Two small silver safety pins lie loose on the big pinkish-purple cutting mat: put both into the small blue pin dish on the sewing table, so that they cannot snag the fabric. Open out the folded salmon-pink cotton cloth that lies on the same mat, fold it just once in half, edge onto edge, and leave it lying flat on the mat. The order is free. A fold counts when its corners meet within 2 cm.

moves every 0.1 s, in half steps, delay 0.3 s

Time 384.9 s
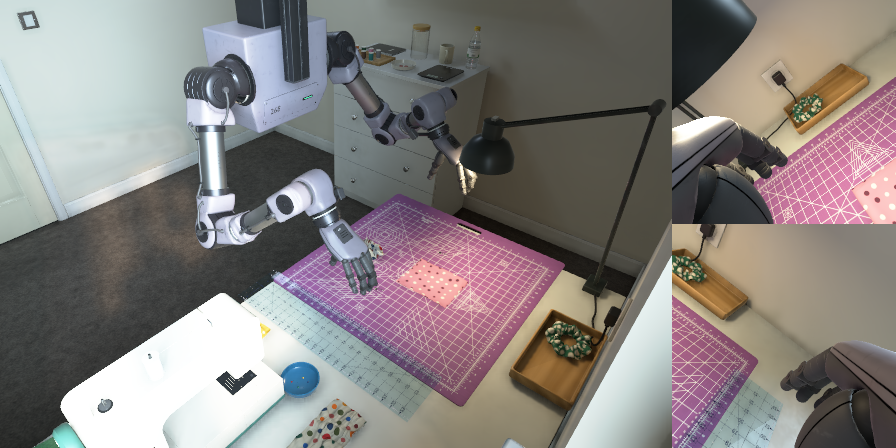C536 R509678444500600500574500433096t515488623i526605624m505606625r484606622l460602603e424673481 L582670531500600500426500567096t515512623i526395624m505394625r484394622l460398603e546665614

hold
Lm500502500
Lm500519499r501511501l500502501
Lm500544485r504542494l505524507
Lm500555462r505563467l511553495
Li500501500m500541456r503551447l512560467
Lm500518469r501523457l507539453
Lr500504479l502511466
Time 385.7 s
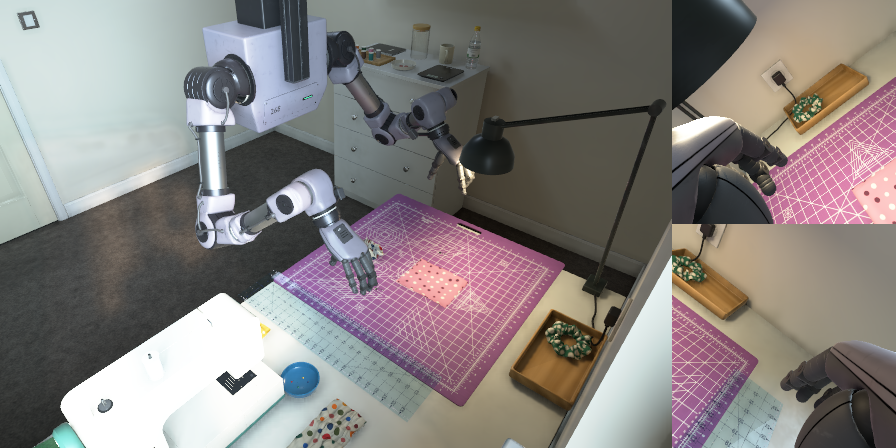C536 R509679444500600500574500433096t515488623i526605624m505606625r484606622l460602603e424673481 L582670531500600500426500567081t515512623i526395624m505439609r488437614l466425610e546665614

Li500499500m500501494r500501493l499499485
Lm500500495r500500495l500499494
Lr500499496
Rr501490501l500498501 Ll500500498
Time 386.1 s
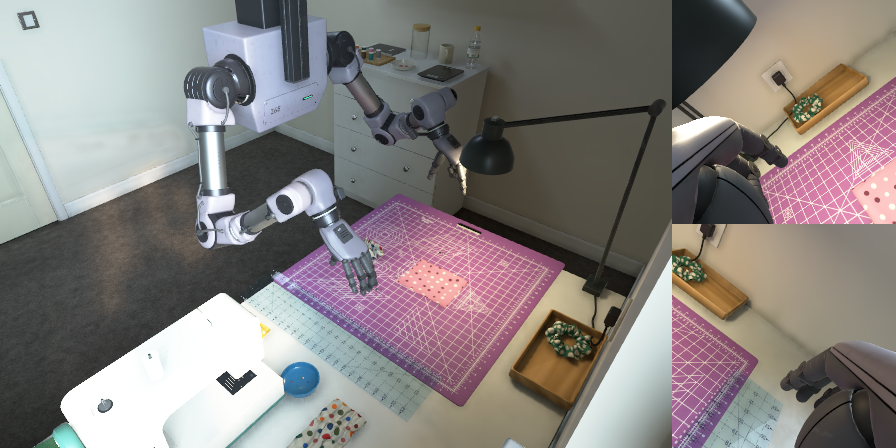C536 R509679444500600500574500433096t515488623i526605624m505606625r484606622l460602603e424673481 L582670531500600500426500567072t515512623i526395624m505456578r489461570l473463563e546665614

Rr504458494l505476507
Rr505437467l511447495
Rr504449447l512440467
Rr501477457l507461453
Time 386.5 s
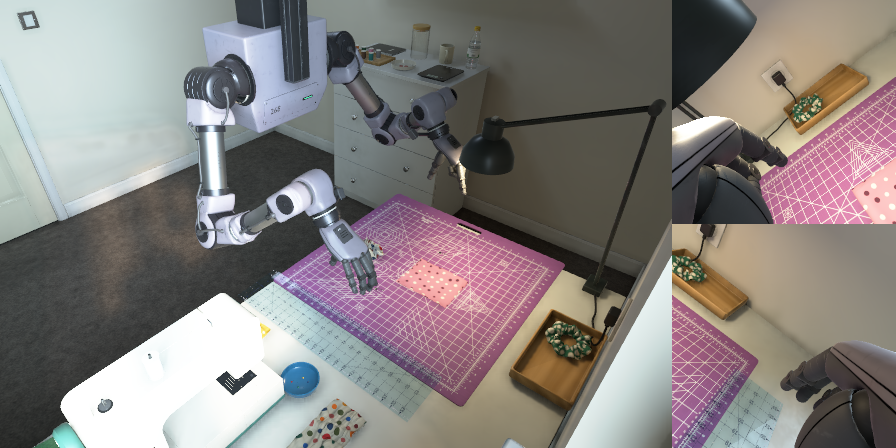C536 R509678444500600500574500433096t515488623i526605624m505606625r485590623l462596606e424673481 L582670531500600500426500567072t515512623i526395625m505456574r489460566l473463560e546665614

Rr500496479l502489466
Rr500499493l499501485
Rr500500495l500501494
R500504500r500501496 L500504500
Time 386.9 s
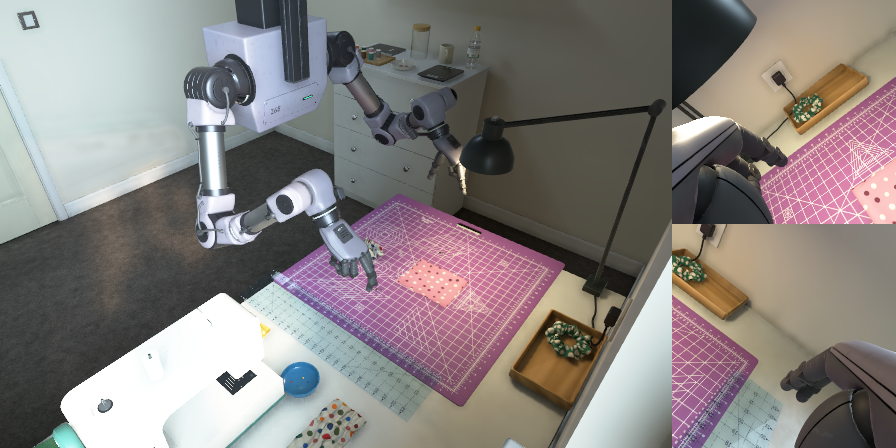C536 R509678444500600500574500433096t515488623i526605624m505606625r489540571l473536566e424673481 L582670531500600500426500567072t515512623i526395625m505456574r489460566l473462560e546665614

R500516500l500500498e500516500 L500516500e500516500
R500532500e502534499 L500532500e502532499
R500544500e500542500 L498544501e500542500
R500552500e496544506 L500552500e495546503
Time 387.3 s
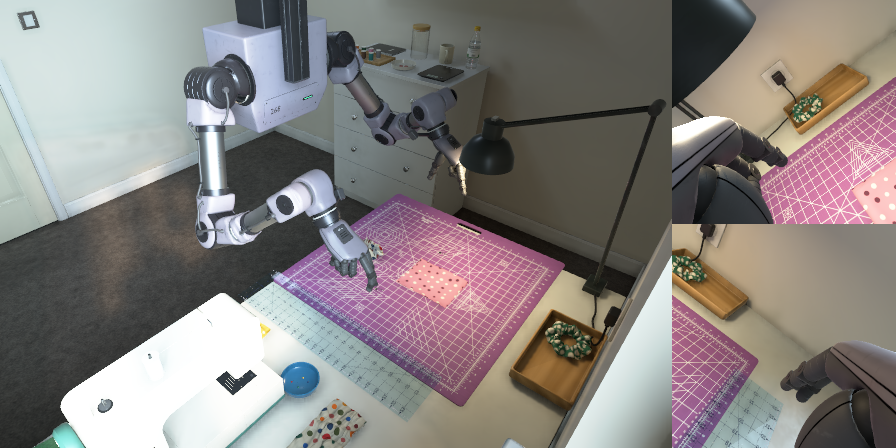C536 R509680444500600500574500433096t515488623i526605624m505606625r489540566l473537560e424674481 L582672531500600500426500567072t515512623i526395625m505456574r489460566l473462560e546666614

R498550501e496542504 L500550500e495544503
R500542500e498542501 L500542500e498542501
R500536500e502540499 L500536500e502538499
R500538500e502540499 L502538499e502538499
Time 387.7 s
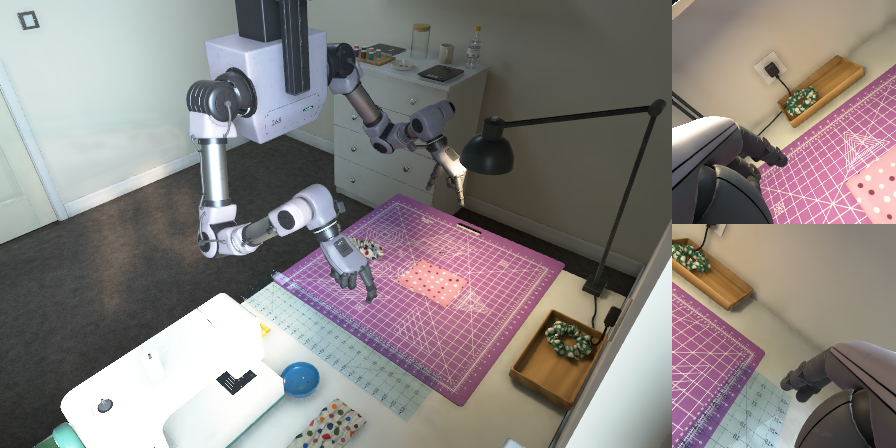C536 R509690444500600500574500433096t515488623i526605624m505606625r489540566l473538560e424681481 L582681531500600500426500567072t515512623i526395625m505456574r489460566l473462560e546673614

R500542500e500542500 L500542500e500542500
R500542500e500542500 L500540500e500542500
R500536500e501540497 L500536500e502538499
R500524500e505536493 L500526500e507534496
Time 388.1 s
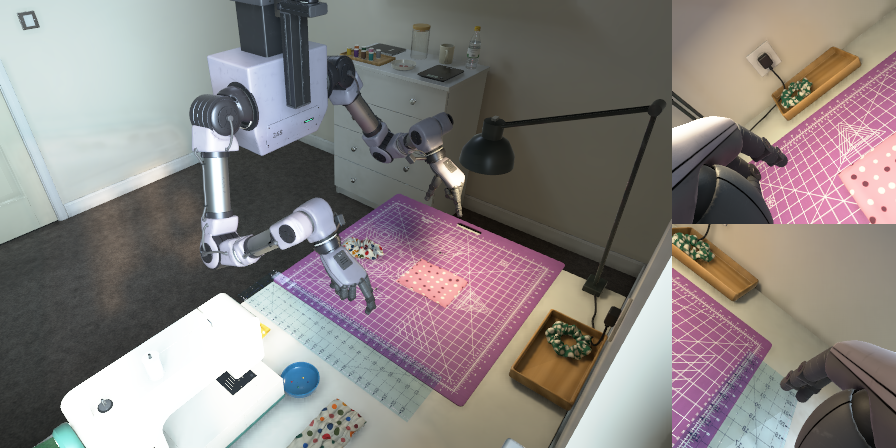C536 R509700444500600500574500433096t515488623i526605624m505606625r489540566l473538560e424693482 L582692531500600500426500567072t515512623i526395625m505456574r489460566l473462560e545685615

R500510500e504520494 L500512500e507520496
hold
hold
hold
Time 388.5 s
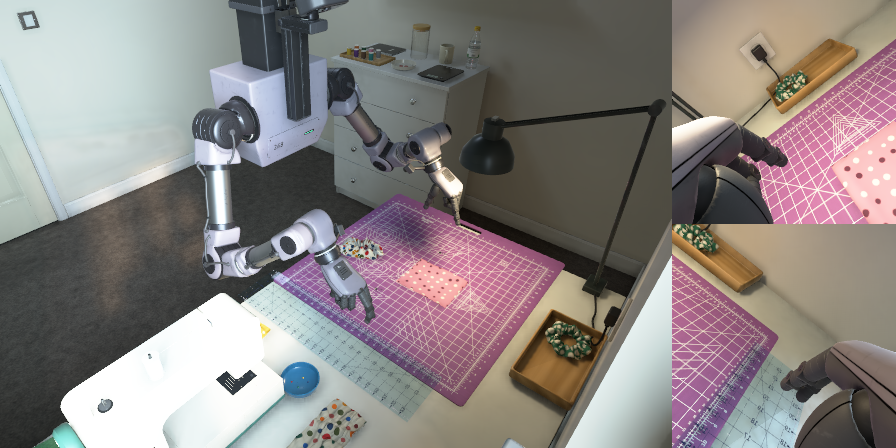C536 R508705444500600500574500433096t515488623i526605624m505606625r489540566l473538560e424700481 L582697531500600500426500567072t515512623i526395625m505456574r489460566l473462560e547692614

R500502500
R500502500502502499500t500501500i500499500m500499500 L500502500498498501500t500499500i500502500
R500504504508512494500t500504501i500496501m500495500 L501508502494486510500t500496501i499505501
R498510510518528487500t500508501i499493501m500492500 L500516504490472521500t500492501i499507501
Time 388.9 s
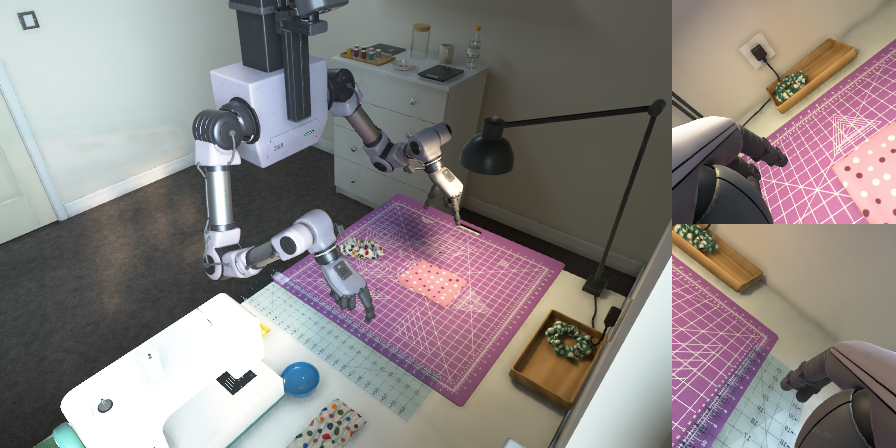C536 R509705444500600500574500433096t515488623i526605624m505606625r489540566l473538560e424700481 L582697531500600500426500567072t515512623i526395625m505456574r489460566l473462560e546692614

R497512517530544479500t500510501i499490501m500490500 L502524508485454532500t500490501i499509501
R495514522538556472500t500511500i499489500m500489500 L504528509478438542500t500489500i499510500
R496514524545566469500t500511500i499490500m500489500 L507530510476426545500t500490497i499511496
R497514526552574465500t500511500i499490500m500489500 L511530513475416548500t500489491i499510491
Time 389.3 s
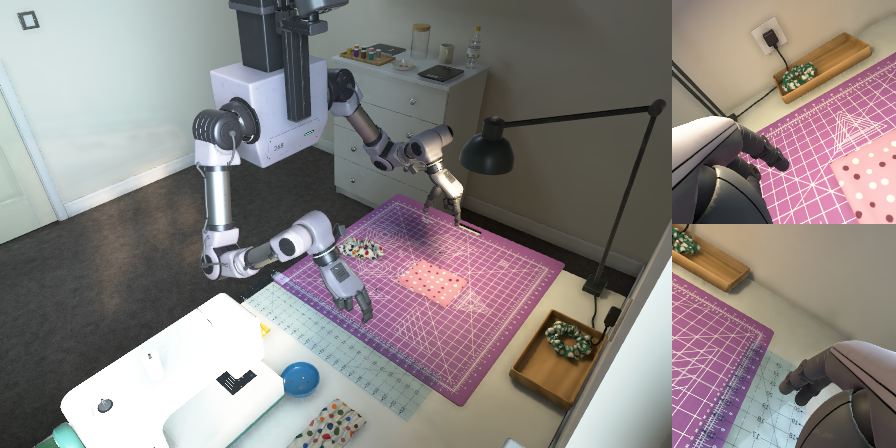C536 R509707446509599510563502422091t515494624i525599626m505600625r489540566l473538560e423700481 L582700531489599493416495555063t515506624i525401626m505456574r489460566l473462560e547691615

R498510523555576466500t500511500i499490500m500489500 L512528512475414548500t500489487i499510487
R498508523555576466500t500511500i499490500m500489500 L514526511476412547500t500490487i499509488
R499506521557578467500t500503500i500500499m500498500 L513524509476410547500t500490492i499509493
R499506521560580468500t501518498i500493499m500492498r500500498l500500498 L512522510477410545500t500490497i499510497
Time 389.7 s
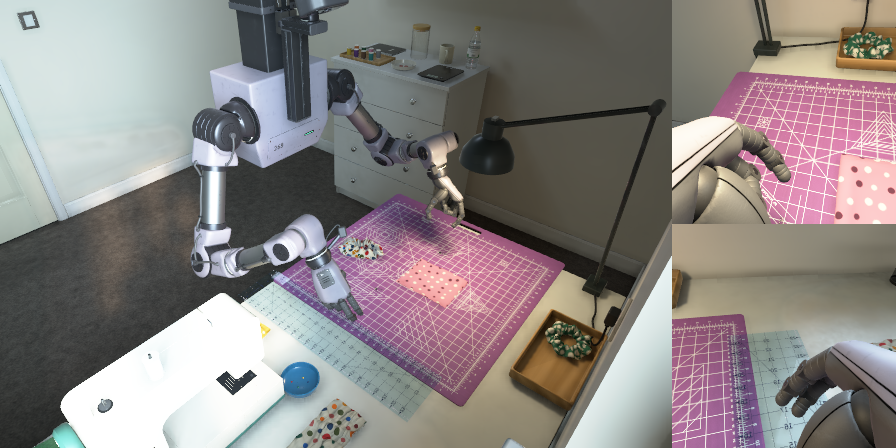C536 R510709453547582531514528405060t515509624i524584626m505584625r489540566l473538560e414700484 L583706533468585458407464498037t515489616i524418617m505456574r489460566l473462560e547689622

R499504521561578470500t499500500i500497500m500498500r500499500l500500499 L512518510477410545500t500492499
R500502522561578470500t500501500i500495500m500496500r500500501l500500501 L511516508477410545500t501493498i500506497m500500499r500500499l500500499
R499502521564578471500t500508499i500495500m500496500r500500501l500500501 L509518509480410546500t500502500i500501500m500501500r500500501l500500499
R497504521566578472500t502525494i499489498m500489497r500500497l500500498 L506516508481412547500t500501500i500502500m500500501r500500501l500500499
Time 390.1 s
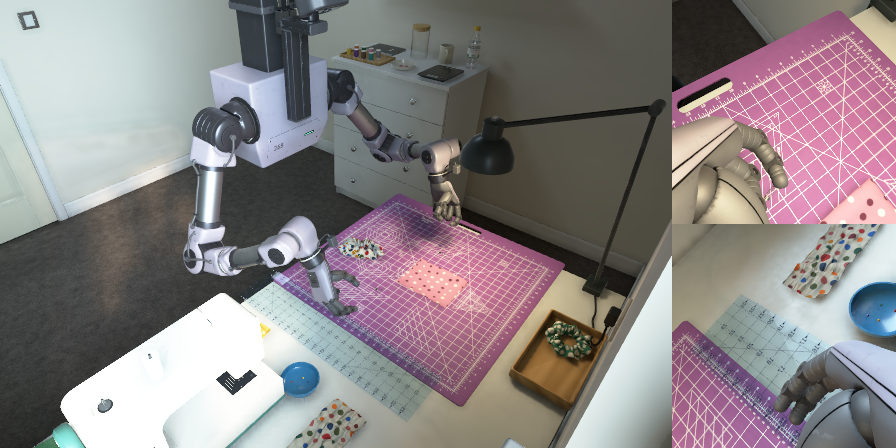C536 R511709458582553523475568431039t516522624i523577625m505576624r489540565l473538559e408701489 L586710534482565426444432454020t515478609i523430610m505456574r489460566l473462560e546688626

R495502521570580474500t500501500i500499500m500499500r500500499l500500499 L504516507482410549500t500500501m500500501l500500501
R494504523573578475500t499489502i500504501m500504502r500500501l500500501 L502516508484408548500t500497500l500500501
R494506523573576477500t499484503m500506502 L500516509484410548500t500492497i499508497m500500498r500500498l500500499
R493506526574576479500l500500501 L498516510485410552500t500499500i500500501m500500499r500500499l500500499
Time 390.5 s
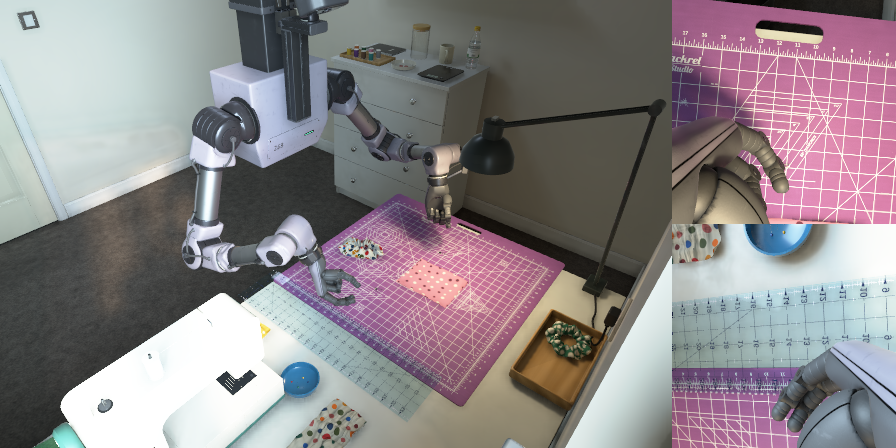C536 R511709461595530488469595493020t516534621i522569624m505569623r489540564l473538558e406702496 L589713535518552417509415448017t516477608i523433609m505457575r489460567l473462559e545688628

R490504529575576481500 L499516512488408553500t500498500i500502500
R488504530576576483500 L498516510489408554500t500502502i500496502m500500501l500500501
R489504532578574486500 L496518511489408554500t500501500
R490506534579572488500 L497518513492408555500t500501500
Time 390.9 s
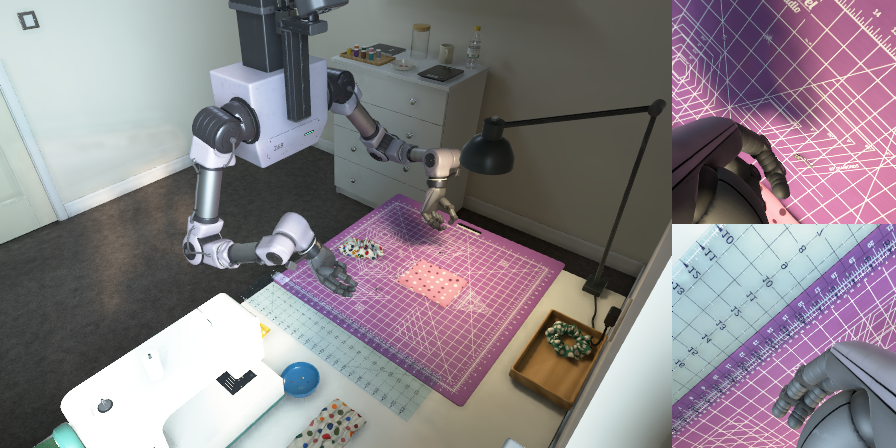C536 R508710466582533452499583556041t515519624i523575626m505575625r489540566l473537560e404703502 L590717538550558435565426485012t516473608i522435609m505457573r489460565l473462559e544689628

R491504536581572489500 L498516514493406559500
R489500537580570490500 L500514513494406561500
R490496538579566492500 L503512510493408559500
R493494539580564494500 L504510509496408560500
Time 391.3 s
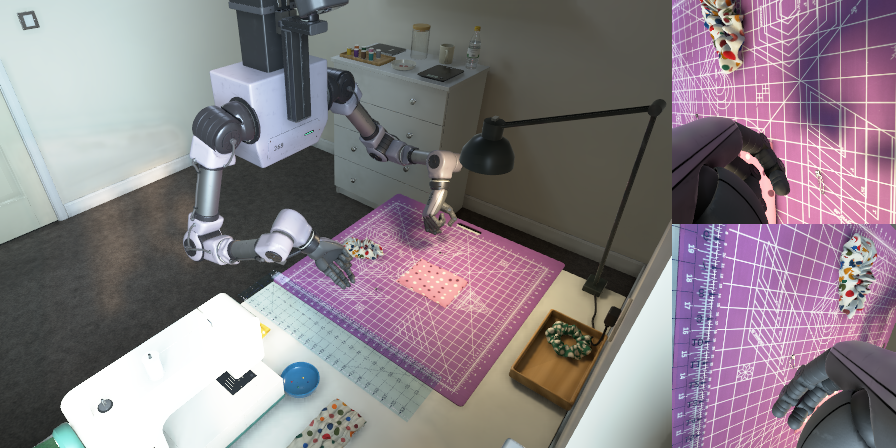C536 R505712473555559441546538580042t515519624i523575626m505575625r489540566l473537560e403704507 L590722542555578470581460544014t516473608i523433610m505457574r489460566l473462559e544688629

R494494537578560495500 L508506507498412559500
R494490534572554496500 L512502505497420553500
R495490527560544499500 L509502505497432544500
R498492519542530499500 L506502504498452532500
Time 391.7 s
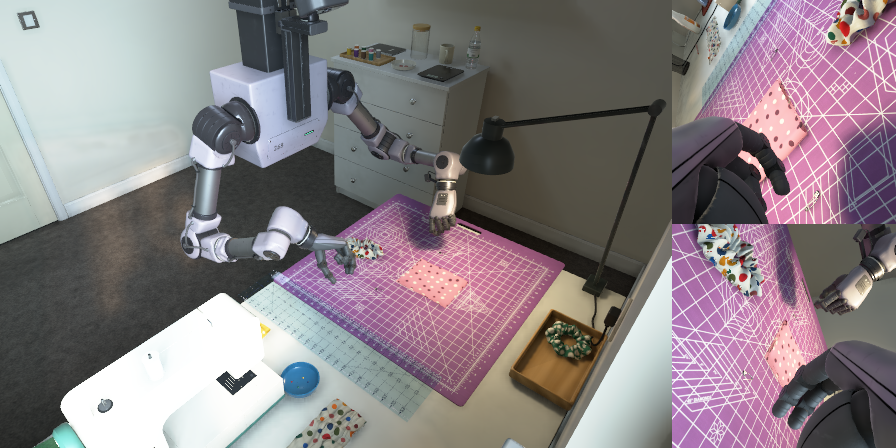C536 R502712482534587464582492557042t515519624i523575626m505575625r489540566l473537560e400703508 L590724545525597497543492590014t516473608i523433610m505457574r489460566l473462560e546687629

R501496511524516499500 L504500500498474519500
R500498504509506500500
R500500500 L500500500500498500500
hold
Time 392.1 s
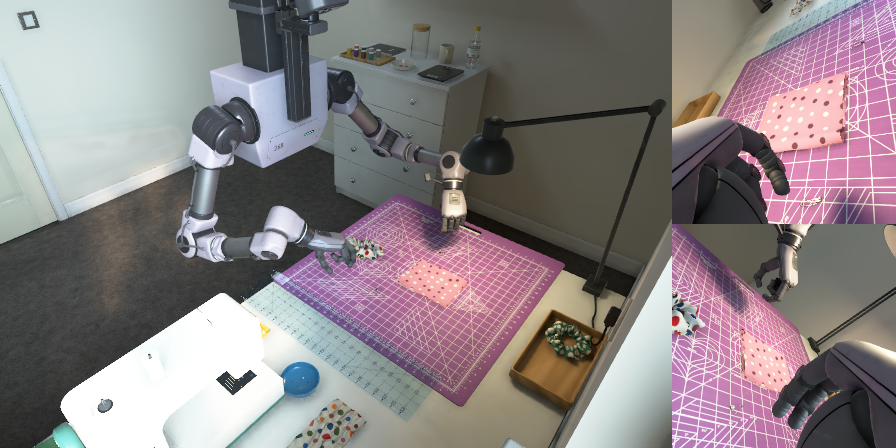C536 R502710487529595488593476530042t515519624i523575626m505575625r489540566l473537560e398702508 L590725546500600500507500600014t516473608i523433610m505457574r489460566l473462560e547685631

hold
L498518487500504500500
L497536472500508500500
L494548461499510498500
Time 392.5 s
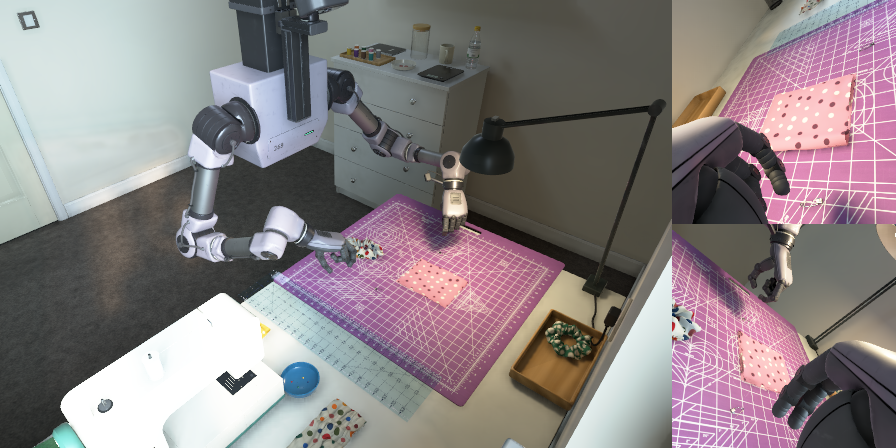C536 R502710487528595488593476529042t515519624i523575626m505575625r489540566l473537560e398702508 L590725546500600500506500600014t516473608i523433610m505457574r489460566l473462560e547685631

L495550462499510498500
L497546472500508500500
L499534485
L499520494
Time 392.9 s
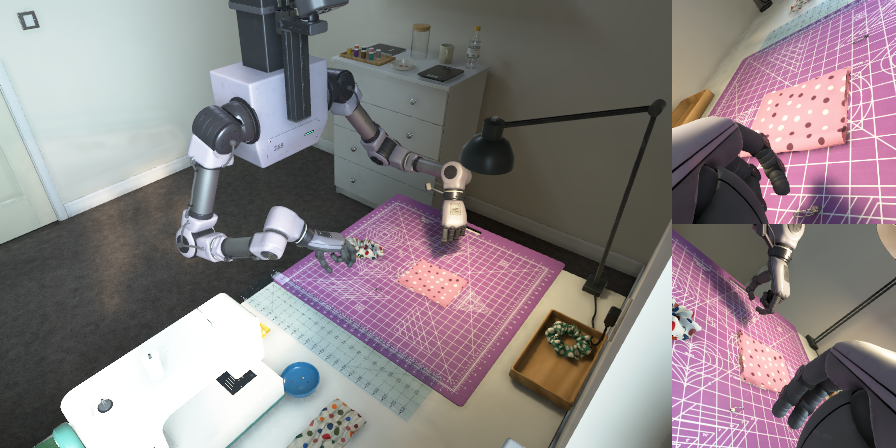C536 R502710487528595488593476529042t515519624i523575626m505575625r489540566l473537560e398702508 L589735538500600500513500599014t516473608i523433610m505457574r489460566l473462560e543692620

hold
hold
hold
L501502502
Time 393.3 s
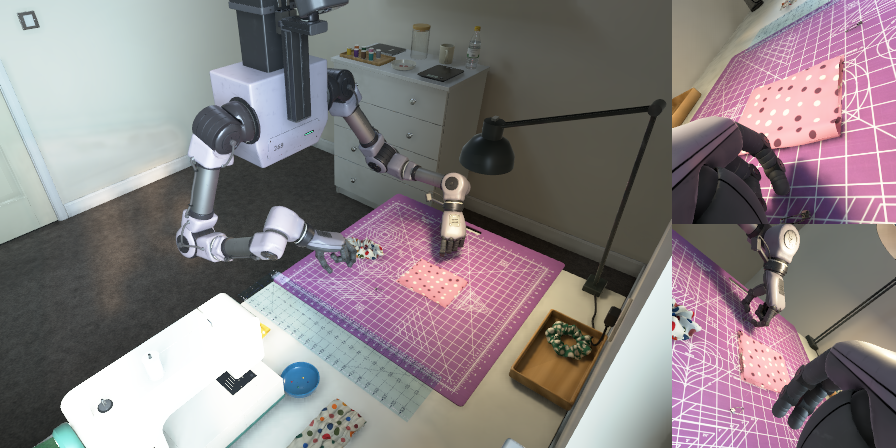C536 R502710487528595488593476529042t515519624i523575626m505575625r489540566l473537560e398702508 L589739536500600500515500599014t516473608i523433610m505457574r489460566l473462560e542694617

L501508502
L500510500
L499510498
L500512500
L500512500
L500512500
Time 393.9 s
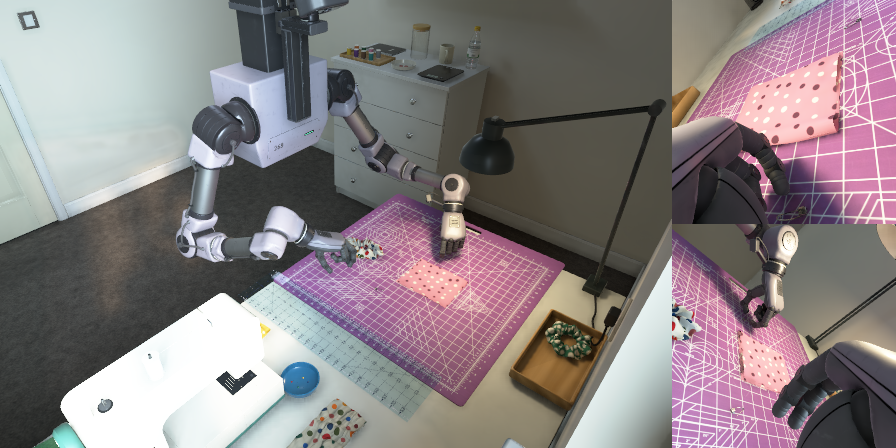C536 R502710487528595488593476529042t515519624i523575626m505575625r489540566l473537560e398702508 L589741536500600500515500599014t516473608i523433610m505457574r489460566l473462560e542694617

L500500500
hold
hold
hold
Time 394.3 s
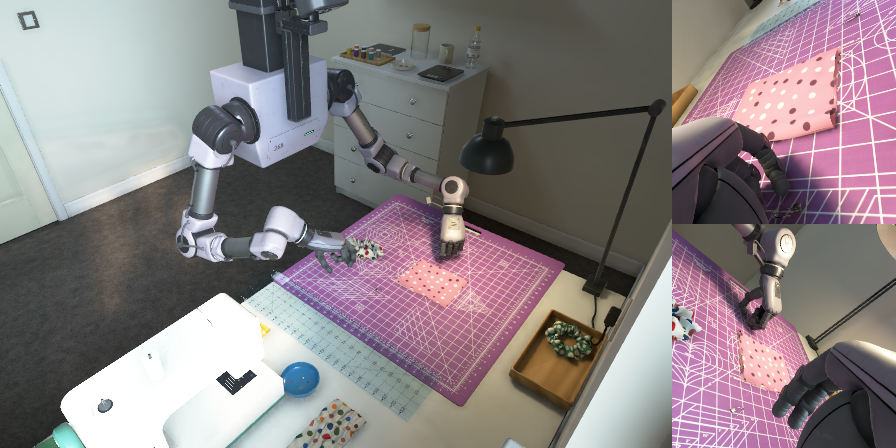C536 R502710487529595488593476529042t515519624i523575626m505575625r489540566l473537560e398702508 L589743536500600500515500599013t516473608i523434609m505457574r489460566l473462560e541694616

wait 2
Lt500499500
Lt500495500i500504500
Li500505500
Li500505500
Li500505500
Lt500499500i500505500
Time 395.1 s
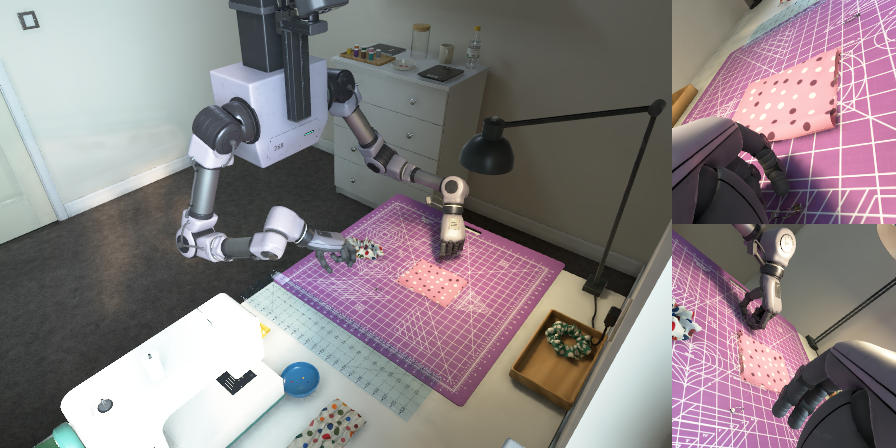C536 R502710487528595488593476529042t515519624i523575626m505575625r489540566l473537560e398702508 L589742536500600500515500599009t516470608i522436610m505457574r489460566l473462560e541694616

Lt500498500i500505500
Lt500497500i500505500
Lt500496500i500505500
Lt500496500i500505500
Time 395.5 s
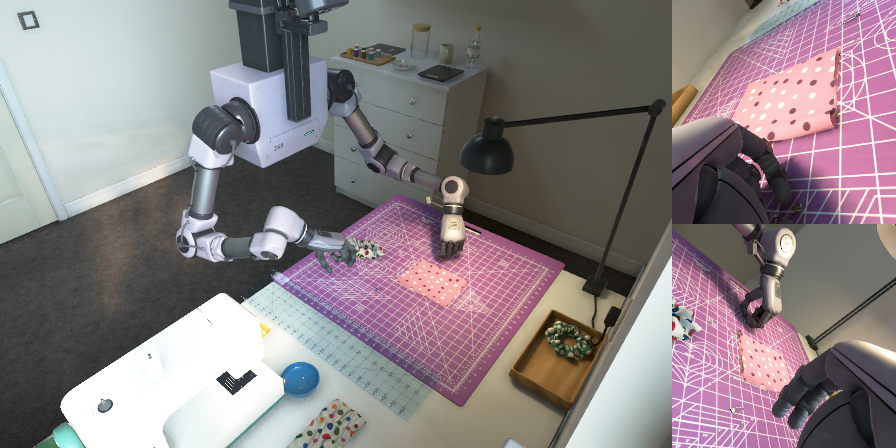C536 R502710487528595488593476529042t515519624i523575626m505575625r489540566l473537560e398702508 L589742536500600500515500599004t516468608i522442610m505457574r489460566l473462560e541694616

Lt500496500i500505500
L500502500t500496500
L500504500t500496500
Lt500499499i500502499
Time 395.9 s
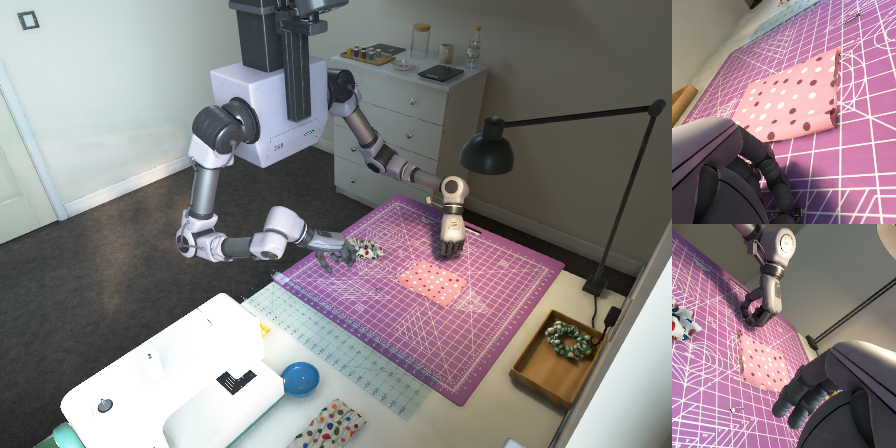C536 R502710487528595488593476529042t515519624i523575626m505575625r489540566l473537560e398702508 L589742536500600500515500599000t516463608i521449610m505457574r489460566l473462560e541694616

Lt500497498i500504497m500500497r500500498l500500498
L500502500r500500497
Li500504498m500500497l500500497
Lm500500497r500500497
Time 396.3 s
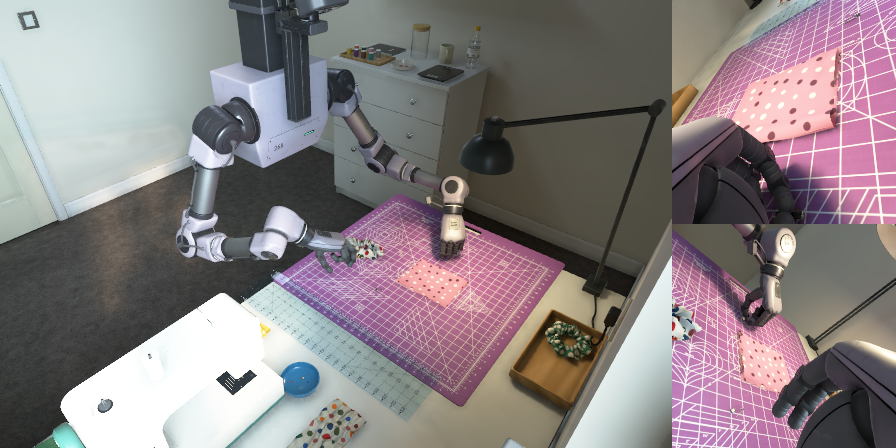C536 R502710487528595488593476529042t515519624i523575626m505575625r489540566l473537560e398702508 L589743536500600500515500599000t516463608i521450609m505456574r489460565l473462559e541694616

hold
Lm500500497r500500497l500500498
hold
L500500500t501496498m500500497r500499497l500500498
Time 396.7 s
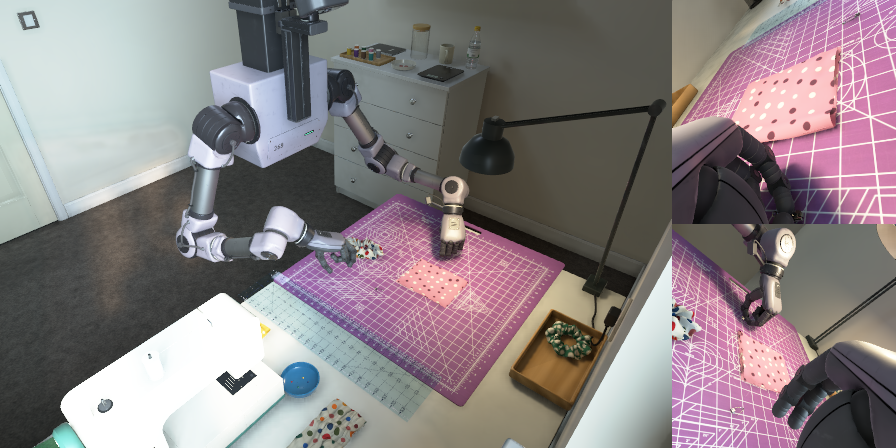C536 R502710487528595488593476529042t515519624i523575626m505575625r489540566l473537560e398702508 L589743536500600500515500599000t516463608i521450609m505456569r489460561l473462556e541694616

L500496500
L500490500m500500497l500499498
L500484500m500499498r500499499
L500482500
L500478500
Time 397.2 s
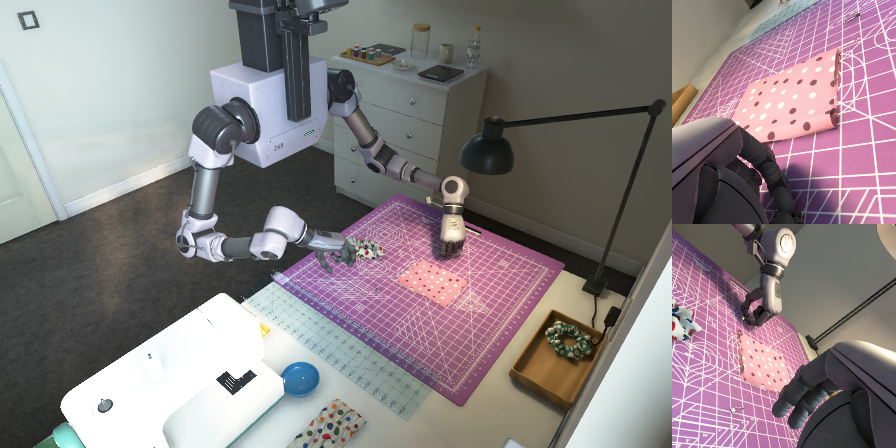C536 R502710487528595488593476529042t515519624i523575626m505575625r489540566l473537560e398702508 L589742536500600500515500599000t516463608i521450609m505456566r488459558l473462554e542694616

L500472500l500499499
L500478500
L500490500
hold
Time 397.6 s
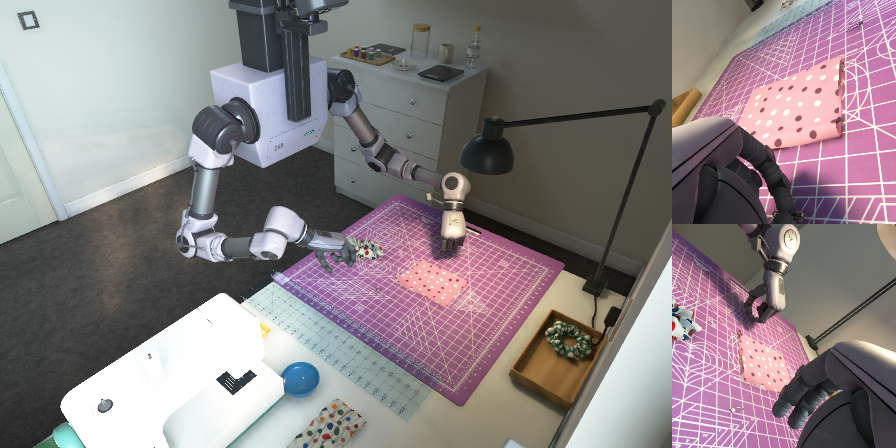C536 R502710487528595488593476529042t515519624i523575626m505575625r489540566l473537560e398702508 L589737536500600500515500599000t516463608i521450609m505455564r488458557l473461553e543693618

hold
L500496500
L499478494
L498460483
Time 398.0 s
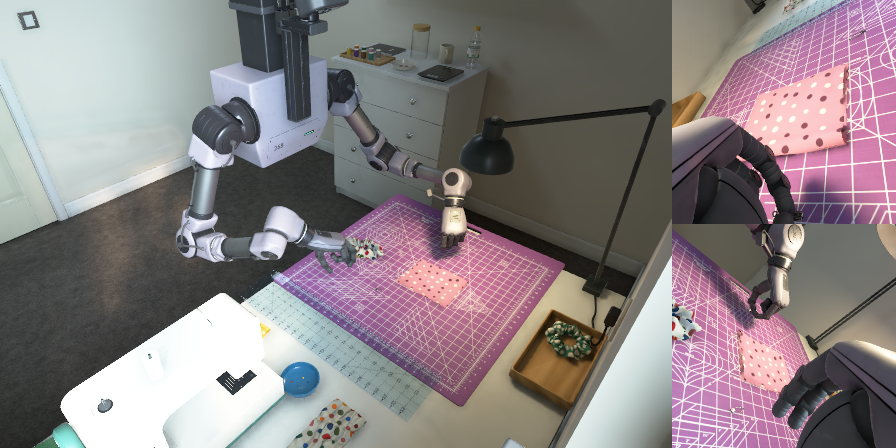C536 R502710487528595488593476529042t515519624i523575626m505575625r489540566l473537560e398702508 L589735536500600500515500599000t516463608i521450609m505455564r488458557l472461552e543693618

L493468450496498500500
L488486417491496500500
L484496399487496502500
L484500394487494500500
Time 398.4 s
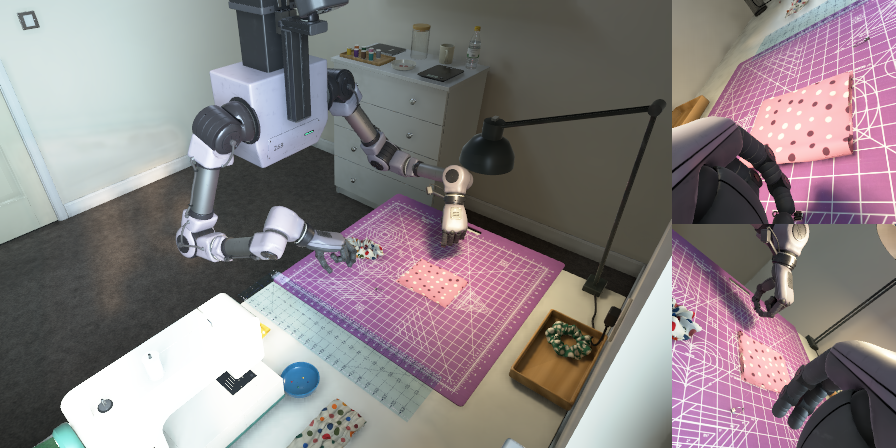C536 R502710487529595488593476529042t515519624i523575626m505575625r489540566l473537560e398702508 L589730534500600499514501599000t516463608i521450609m505455564r488458557l472461552e544693614

L485500398488494499500
L484500396489494501500
L485498392487494502500
L483498393487494500500
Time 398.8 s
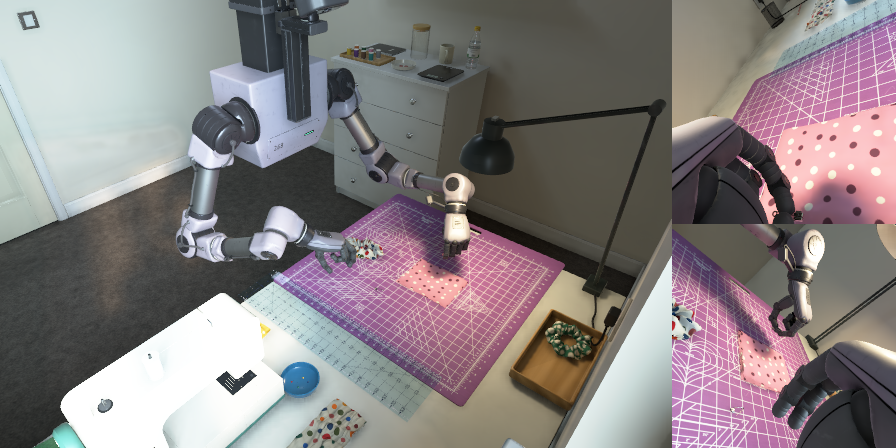C536 R502710487528595488593476529042t515519624i523575626m505575625r489540566l473537560e398702508 L586729511500600491511509599000t516463608i521450609m505455564r488458557l472461552e540697596

L484500396488494499500
L484502396488494499500
L484500396487494500500
L484500401487494500500
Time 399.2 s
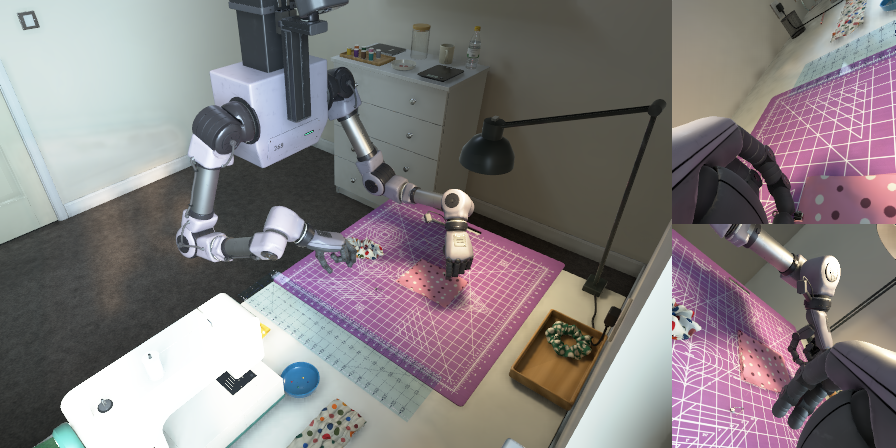C536 R502710487528595488593476529042t515519624i523575626m505575625r489540566l473537560e398702508 L582729490499599483507517598000t516463608i521450609m505455564r488458557l472461552e537697582

L488500417489496501500
L491500436493496499500
L495500462496498500500
hold
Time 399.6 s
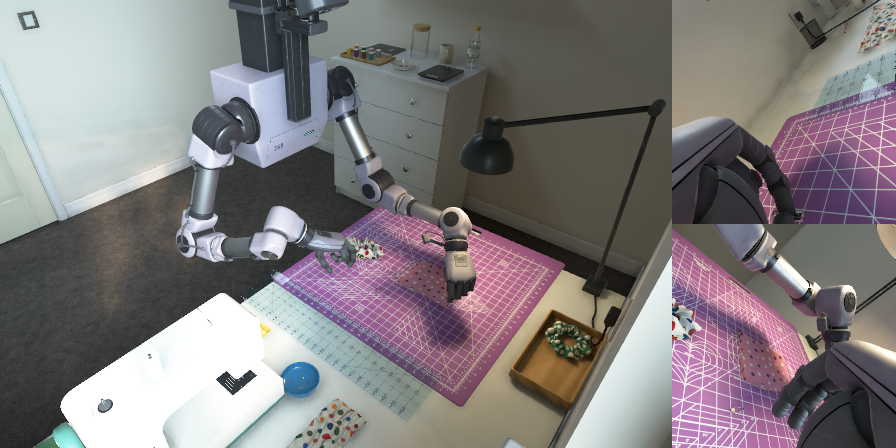C536 R502710487528595488593476529042t515519624i523575626m505575625r489540566l473537560e398702508 L579729467500597474503526597000t516463608i521450609m505455564r488458557l472461552e534693565

hold
L501500502
B500499499
B496494492
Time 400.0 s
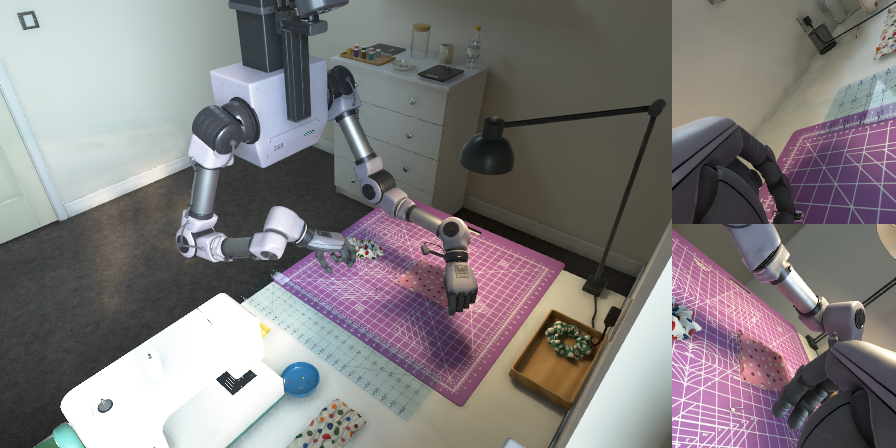C536 R502710487528595488593476529042t515519624i523575626m505575625r489540566l473537560e398702508 L577729458500596471501529596000t516463608i521450609m505455564r488458557l472461552e534690559

B489484480
B480472466
B474462455
B469456446
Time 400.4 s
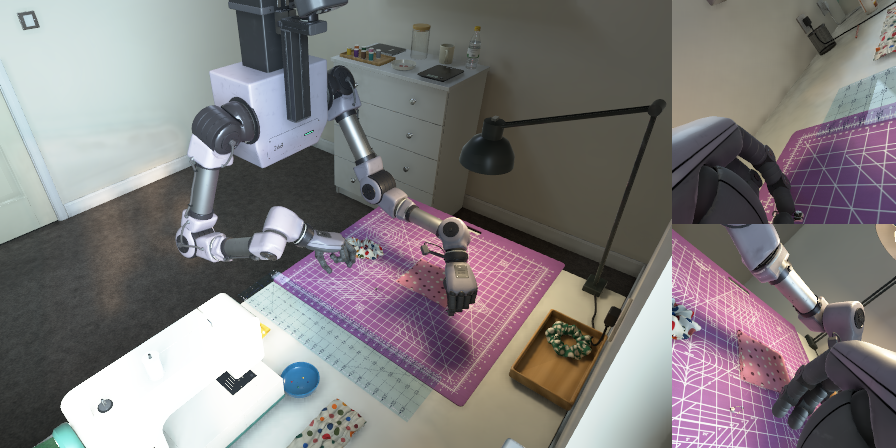C536 R499710486529595487593476527042t515519624i523575626m505575625r489540566l473537560e393702509 L575728455500596471503529596000t516463608i521450609m505455564r488458557l472461552e531690556

B465452441
B464452440
B467455444
B472461451
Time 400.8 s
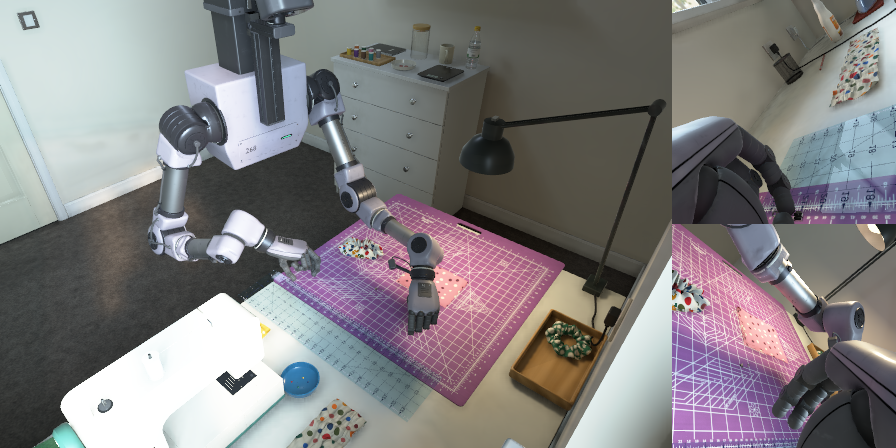C536 R467710476526595483596476514042t515519624i523575626m505575625r489540566l473537560e363702515 L537729435495596471517529594000t516463608i521450609m505455564r488458557l472461552e506690540

B477468460
B485479473
B493489486
hold
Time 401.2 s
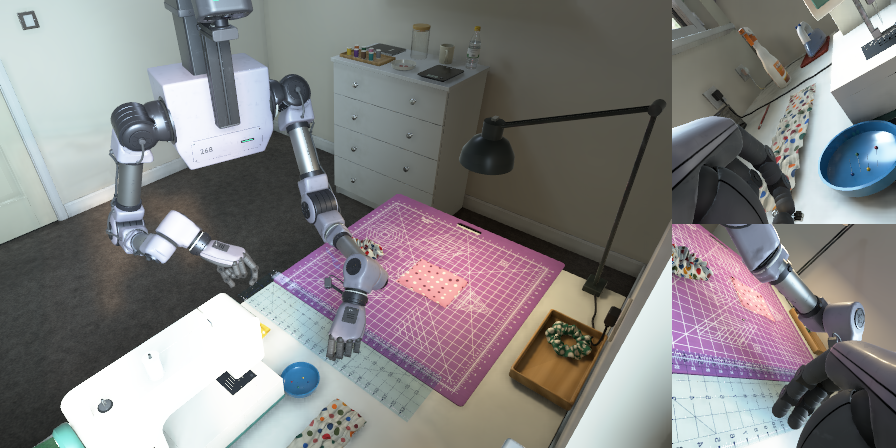C536 R432710472523595480597476499042t515519624i523575626m505575625r489540566l473537560e340702523 L495729421491596472531529591000t516463608i521450609m505455564r488458557l472461552e485690531

hold
hold
hold
hold
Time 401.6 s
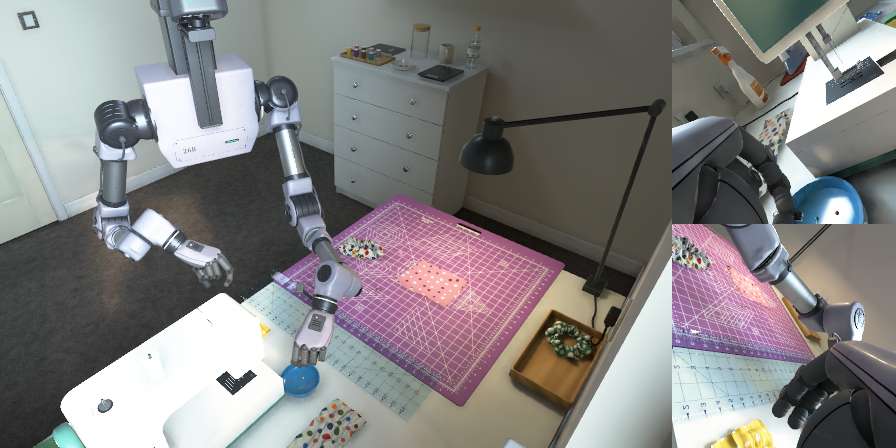C536 R421710472523595479597476494042t515519624i523575626m505575625r489540566l473537560e331702528 L481729417490596473535529589000t516463608i521450609m505455564r488458557l472461552e477690527

hold
hold
hold
L491512495
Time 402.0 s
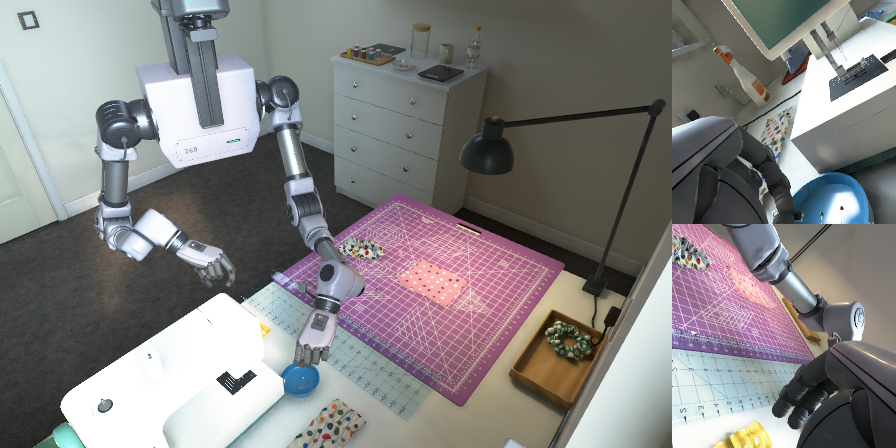C536 R421710472522595479597476494042t515519624i523575626m505575625r489540566l473537560e332702528 L481729417489596473535529589000t516463608i521450609m505455564r488458557l472461552e477690527

L483526493
L480534492
L483536493
L491534495
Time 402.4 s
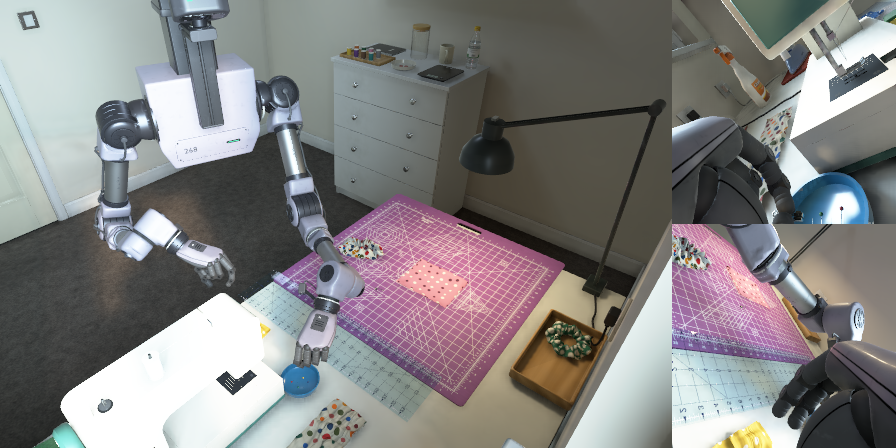C536 R421710472522595479597476494042t515519624i523575626m505575625r489540566l473537560e331702528 L480731417489596473535529589000t516463608i521450609m505455564r488458557l472461552e476690527

L497528499
L500516500
hold
hold
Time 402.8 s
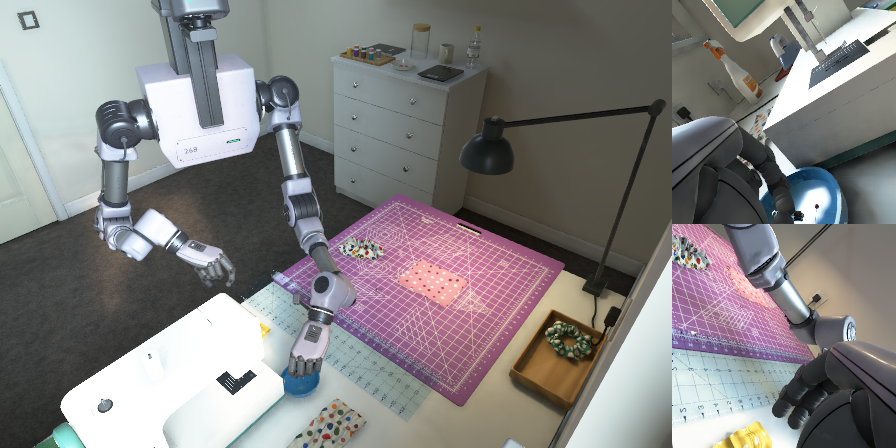C536 R421710472522595479597476494042t515519624i523575626m505575625r489540566l473537560e331702528 L477737416489596473535529589000t516462608i521450609m505455564r488458557l472461552e475689526

hold
hold
hold
Lt501497499i500504497
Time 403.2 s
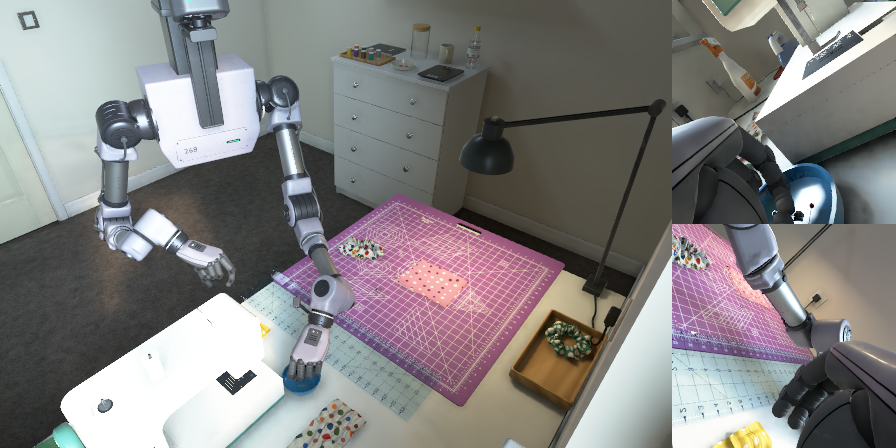C536 R421710472522595479597476494042t515519624i523575626m505575625r489540566l473537560e331702528 L477739416489596473535529589000t516462608i521450609m505455564r488458557l472461552e475689525

Lt501498500i500502499
Lt500501500i500499500
hold
hold
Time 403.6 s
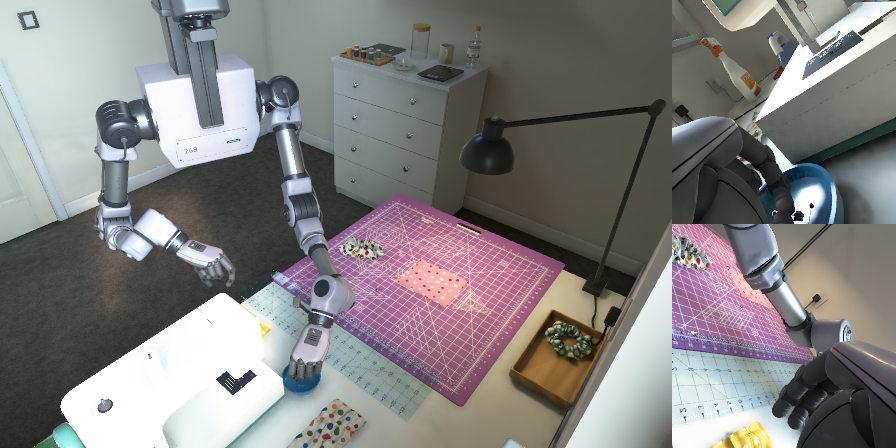C536 R421710472522595479597476494042t515519624i523575626m505575625r489540566l473537560e331702528 L477739416489596473535529589000t516462608i521450609m505455564r488458557l472461552e475689525

Lt500502500i500499500
Lt500502500i500498500
Lt500507500i501493500m500500501r500500501l500500501
Lt500511501i501489500m500501505r500501504l500501504
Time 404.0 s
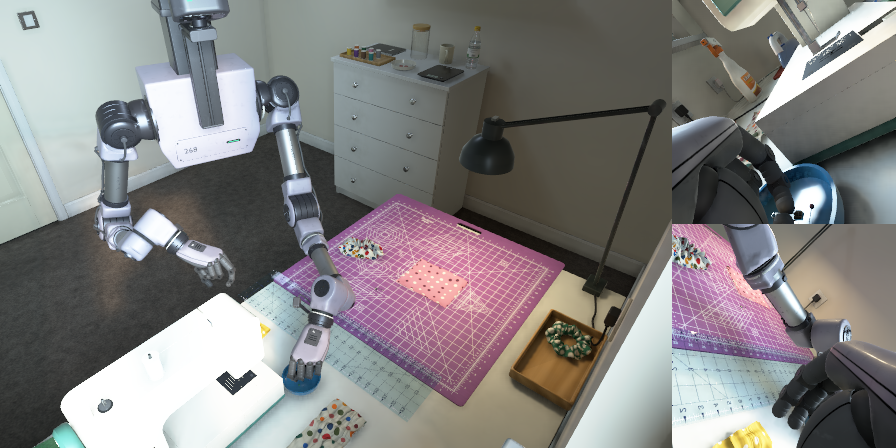C536 R421710472522595479597476494042t515519624i523575626m505575625r489540566l473537560e331702528 L477739416489596473535529589000t516463608i521449610m505455564r488458557l472461552e475689525

Lt500512502i501490500m500501507r500501505l500501505
Lt500509500m500501507r500501506l500501505
Lt500506499m500500505r500501505l500501504
Lt500503499
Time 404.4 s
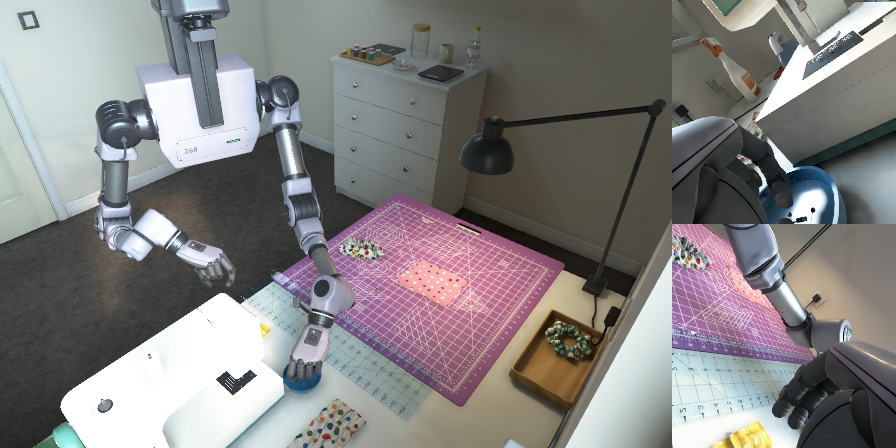C536 R421710472522595479597476494042t515519624i523575626m505575625r489540566l473537560e331702528 L477739416489596473535529589008t516471608i522441609m505456567r488459560l473461554e475689525

Lt500499499
Lt500497500
Lt500495500
Lt500496501
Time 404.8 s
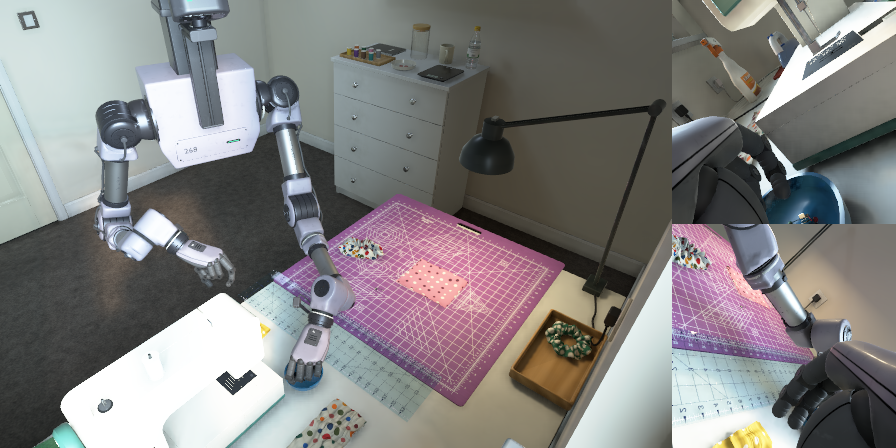C536 R421710472522595479597476494042t515519624i523575626m505575625r489540566l473537560e331702528 L477739416489596473535529589017t516478608i522437609m505457574r489460565l473462559e475689525

Lt500496500
Lt500496500
hold
hold
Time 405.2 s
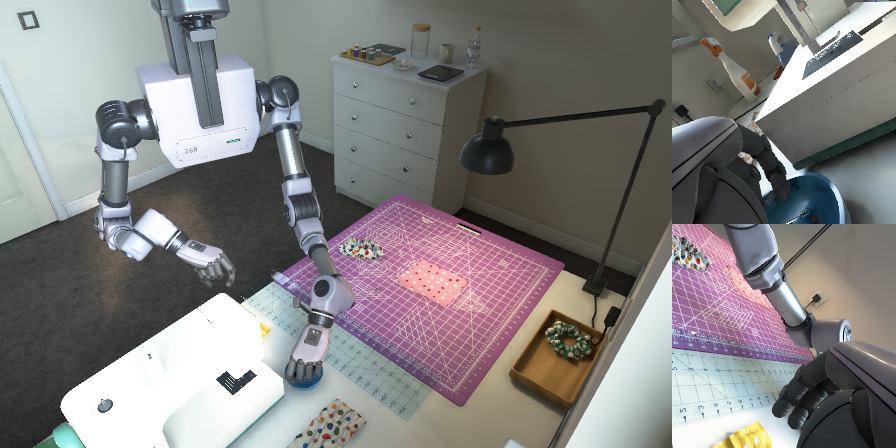C536 R421710472522595479597476494042t515519624i523575626m505575625r489540566l473537560e331702528 L477739416489596473535529589012t516473608i522437609m505456574r489460566l473462559e475689525

hold
hold
hold
L504480507t500503500i500497500
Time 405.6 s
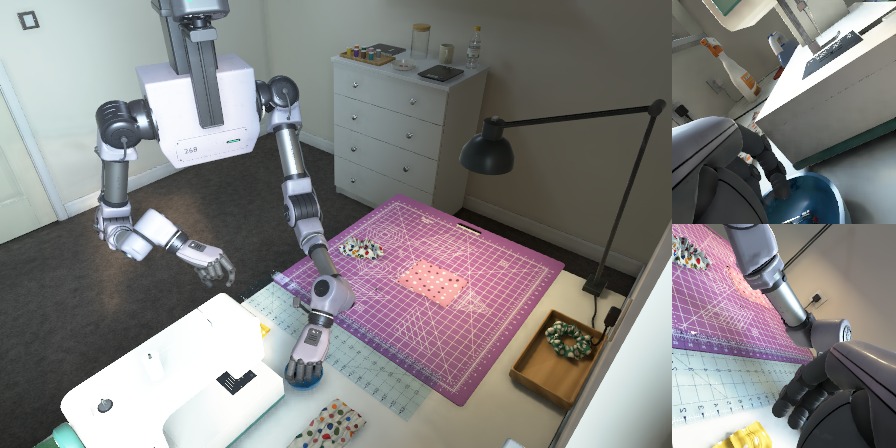C536 R421710472522595479597476494042t515519624i523575626m505575625r489540566l473537560e331702528 L477739416489596473535529589009t516470608i522437609m505456574r489460566l473462559e475689525

L511458517
L524452535502498499500t500503500
L533460553506494499500
L543476570508492498500
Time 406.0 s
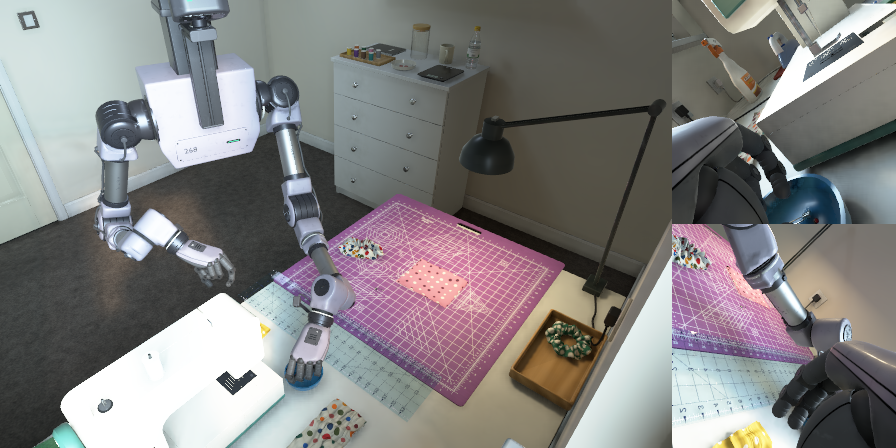C536 R421710472522595479597476494042t515519624i523575626m505575625r489540566l473537560e331702528 L478736417490596473535529589011t516471608i523435610m505456574r489460566l473462559e475691528

L551488580511490499500
L554496583511490499500
L554496583511490499500
L554496583511490499500
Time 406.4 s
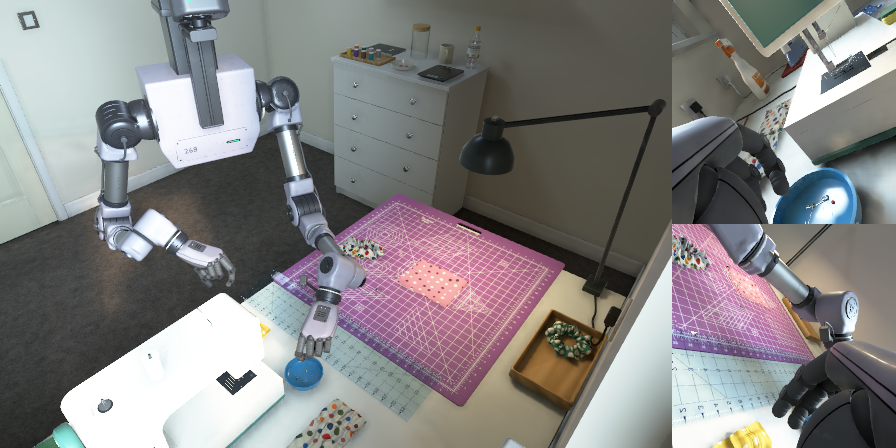C536 R421710472522595479597476494042t515519624i523575626m505575625r489540566l473537560e331702528 L486729429492597476531525592013t516473608i523434610m505456574r489460566l473462559e478697540

L554496583512490496500
L554496583512488496500
L552496583511488499500
L553496581511490499500
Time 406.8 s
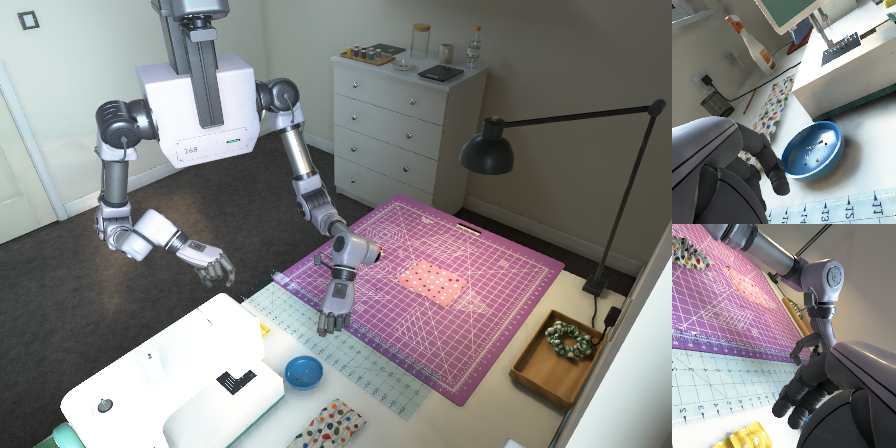C536 R421710472522595479597476494042t515519624i523575626m505575625r489540566l473537560e331702528 L498728448495598483524517596013t516473608i523434610m505456574r489460566l473462559e486700555

L553498581513490498500
L554496583513490498500
L553498581510490497500
L554504583510490497500
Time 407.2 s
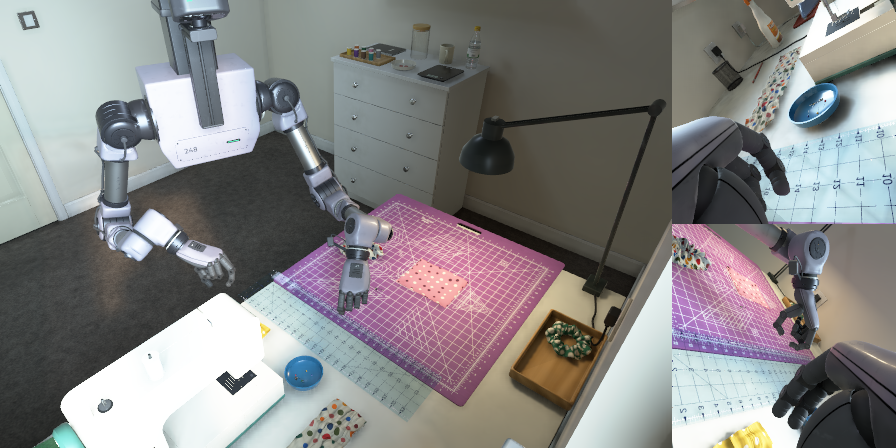C536 R421710472522595479597476494042t515519624i523575626m505575625r489540566l473537560e331702528 L510727467498600491515509598013t516473608i523434610m505456574r489460566l473462559e498698571

L552512583508492498500
L549520576504496500500
L546528571
L537528557
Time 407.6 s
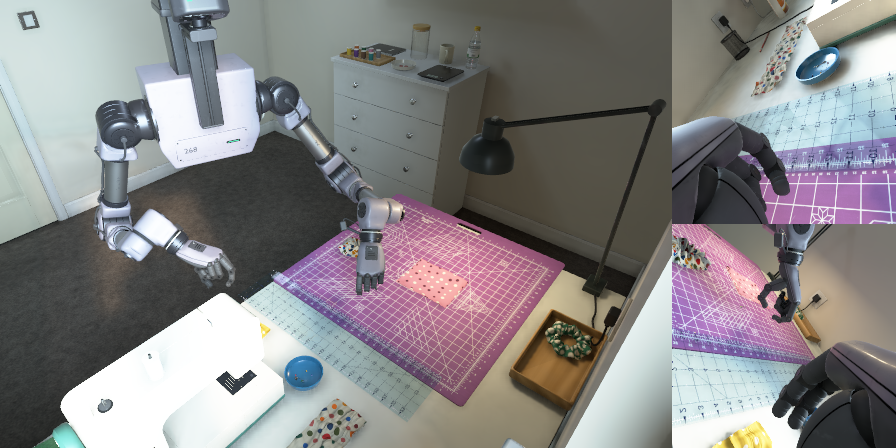C536 R421710472522595479597476494042t515519624i523575626m505575625r489540566l473537560e331702528 L522727485500600499508501600013t516473608i523434610m505456574r489460566l473462559e509690588

L528522544
L515512522
L505504506
hold
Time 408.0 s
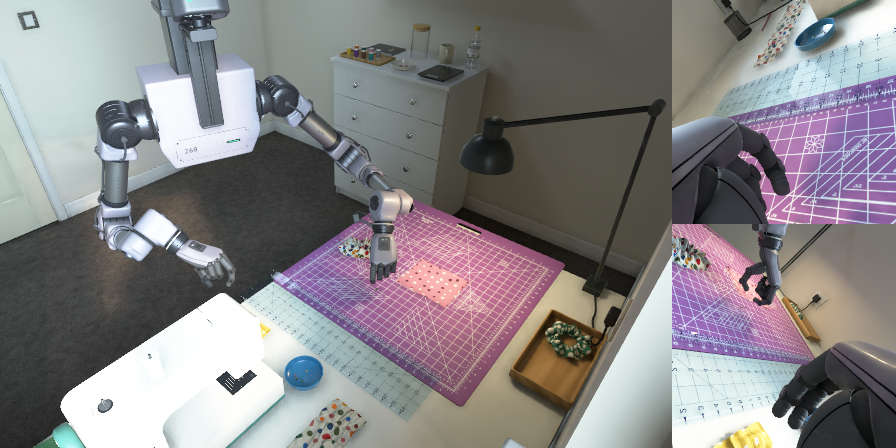C536 R421710472522595479597476494042t515519624i523575626m505575625r489540566l473537560e331702528 L531732500500600500507500600013t516473608i523434610m505456574r489460566l473462559e514682601

hold
L501514479500496500500
L503526461499492498500
L501530462
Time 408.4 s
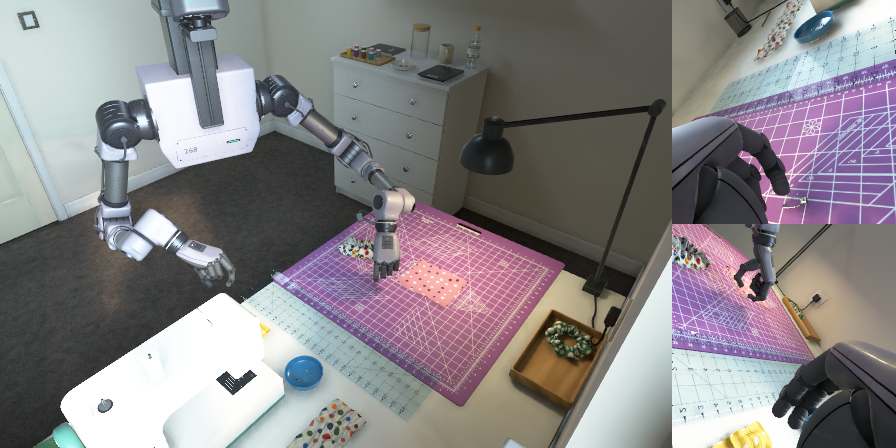C536 R421710472522595479597476494042t515519624i523575626m505575625r489540566l473537560e331702528 L532733501500600500507500600013t516473608i523434610m505456574r489460566l473462559e515681601

L503528479502496499500
L503518492
hold
hold
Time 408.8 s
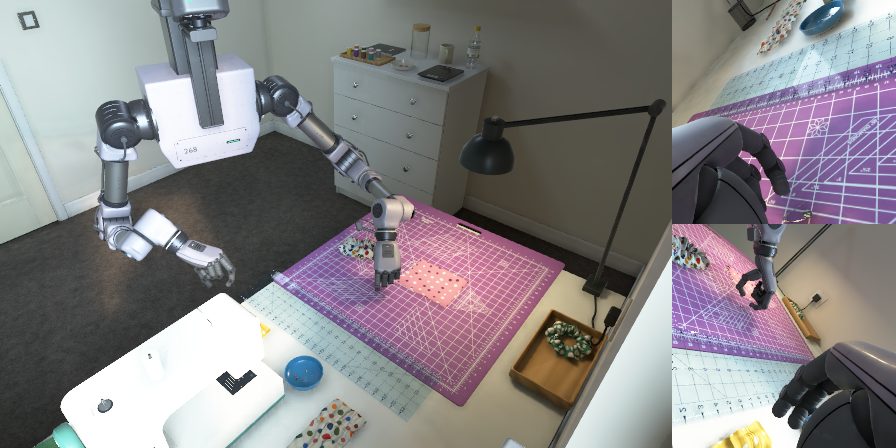C536 R421710472522595478597476494042t515519624i523575626m505575625r489540566l473537560e331702528 L533739495500600500503500600013t516473608i523434610m505456574r489460566l473462559e510688593

hold
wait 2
L500502500
L500506500
L500510500
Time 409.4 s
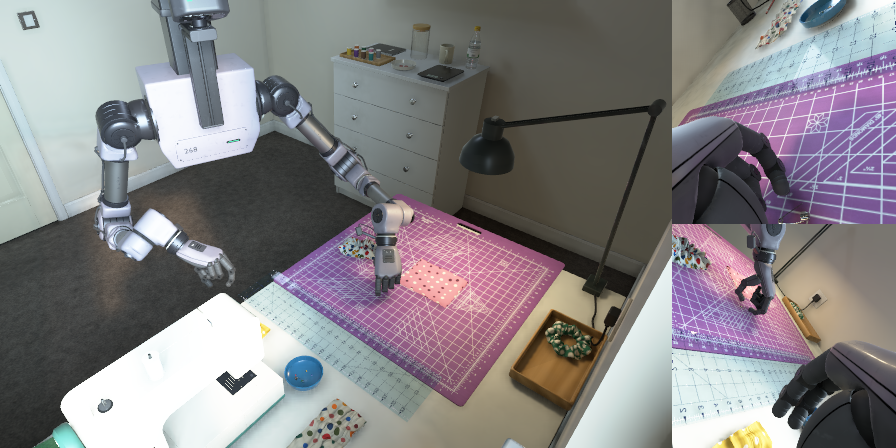C536 R421710472522595479597476494042t515519624i523575626m505575625r489540566l473537560e331702528 L533740494500600500502500600013t516473608i523434610m505456574r489460566l473462559e509688593

L500512500
L500512500
L500512500
L500500500
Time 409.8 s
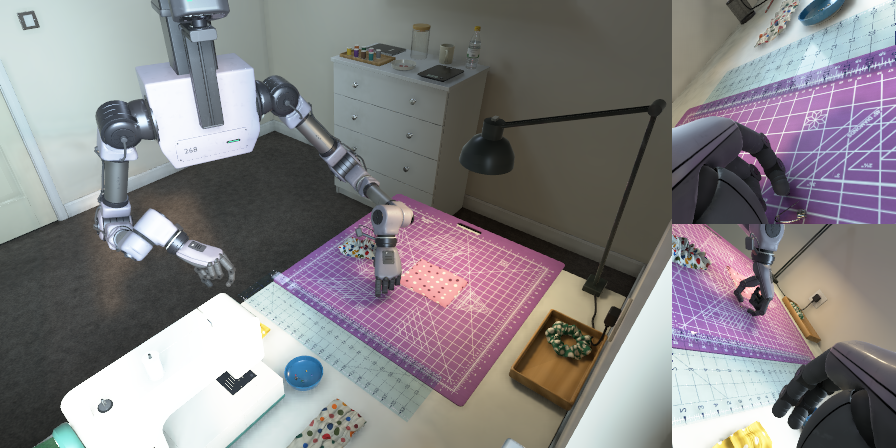C536 R421710472522595479597476494042t515519624i523575626m505575625r489540566l473537560e331702528 L533742494500600500502500600013t516473608i523434610m505456574r489460566l473462559e508689592

Li500499501
hold
L501500502
hold
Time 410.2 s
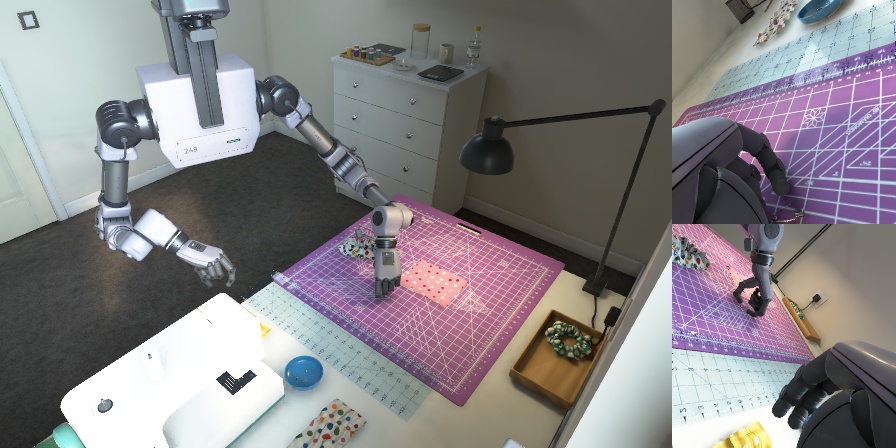C536 R421710472522595479597476494042t515519624i523575626m505575625r489540566l473537560e331702528 L533743494500600500502500600013t516473608i523434609m505456574r489460566l473462559e508689592

hold
Lt500498500i500502500
Lt500495500i500505500
hold
Li500505500
Li500505500
Lt500499500i500505500
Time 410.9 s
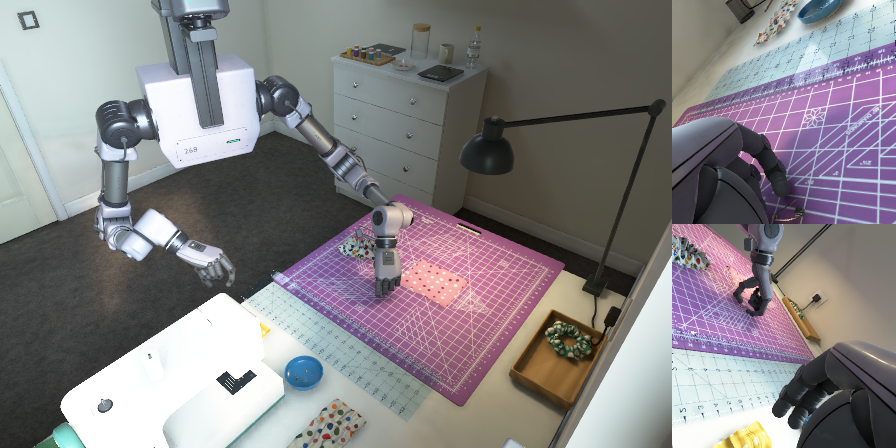C536 R421710472522595479597476494042t515519624i523575626m505575625r489540566l473537560e331702528 L533743494500600500502500600008t516470608i522437609m505456574r489460566l473462559e508689592

Lt500498500i500505500
Lt500497500i500505500
L500502500t500496500i500505500
Lt500496500i500505500
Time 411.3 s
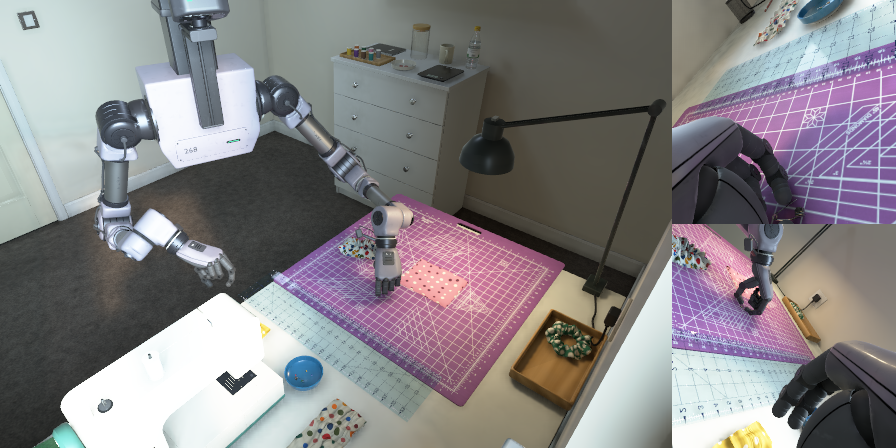C536 R421710472522595479597476494042t515519624i523575626m505575625r489540566l473537560e331702528 L533742494500600500502500600003t516468608i522443609m505456574r489460566l473462559e508689592

L500504500t500499500i500500501
Lt500499499i500501499
Lt500498499i500502498m500500497r500500497l500500498
L498502501
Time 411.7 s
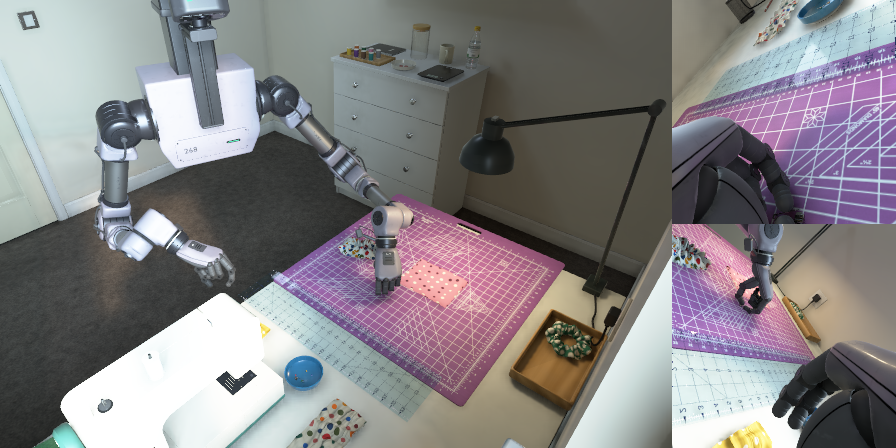C536 R421710472522595479597476494042t515519624i523575626m505575625r489540566l473537560e331702528 L533743494500600500502500600000t516465608i521448609m505456574r489460566l473462559e508689592

Lt500497499i500503499m500500497r500500497l500500497
Lm500500497r500500497
L500502500t501497499m500500497l500500498
Lm500500497r500500497l500500498
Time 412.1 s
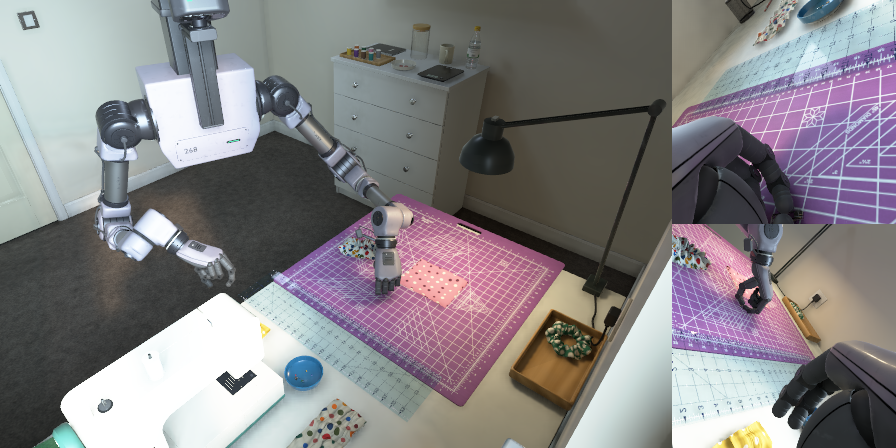C536 R421710472522595479597476494042t515519624i523575626m505575625r489540566l473537560e331702528 L533743494500600500502500600000t515464607i521449608m505456571r489460563l473462557e508689592

Lm500500497r500499497l500500498
Lm500500497l500499498
hold
L500498500m500499498r500499499l500499499
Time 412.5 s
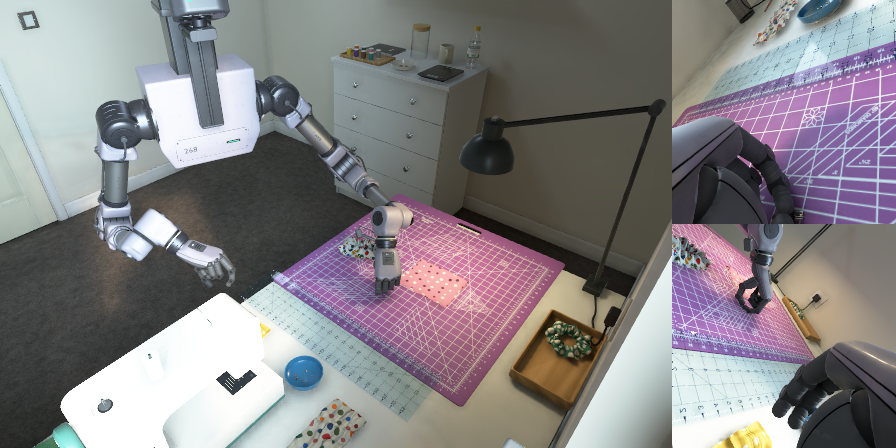C536 R421710472522595479597476494042t515519624i523575626m505575625r489540566l473537560e331702528 L533743494500600500502500600000t515464607i521450608m505456568r489460560l473462555e508689592

L500492500
L500486500
L500484500
L500482500
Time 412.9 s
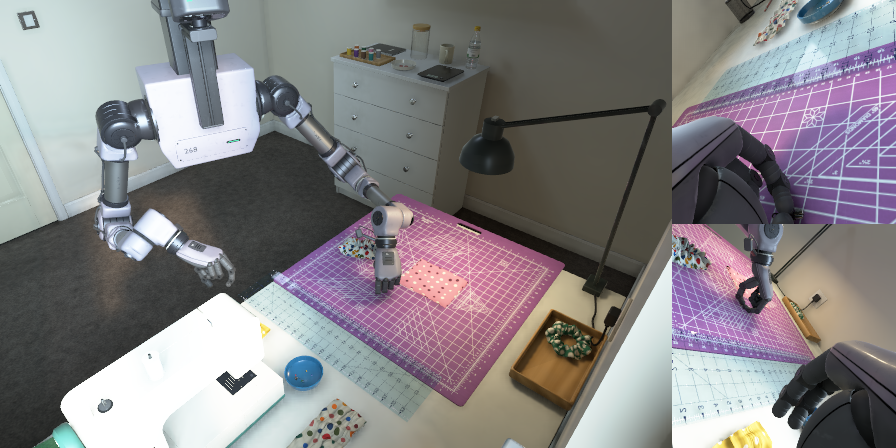C536 R421710472522595479597476494042t515519624i523575626m505575625r489540566l473537560e331702528 L533742494500600500502500600000t516463607i521450608m505456564r488458557l473461553e509689592

L500476500
L499472498
L502482499
hold
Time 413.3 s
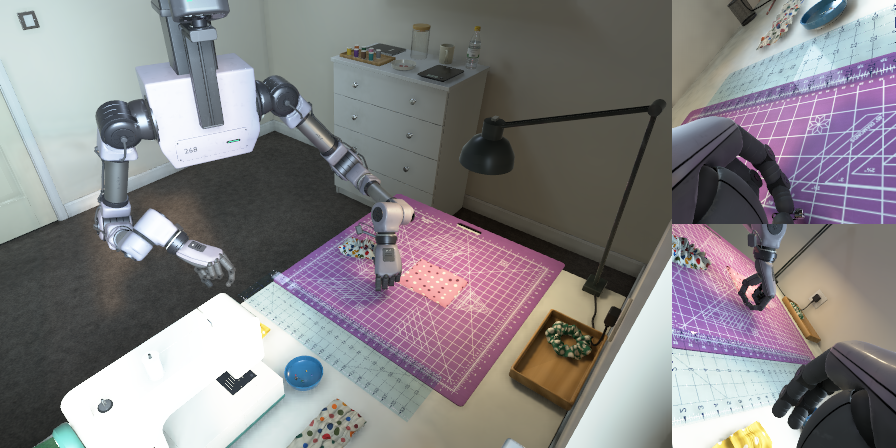C536 R421710472522595479597476494042t515519624i523575626m505575625r489540566l473537560e331702528 L533739494500600500502500600000t516463607i521450608m505455564r488458557l473461553e510688593

hold
L496498497
L488484486
L478470469
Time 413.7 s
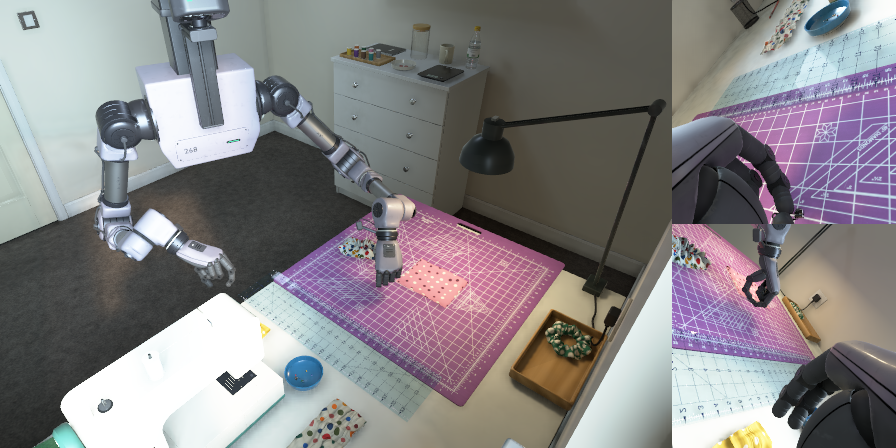C536 R421710472522595479597476494042t515519624i523575626m505575625r489540566l473537560e331702528 L533735494500600500502500600000t516463607i521450608m505455564r488458557l473461553e512686594

L464462451500504500500
L455462435500508500500
L447474424500514500500
L439488416500522500500
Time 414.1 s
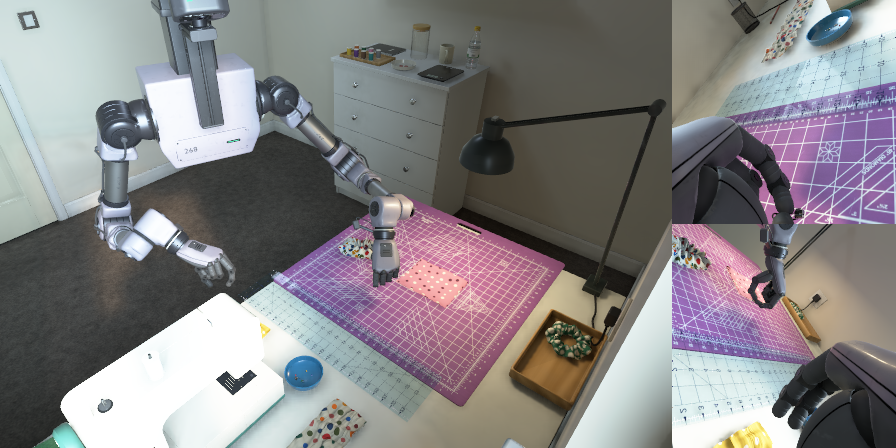C536 R421710472522595479597476494042t515519624i523575626m505575625r489540566l473537560e332702528 L528730488501600500503500600000t516463607i521450608m505455564r488458557l473461553e510689588

L439496416500524500500
L439498416500524500500
L441498416498524501500
L438498415498524501500
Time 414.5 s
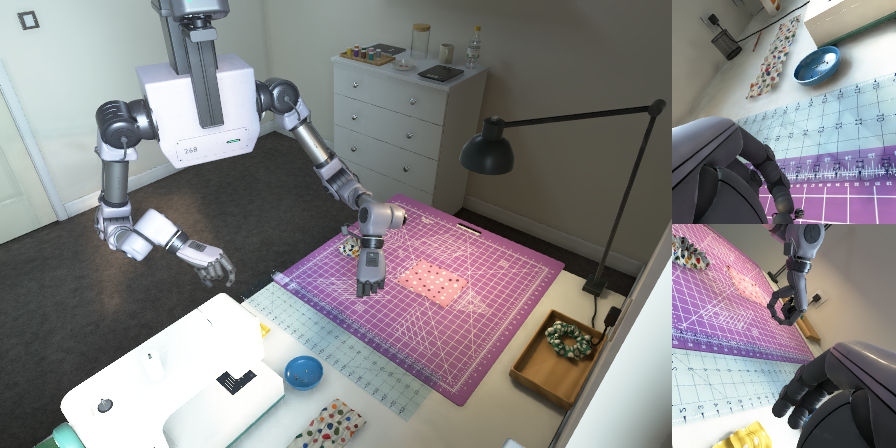C536 R421710472522595478597476494042t515519624i523575626m505575625r489540566l473537560e332702528 L516726470501600500518500598000t516463607i521450608m505455564r488458557l473461553e500696567

L438498415500522500500
L440498414500522500500
L441500416500524500500
L441504417500522500500
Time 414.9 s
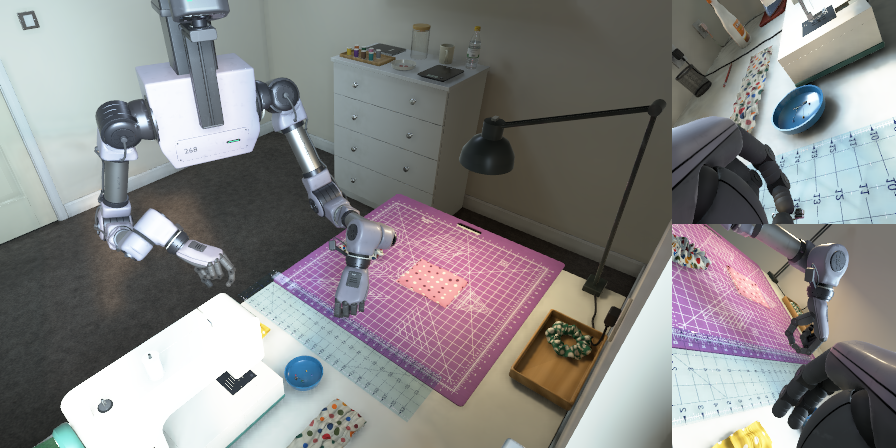C536 R421710472522595478597476494042t515519624i523575626m505575625r489540566l473537560e332702528 L502726451500600500535500594000t516463607i521450608m505455564r488458557l473461553e490696547

L443514421498514501500
L446522426
L456524443
L469522455
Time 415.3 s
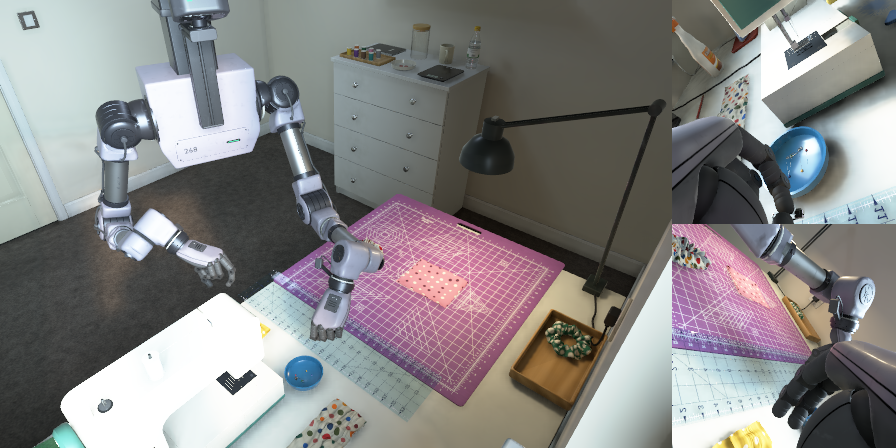C536 R421710472522595478597476494042t515519624i523575626m505575625r489540566l473537560e332702528 L489728433500600500549500587000t516463607i521450608m505455564r488458557l473461553e482689528

L486514476
hold
hold
L501500502500500500500
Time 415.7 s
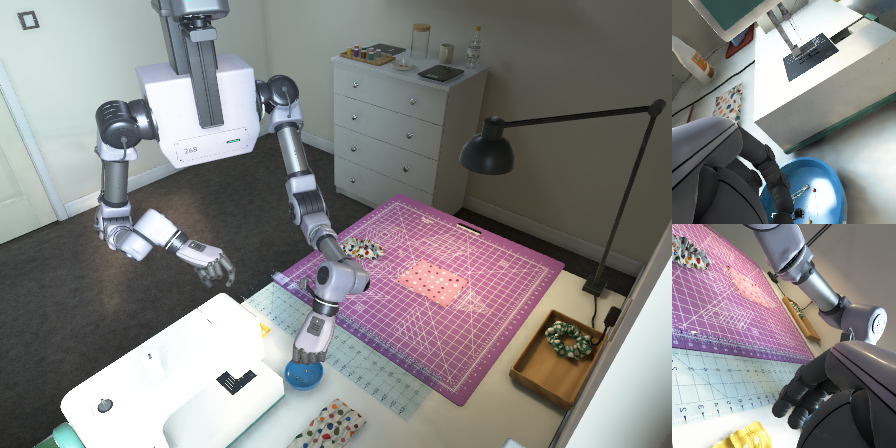C536 R421710472522595478597476494042t515519624i523575626m505575625r489540566l473537560e331702528 L481732423500600500549500587000t516463607i521450608m505455564r488458557l473461553e479684520

L499502498
L490512485
L482524473
L484532477
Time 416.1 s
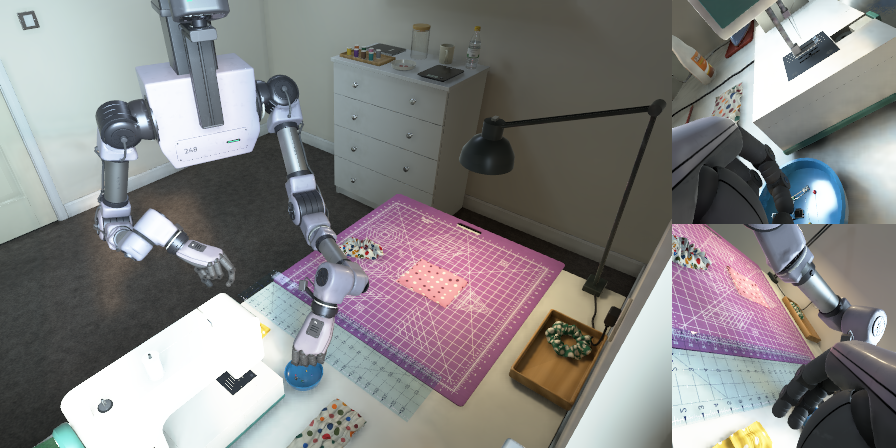C536 R421710472522595479597476494042t515519624i523575626m505575625r489540566l473537560e331702528 L481732423500600500549500587000t516463607i521450608m505455564r488458557l473461553e479684520

L494534487499500498500
L499524498
hold
hold
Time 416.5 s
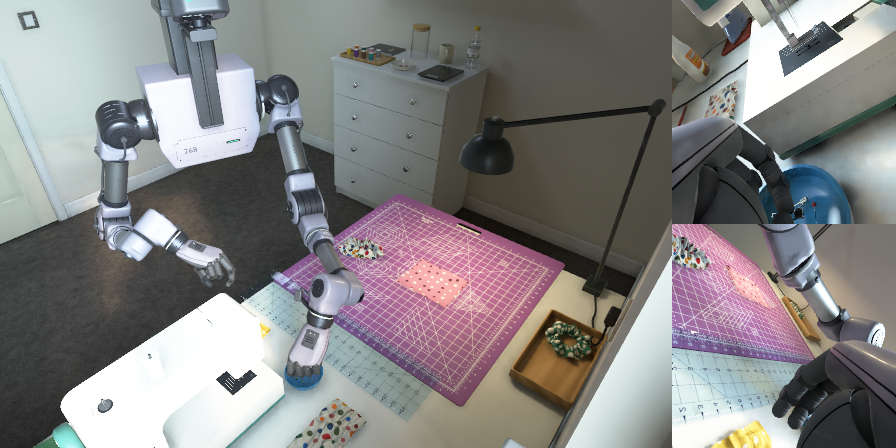C536 R421710472522595478597476494042t515519624i523575626m505575625r489540566l473537560e331702528 L478738419500600500549500587000t516463607i521450608m505455564r488458557l473461553e479680516

Li500502500l500499499
Lt500499500i500501500l500499500
Lt500501500i500499500l500501500
Ll500501501
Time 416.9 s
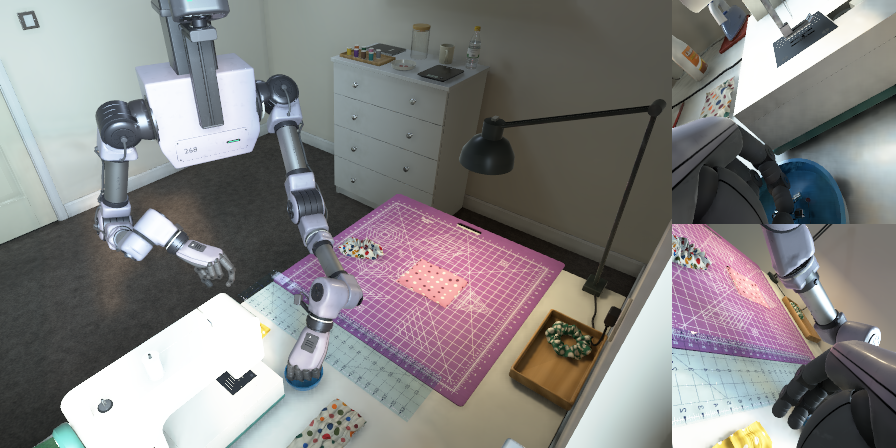C536 R421710472522595479597476494042t515519624i523575626m505575625r489540566l473537560e331702528 L478740419500600500549500587000t516463607i521450608m505455564r488458557l473461553e479680515

Lt500502500i500498500
hold
Lt500504500i500495500m500501502r500501502l500500501
Lt500507501i501490501m500501505r500501505l500501503
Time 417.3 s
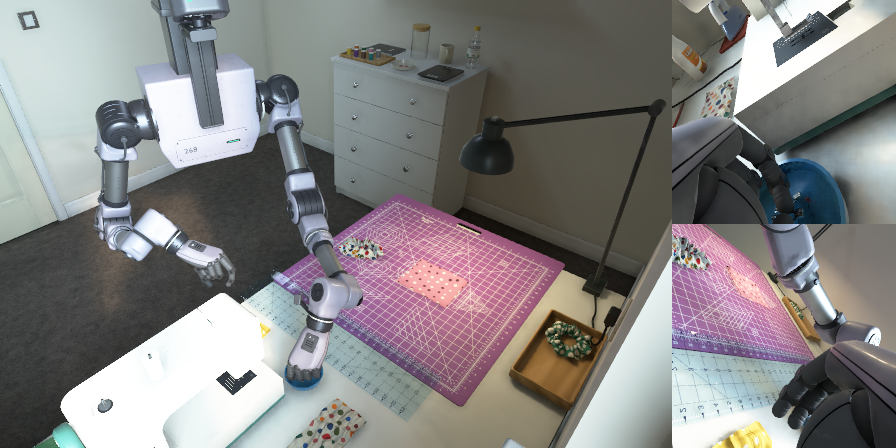C536 R421710472522595479597476494042t515519624i523575626m505575625r489540566l473537560e331702528 L478740419500600500549500587000t516464607i521449609m505455564r488458557l473462553e479680515

Li501490501m500500506r500501506l500501505
Lm500500506r500501506
Lt500500501m500500505l500500503
Lt500499500i500499500
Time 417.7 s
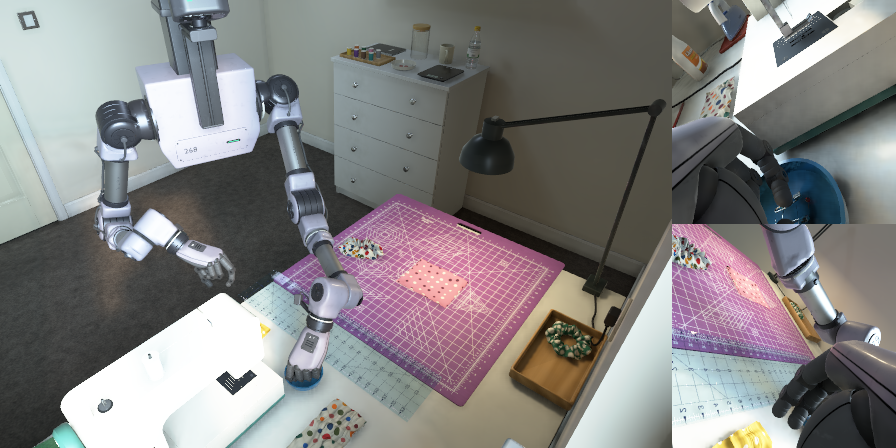C536 R421710472522595479597476494042t515519624i523575626m505575625r489540566l473537560e331702528 L479740419500600500549500587007t516470608i522440609m505456569r489459562l473462556e479680515

Lm500500502r500500501l500500501
hold
hold
hold
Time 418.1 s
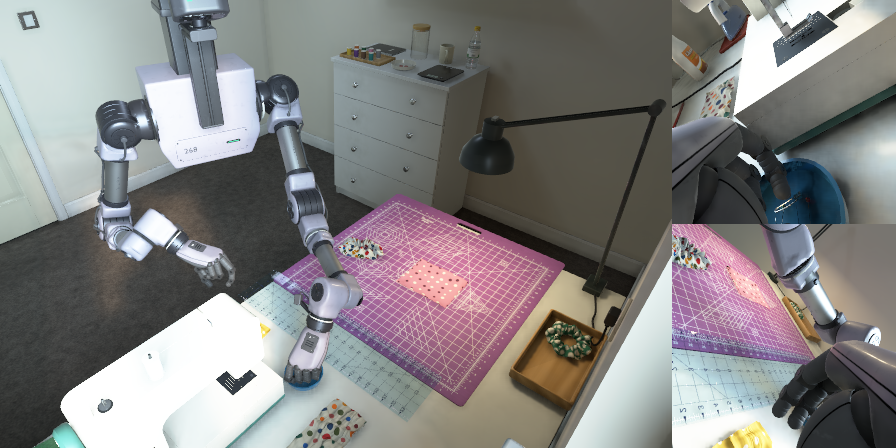C536 R421710472522595479597476494042t515519624i523575626m505575625r489540566l473537560e331702528 L479740419500600500549500587009t516470608i522437610m505456573r489460565l473462559e479680515

hold
hold
hold
hold
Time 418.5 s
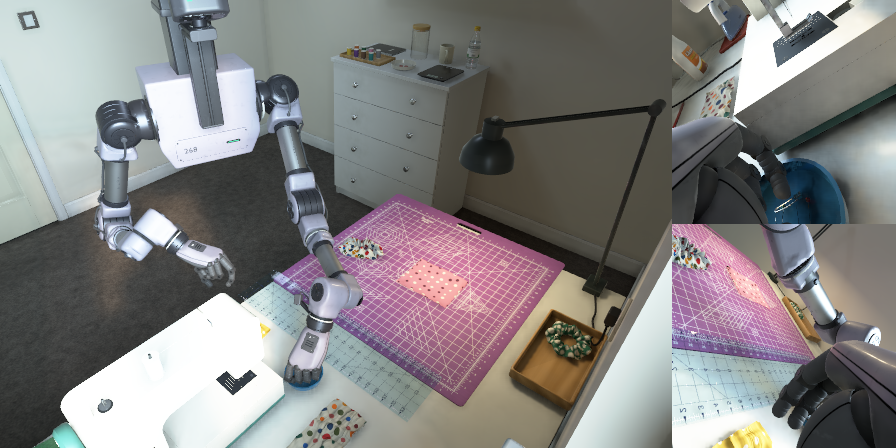C536 R421710472522595479597476494042t515519624i523575626m505575625r489540566l473537560e331702528 L479740419500600500549500587009t516470608i522437610m505456574r489460566l473462559e479680515

hold
hold
hold
hold
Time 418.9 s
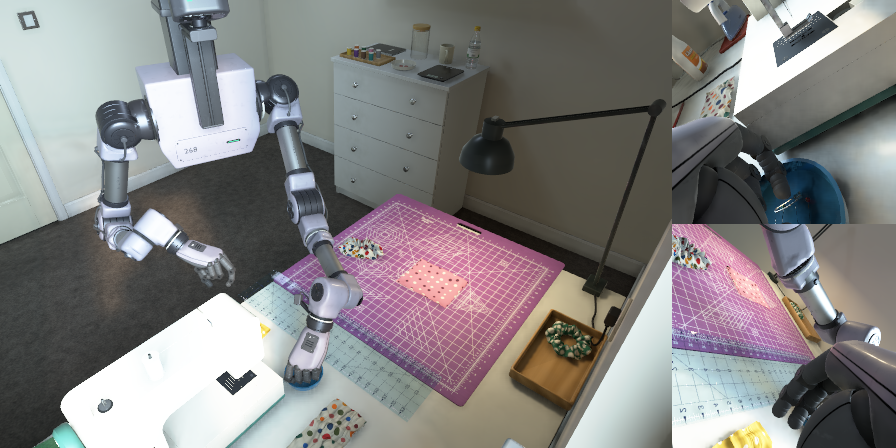C536 R421710472522595479597476494042t515519624i523575626m505575625r489540566l473537560e331702528 L479740419500600500549500587009t516470608i522437610m505456574r489460566l473462559e479680515

hold
L500478500
L502454499
L511440499500494500500
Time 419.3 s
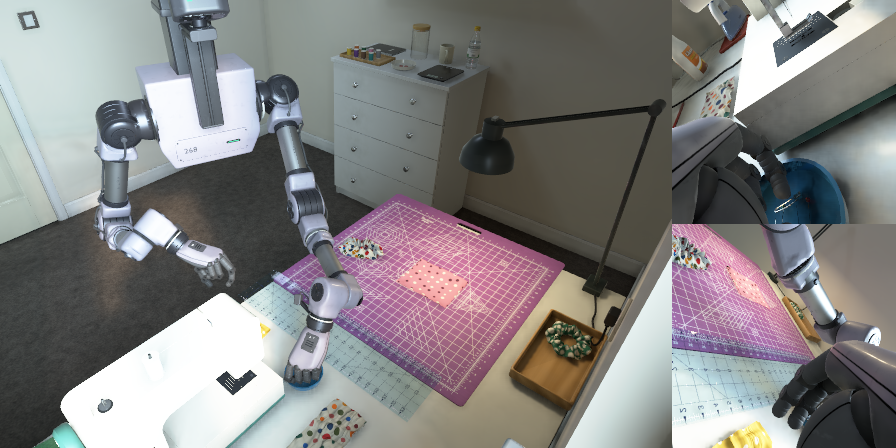C536 R421710472522595479597476494042t515519624i523575626m505575625r489540566l473537560e331702528 L479740419500600500549500587009t516470608i522437610m505456574r489460566l473462559e479680515

L522440500500488500500
L538454501500478500500
L552474501499470503500
L556482501499468503500
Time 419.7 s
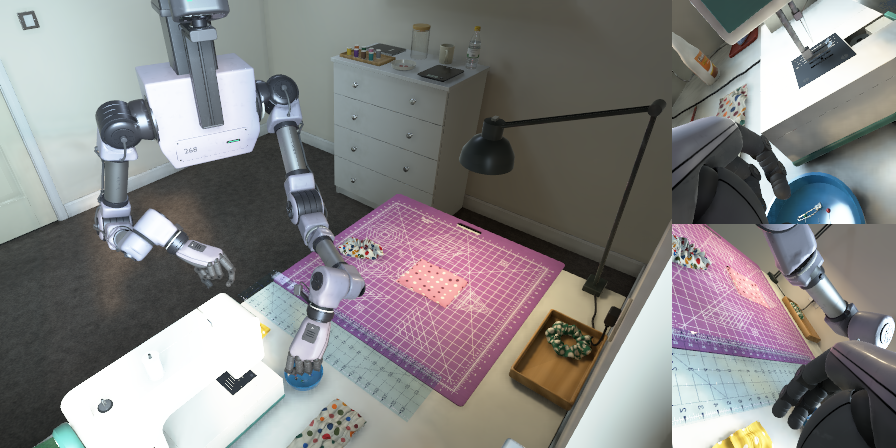C536 R421710472522595479597476494042t515519624i523575626m505575625r489540566l473537560e331702528 L481728418501600499545500589009t516470608i522437610m505456574r489460566l473462559e478681517

L556484501500468500500
L549486500500472500500
L538488499500478500500
L521494501
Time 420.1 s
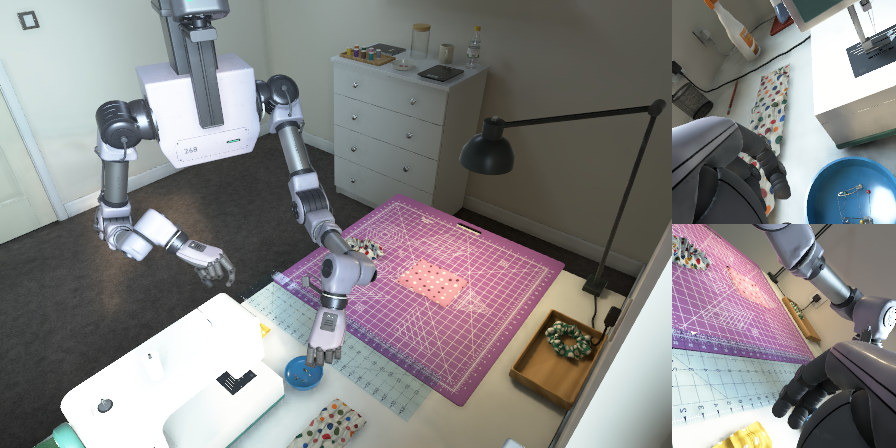C536 R421710472522595479597476494042t515519624i523575626m505575625r489540566l473537560e331702528 L493723419499600499523501597009t516470608i522437610m505456574r489460566l473462559e483682519

L506498499499496498500
hold
hold
hold
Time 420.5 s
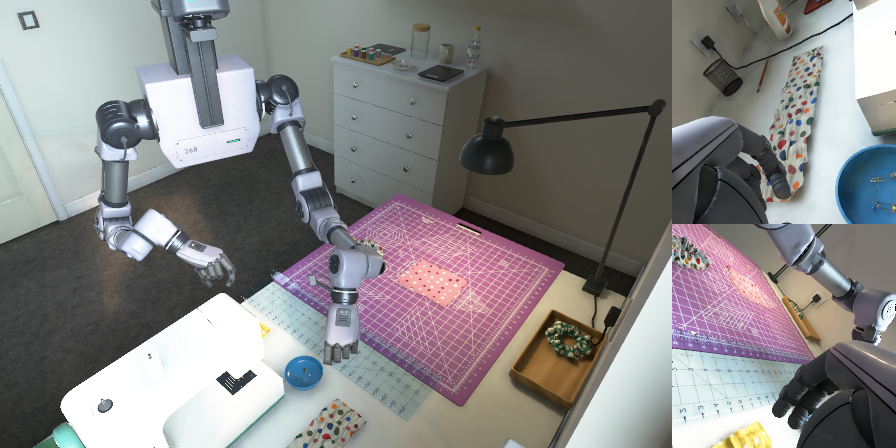C536 R421710472522595479597476494042t515519624i523575626m505575625r489540566l473537560e331702528 L498721419500600499513501599009t516470608i522437610m505456574r489460566l473462559e485682520

Lt500503504i500495506m500500505
Lt499514513i501482515m500497522
Lt499528516i503467515m500475542
Lt500534510i503468508m500451543
Lt501528502i502477500m500443527
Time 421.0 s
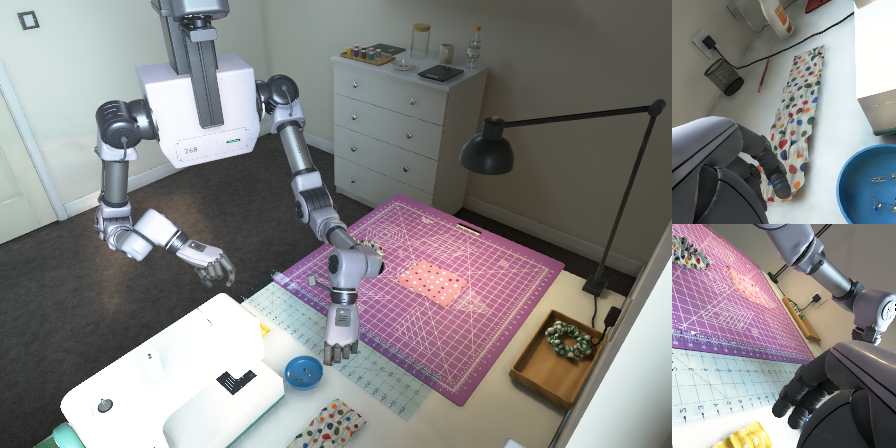C536 R421710472522595479597476494042t515519624i523575626m505575625r489540566l473537560e331702528 L498721419500600499513501599016t515474614i523430618m505457582r489460566l473462559e484682520

Lm500464508
Lt500507499m500481501
hold
hold
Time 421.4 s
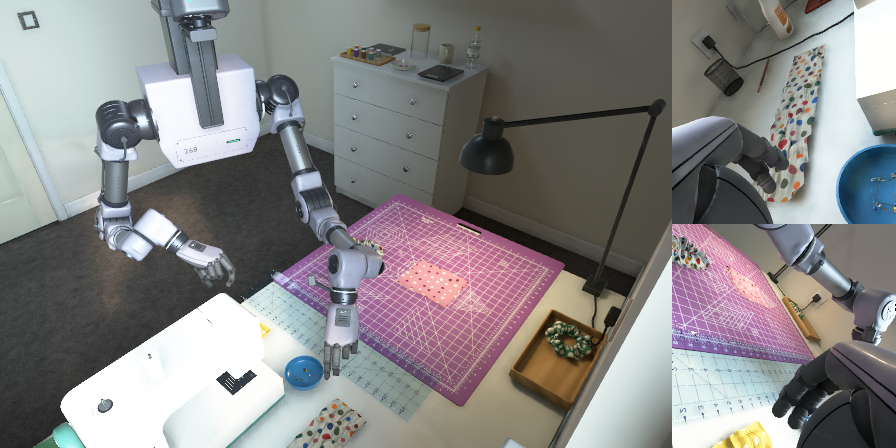C536 R421710472522595479597476494042t515519624i523575626m505575625r489540566l473537560e331702528 L498721419500600499513501599096t515510624i526395625m505401625r489460566l473462559e484682520

hold
B500501501
B496507509
B489517524
B481529541
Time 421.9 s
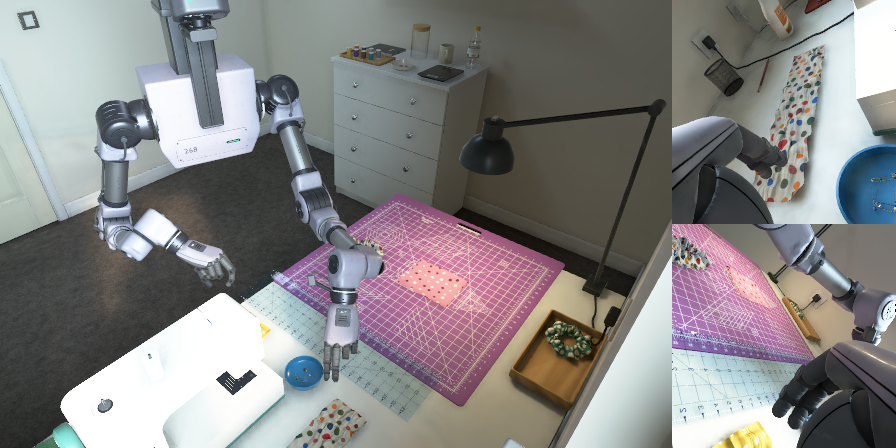C536 R421710472522595479597476494042t515519624i523575626m505575625r489540566l473537560e332702528 L498721419500600499513501599096t515512623i526395625m505394626r489460566l473462559e485682520

B475539554
B471545562
B469548566
B470546564
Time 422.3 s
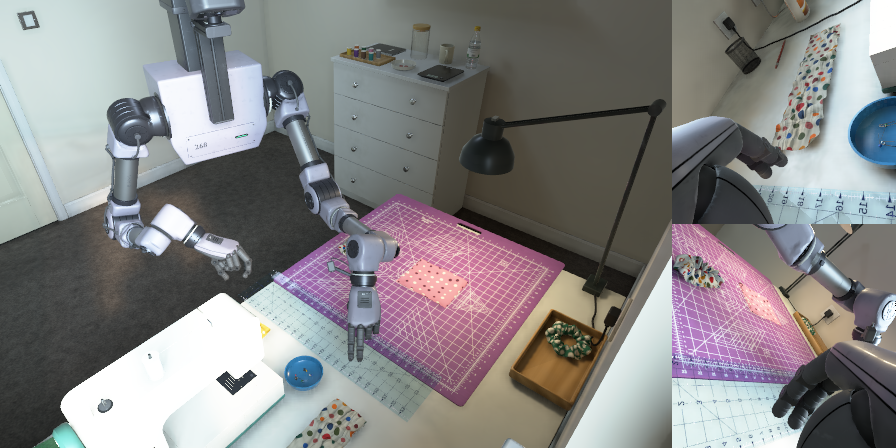C536 R437710486525595481597476505042t515519624i523575626m505575625r489540566l473537560e342702532 L520721442500600499502501600096t515512623i526395625m505394626r489460566l473462559e495682541

B473540557
B479532545
B485523532
B494510514
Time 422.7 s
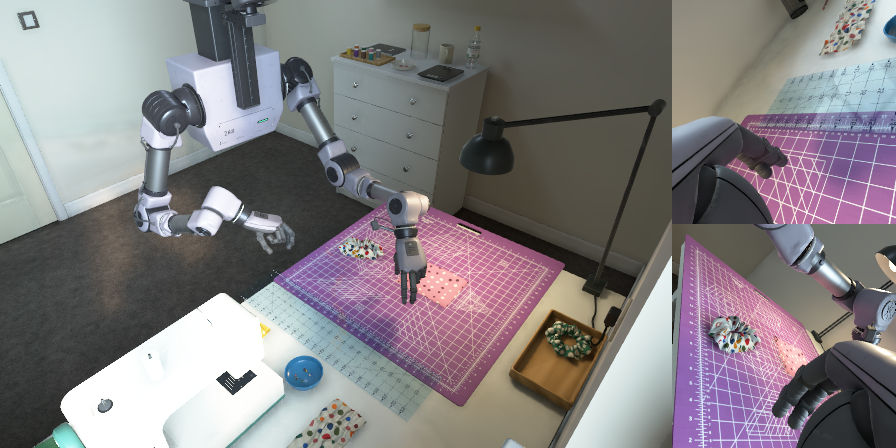C536 R462710516528595486594476523042t515519624i523575626m505575625r489540566l473537560e360702541 L552721488500600499482501598096t515512623i526395625m505394626r489460566l473462559e508682580

hold
hold
hold
hold
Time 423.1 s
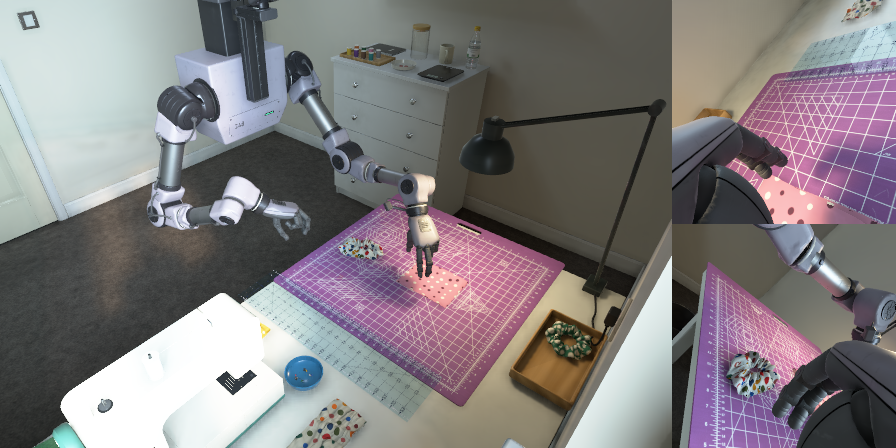C536 R468710525528595488593476529042t515519624i523575626m505575625r489540566l473537560e365702545 L559721503500600499476501597096t515512623i526395625m505394626r489460566l473462559e510682593

hold
hold
L500504500t500494501i500501500m500501499
L500508500500498500500t500491502i500504501m500504500
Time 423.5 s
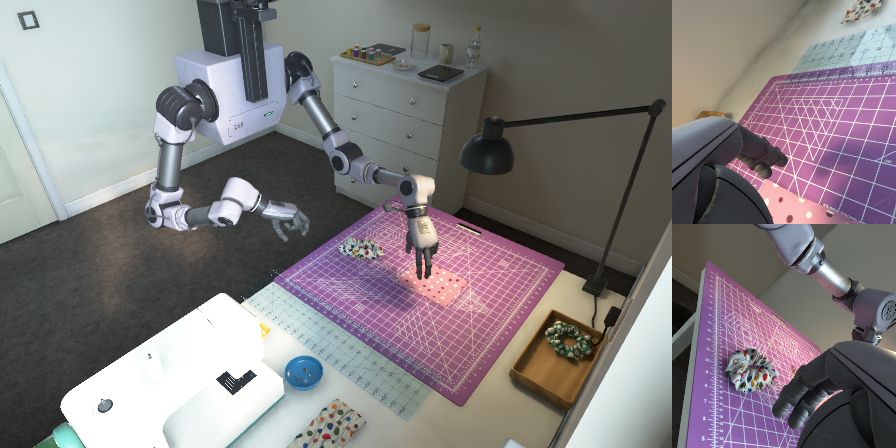C536 R468710524528595488593476529042t515519624i523575626m505575625r489540566l473537560e364702545 L559721502501600499477501597096t515512623i526395625m505394626r489460566l473462559e510682592

L500510500t500489501i499507501m500507500
L500510500t500489500i499509500m500510500
L500510500500498500500t500489500i499510500m500511500
L500512500t500490500i499510500m500511500
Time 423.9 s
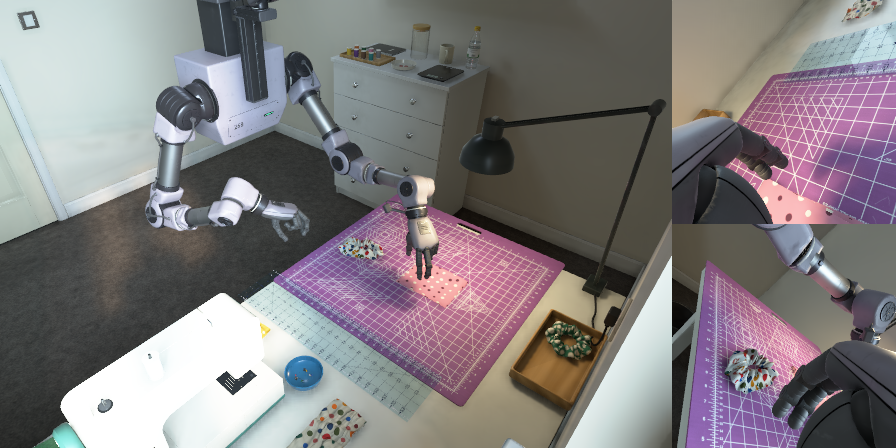C536 R468710524528595488593476529042t515519624i523575626m505575625r489540566l473537560e364702545 L559723502501600499476501597091t515504625i525399625m505398625r489460566l473462559e510682592

L499512498500498500500t500490500i499510500m500511500
L500512500500498500500t500489500i499511500m500511500
L500510500500498500500t500495500i499511500m500511500
L500510500500498500500t500497500i500505500m500505500
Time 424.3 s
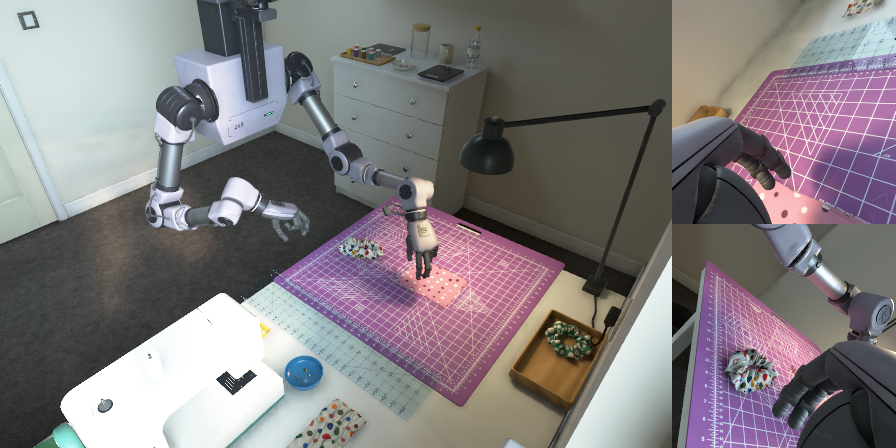C536 R468710524528595488593476529042t515519624i523575626m505575625r489540566l473537560e364702545 L559725502500600499475501597064t515491625i524412626m505412625r489460566l473462559e509682592

L500508500500498500500t500498500i500505500m500505500
L500508500500498500500t500497500m500504500
L500508500t499500500i500501500m500501500
L500506500t500495499i500504499m500503499r500500499l500500499
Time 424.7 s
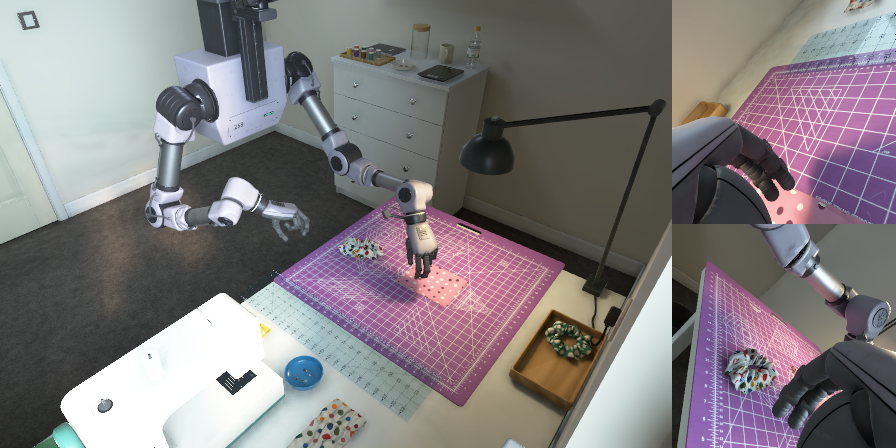C536 R468710524529595488593476529042t515519624i523575626m505575625r489540566l473537560e364702545 L559727502500600499473501596048t515485625i523422626m505421625r489460566l473462559e509683592

L500504500t499500500i500501500m500501500r500500501l500500501
Lt500496500i500502500m500503500r500500499l500500499
Lt500501500i500499500m500500501r500500501l500500501
hold
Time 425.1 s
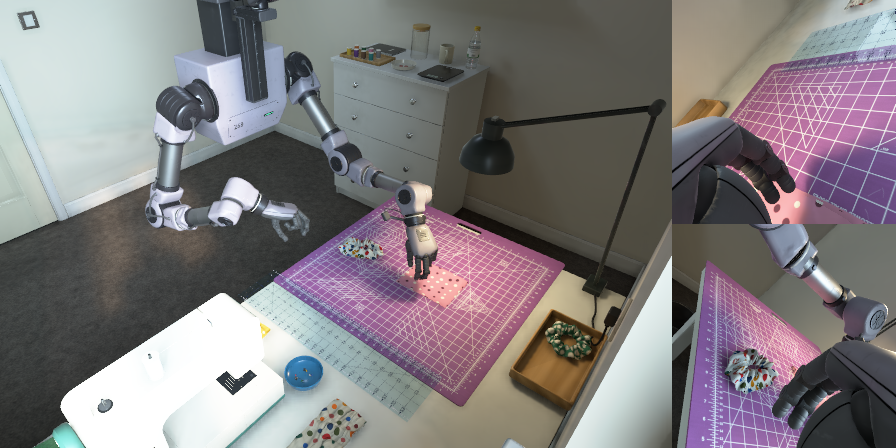C536 R468710524529595488593476529042t515519624i523575626m505575625r489540566l473537560e364702545 L559729502500600499473501596041t515481624i523426625m505425625r489460565l473462559e509683592

L500502500500498500500t500501500i500499500m500499500
L503520505
L503538510
L502544508501500502500
L501534502
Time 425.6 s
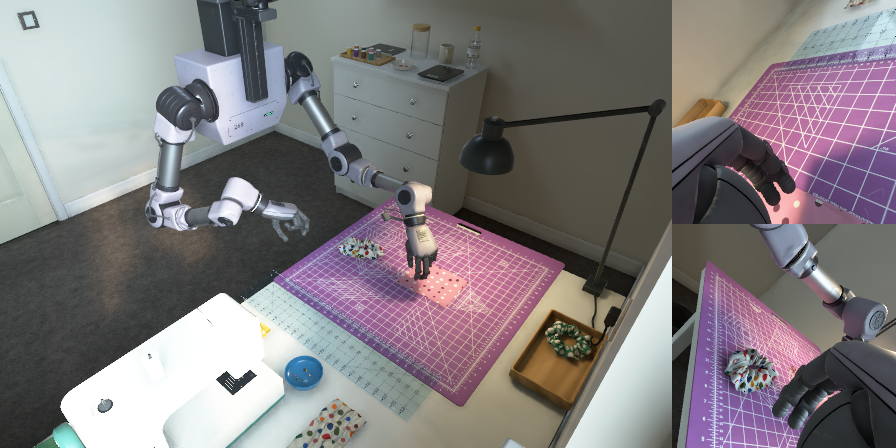C536 R468710524529595488593476529042t515519624i523575626m505575625r489540566l473537560e364702545 L559729502500600499472501596042t515482624i523425625m505425625r489460566l473462560e509683593

L502518499
hold
hold
L500502500
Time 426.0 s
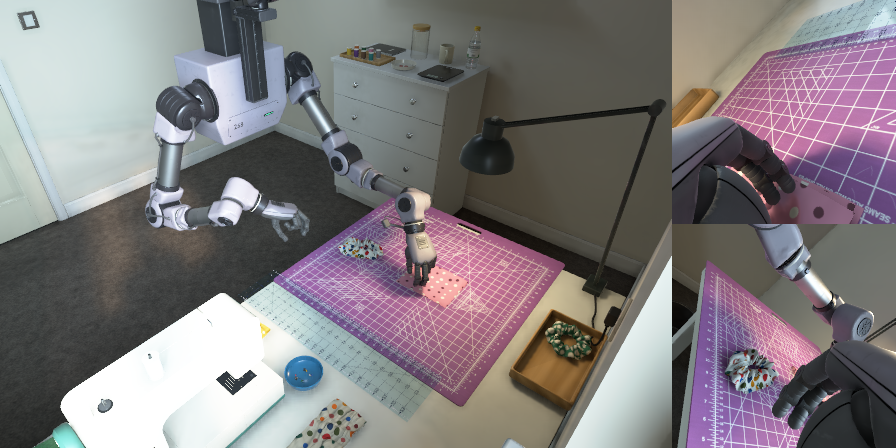C536 R468710524529595488593476529042t515519624i523575626m505575625r489540566l473537560e364702545 L559738503500600499472500596042t515482624i523425625m505425625r489460566l473462560e510683593

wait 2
L499502498t500498500i500501500m500502500
L500502496t500495500i500505500m500505500
L502502495
Lt500495500i500505500m500505500
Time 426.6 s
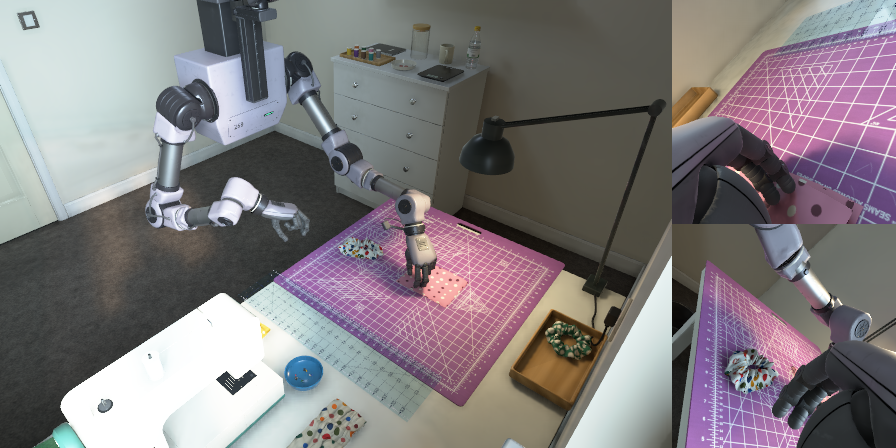C536 R468710524529595488593476529042t515519624i523575626m505575625r489540566l473537560e364702545 L559738503500600499472500596042t515482624i523425625m505425625r489460566l473462560e510683593

L500502496t500496500i500505500m500505500
L500502496t500496500i500505500m500505500
L500502496t500495500i500505500m500505500
L500502496t500495500i500505500m500505500
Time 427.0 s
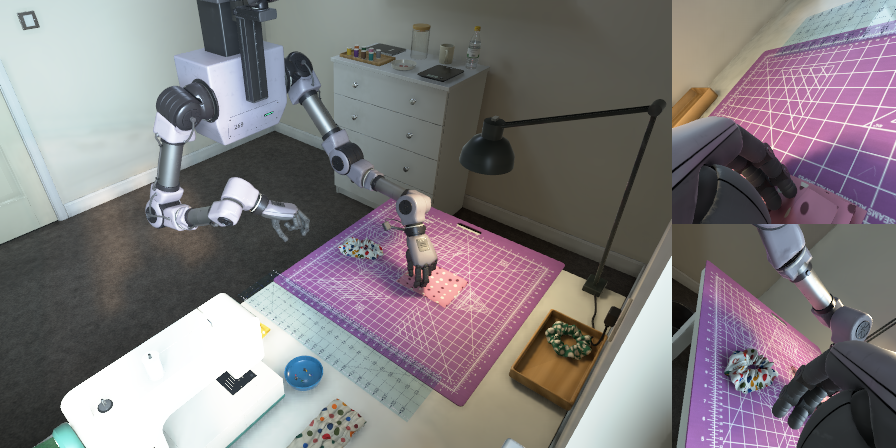C536 R468710524529595488593476529042t515519624i523575626m505575625r489540566l473537560e364702545 L560738502500600499472500596031t515477624i522431625m505431625r489460566l473462560e510681592

L500502496t500495500i500505500m500505500
L500502496t500494500i500505500m500505500
L500502496t501494500i500505500m500505500
L502502495t501493500i500505500m500505500
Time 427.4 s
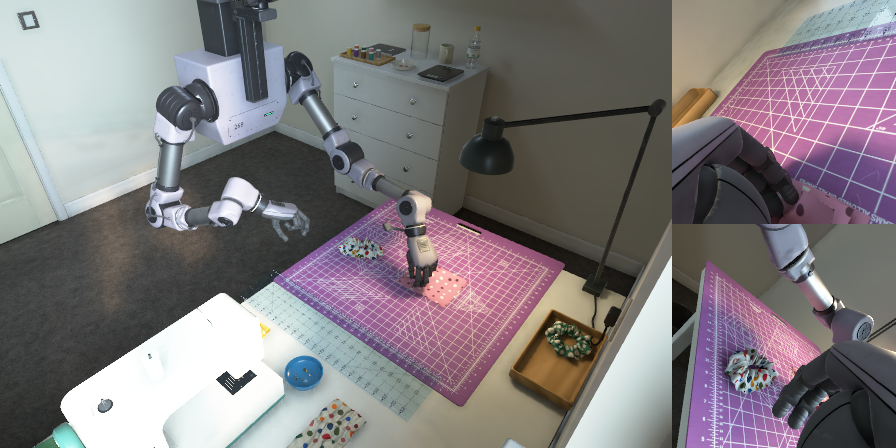C536 R468710524529595488593476529042t515519624i523575626m505575625r489540566l473537560e364702545 L560738501500600500472500596022t514474625i522437625m505437625r489460566l473462560e511680591

Lt501493500i499505500m500505500
L500502496t500493499i499506500m500505500
Lt500492499i499506500m500506500
Lt500493499i499507499m500506499
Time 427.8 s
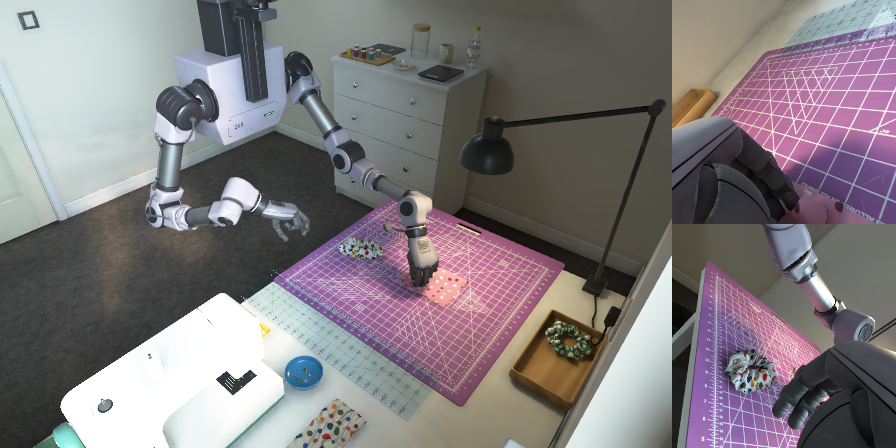C536 R468710524529595488593476529042t515519624i523575626m505575625r489540566l473537560e364702545 L560738500500600500472500596011t515468625i521442626m505443626r489460566l473462560e511679590

Lt500494500i499507499m500506500
Lm500506500
Lt501492497m500504498r500500499l500500499
Lt501485495i499509497m500507496r500500497l500500497
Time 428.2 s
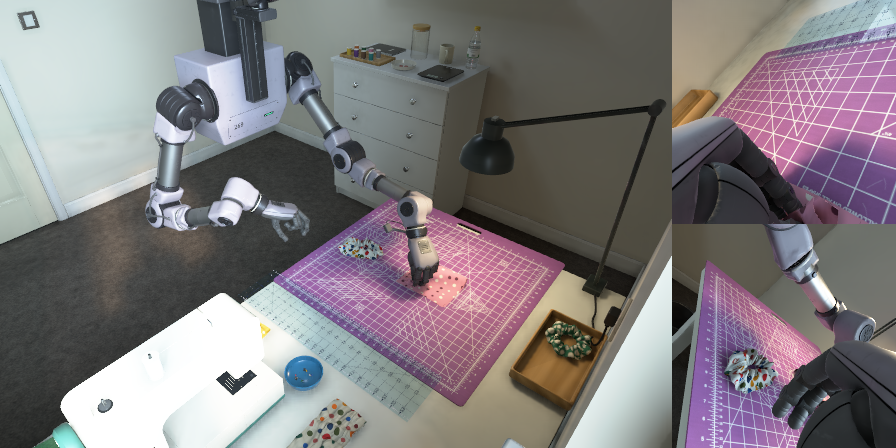C536 R468710524529595488593476529042t515519624i523575626m505575625r489540566l473537560e364702545 L560738500500600499472501596000t515463625i521448626m505448626r489460566l473462560e512679590

Lt502480493i499511496m500509495
Lr500500497
Lr500500497l500500498
Lr500500497l500500498
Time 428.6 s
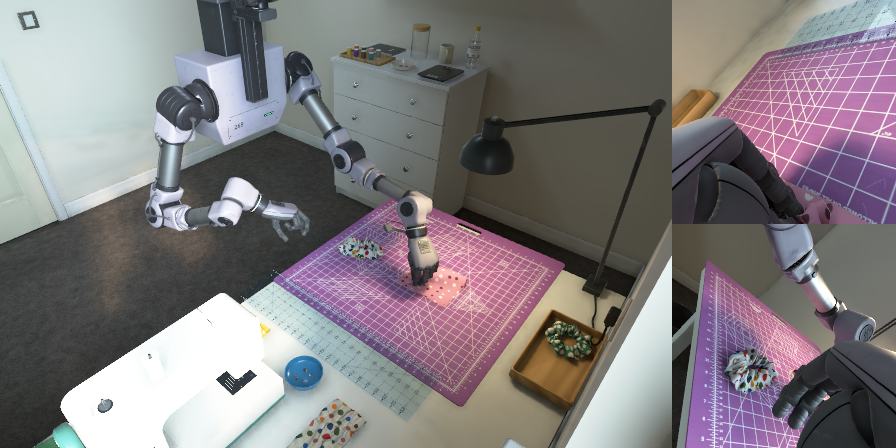C536 R468710524529595488593476529042t515519624i523575626m505575625r489540566l473537560e364702545 L560738500500600499472501596000t515464625i521450626m505450626r489460564l473462557e511679590

L501502502r500500497l500500498
L499488503r500500497l500500498
L498474505l500499498
L499474507496508497500r500499498l500499498
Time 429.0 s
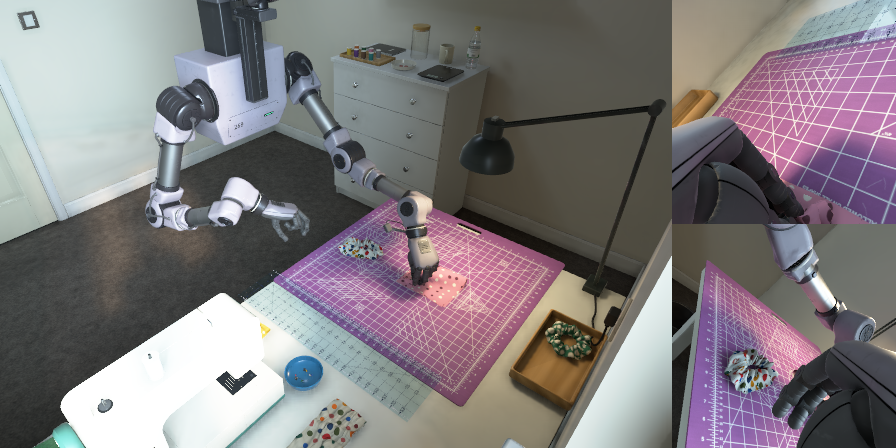C536 R468710524529595488593476529042t515519624i523575626m505575625r489540566l473537560e364702545 L560738500500600499472500596000t515464625i521450626m505450626r489460560l473462555e512679590

L498480510492518497500r500499498l500499498
L498486510490522498500l500499498
L499488512490522498500r500499499
L497490513490522498500l500499499
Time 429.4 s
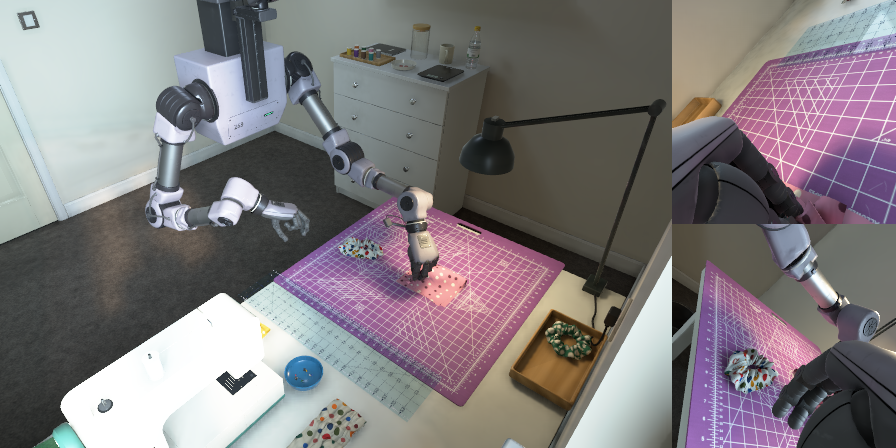C536 R468710524529595488593476529042t515519624i523575626m505575625r489540566l473537560e364702545 L560733501501600497478503597000t515463625i521450626m505451626r488459557l473461553e511681592

L496490511490522498500r500498499l500499499
L498490510493518499500
L500492509493514499500
L500496504496508500500
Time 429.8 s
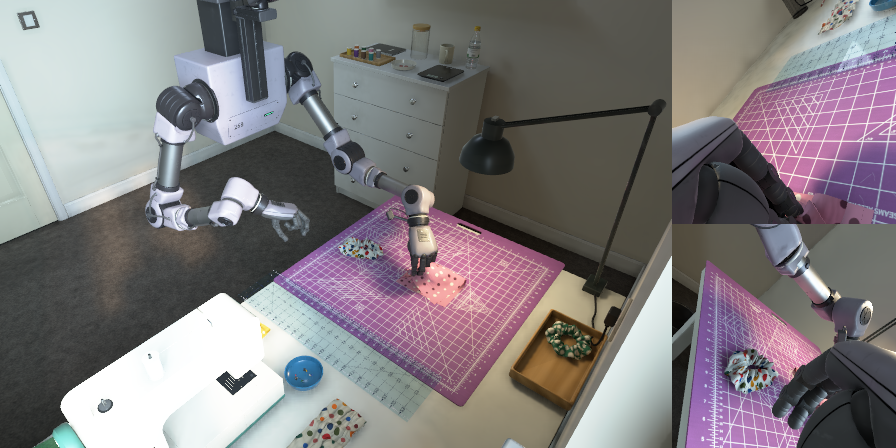C536 R468710524529595488593476529042t515519624i523575626m505575625r489540566l473537560e364702545 L559730503501599490493510599000t515463625i521450626m505451626r488458556l472460551e512683595

hold
hold
L500500500500500500500
L500500500
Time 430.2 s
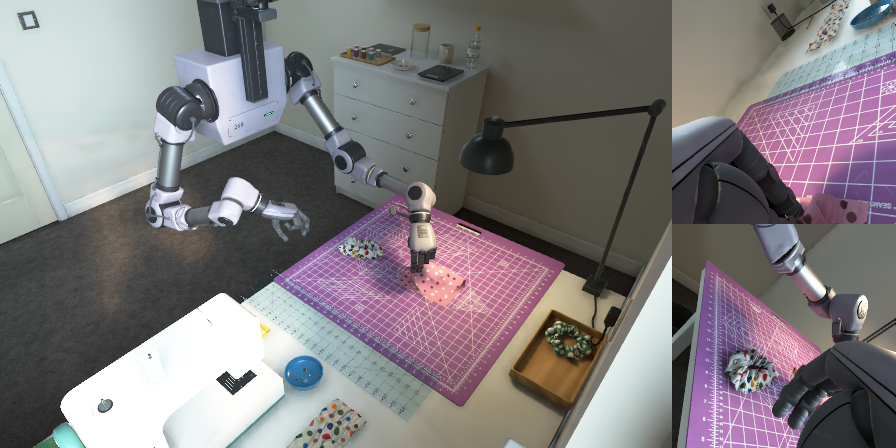C536 R468710524529595488593476529042t515519624i523575626m505575625r489540566l473537560e364702545 L559729504501599486502514599000t515463625i521450626m505451626r488457556l472460551e513683597

B504507500
B512520500
B519534499
B524543499
B526547500
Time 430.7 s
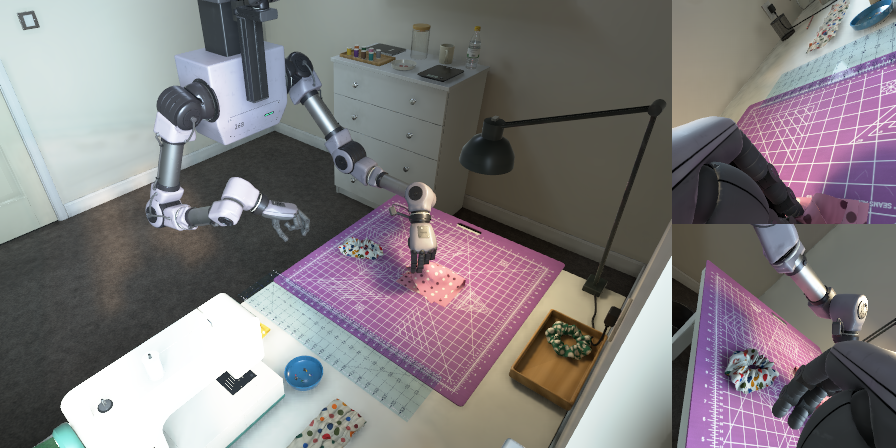C536 R469710525528595488593476529042t515519624i523575626m505575625r489540566l473537560e365702545 L560730505500599486502514599000t515463625i521450626m505451626r488457556l472460551e514683597

B524544500
B521537500
B514525500
B506511500
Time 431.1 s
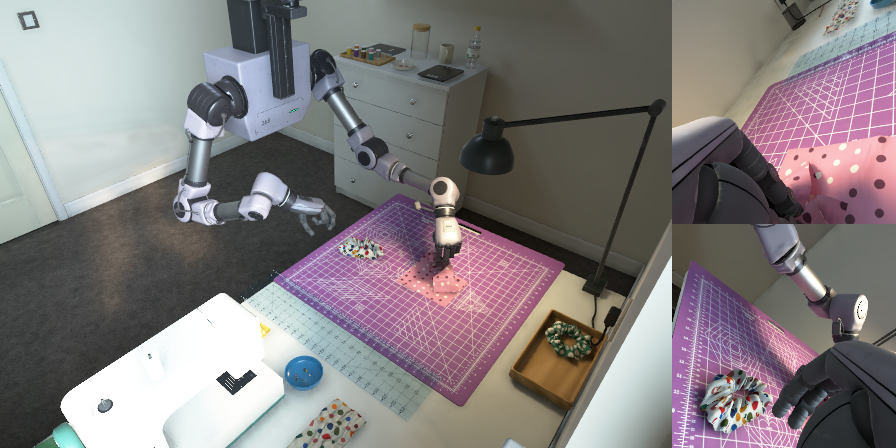C536 R490710532529595488593476529042t515519624i523575626m505575625r489540566l473537560e384702551 L582729512501599486502514599000t515463625i521450626m505451626r488457556l472460551e532683603

hold
hold
hold
hold
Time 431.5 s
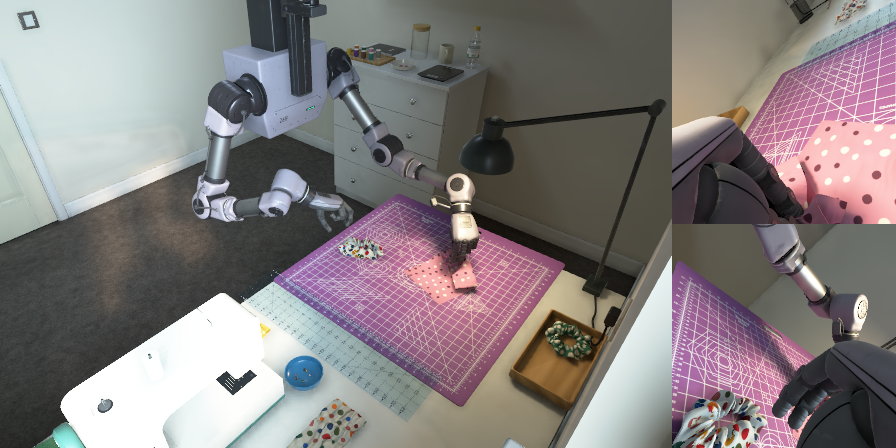C536 R501710535529595488593476529042t515519624i523575626m505575625r489540566l473537560e397702556 L593729515501599486502514599000t515463625i521450626m505451626r488457556l472460551e545683608

hold
hold
hold
hold
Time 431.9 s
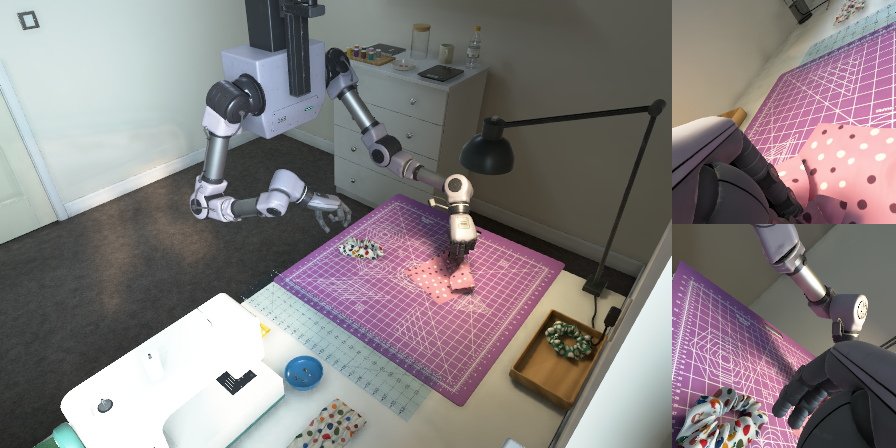C536 R500710535528595488593476529042t515519624i523575626m505575625r489540566l473537560e396702556 L591729515501599486502514599000t515463625i521450626m505451626r488457556l472460551e545683607

L515496517495502503500
L529492537487504504500
L543494555481506507500
L547498564478508511500
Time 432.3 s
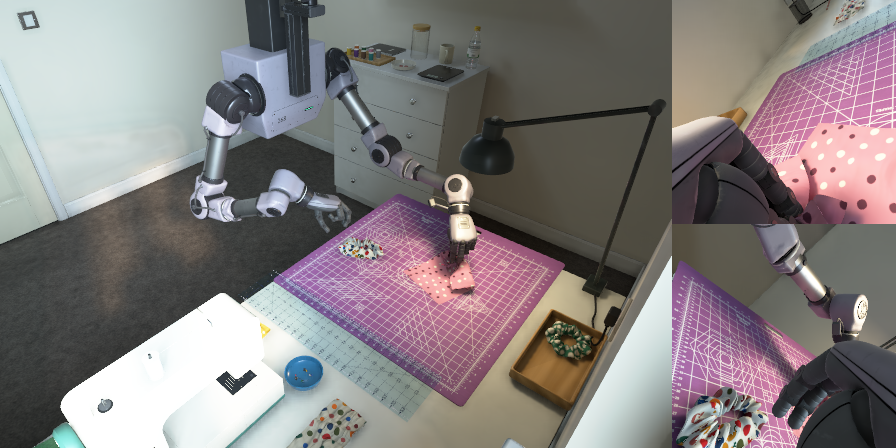C536 R500710535528595488593476529042t515519624i523575626m505575625r489540566l473537560e396702556 L592729516500599484502516599000t515463625i521450626m505451626r488457556l472460551e546683608

L550508565478508509500
L548520561478508509500
L543524555481506507500
L533522544485504505500
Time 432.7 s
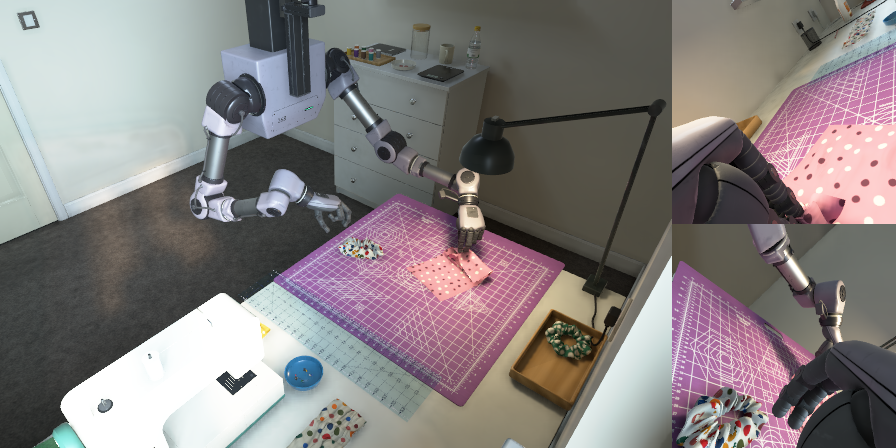C536 R500710535529595488593476529042t515519624i523575626m505575625r489540566l473537560e396702556 L602728528493595469506531595000t515463625i521450626m505451626r488457556l472460551e552683618

L517512521
L505506506
L499500498500500500500
L500500500
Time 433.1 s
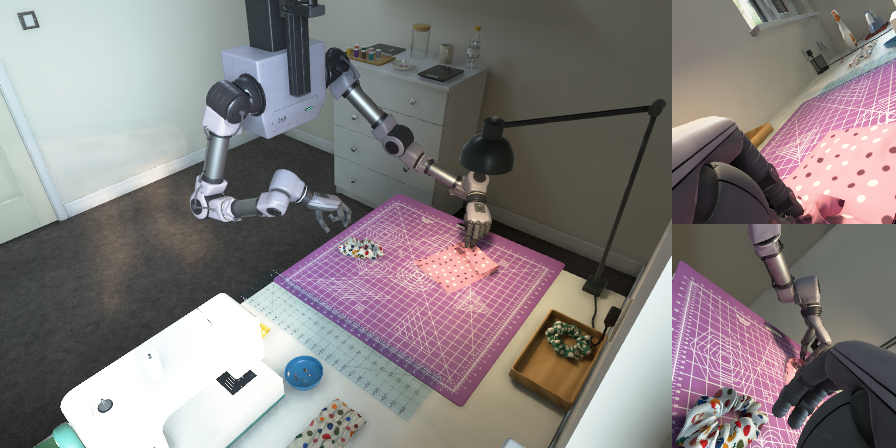C536 R500710535529595488593476529042t515519624i523575626m505575625r489540566l473537560e396702556 L609732537487590459508542590000t515463625i521450626m505451626r488457556l472460551e558678620

hold
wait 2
Lm500507496
Lt501490496i500502499m500499498r500501502l500501502
Lt500506499i501486502m500484500r500503506l500501504
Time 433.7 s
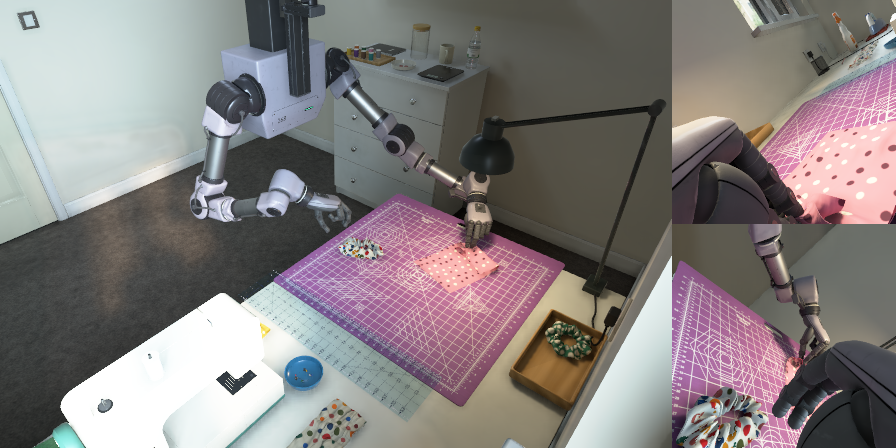C536 R500710535528595488593476529042t515519624i523575626m505575625r489540566l473537560e397702556 L609732537487590459508542590000t515463625i521450626m505451626r488457556l472460551e558678620

Lt500517499i502476500m500477500r500501507l501502508
Lt500520499i502476500m500477500r500501506
Lt500515500i502483498r500501505
Lt500506500i501493498m500494500l500500502
Li500498499
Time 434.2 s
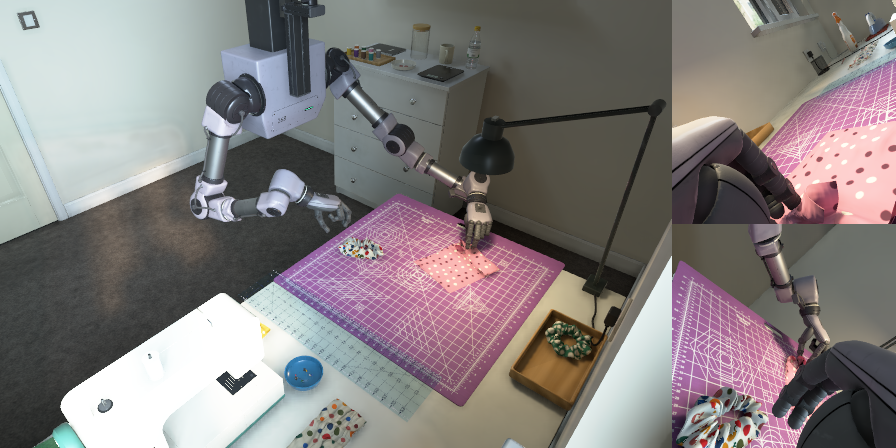C536 R500710535528595488593476529042t515519624i523575626m505575625r489540566l473537560e397702556 L609732537487590459508542590030t515476624i522431627m505430625r489459563l473462558e558678620

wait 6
L500498500
L502486504
L505470506
L504452507
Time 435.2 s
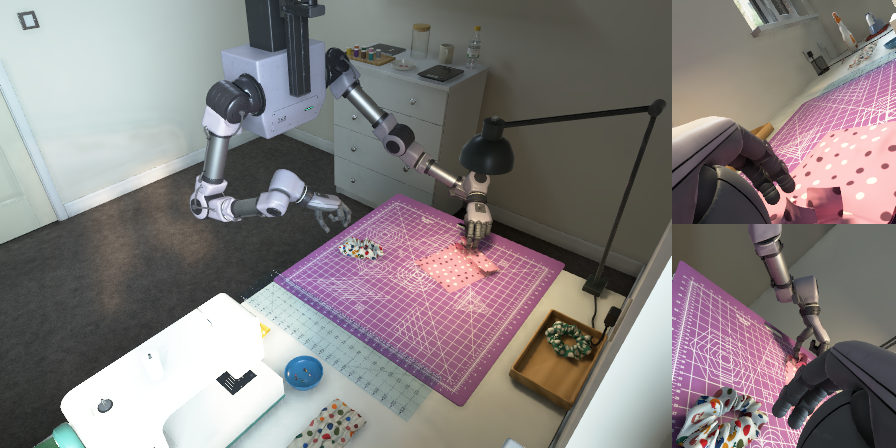C536 R500710535528595488593476529042t515519624i523575626m505575625r489540566l473537560e397702556 L609732537487590459508542590043t515482624i523424625m505424625r489460566l473462560e558678620

L496440504502500499500
L469452486513500496500
L440470465528500493500
L422482451531498491500
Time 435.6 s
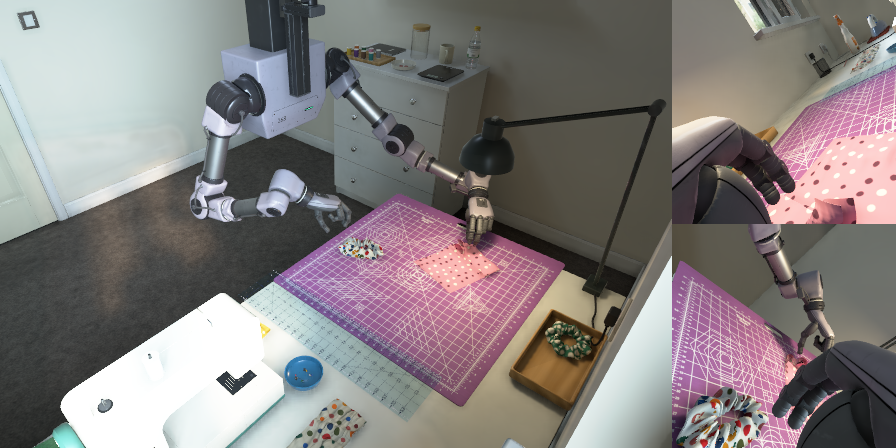C536 R500710535529595488593476529042t515519624i523575626m505575625r489540566l473537560e396702556 L610726538487590459508542590043t515482624i523424625m505424625r489460566l473462560e557680623

L416488448531496491500
L415492446531496491500
L418496447531496491500
L422510449523496493500
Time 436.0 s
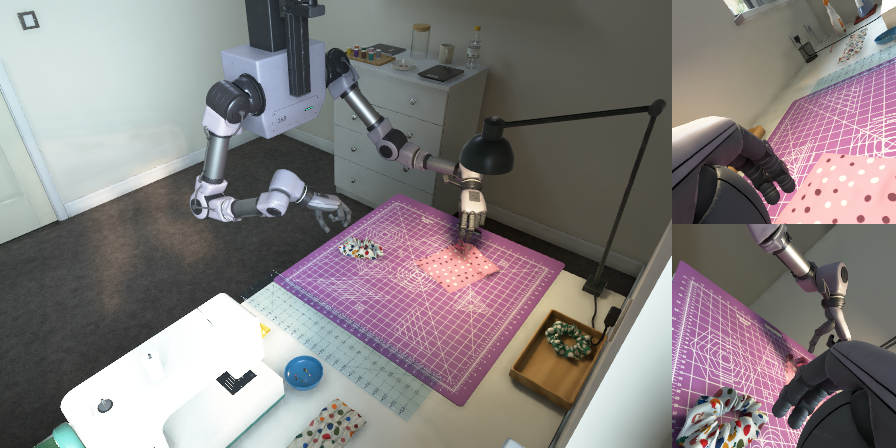C536 R500710535528595488593476529042t515519624i523575626m505575625r489540566l473537560e397702556 L596718531494597478509523597043t515482624i523424625m505424625r489460566l473462560e548686620

L426526449514498497500
L433538455506498499500
L443542461
L456538470500498500500
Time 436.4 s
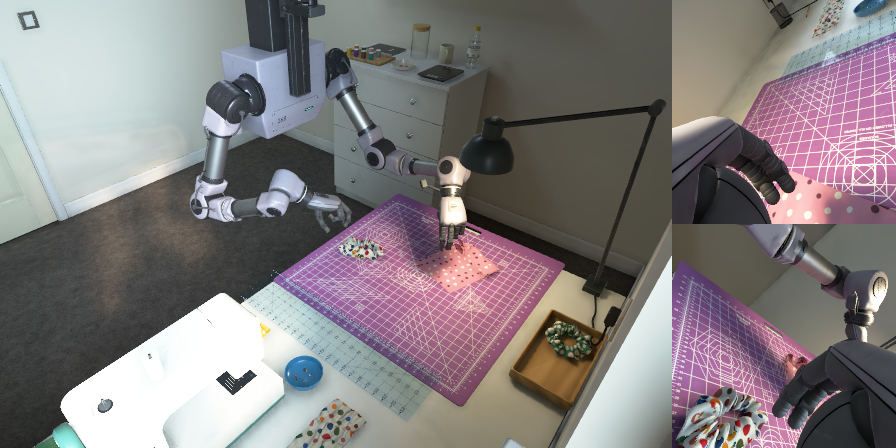C536 R500710535528595488593476529042t515519624i523575626m505575625r489540566l473537560e397702556 L579719521500600497506503600043t515482624i523424625m505424625r489460566l473462560e536688608

L469528477
L485514487
hold
L501500502
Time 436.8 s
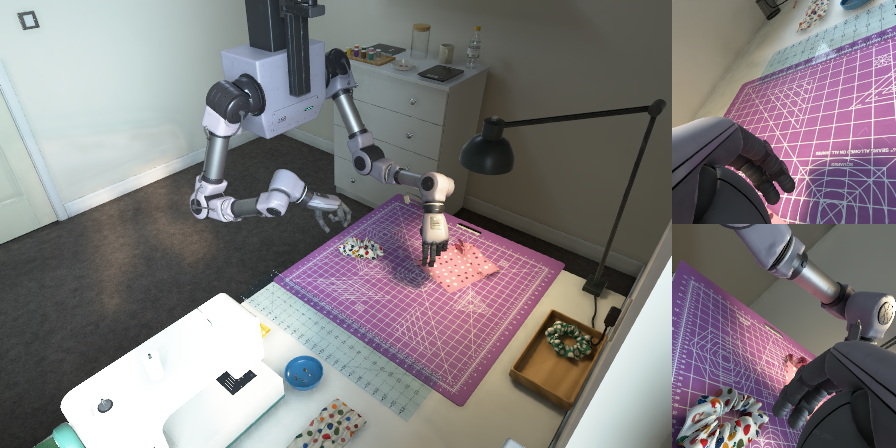C536 R500710535528595488593476529042t515519624i523575626m505575625r489540566l473537560e397702556 L567728513500600499504501600043t515482624i523424625m505424625r489460566l473462560e528690603

hold
hold
B500509500
B499525500
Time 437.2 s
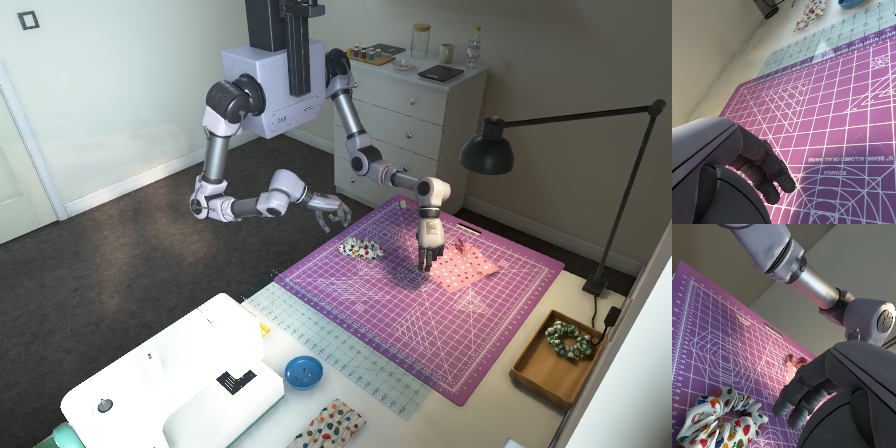C536 R500710535528595488593476529042t515519624i523575626m505575625r489540566l473537560e397702556 L566729512500600499504501600043t515482624i523424625m505424625r489460566l473462560e528690603

B499539500
B499543500
B499539500
B499524500
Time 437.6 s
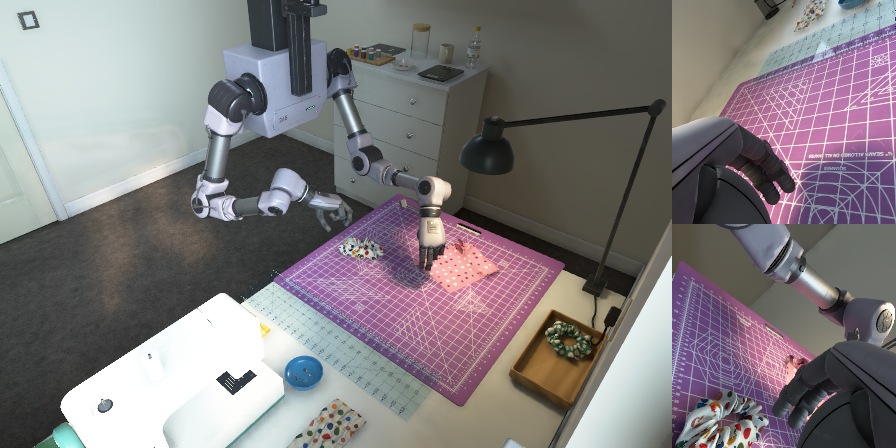C536 R502710537528595488593476529042t515519624i523575626m505575625r489540566l473537560e399702559 L568729514500600499505501600043t515482624i523424625m505424625r489460566l473462560e530690607

hold
hold
hold
hold
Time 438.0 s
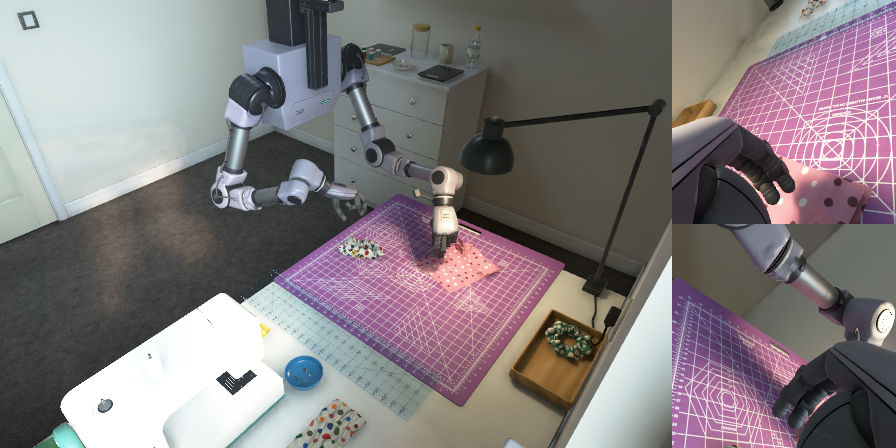C536 R514710552529595488593476529042t515519624i523575626m505575625r489540566l473537560e410702572 L580729529500600499504501600043t515482624i523424625m505424625r489460566l473462560e541690619

L504500503500498500500
hold
hold
hold
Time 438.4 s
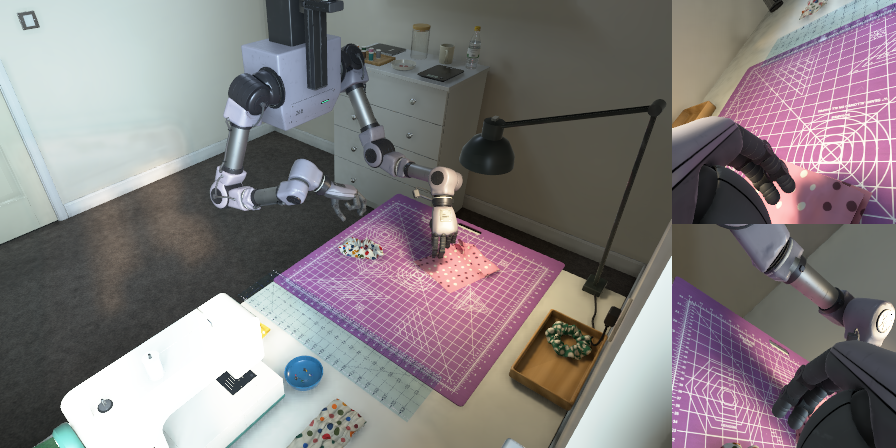C536 R513710550529595488593476529042t515519624i523575626m505575625r489540566l473537560e410702571 L579729527500600499504501600043t515482624i523424625m505424625r489460566l473462560e541690618

hold
L492510488500502500500
L484522477500504500500
L482530473502504499500
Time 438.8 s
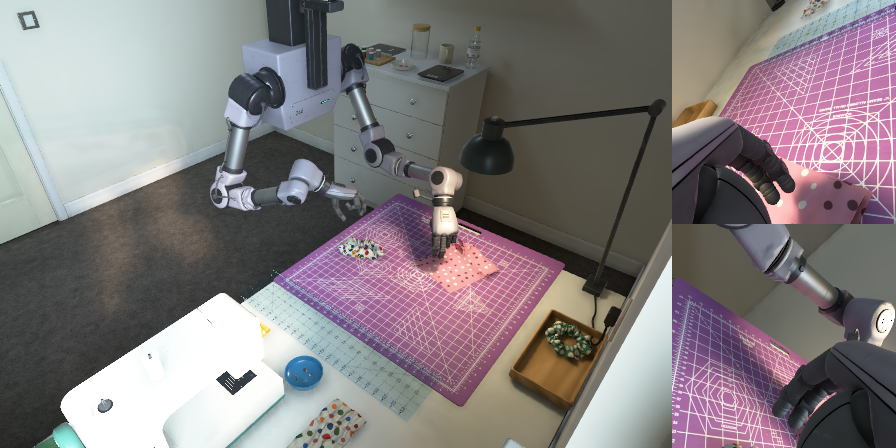C536 R513710550528595488593476529042t515519624i523575626m505575625r489540566l473537560e410702571 L579729527500600499504501600043t515482624i523424625m505424625r489460566l473462560e541690619

L484534477
L491530487500502500500
L498524496
L500514500
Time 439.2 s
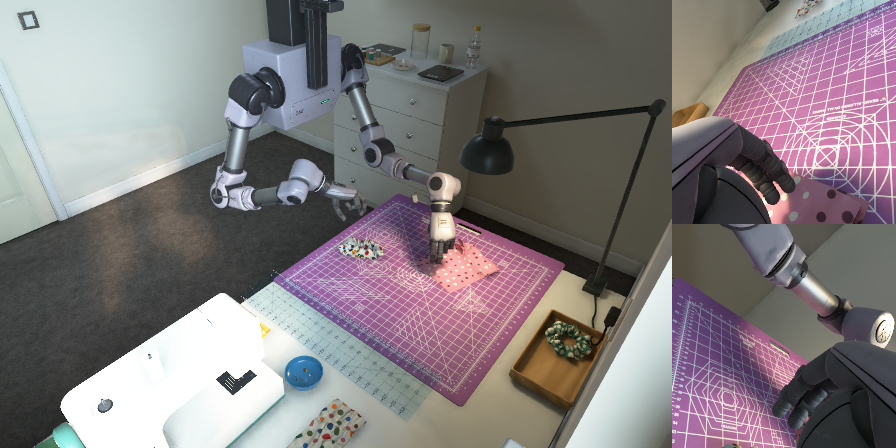C536 R513710550528595488593476529042t515519624i523575626m505575625r489540566l473537560e410702571 L576734523500600500506500600043t515482624i523424625m505424625r489460566l473462560e540688615

hold
hold
L500502500
hold
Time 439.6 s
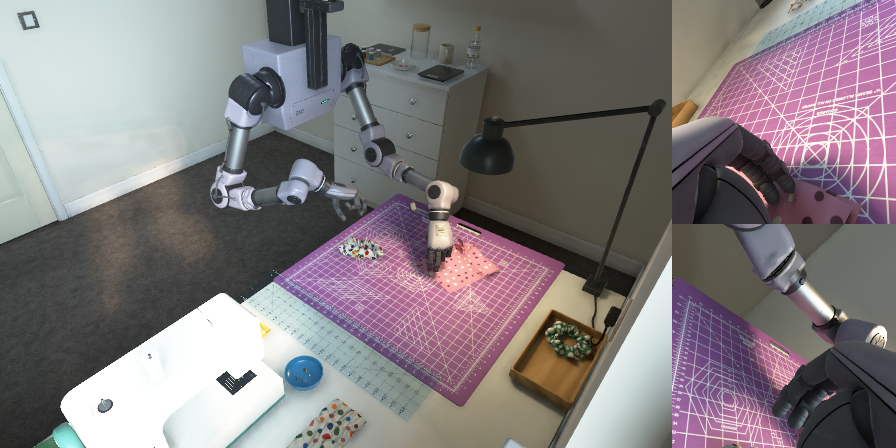C536 R513710551529595488593476529042t515519624i523575626m505575625r489540566l473537560e410702571 L576738522500600500507500600043t515482624i523424625m505424625r489460566l473462560e540688615

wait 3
Lt500499500
hold
hold
L499502498t500496500i500503500m500503500
L498502496t500495500i500504500m500505500
L500502496i500504500
L500502496t500495500i500504500m500505500
L497502495i500504500m500505500
L497502495t500495500i500504500m500505500
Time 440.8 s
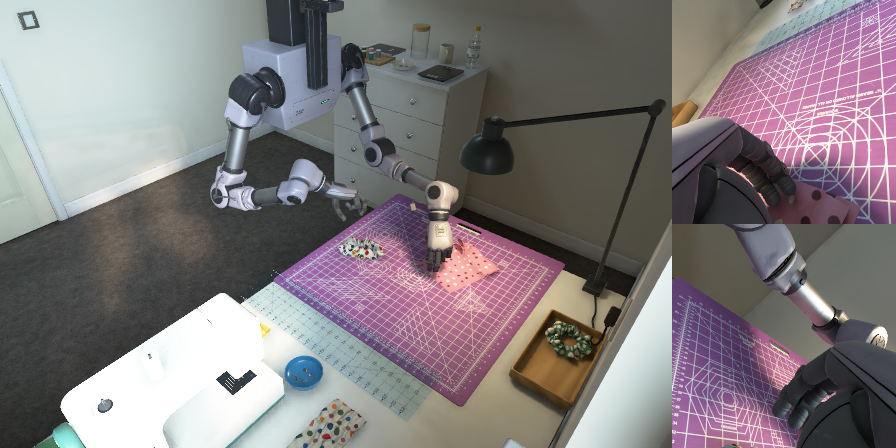C536 R513710550528595488593476529042t515519624i523575626m505575625r489540566l473537560e410702571 L576738521500600500507500600036t515479624i523428625m505428625r489460566l473462560e540687614

L499502494t501495500i500504500m500505500
L499502494t501494500i500504500m500505500
L497502495t500494500i500504500m500505500
L497502495t500493499i500504500m500505500
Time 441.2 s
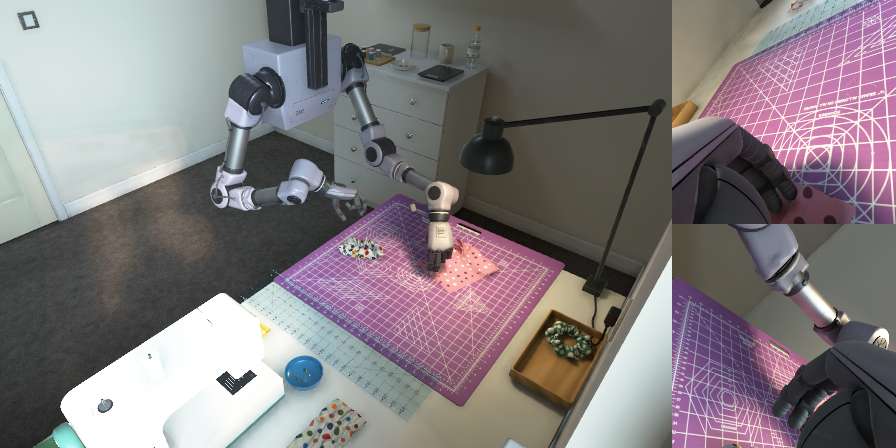C536 R513710551528595488593476529042t515519624i523575626m505575625r489540566l473537560e410702571 L576738520500600500507500600029t515477625i522433625m505434625r489460566l473462560e541687613

L497504495t500493499i500504500m500505500
L497504495t501493499i500504500m500505500
L497502495i500504500m500505500
L497502495t501496500i500504500m500505500
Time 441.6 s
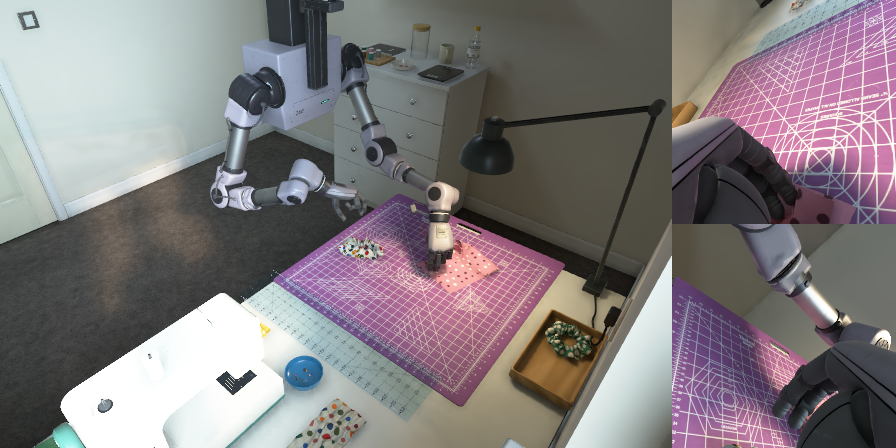C536 R513710551528595488593476529042t515519624i523575626m505575625r489540566l473537560e410702571 L576738519500600500507500600019t514472625i522437625m505440625r489460566l473462560e541686613

Lt500496500i500504500m500505500
Lt500496500i500504500m500505500
Lt500495500i500504500m500505500
Lt500495500i500505500m500506500
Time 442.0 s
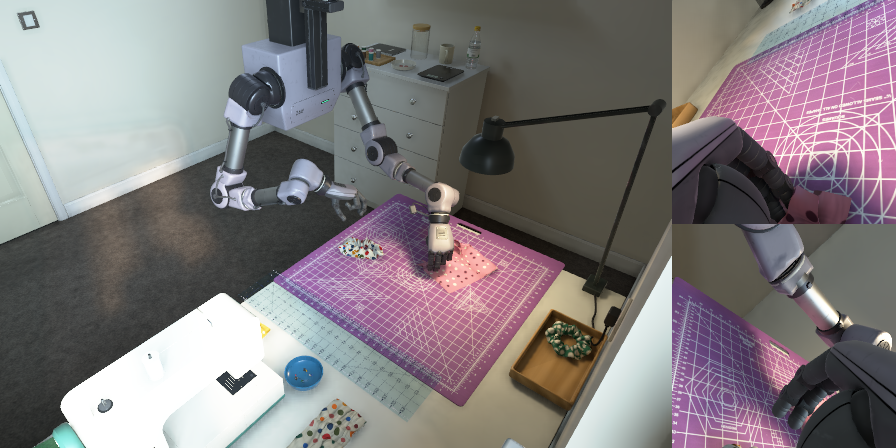C536 R513710550529595488593476529042t515519624i523575626m505575625r489540566l473537560e410702571 L575738518500600500507500600009t515467624i521442625m505446625r489460566l473462560e541685612

Lt500494500i500505500
Lt500494500i500505500m500504499
Lt500497499i499506499m500502499
Lt500492498i500504499m500505498
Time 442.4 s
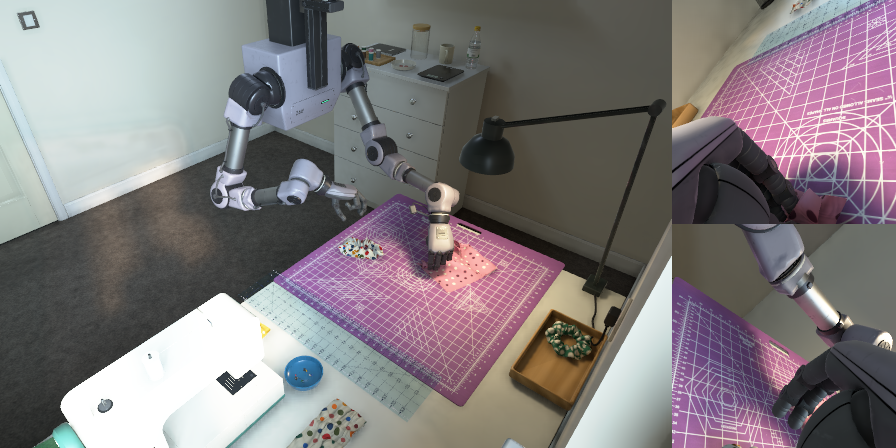C536 R513710550529595488593476529042t515519624i523575626m505575625r489540566l473537560e410702571 L575738518500600499507501600001t515465625i521447626m505450626r489460566l473462560e541685612

Lt501486496i499507498m500508497r500500498l500500498
Lt502480494i499508497m500510495r500500497
Lt502480493l500500497
Li499509496r500500497
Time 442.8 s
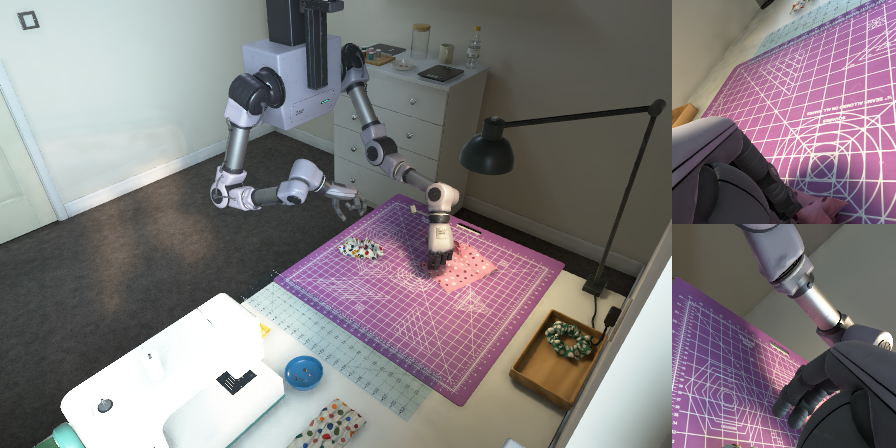C536 R513710550528595488593476529042t515519624i523575626m505575625r489540566l473537560e410702571 L575738518500600499507501600000t515465626i521449626m505451627r489460565l473462559e541685612

L501498502r500500497l500500498
L501482502l500500498
L505472502496502500500r500500497l500500498
L512472501487504500500l500500498
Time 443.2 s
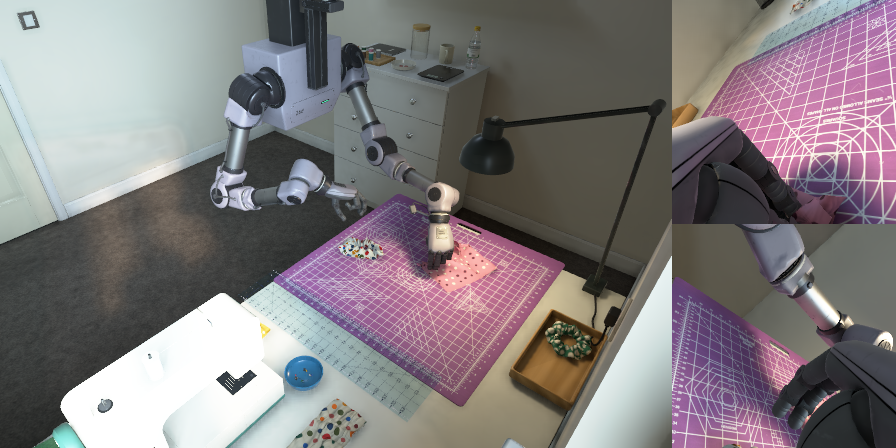C536 R513710550528595488593476529042t515519624i523575626m505575625r489540566l473537560e410702571 L575738518500600500507500600000t515464625i521449626m505451627r489460561l473462556e541685612

L515478504482506500500r500499497l500499498
L513484505484508499500l500499498
L510490502488506499500l500499498
Lr500499499l500499498
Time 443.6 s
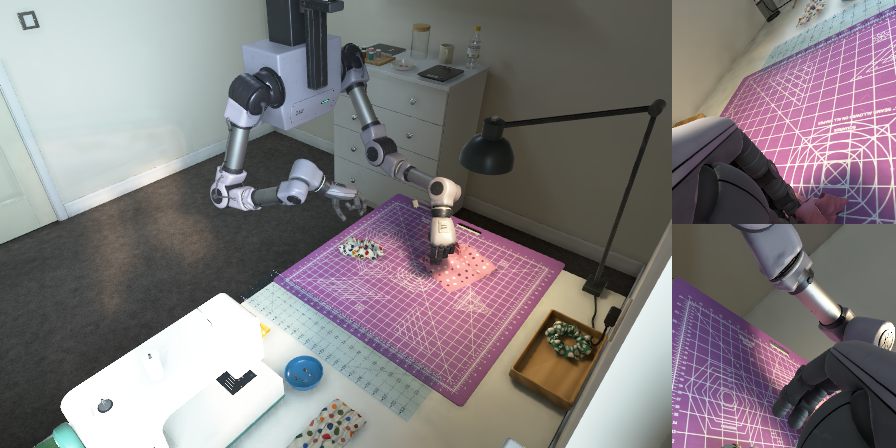C536 R513710550529595488593476529042t515519624i523575626m505575625r489540566l473537560e410702571 L577732518500600493509507599000t515464625i521449626m505451627r489460559l473462554e542686613

L502500499
Lr500499499l500499499
Lr500499499
Lr500499499
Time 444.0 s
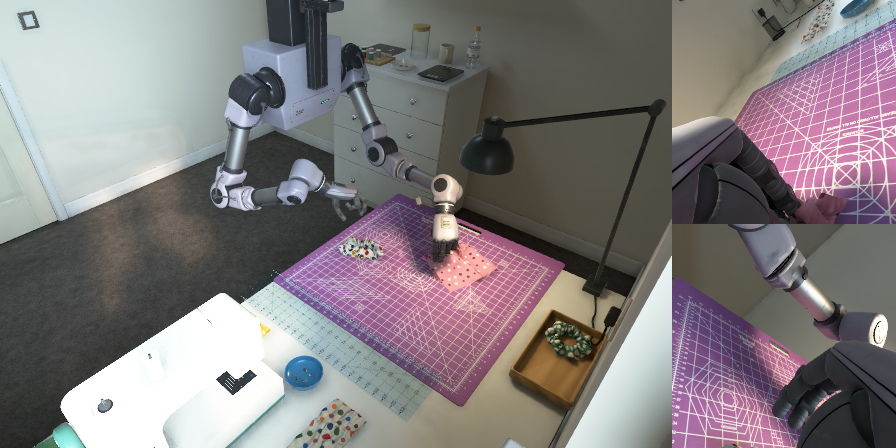C536 R513710550528595488593476529042t515519624i523575626m505575625r489540566l473537560e410702571 L579731518500599486512513598000t515464625i521449626m505451627r488458557l472460551e543687616

hold
L497504499503498501500
L493512499507496501500
L490516498511496499500
L487518497513496500500
L487518497513494500500
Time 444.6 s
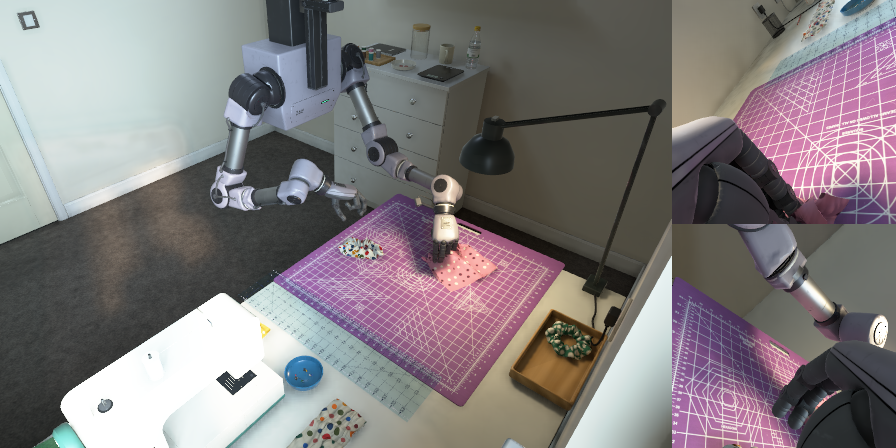C536 R513710551528595488593476529042t515519624i523575626m505575625r489540566l473537560e410702571 L578732518500599489511511599000t515464625i521449626m505451627r488457555l472460551e542687615

L490516498513494500500
L492512497509496500500
L496506497504500500500
hold
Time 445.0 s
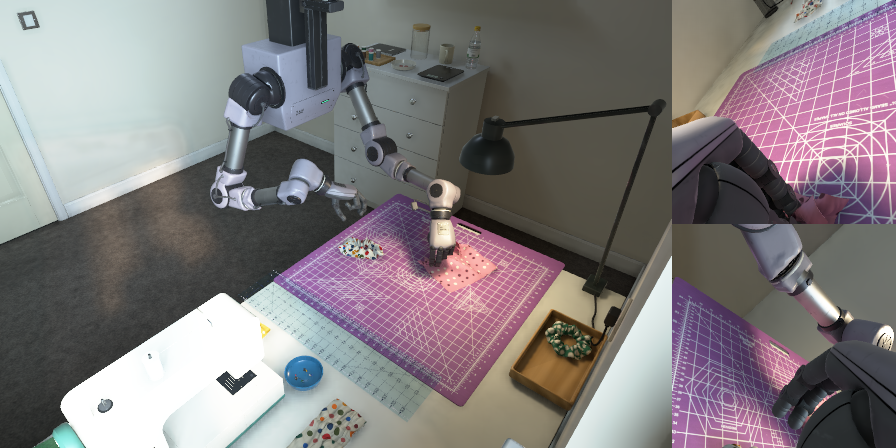C536 R513710551528595488593476529042t515519624i523575626m505575625r489540566l473537560e410702571 L576736518500600499507501600000t515464625i521449626m505451627r488457555l472460551e541686612

L501500502500500500500
hold
hold
hold
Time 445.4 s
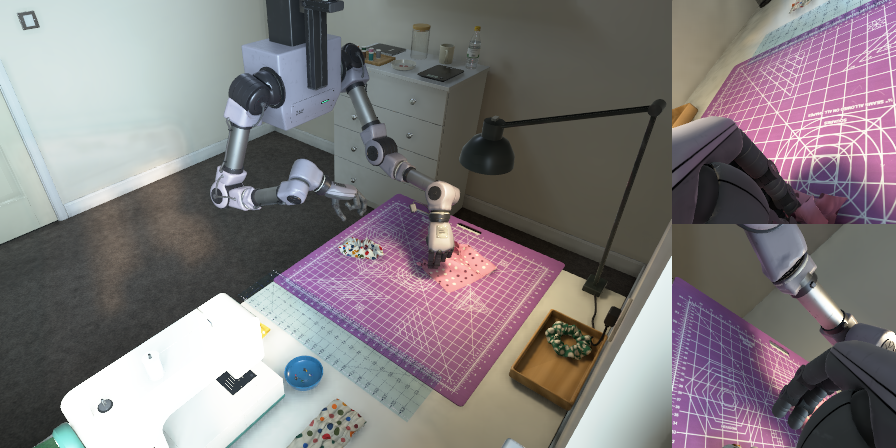C536 R513710550529595488593476529042t515519624i523575626m505575625r489540566l473537560e410702571 L575736518500600501507499600000t515464625i521449626m505451627r488457555l472460551e541685611

Lt501484495i499506498m500507496r500500501
L499500503t500497498i501494501m500494499r500501505l500501503
L500500504t500513499i502484500m500480499r500503507l501502507
L501500506t500519499i502480500m500477499r500501506l500501506
L501500506t500519500i502482499m500480499r500501506l500501505
L500500504t500510500i501489499l500501503
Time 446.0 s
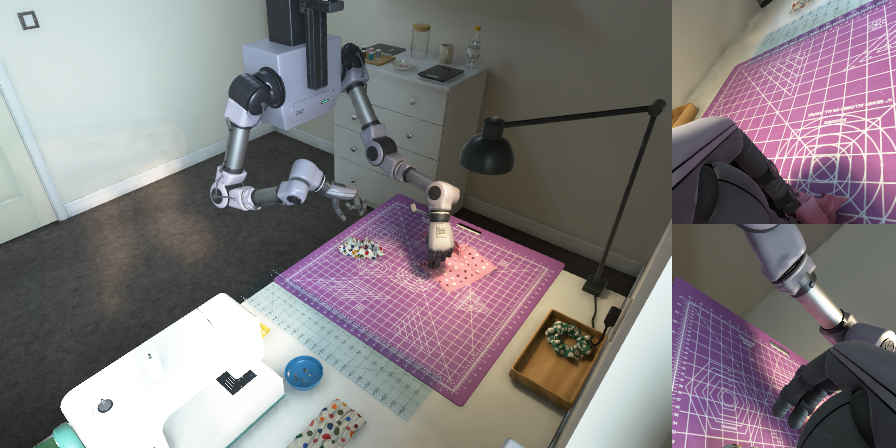C536 R513710550528595488593476529042t515519624i523575626m505575625r489540566l473537560e410702571 L575736518500600501507499600001t515462624i521446626m505448626r488458558l472461552e541685612

L500500504t500503500m500496500
hold
L500500504
L500500504
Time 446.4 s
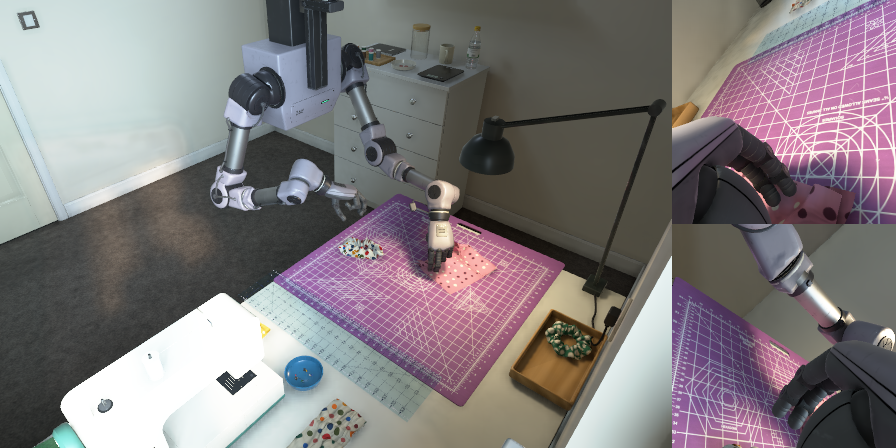C536 R513710551528595488593476529042t515519624i523575626m505575625r489540566l473537560e410702571 L575737519500600501506499600041t515481624i523426625m505425625r489460565l473462559e541686613

L500500504
L502500504
L501500502
hold
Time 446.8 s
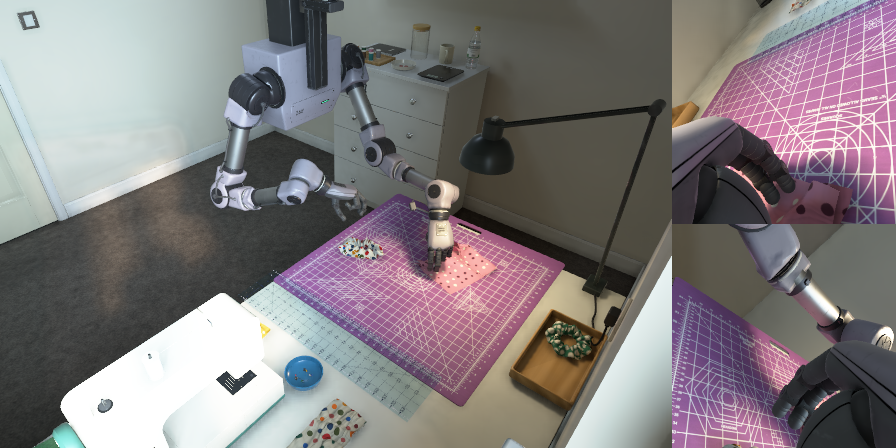C536 R513710550528595488593476529042t515519624i523575626m505575625r489540566l473537560e410702571 L575736520500600501506499600043t515482624i523424625m505424625r489460566l473463560e540687613

hold
L501504497
L500506496
L501508493
L501508493
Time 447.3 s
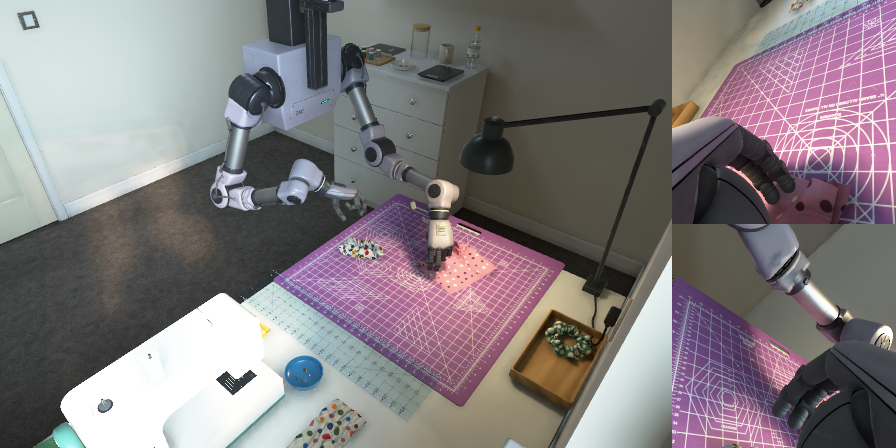C536 R513710550528595488593476529042t515519624i523575626m505575625r489540566l473537560e410702571 L576736521500600501506499600043t515482624i523424625m505424625r489460566l473463560e540687614

hold
hold
hold
L500502500501500502500
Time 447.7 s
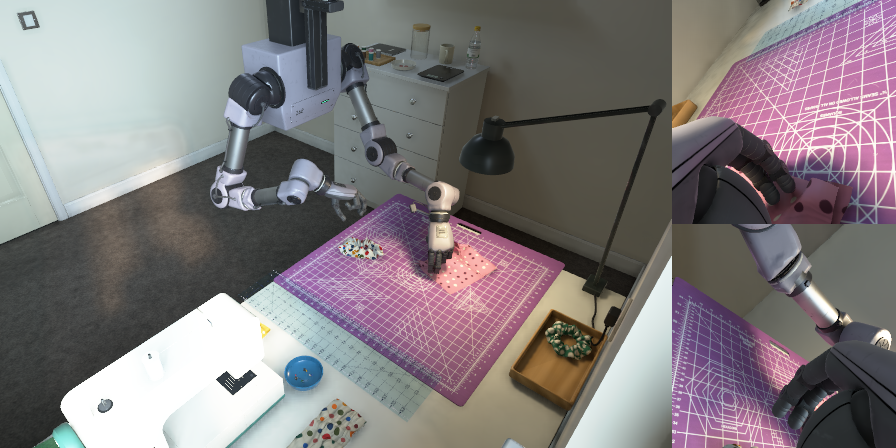C536 R513710550528595488593476529042t515519624i523575626m505575625r489540566l473537560e410702571 L576738519500600501507499600042t515482624i523424625m505425625r489460566l473463560e541686613

hold
hold
hold
hold
L498502496t500495500i500503500m500503500
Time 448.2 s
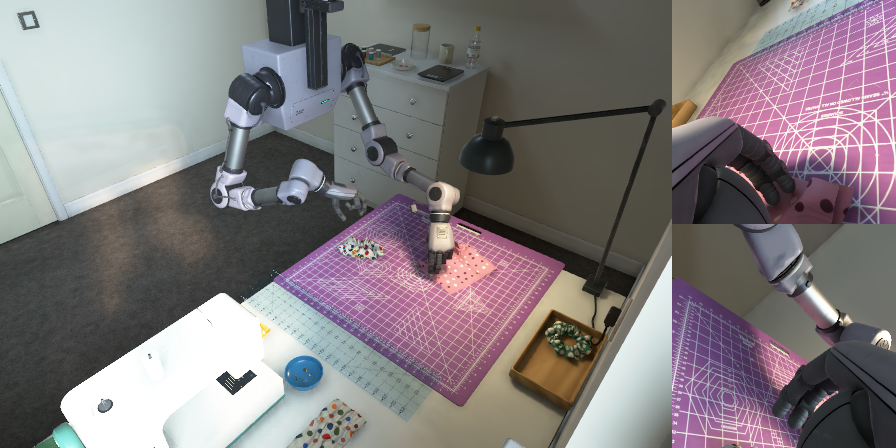C536 R513710550528595488593476529042t515519624i523575626m505575625r489540566l473537560e410702571 L576738519500600501507499600042t515482624i523425625m505425625r489460566l473463560e542686612

L499502494t500494500i500504500m500505500
L499502494i500504500
L499500494t500496500i500504500m500504500
L499500494t500496500i500503500m500504500
L499500494t500496500i500503500m500504500
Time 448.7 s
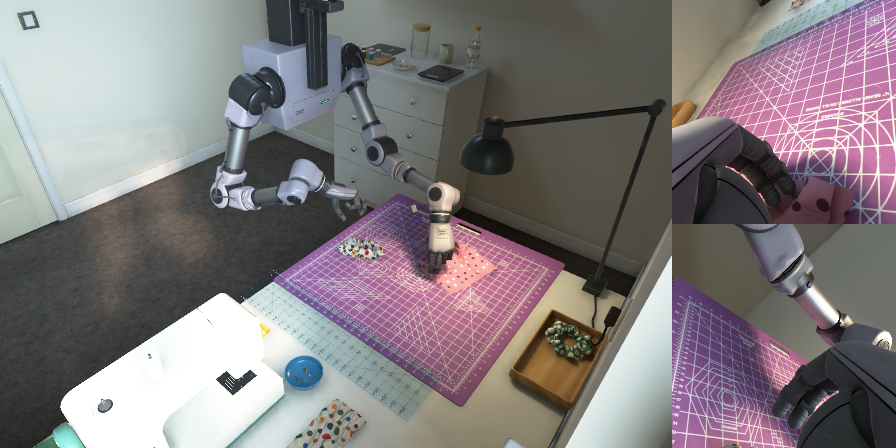C536 R513710550528595488593476529042t515519624i523575626m505575625r489540566l473537560e410702571 L576738519500600501507499600036t515479624i523427625m505428625r489460566l473463560e542685612

L501500493t500496500i500503500m500504500
L500500491t500496500i500503501m500504501
L498500492t500495500i500503501m500504501
L499500494t500495500i500504500m500504500
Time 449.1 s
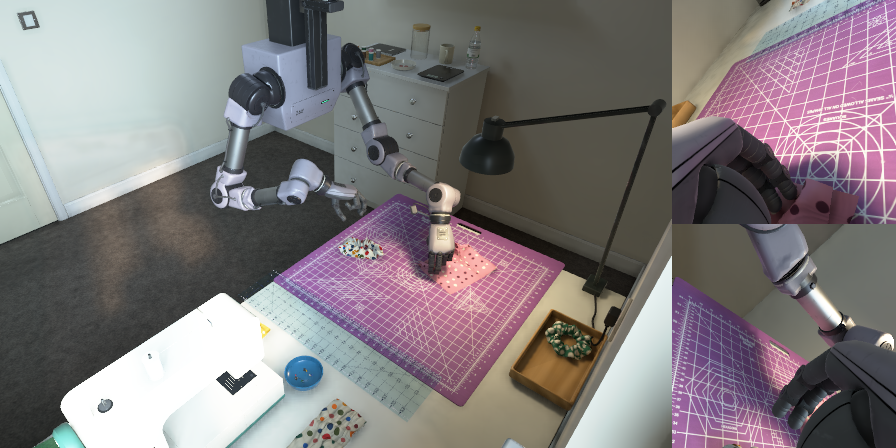C536 R513710551528595488593476529042t515519624i523575626m505575625r489540566l473537560e410702571 L576738517500600501507499600026t515474624i522432625m505433625r489460566l473463560e543684610

L499502494t500495500i499505500m500505500
L499502494t500495500i499505500m500505500
L499500494t500495500i500505500m500505500
L499502494t500494500i499505500m500505500
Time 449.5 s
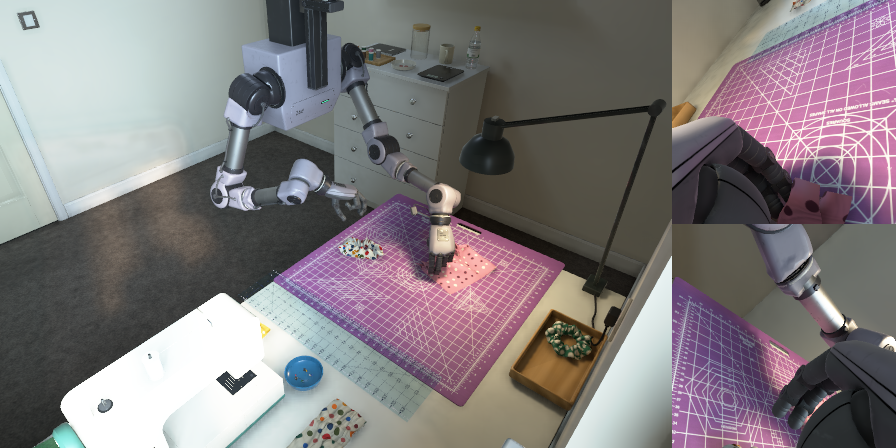C536 R513710550528595488593476529042t515519624i523575626m505575625r489540566l473537560e410702571 L576738516500600501507499600016t515469625i522437625m505439625r489460566l473463560e543682609

L500502496t500494500i499505500m500505500
Lt500493499i500505500m500505500
Lt500492499i499506500m500506500
Lt500491499i499506499m500506499
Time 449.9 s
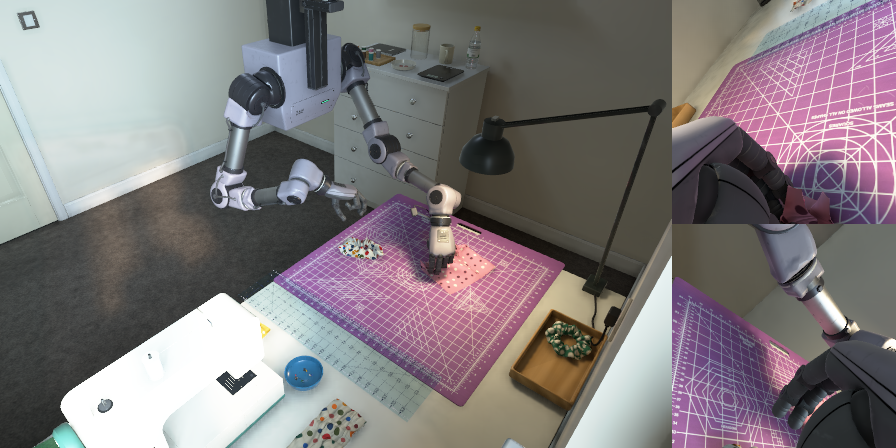C536 R513710550528595488593476529042t515519624i523575626m505575625r489540566l473537560e410702571 L575738514500600501507499600006t515465625i521443625m505445625r489460566l473463560e544681608

Lt500497499i499507498m500507499
Lt501491497i500505498m500505497
Lt502485495i499508497m500507496r500500497l500500498
Lt502480493i499509496m500508495
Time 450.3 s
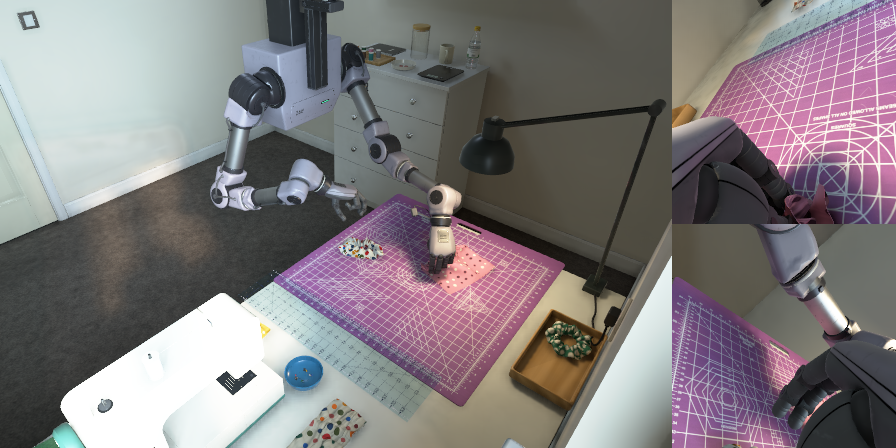C536 R513710550528595488593476529042t515519624i523575626m505575625r489540566l473537560e410702571 L576738514500600501507499600000t515461626i521447626m505448627r489460566l473463560e544681608

Lr500500497l500500497
Lr500500497
Ll500500498
L501500502r500500497l500500498
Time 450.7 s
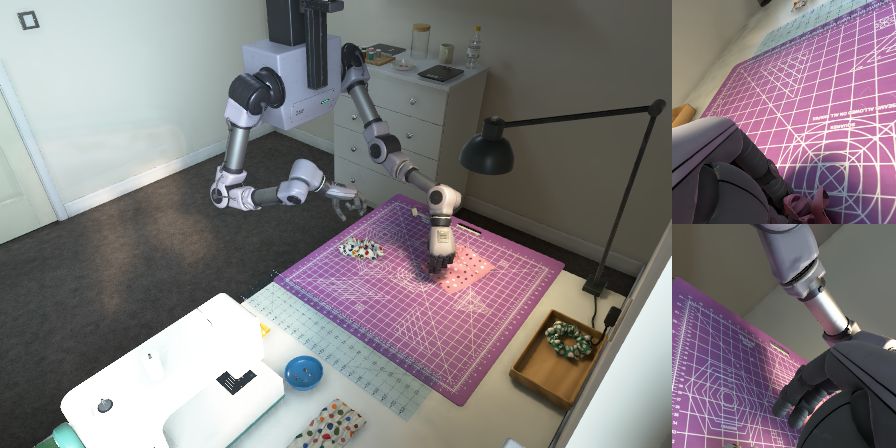C536 R513710550528595488593476529042t515519624i523575626m505575625r489540566l473537560e410702571 L575738514500600501507499600000t514460625i521448626m505449626r489460563l473463557e544681608

L504486503r500499497l500500498
L506470504499500498500l500500498
L515466504490504498500r500499497l500499498
L523470506481508498500r500499498l500499498
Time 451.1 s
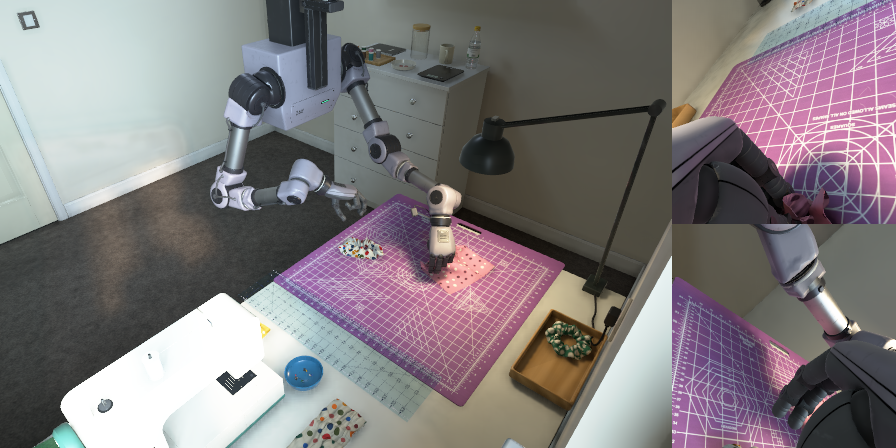C536 R513710551528595488593476529042t515519624i523575626m505575625r489540566l473537560e410702571 L576737514499600501507499600000t515460625i521448626m505449626r489459559l473463555e544681608

L525478510481506498500l500499498
L521484507484506499500r500499499
L513492503491504500500r500499499l500499499
hold
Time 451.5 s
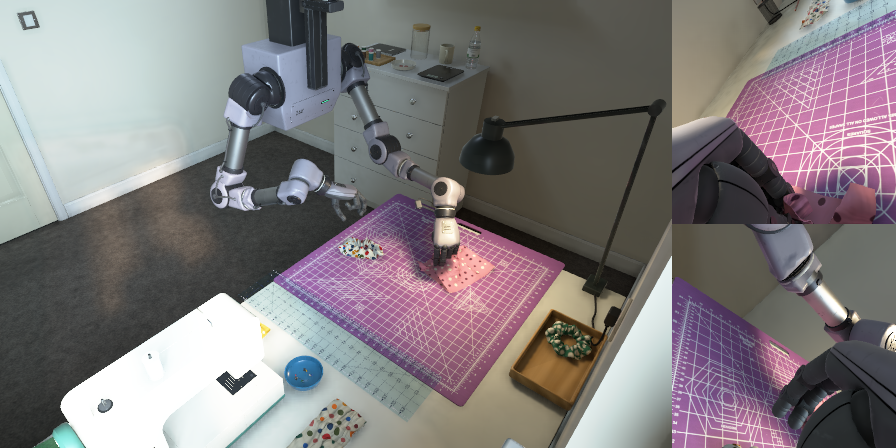C536 R513710551529595488593476529042t515519624i523575626m505575625r489540566l473537560e410702571 L580730515501600491510509599000t515460625i521448626m505449626r488458557l473462552e545684612

L500500500l500499499
Ll500499499
R504500498 L503500501
R519504488502502504500 L505500502497500499500
R538508477503506505500 L513500503494502501500
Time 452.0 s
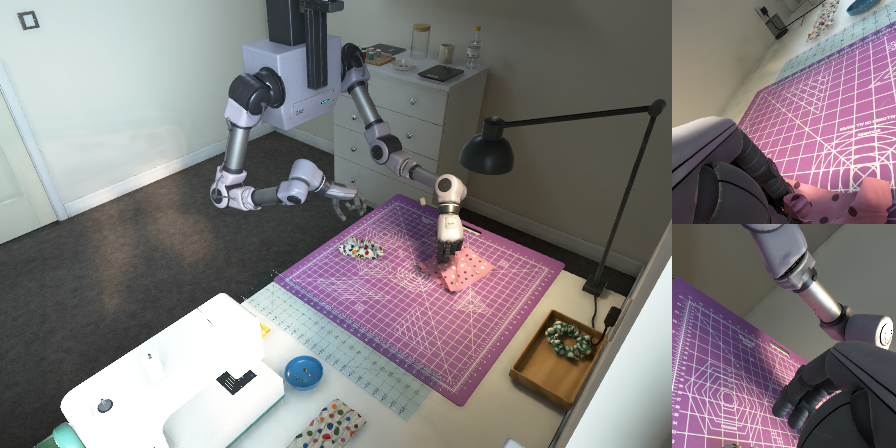C536 R513710550528595488593476529042t515519624i523575626m505575625r489540566l473537560e410702571 L582729515501599487512513598000t515460625i521448626m505449626r488457556l472461551e546684613

R558510465505508506500 L518500505494502501500
R572512456506510508500 L521500505493502499500
R578514450505512511500 L521502505491502500500
R583516450506512513500 L523502506491504500500
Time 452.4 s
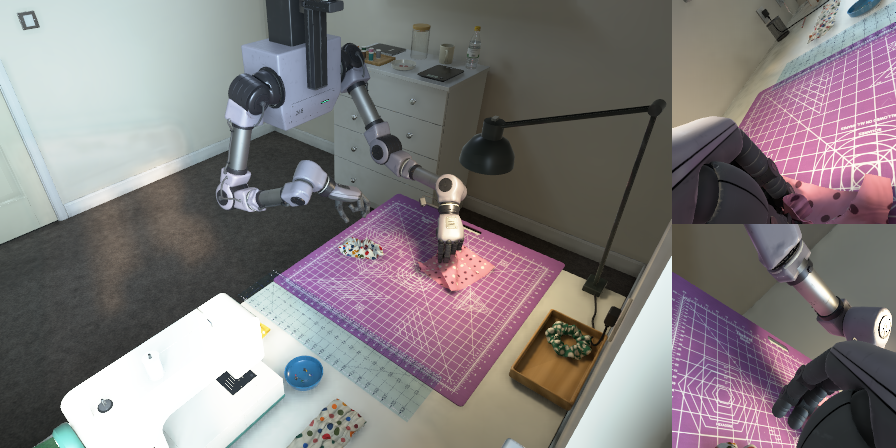C536 R517711548526596488594478527042t515519624i523575626m505575625r489540566l473537560e416704571 L583729516501599484513515598000t515460625i521448626m505449626r488457556l472460550e546684614

R584516449506512513500 L529500508491504500500
R585516447506512513500 L529500508489504501500
R584516445505512511500 L529504508487504502500
R583516448507512510500 L529504508489502501500
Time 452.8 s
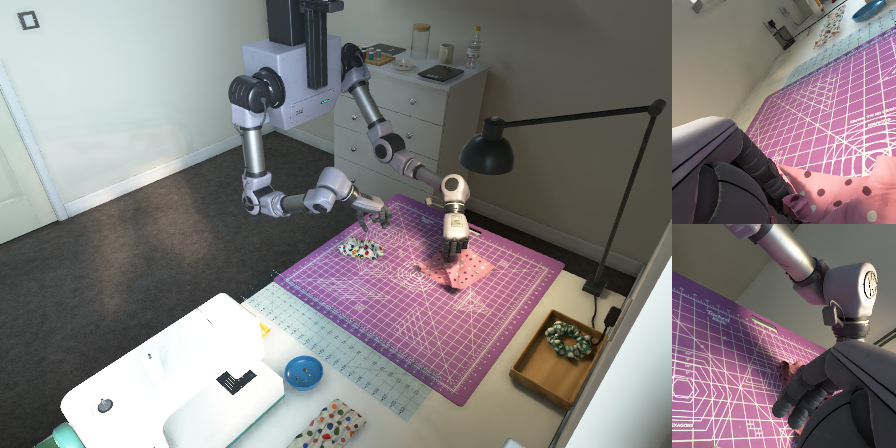C536 R536715537516598493597485517042t515519624i523575626m505575625r489540566l473537560e445706566 L588729517500598478515522596000t515460625i521448626m505449626r488457556l472460550e551683616

R583518448507512510500 L525502506489502501500
R583518450505512511500 L525500506491504500500
R577526466504510507500 L521502505491504500500
R573536482502506504500 L519502506491502500500
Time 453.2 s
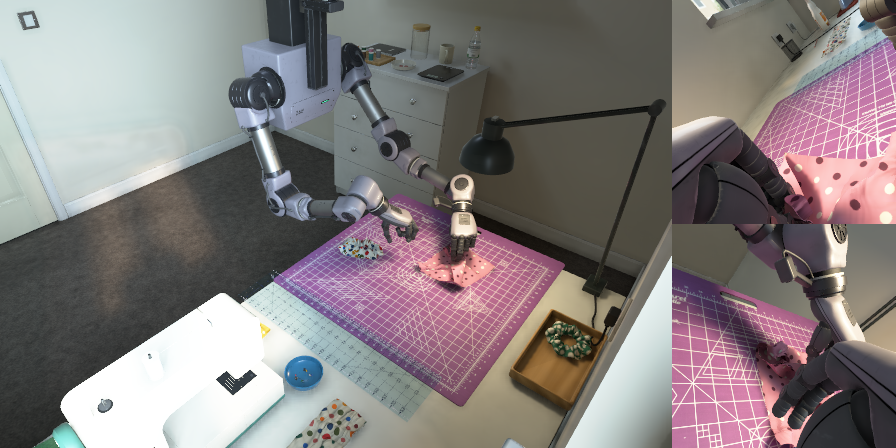C536 R554719525507600498599493508042t515519624i523575626m505575625r489540566l473537560e465699557 L594730518499595470517530594000t514460625i521448626m505449626r488457556l472460550e555682617

R557540499 L516502505494502501500
R540534505 L513502505496502500500
R521520505 L508500503
hold
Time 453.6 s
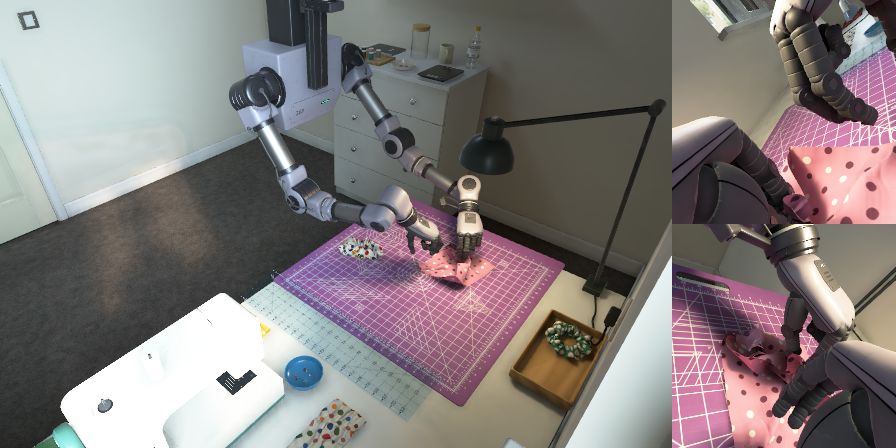C536 R571725519501600501600499502042t515519624i523575626m505575625r489540566l473537560e478692553 L599730519498593463519536591000t514460625i521448626m505449626r488457556l472460550e558679617

R499502498
hold
hold
hold
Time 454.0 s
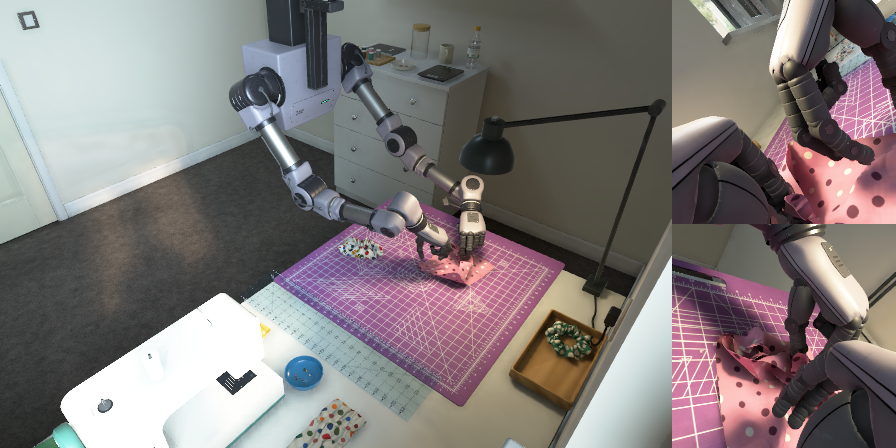C536 R575729520501600500600499502042t515519624i523575626m505575625r489540566l473537560e479691553 L600730520498592462520538590000t514460625i521448626m505449626r488457556l472460550e559678617

R499522498501496502500
R500544496501492502500
R500548496
R501536497500498500500
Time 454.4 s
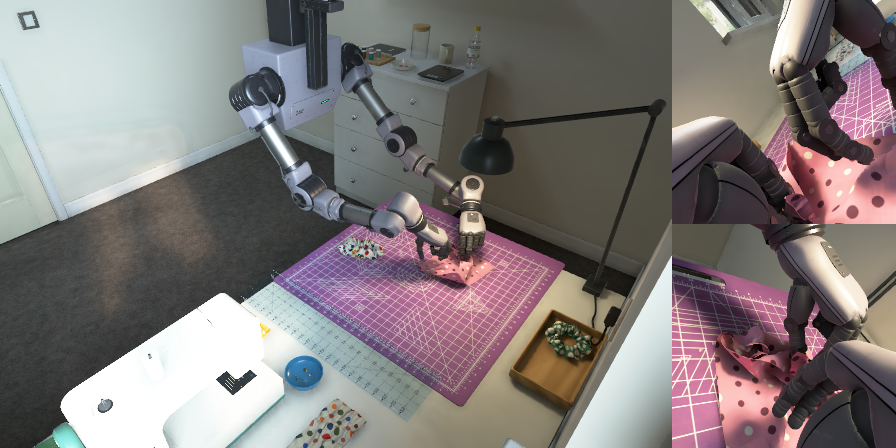C536 R574731520501600500600499503042t515519624i523575626m505575625r489540566l473537560e479691553 L600730520498592462520538590000t514460625i521448626m505449626r488457556l472460550e559678617

R500522500
hold
hold
hold
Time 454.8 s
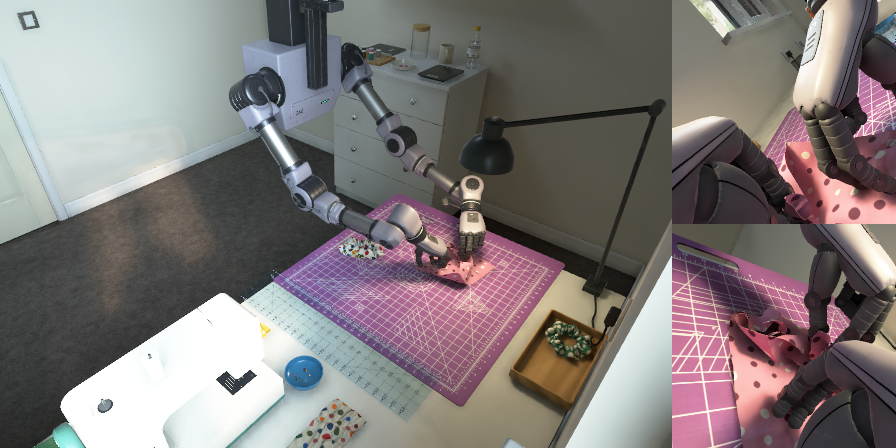C536 R575738519501600501600499506042t516517624i523575626m505575625r489540566l473537560e480690551 L600730520498592462520538590000t514460625i521448626m505449626r488457556l472460550e559678617

Rm500501500
R498506501
Rt499502500i500501499
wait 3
Rt499504500i500497501m500497500
R500506500t499505500m500495500
R501506502i500496500
R501506502t500505500i499494500m500495500
R501506502t500505500m500495500
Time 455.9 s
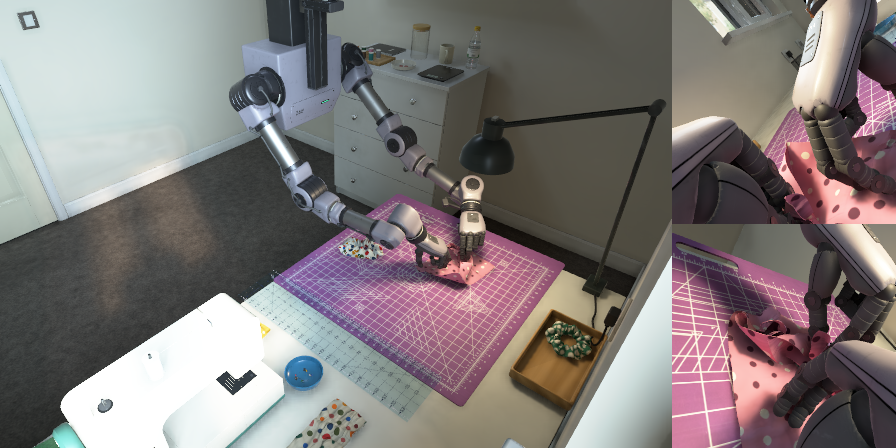C536 R575738519500600501600500506042t516518624i523575625m505574625r489540566l473537560e480690551 L600730520498592462520538590000t514460625i521448626m505449626r488457556l472460550e559678617

R503506501i500495500m500495500
Rt500506500i499494500m500495500
R501506502t500507500i499494500m500495500
R502506504t500504499i499495500m500495500
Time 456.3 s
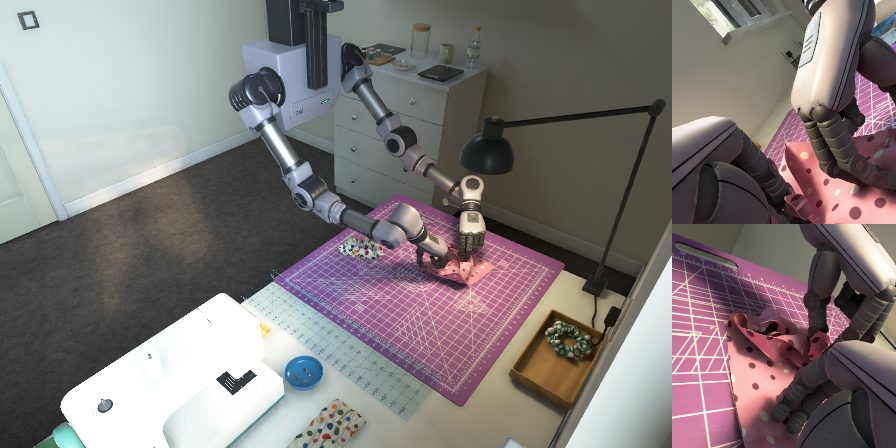C536 R575738519500600500600500506035t515519625i522569626m505568625r489540566l473537560e480690551 L600730520498592462520538590000t514460625i521448626m505449626r488457556l472460550e559678617

Rt500502499i499494500m500495500
R504506503i499494500m500495500
Rt500501500i499494500m500495500
R498506501i499494500m500495500
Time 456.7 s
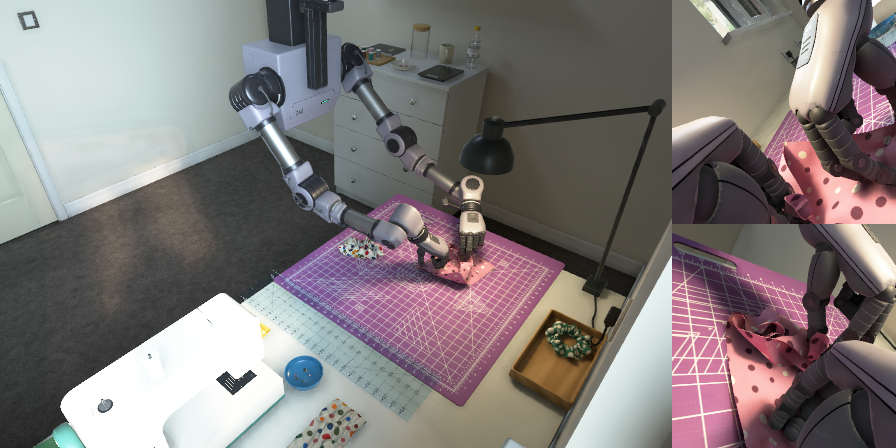C536 R576738519500600500600500506027t515520625i522562626m505562625r489540566l473537560e481690551 L600730520498592462520538590000t514460625i521448626m505449626r488457556l472460550e559678617

R498506501i499493499m500495500 L498502501
Ri499492499m500495500
Ri499492499m500495500
Ri499494499m500495500
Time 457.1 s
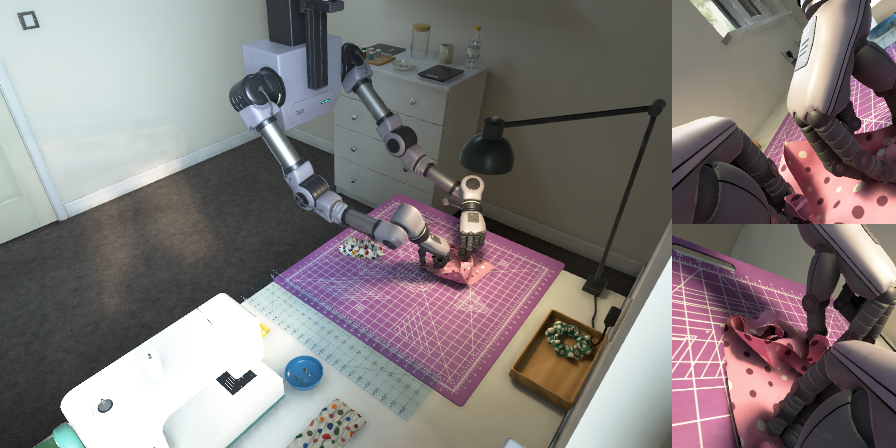C536 R577738519501600501600499506019t515522624i521557626m505556625r489540566l473537560e481689551 L601730520498592462520538590000t514460625i521448626m505449626r488457556l472460550e559678617

Rm500495500
R496506502t500507499m500498499r500500499
Rt501513498i500497499m500497498r500500497l500500498
Rt501519496i499494497m500495496
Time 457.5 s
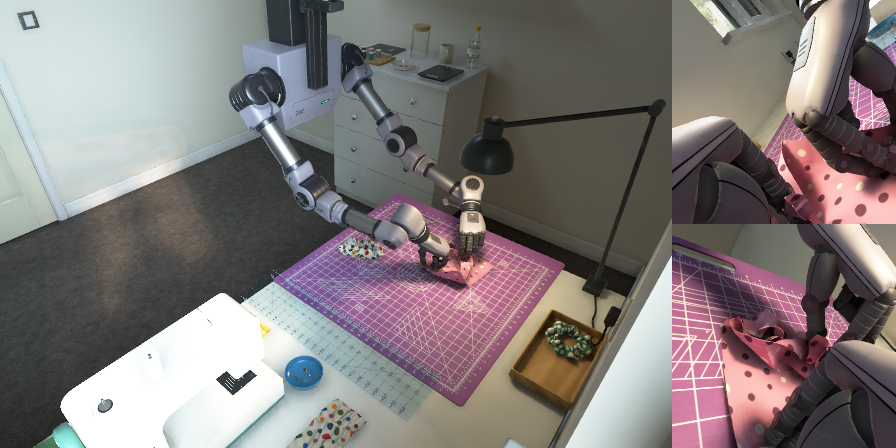C536 R577738519501600500600499506012t515522624i520548625m505550626r489540566l473537560e481689551 L601730520498592462520538590000t514460625i521448626m505449626r488457556l472460550e559678617

Rt501517496i499494497m500495497r500500497l500500497
Rt501512497i500495498m500495498r500500497
Rr500500497l500500498
Rr500500497l500500498
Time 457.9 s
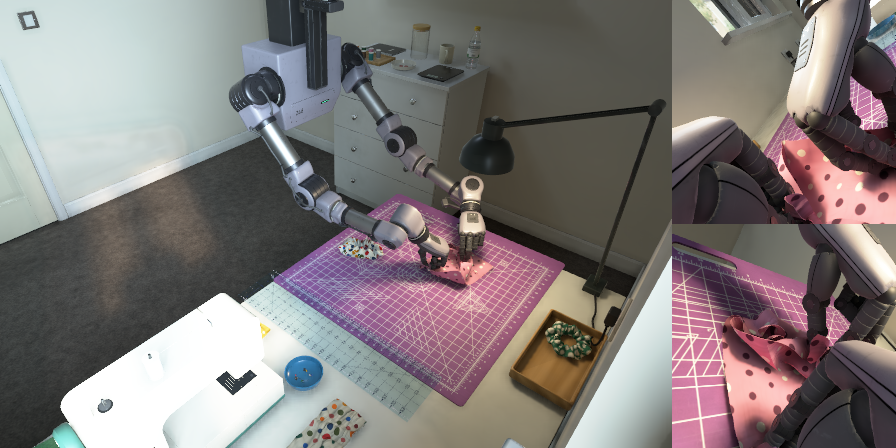C536 R576738519500600500600500506000t515531623i520545624m505546623r489540564l473537558e481689551 L600730520498592462520538590000t514460625i521448626m505449626r488457556l472460550e559678617

Rt501512497m500495498r500500497l500500498
R498502501t501513497l500500498
R497488499r500501498l500501498
R495474498r500501498l500501498
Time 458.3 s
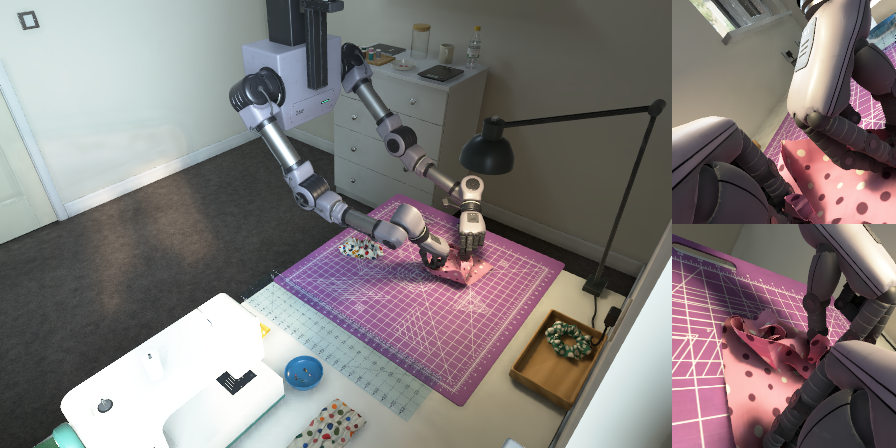C536 R577738519501600500600499506000t515531623i520545624m505545623r489540560l473537555e481689551 L600730520498592462520538590000t514460625i521448626m505449626r488457556l472460550e559678617

R486466494t501513496l500501498
R479466488r500501499
R484480490l500501499
R494492496r500502499l500501499
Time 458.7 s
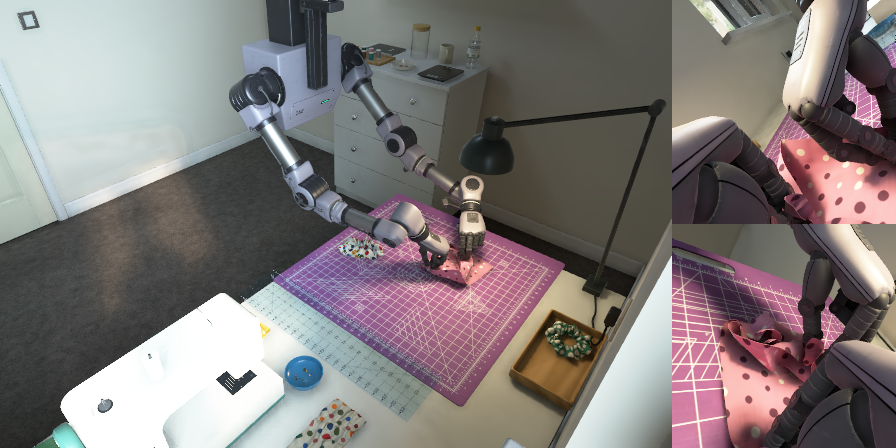C536 R576734518501600500600499506000t515532624i520545624m505545624r488541557l473538553e480690551 L600730520498592462520538590000t514460625i521448626m505449626r488457556l472460550e559678617

hold
Rl500501499
hold
hold
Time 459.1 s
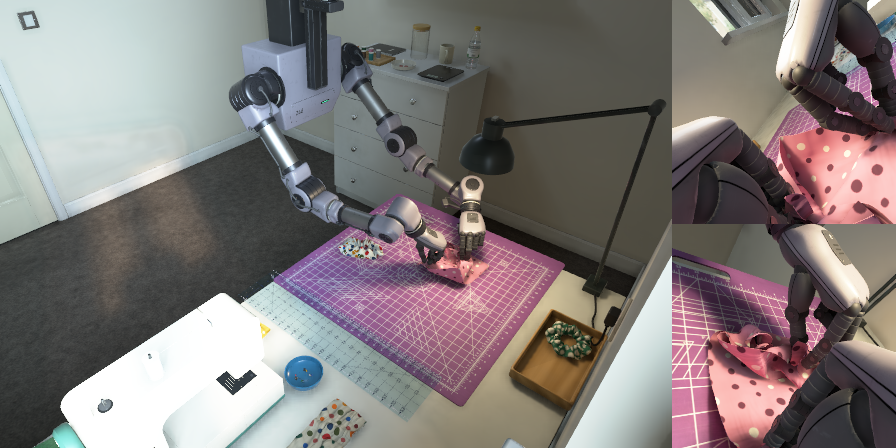C536 R573730517501600501600499506000t515532624i520545624m505545624r488543556l472539551e479691550 L600730520498592462520538590000t514460625i521448626m505449626r488457556l472460550e559678617

R489492501501494497500 L494492514501502502500
R478484500504488494500 L486484531502506504500
R464476500508484489500 L479478548501510506500
R456470502511480486500 L473470558502514508500
R449466501510476484500t501513496 L470464566504516507500
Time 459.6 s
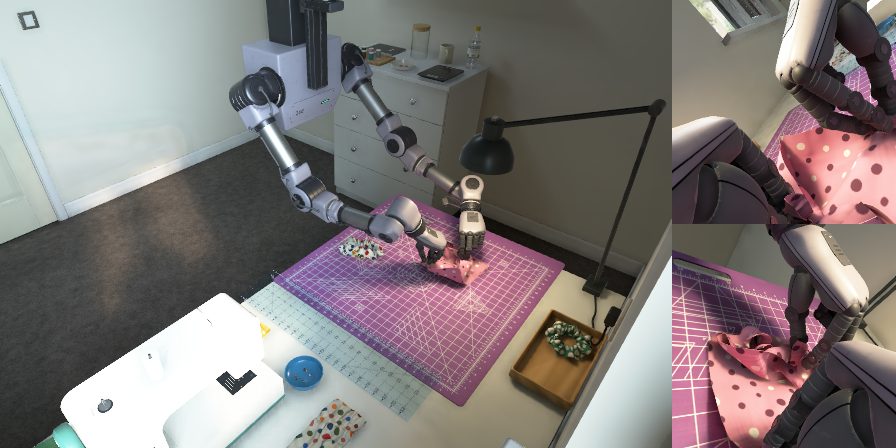C536 R572729517502600501600498509000t515532624i520545624m505545624r488543556l472540551e477692549 L600729522497593462521538590000t514460625i521448626m505449626r488457556l472460550e558682621

R446462500512474483500 L468462571504516507500
R446460500514472482500 L468460576503516510500
R446460500514472482500 L466460577503516510500
R446462500512474483500 L469462573503516510500i499510497
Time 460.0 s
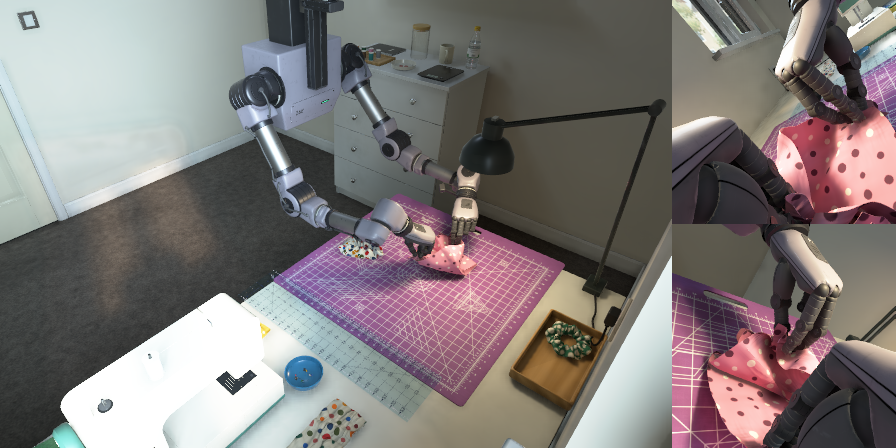C536 R562722517512599509596486524000t515532624i520545624m505545624r488543556l472540551e467694545 L593722535489593465528537589000t514460625i521448626m505449626r488457556l472460550e555689631

R447462501512474483500 L468460571503518510500
R449458505511474481500 L467456565497518508500
R450454511509476478500 L467452559490518507500
R454452520508480476500 L467450550480518505500
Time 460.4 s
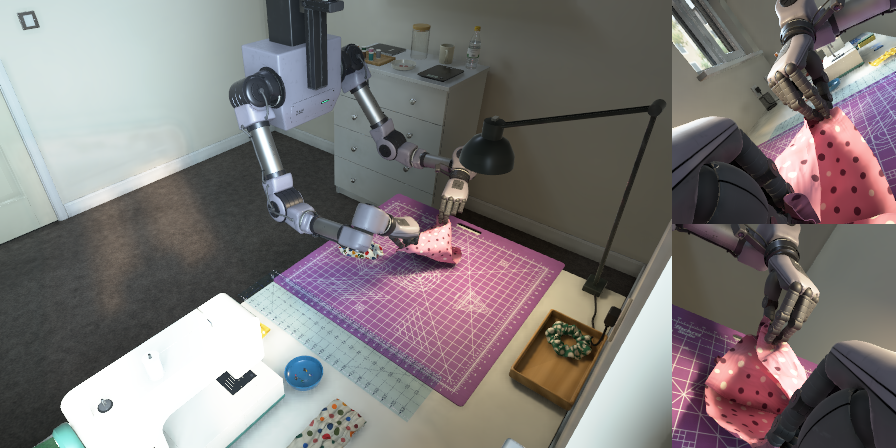C536 R550713518523595521586470541000t515532624i520545624m505545624r488543556l472540551e458695539 L586713552479593468536537586000t514460625i521448626m505449626r488457556l472460550e554693643

R457448526506482472500 L466448544475518503500
R460446527506482471500 L468444538472518503500
R463442525506482472500 L470440535470518503500
R469434520510486475500 L478434529473514509500
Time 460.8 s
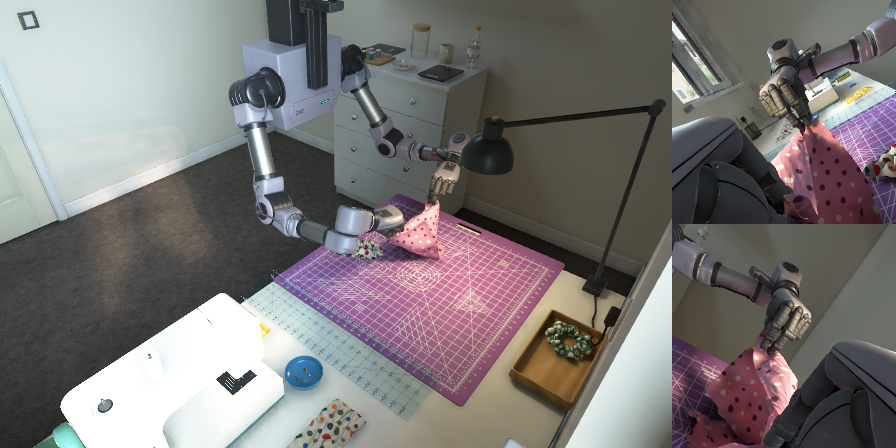C536 R540702522535588532571453552000t515532624i520545624m505545624r488543556l472540551e449696538 L578702564472588462545547576000t514461625i521449626m505450626r488457556l472460550e553696652

R478424515514492478500m500496498 L484424521475510512500
R485416510519496480500 L489414514477506516500
R491414504520496481500 L493414508480504519500
R495424503517496485500 L496424506482504518500
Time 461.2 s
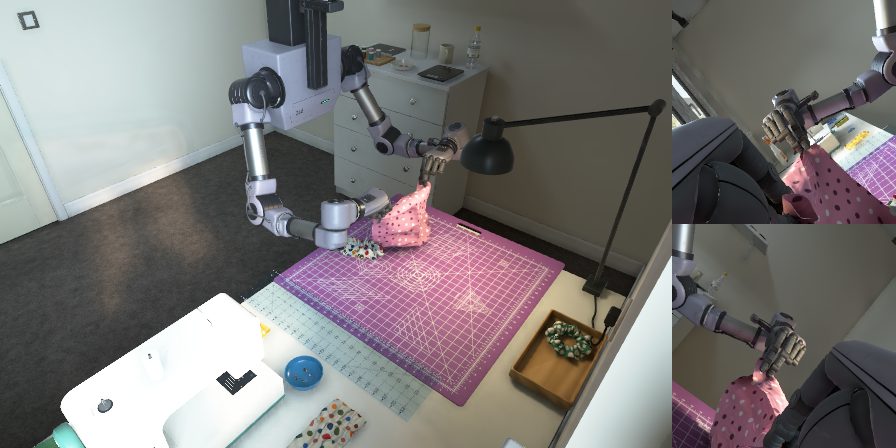C536 R533687527548577541553437556000t515534623i520546624m505541622r488543556l472540551e444696537 L572687570464577448550563559000t514461625i521449626m505450626r488457556l472460550e554696658

R496438502514498488500 L499438503485502514500
R497466504510500493500 L499466503
L498488501
R500500500
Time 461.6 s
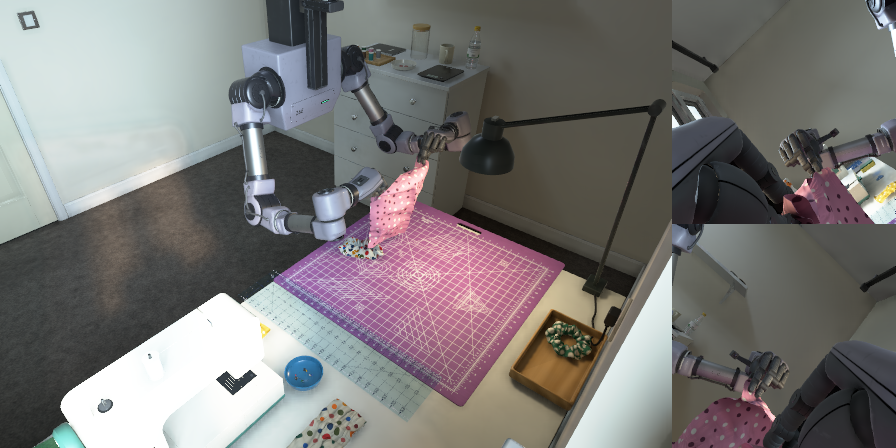C536 R531670529556565551543424549000t515534623i520546624m505541622r488543556l472540551e444694534 L570669572453564439544576547000t514461625i521449626m505450626r488457556l472460550e556695657

L502500499498500501500
hold
L500502500
hold
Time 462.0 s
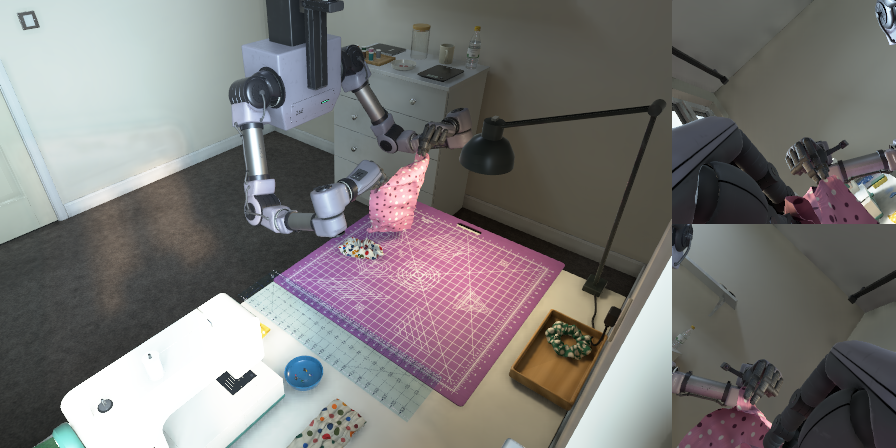C536 R531667529557562553541422547000t515534623i520546624m505541622r488543556l472540551e444694534 L570666572452562438542578546000t514461625i521449626m505450626r488457556l472460550e557694657

hold
hold
hold
hold
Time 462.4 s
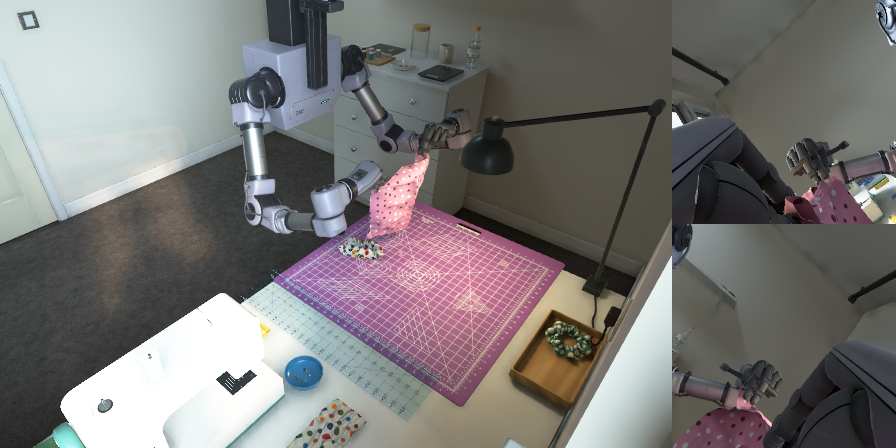C536 R531667529557562553541422547000t515534623i520546624m505541622r488543556l472540551e444694534 L570667572452562438542579545000t514461625i521449626m505450626r488457556l472460550e556694657

hold
hold
hold
hold
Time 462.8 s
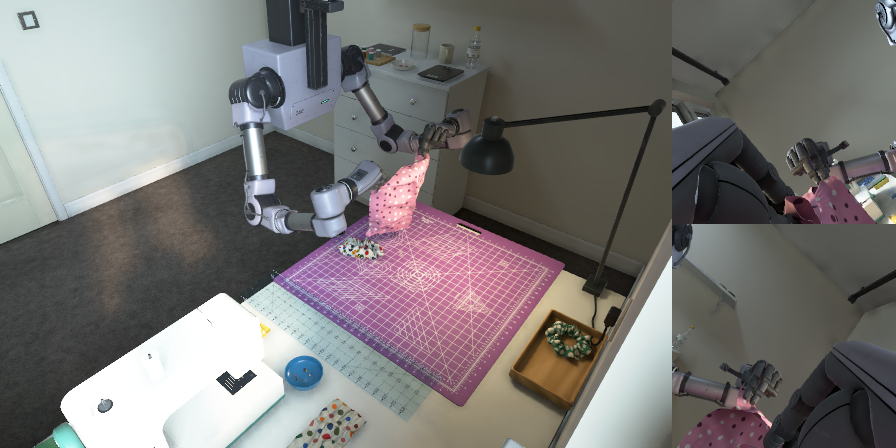C536 R531667529557562553541422547000t515534623i520546624m505541622r488543556l472540551e444694534 L570667572452562438542579545000t514461625i521449626m505450626r488457556l472460550e556694657

R500504500 L500504500502500499500
R502524499496500504500 L501522497506500495500
R505546497489500510500 L502544495511500490500
R513562494487502513500 L506562490514498488500
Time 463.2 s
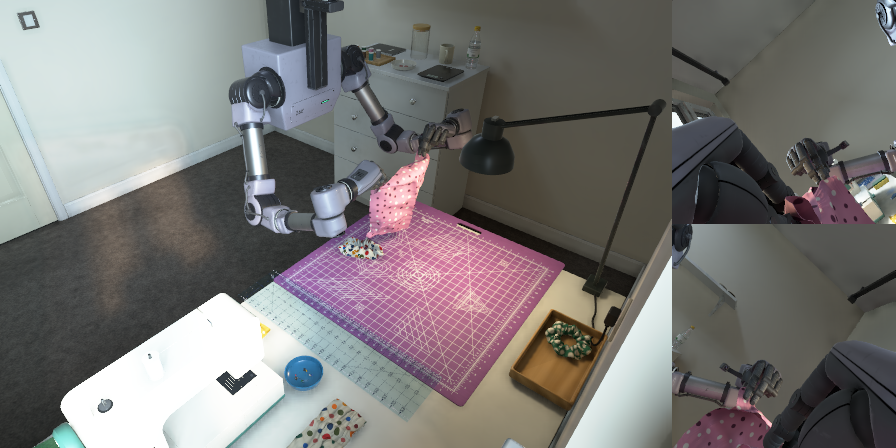C536 R531667529558562553541422547000t515534623i520546624m505541622r488543556l472540551e444695534 L570667572452562438542579545000t514461625i521449626m505450626r488457556l472460550e556694657

R520570486483502515500 L516572483517496485500
R531568473482504513500 L530570470514496484500
R545560460483506511500 L544560458510496484500
R555556453484506508500 L553556449510494484500
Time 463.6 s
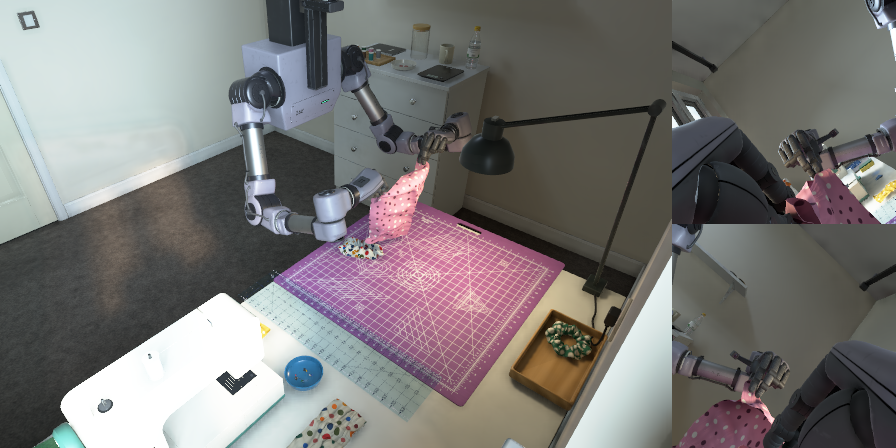C536 R532678528553570548548429552000t515534623i520546624m505541622r488543556l472540551e446695536 L571678571457570443547571553000t514461625i521449626m505450626r488457556l472460550e555695656

R558554451483506506500 L555554448510494484500
R558552451482506509500 L555552448509494482500
R555550453482506509500 L553550449509492482500
R553550454480508505500 L551550450508490480500
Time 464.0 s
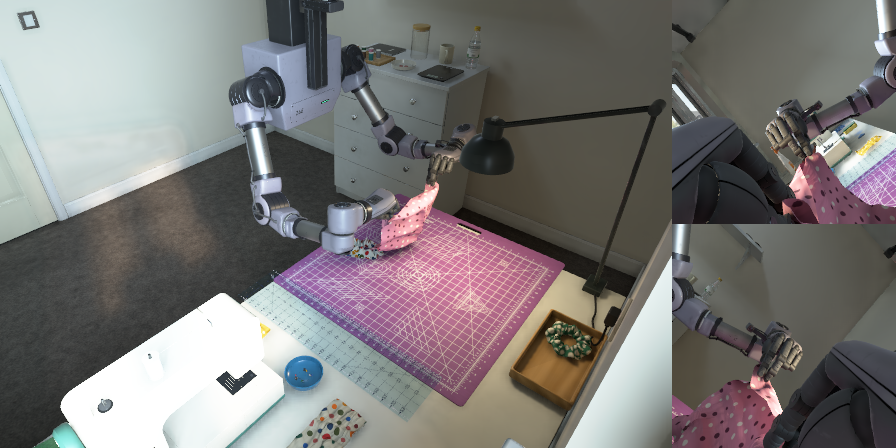C536 R542692518549579537554440558000t515534623i520546624m505541622r488543556l472540551e455692533 L581692561468579448553560560000t514461625i521449626m505450626r488457556l472460550e558692647

R550546457479510502500 L547548455505490478500
R545546460474512497500 L544546458501488475500
R540542464471514494500 L540540463497486472500
R540542467470516493500 L537540462496486469500
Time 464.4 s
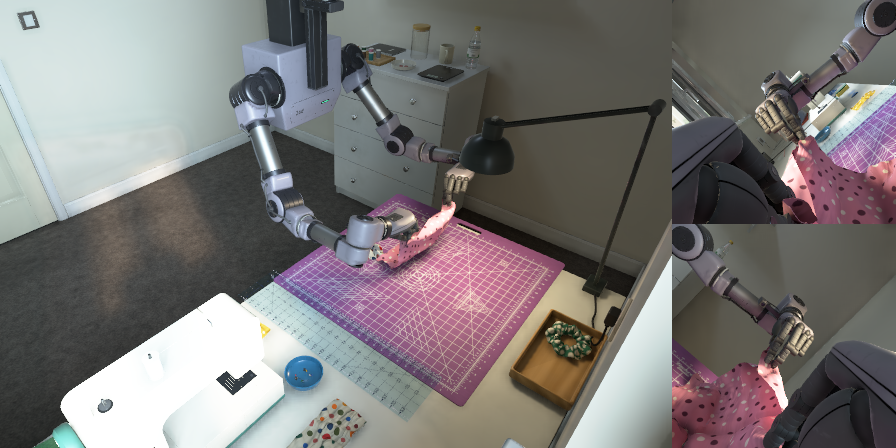C536 R555704508546586523560451563000t515534623i520546624m505541622r488543556l472540551e465687530 L593704550482586452557549566000t514461625i521449626m505450626r488457556l472460550e562687638

R540540469470516493500 L536540464494484470500
R541540466470516493500 L538540464494484470500
R541540466471514492500 L536542464496486469500
R540542467471514492500 L537542462497486470500
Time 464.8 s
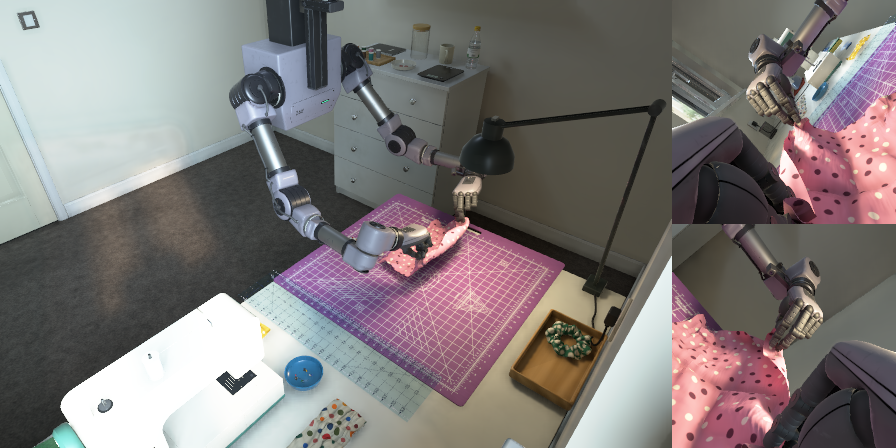C536 R563712500550587504564461566000t515535623i520546624m505540622r488543556l472540551e467686531 L602712543501587450560539570000t514461625i521448626m505450626r488457556l472460550e562686635

R540544467470516493500 L537544462495484471500
R541548466471516494500 L539548461497484470500
R542548468474516497500 L537550462500484473500
R537540471479514499500 L531540467503486479500
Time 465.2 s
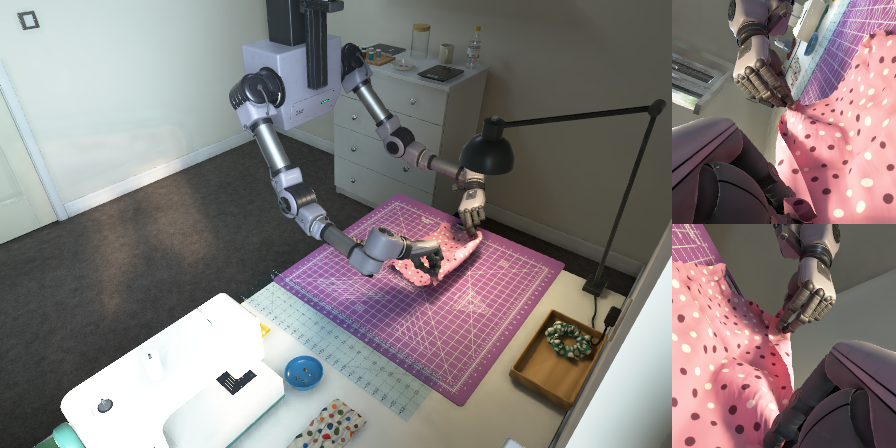C536 R573723491554581477570473566000t515535623i520547624m505540622r488543556l472540551e473685534 L612722533528581449559527576000t514460625i521448626m505450626r488457556l472460550e559685629

R525532479485512501500 L524530477501488484500
R513518489491508500500 L512518488
R503506496496502500500 L501508497501498497500
L500500500
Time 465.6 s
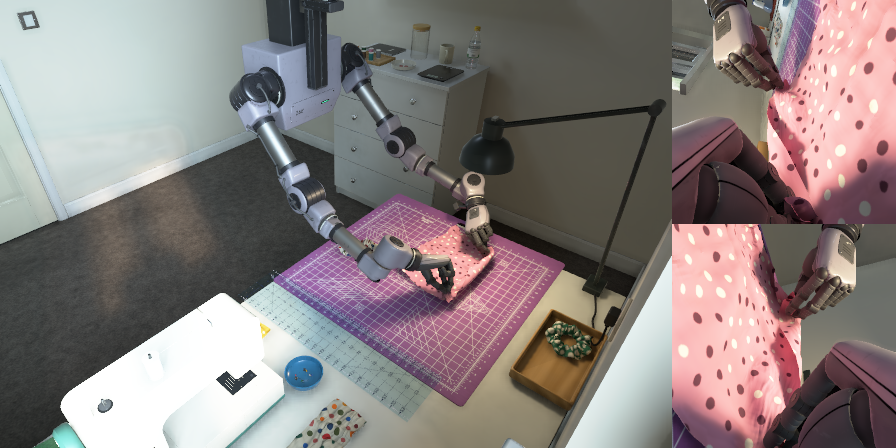C536 R582732483551575457576483563000t515535623i520547624m505540622r488543556l472540551e480681534 L620732526548574453555516582000t514460625i521448626m505450626r488457556l472460550e560681622

hold
hold
hold
hold
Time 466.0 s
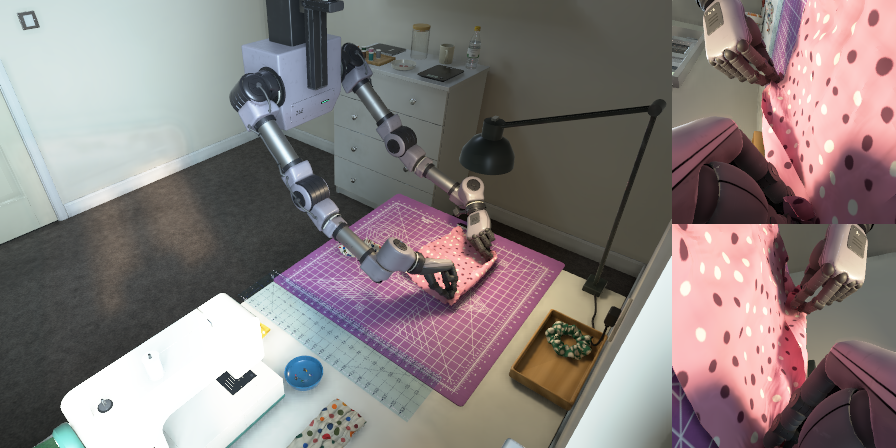C536 R583734482550573454577485562000t515535623i520547624m505540622r488543556l472540551e481680534 L621733525550573454554515583000t514460625i521448626m505450626r488457556l472460550e560681621

hold
Rt501508498i500496498m500503501r500500501l500500501 Lt502485495i499507498m500505497r500500501l500500501
Rt501498500i501509502m500516504r500498504l500499504 Lt501499498i501495500m500493499r500502504l500501504
Rt500487501i502522502m500529505r500499505 Lt501515500i502482501m500480500r500502508l501502507
Rt500483502i502526502m500531504r500497507l501497506 Lt501521500i502477500m500476500r500500507l500501506
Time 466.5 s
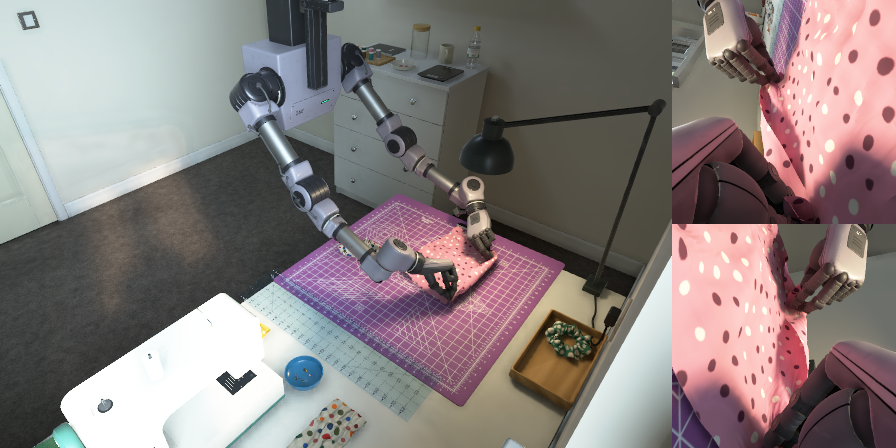C536 R582734482550573454577485562000t515535623i520547624m505541622r488543556l472540551e481680534 L621733525550573454554515583000t514460625i521448626m505449626r488457556l472460551e560681621

Rt500485501i502521499m500521500r500498507l500498506 Lt501521500i502480498r500501506l500501505
Rt500493500i501512498r500499505 Lt500511499
Li500496499
hold
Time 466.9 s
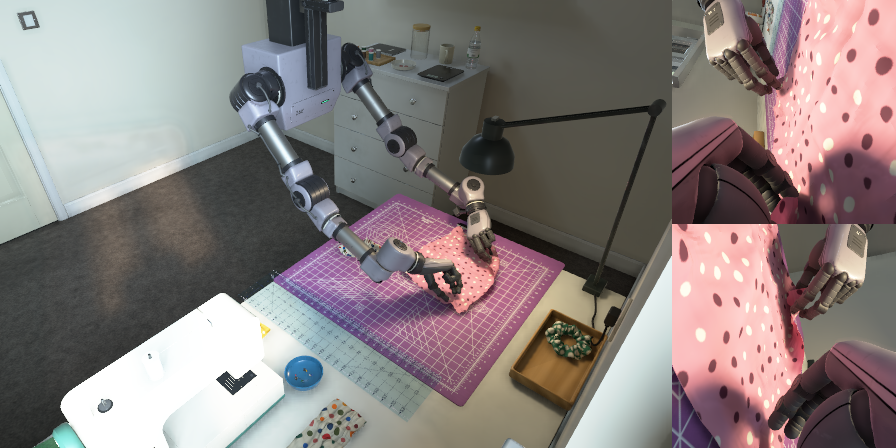C536 R582734482550573454577485562036t515521625i523571626m505572626r489540564l473537557e481680534 L621733525550573454554515583036t515478625i523428626m505427625r489459564l473462558e560681621

hold
hold
Lt500499500
hold
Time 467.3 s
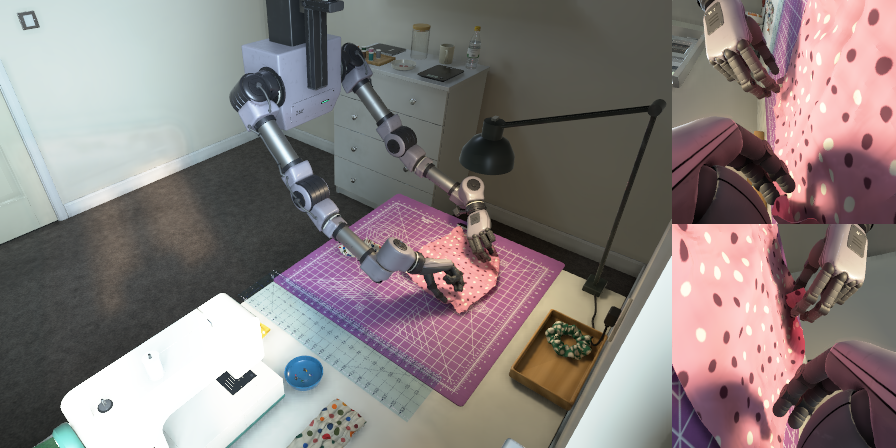C536 R582734482550573454577485562042t515519624i523576625m505576625r489540566l473537560e481680534 L621733525550573454554515583043t515482624i523424625m505425625r489460566l473462559e560681621

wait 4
R497492499501500502500 L501492502501500502500
R493476499504500503500 L502476508504500504500
R487460495507500505500 L504460513508500507500
R479448495510502511500 L503448521510500511500
R477448498514500515500 L500448522512502516500
R478462504520494519500 L494464523515506522500
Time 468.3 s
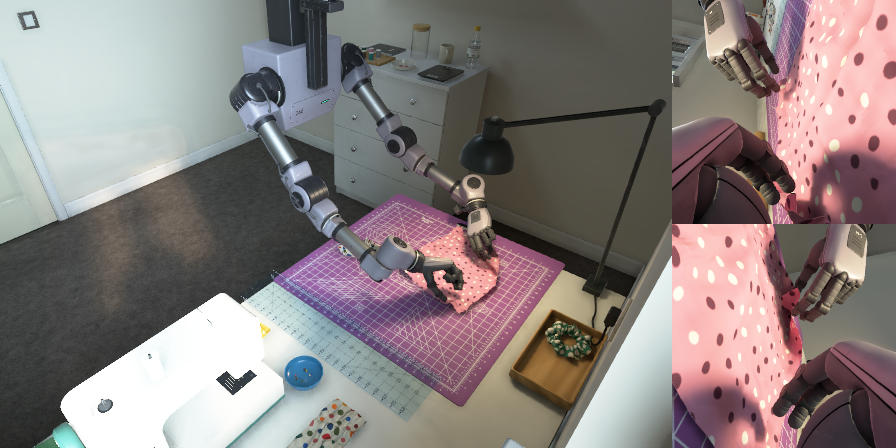C536 R581730482549575456578485561042t515518624i523576625m505576625r489540566l473537560e479681534 L621730526549575456553514583042t515481624i523424625m505425625r489460566l473462559e560681623

R477472507524492522500 L493474521520508526500
R478482509527492523500 L490480521520508528500
R478488511527492523500 L487486520520508528500
R478488511525492523500 L486490522520508528500
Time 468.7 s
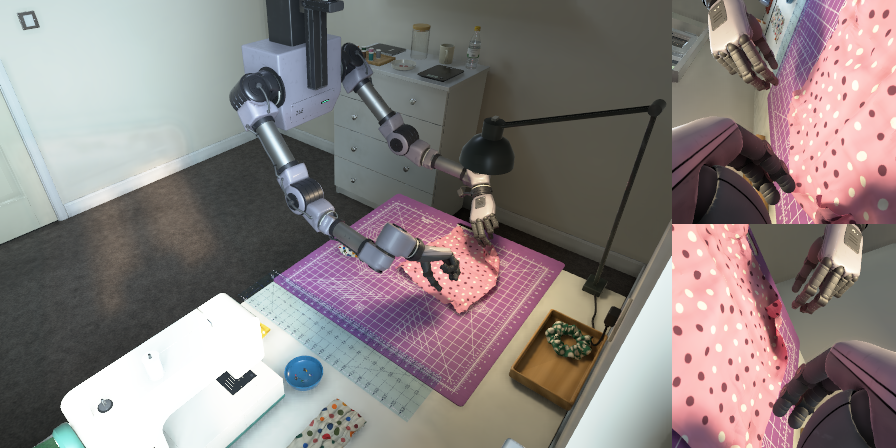C536 R576721483540585466578488561042t515518624i523576625m505576625r489540566l473537560e478679529 L620721532537585463554513583042t515481624i523424625m505425625r489460566l473462559e565678625

R477488511525492523500 L486488522520508528500
R476490514526492521500 L485492523520508526500
R469500522522492522500 L474500528520508523500
R460514533513492522500 L460512537519508515500
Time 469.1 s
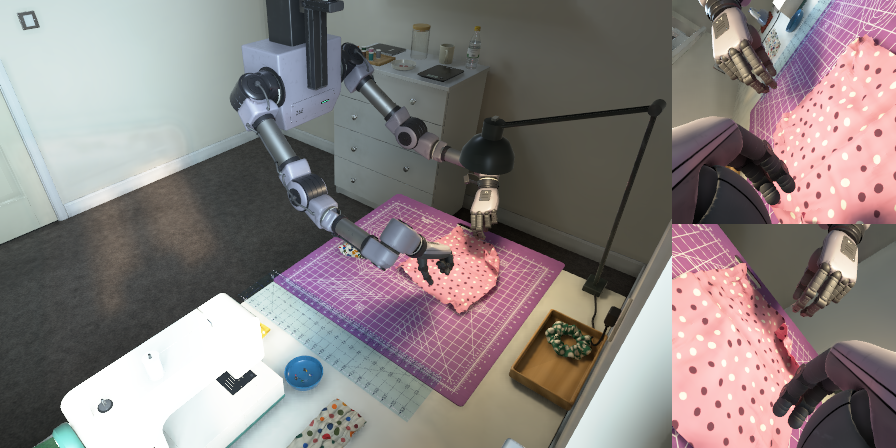C536 R570718486526596486577489563042t515518624i523576625m505576625r489540566l473537560e481671523 L617718537516596476556511582042t515481624i523424625m505425625r489460566l473462559e571670622

R452526544507494519500 L451524544518506509500
R445534552502494517500 L444536550518504505500
R450534547500496513500 L450534543514504502500
R464526536501498511500 L460526533512504501500
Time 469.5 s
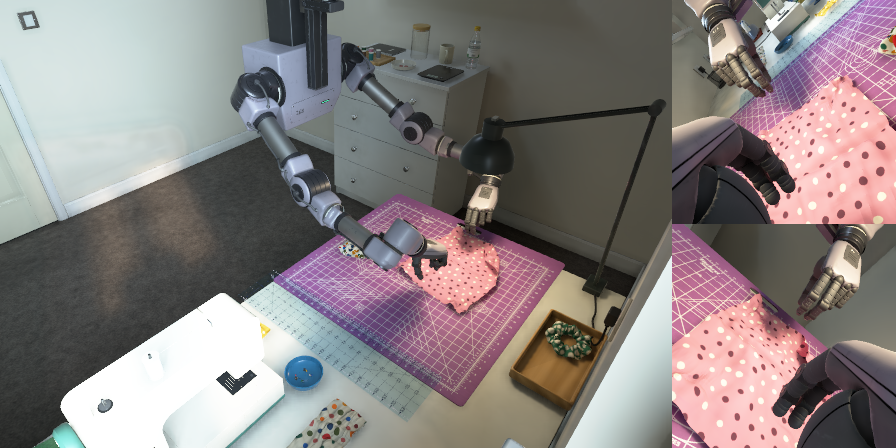C536 R562719492510599500574493566042t515518624i523576625m505576625r489540566l473537560e480672524 L610719544501599490559508580042t515481624i523424625m505425625r489460566l473462559e570672623

R478516522500498509500 L476516519
R491506509 L490508507503502501500
hold
hold
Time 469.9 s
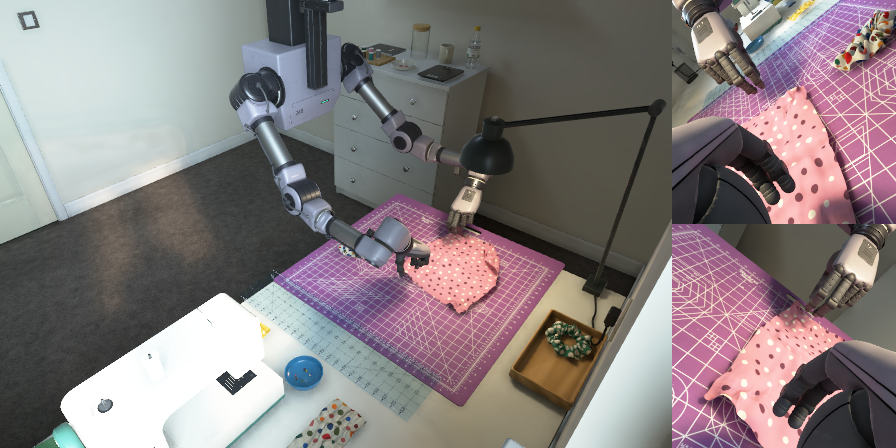C536 R552726501500600500573500568042t515518624i523576625m505576625r489540566l473537560e474681529 L599726553500600500561500579042t515481624i523424625m505425625r489460566l473462559e564681628

hold
R493500508 L499498503497492499500t500497500i500503500m500504500
R487498515 L499498503496484497500t500496500i500505500m500505500
R481498520 L500498504495478498500m500505500
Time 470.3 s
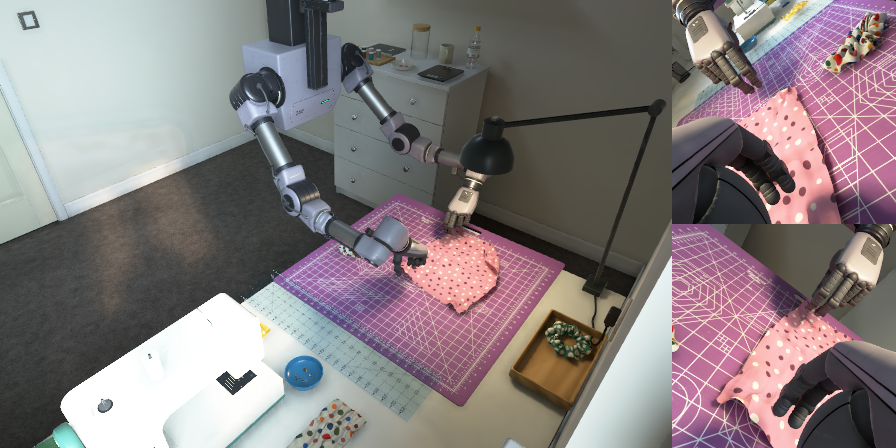C536 R552726502499600500573500569042t515518624i523576625m505576625r489540566l473537560e474681529 L599726554500600500562500579042t515481624i523424625m505425625r489460566l473462559e564681628

R480498523 L501496506492474497500t500496500i500505500m500505500
R479496526502502499500 L503496505491472495500i500504500m500505500
R475496530 L501496506491470495500t500497500i500505500m500505500
R471496532500502500500 L501496506491468495500t500497500i500505500m500505500
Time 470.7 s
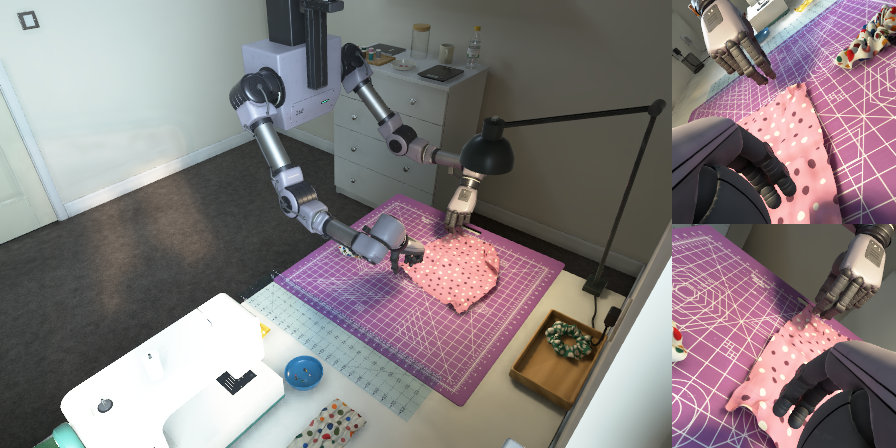C536 R549726505500600500573501569042t515518624i523576625m505576625r489540566l473537560e470686533 L599726554501600497551502586034t515478624i523429625m505430625r489460566l473462559e561686633

R468494536 L501494506491468495500t500497500i500505500m500505500
R467494536500502500500 L499494507489468496500t500497500i500505500m500505500
R468494536 L501496506491470495500t500496500i500505500m500505500
R468496536 L501496506491468495500t500496500i500505500m500505500
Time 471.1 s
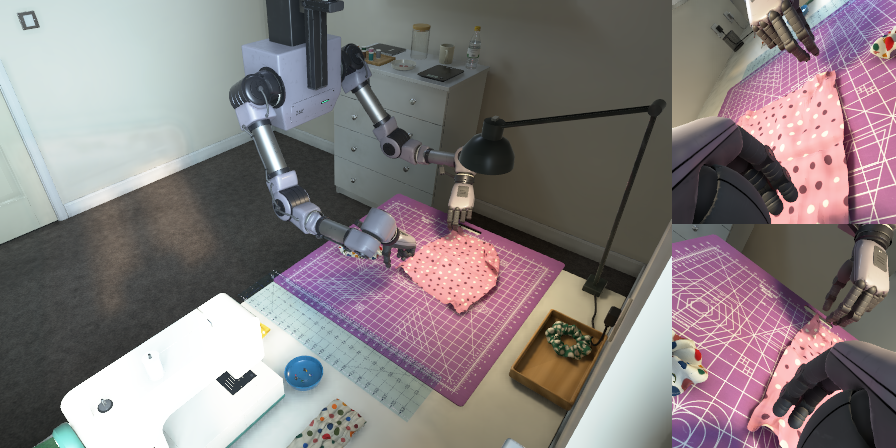C536 R544725511500600500574500568042t515518624i523576625m505576625r489540566l473537560e465690536 L600725555506600492533506594025t515475624i522434625m505435625r489460566l473462559e557691639

R471496532502502499500 L500496504492468497500t500496500i500505500m500505500
R473496531 L500496504492470497500t500496500i500505500m500505500
R476496528 L500496504491472495500t500496500i500505500m500506500
R480496523 L502496504491474495500t500496500i499505500m500505500
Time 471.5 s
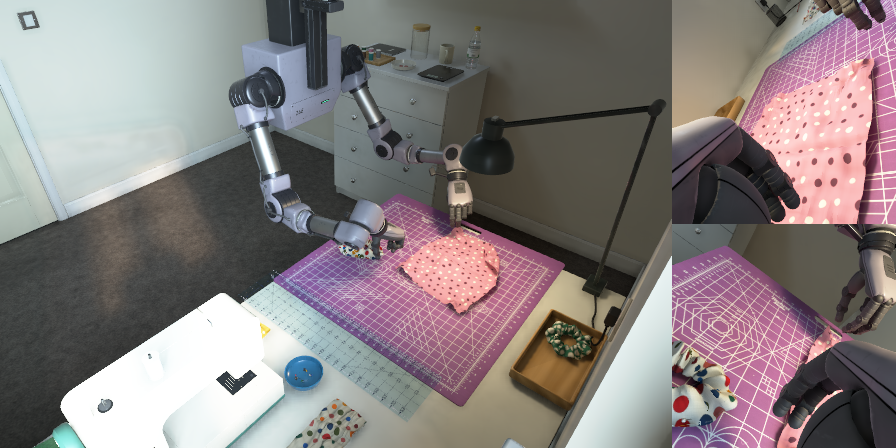C536 R536723520500600500575500567042t515518624i523576625m505576625r489540566l473537560e456697543 L600723556512598486506513599014t515470624i522441625m505442626r489460566l473462559e550697647

R485496519 L502498504495480498500t500496501i500505500
R490498512500502500500 L501498502497488499500t500496501
Lt500495500
Lt500493500
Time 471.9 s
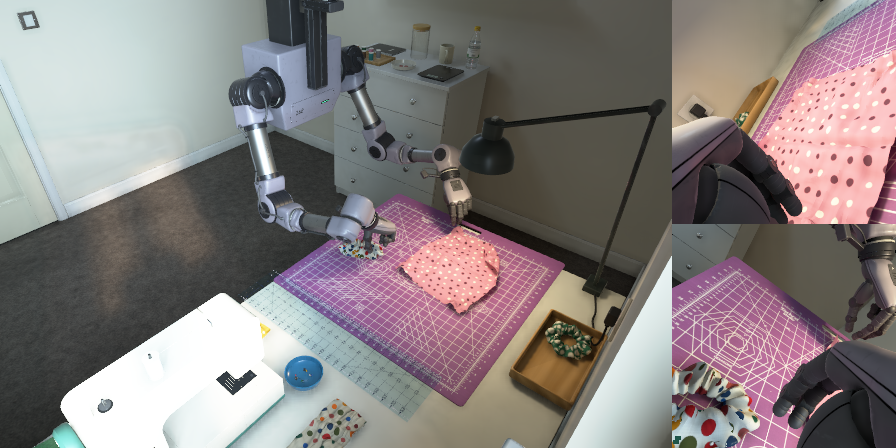C536 R531723526501600500575499566042t515518624i523576625m505576625r489540566l473537560e452700547 L600723557517597483486519597003t515465624i521447626m505449626r489460566l473462559e545700651

Lt500495498i500502499m500502499
Lt500491497i500504498m500504498r500500498l500500499 B501500500
Lt500494497m500503498r500500497l500500497 B508504500
Lt500496499i500503499m500501499r500500497 B521511500
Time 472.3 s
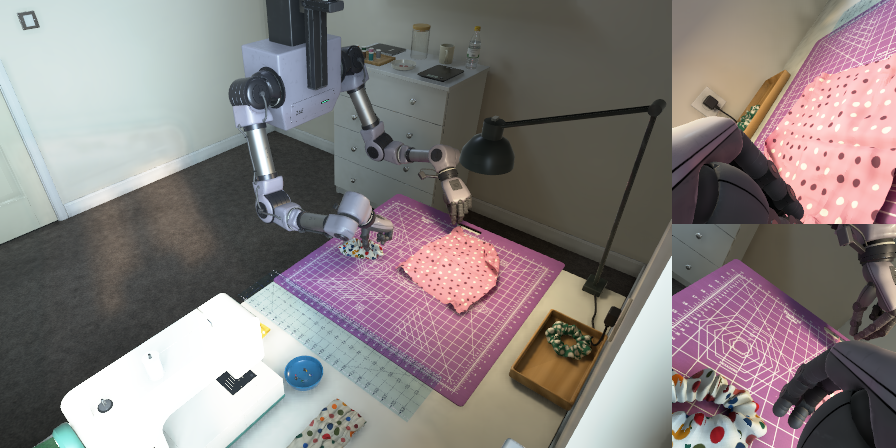C536 R530722527501600500576499565042t515518624i523576625m505576625r489540566l473537560e451700547 L600722557518597483483520597000t515460625i521449626m505449626r489460566l473462559e544700651

Lr500500497 B535518500
Lr500499498l500499498 B543522500
B544522500
B538519500
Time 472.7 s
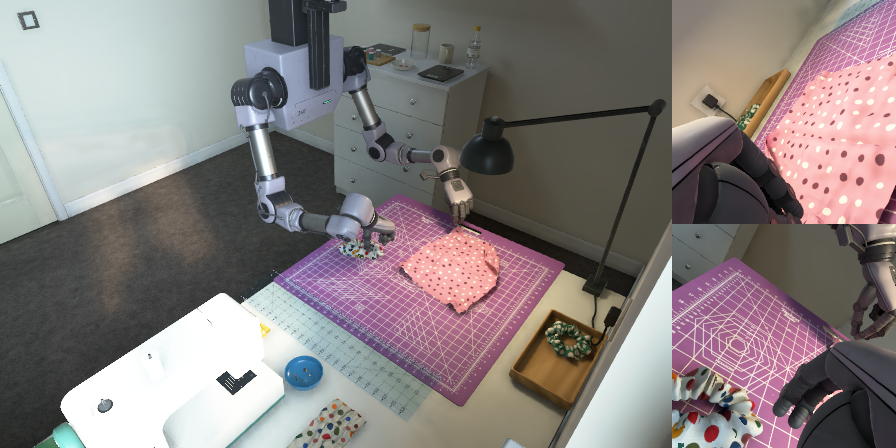C536 R536723525501600500576499565042t515518624i523576625m505576625r489540566l473537560e460700544 L606723556518597483483520597000t515459624i521449625m505451624r489460563l473462557e553700649

B527514500
B513507500
hold
hold
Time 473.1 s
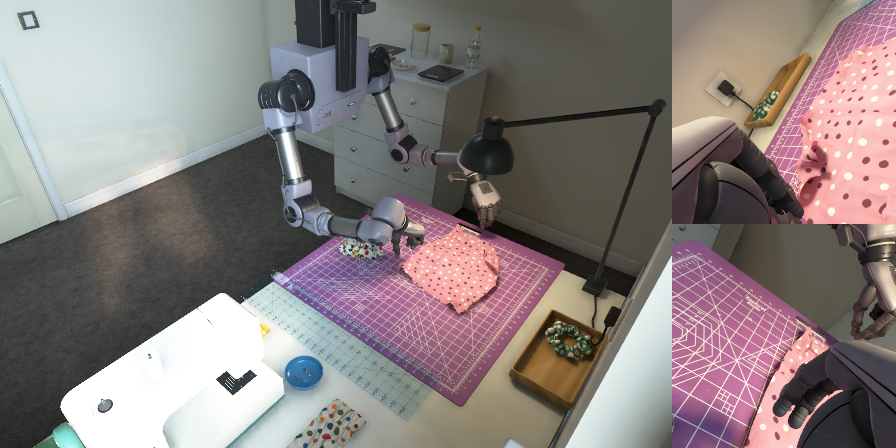C536 R557722519501600500576499565042t515518624i523576625m505576625r489540566l473537560e478700540 L627722550518597483483520597000t515459624i521449625m505451625r489459561l473461555e571700644

hold
hold
hold
hold
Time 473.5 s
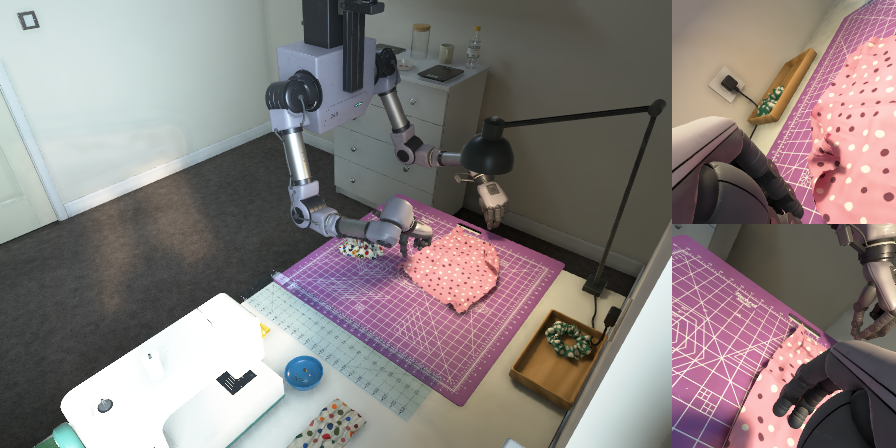C536 R558722519501600500576499565042t515518624i523576625m505576625r489540566l473537560e479700539 L628723550518597484483520597000t515459624i521449625m505451625r488459561l473461555e572700643

R497522504 L481510494499504498500
R497544508 L462518485500510496500
R495556512 L446526480499514494500
R497558508 L438532475499514494500
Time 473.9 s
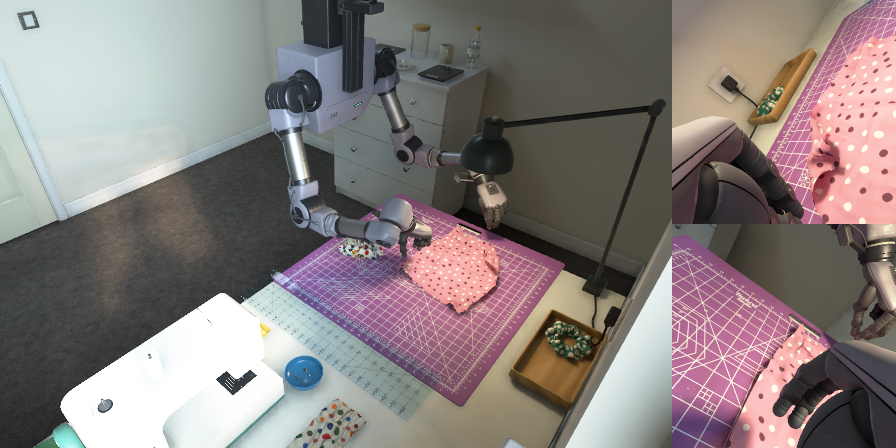C536 R558723519501600500576499565042t515518624i523576625m505576625r489540566l473537560e478700540 L628723550518597483484520597000t515459624i521449625m505451625r488459561l473461555e571700643

R498550505 L446538467498514492500
R499536503 L456542461498512492500
R500520500 L477540462496506493500
L497532466495502494500
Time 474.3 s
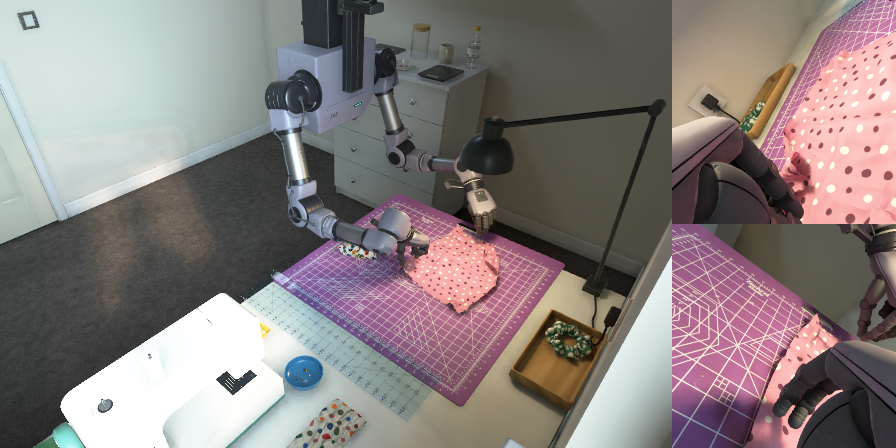C536 R557735521501600501576499565042t515518624i523576625m505576625r489540566l473537560e476702544 L616729545521596481494521598000t515459624i521449625m505451625r488459561l473461555e560703640

L521518474493500495500
L539506479494498496500
L547500483496496496500
Rt500500501 L549500482496496496500t501494498i499506498m500504499
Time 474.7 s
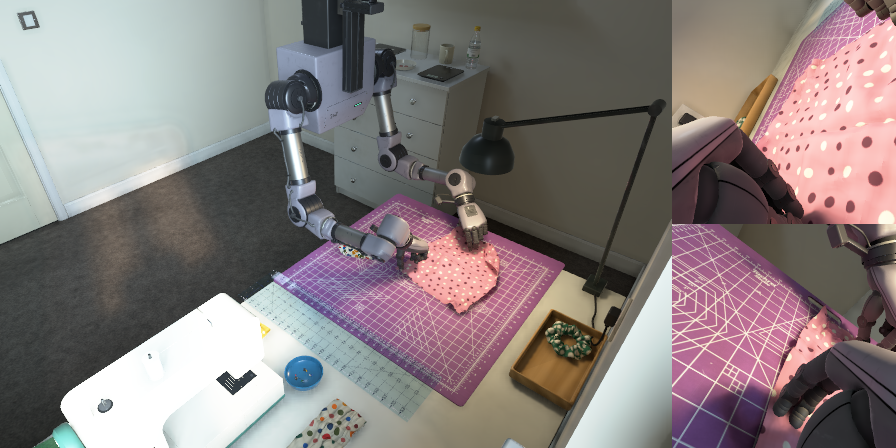C536 R557738521501600500576500565042t515518624i523576625m505575625r489540566l473537560e476702545 L613737536525594477500524597000t515459624i521449625m505451625r488459561l473461555e557703635

L549500482494496496500t502488496i499509498m500507498r500500499l500500499
Rt499500501 L549500482493496495500t502486495i499510497m500508497r500499497l500500498
L549500482495496494500
L549500482496498496500t502485495r500499497l500499498
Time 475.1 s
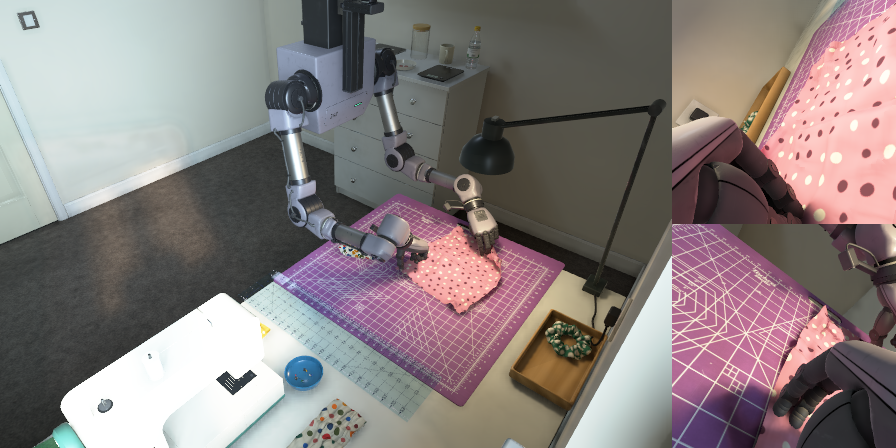C536 R558738521501600500576500565042t515518624i523576625m505575625r489540566l473537560e476702545 L622737532528592474499527596000t515459624i521449625m505451625r488459561l473461555e563701632

L549500482494498496500t502485494r500499498l500499498
L550500484494496496500r500499498
L551500486496496496500i499509496m500506497l500499499
L551498486496498496500
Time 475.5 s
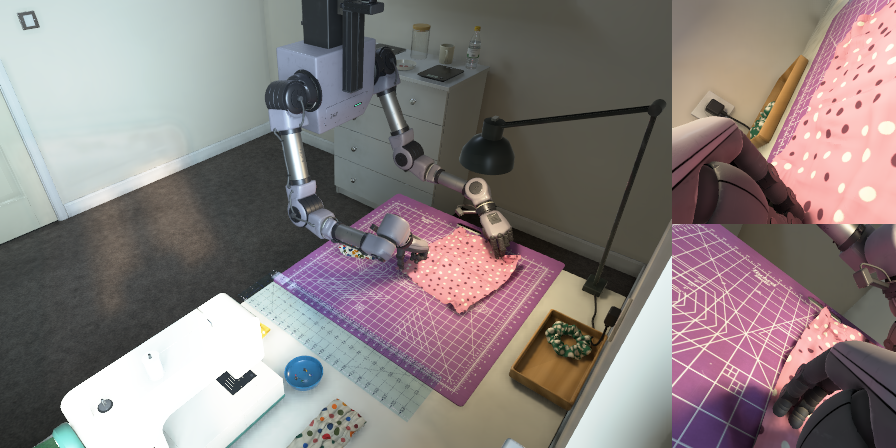C536 R558738521500600500576500565042t516519625i523576625m505575625r489540566l473537560e476702545 L634737528532590470497532595000t515459624i521451625m505453625r488458557l472461552e572696626

L551500486494498496500
L549500487494496496500
Rt498499499 L551496486495496494500
L547490488496496496500
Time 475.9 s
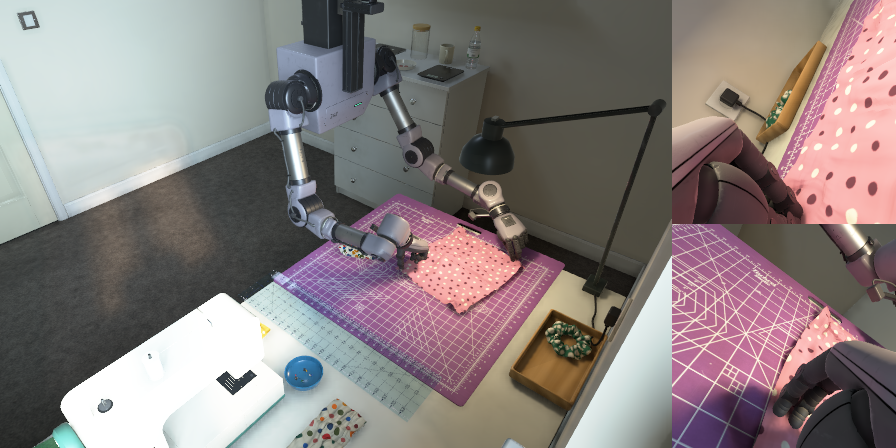C536 R558738521500600500576500565042t516518625i523576625m505575625r489540566l473537560e476702545 L646737524535588467496536593000t515459624i521450625m505454625r488457556l472460551e580690621

L533474495
L519458502504500503500
L511452508504500504500t501489496i500504498m500501498
Rt500503500i500499500m500499500 L511454508504500504500t501492498i500503499m500500499
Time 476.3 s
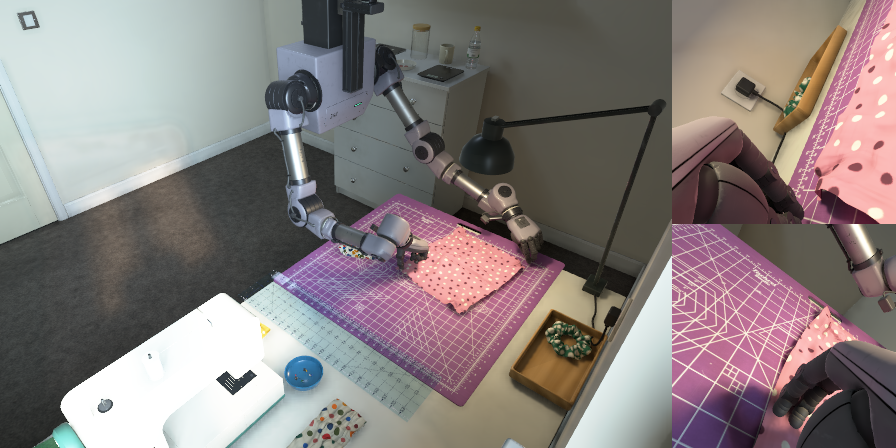C536 R558738521500600500576500565042t515518624i523576625m505575625r489540566l473537560e476702545 L655736521538586465495540592000t515459624i521450625m505454625r488457556l472460551e585684616

Rt500507500i500497500m500497500r500500498l500500498 L503474505t500497499i500501500m500498500r500501501l500501501
Rt501511499i500495500m500495499r500500497 Li500502499r500501503l500501502
Rl500500497 Lt500498499i500502499r500502504l500502503
Rt500508499r500500497 Lt501497499r500501504l500501503
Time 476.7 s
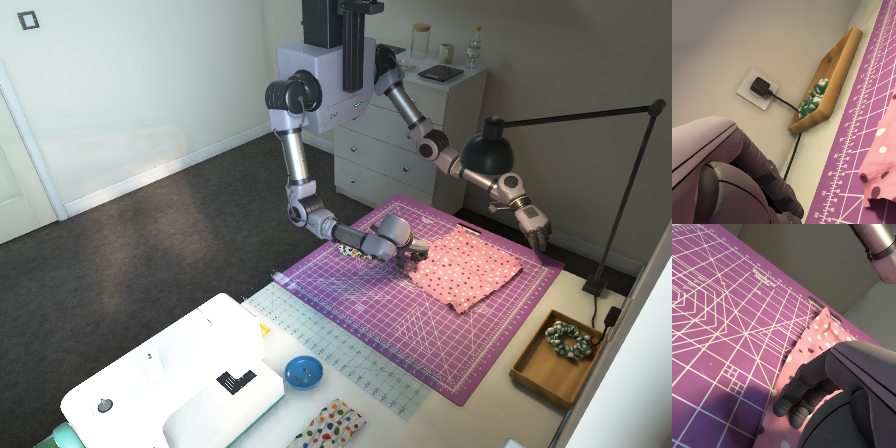C536 R558738521501600500576500565042t515518624i523575625m505575625r489540566l473537560e476702545 L659725522536588467494537593000t515458624i521449626m505452625r488457556l472460551e589683618

Rt500502500i500498500m500499500r500500497l500500498 Li500502499
Rt500499501m500499501l500500498 Lt501496499r500500501
Rr500501498l500501498
Rt500498501r500501500 Lm500501499
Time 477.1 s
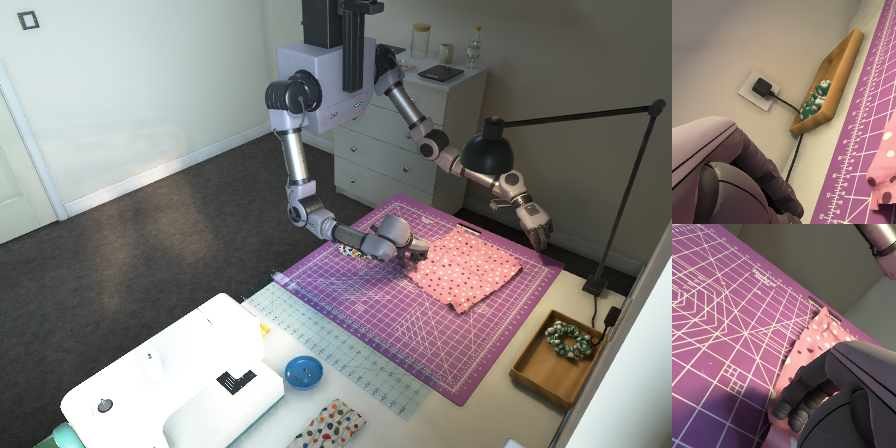C536 R558738521501600500576499565029t515527623i523571625m505570624r489540562l473537556e476702545 L659725523535588468494537593000t515459624i521448626m505451625r488459560l473461554e589683618

Ri500499500l500501501 L498500501
Rr500500502l500500502
Rr500499502
Rr500499502
Rr500500502l500500501 L492500506503502501500t500499499i500501500m500499500
L480496514508508503500t500509500i501491501m500489501r500501502l500501502
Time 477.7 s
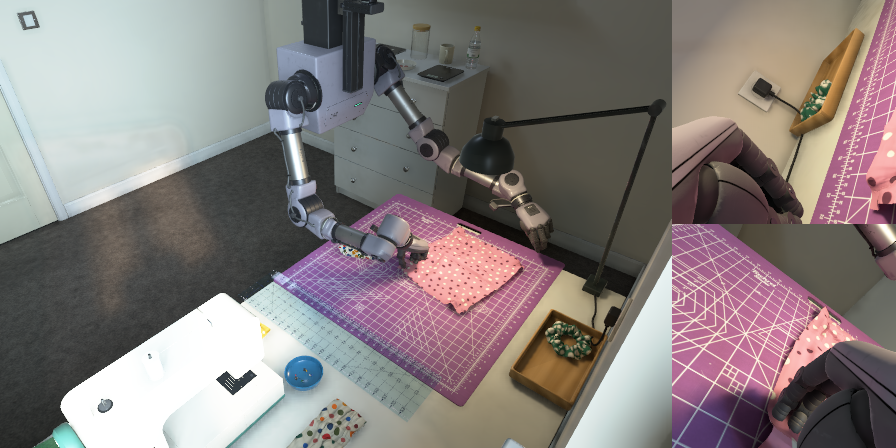C536 R558738521501600500576499565028t516527624i523571625m505570625r489541562l473538556e476702545 L658725523535588467494537593000t515458624i521448626m505451625r488459561l473461555e588683619

Rr500500501l500500501 L467494528512514505500t500520500i502483501m500480501r500501504l500501504
L455490536515520508500t500522500i502481500m500478500r500501505l500501504
L447490542520524508500i502484499m500484500
Rr500500501l500499501 L443488544520526508500t500507500
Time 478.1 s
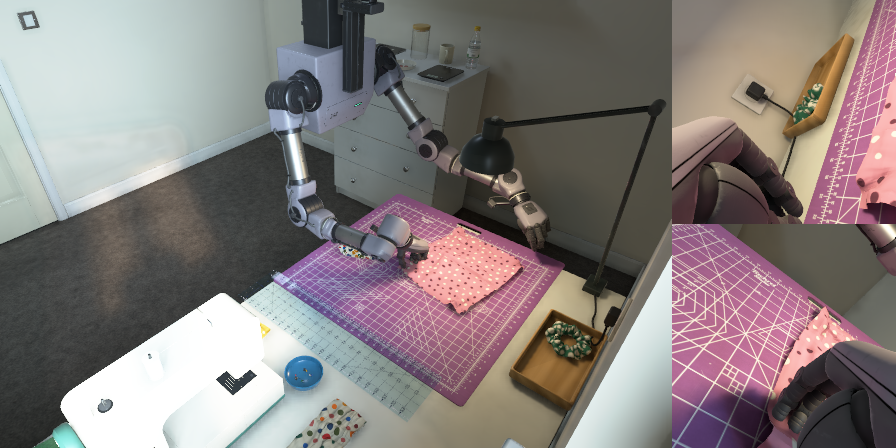C536 R558738521501600500576499565028t516527624i523571625m505570625r489541564l473538557e476702545 L654724526532590470499532595011t515466624i522441626m505441625r489460563l473462557e588685622

L442490544521526510500
L440490545521526512500
L442492544521526510500
L443498542518528509500
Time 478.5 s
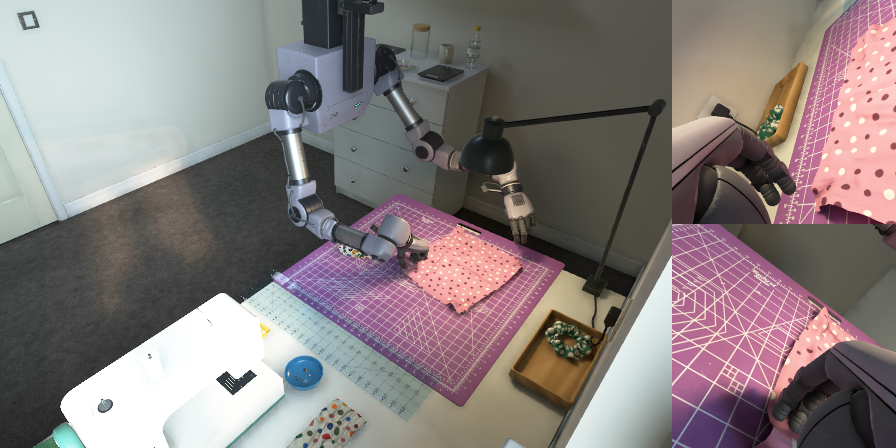C536 R558738521501600500576499565028t516527624i523571625m505570625r489540565l473538558e476702545 L642722535522595479515518597042t515482624i523425625m505425625r489460566l473462559e586689628

L443502539516530510500
L443506539513532509500
L443512539512534510500
L445514538512532510500
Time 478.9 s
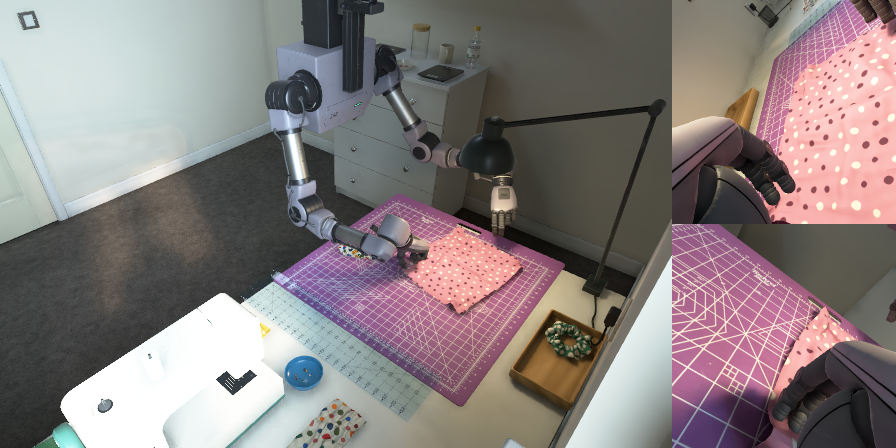C536 R558738521501600500576499565028t516527624i523570625m505569625r489540565l473537558e476702545 L629721545513598488534507594042t515482624i523425625m505425625r489460566l473462559e584691631

L447512537511532508500
L448512535511530508500
L454510529509526509500
L462508523508522507500
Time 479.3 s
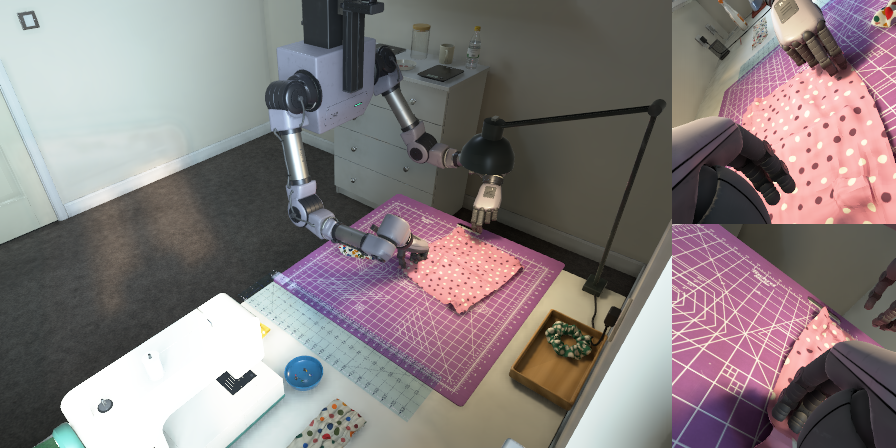C536 R558738521501600500576499565028t516527624i523570625m505569625r489540565l473537558e476702545 L617724554505600494555502584042t515482624i523425625m505425625r489460566l473462559e582693633

L477506516504516504500
L490502507
hold
hold
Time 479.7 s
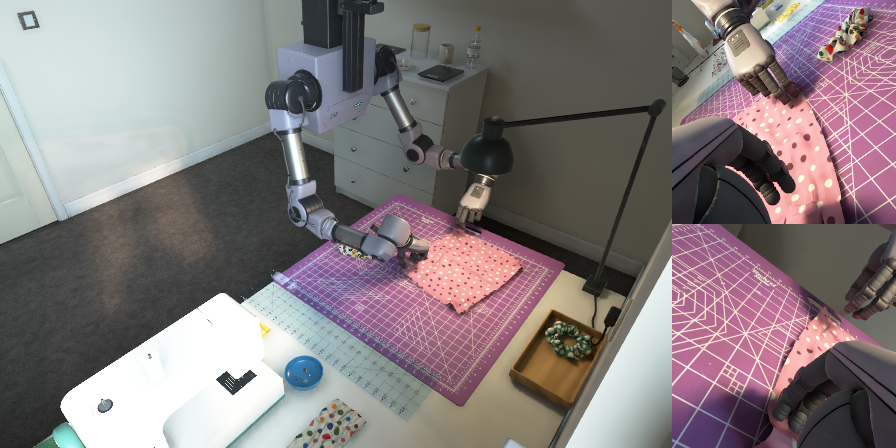C536 R558738521501600500576499565028t516527624i523570625m505569625r489540565l473537558e476702545 L609726559500600499568500574042t515482624i523425625m505425625r489460566l473462559e579695633

L493518499503506501500
L487536500503512501500
L484544499500516500500
L487548500500516500500
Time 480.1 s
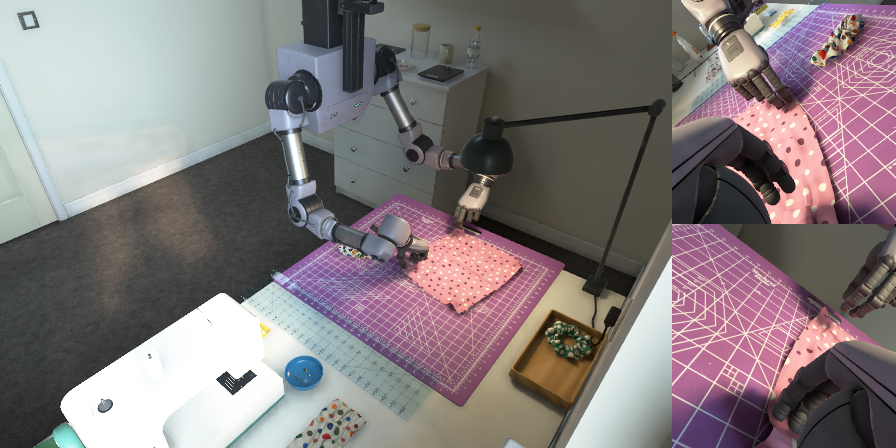C536 R558738521501600500576499565028t516527624i523570625m505569625r489540565l473537558e476702545 L608727559500600500569500572042t515482624i523425625m505425625r489460566l473462559e579695633

L493542499
L497532499
L498518501
hold
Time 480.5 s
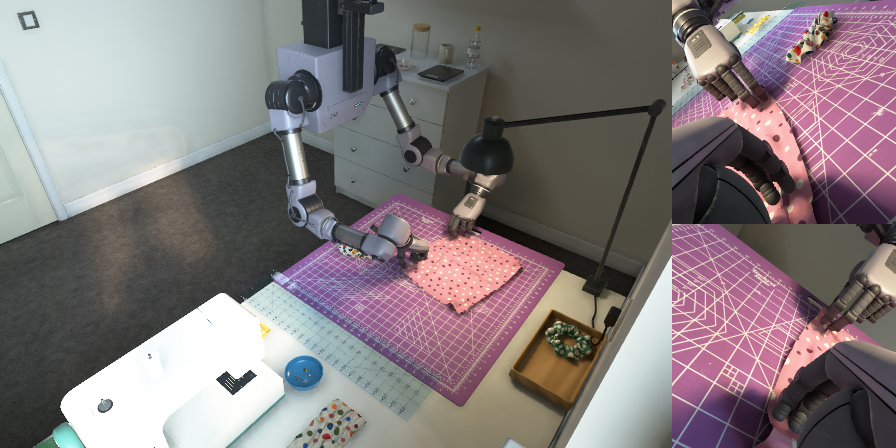C536 R558738521501600500576499565028t516527624i523570625m505569625r489540565l473537558e476702545 L606737559499600500576500565042t515482624i523425625m505425625r489460566l473462559e577695631

hold
R498506501t500501500i500498500m500498500 Lt500496500i500503500m500503500
R499506503t500506499i500495499m500496499r500500498l500501498 L497506499t500494500i500505500m500505500
Rt500511497i499493499m500494498r500500497l500500497
R502506504t500512497i499493499m500494498 L496506500i500505500m500505500
Rt501510498r500500497l500500498 L496506500t500495500i500505500m500505500
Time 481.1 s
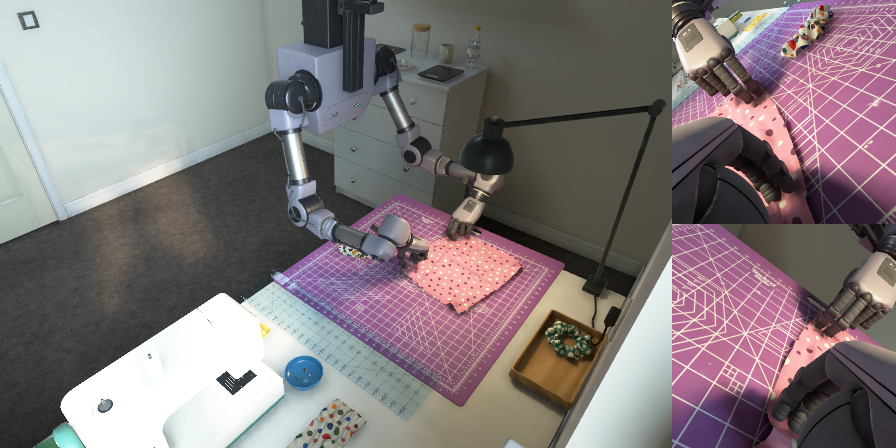C536 R558738521501600500576499565027t516527624i523570625m505568625r489540565l473537558e476702545 L606738559499600500576500565041t515482624i523426625m505426625r489460566l473462559e577695631

R501504502i500497500m500497500r500500497l500500498 L495506498t500495500
Rt500503500i500497500m500497500l500501498 Lt500495500i499506500m500505500
R500502500t500503500i500496500m500497500r500501497l500501498 L496506500t500494500i499506500m500505500
R501502502t500503499m500497499l500501498 L495506498t500493499i499506499m500505500
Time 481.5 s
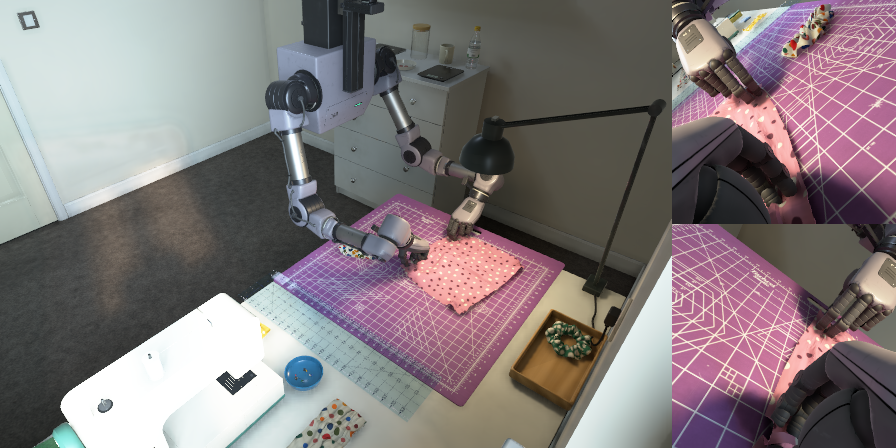C536 R558738522501600500576499565009t516539621i522563624m505562623r489541561l473538555e477702545 L605738558499600500576500565032t515478625i523429626m505433625r489460566l473462559e576695631

Rt500504499i500496499m500496499r500501498l500501498 Lt500494499i499507499m500505500
R501504502i500496499m500497500r500501498 L497506499t500493499i499507499m500505500
Rl500501499 L495506498t500494500m500505500
R500502500t500503499m500498500r500501499l500501499 L495506498i500504500m500505500
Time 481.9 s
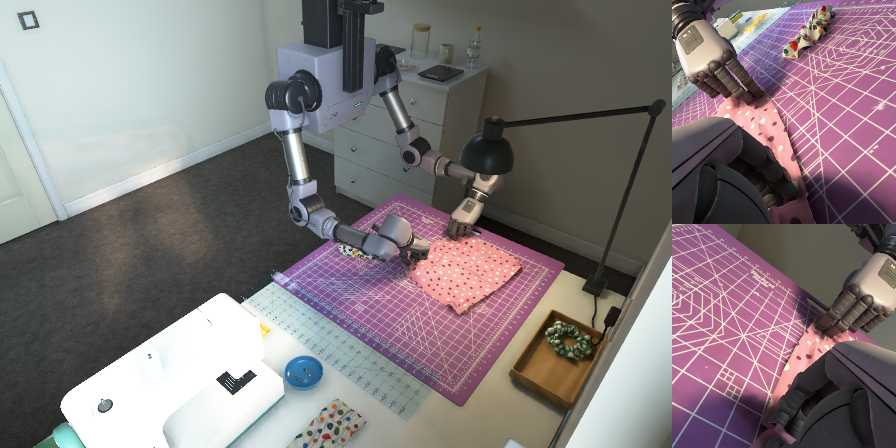C536 R559738522501600501576499565002t516542621i522560624m505559623r488541558l473539552e477702546 L605738558499600500576500565024t515475625i522434625m505439625r489460566l473462559e576696631

R501502502i500497499 L495506498t500494500i500504501m500505500
Rt501504499m500498500 Lt500492499i500504500m500506499
Ri500497500 Lt500490499i500505500m500506500
Lt500490499i499506500m500506500
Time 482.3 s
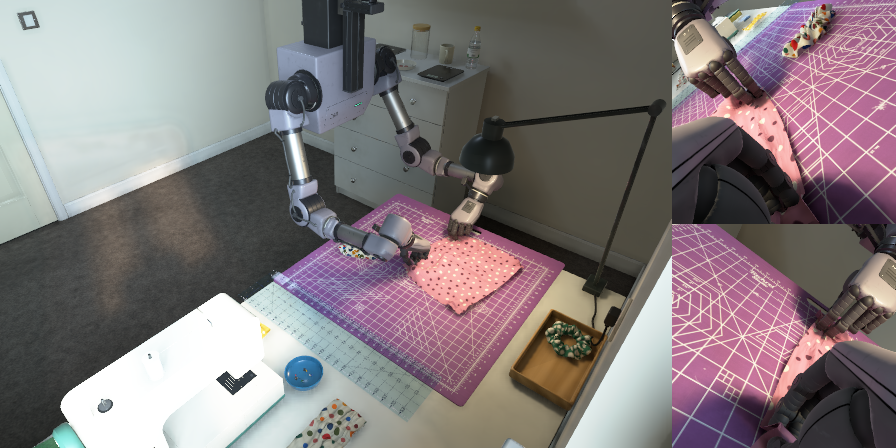C536 R560738523501600500576499565000t516542621i521558624m505556623r488543556l472540551e478702546 L604738557500600501576500565016t515473625i522441625m505444626r489460566l473462559e576696630

Rt500505499i500496499m500498499 Lt501491499m500506499
Lt501493499i499506499m500500499
R498504501i500495499 Lt501494500i499506499
Lt500493500
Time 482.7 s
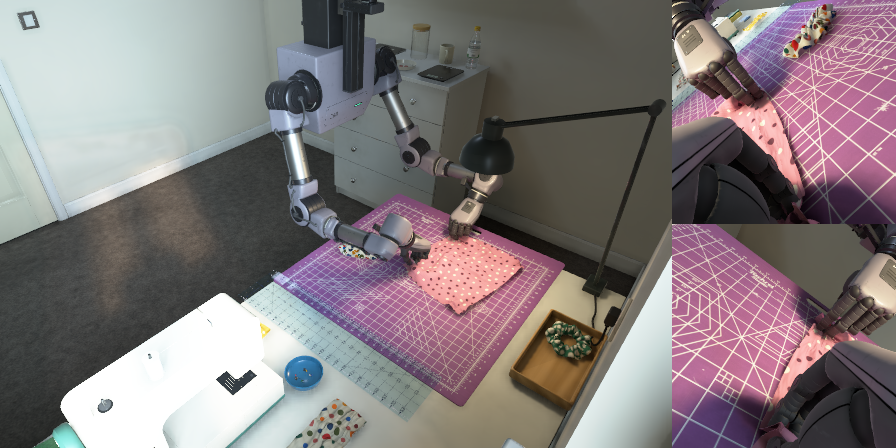C536 R560738523501600500576499565000t516543621i521558624m505555623r488543556l472540551e478702546 L604738557500600500576500565002t514465625i521447626m505450626r489460566l473462559e575696630

Rm500498500 Lt501495498i500504498m500504499
Rt501506498m500497499 Lt501488496i499508498m500508498r500500498l500500499
Lt502483493i499510496m500511496r500500497l500500497
Ri500495498m500497499 Lt502481494i499510496
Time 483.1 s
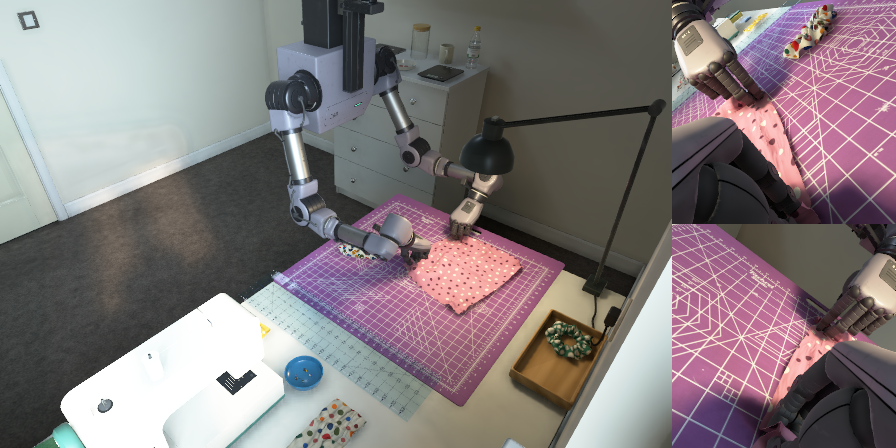C536 R560738523501600500576499565000t516542622i521557625m505555623r488543556l472540551e478702546 L604738557500600500576500565000t515463626i521448626m505448626r489460566l473462559e575696630

Lr500500497
R498502501 L500504504r500500497l500500498
R498488501 L500490504l500500498
R498472501 L500476504r500500497l500500498
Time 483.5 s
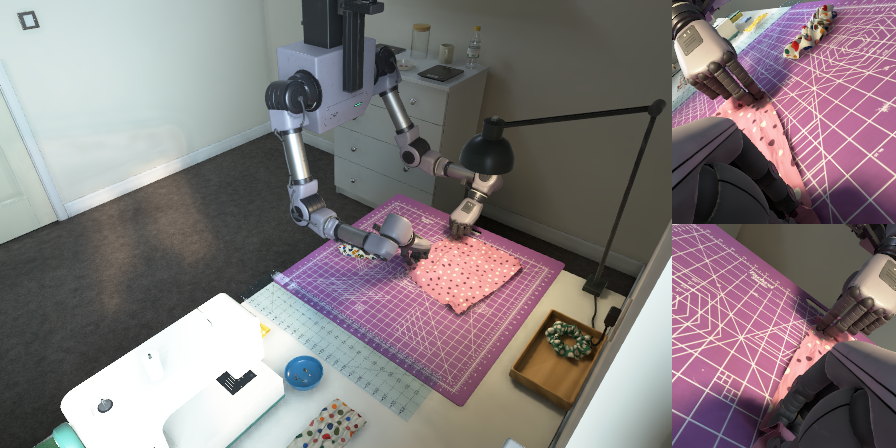C536 R560738523501600500576499565000t516542622i521557624m505554623r488543556l472540551e478702546 L604738557500600500576500565000t514463625i521449626m505450626r489460563l473462557e575696630

R500460500t500506498 L501462502l500499498
R499460498 L502460499r500499497l500499498
R499476498 L500474500l500499498
Ri500494498 Lr500499498l500499498
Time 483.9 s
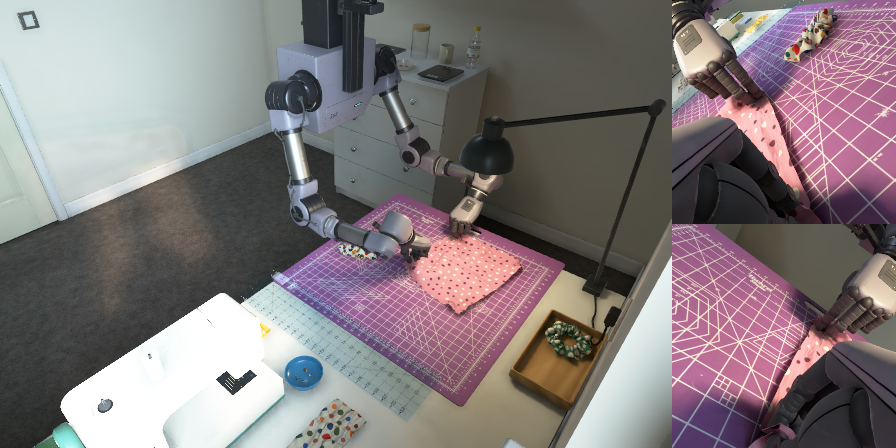C536 R559734523501600500576499565000t516543622i521558624m505554623r488543556l472540551e478702545 L604735557500600500576500565000t515463625i521448626m505450626r489460560l473462554e576696630

Lr500499499
Lr500499499l500499499
Lr500499499l500499499
Lr500499499
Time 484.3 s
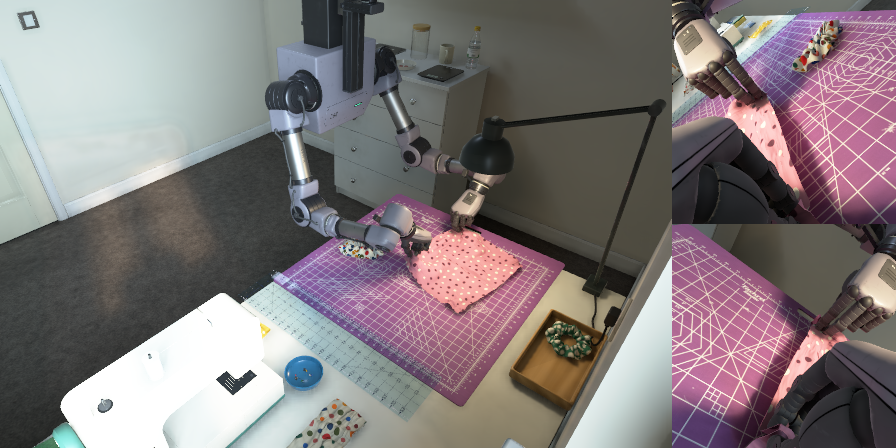C536 R559730523501600500576499565000t516543622i521558624m505554623r488543556l472540551e479702544 L604730557500600500576500565000t515463625i521448626m505450626r488459557l473461552e576695630

L502500499
hold
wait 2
R495486503504500496500 L493486508496498504500
R491468504511498490500 L486470518490494512500
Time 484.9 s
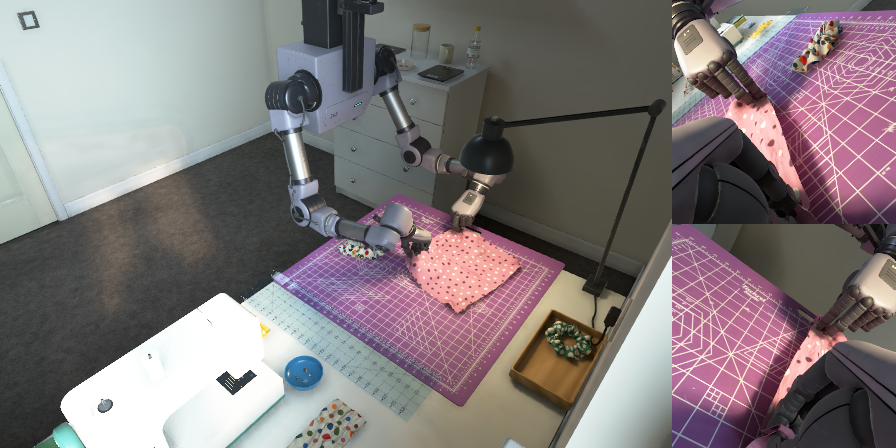C536 R559730523501600500576499565000t516543622i521557624m505554623r488543556l472540551e479702544 L604730557499600500576500565000t515463625i521448626m505450626r488457556l472460551e577695630

R486456507517498485500 L480458523484492517500
R482448509521498483500 L476448528481490520500
R480442510522496480500 L473442531480488523500
R481438512522496478500 L472438534478488524500
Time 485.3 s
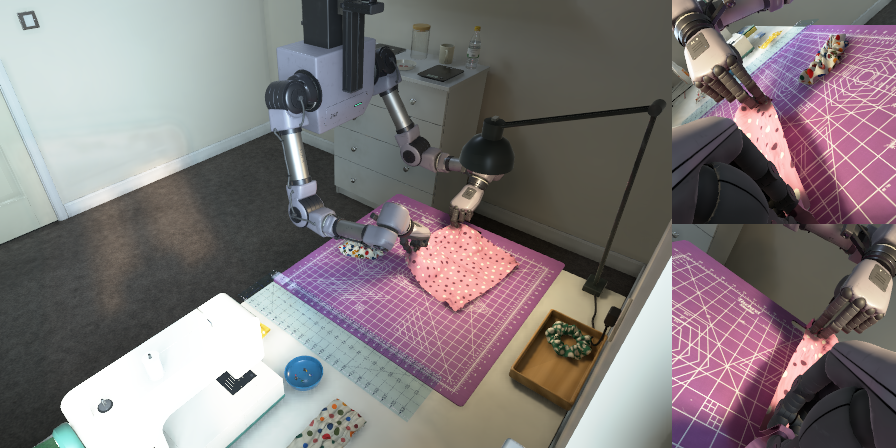C536 R558724524508599508575489566000t516543622i521557624m505554623r488543556l472540551e475701542 L601724560492599493573511568000t515463625i521448626m505450626r488457556l472460551e576697635

R481440512523496480500 L471438532478488524500
R480438510523496480500 L471438532479488526500
R480430510525498479500 L475432530478490524500
R483424511523498480500 L477424527478492524500
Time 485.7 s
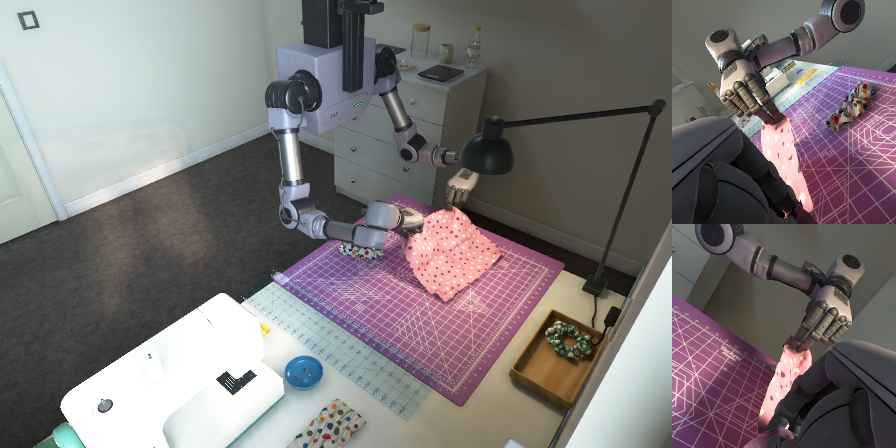C536 R554710527522594524569467564000t516543622i521557624m505554623r488543556l472540551e469700538 L594710566477594476563533570000t515463625i521449626m505451626r488457556l472460551e575699648

R487418509522498480500 L483416520479496521500
R487410506522500480500 L487408515478500520500
R487406506520500481500 L490406512480500519500
R487408509519500484500 L492410511482500518500
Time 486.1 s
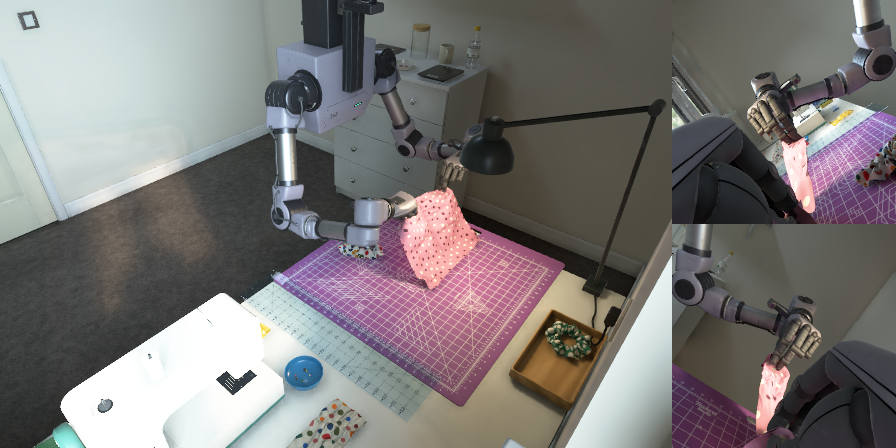C536 R551693530536584540562447558000t516543622i521557624m505554623r488543556l472540551e463699534 L589693572464584460552553567000t515463625i521449626m505451626r488457556l472460551e576699658

R490422507517500485500 L494424510484500517500
R494438505514500488500 L495438507487500513500
R496464504508500494500 L496462504
hold
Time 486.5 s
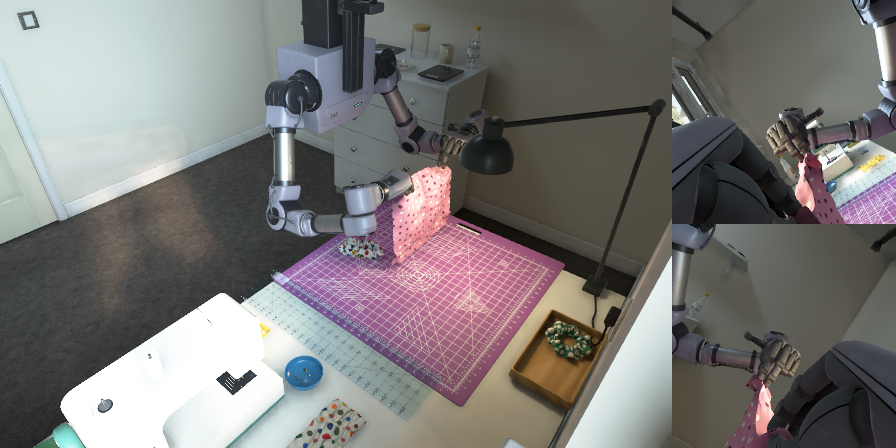C536 R548674531546573550554432549000t516543622i521557624m505554623r488543556l472540551e461697530 L587674574454573450544568559000t515463625i521449626m505451626r488457556l472460551e579697661

L500500500498500501500
hold
hold
hold
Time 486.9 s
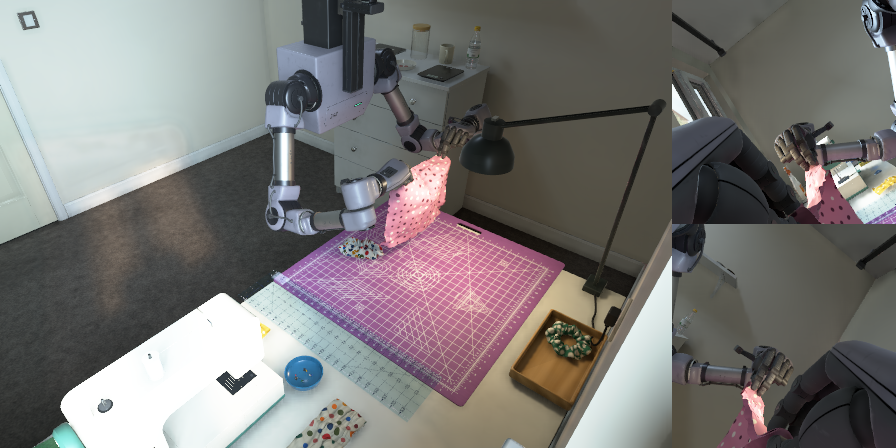C536 R548669532548570553552429547000t516543622i521557624m505554623r488543556l472540551e461696529 L586669574452570447542571556000t515463625i521449626m505451626r488457556l472460551e580696661

hold
hold
hold
R501522497498500501500 L501522497502500499500
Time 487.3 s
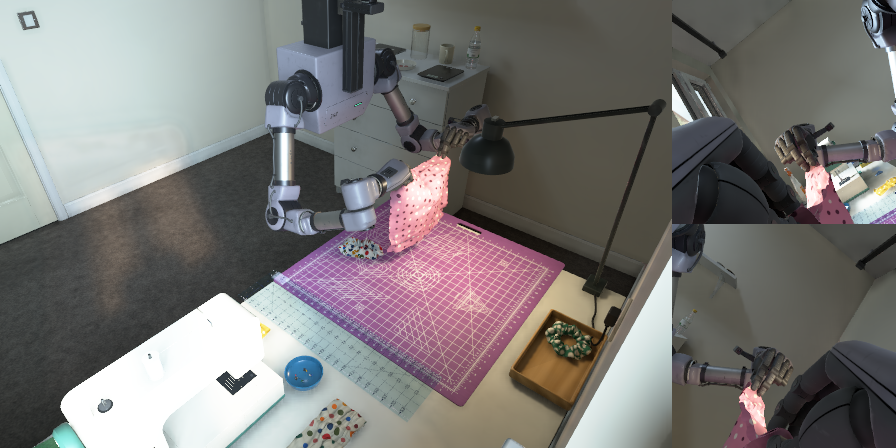C536 R548669532548570553552429547000t516543622i521557624m505554623r488543556l472540551e461696529 L586669574452570447542571556000t515463625i521449626m505451626r488457556l472460551e580696661

R504546496496500502500 L504546494504500498500
R512562492496500504500 L508562489507500496500
R519566484494500505500 L518566482508500494500
R531564473492500506500 L531564472507500492500
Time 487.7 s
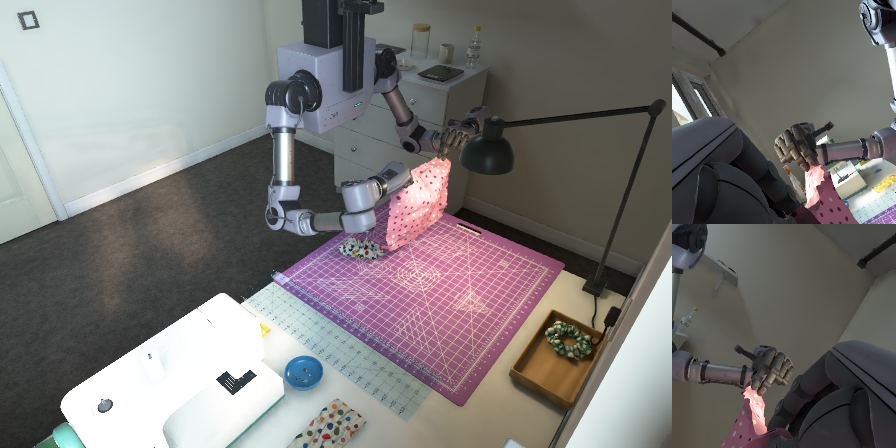C536 R548674532547571552553430548000t516543622i521557624m505554623r488543556l472540551e460697531 L587674573452571448542570557000t515463625i521449626m505451626r488457556l472460551e578697661

R540556464491500509500 L538556464509500491500
R547554459489500510500 L546554457511498490500
R549552458488502508500 L548552456511498490500
R547550459488502508500 L546550457509500491500
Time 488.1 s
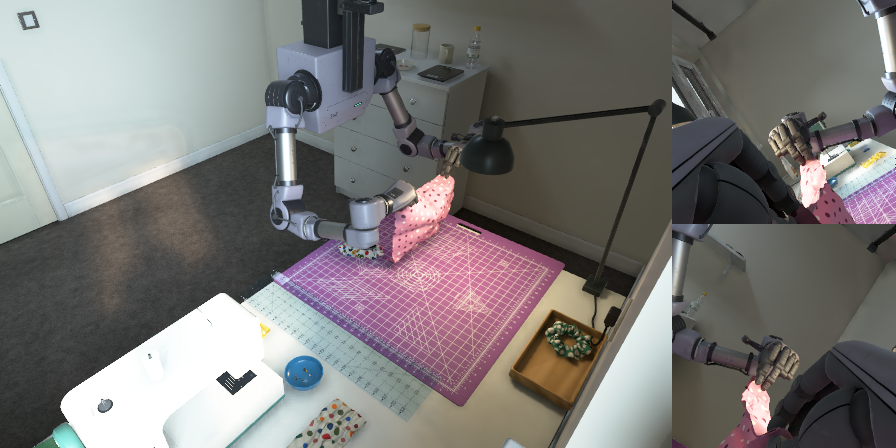C536 R554688526543576549556435551000t516543622i521557624m505554623r488543556l472540551e467698533 L592688568456576452546565561000t515463625i521449626m505451626r488457556l472460551e577698655

R549552458487502511500 L545550456510500488500
R550548457486502512500 L549548454511496486500
R550544457485504510500 L549546454513494485500
R549544458483506511500 L546544457513494485500
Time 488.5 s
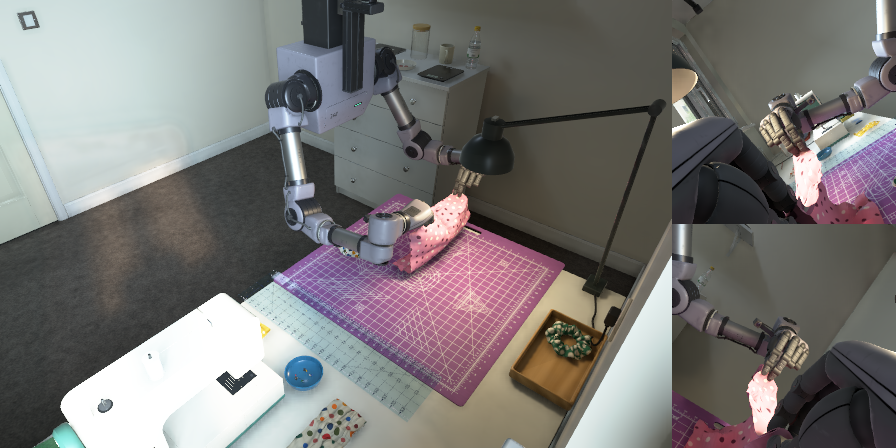C536 R565700517538582542561444556000t516543622i521557624m505554623r488543556l472540551e478695530 L603700558461582458550557566000t515463625i521449626m505451626r488457556l472460551e582695643

R547542459483506511500 L543540456513494485500
R540534467487504509500 L538534464511496486500
R530524474489504505500 L529524472506496490500
R516514488493504504500 L515514486504498494500
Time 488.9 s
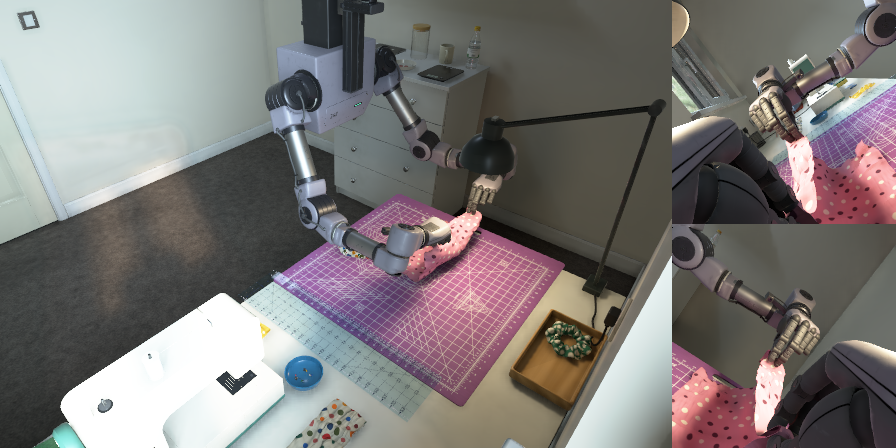C536 R576710507532589531566455560000t516543622i521557624m505554623r488543556l472540551e489690526 L613710549472589465553545572000t515463625i521449626m505451626r488457556l472460551e586690633

hold
hold
hold
R499500498 L500500500
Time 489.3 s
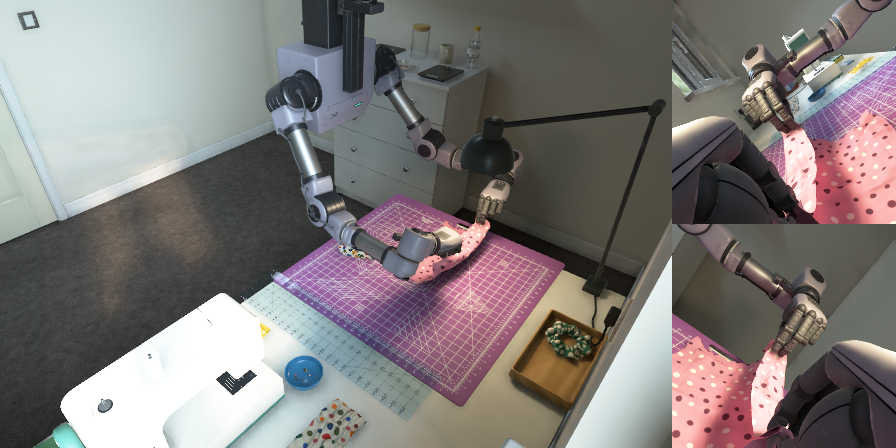C536 R580714504530592526569460561000t516543622i521557624m505554623r488543556l472540551e493688525 L617714545477592468554540574000t515463625i521449626m505451626r488457556l472460551e588688629

hold
hold
hold
R488506512495498507500 L487506509506500495500
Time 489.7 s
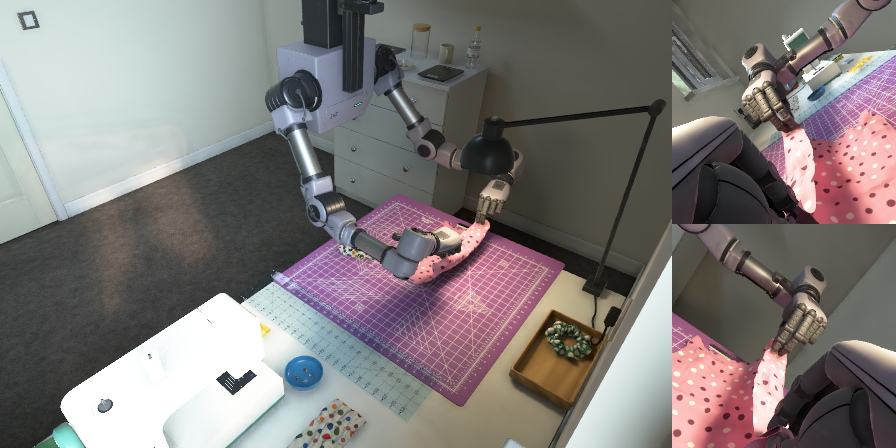C536 R580714503530592526569461561000t516543622i521557624m505554623r488543556l472540551e492688525 L617714545477592468554539574000t515463625i521449626m505451626r488457556l472460551e588688630

R474512524488496512500 L472514520515502490500
R463518534486496516500 L459520529519504488500
R459524538484496521500 L455522531520504486500
R456528542484496521500 L452528533522504485500
R456532542486494518500 L452534535520504486500
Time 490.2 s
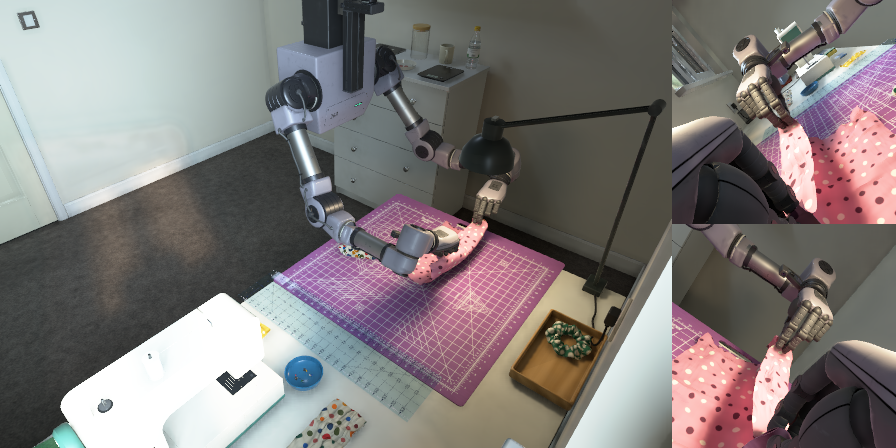C536 R576716507524595521570468564000t516543622i521557624m505554623r488543556l472540551e489691528 L614716548481595475556531576000t515463625i521449626m505451626r488457556l472460551e584691632

R454540543488496512500 L451542537514504488500
R456546542489496510500 L454546538511504490500
R462544536493496508500 L461542535508502494500
R473532527496498504500 L472532525505502497500
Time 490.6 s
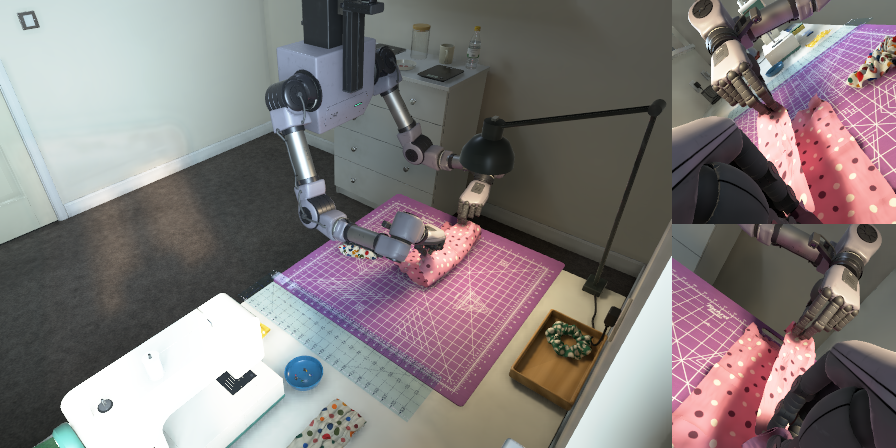C536 R566722515509599510571486569000t516543622i521557624m505554623r488543556l472540551e483698536 L604723556492599489561513578000t515463625i521449626m505451626r488457556l472460551e575698637

R487518513 L486516512
R496506502498500501500 L495504503502500499500
hold
R502498499
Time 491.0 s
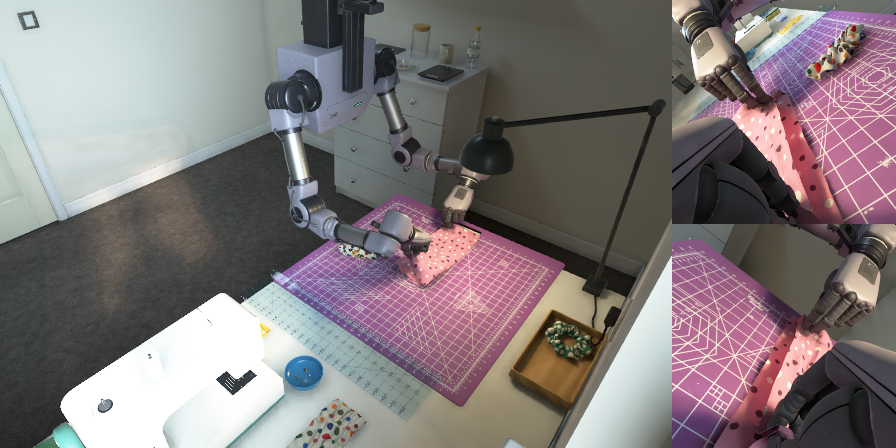C536 R558731522505600505570493571000t516543622i521557624m505554623r488543556l472540551e477701542 L596731563496600495563507577000t515463625i521449626m505451626r488457556l472460551e568701642

hold
R498502501 L500502500
R496514504 L498514501
R491526509 L497526504
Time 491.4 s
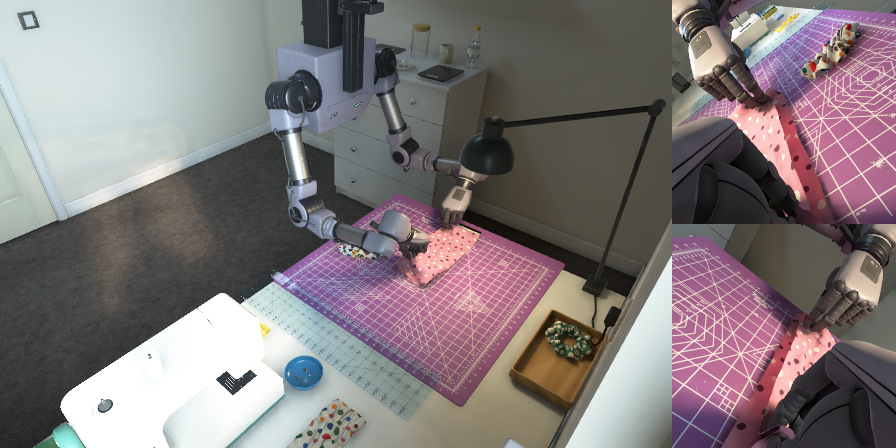C536 R558731522504600504571494571000t516543622i521557624m505554623r488543556l472540551e477701542 L596731563496600496563506578000t515463625i521449626m505451626r488457556l472460551e568701642

R488530512 L496530506
R490526512 L496526506
R496514504 L499516503
hold
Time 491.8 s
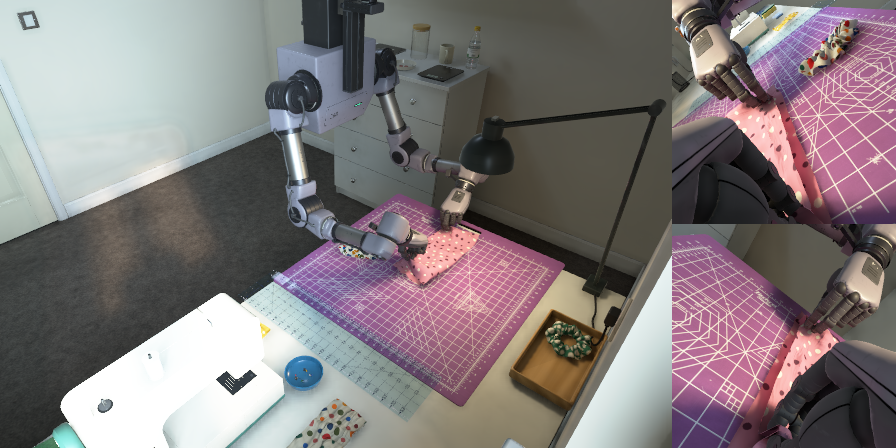C536 R557735524504600504571494571000t516543622i521557624m505554623r488543556l472540551e475702545 L595735564496600496563506578000t515463625i521449626m505451626r488457556l472460551e567702643

R500502500501500502500 L500504500500502500500m500508496
hold
hold
hold
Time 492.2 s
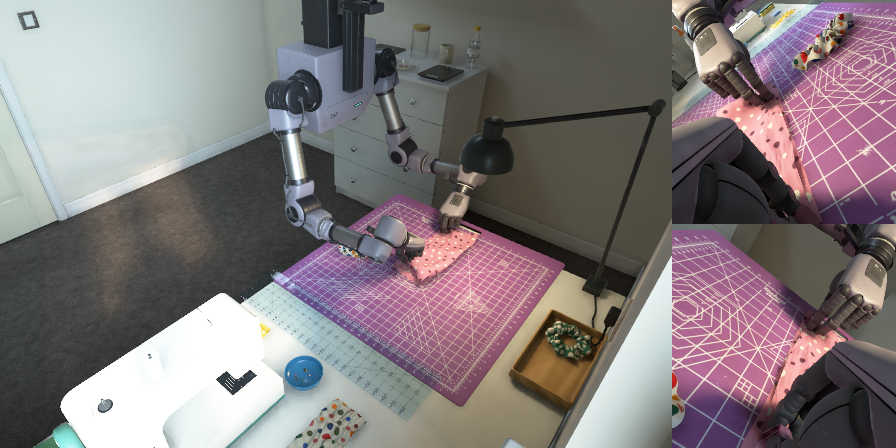C536 R556738524504600504571494571000t516543622i521557624m505554623r488543556l472540551e474703545 L595737564496600495563506577000t515463625i521449626m505451626r488457556l472460551e566702643

hold
Ri500495499
R497500499t500498500i500501500m500504501r500499502l500499502 L502502504t501490496i500502499m500500498r500501502l500501502
R496500496t499485502i501511501m500514502r500499505l500499504 L503502505t501506499i501485502m500485500r500502506l500501504
R496500496t499476503i502517501m500520502r500497507l501498508 L504504507t500517499i502478500m500480499r500501507l501502508
R496500496t499478502i501516501m500517501r500498507 L503502505t500521500i502480500m500477500r500500507
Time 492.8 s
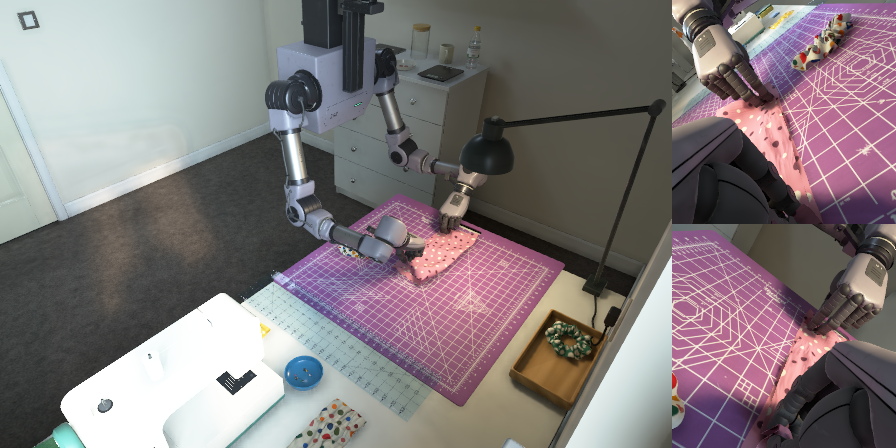C536 R556738525504600504571494571000t516543622i521557625m505554623r488543556l472540551e475703545 L595737564496600495564506577000t515463625i521449626m505451626r488457556l472460551e566702643

R496500497r500499505 L504500504t500515500i501487498r500501505
R496502496t500492500r500500503l500500502 L504500504t500510500l500500502
R496502496t500494500 L503500505t500506500
R496502496 L503500505
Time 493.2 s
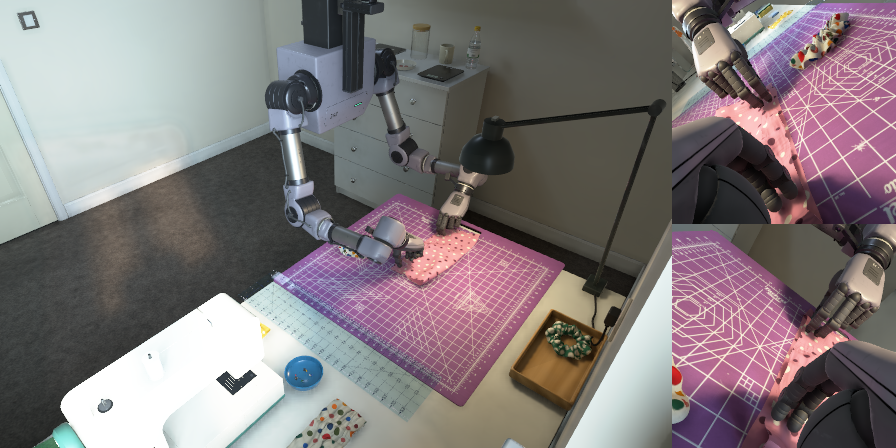C536 R555737523504600504571494571038t515521624i523574626m505574625r489540564l473538559e474702544 L596738565496600495564506577038t515479624i523427626m505427625r489459565l473462559e567702644

R494502496 L503500505
R494502496 L504500504
R496502496 L504502504
R496504496t500498501 L504504504t500499500
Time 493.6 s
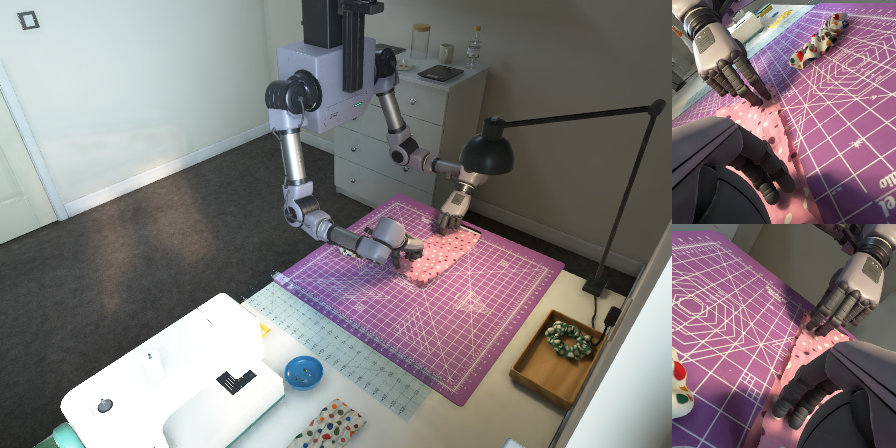C536 R554737523504600504571494571043t515517624i523575626m505575625r489540566l473538560e473702544 L597738567496600495564506577045t515484624i523424625m505425625r489460566l473462560e568702645

R496504496 L503506505
R494504496 L503506505
R494504496 L503504505
R494504496 L503504505
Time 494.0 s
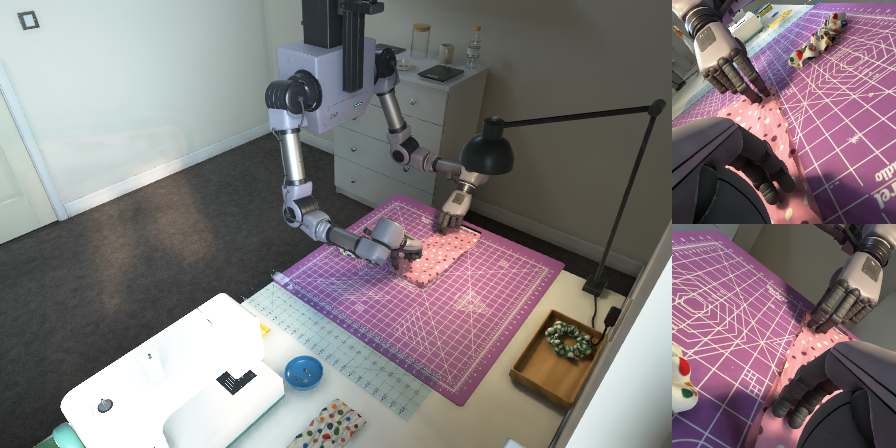C536 R553737522504600504571494571042t515519624i523575626m505575625r489540566l473538560e472702543 L598738567496600495564506577043t515483624i523424625m505424625r489460566l473462560e568702646

Rt499495501
hold
hold
Lt499504501
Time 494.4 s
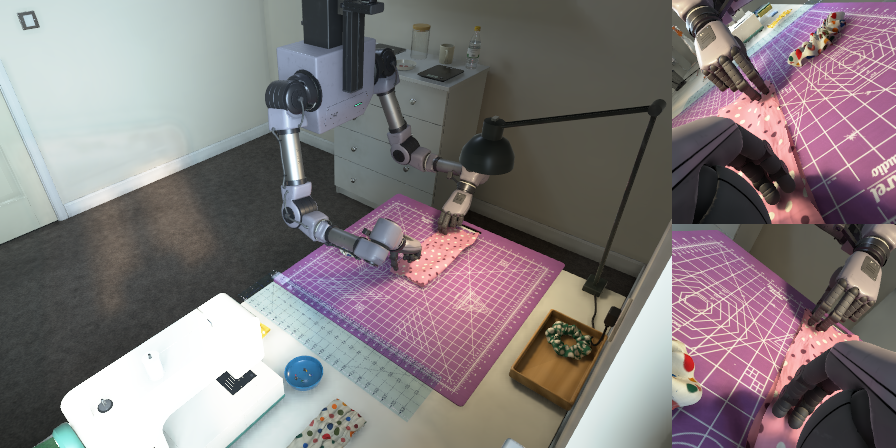C536 R552737521504600504571494571041t515520624i523575626m505575625r489540566l473538560e471702542 L599738568496600495564506577041t515480624i523424625m505424625r489460566l473462560e569701646

Rt499494500
R498498501 L499496503t499505501
R497482499 L499480503
R500466500t500499500 L500466500t500502500
R502456499t501503500 L501458497t501498500
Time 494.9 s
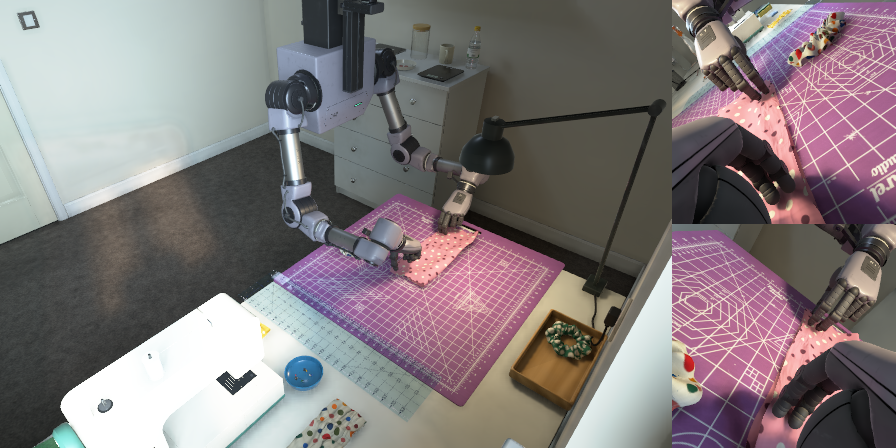C536 R552737521503600504571495571044t515516625i523575626m505575625r489540566l473538560e471702542 L598738568496600496564506577043t515482625i523424625m505424625r489460566l473462560e569701647

R500458500t501504500 L500458500
R500464500 L500464500
R500474500 L500474500
hold
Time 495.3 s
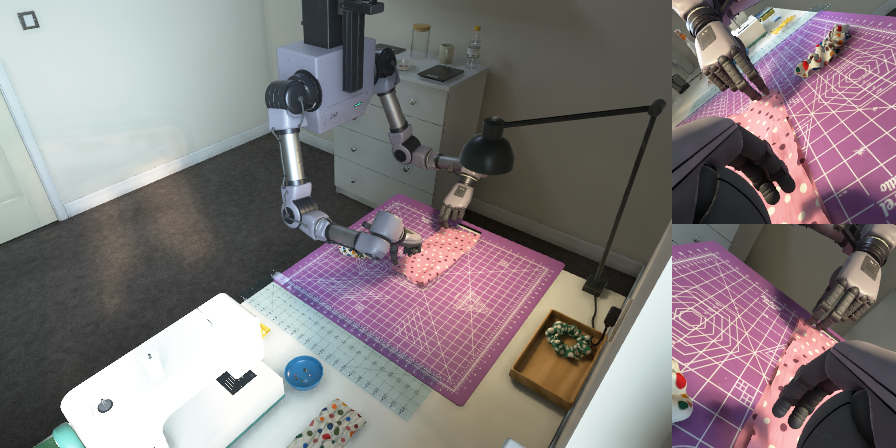C536 R552729521504600504571494571044t515517625i523575626m505575625r489540566l473538560e472701540 L598729568496600495564506577044t515483625i523424625m505424625r489460566l473462560e571701646

hold
hold
hold
R502516504504500496500 L492516493501500497500
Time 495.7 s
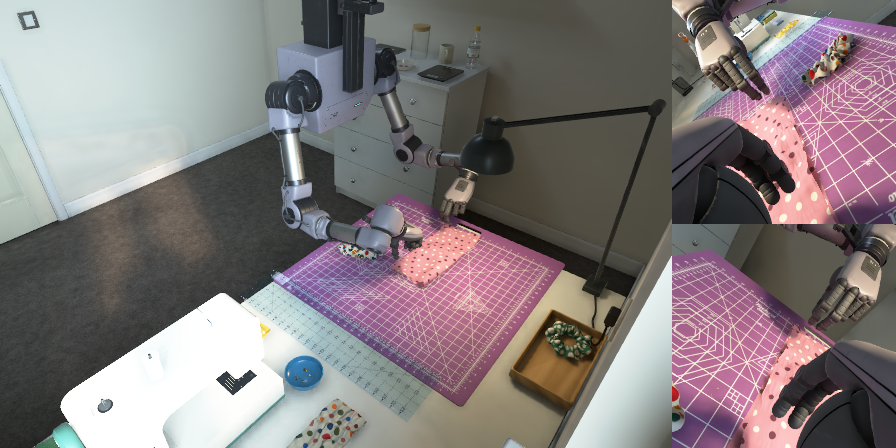C536 R552726521504600504571494571042t515518625i523575626m505575625r489540566l473538560e472701539 L598726568496600495563506577043t515482625i523424625m505424625r489460566l473462560e572700646

R502532508507498492500 L483532488504502496500
R500540509509496491500 L478542486506504495500
R503542505507496492500 L480544487504504496500
R502536504504498494500 L489538492
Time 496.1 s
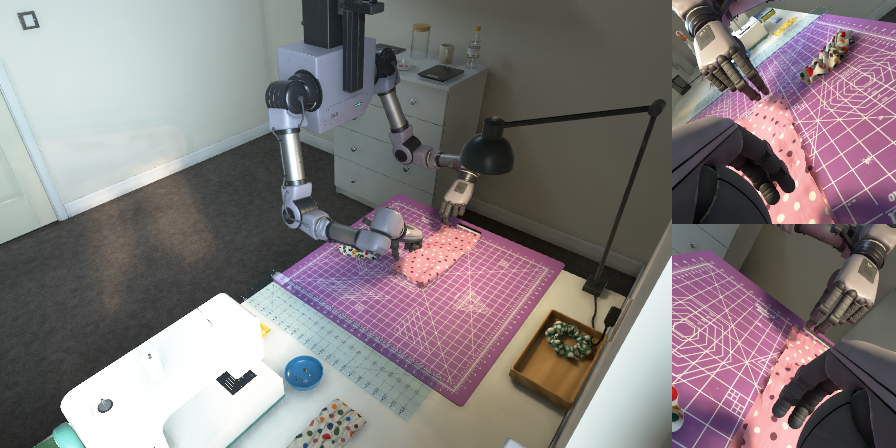C536 R552729522507600507570490571042t515518625i523575626m505575625r489540566l473538560e471701541 L597729567498600497564504577043t515482625i523424625m505424625r489460566l473462560e569701644

R499530503 L496532497502500499500
R499516503 L501516502
R500506500 L500504500
hold
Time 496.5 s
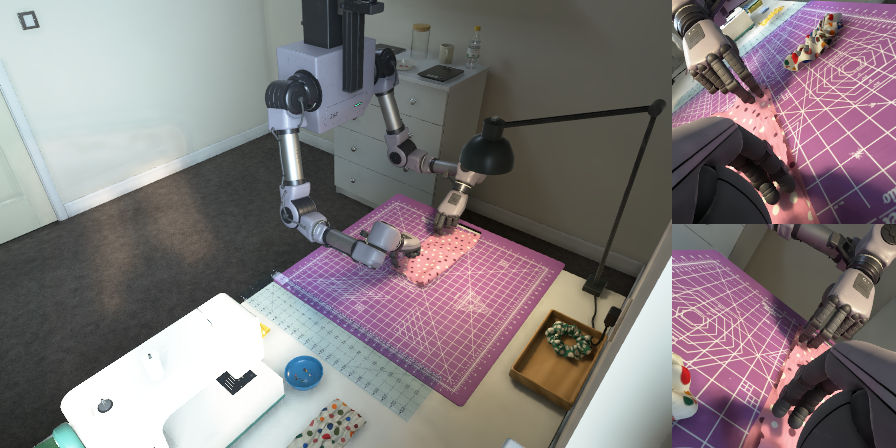C536 R553736523511599511568485572042t515518625i523575626m505575625r489540566l473538560e470702542 L594737565499600499565501576043t515482625i523424625m505424625r489460566l473462560e565702642

Rt499500500
Lt499499499
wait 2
L501500502
Rt499500500
Lt499500501
hold
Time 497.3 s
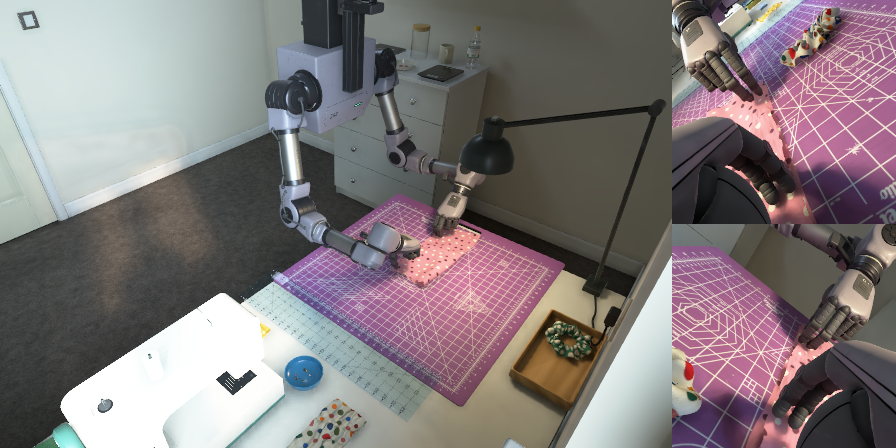C536 R553737523511599511568485572042t516518624i523575626m505575625r489540566l473538560e470702542 L594738565500600500565500576042t515482624i523425625m505425625r489460566l473462560e565702642

Li500500501
Rt499500500
L503502501
L504502504t500501500
L508502507i500500499
L509502509i500501499
L509502509
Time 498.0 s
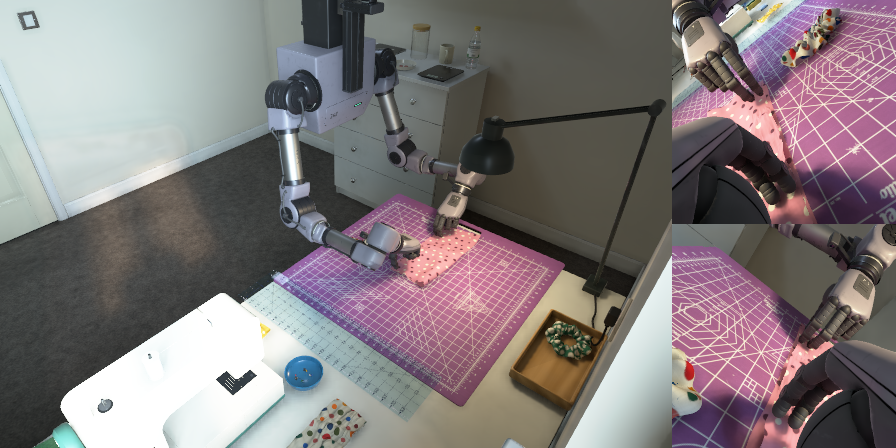C536 R553737523510599511568485572042t515519624i523575626m505575625r489540566l473538560e470702543 L595738566500600499565501576042t514481625i523424626m505425625r489460566l473462560e565702643

Rt498499500 L509502509
L509502509
L509502509
Lt501502500
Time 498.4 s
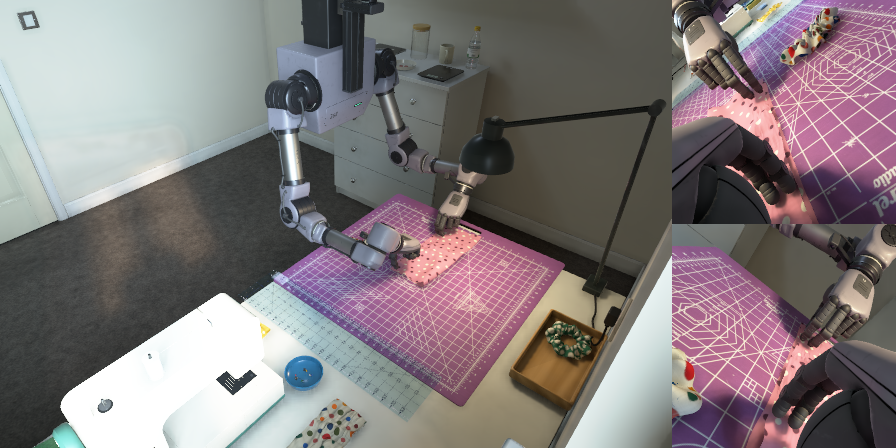C536 R553737523511599511568485572042t515519624i523575626m505575625r489540566l473538560e470702543 L596738567500600500565500576041t515481624i523425625m505425625r489460566l473462560e567702644

L504500503t501503500
hold
hold
hold
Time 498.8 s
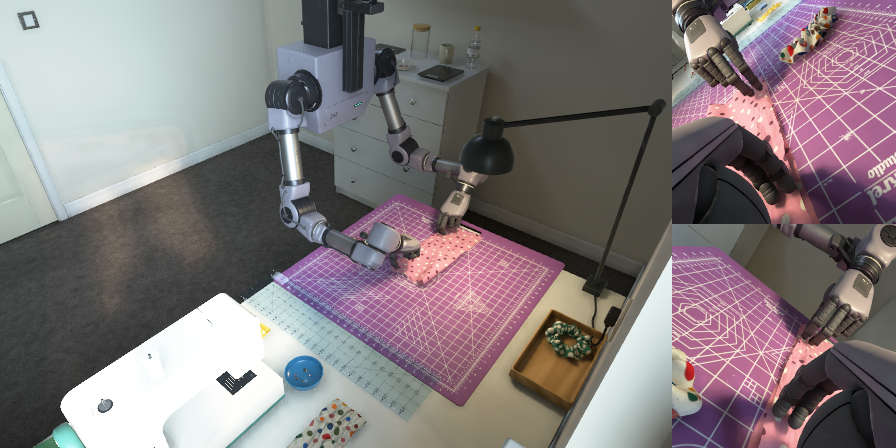C536 R553737523510599511568485572042t515518624i523575626m505575625r489540566l473538560e470702543 L598738568500600500565500576042t515481624i523425625m505425625r489460566l473462560e568702645

L499494503
Rt499499501 L499484503
R502496499 L500474500t499500500
R502486499 L502466499t499499500
R500470500 L500462500
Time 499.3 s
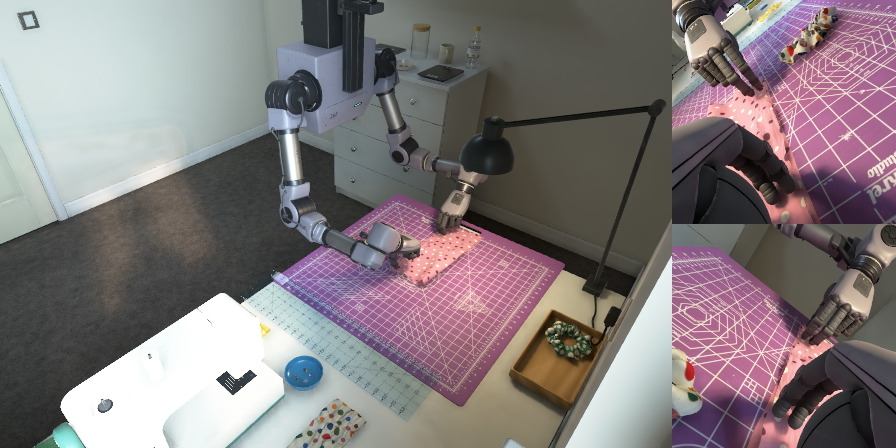C536 R553737523510599511568485572042t515518624i523575626m505575625r489540566l473538560e470702543 L598738568500600500565500576043t516483624i523425625m505425625r489460566l473462560e568702645

R500456500t501501500 L500462500t500499500
R500456500t501501499 L500470500
R500464500 L502478499
R500480500
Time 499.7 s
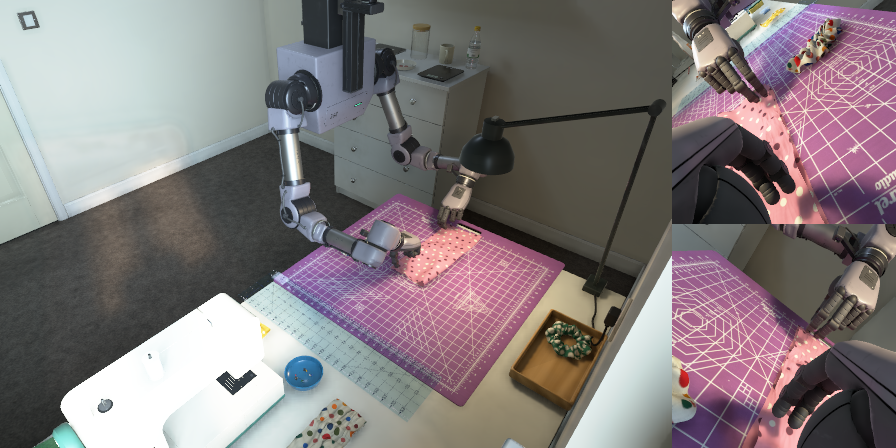C536 R553732523511599511568485572043t514517625i523575626m505575625r489540566l473538560e470702541 L598730569500600500565500576043t515482624i523425625m505425625r489460566l473462560e570701644

R500494500
hold
hold
R491488500500506500500 L496488511498494501500
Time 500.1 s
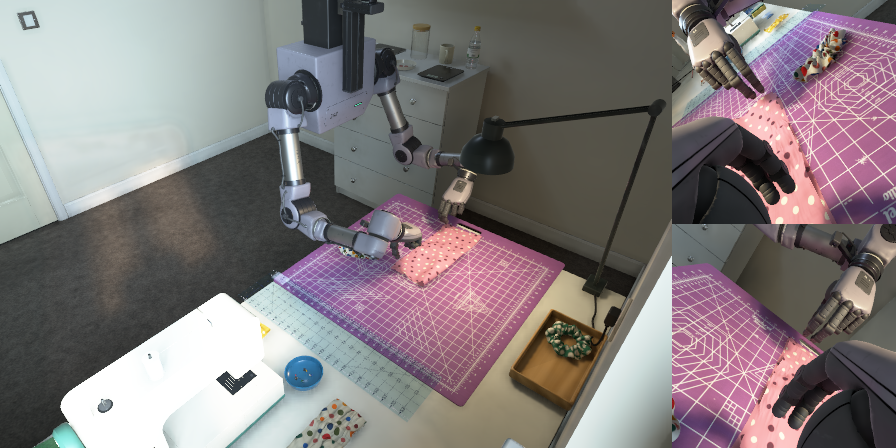C536 R553726523511599511568485572042t515518624i523575626m505575625r489540566l473538560e471701540 L598726568500600500565500576042t515482624i523425625m505425625r489460566l473462560e571701644

R478474500498514501500 L494474525496488500500
R465464502497520499500 L493464539494482501500
R459458502497522499500 L492458546492476502500
R454450502497526499500 L491450549490474503500
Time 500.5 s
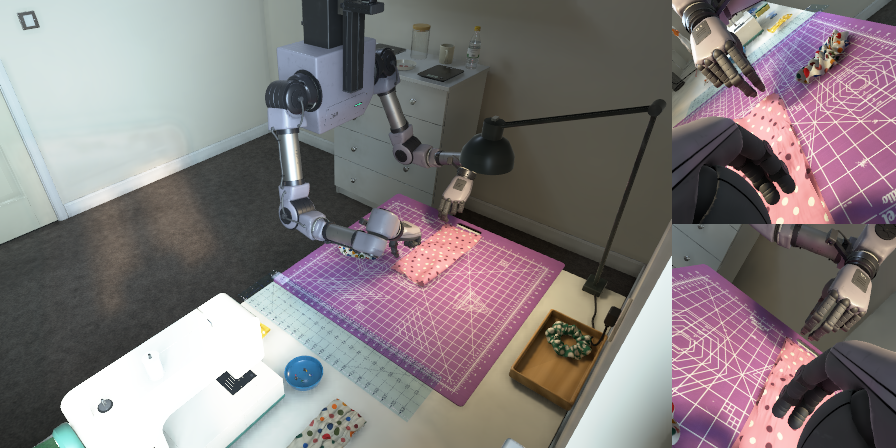C536 R550723523511599510572485568042t515518624i523575626m505575625r489540566l473538560e467701540 L597723571500600498562502579042t515482624i523425625m505425625r489460566l473462560e571701648

R452446502497528499500 L488446553490474503500
R454450502497526499500 L489452550492474502500
R461458502497522499500 L491458545492478502500
R470466502498518501500 L493466535494484501500
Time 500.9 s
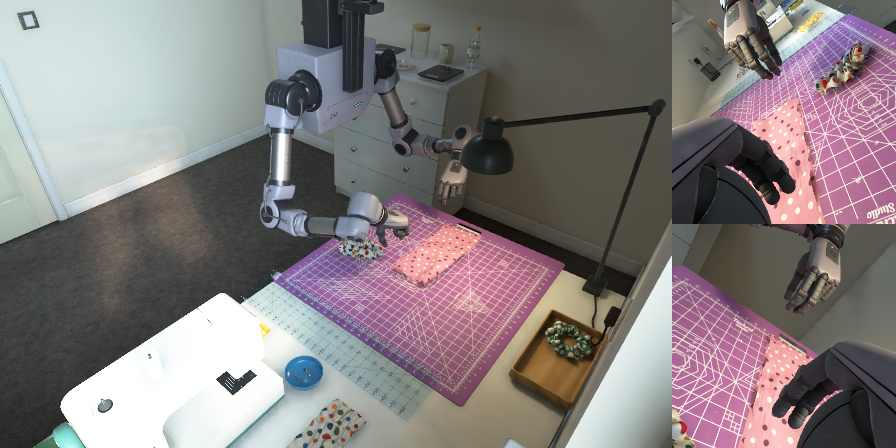C536 R541712523513599505584486553042t515518624i523575626m505575625r489540566l473538560e451698536 L595712581500600491546508589042t515482624i523425625m505425625r489460566l473462560e573699667

R478476500498512501500 L494476525496486502500
R488486499500506500500 L499486512
hold
hold
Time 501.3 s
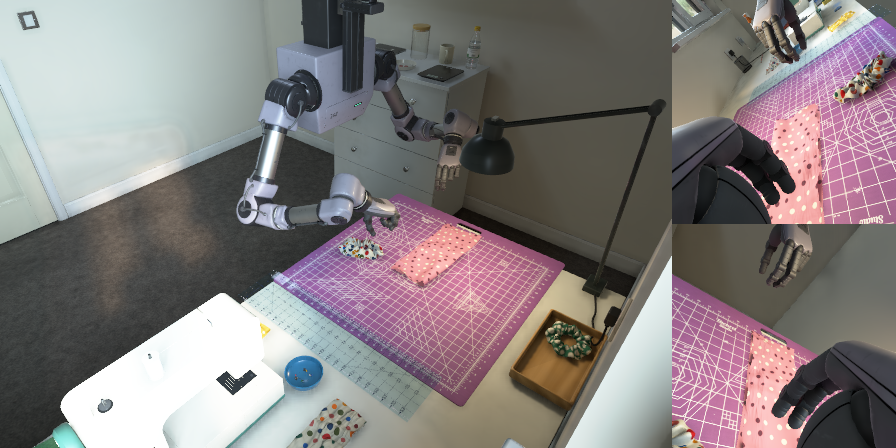C536 R534705523514599501590487542042t515518624i523575626m505575625r489540566l473538560e440693531 L594705589501599487534512593042t515482624i523425625m505425625r489460566l473462560e577693681

L500500500
hold
hold
hold
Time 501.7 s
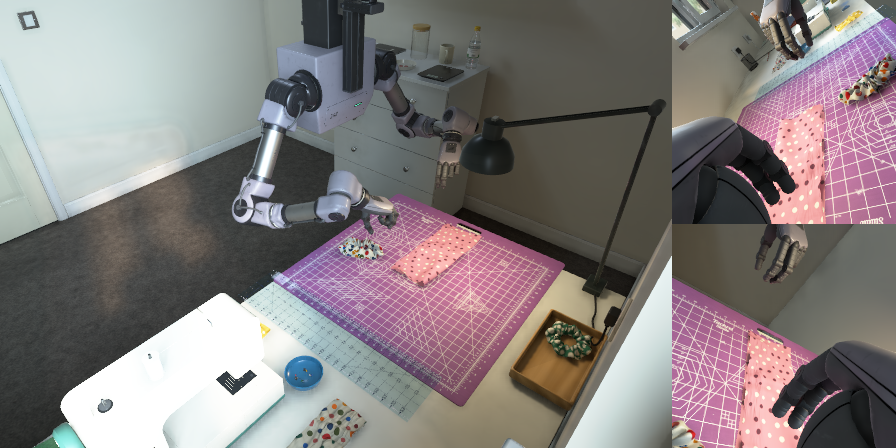C536 R533704523514599501591487540042t515518624i523575626m505575625r489540566l473538560e437691529 L594704590500599486532513594042t515482624i523425625m505425625r489460566l473462560e578691685

hold
hold
hold
hold
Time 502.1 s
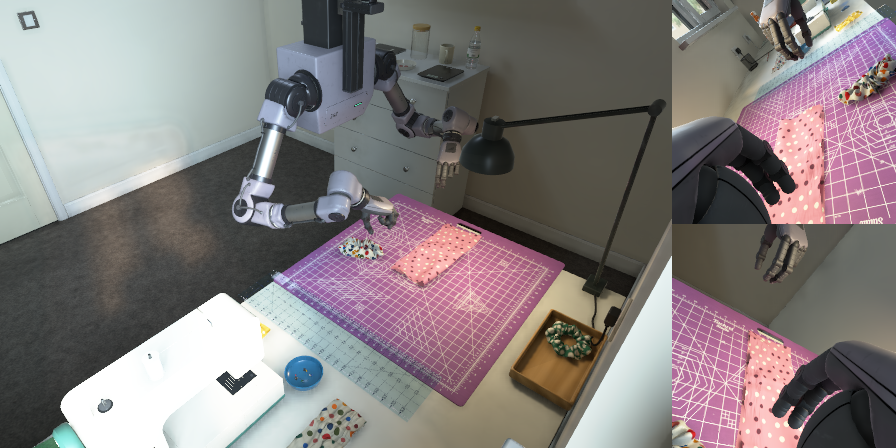C536 R533704523514599501590487540042t515518624i523575626m505575625r489540566l473538560e437691530 L593704590500599486532513594042t515482624i523425625m505425625r489460566l473462560e578691685

hold
hold
hold
hold
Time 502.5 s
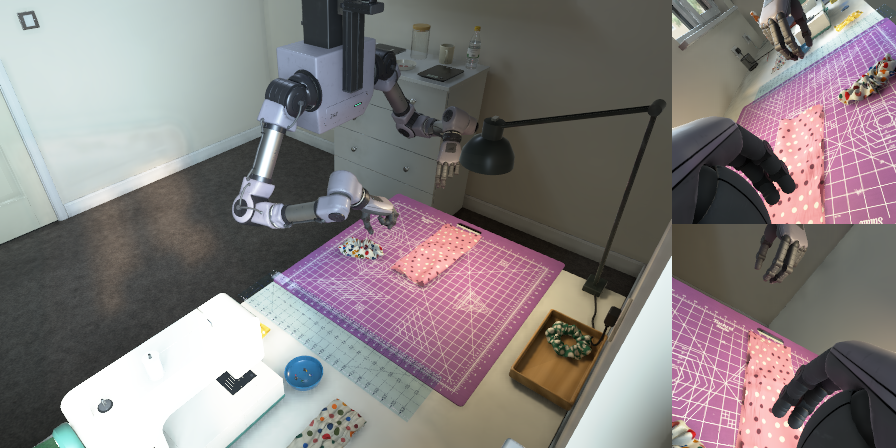C536 R533704523514599501590487541042t515518624i523575626m505575625r489540566l473538560e437691530 L593704590500599486532513594042t515482624i523425625m505425625r489460566l473462560e578691685

done
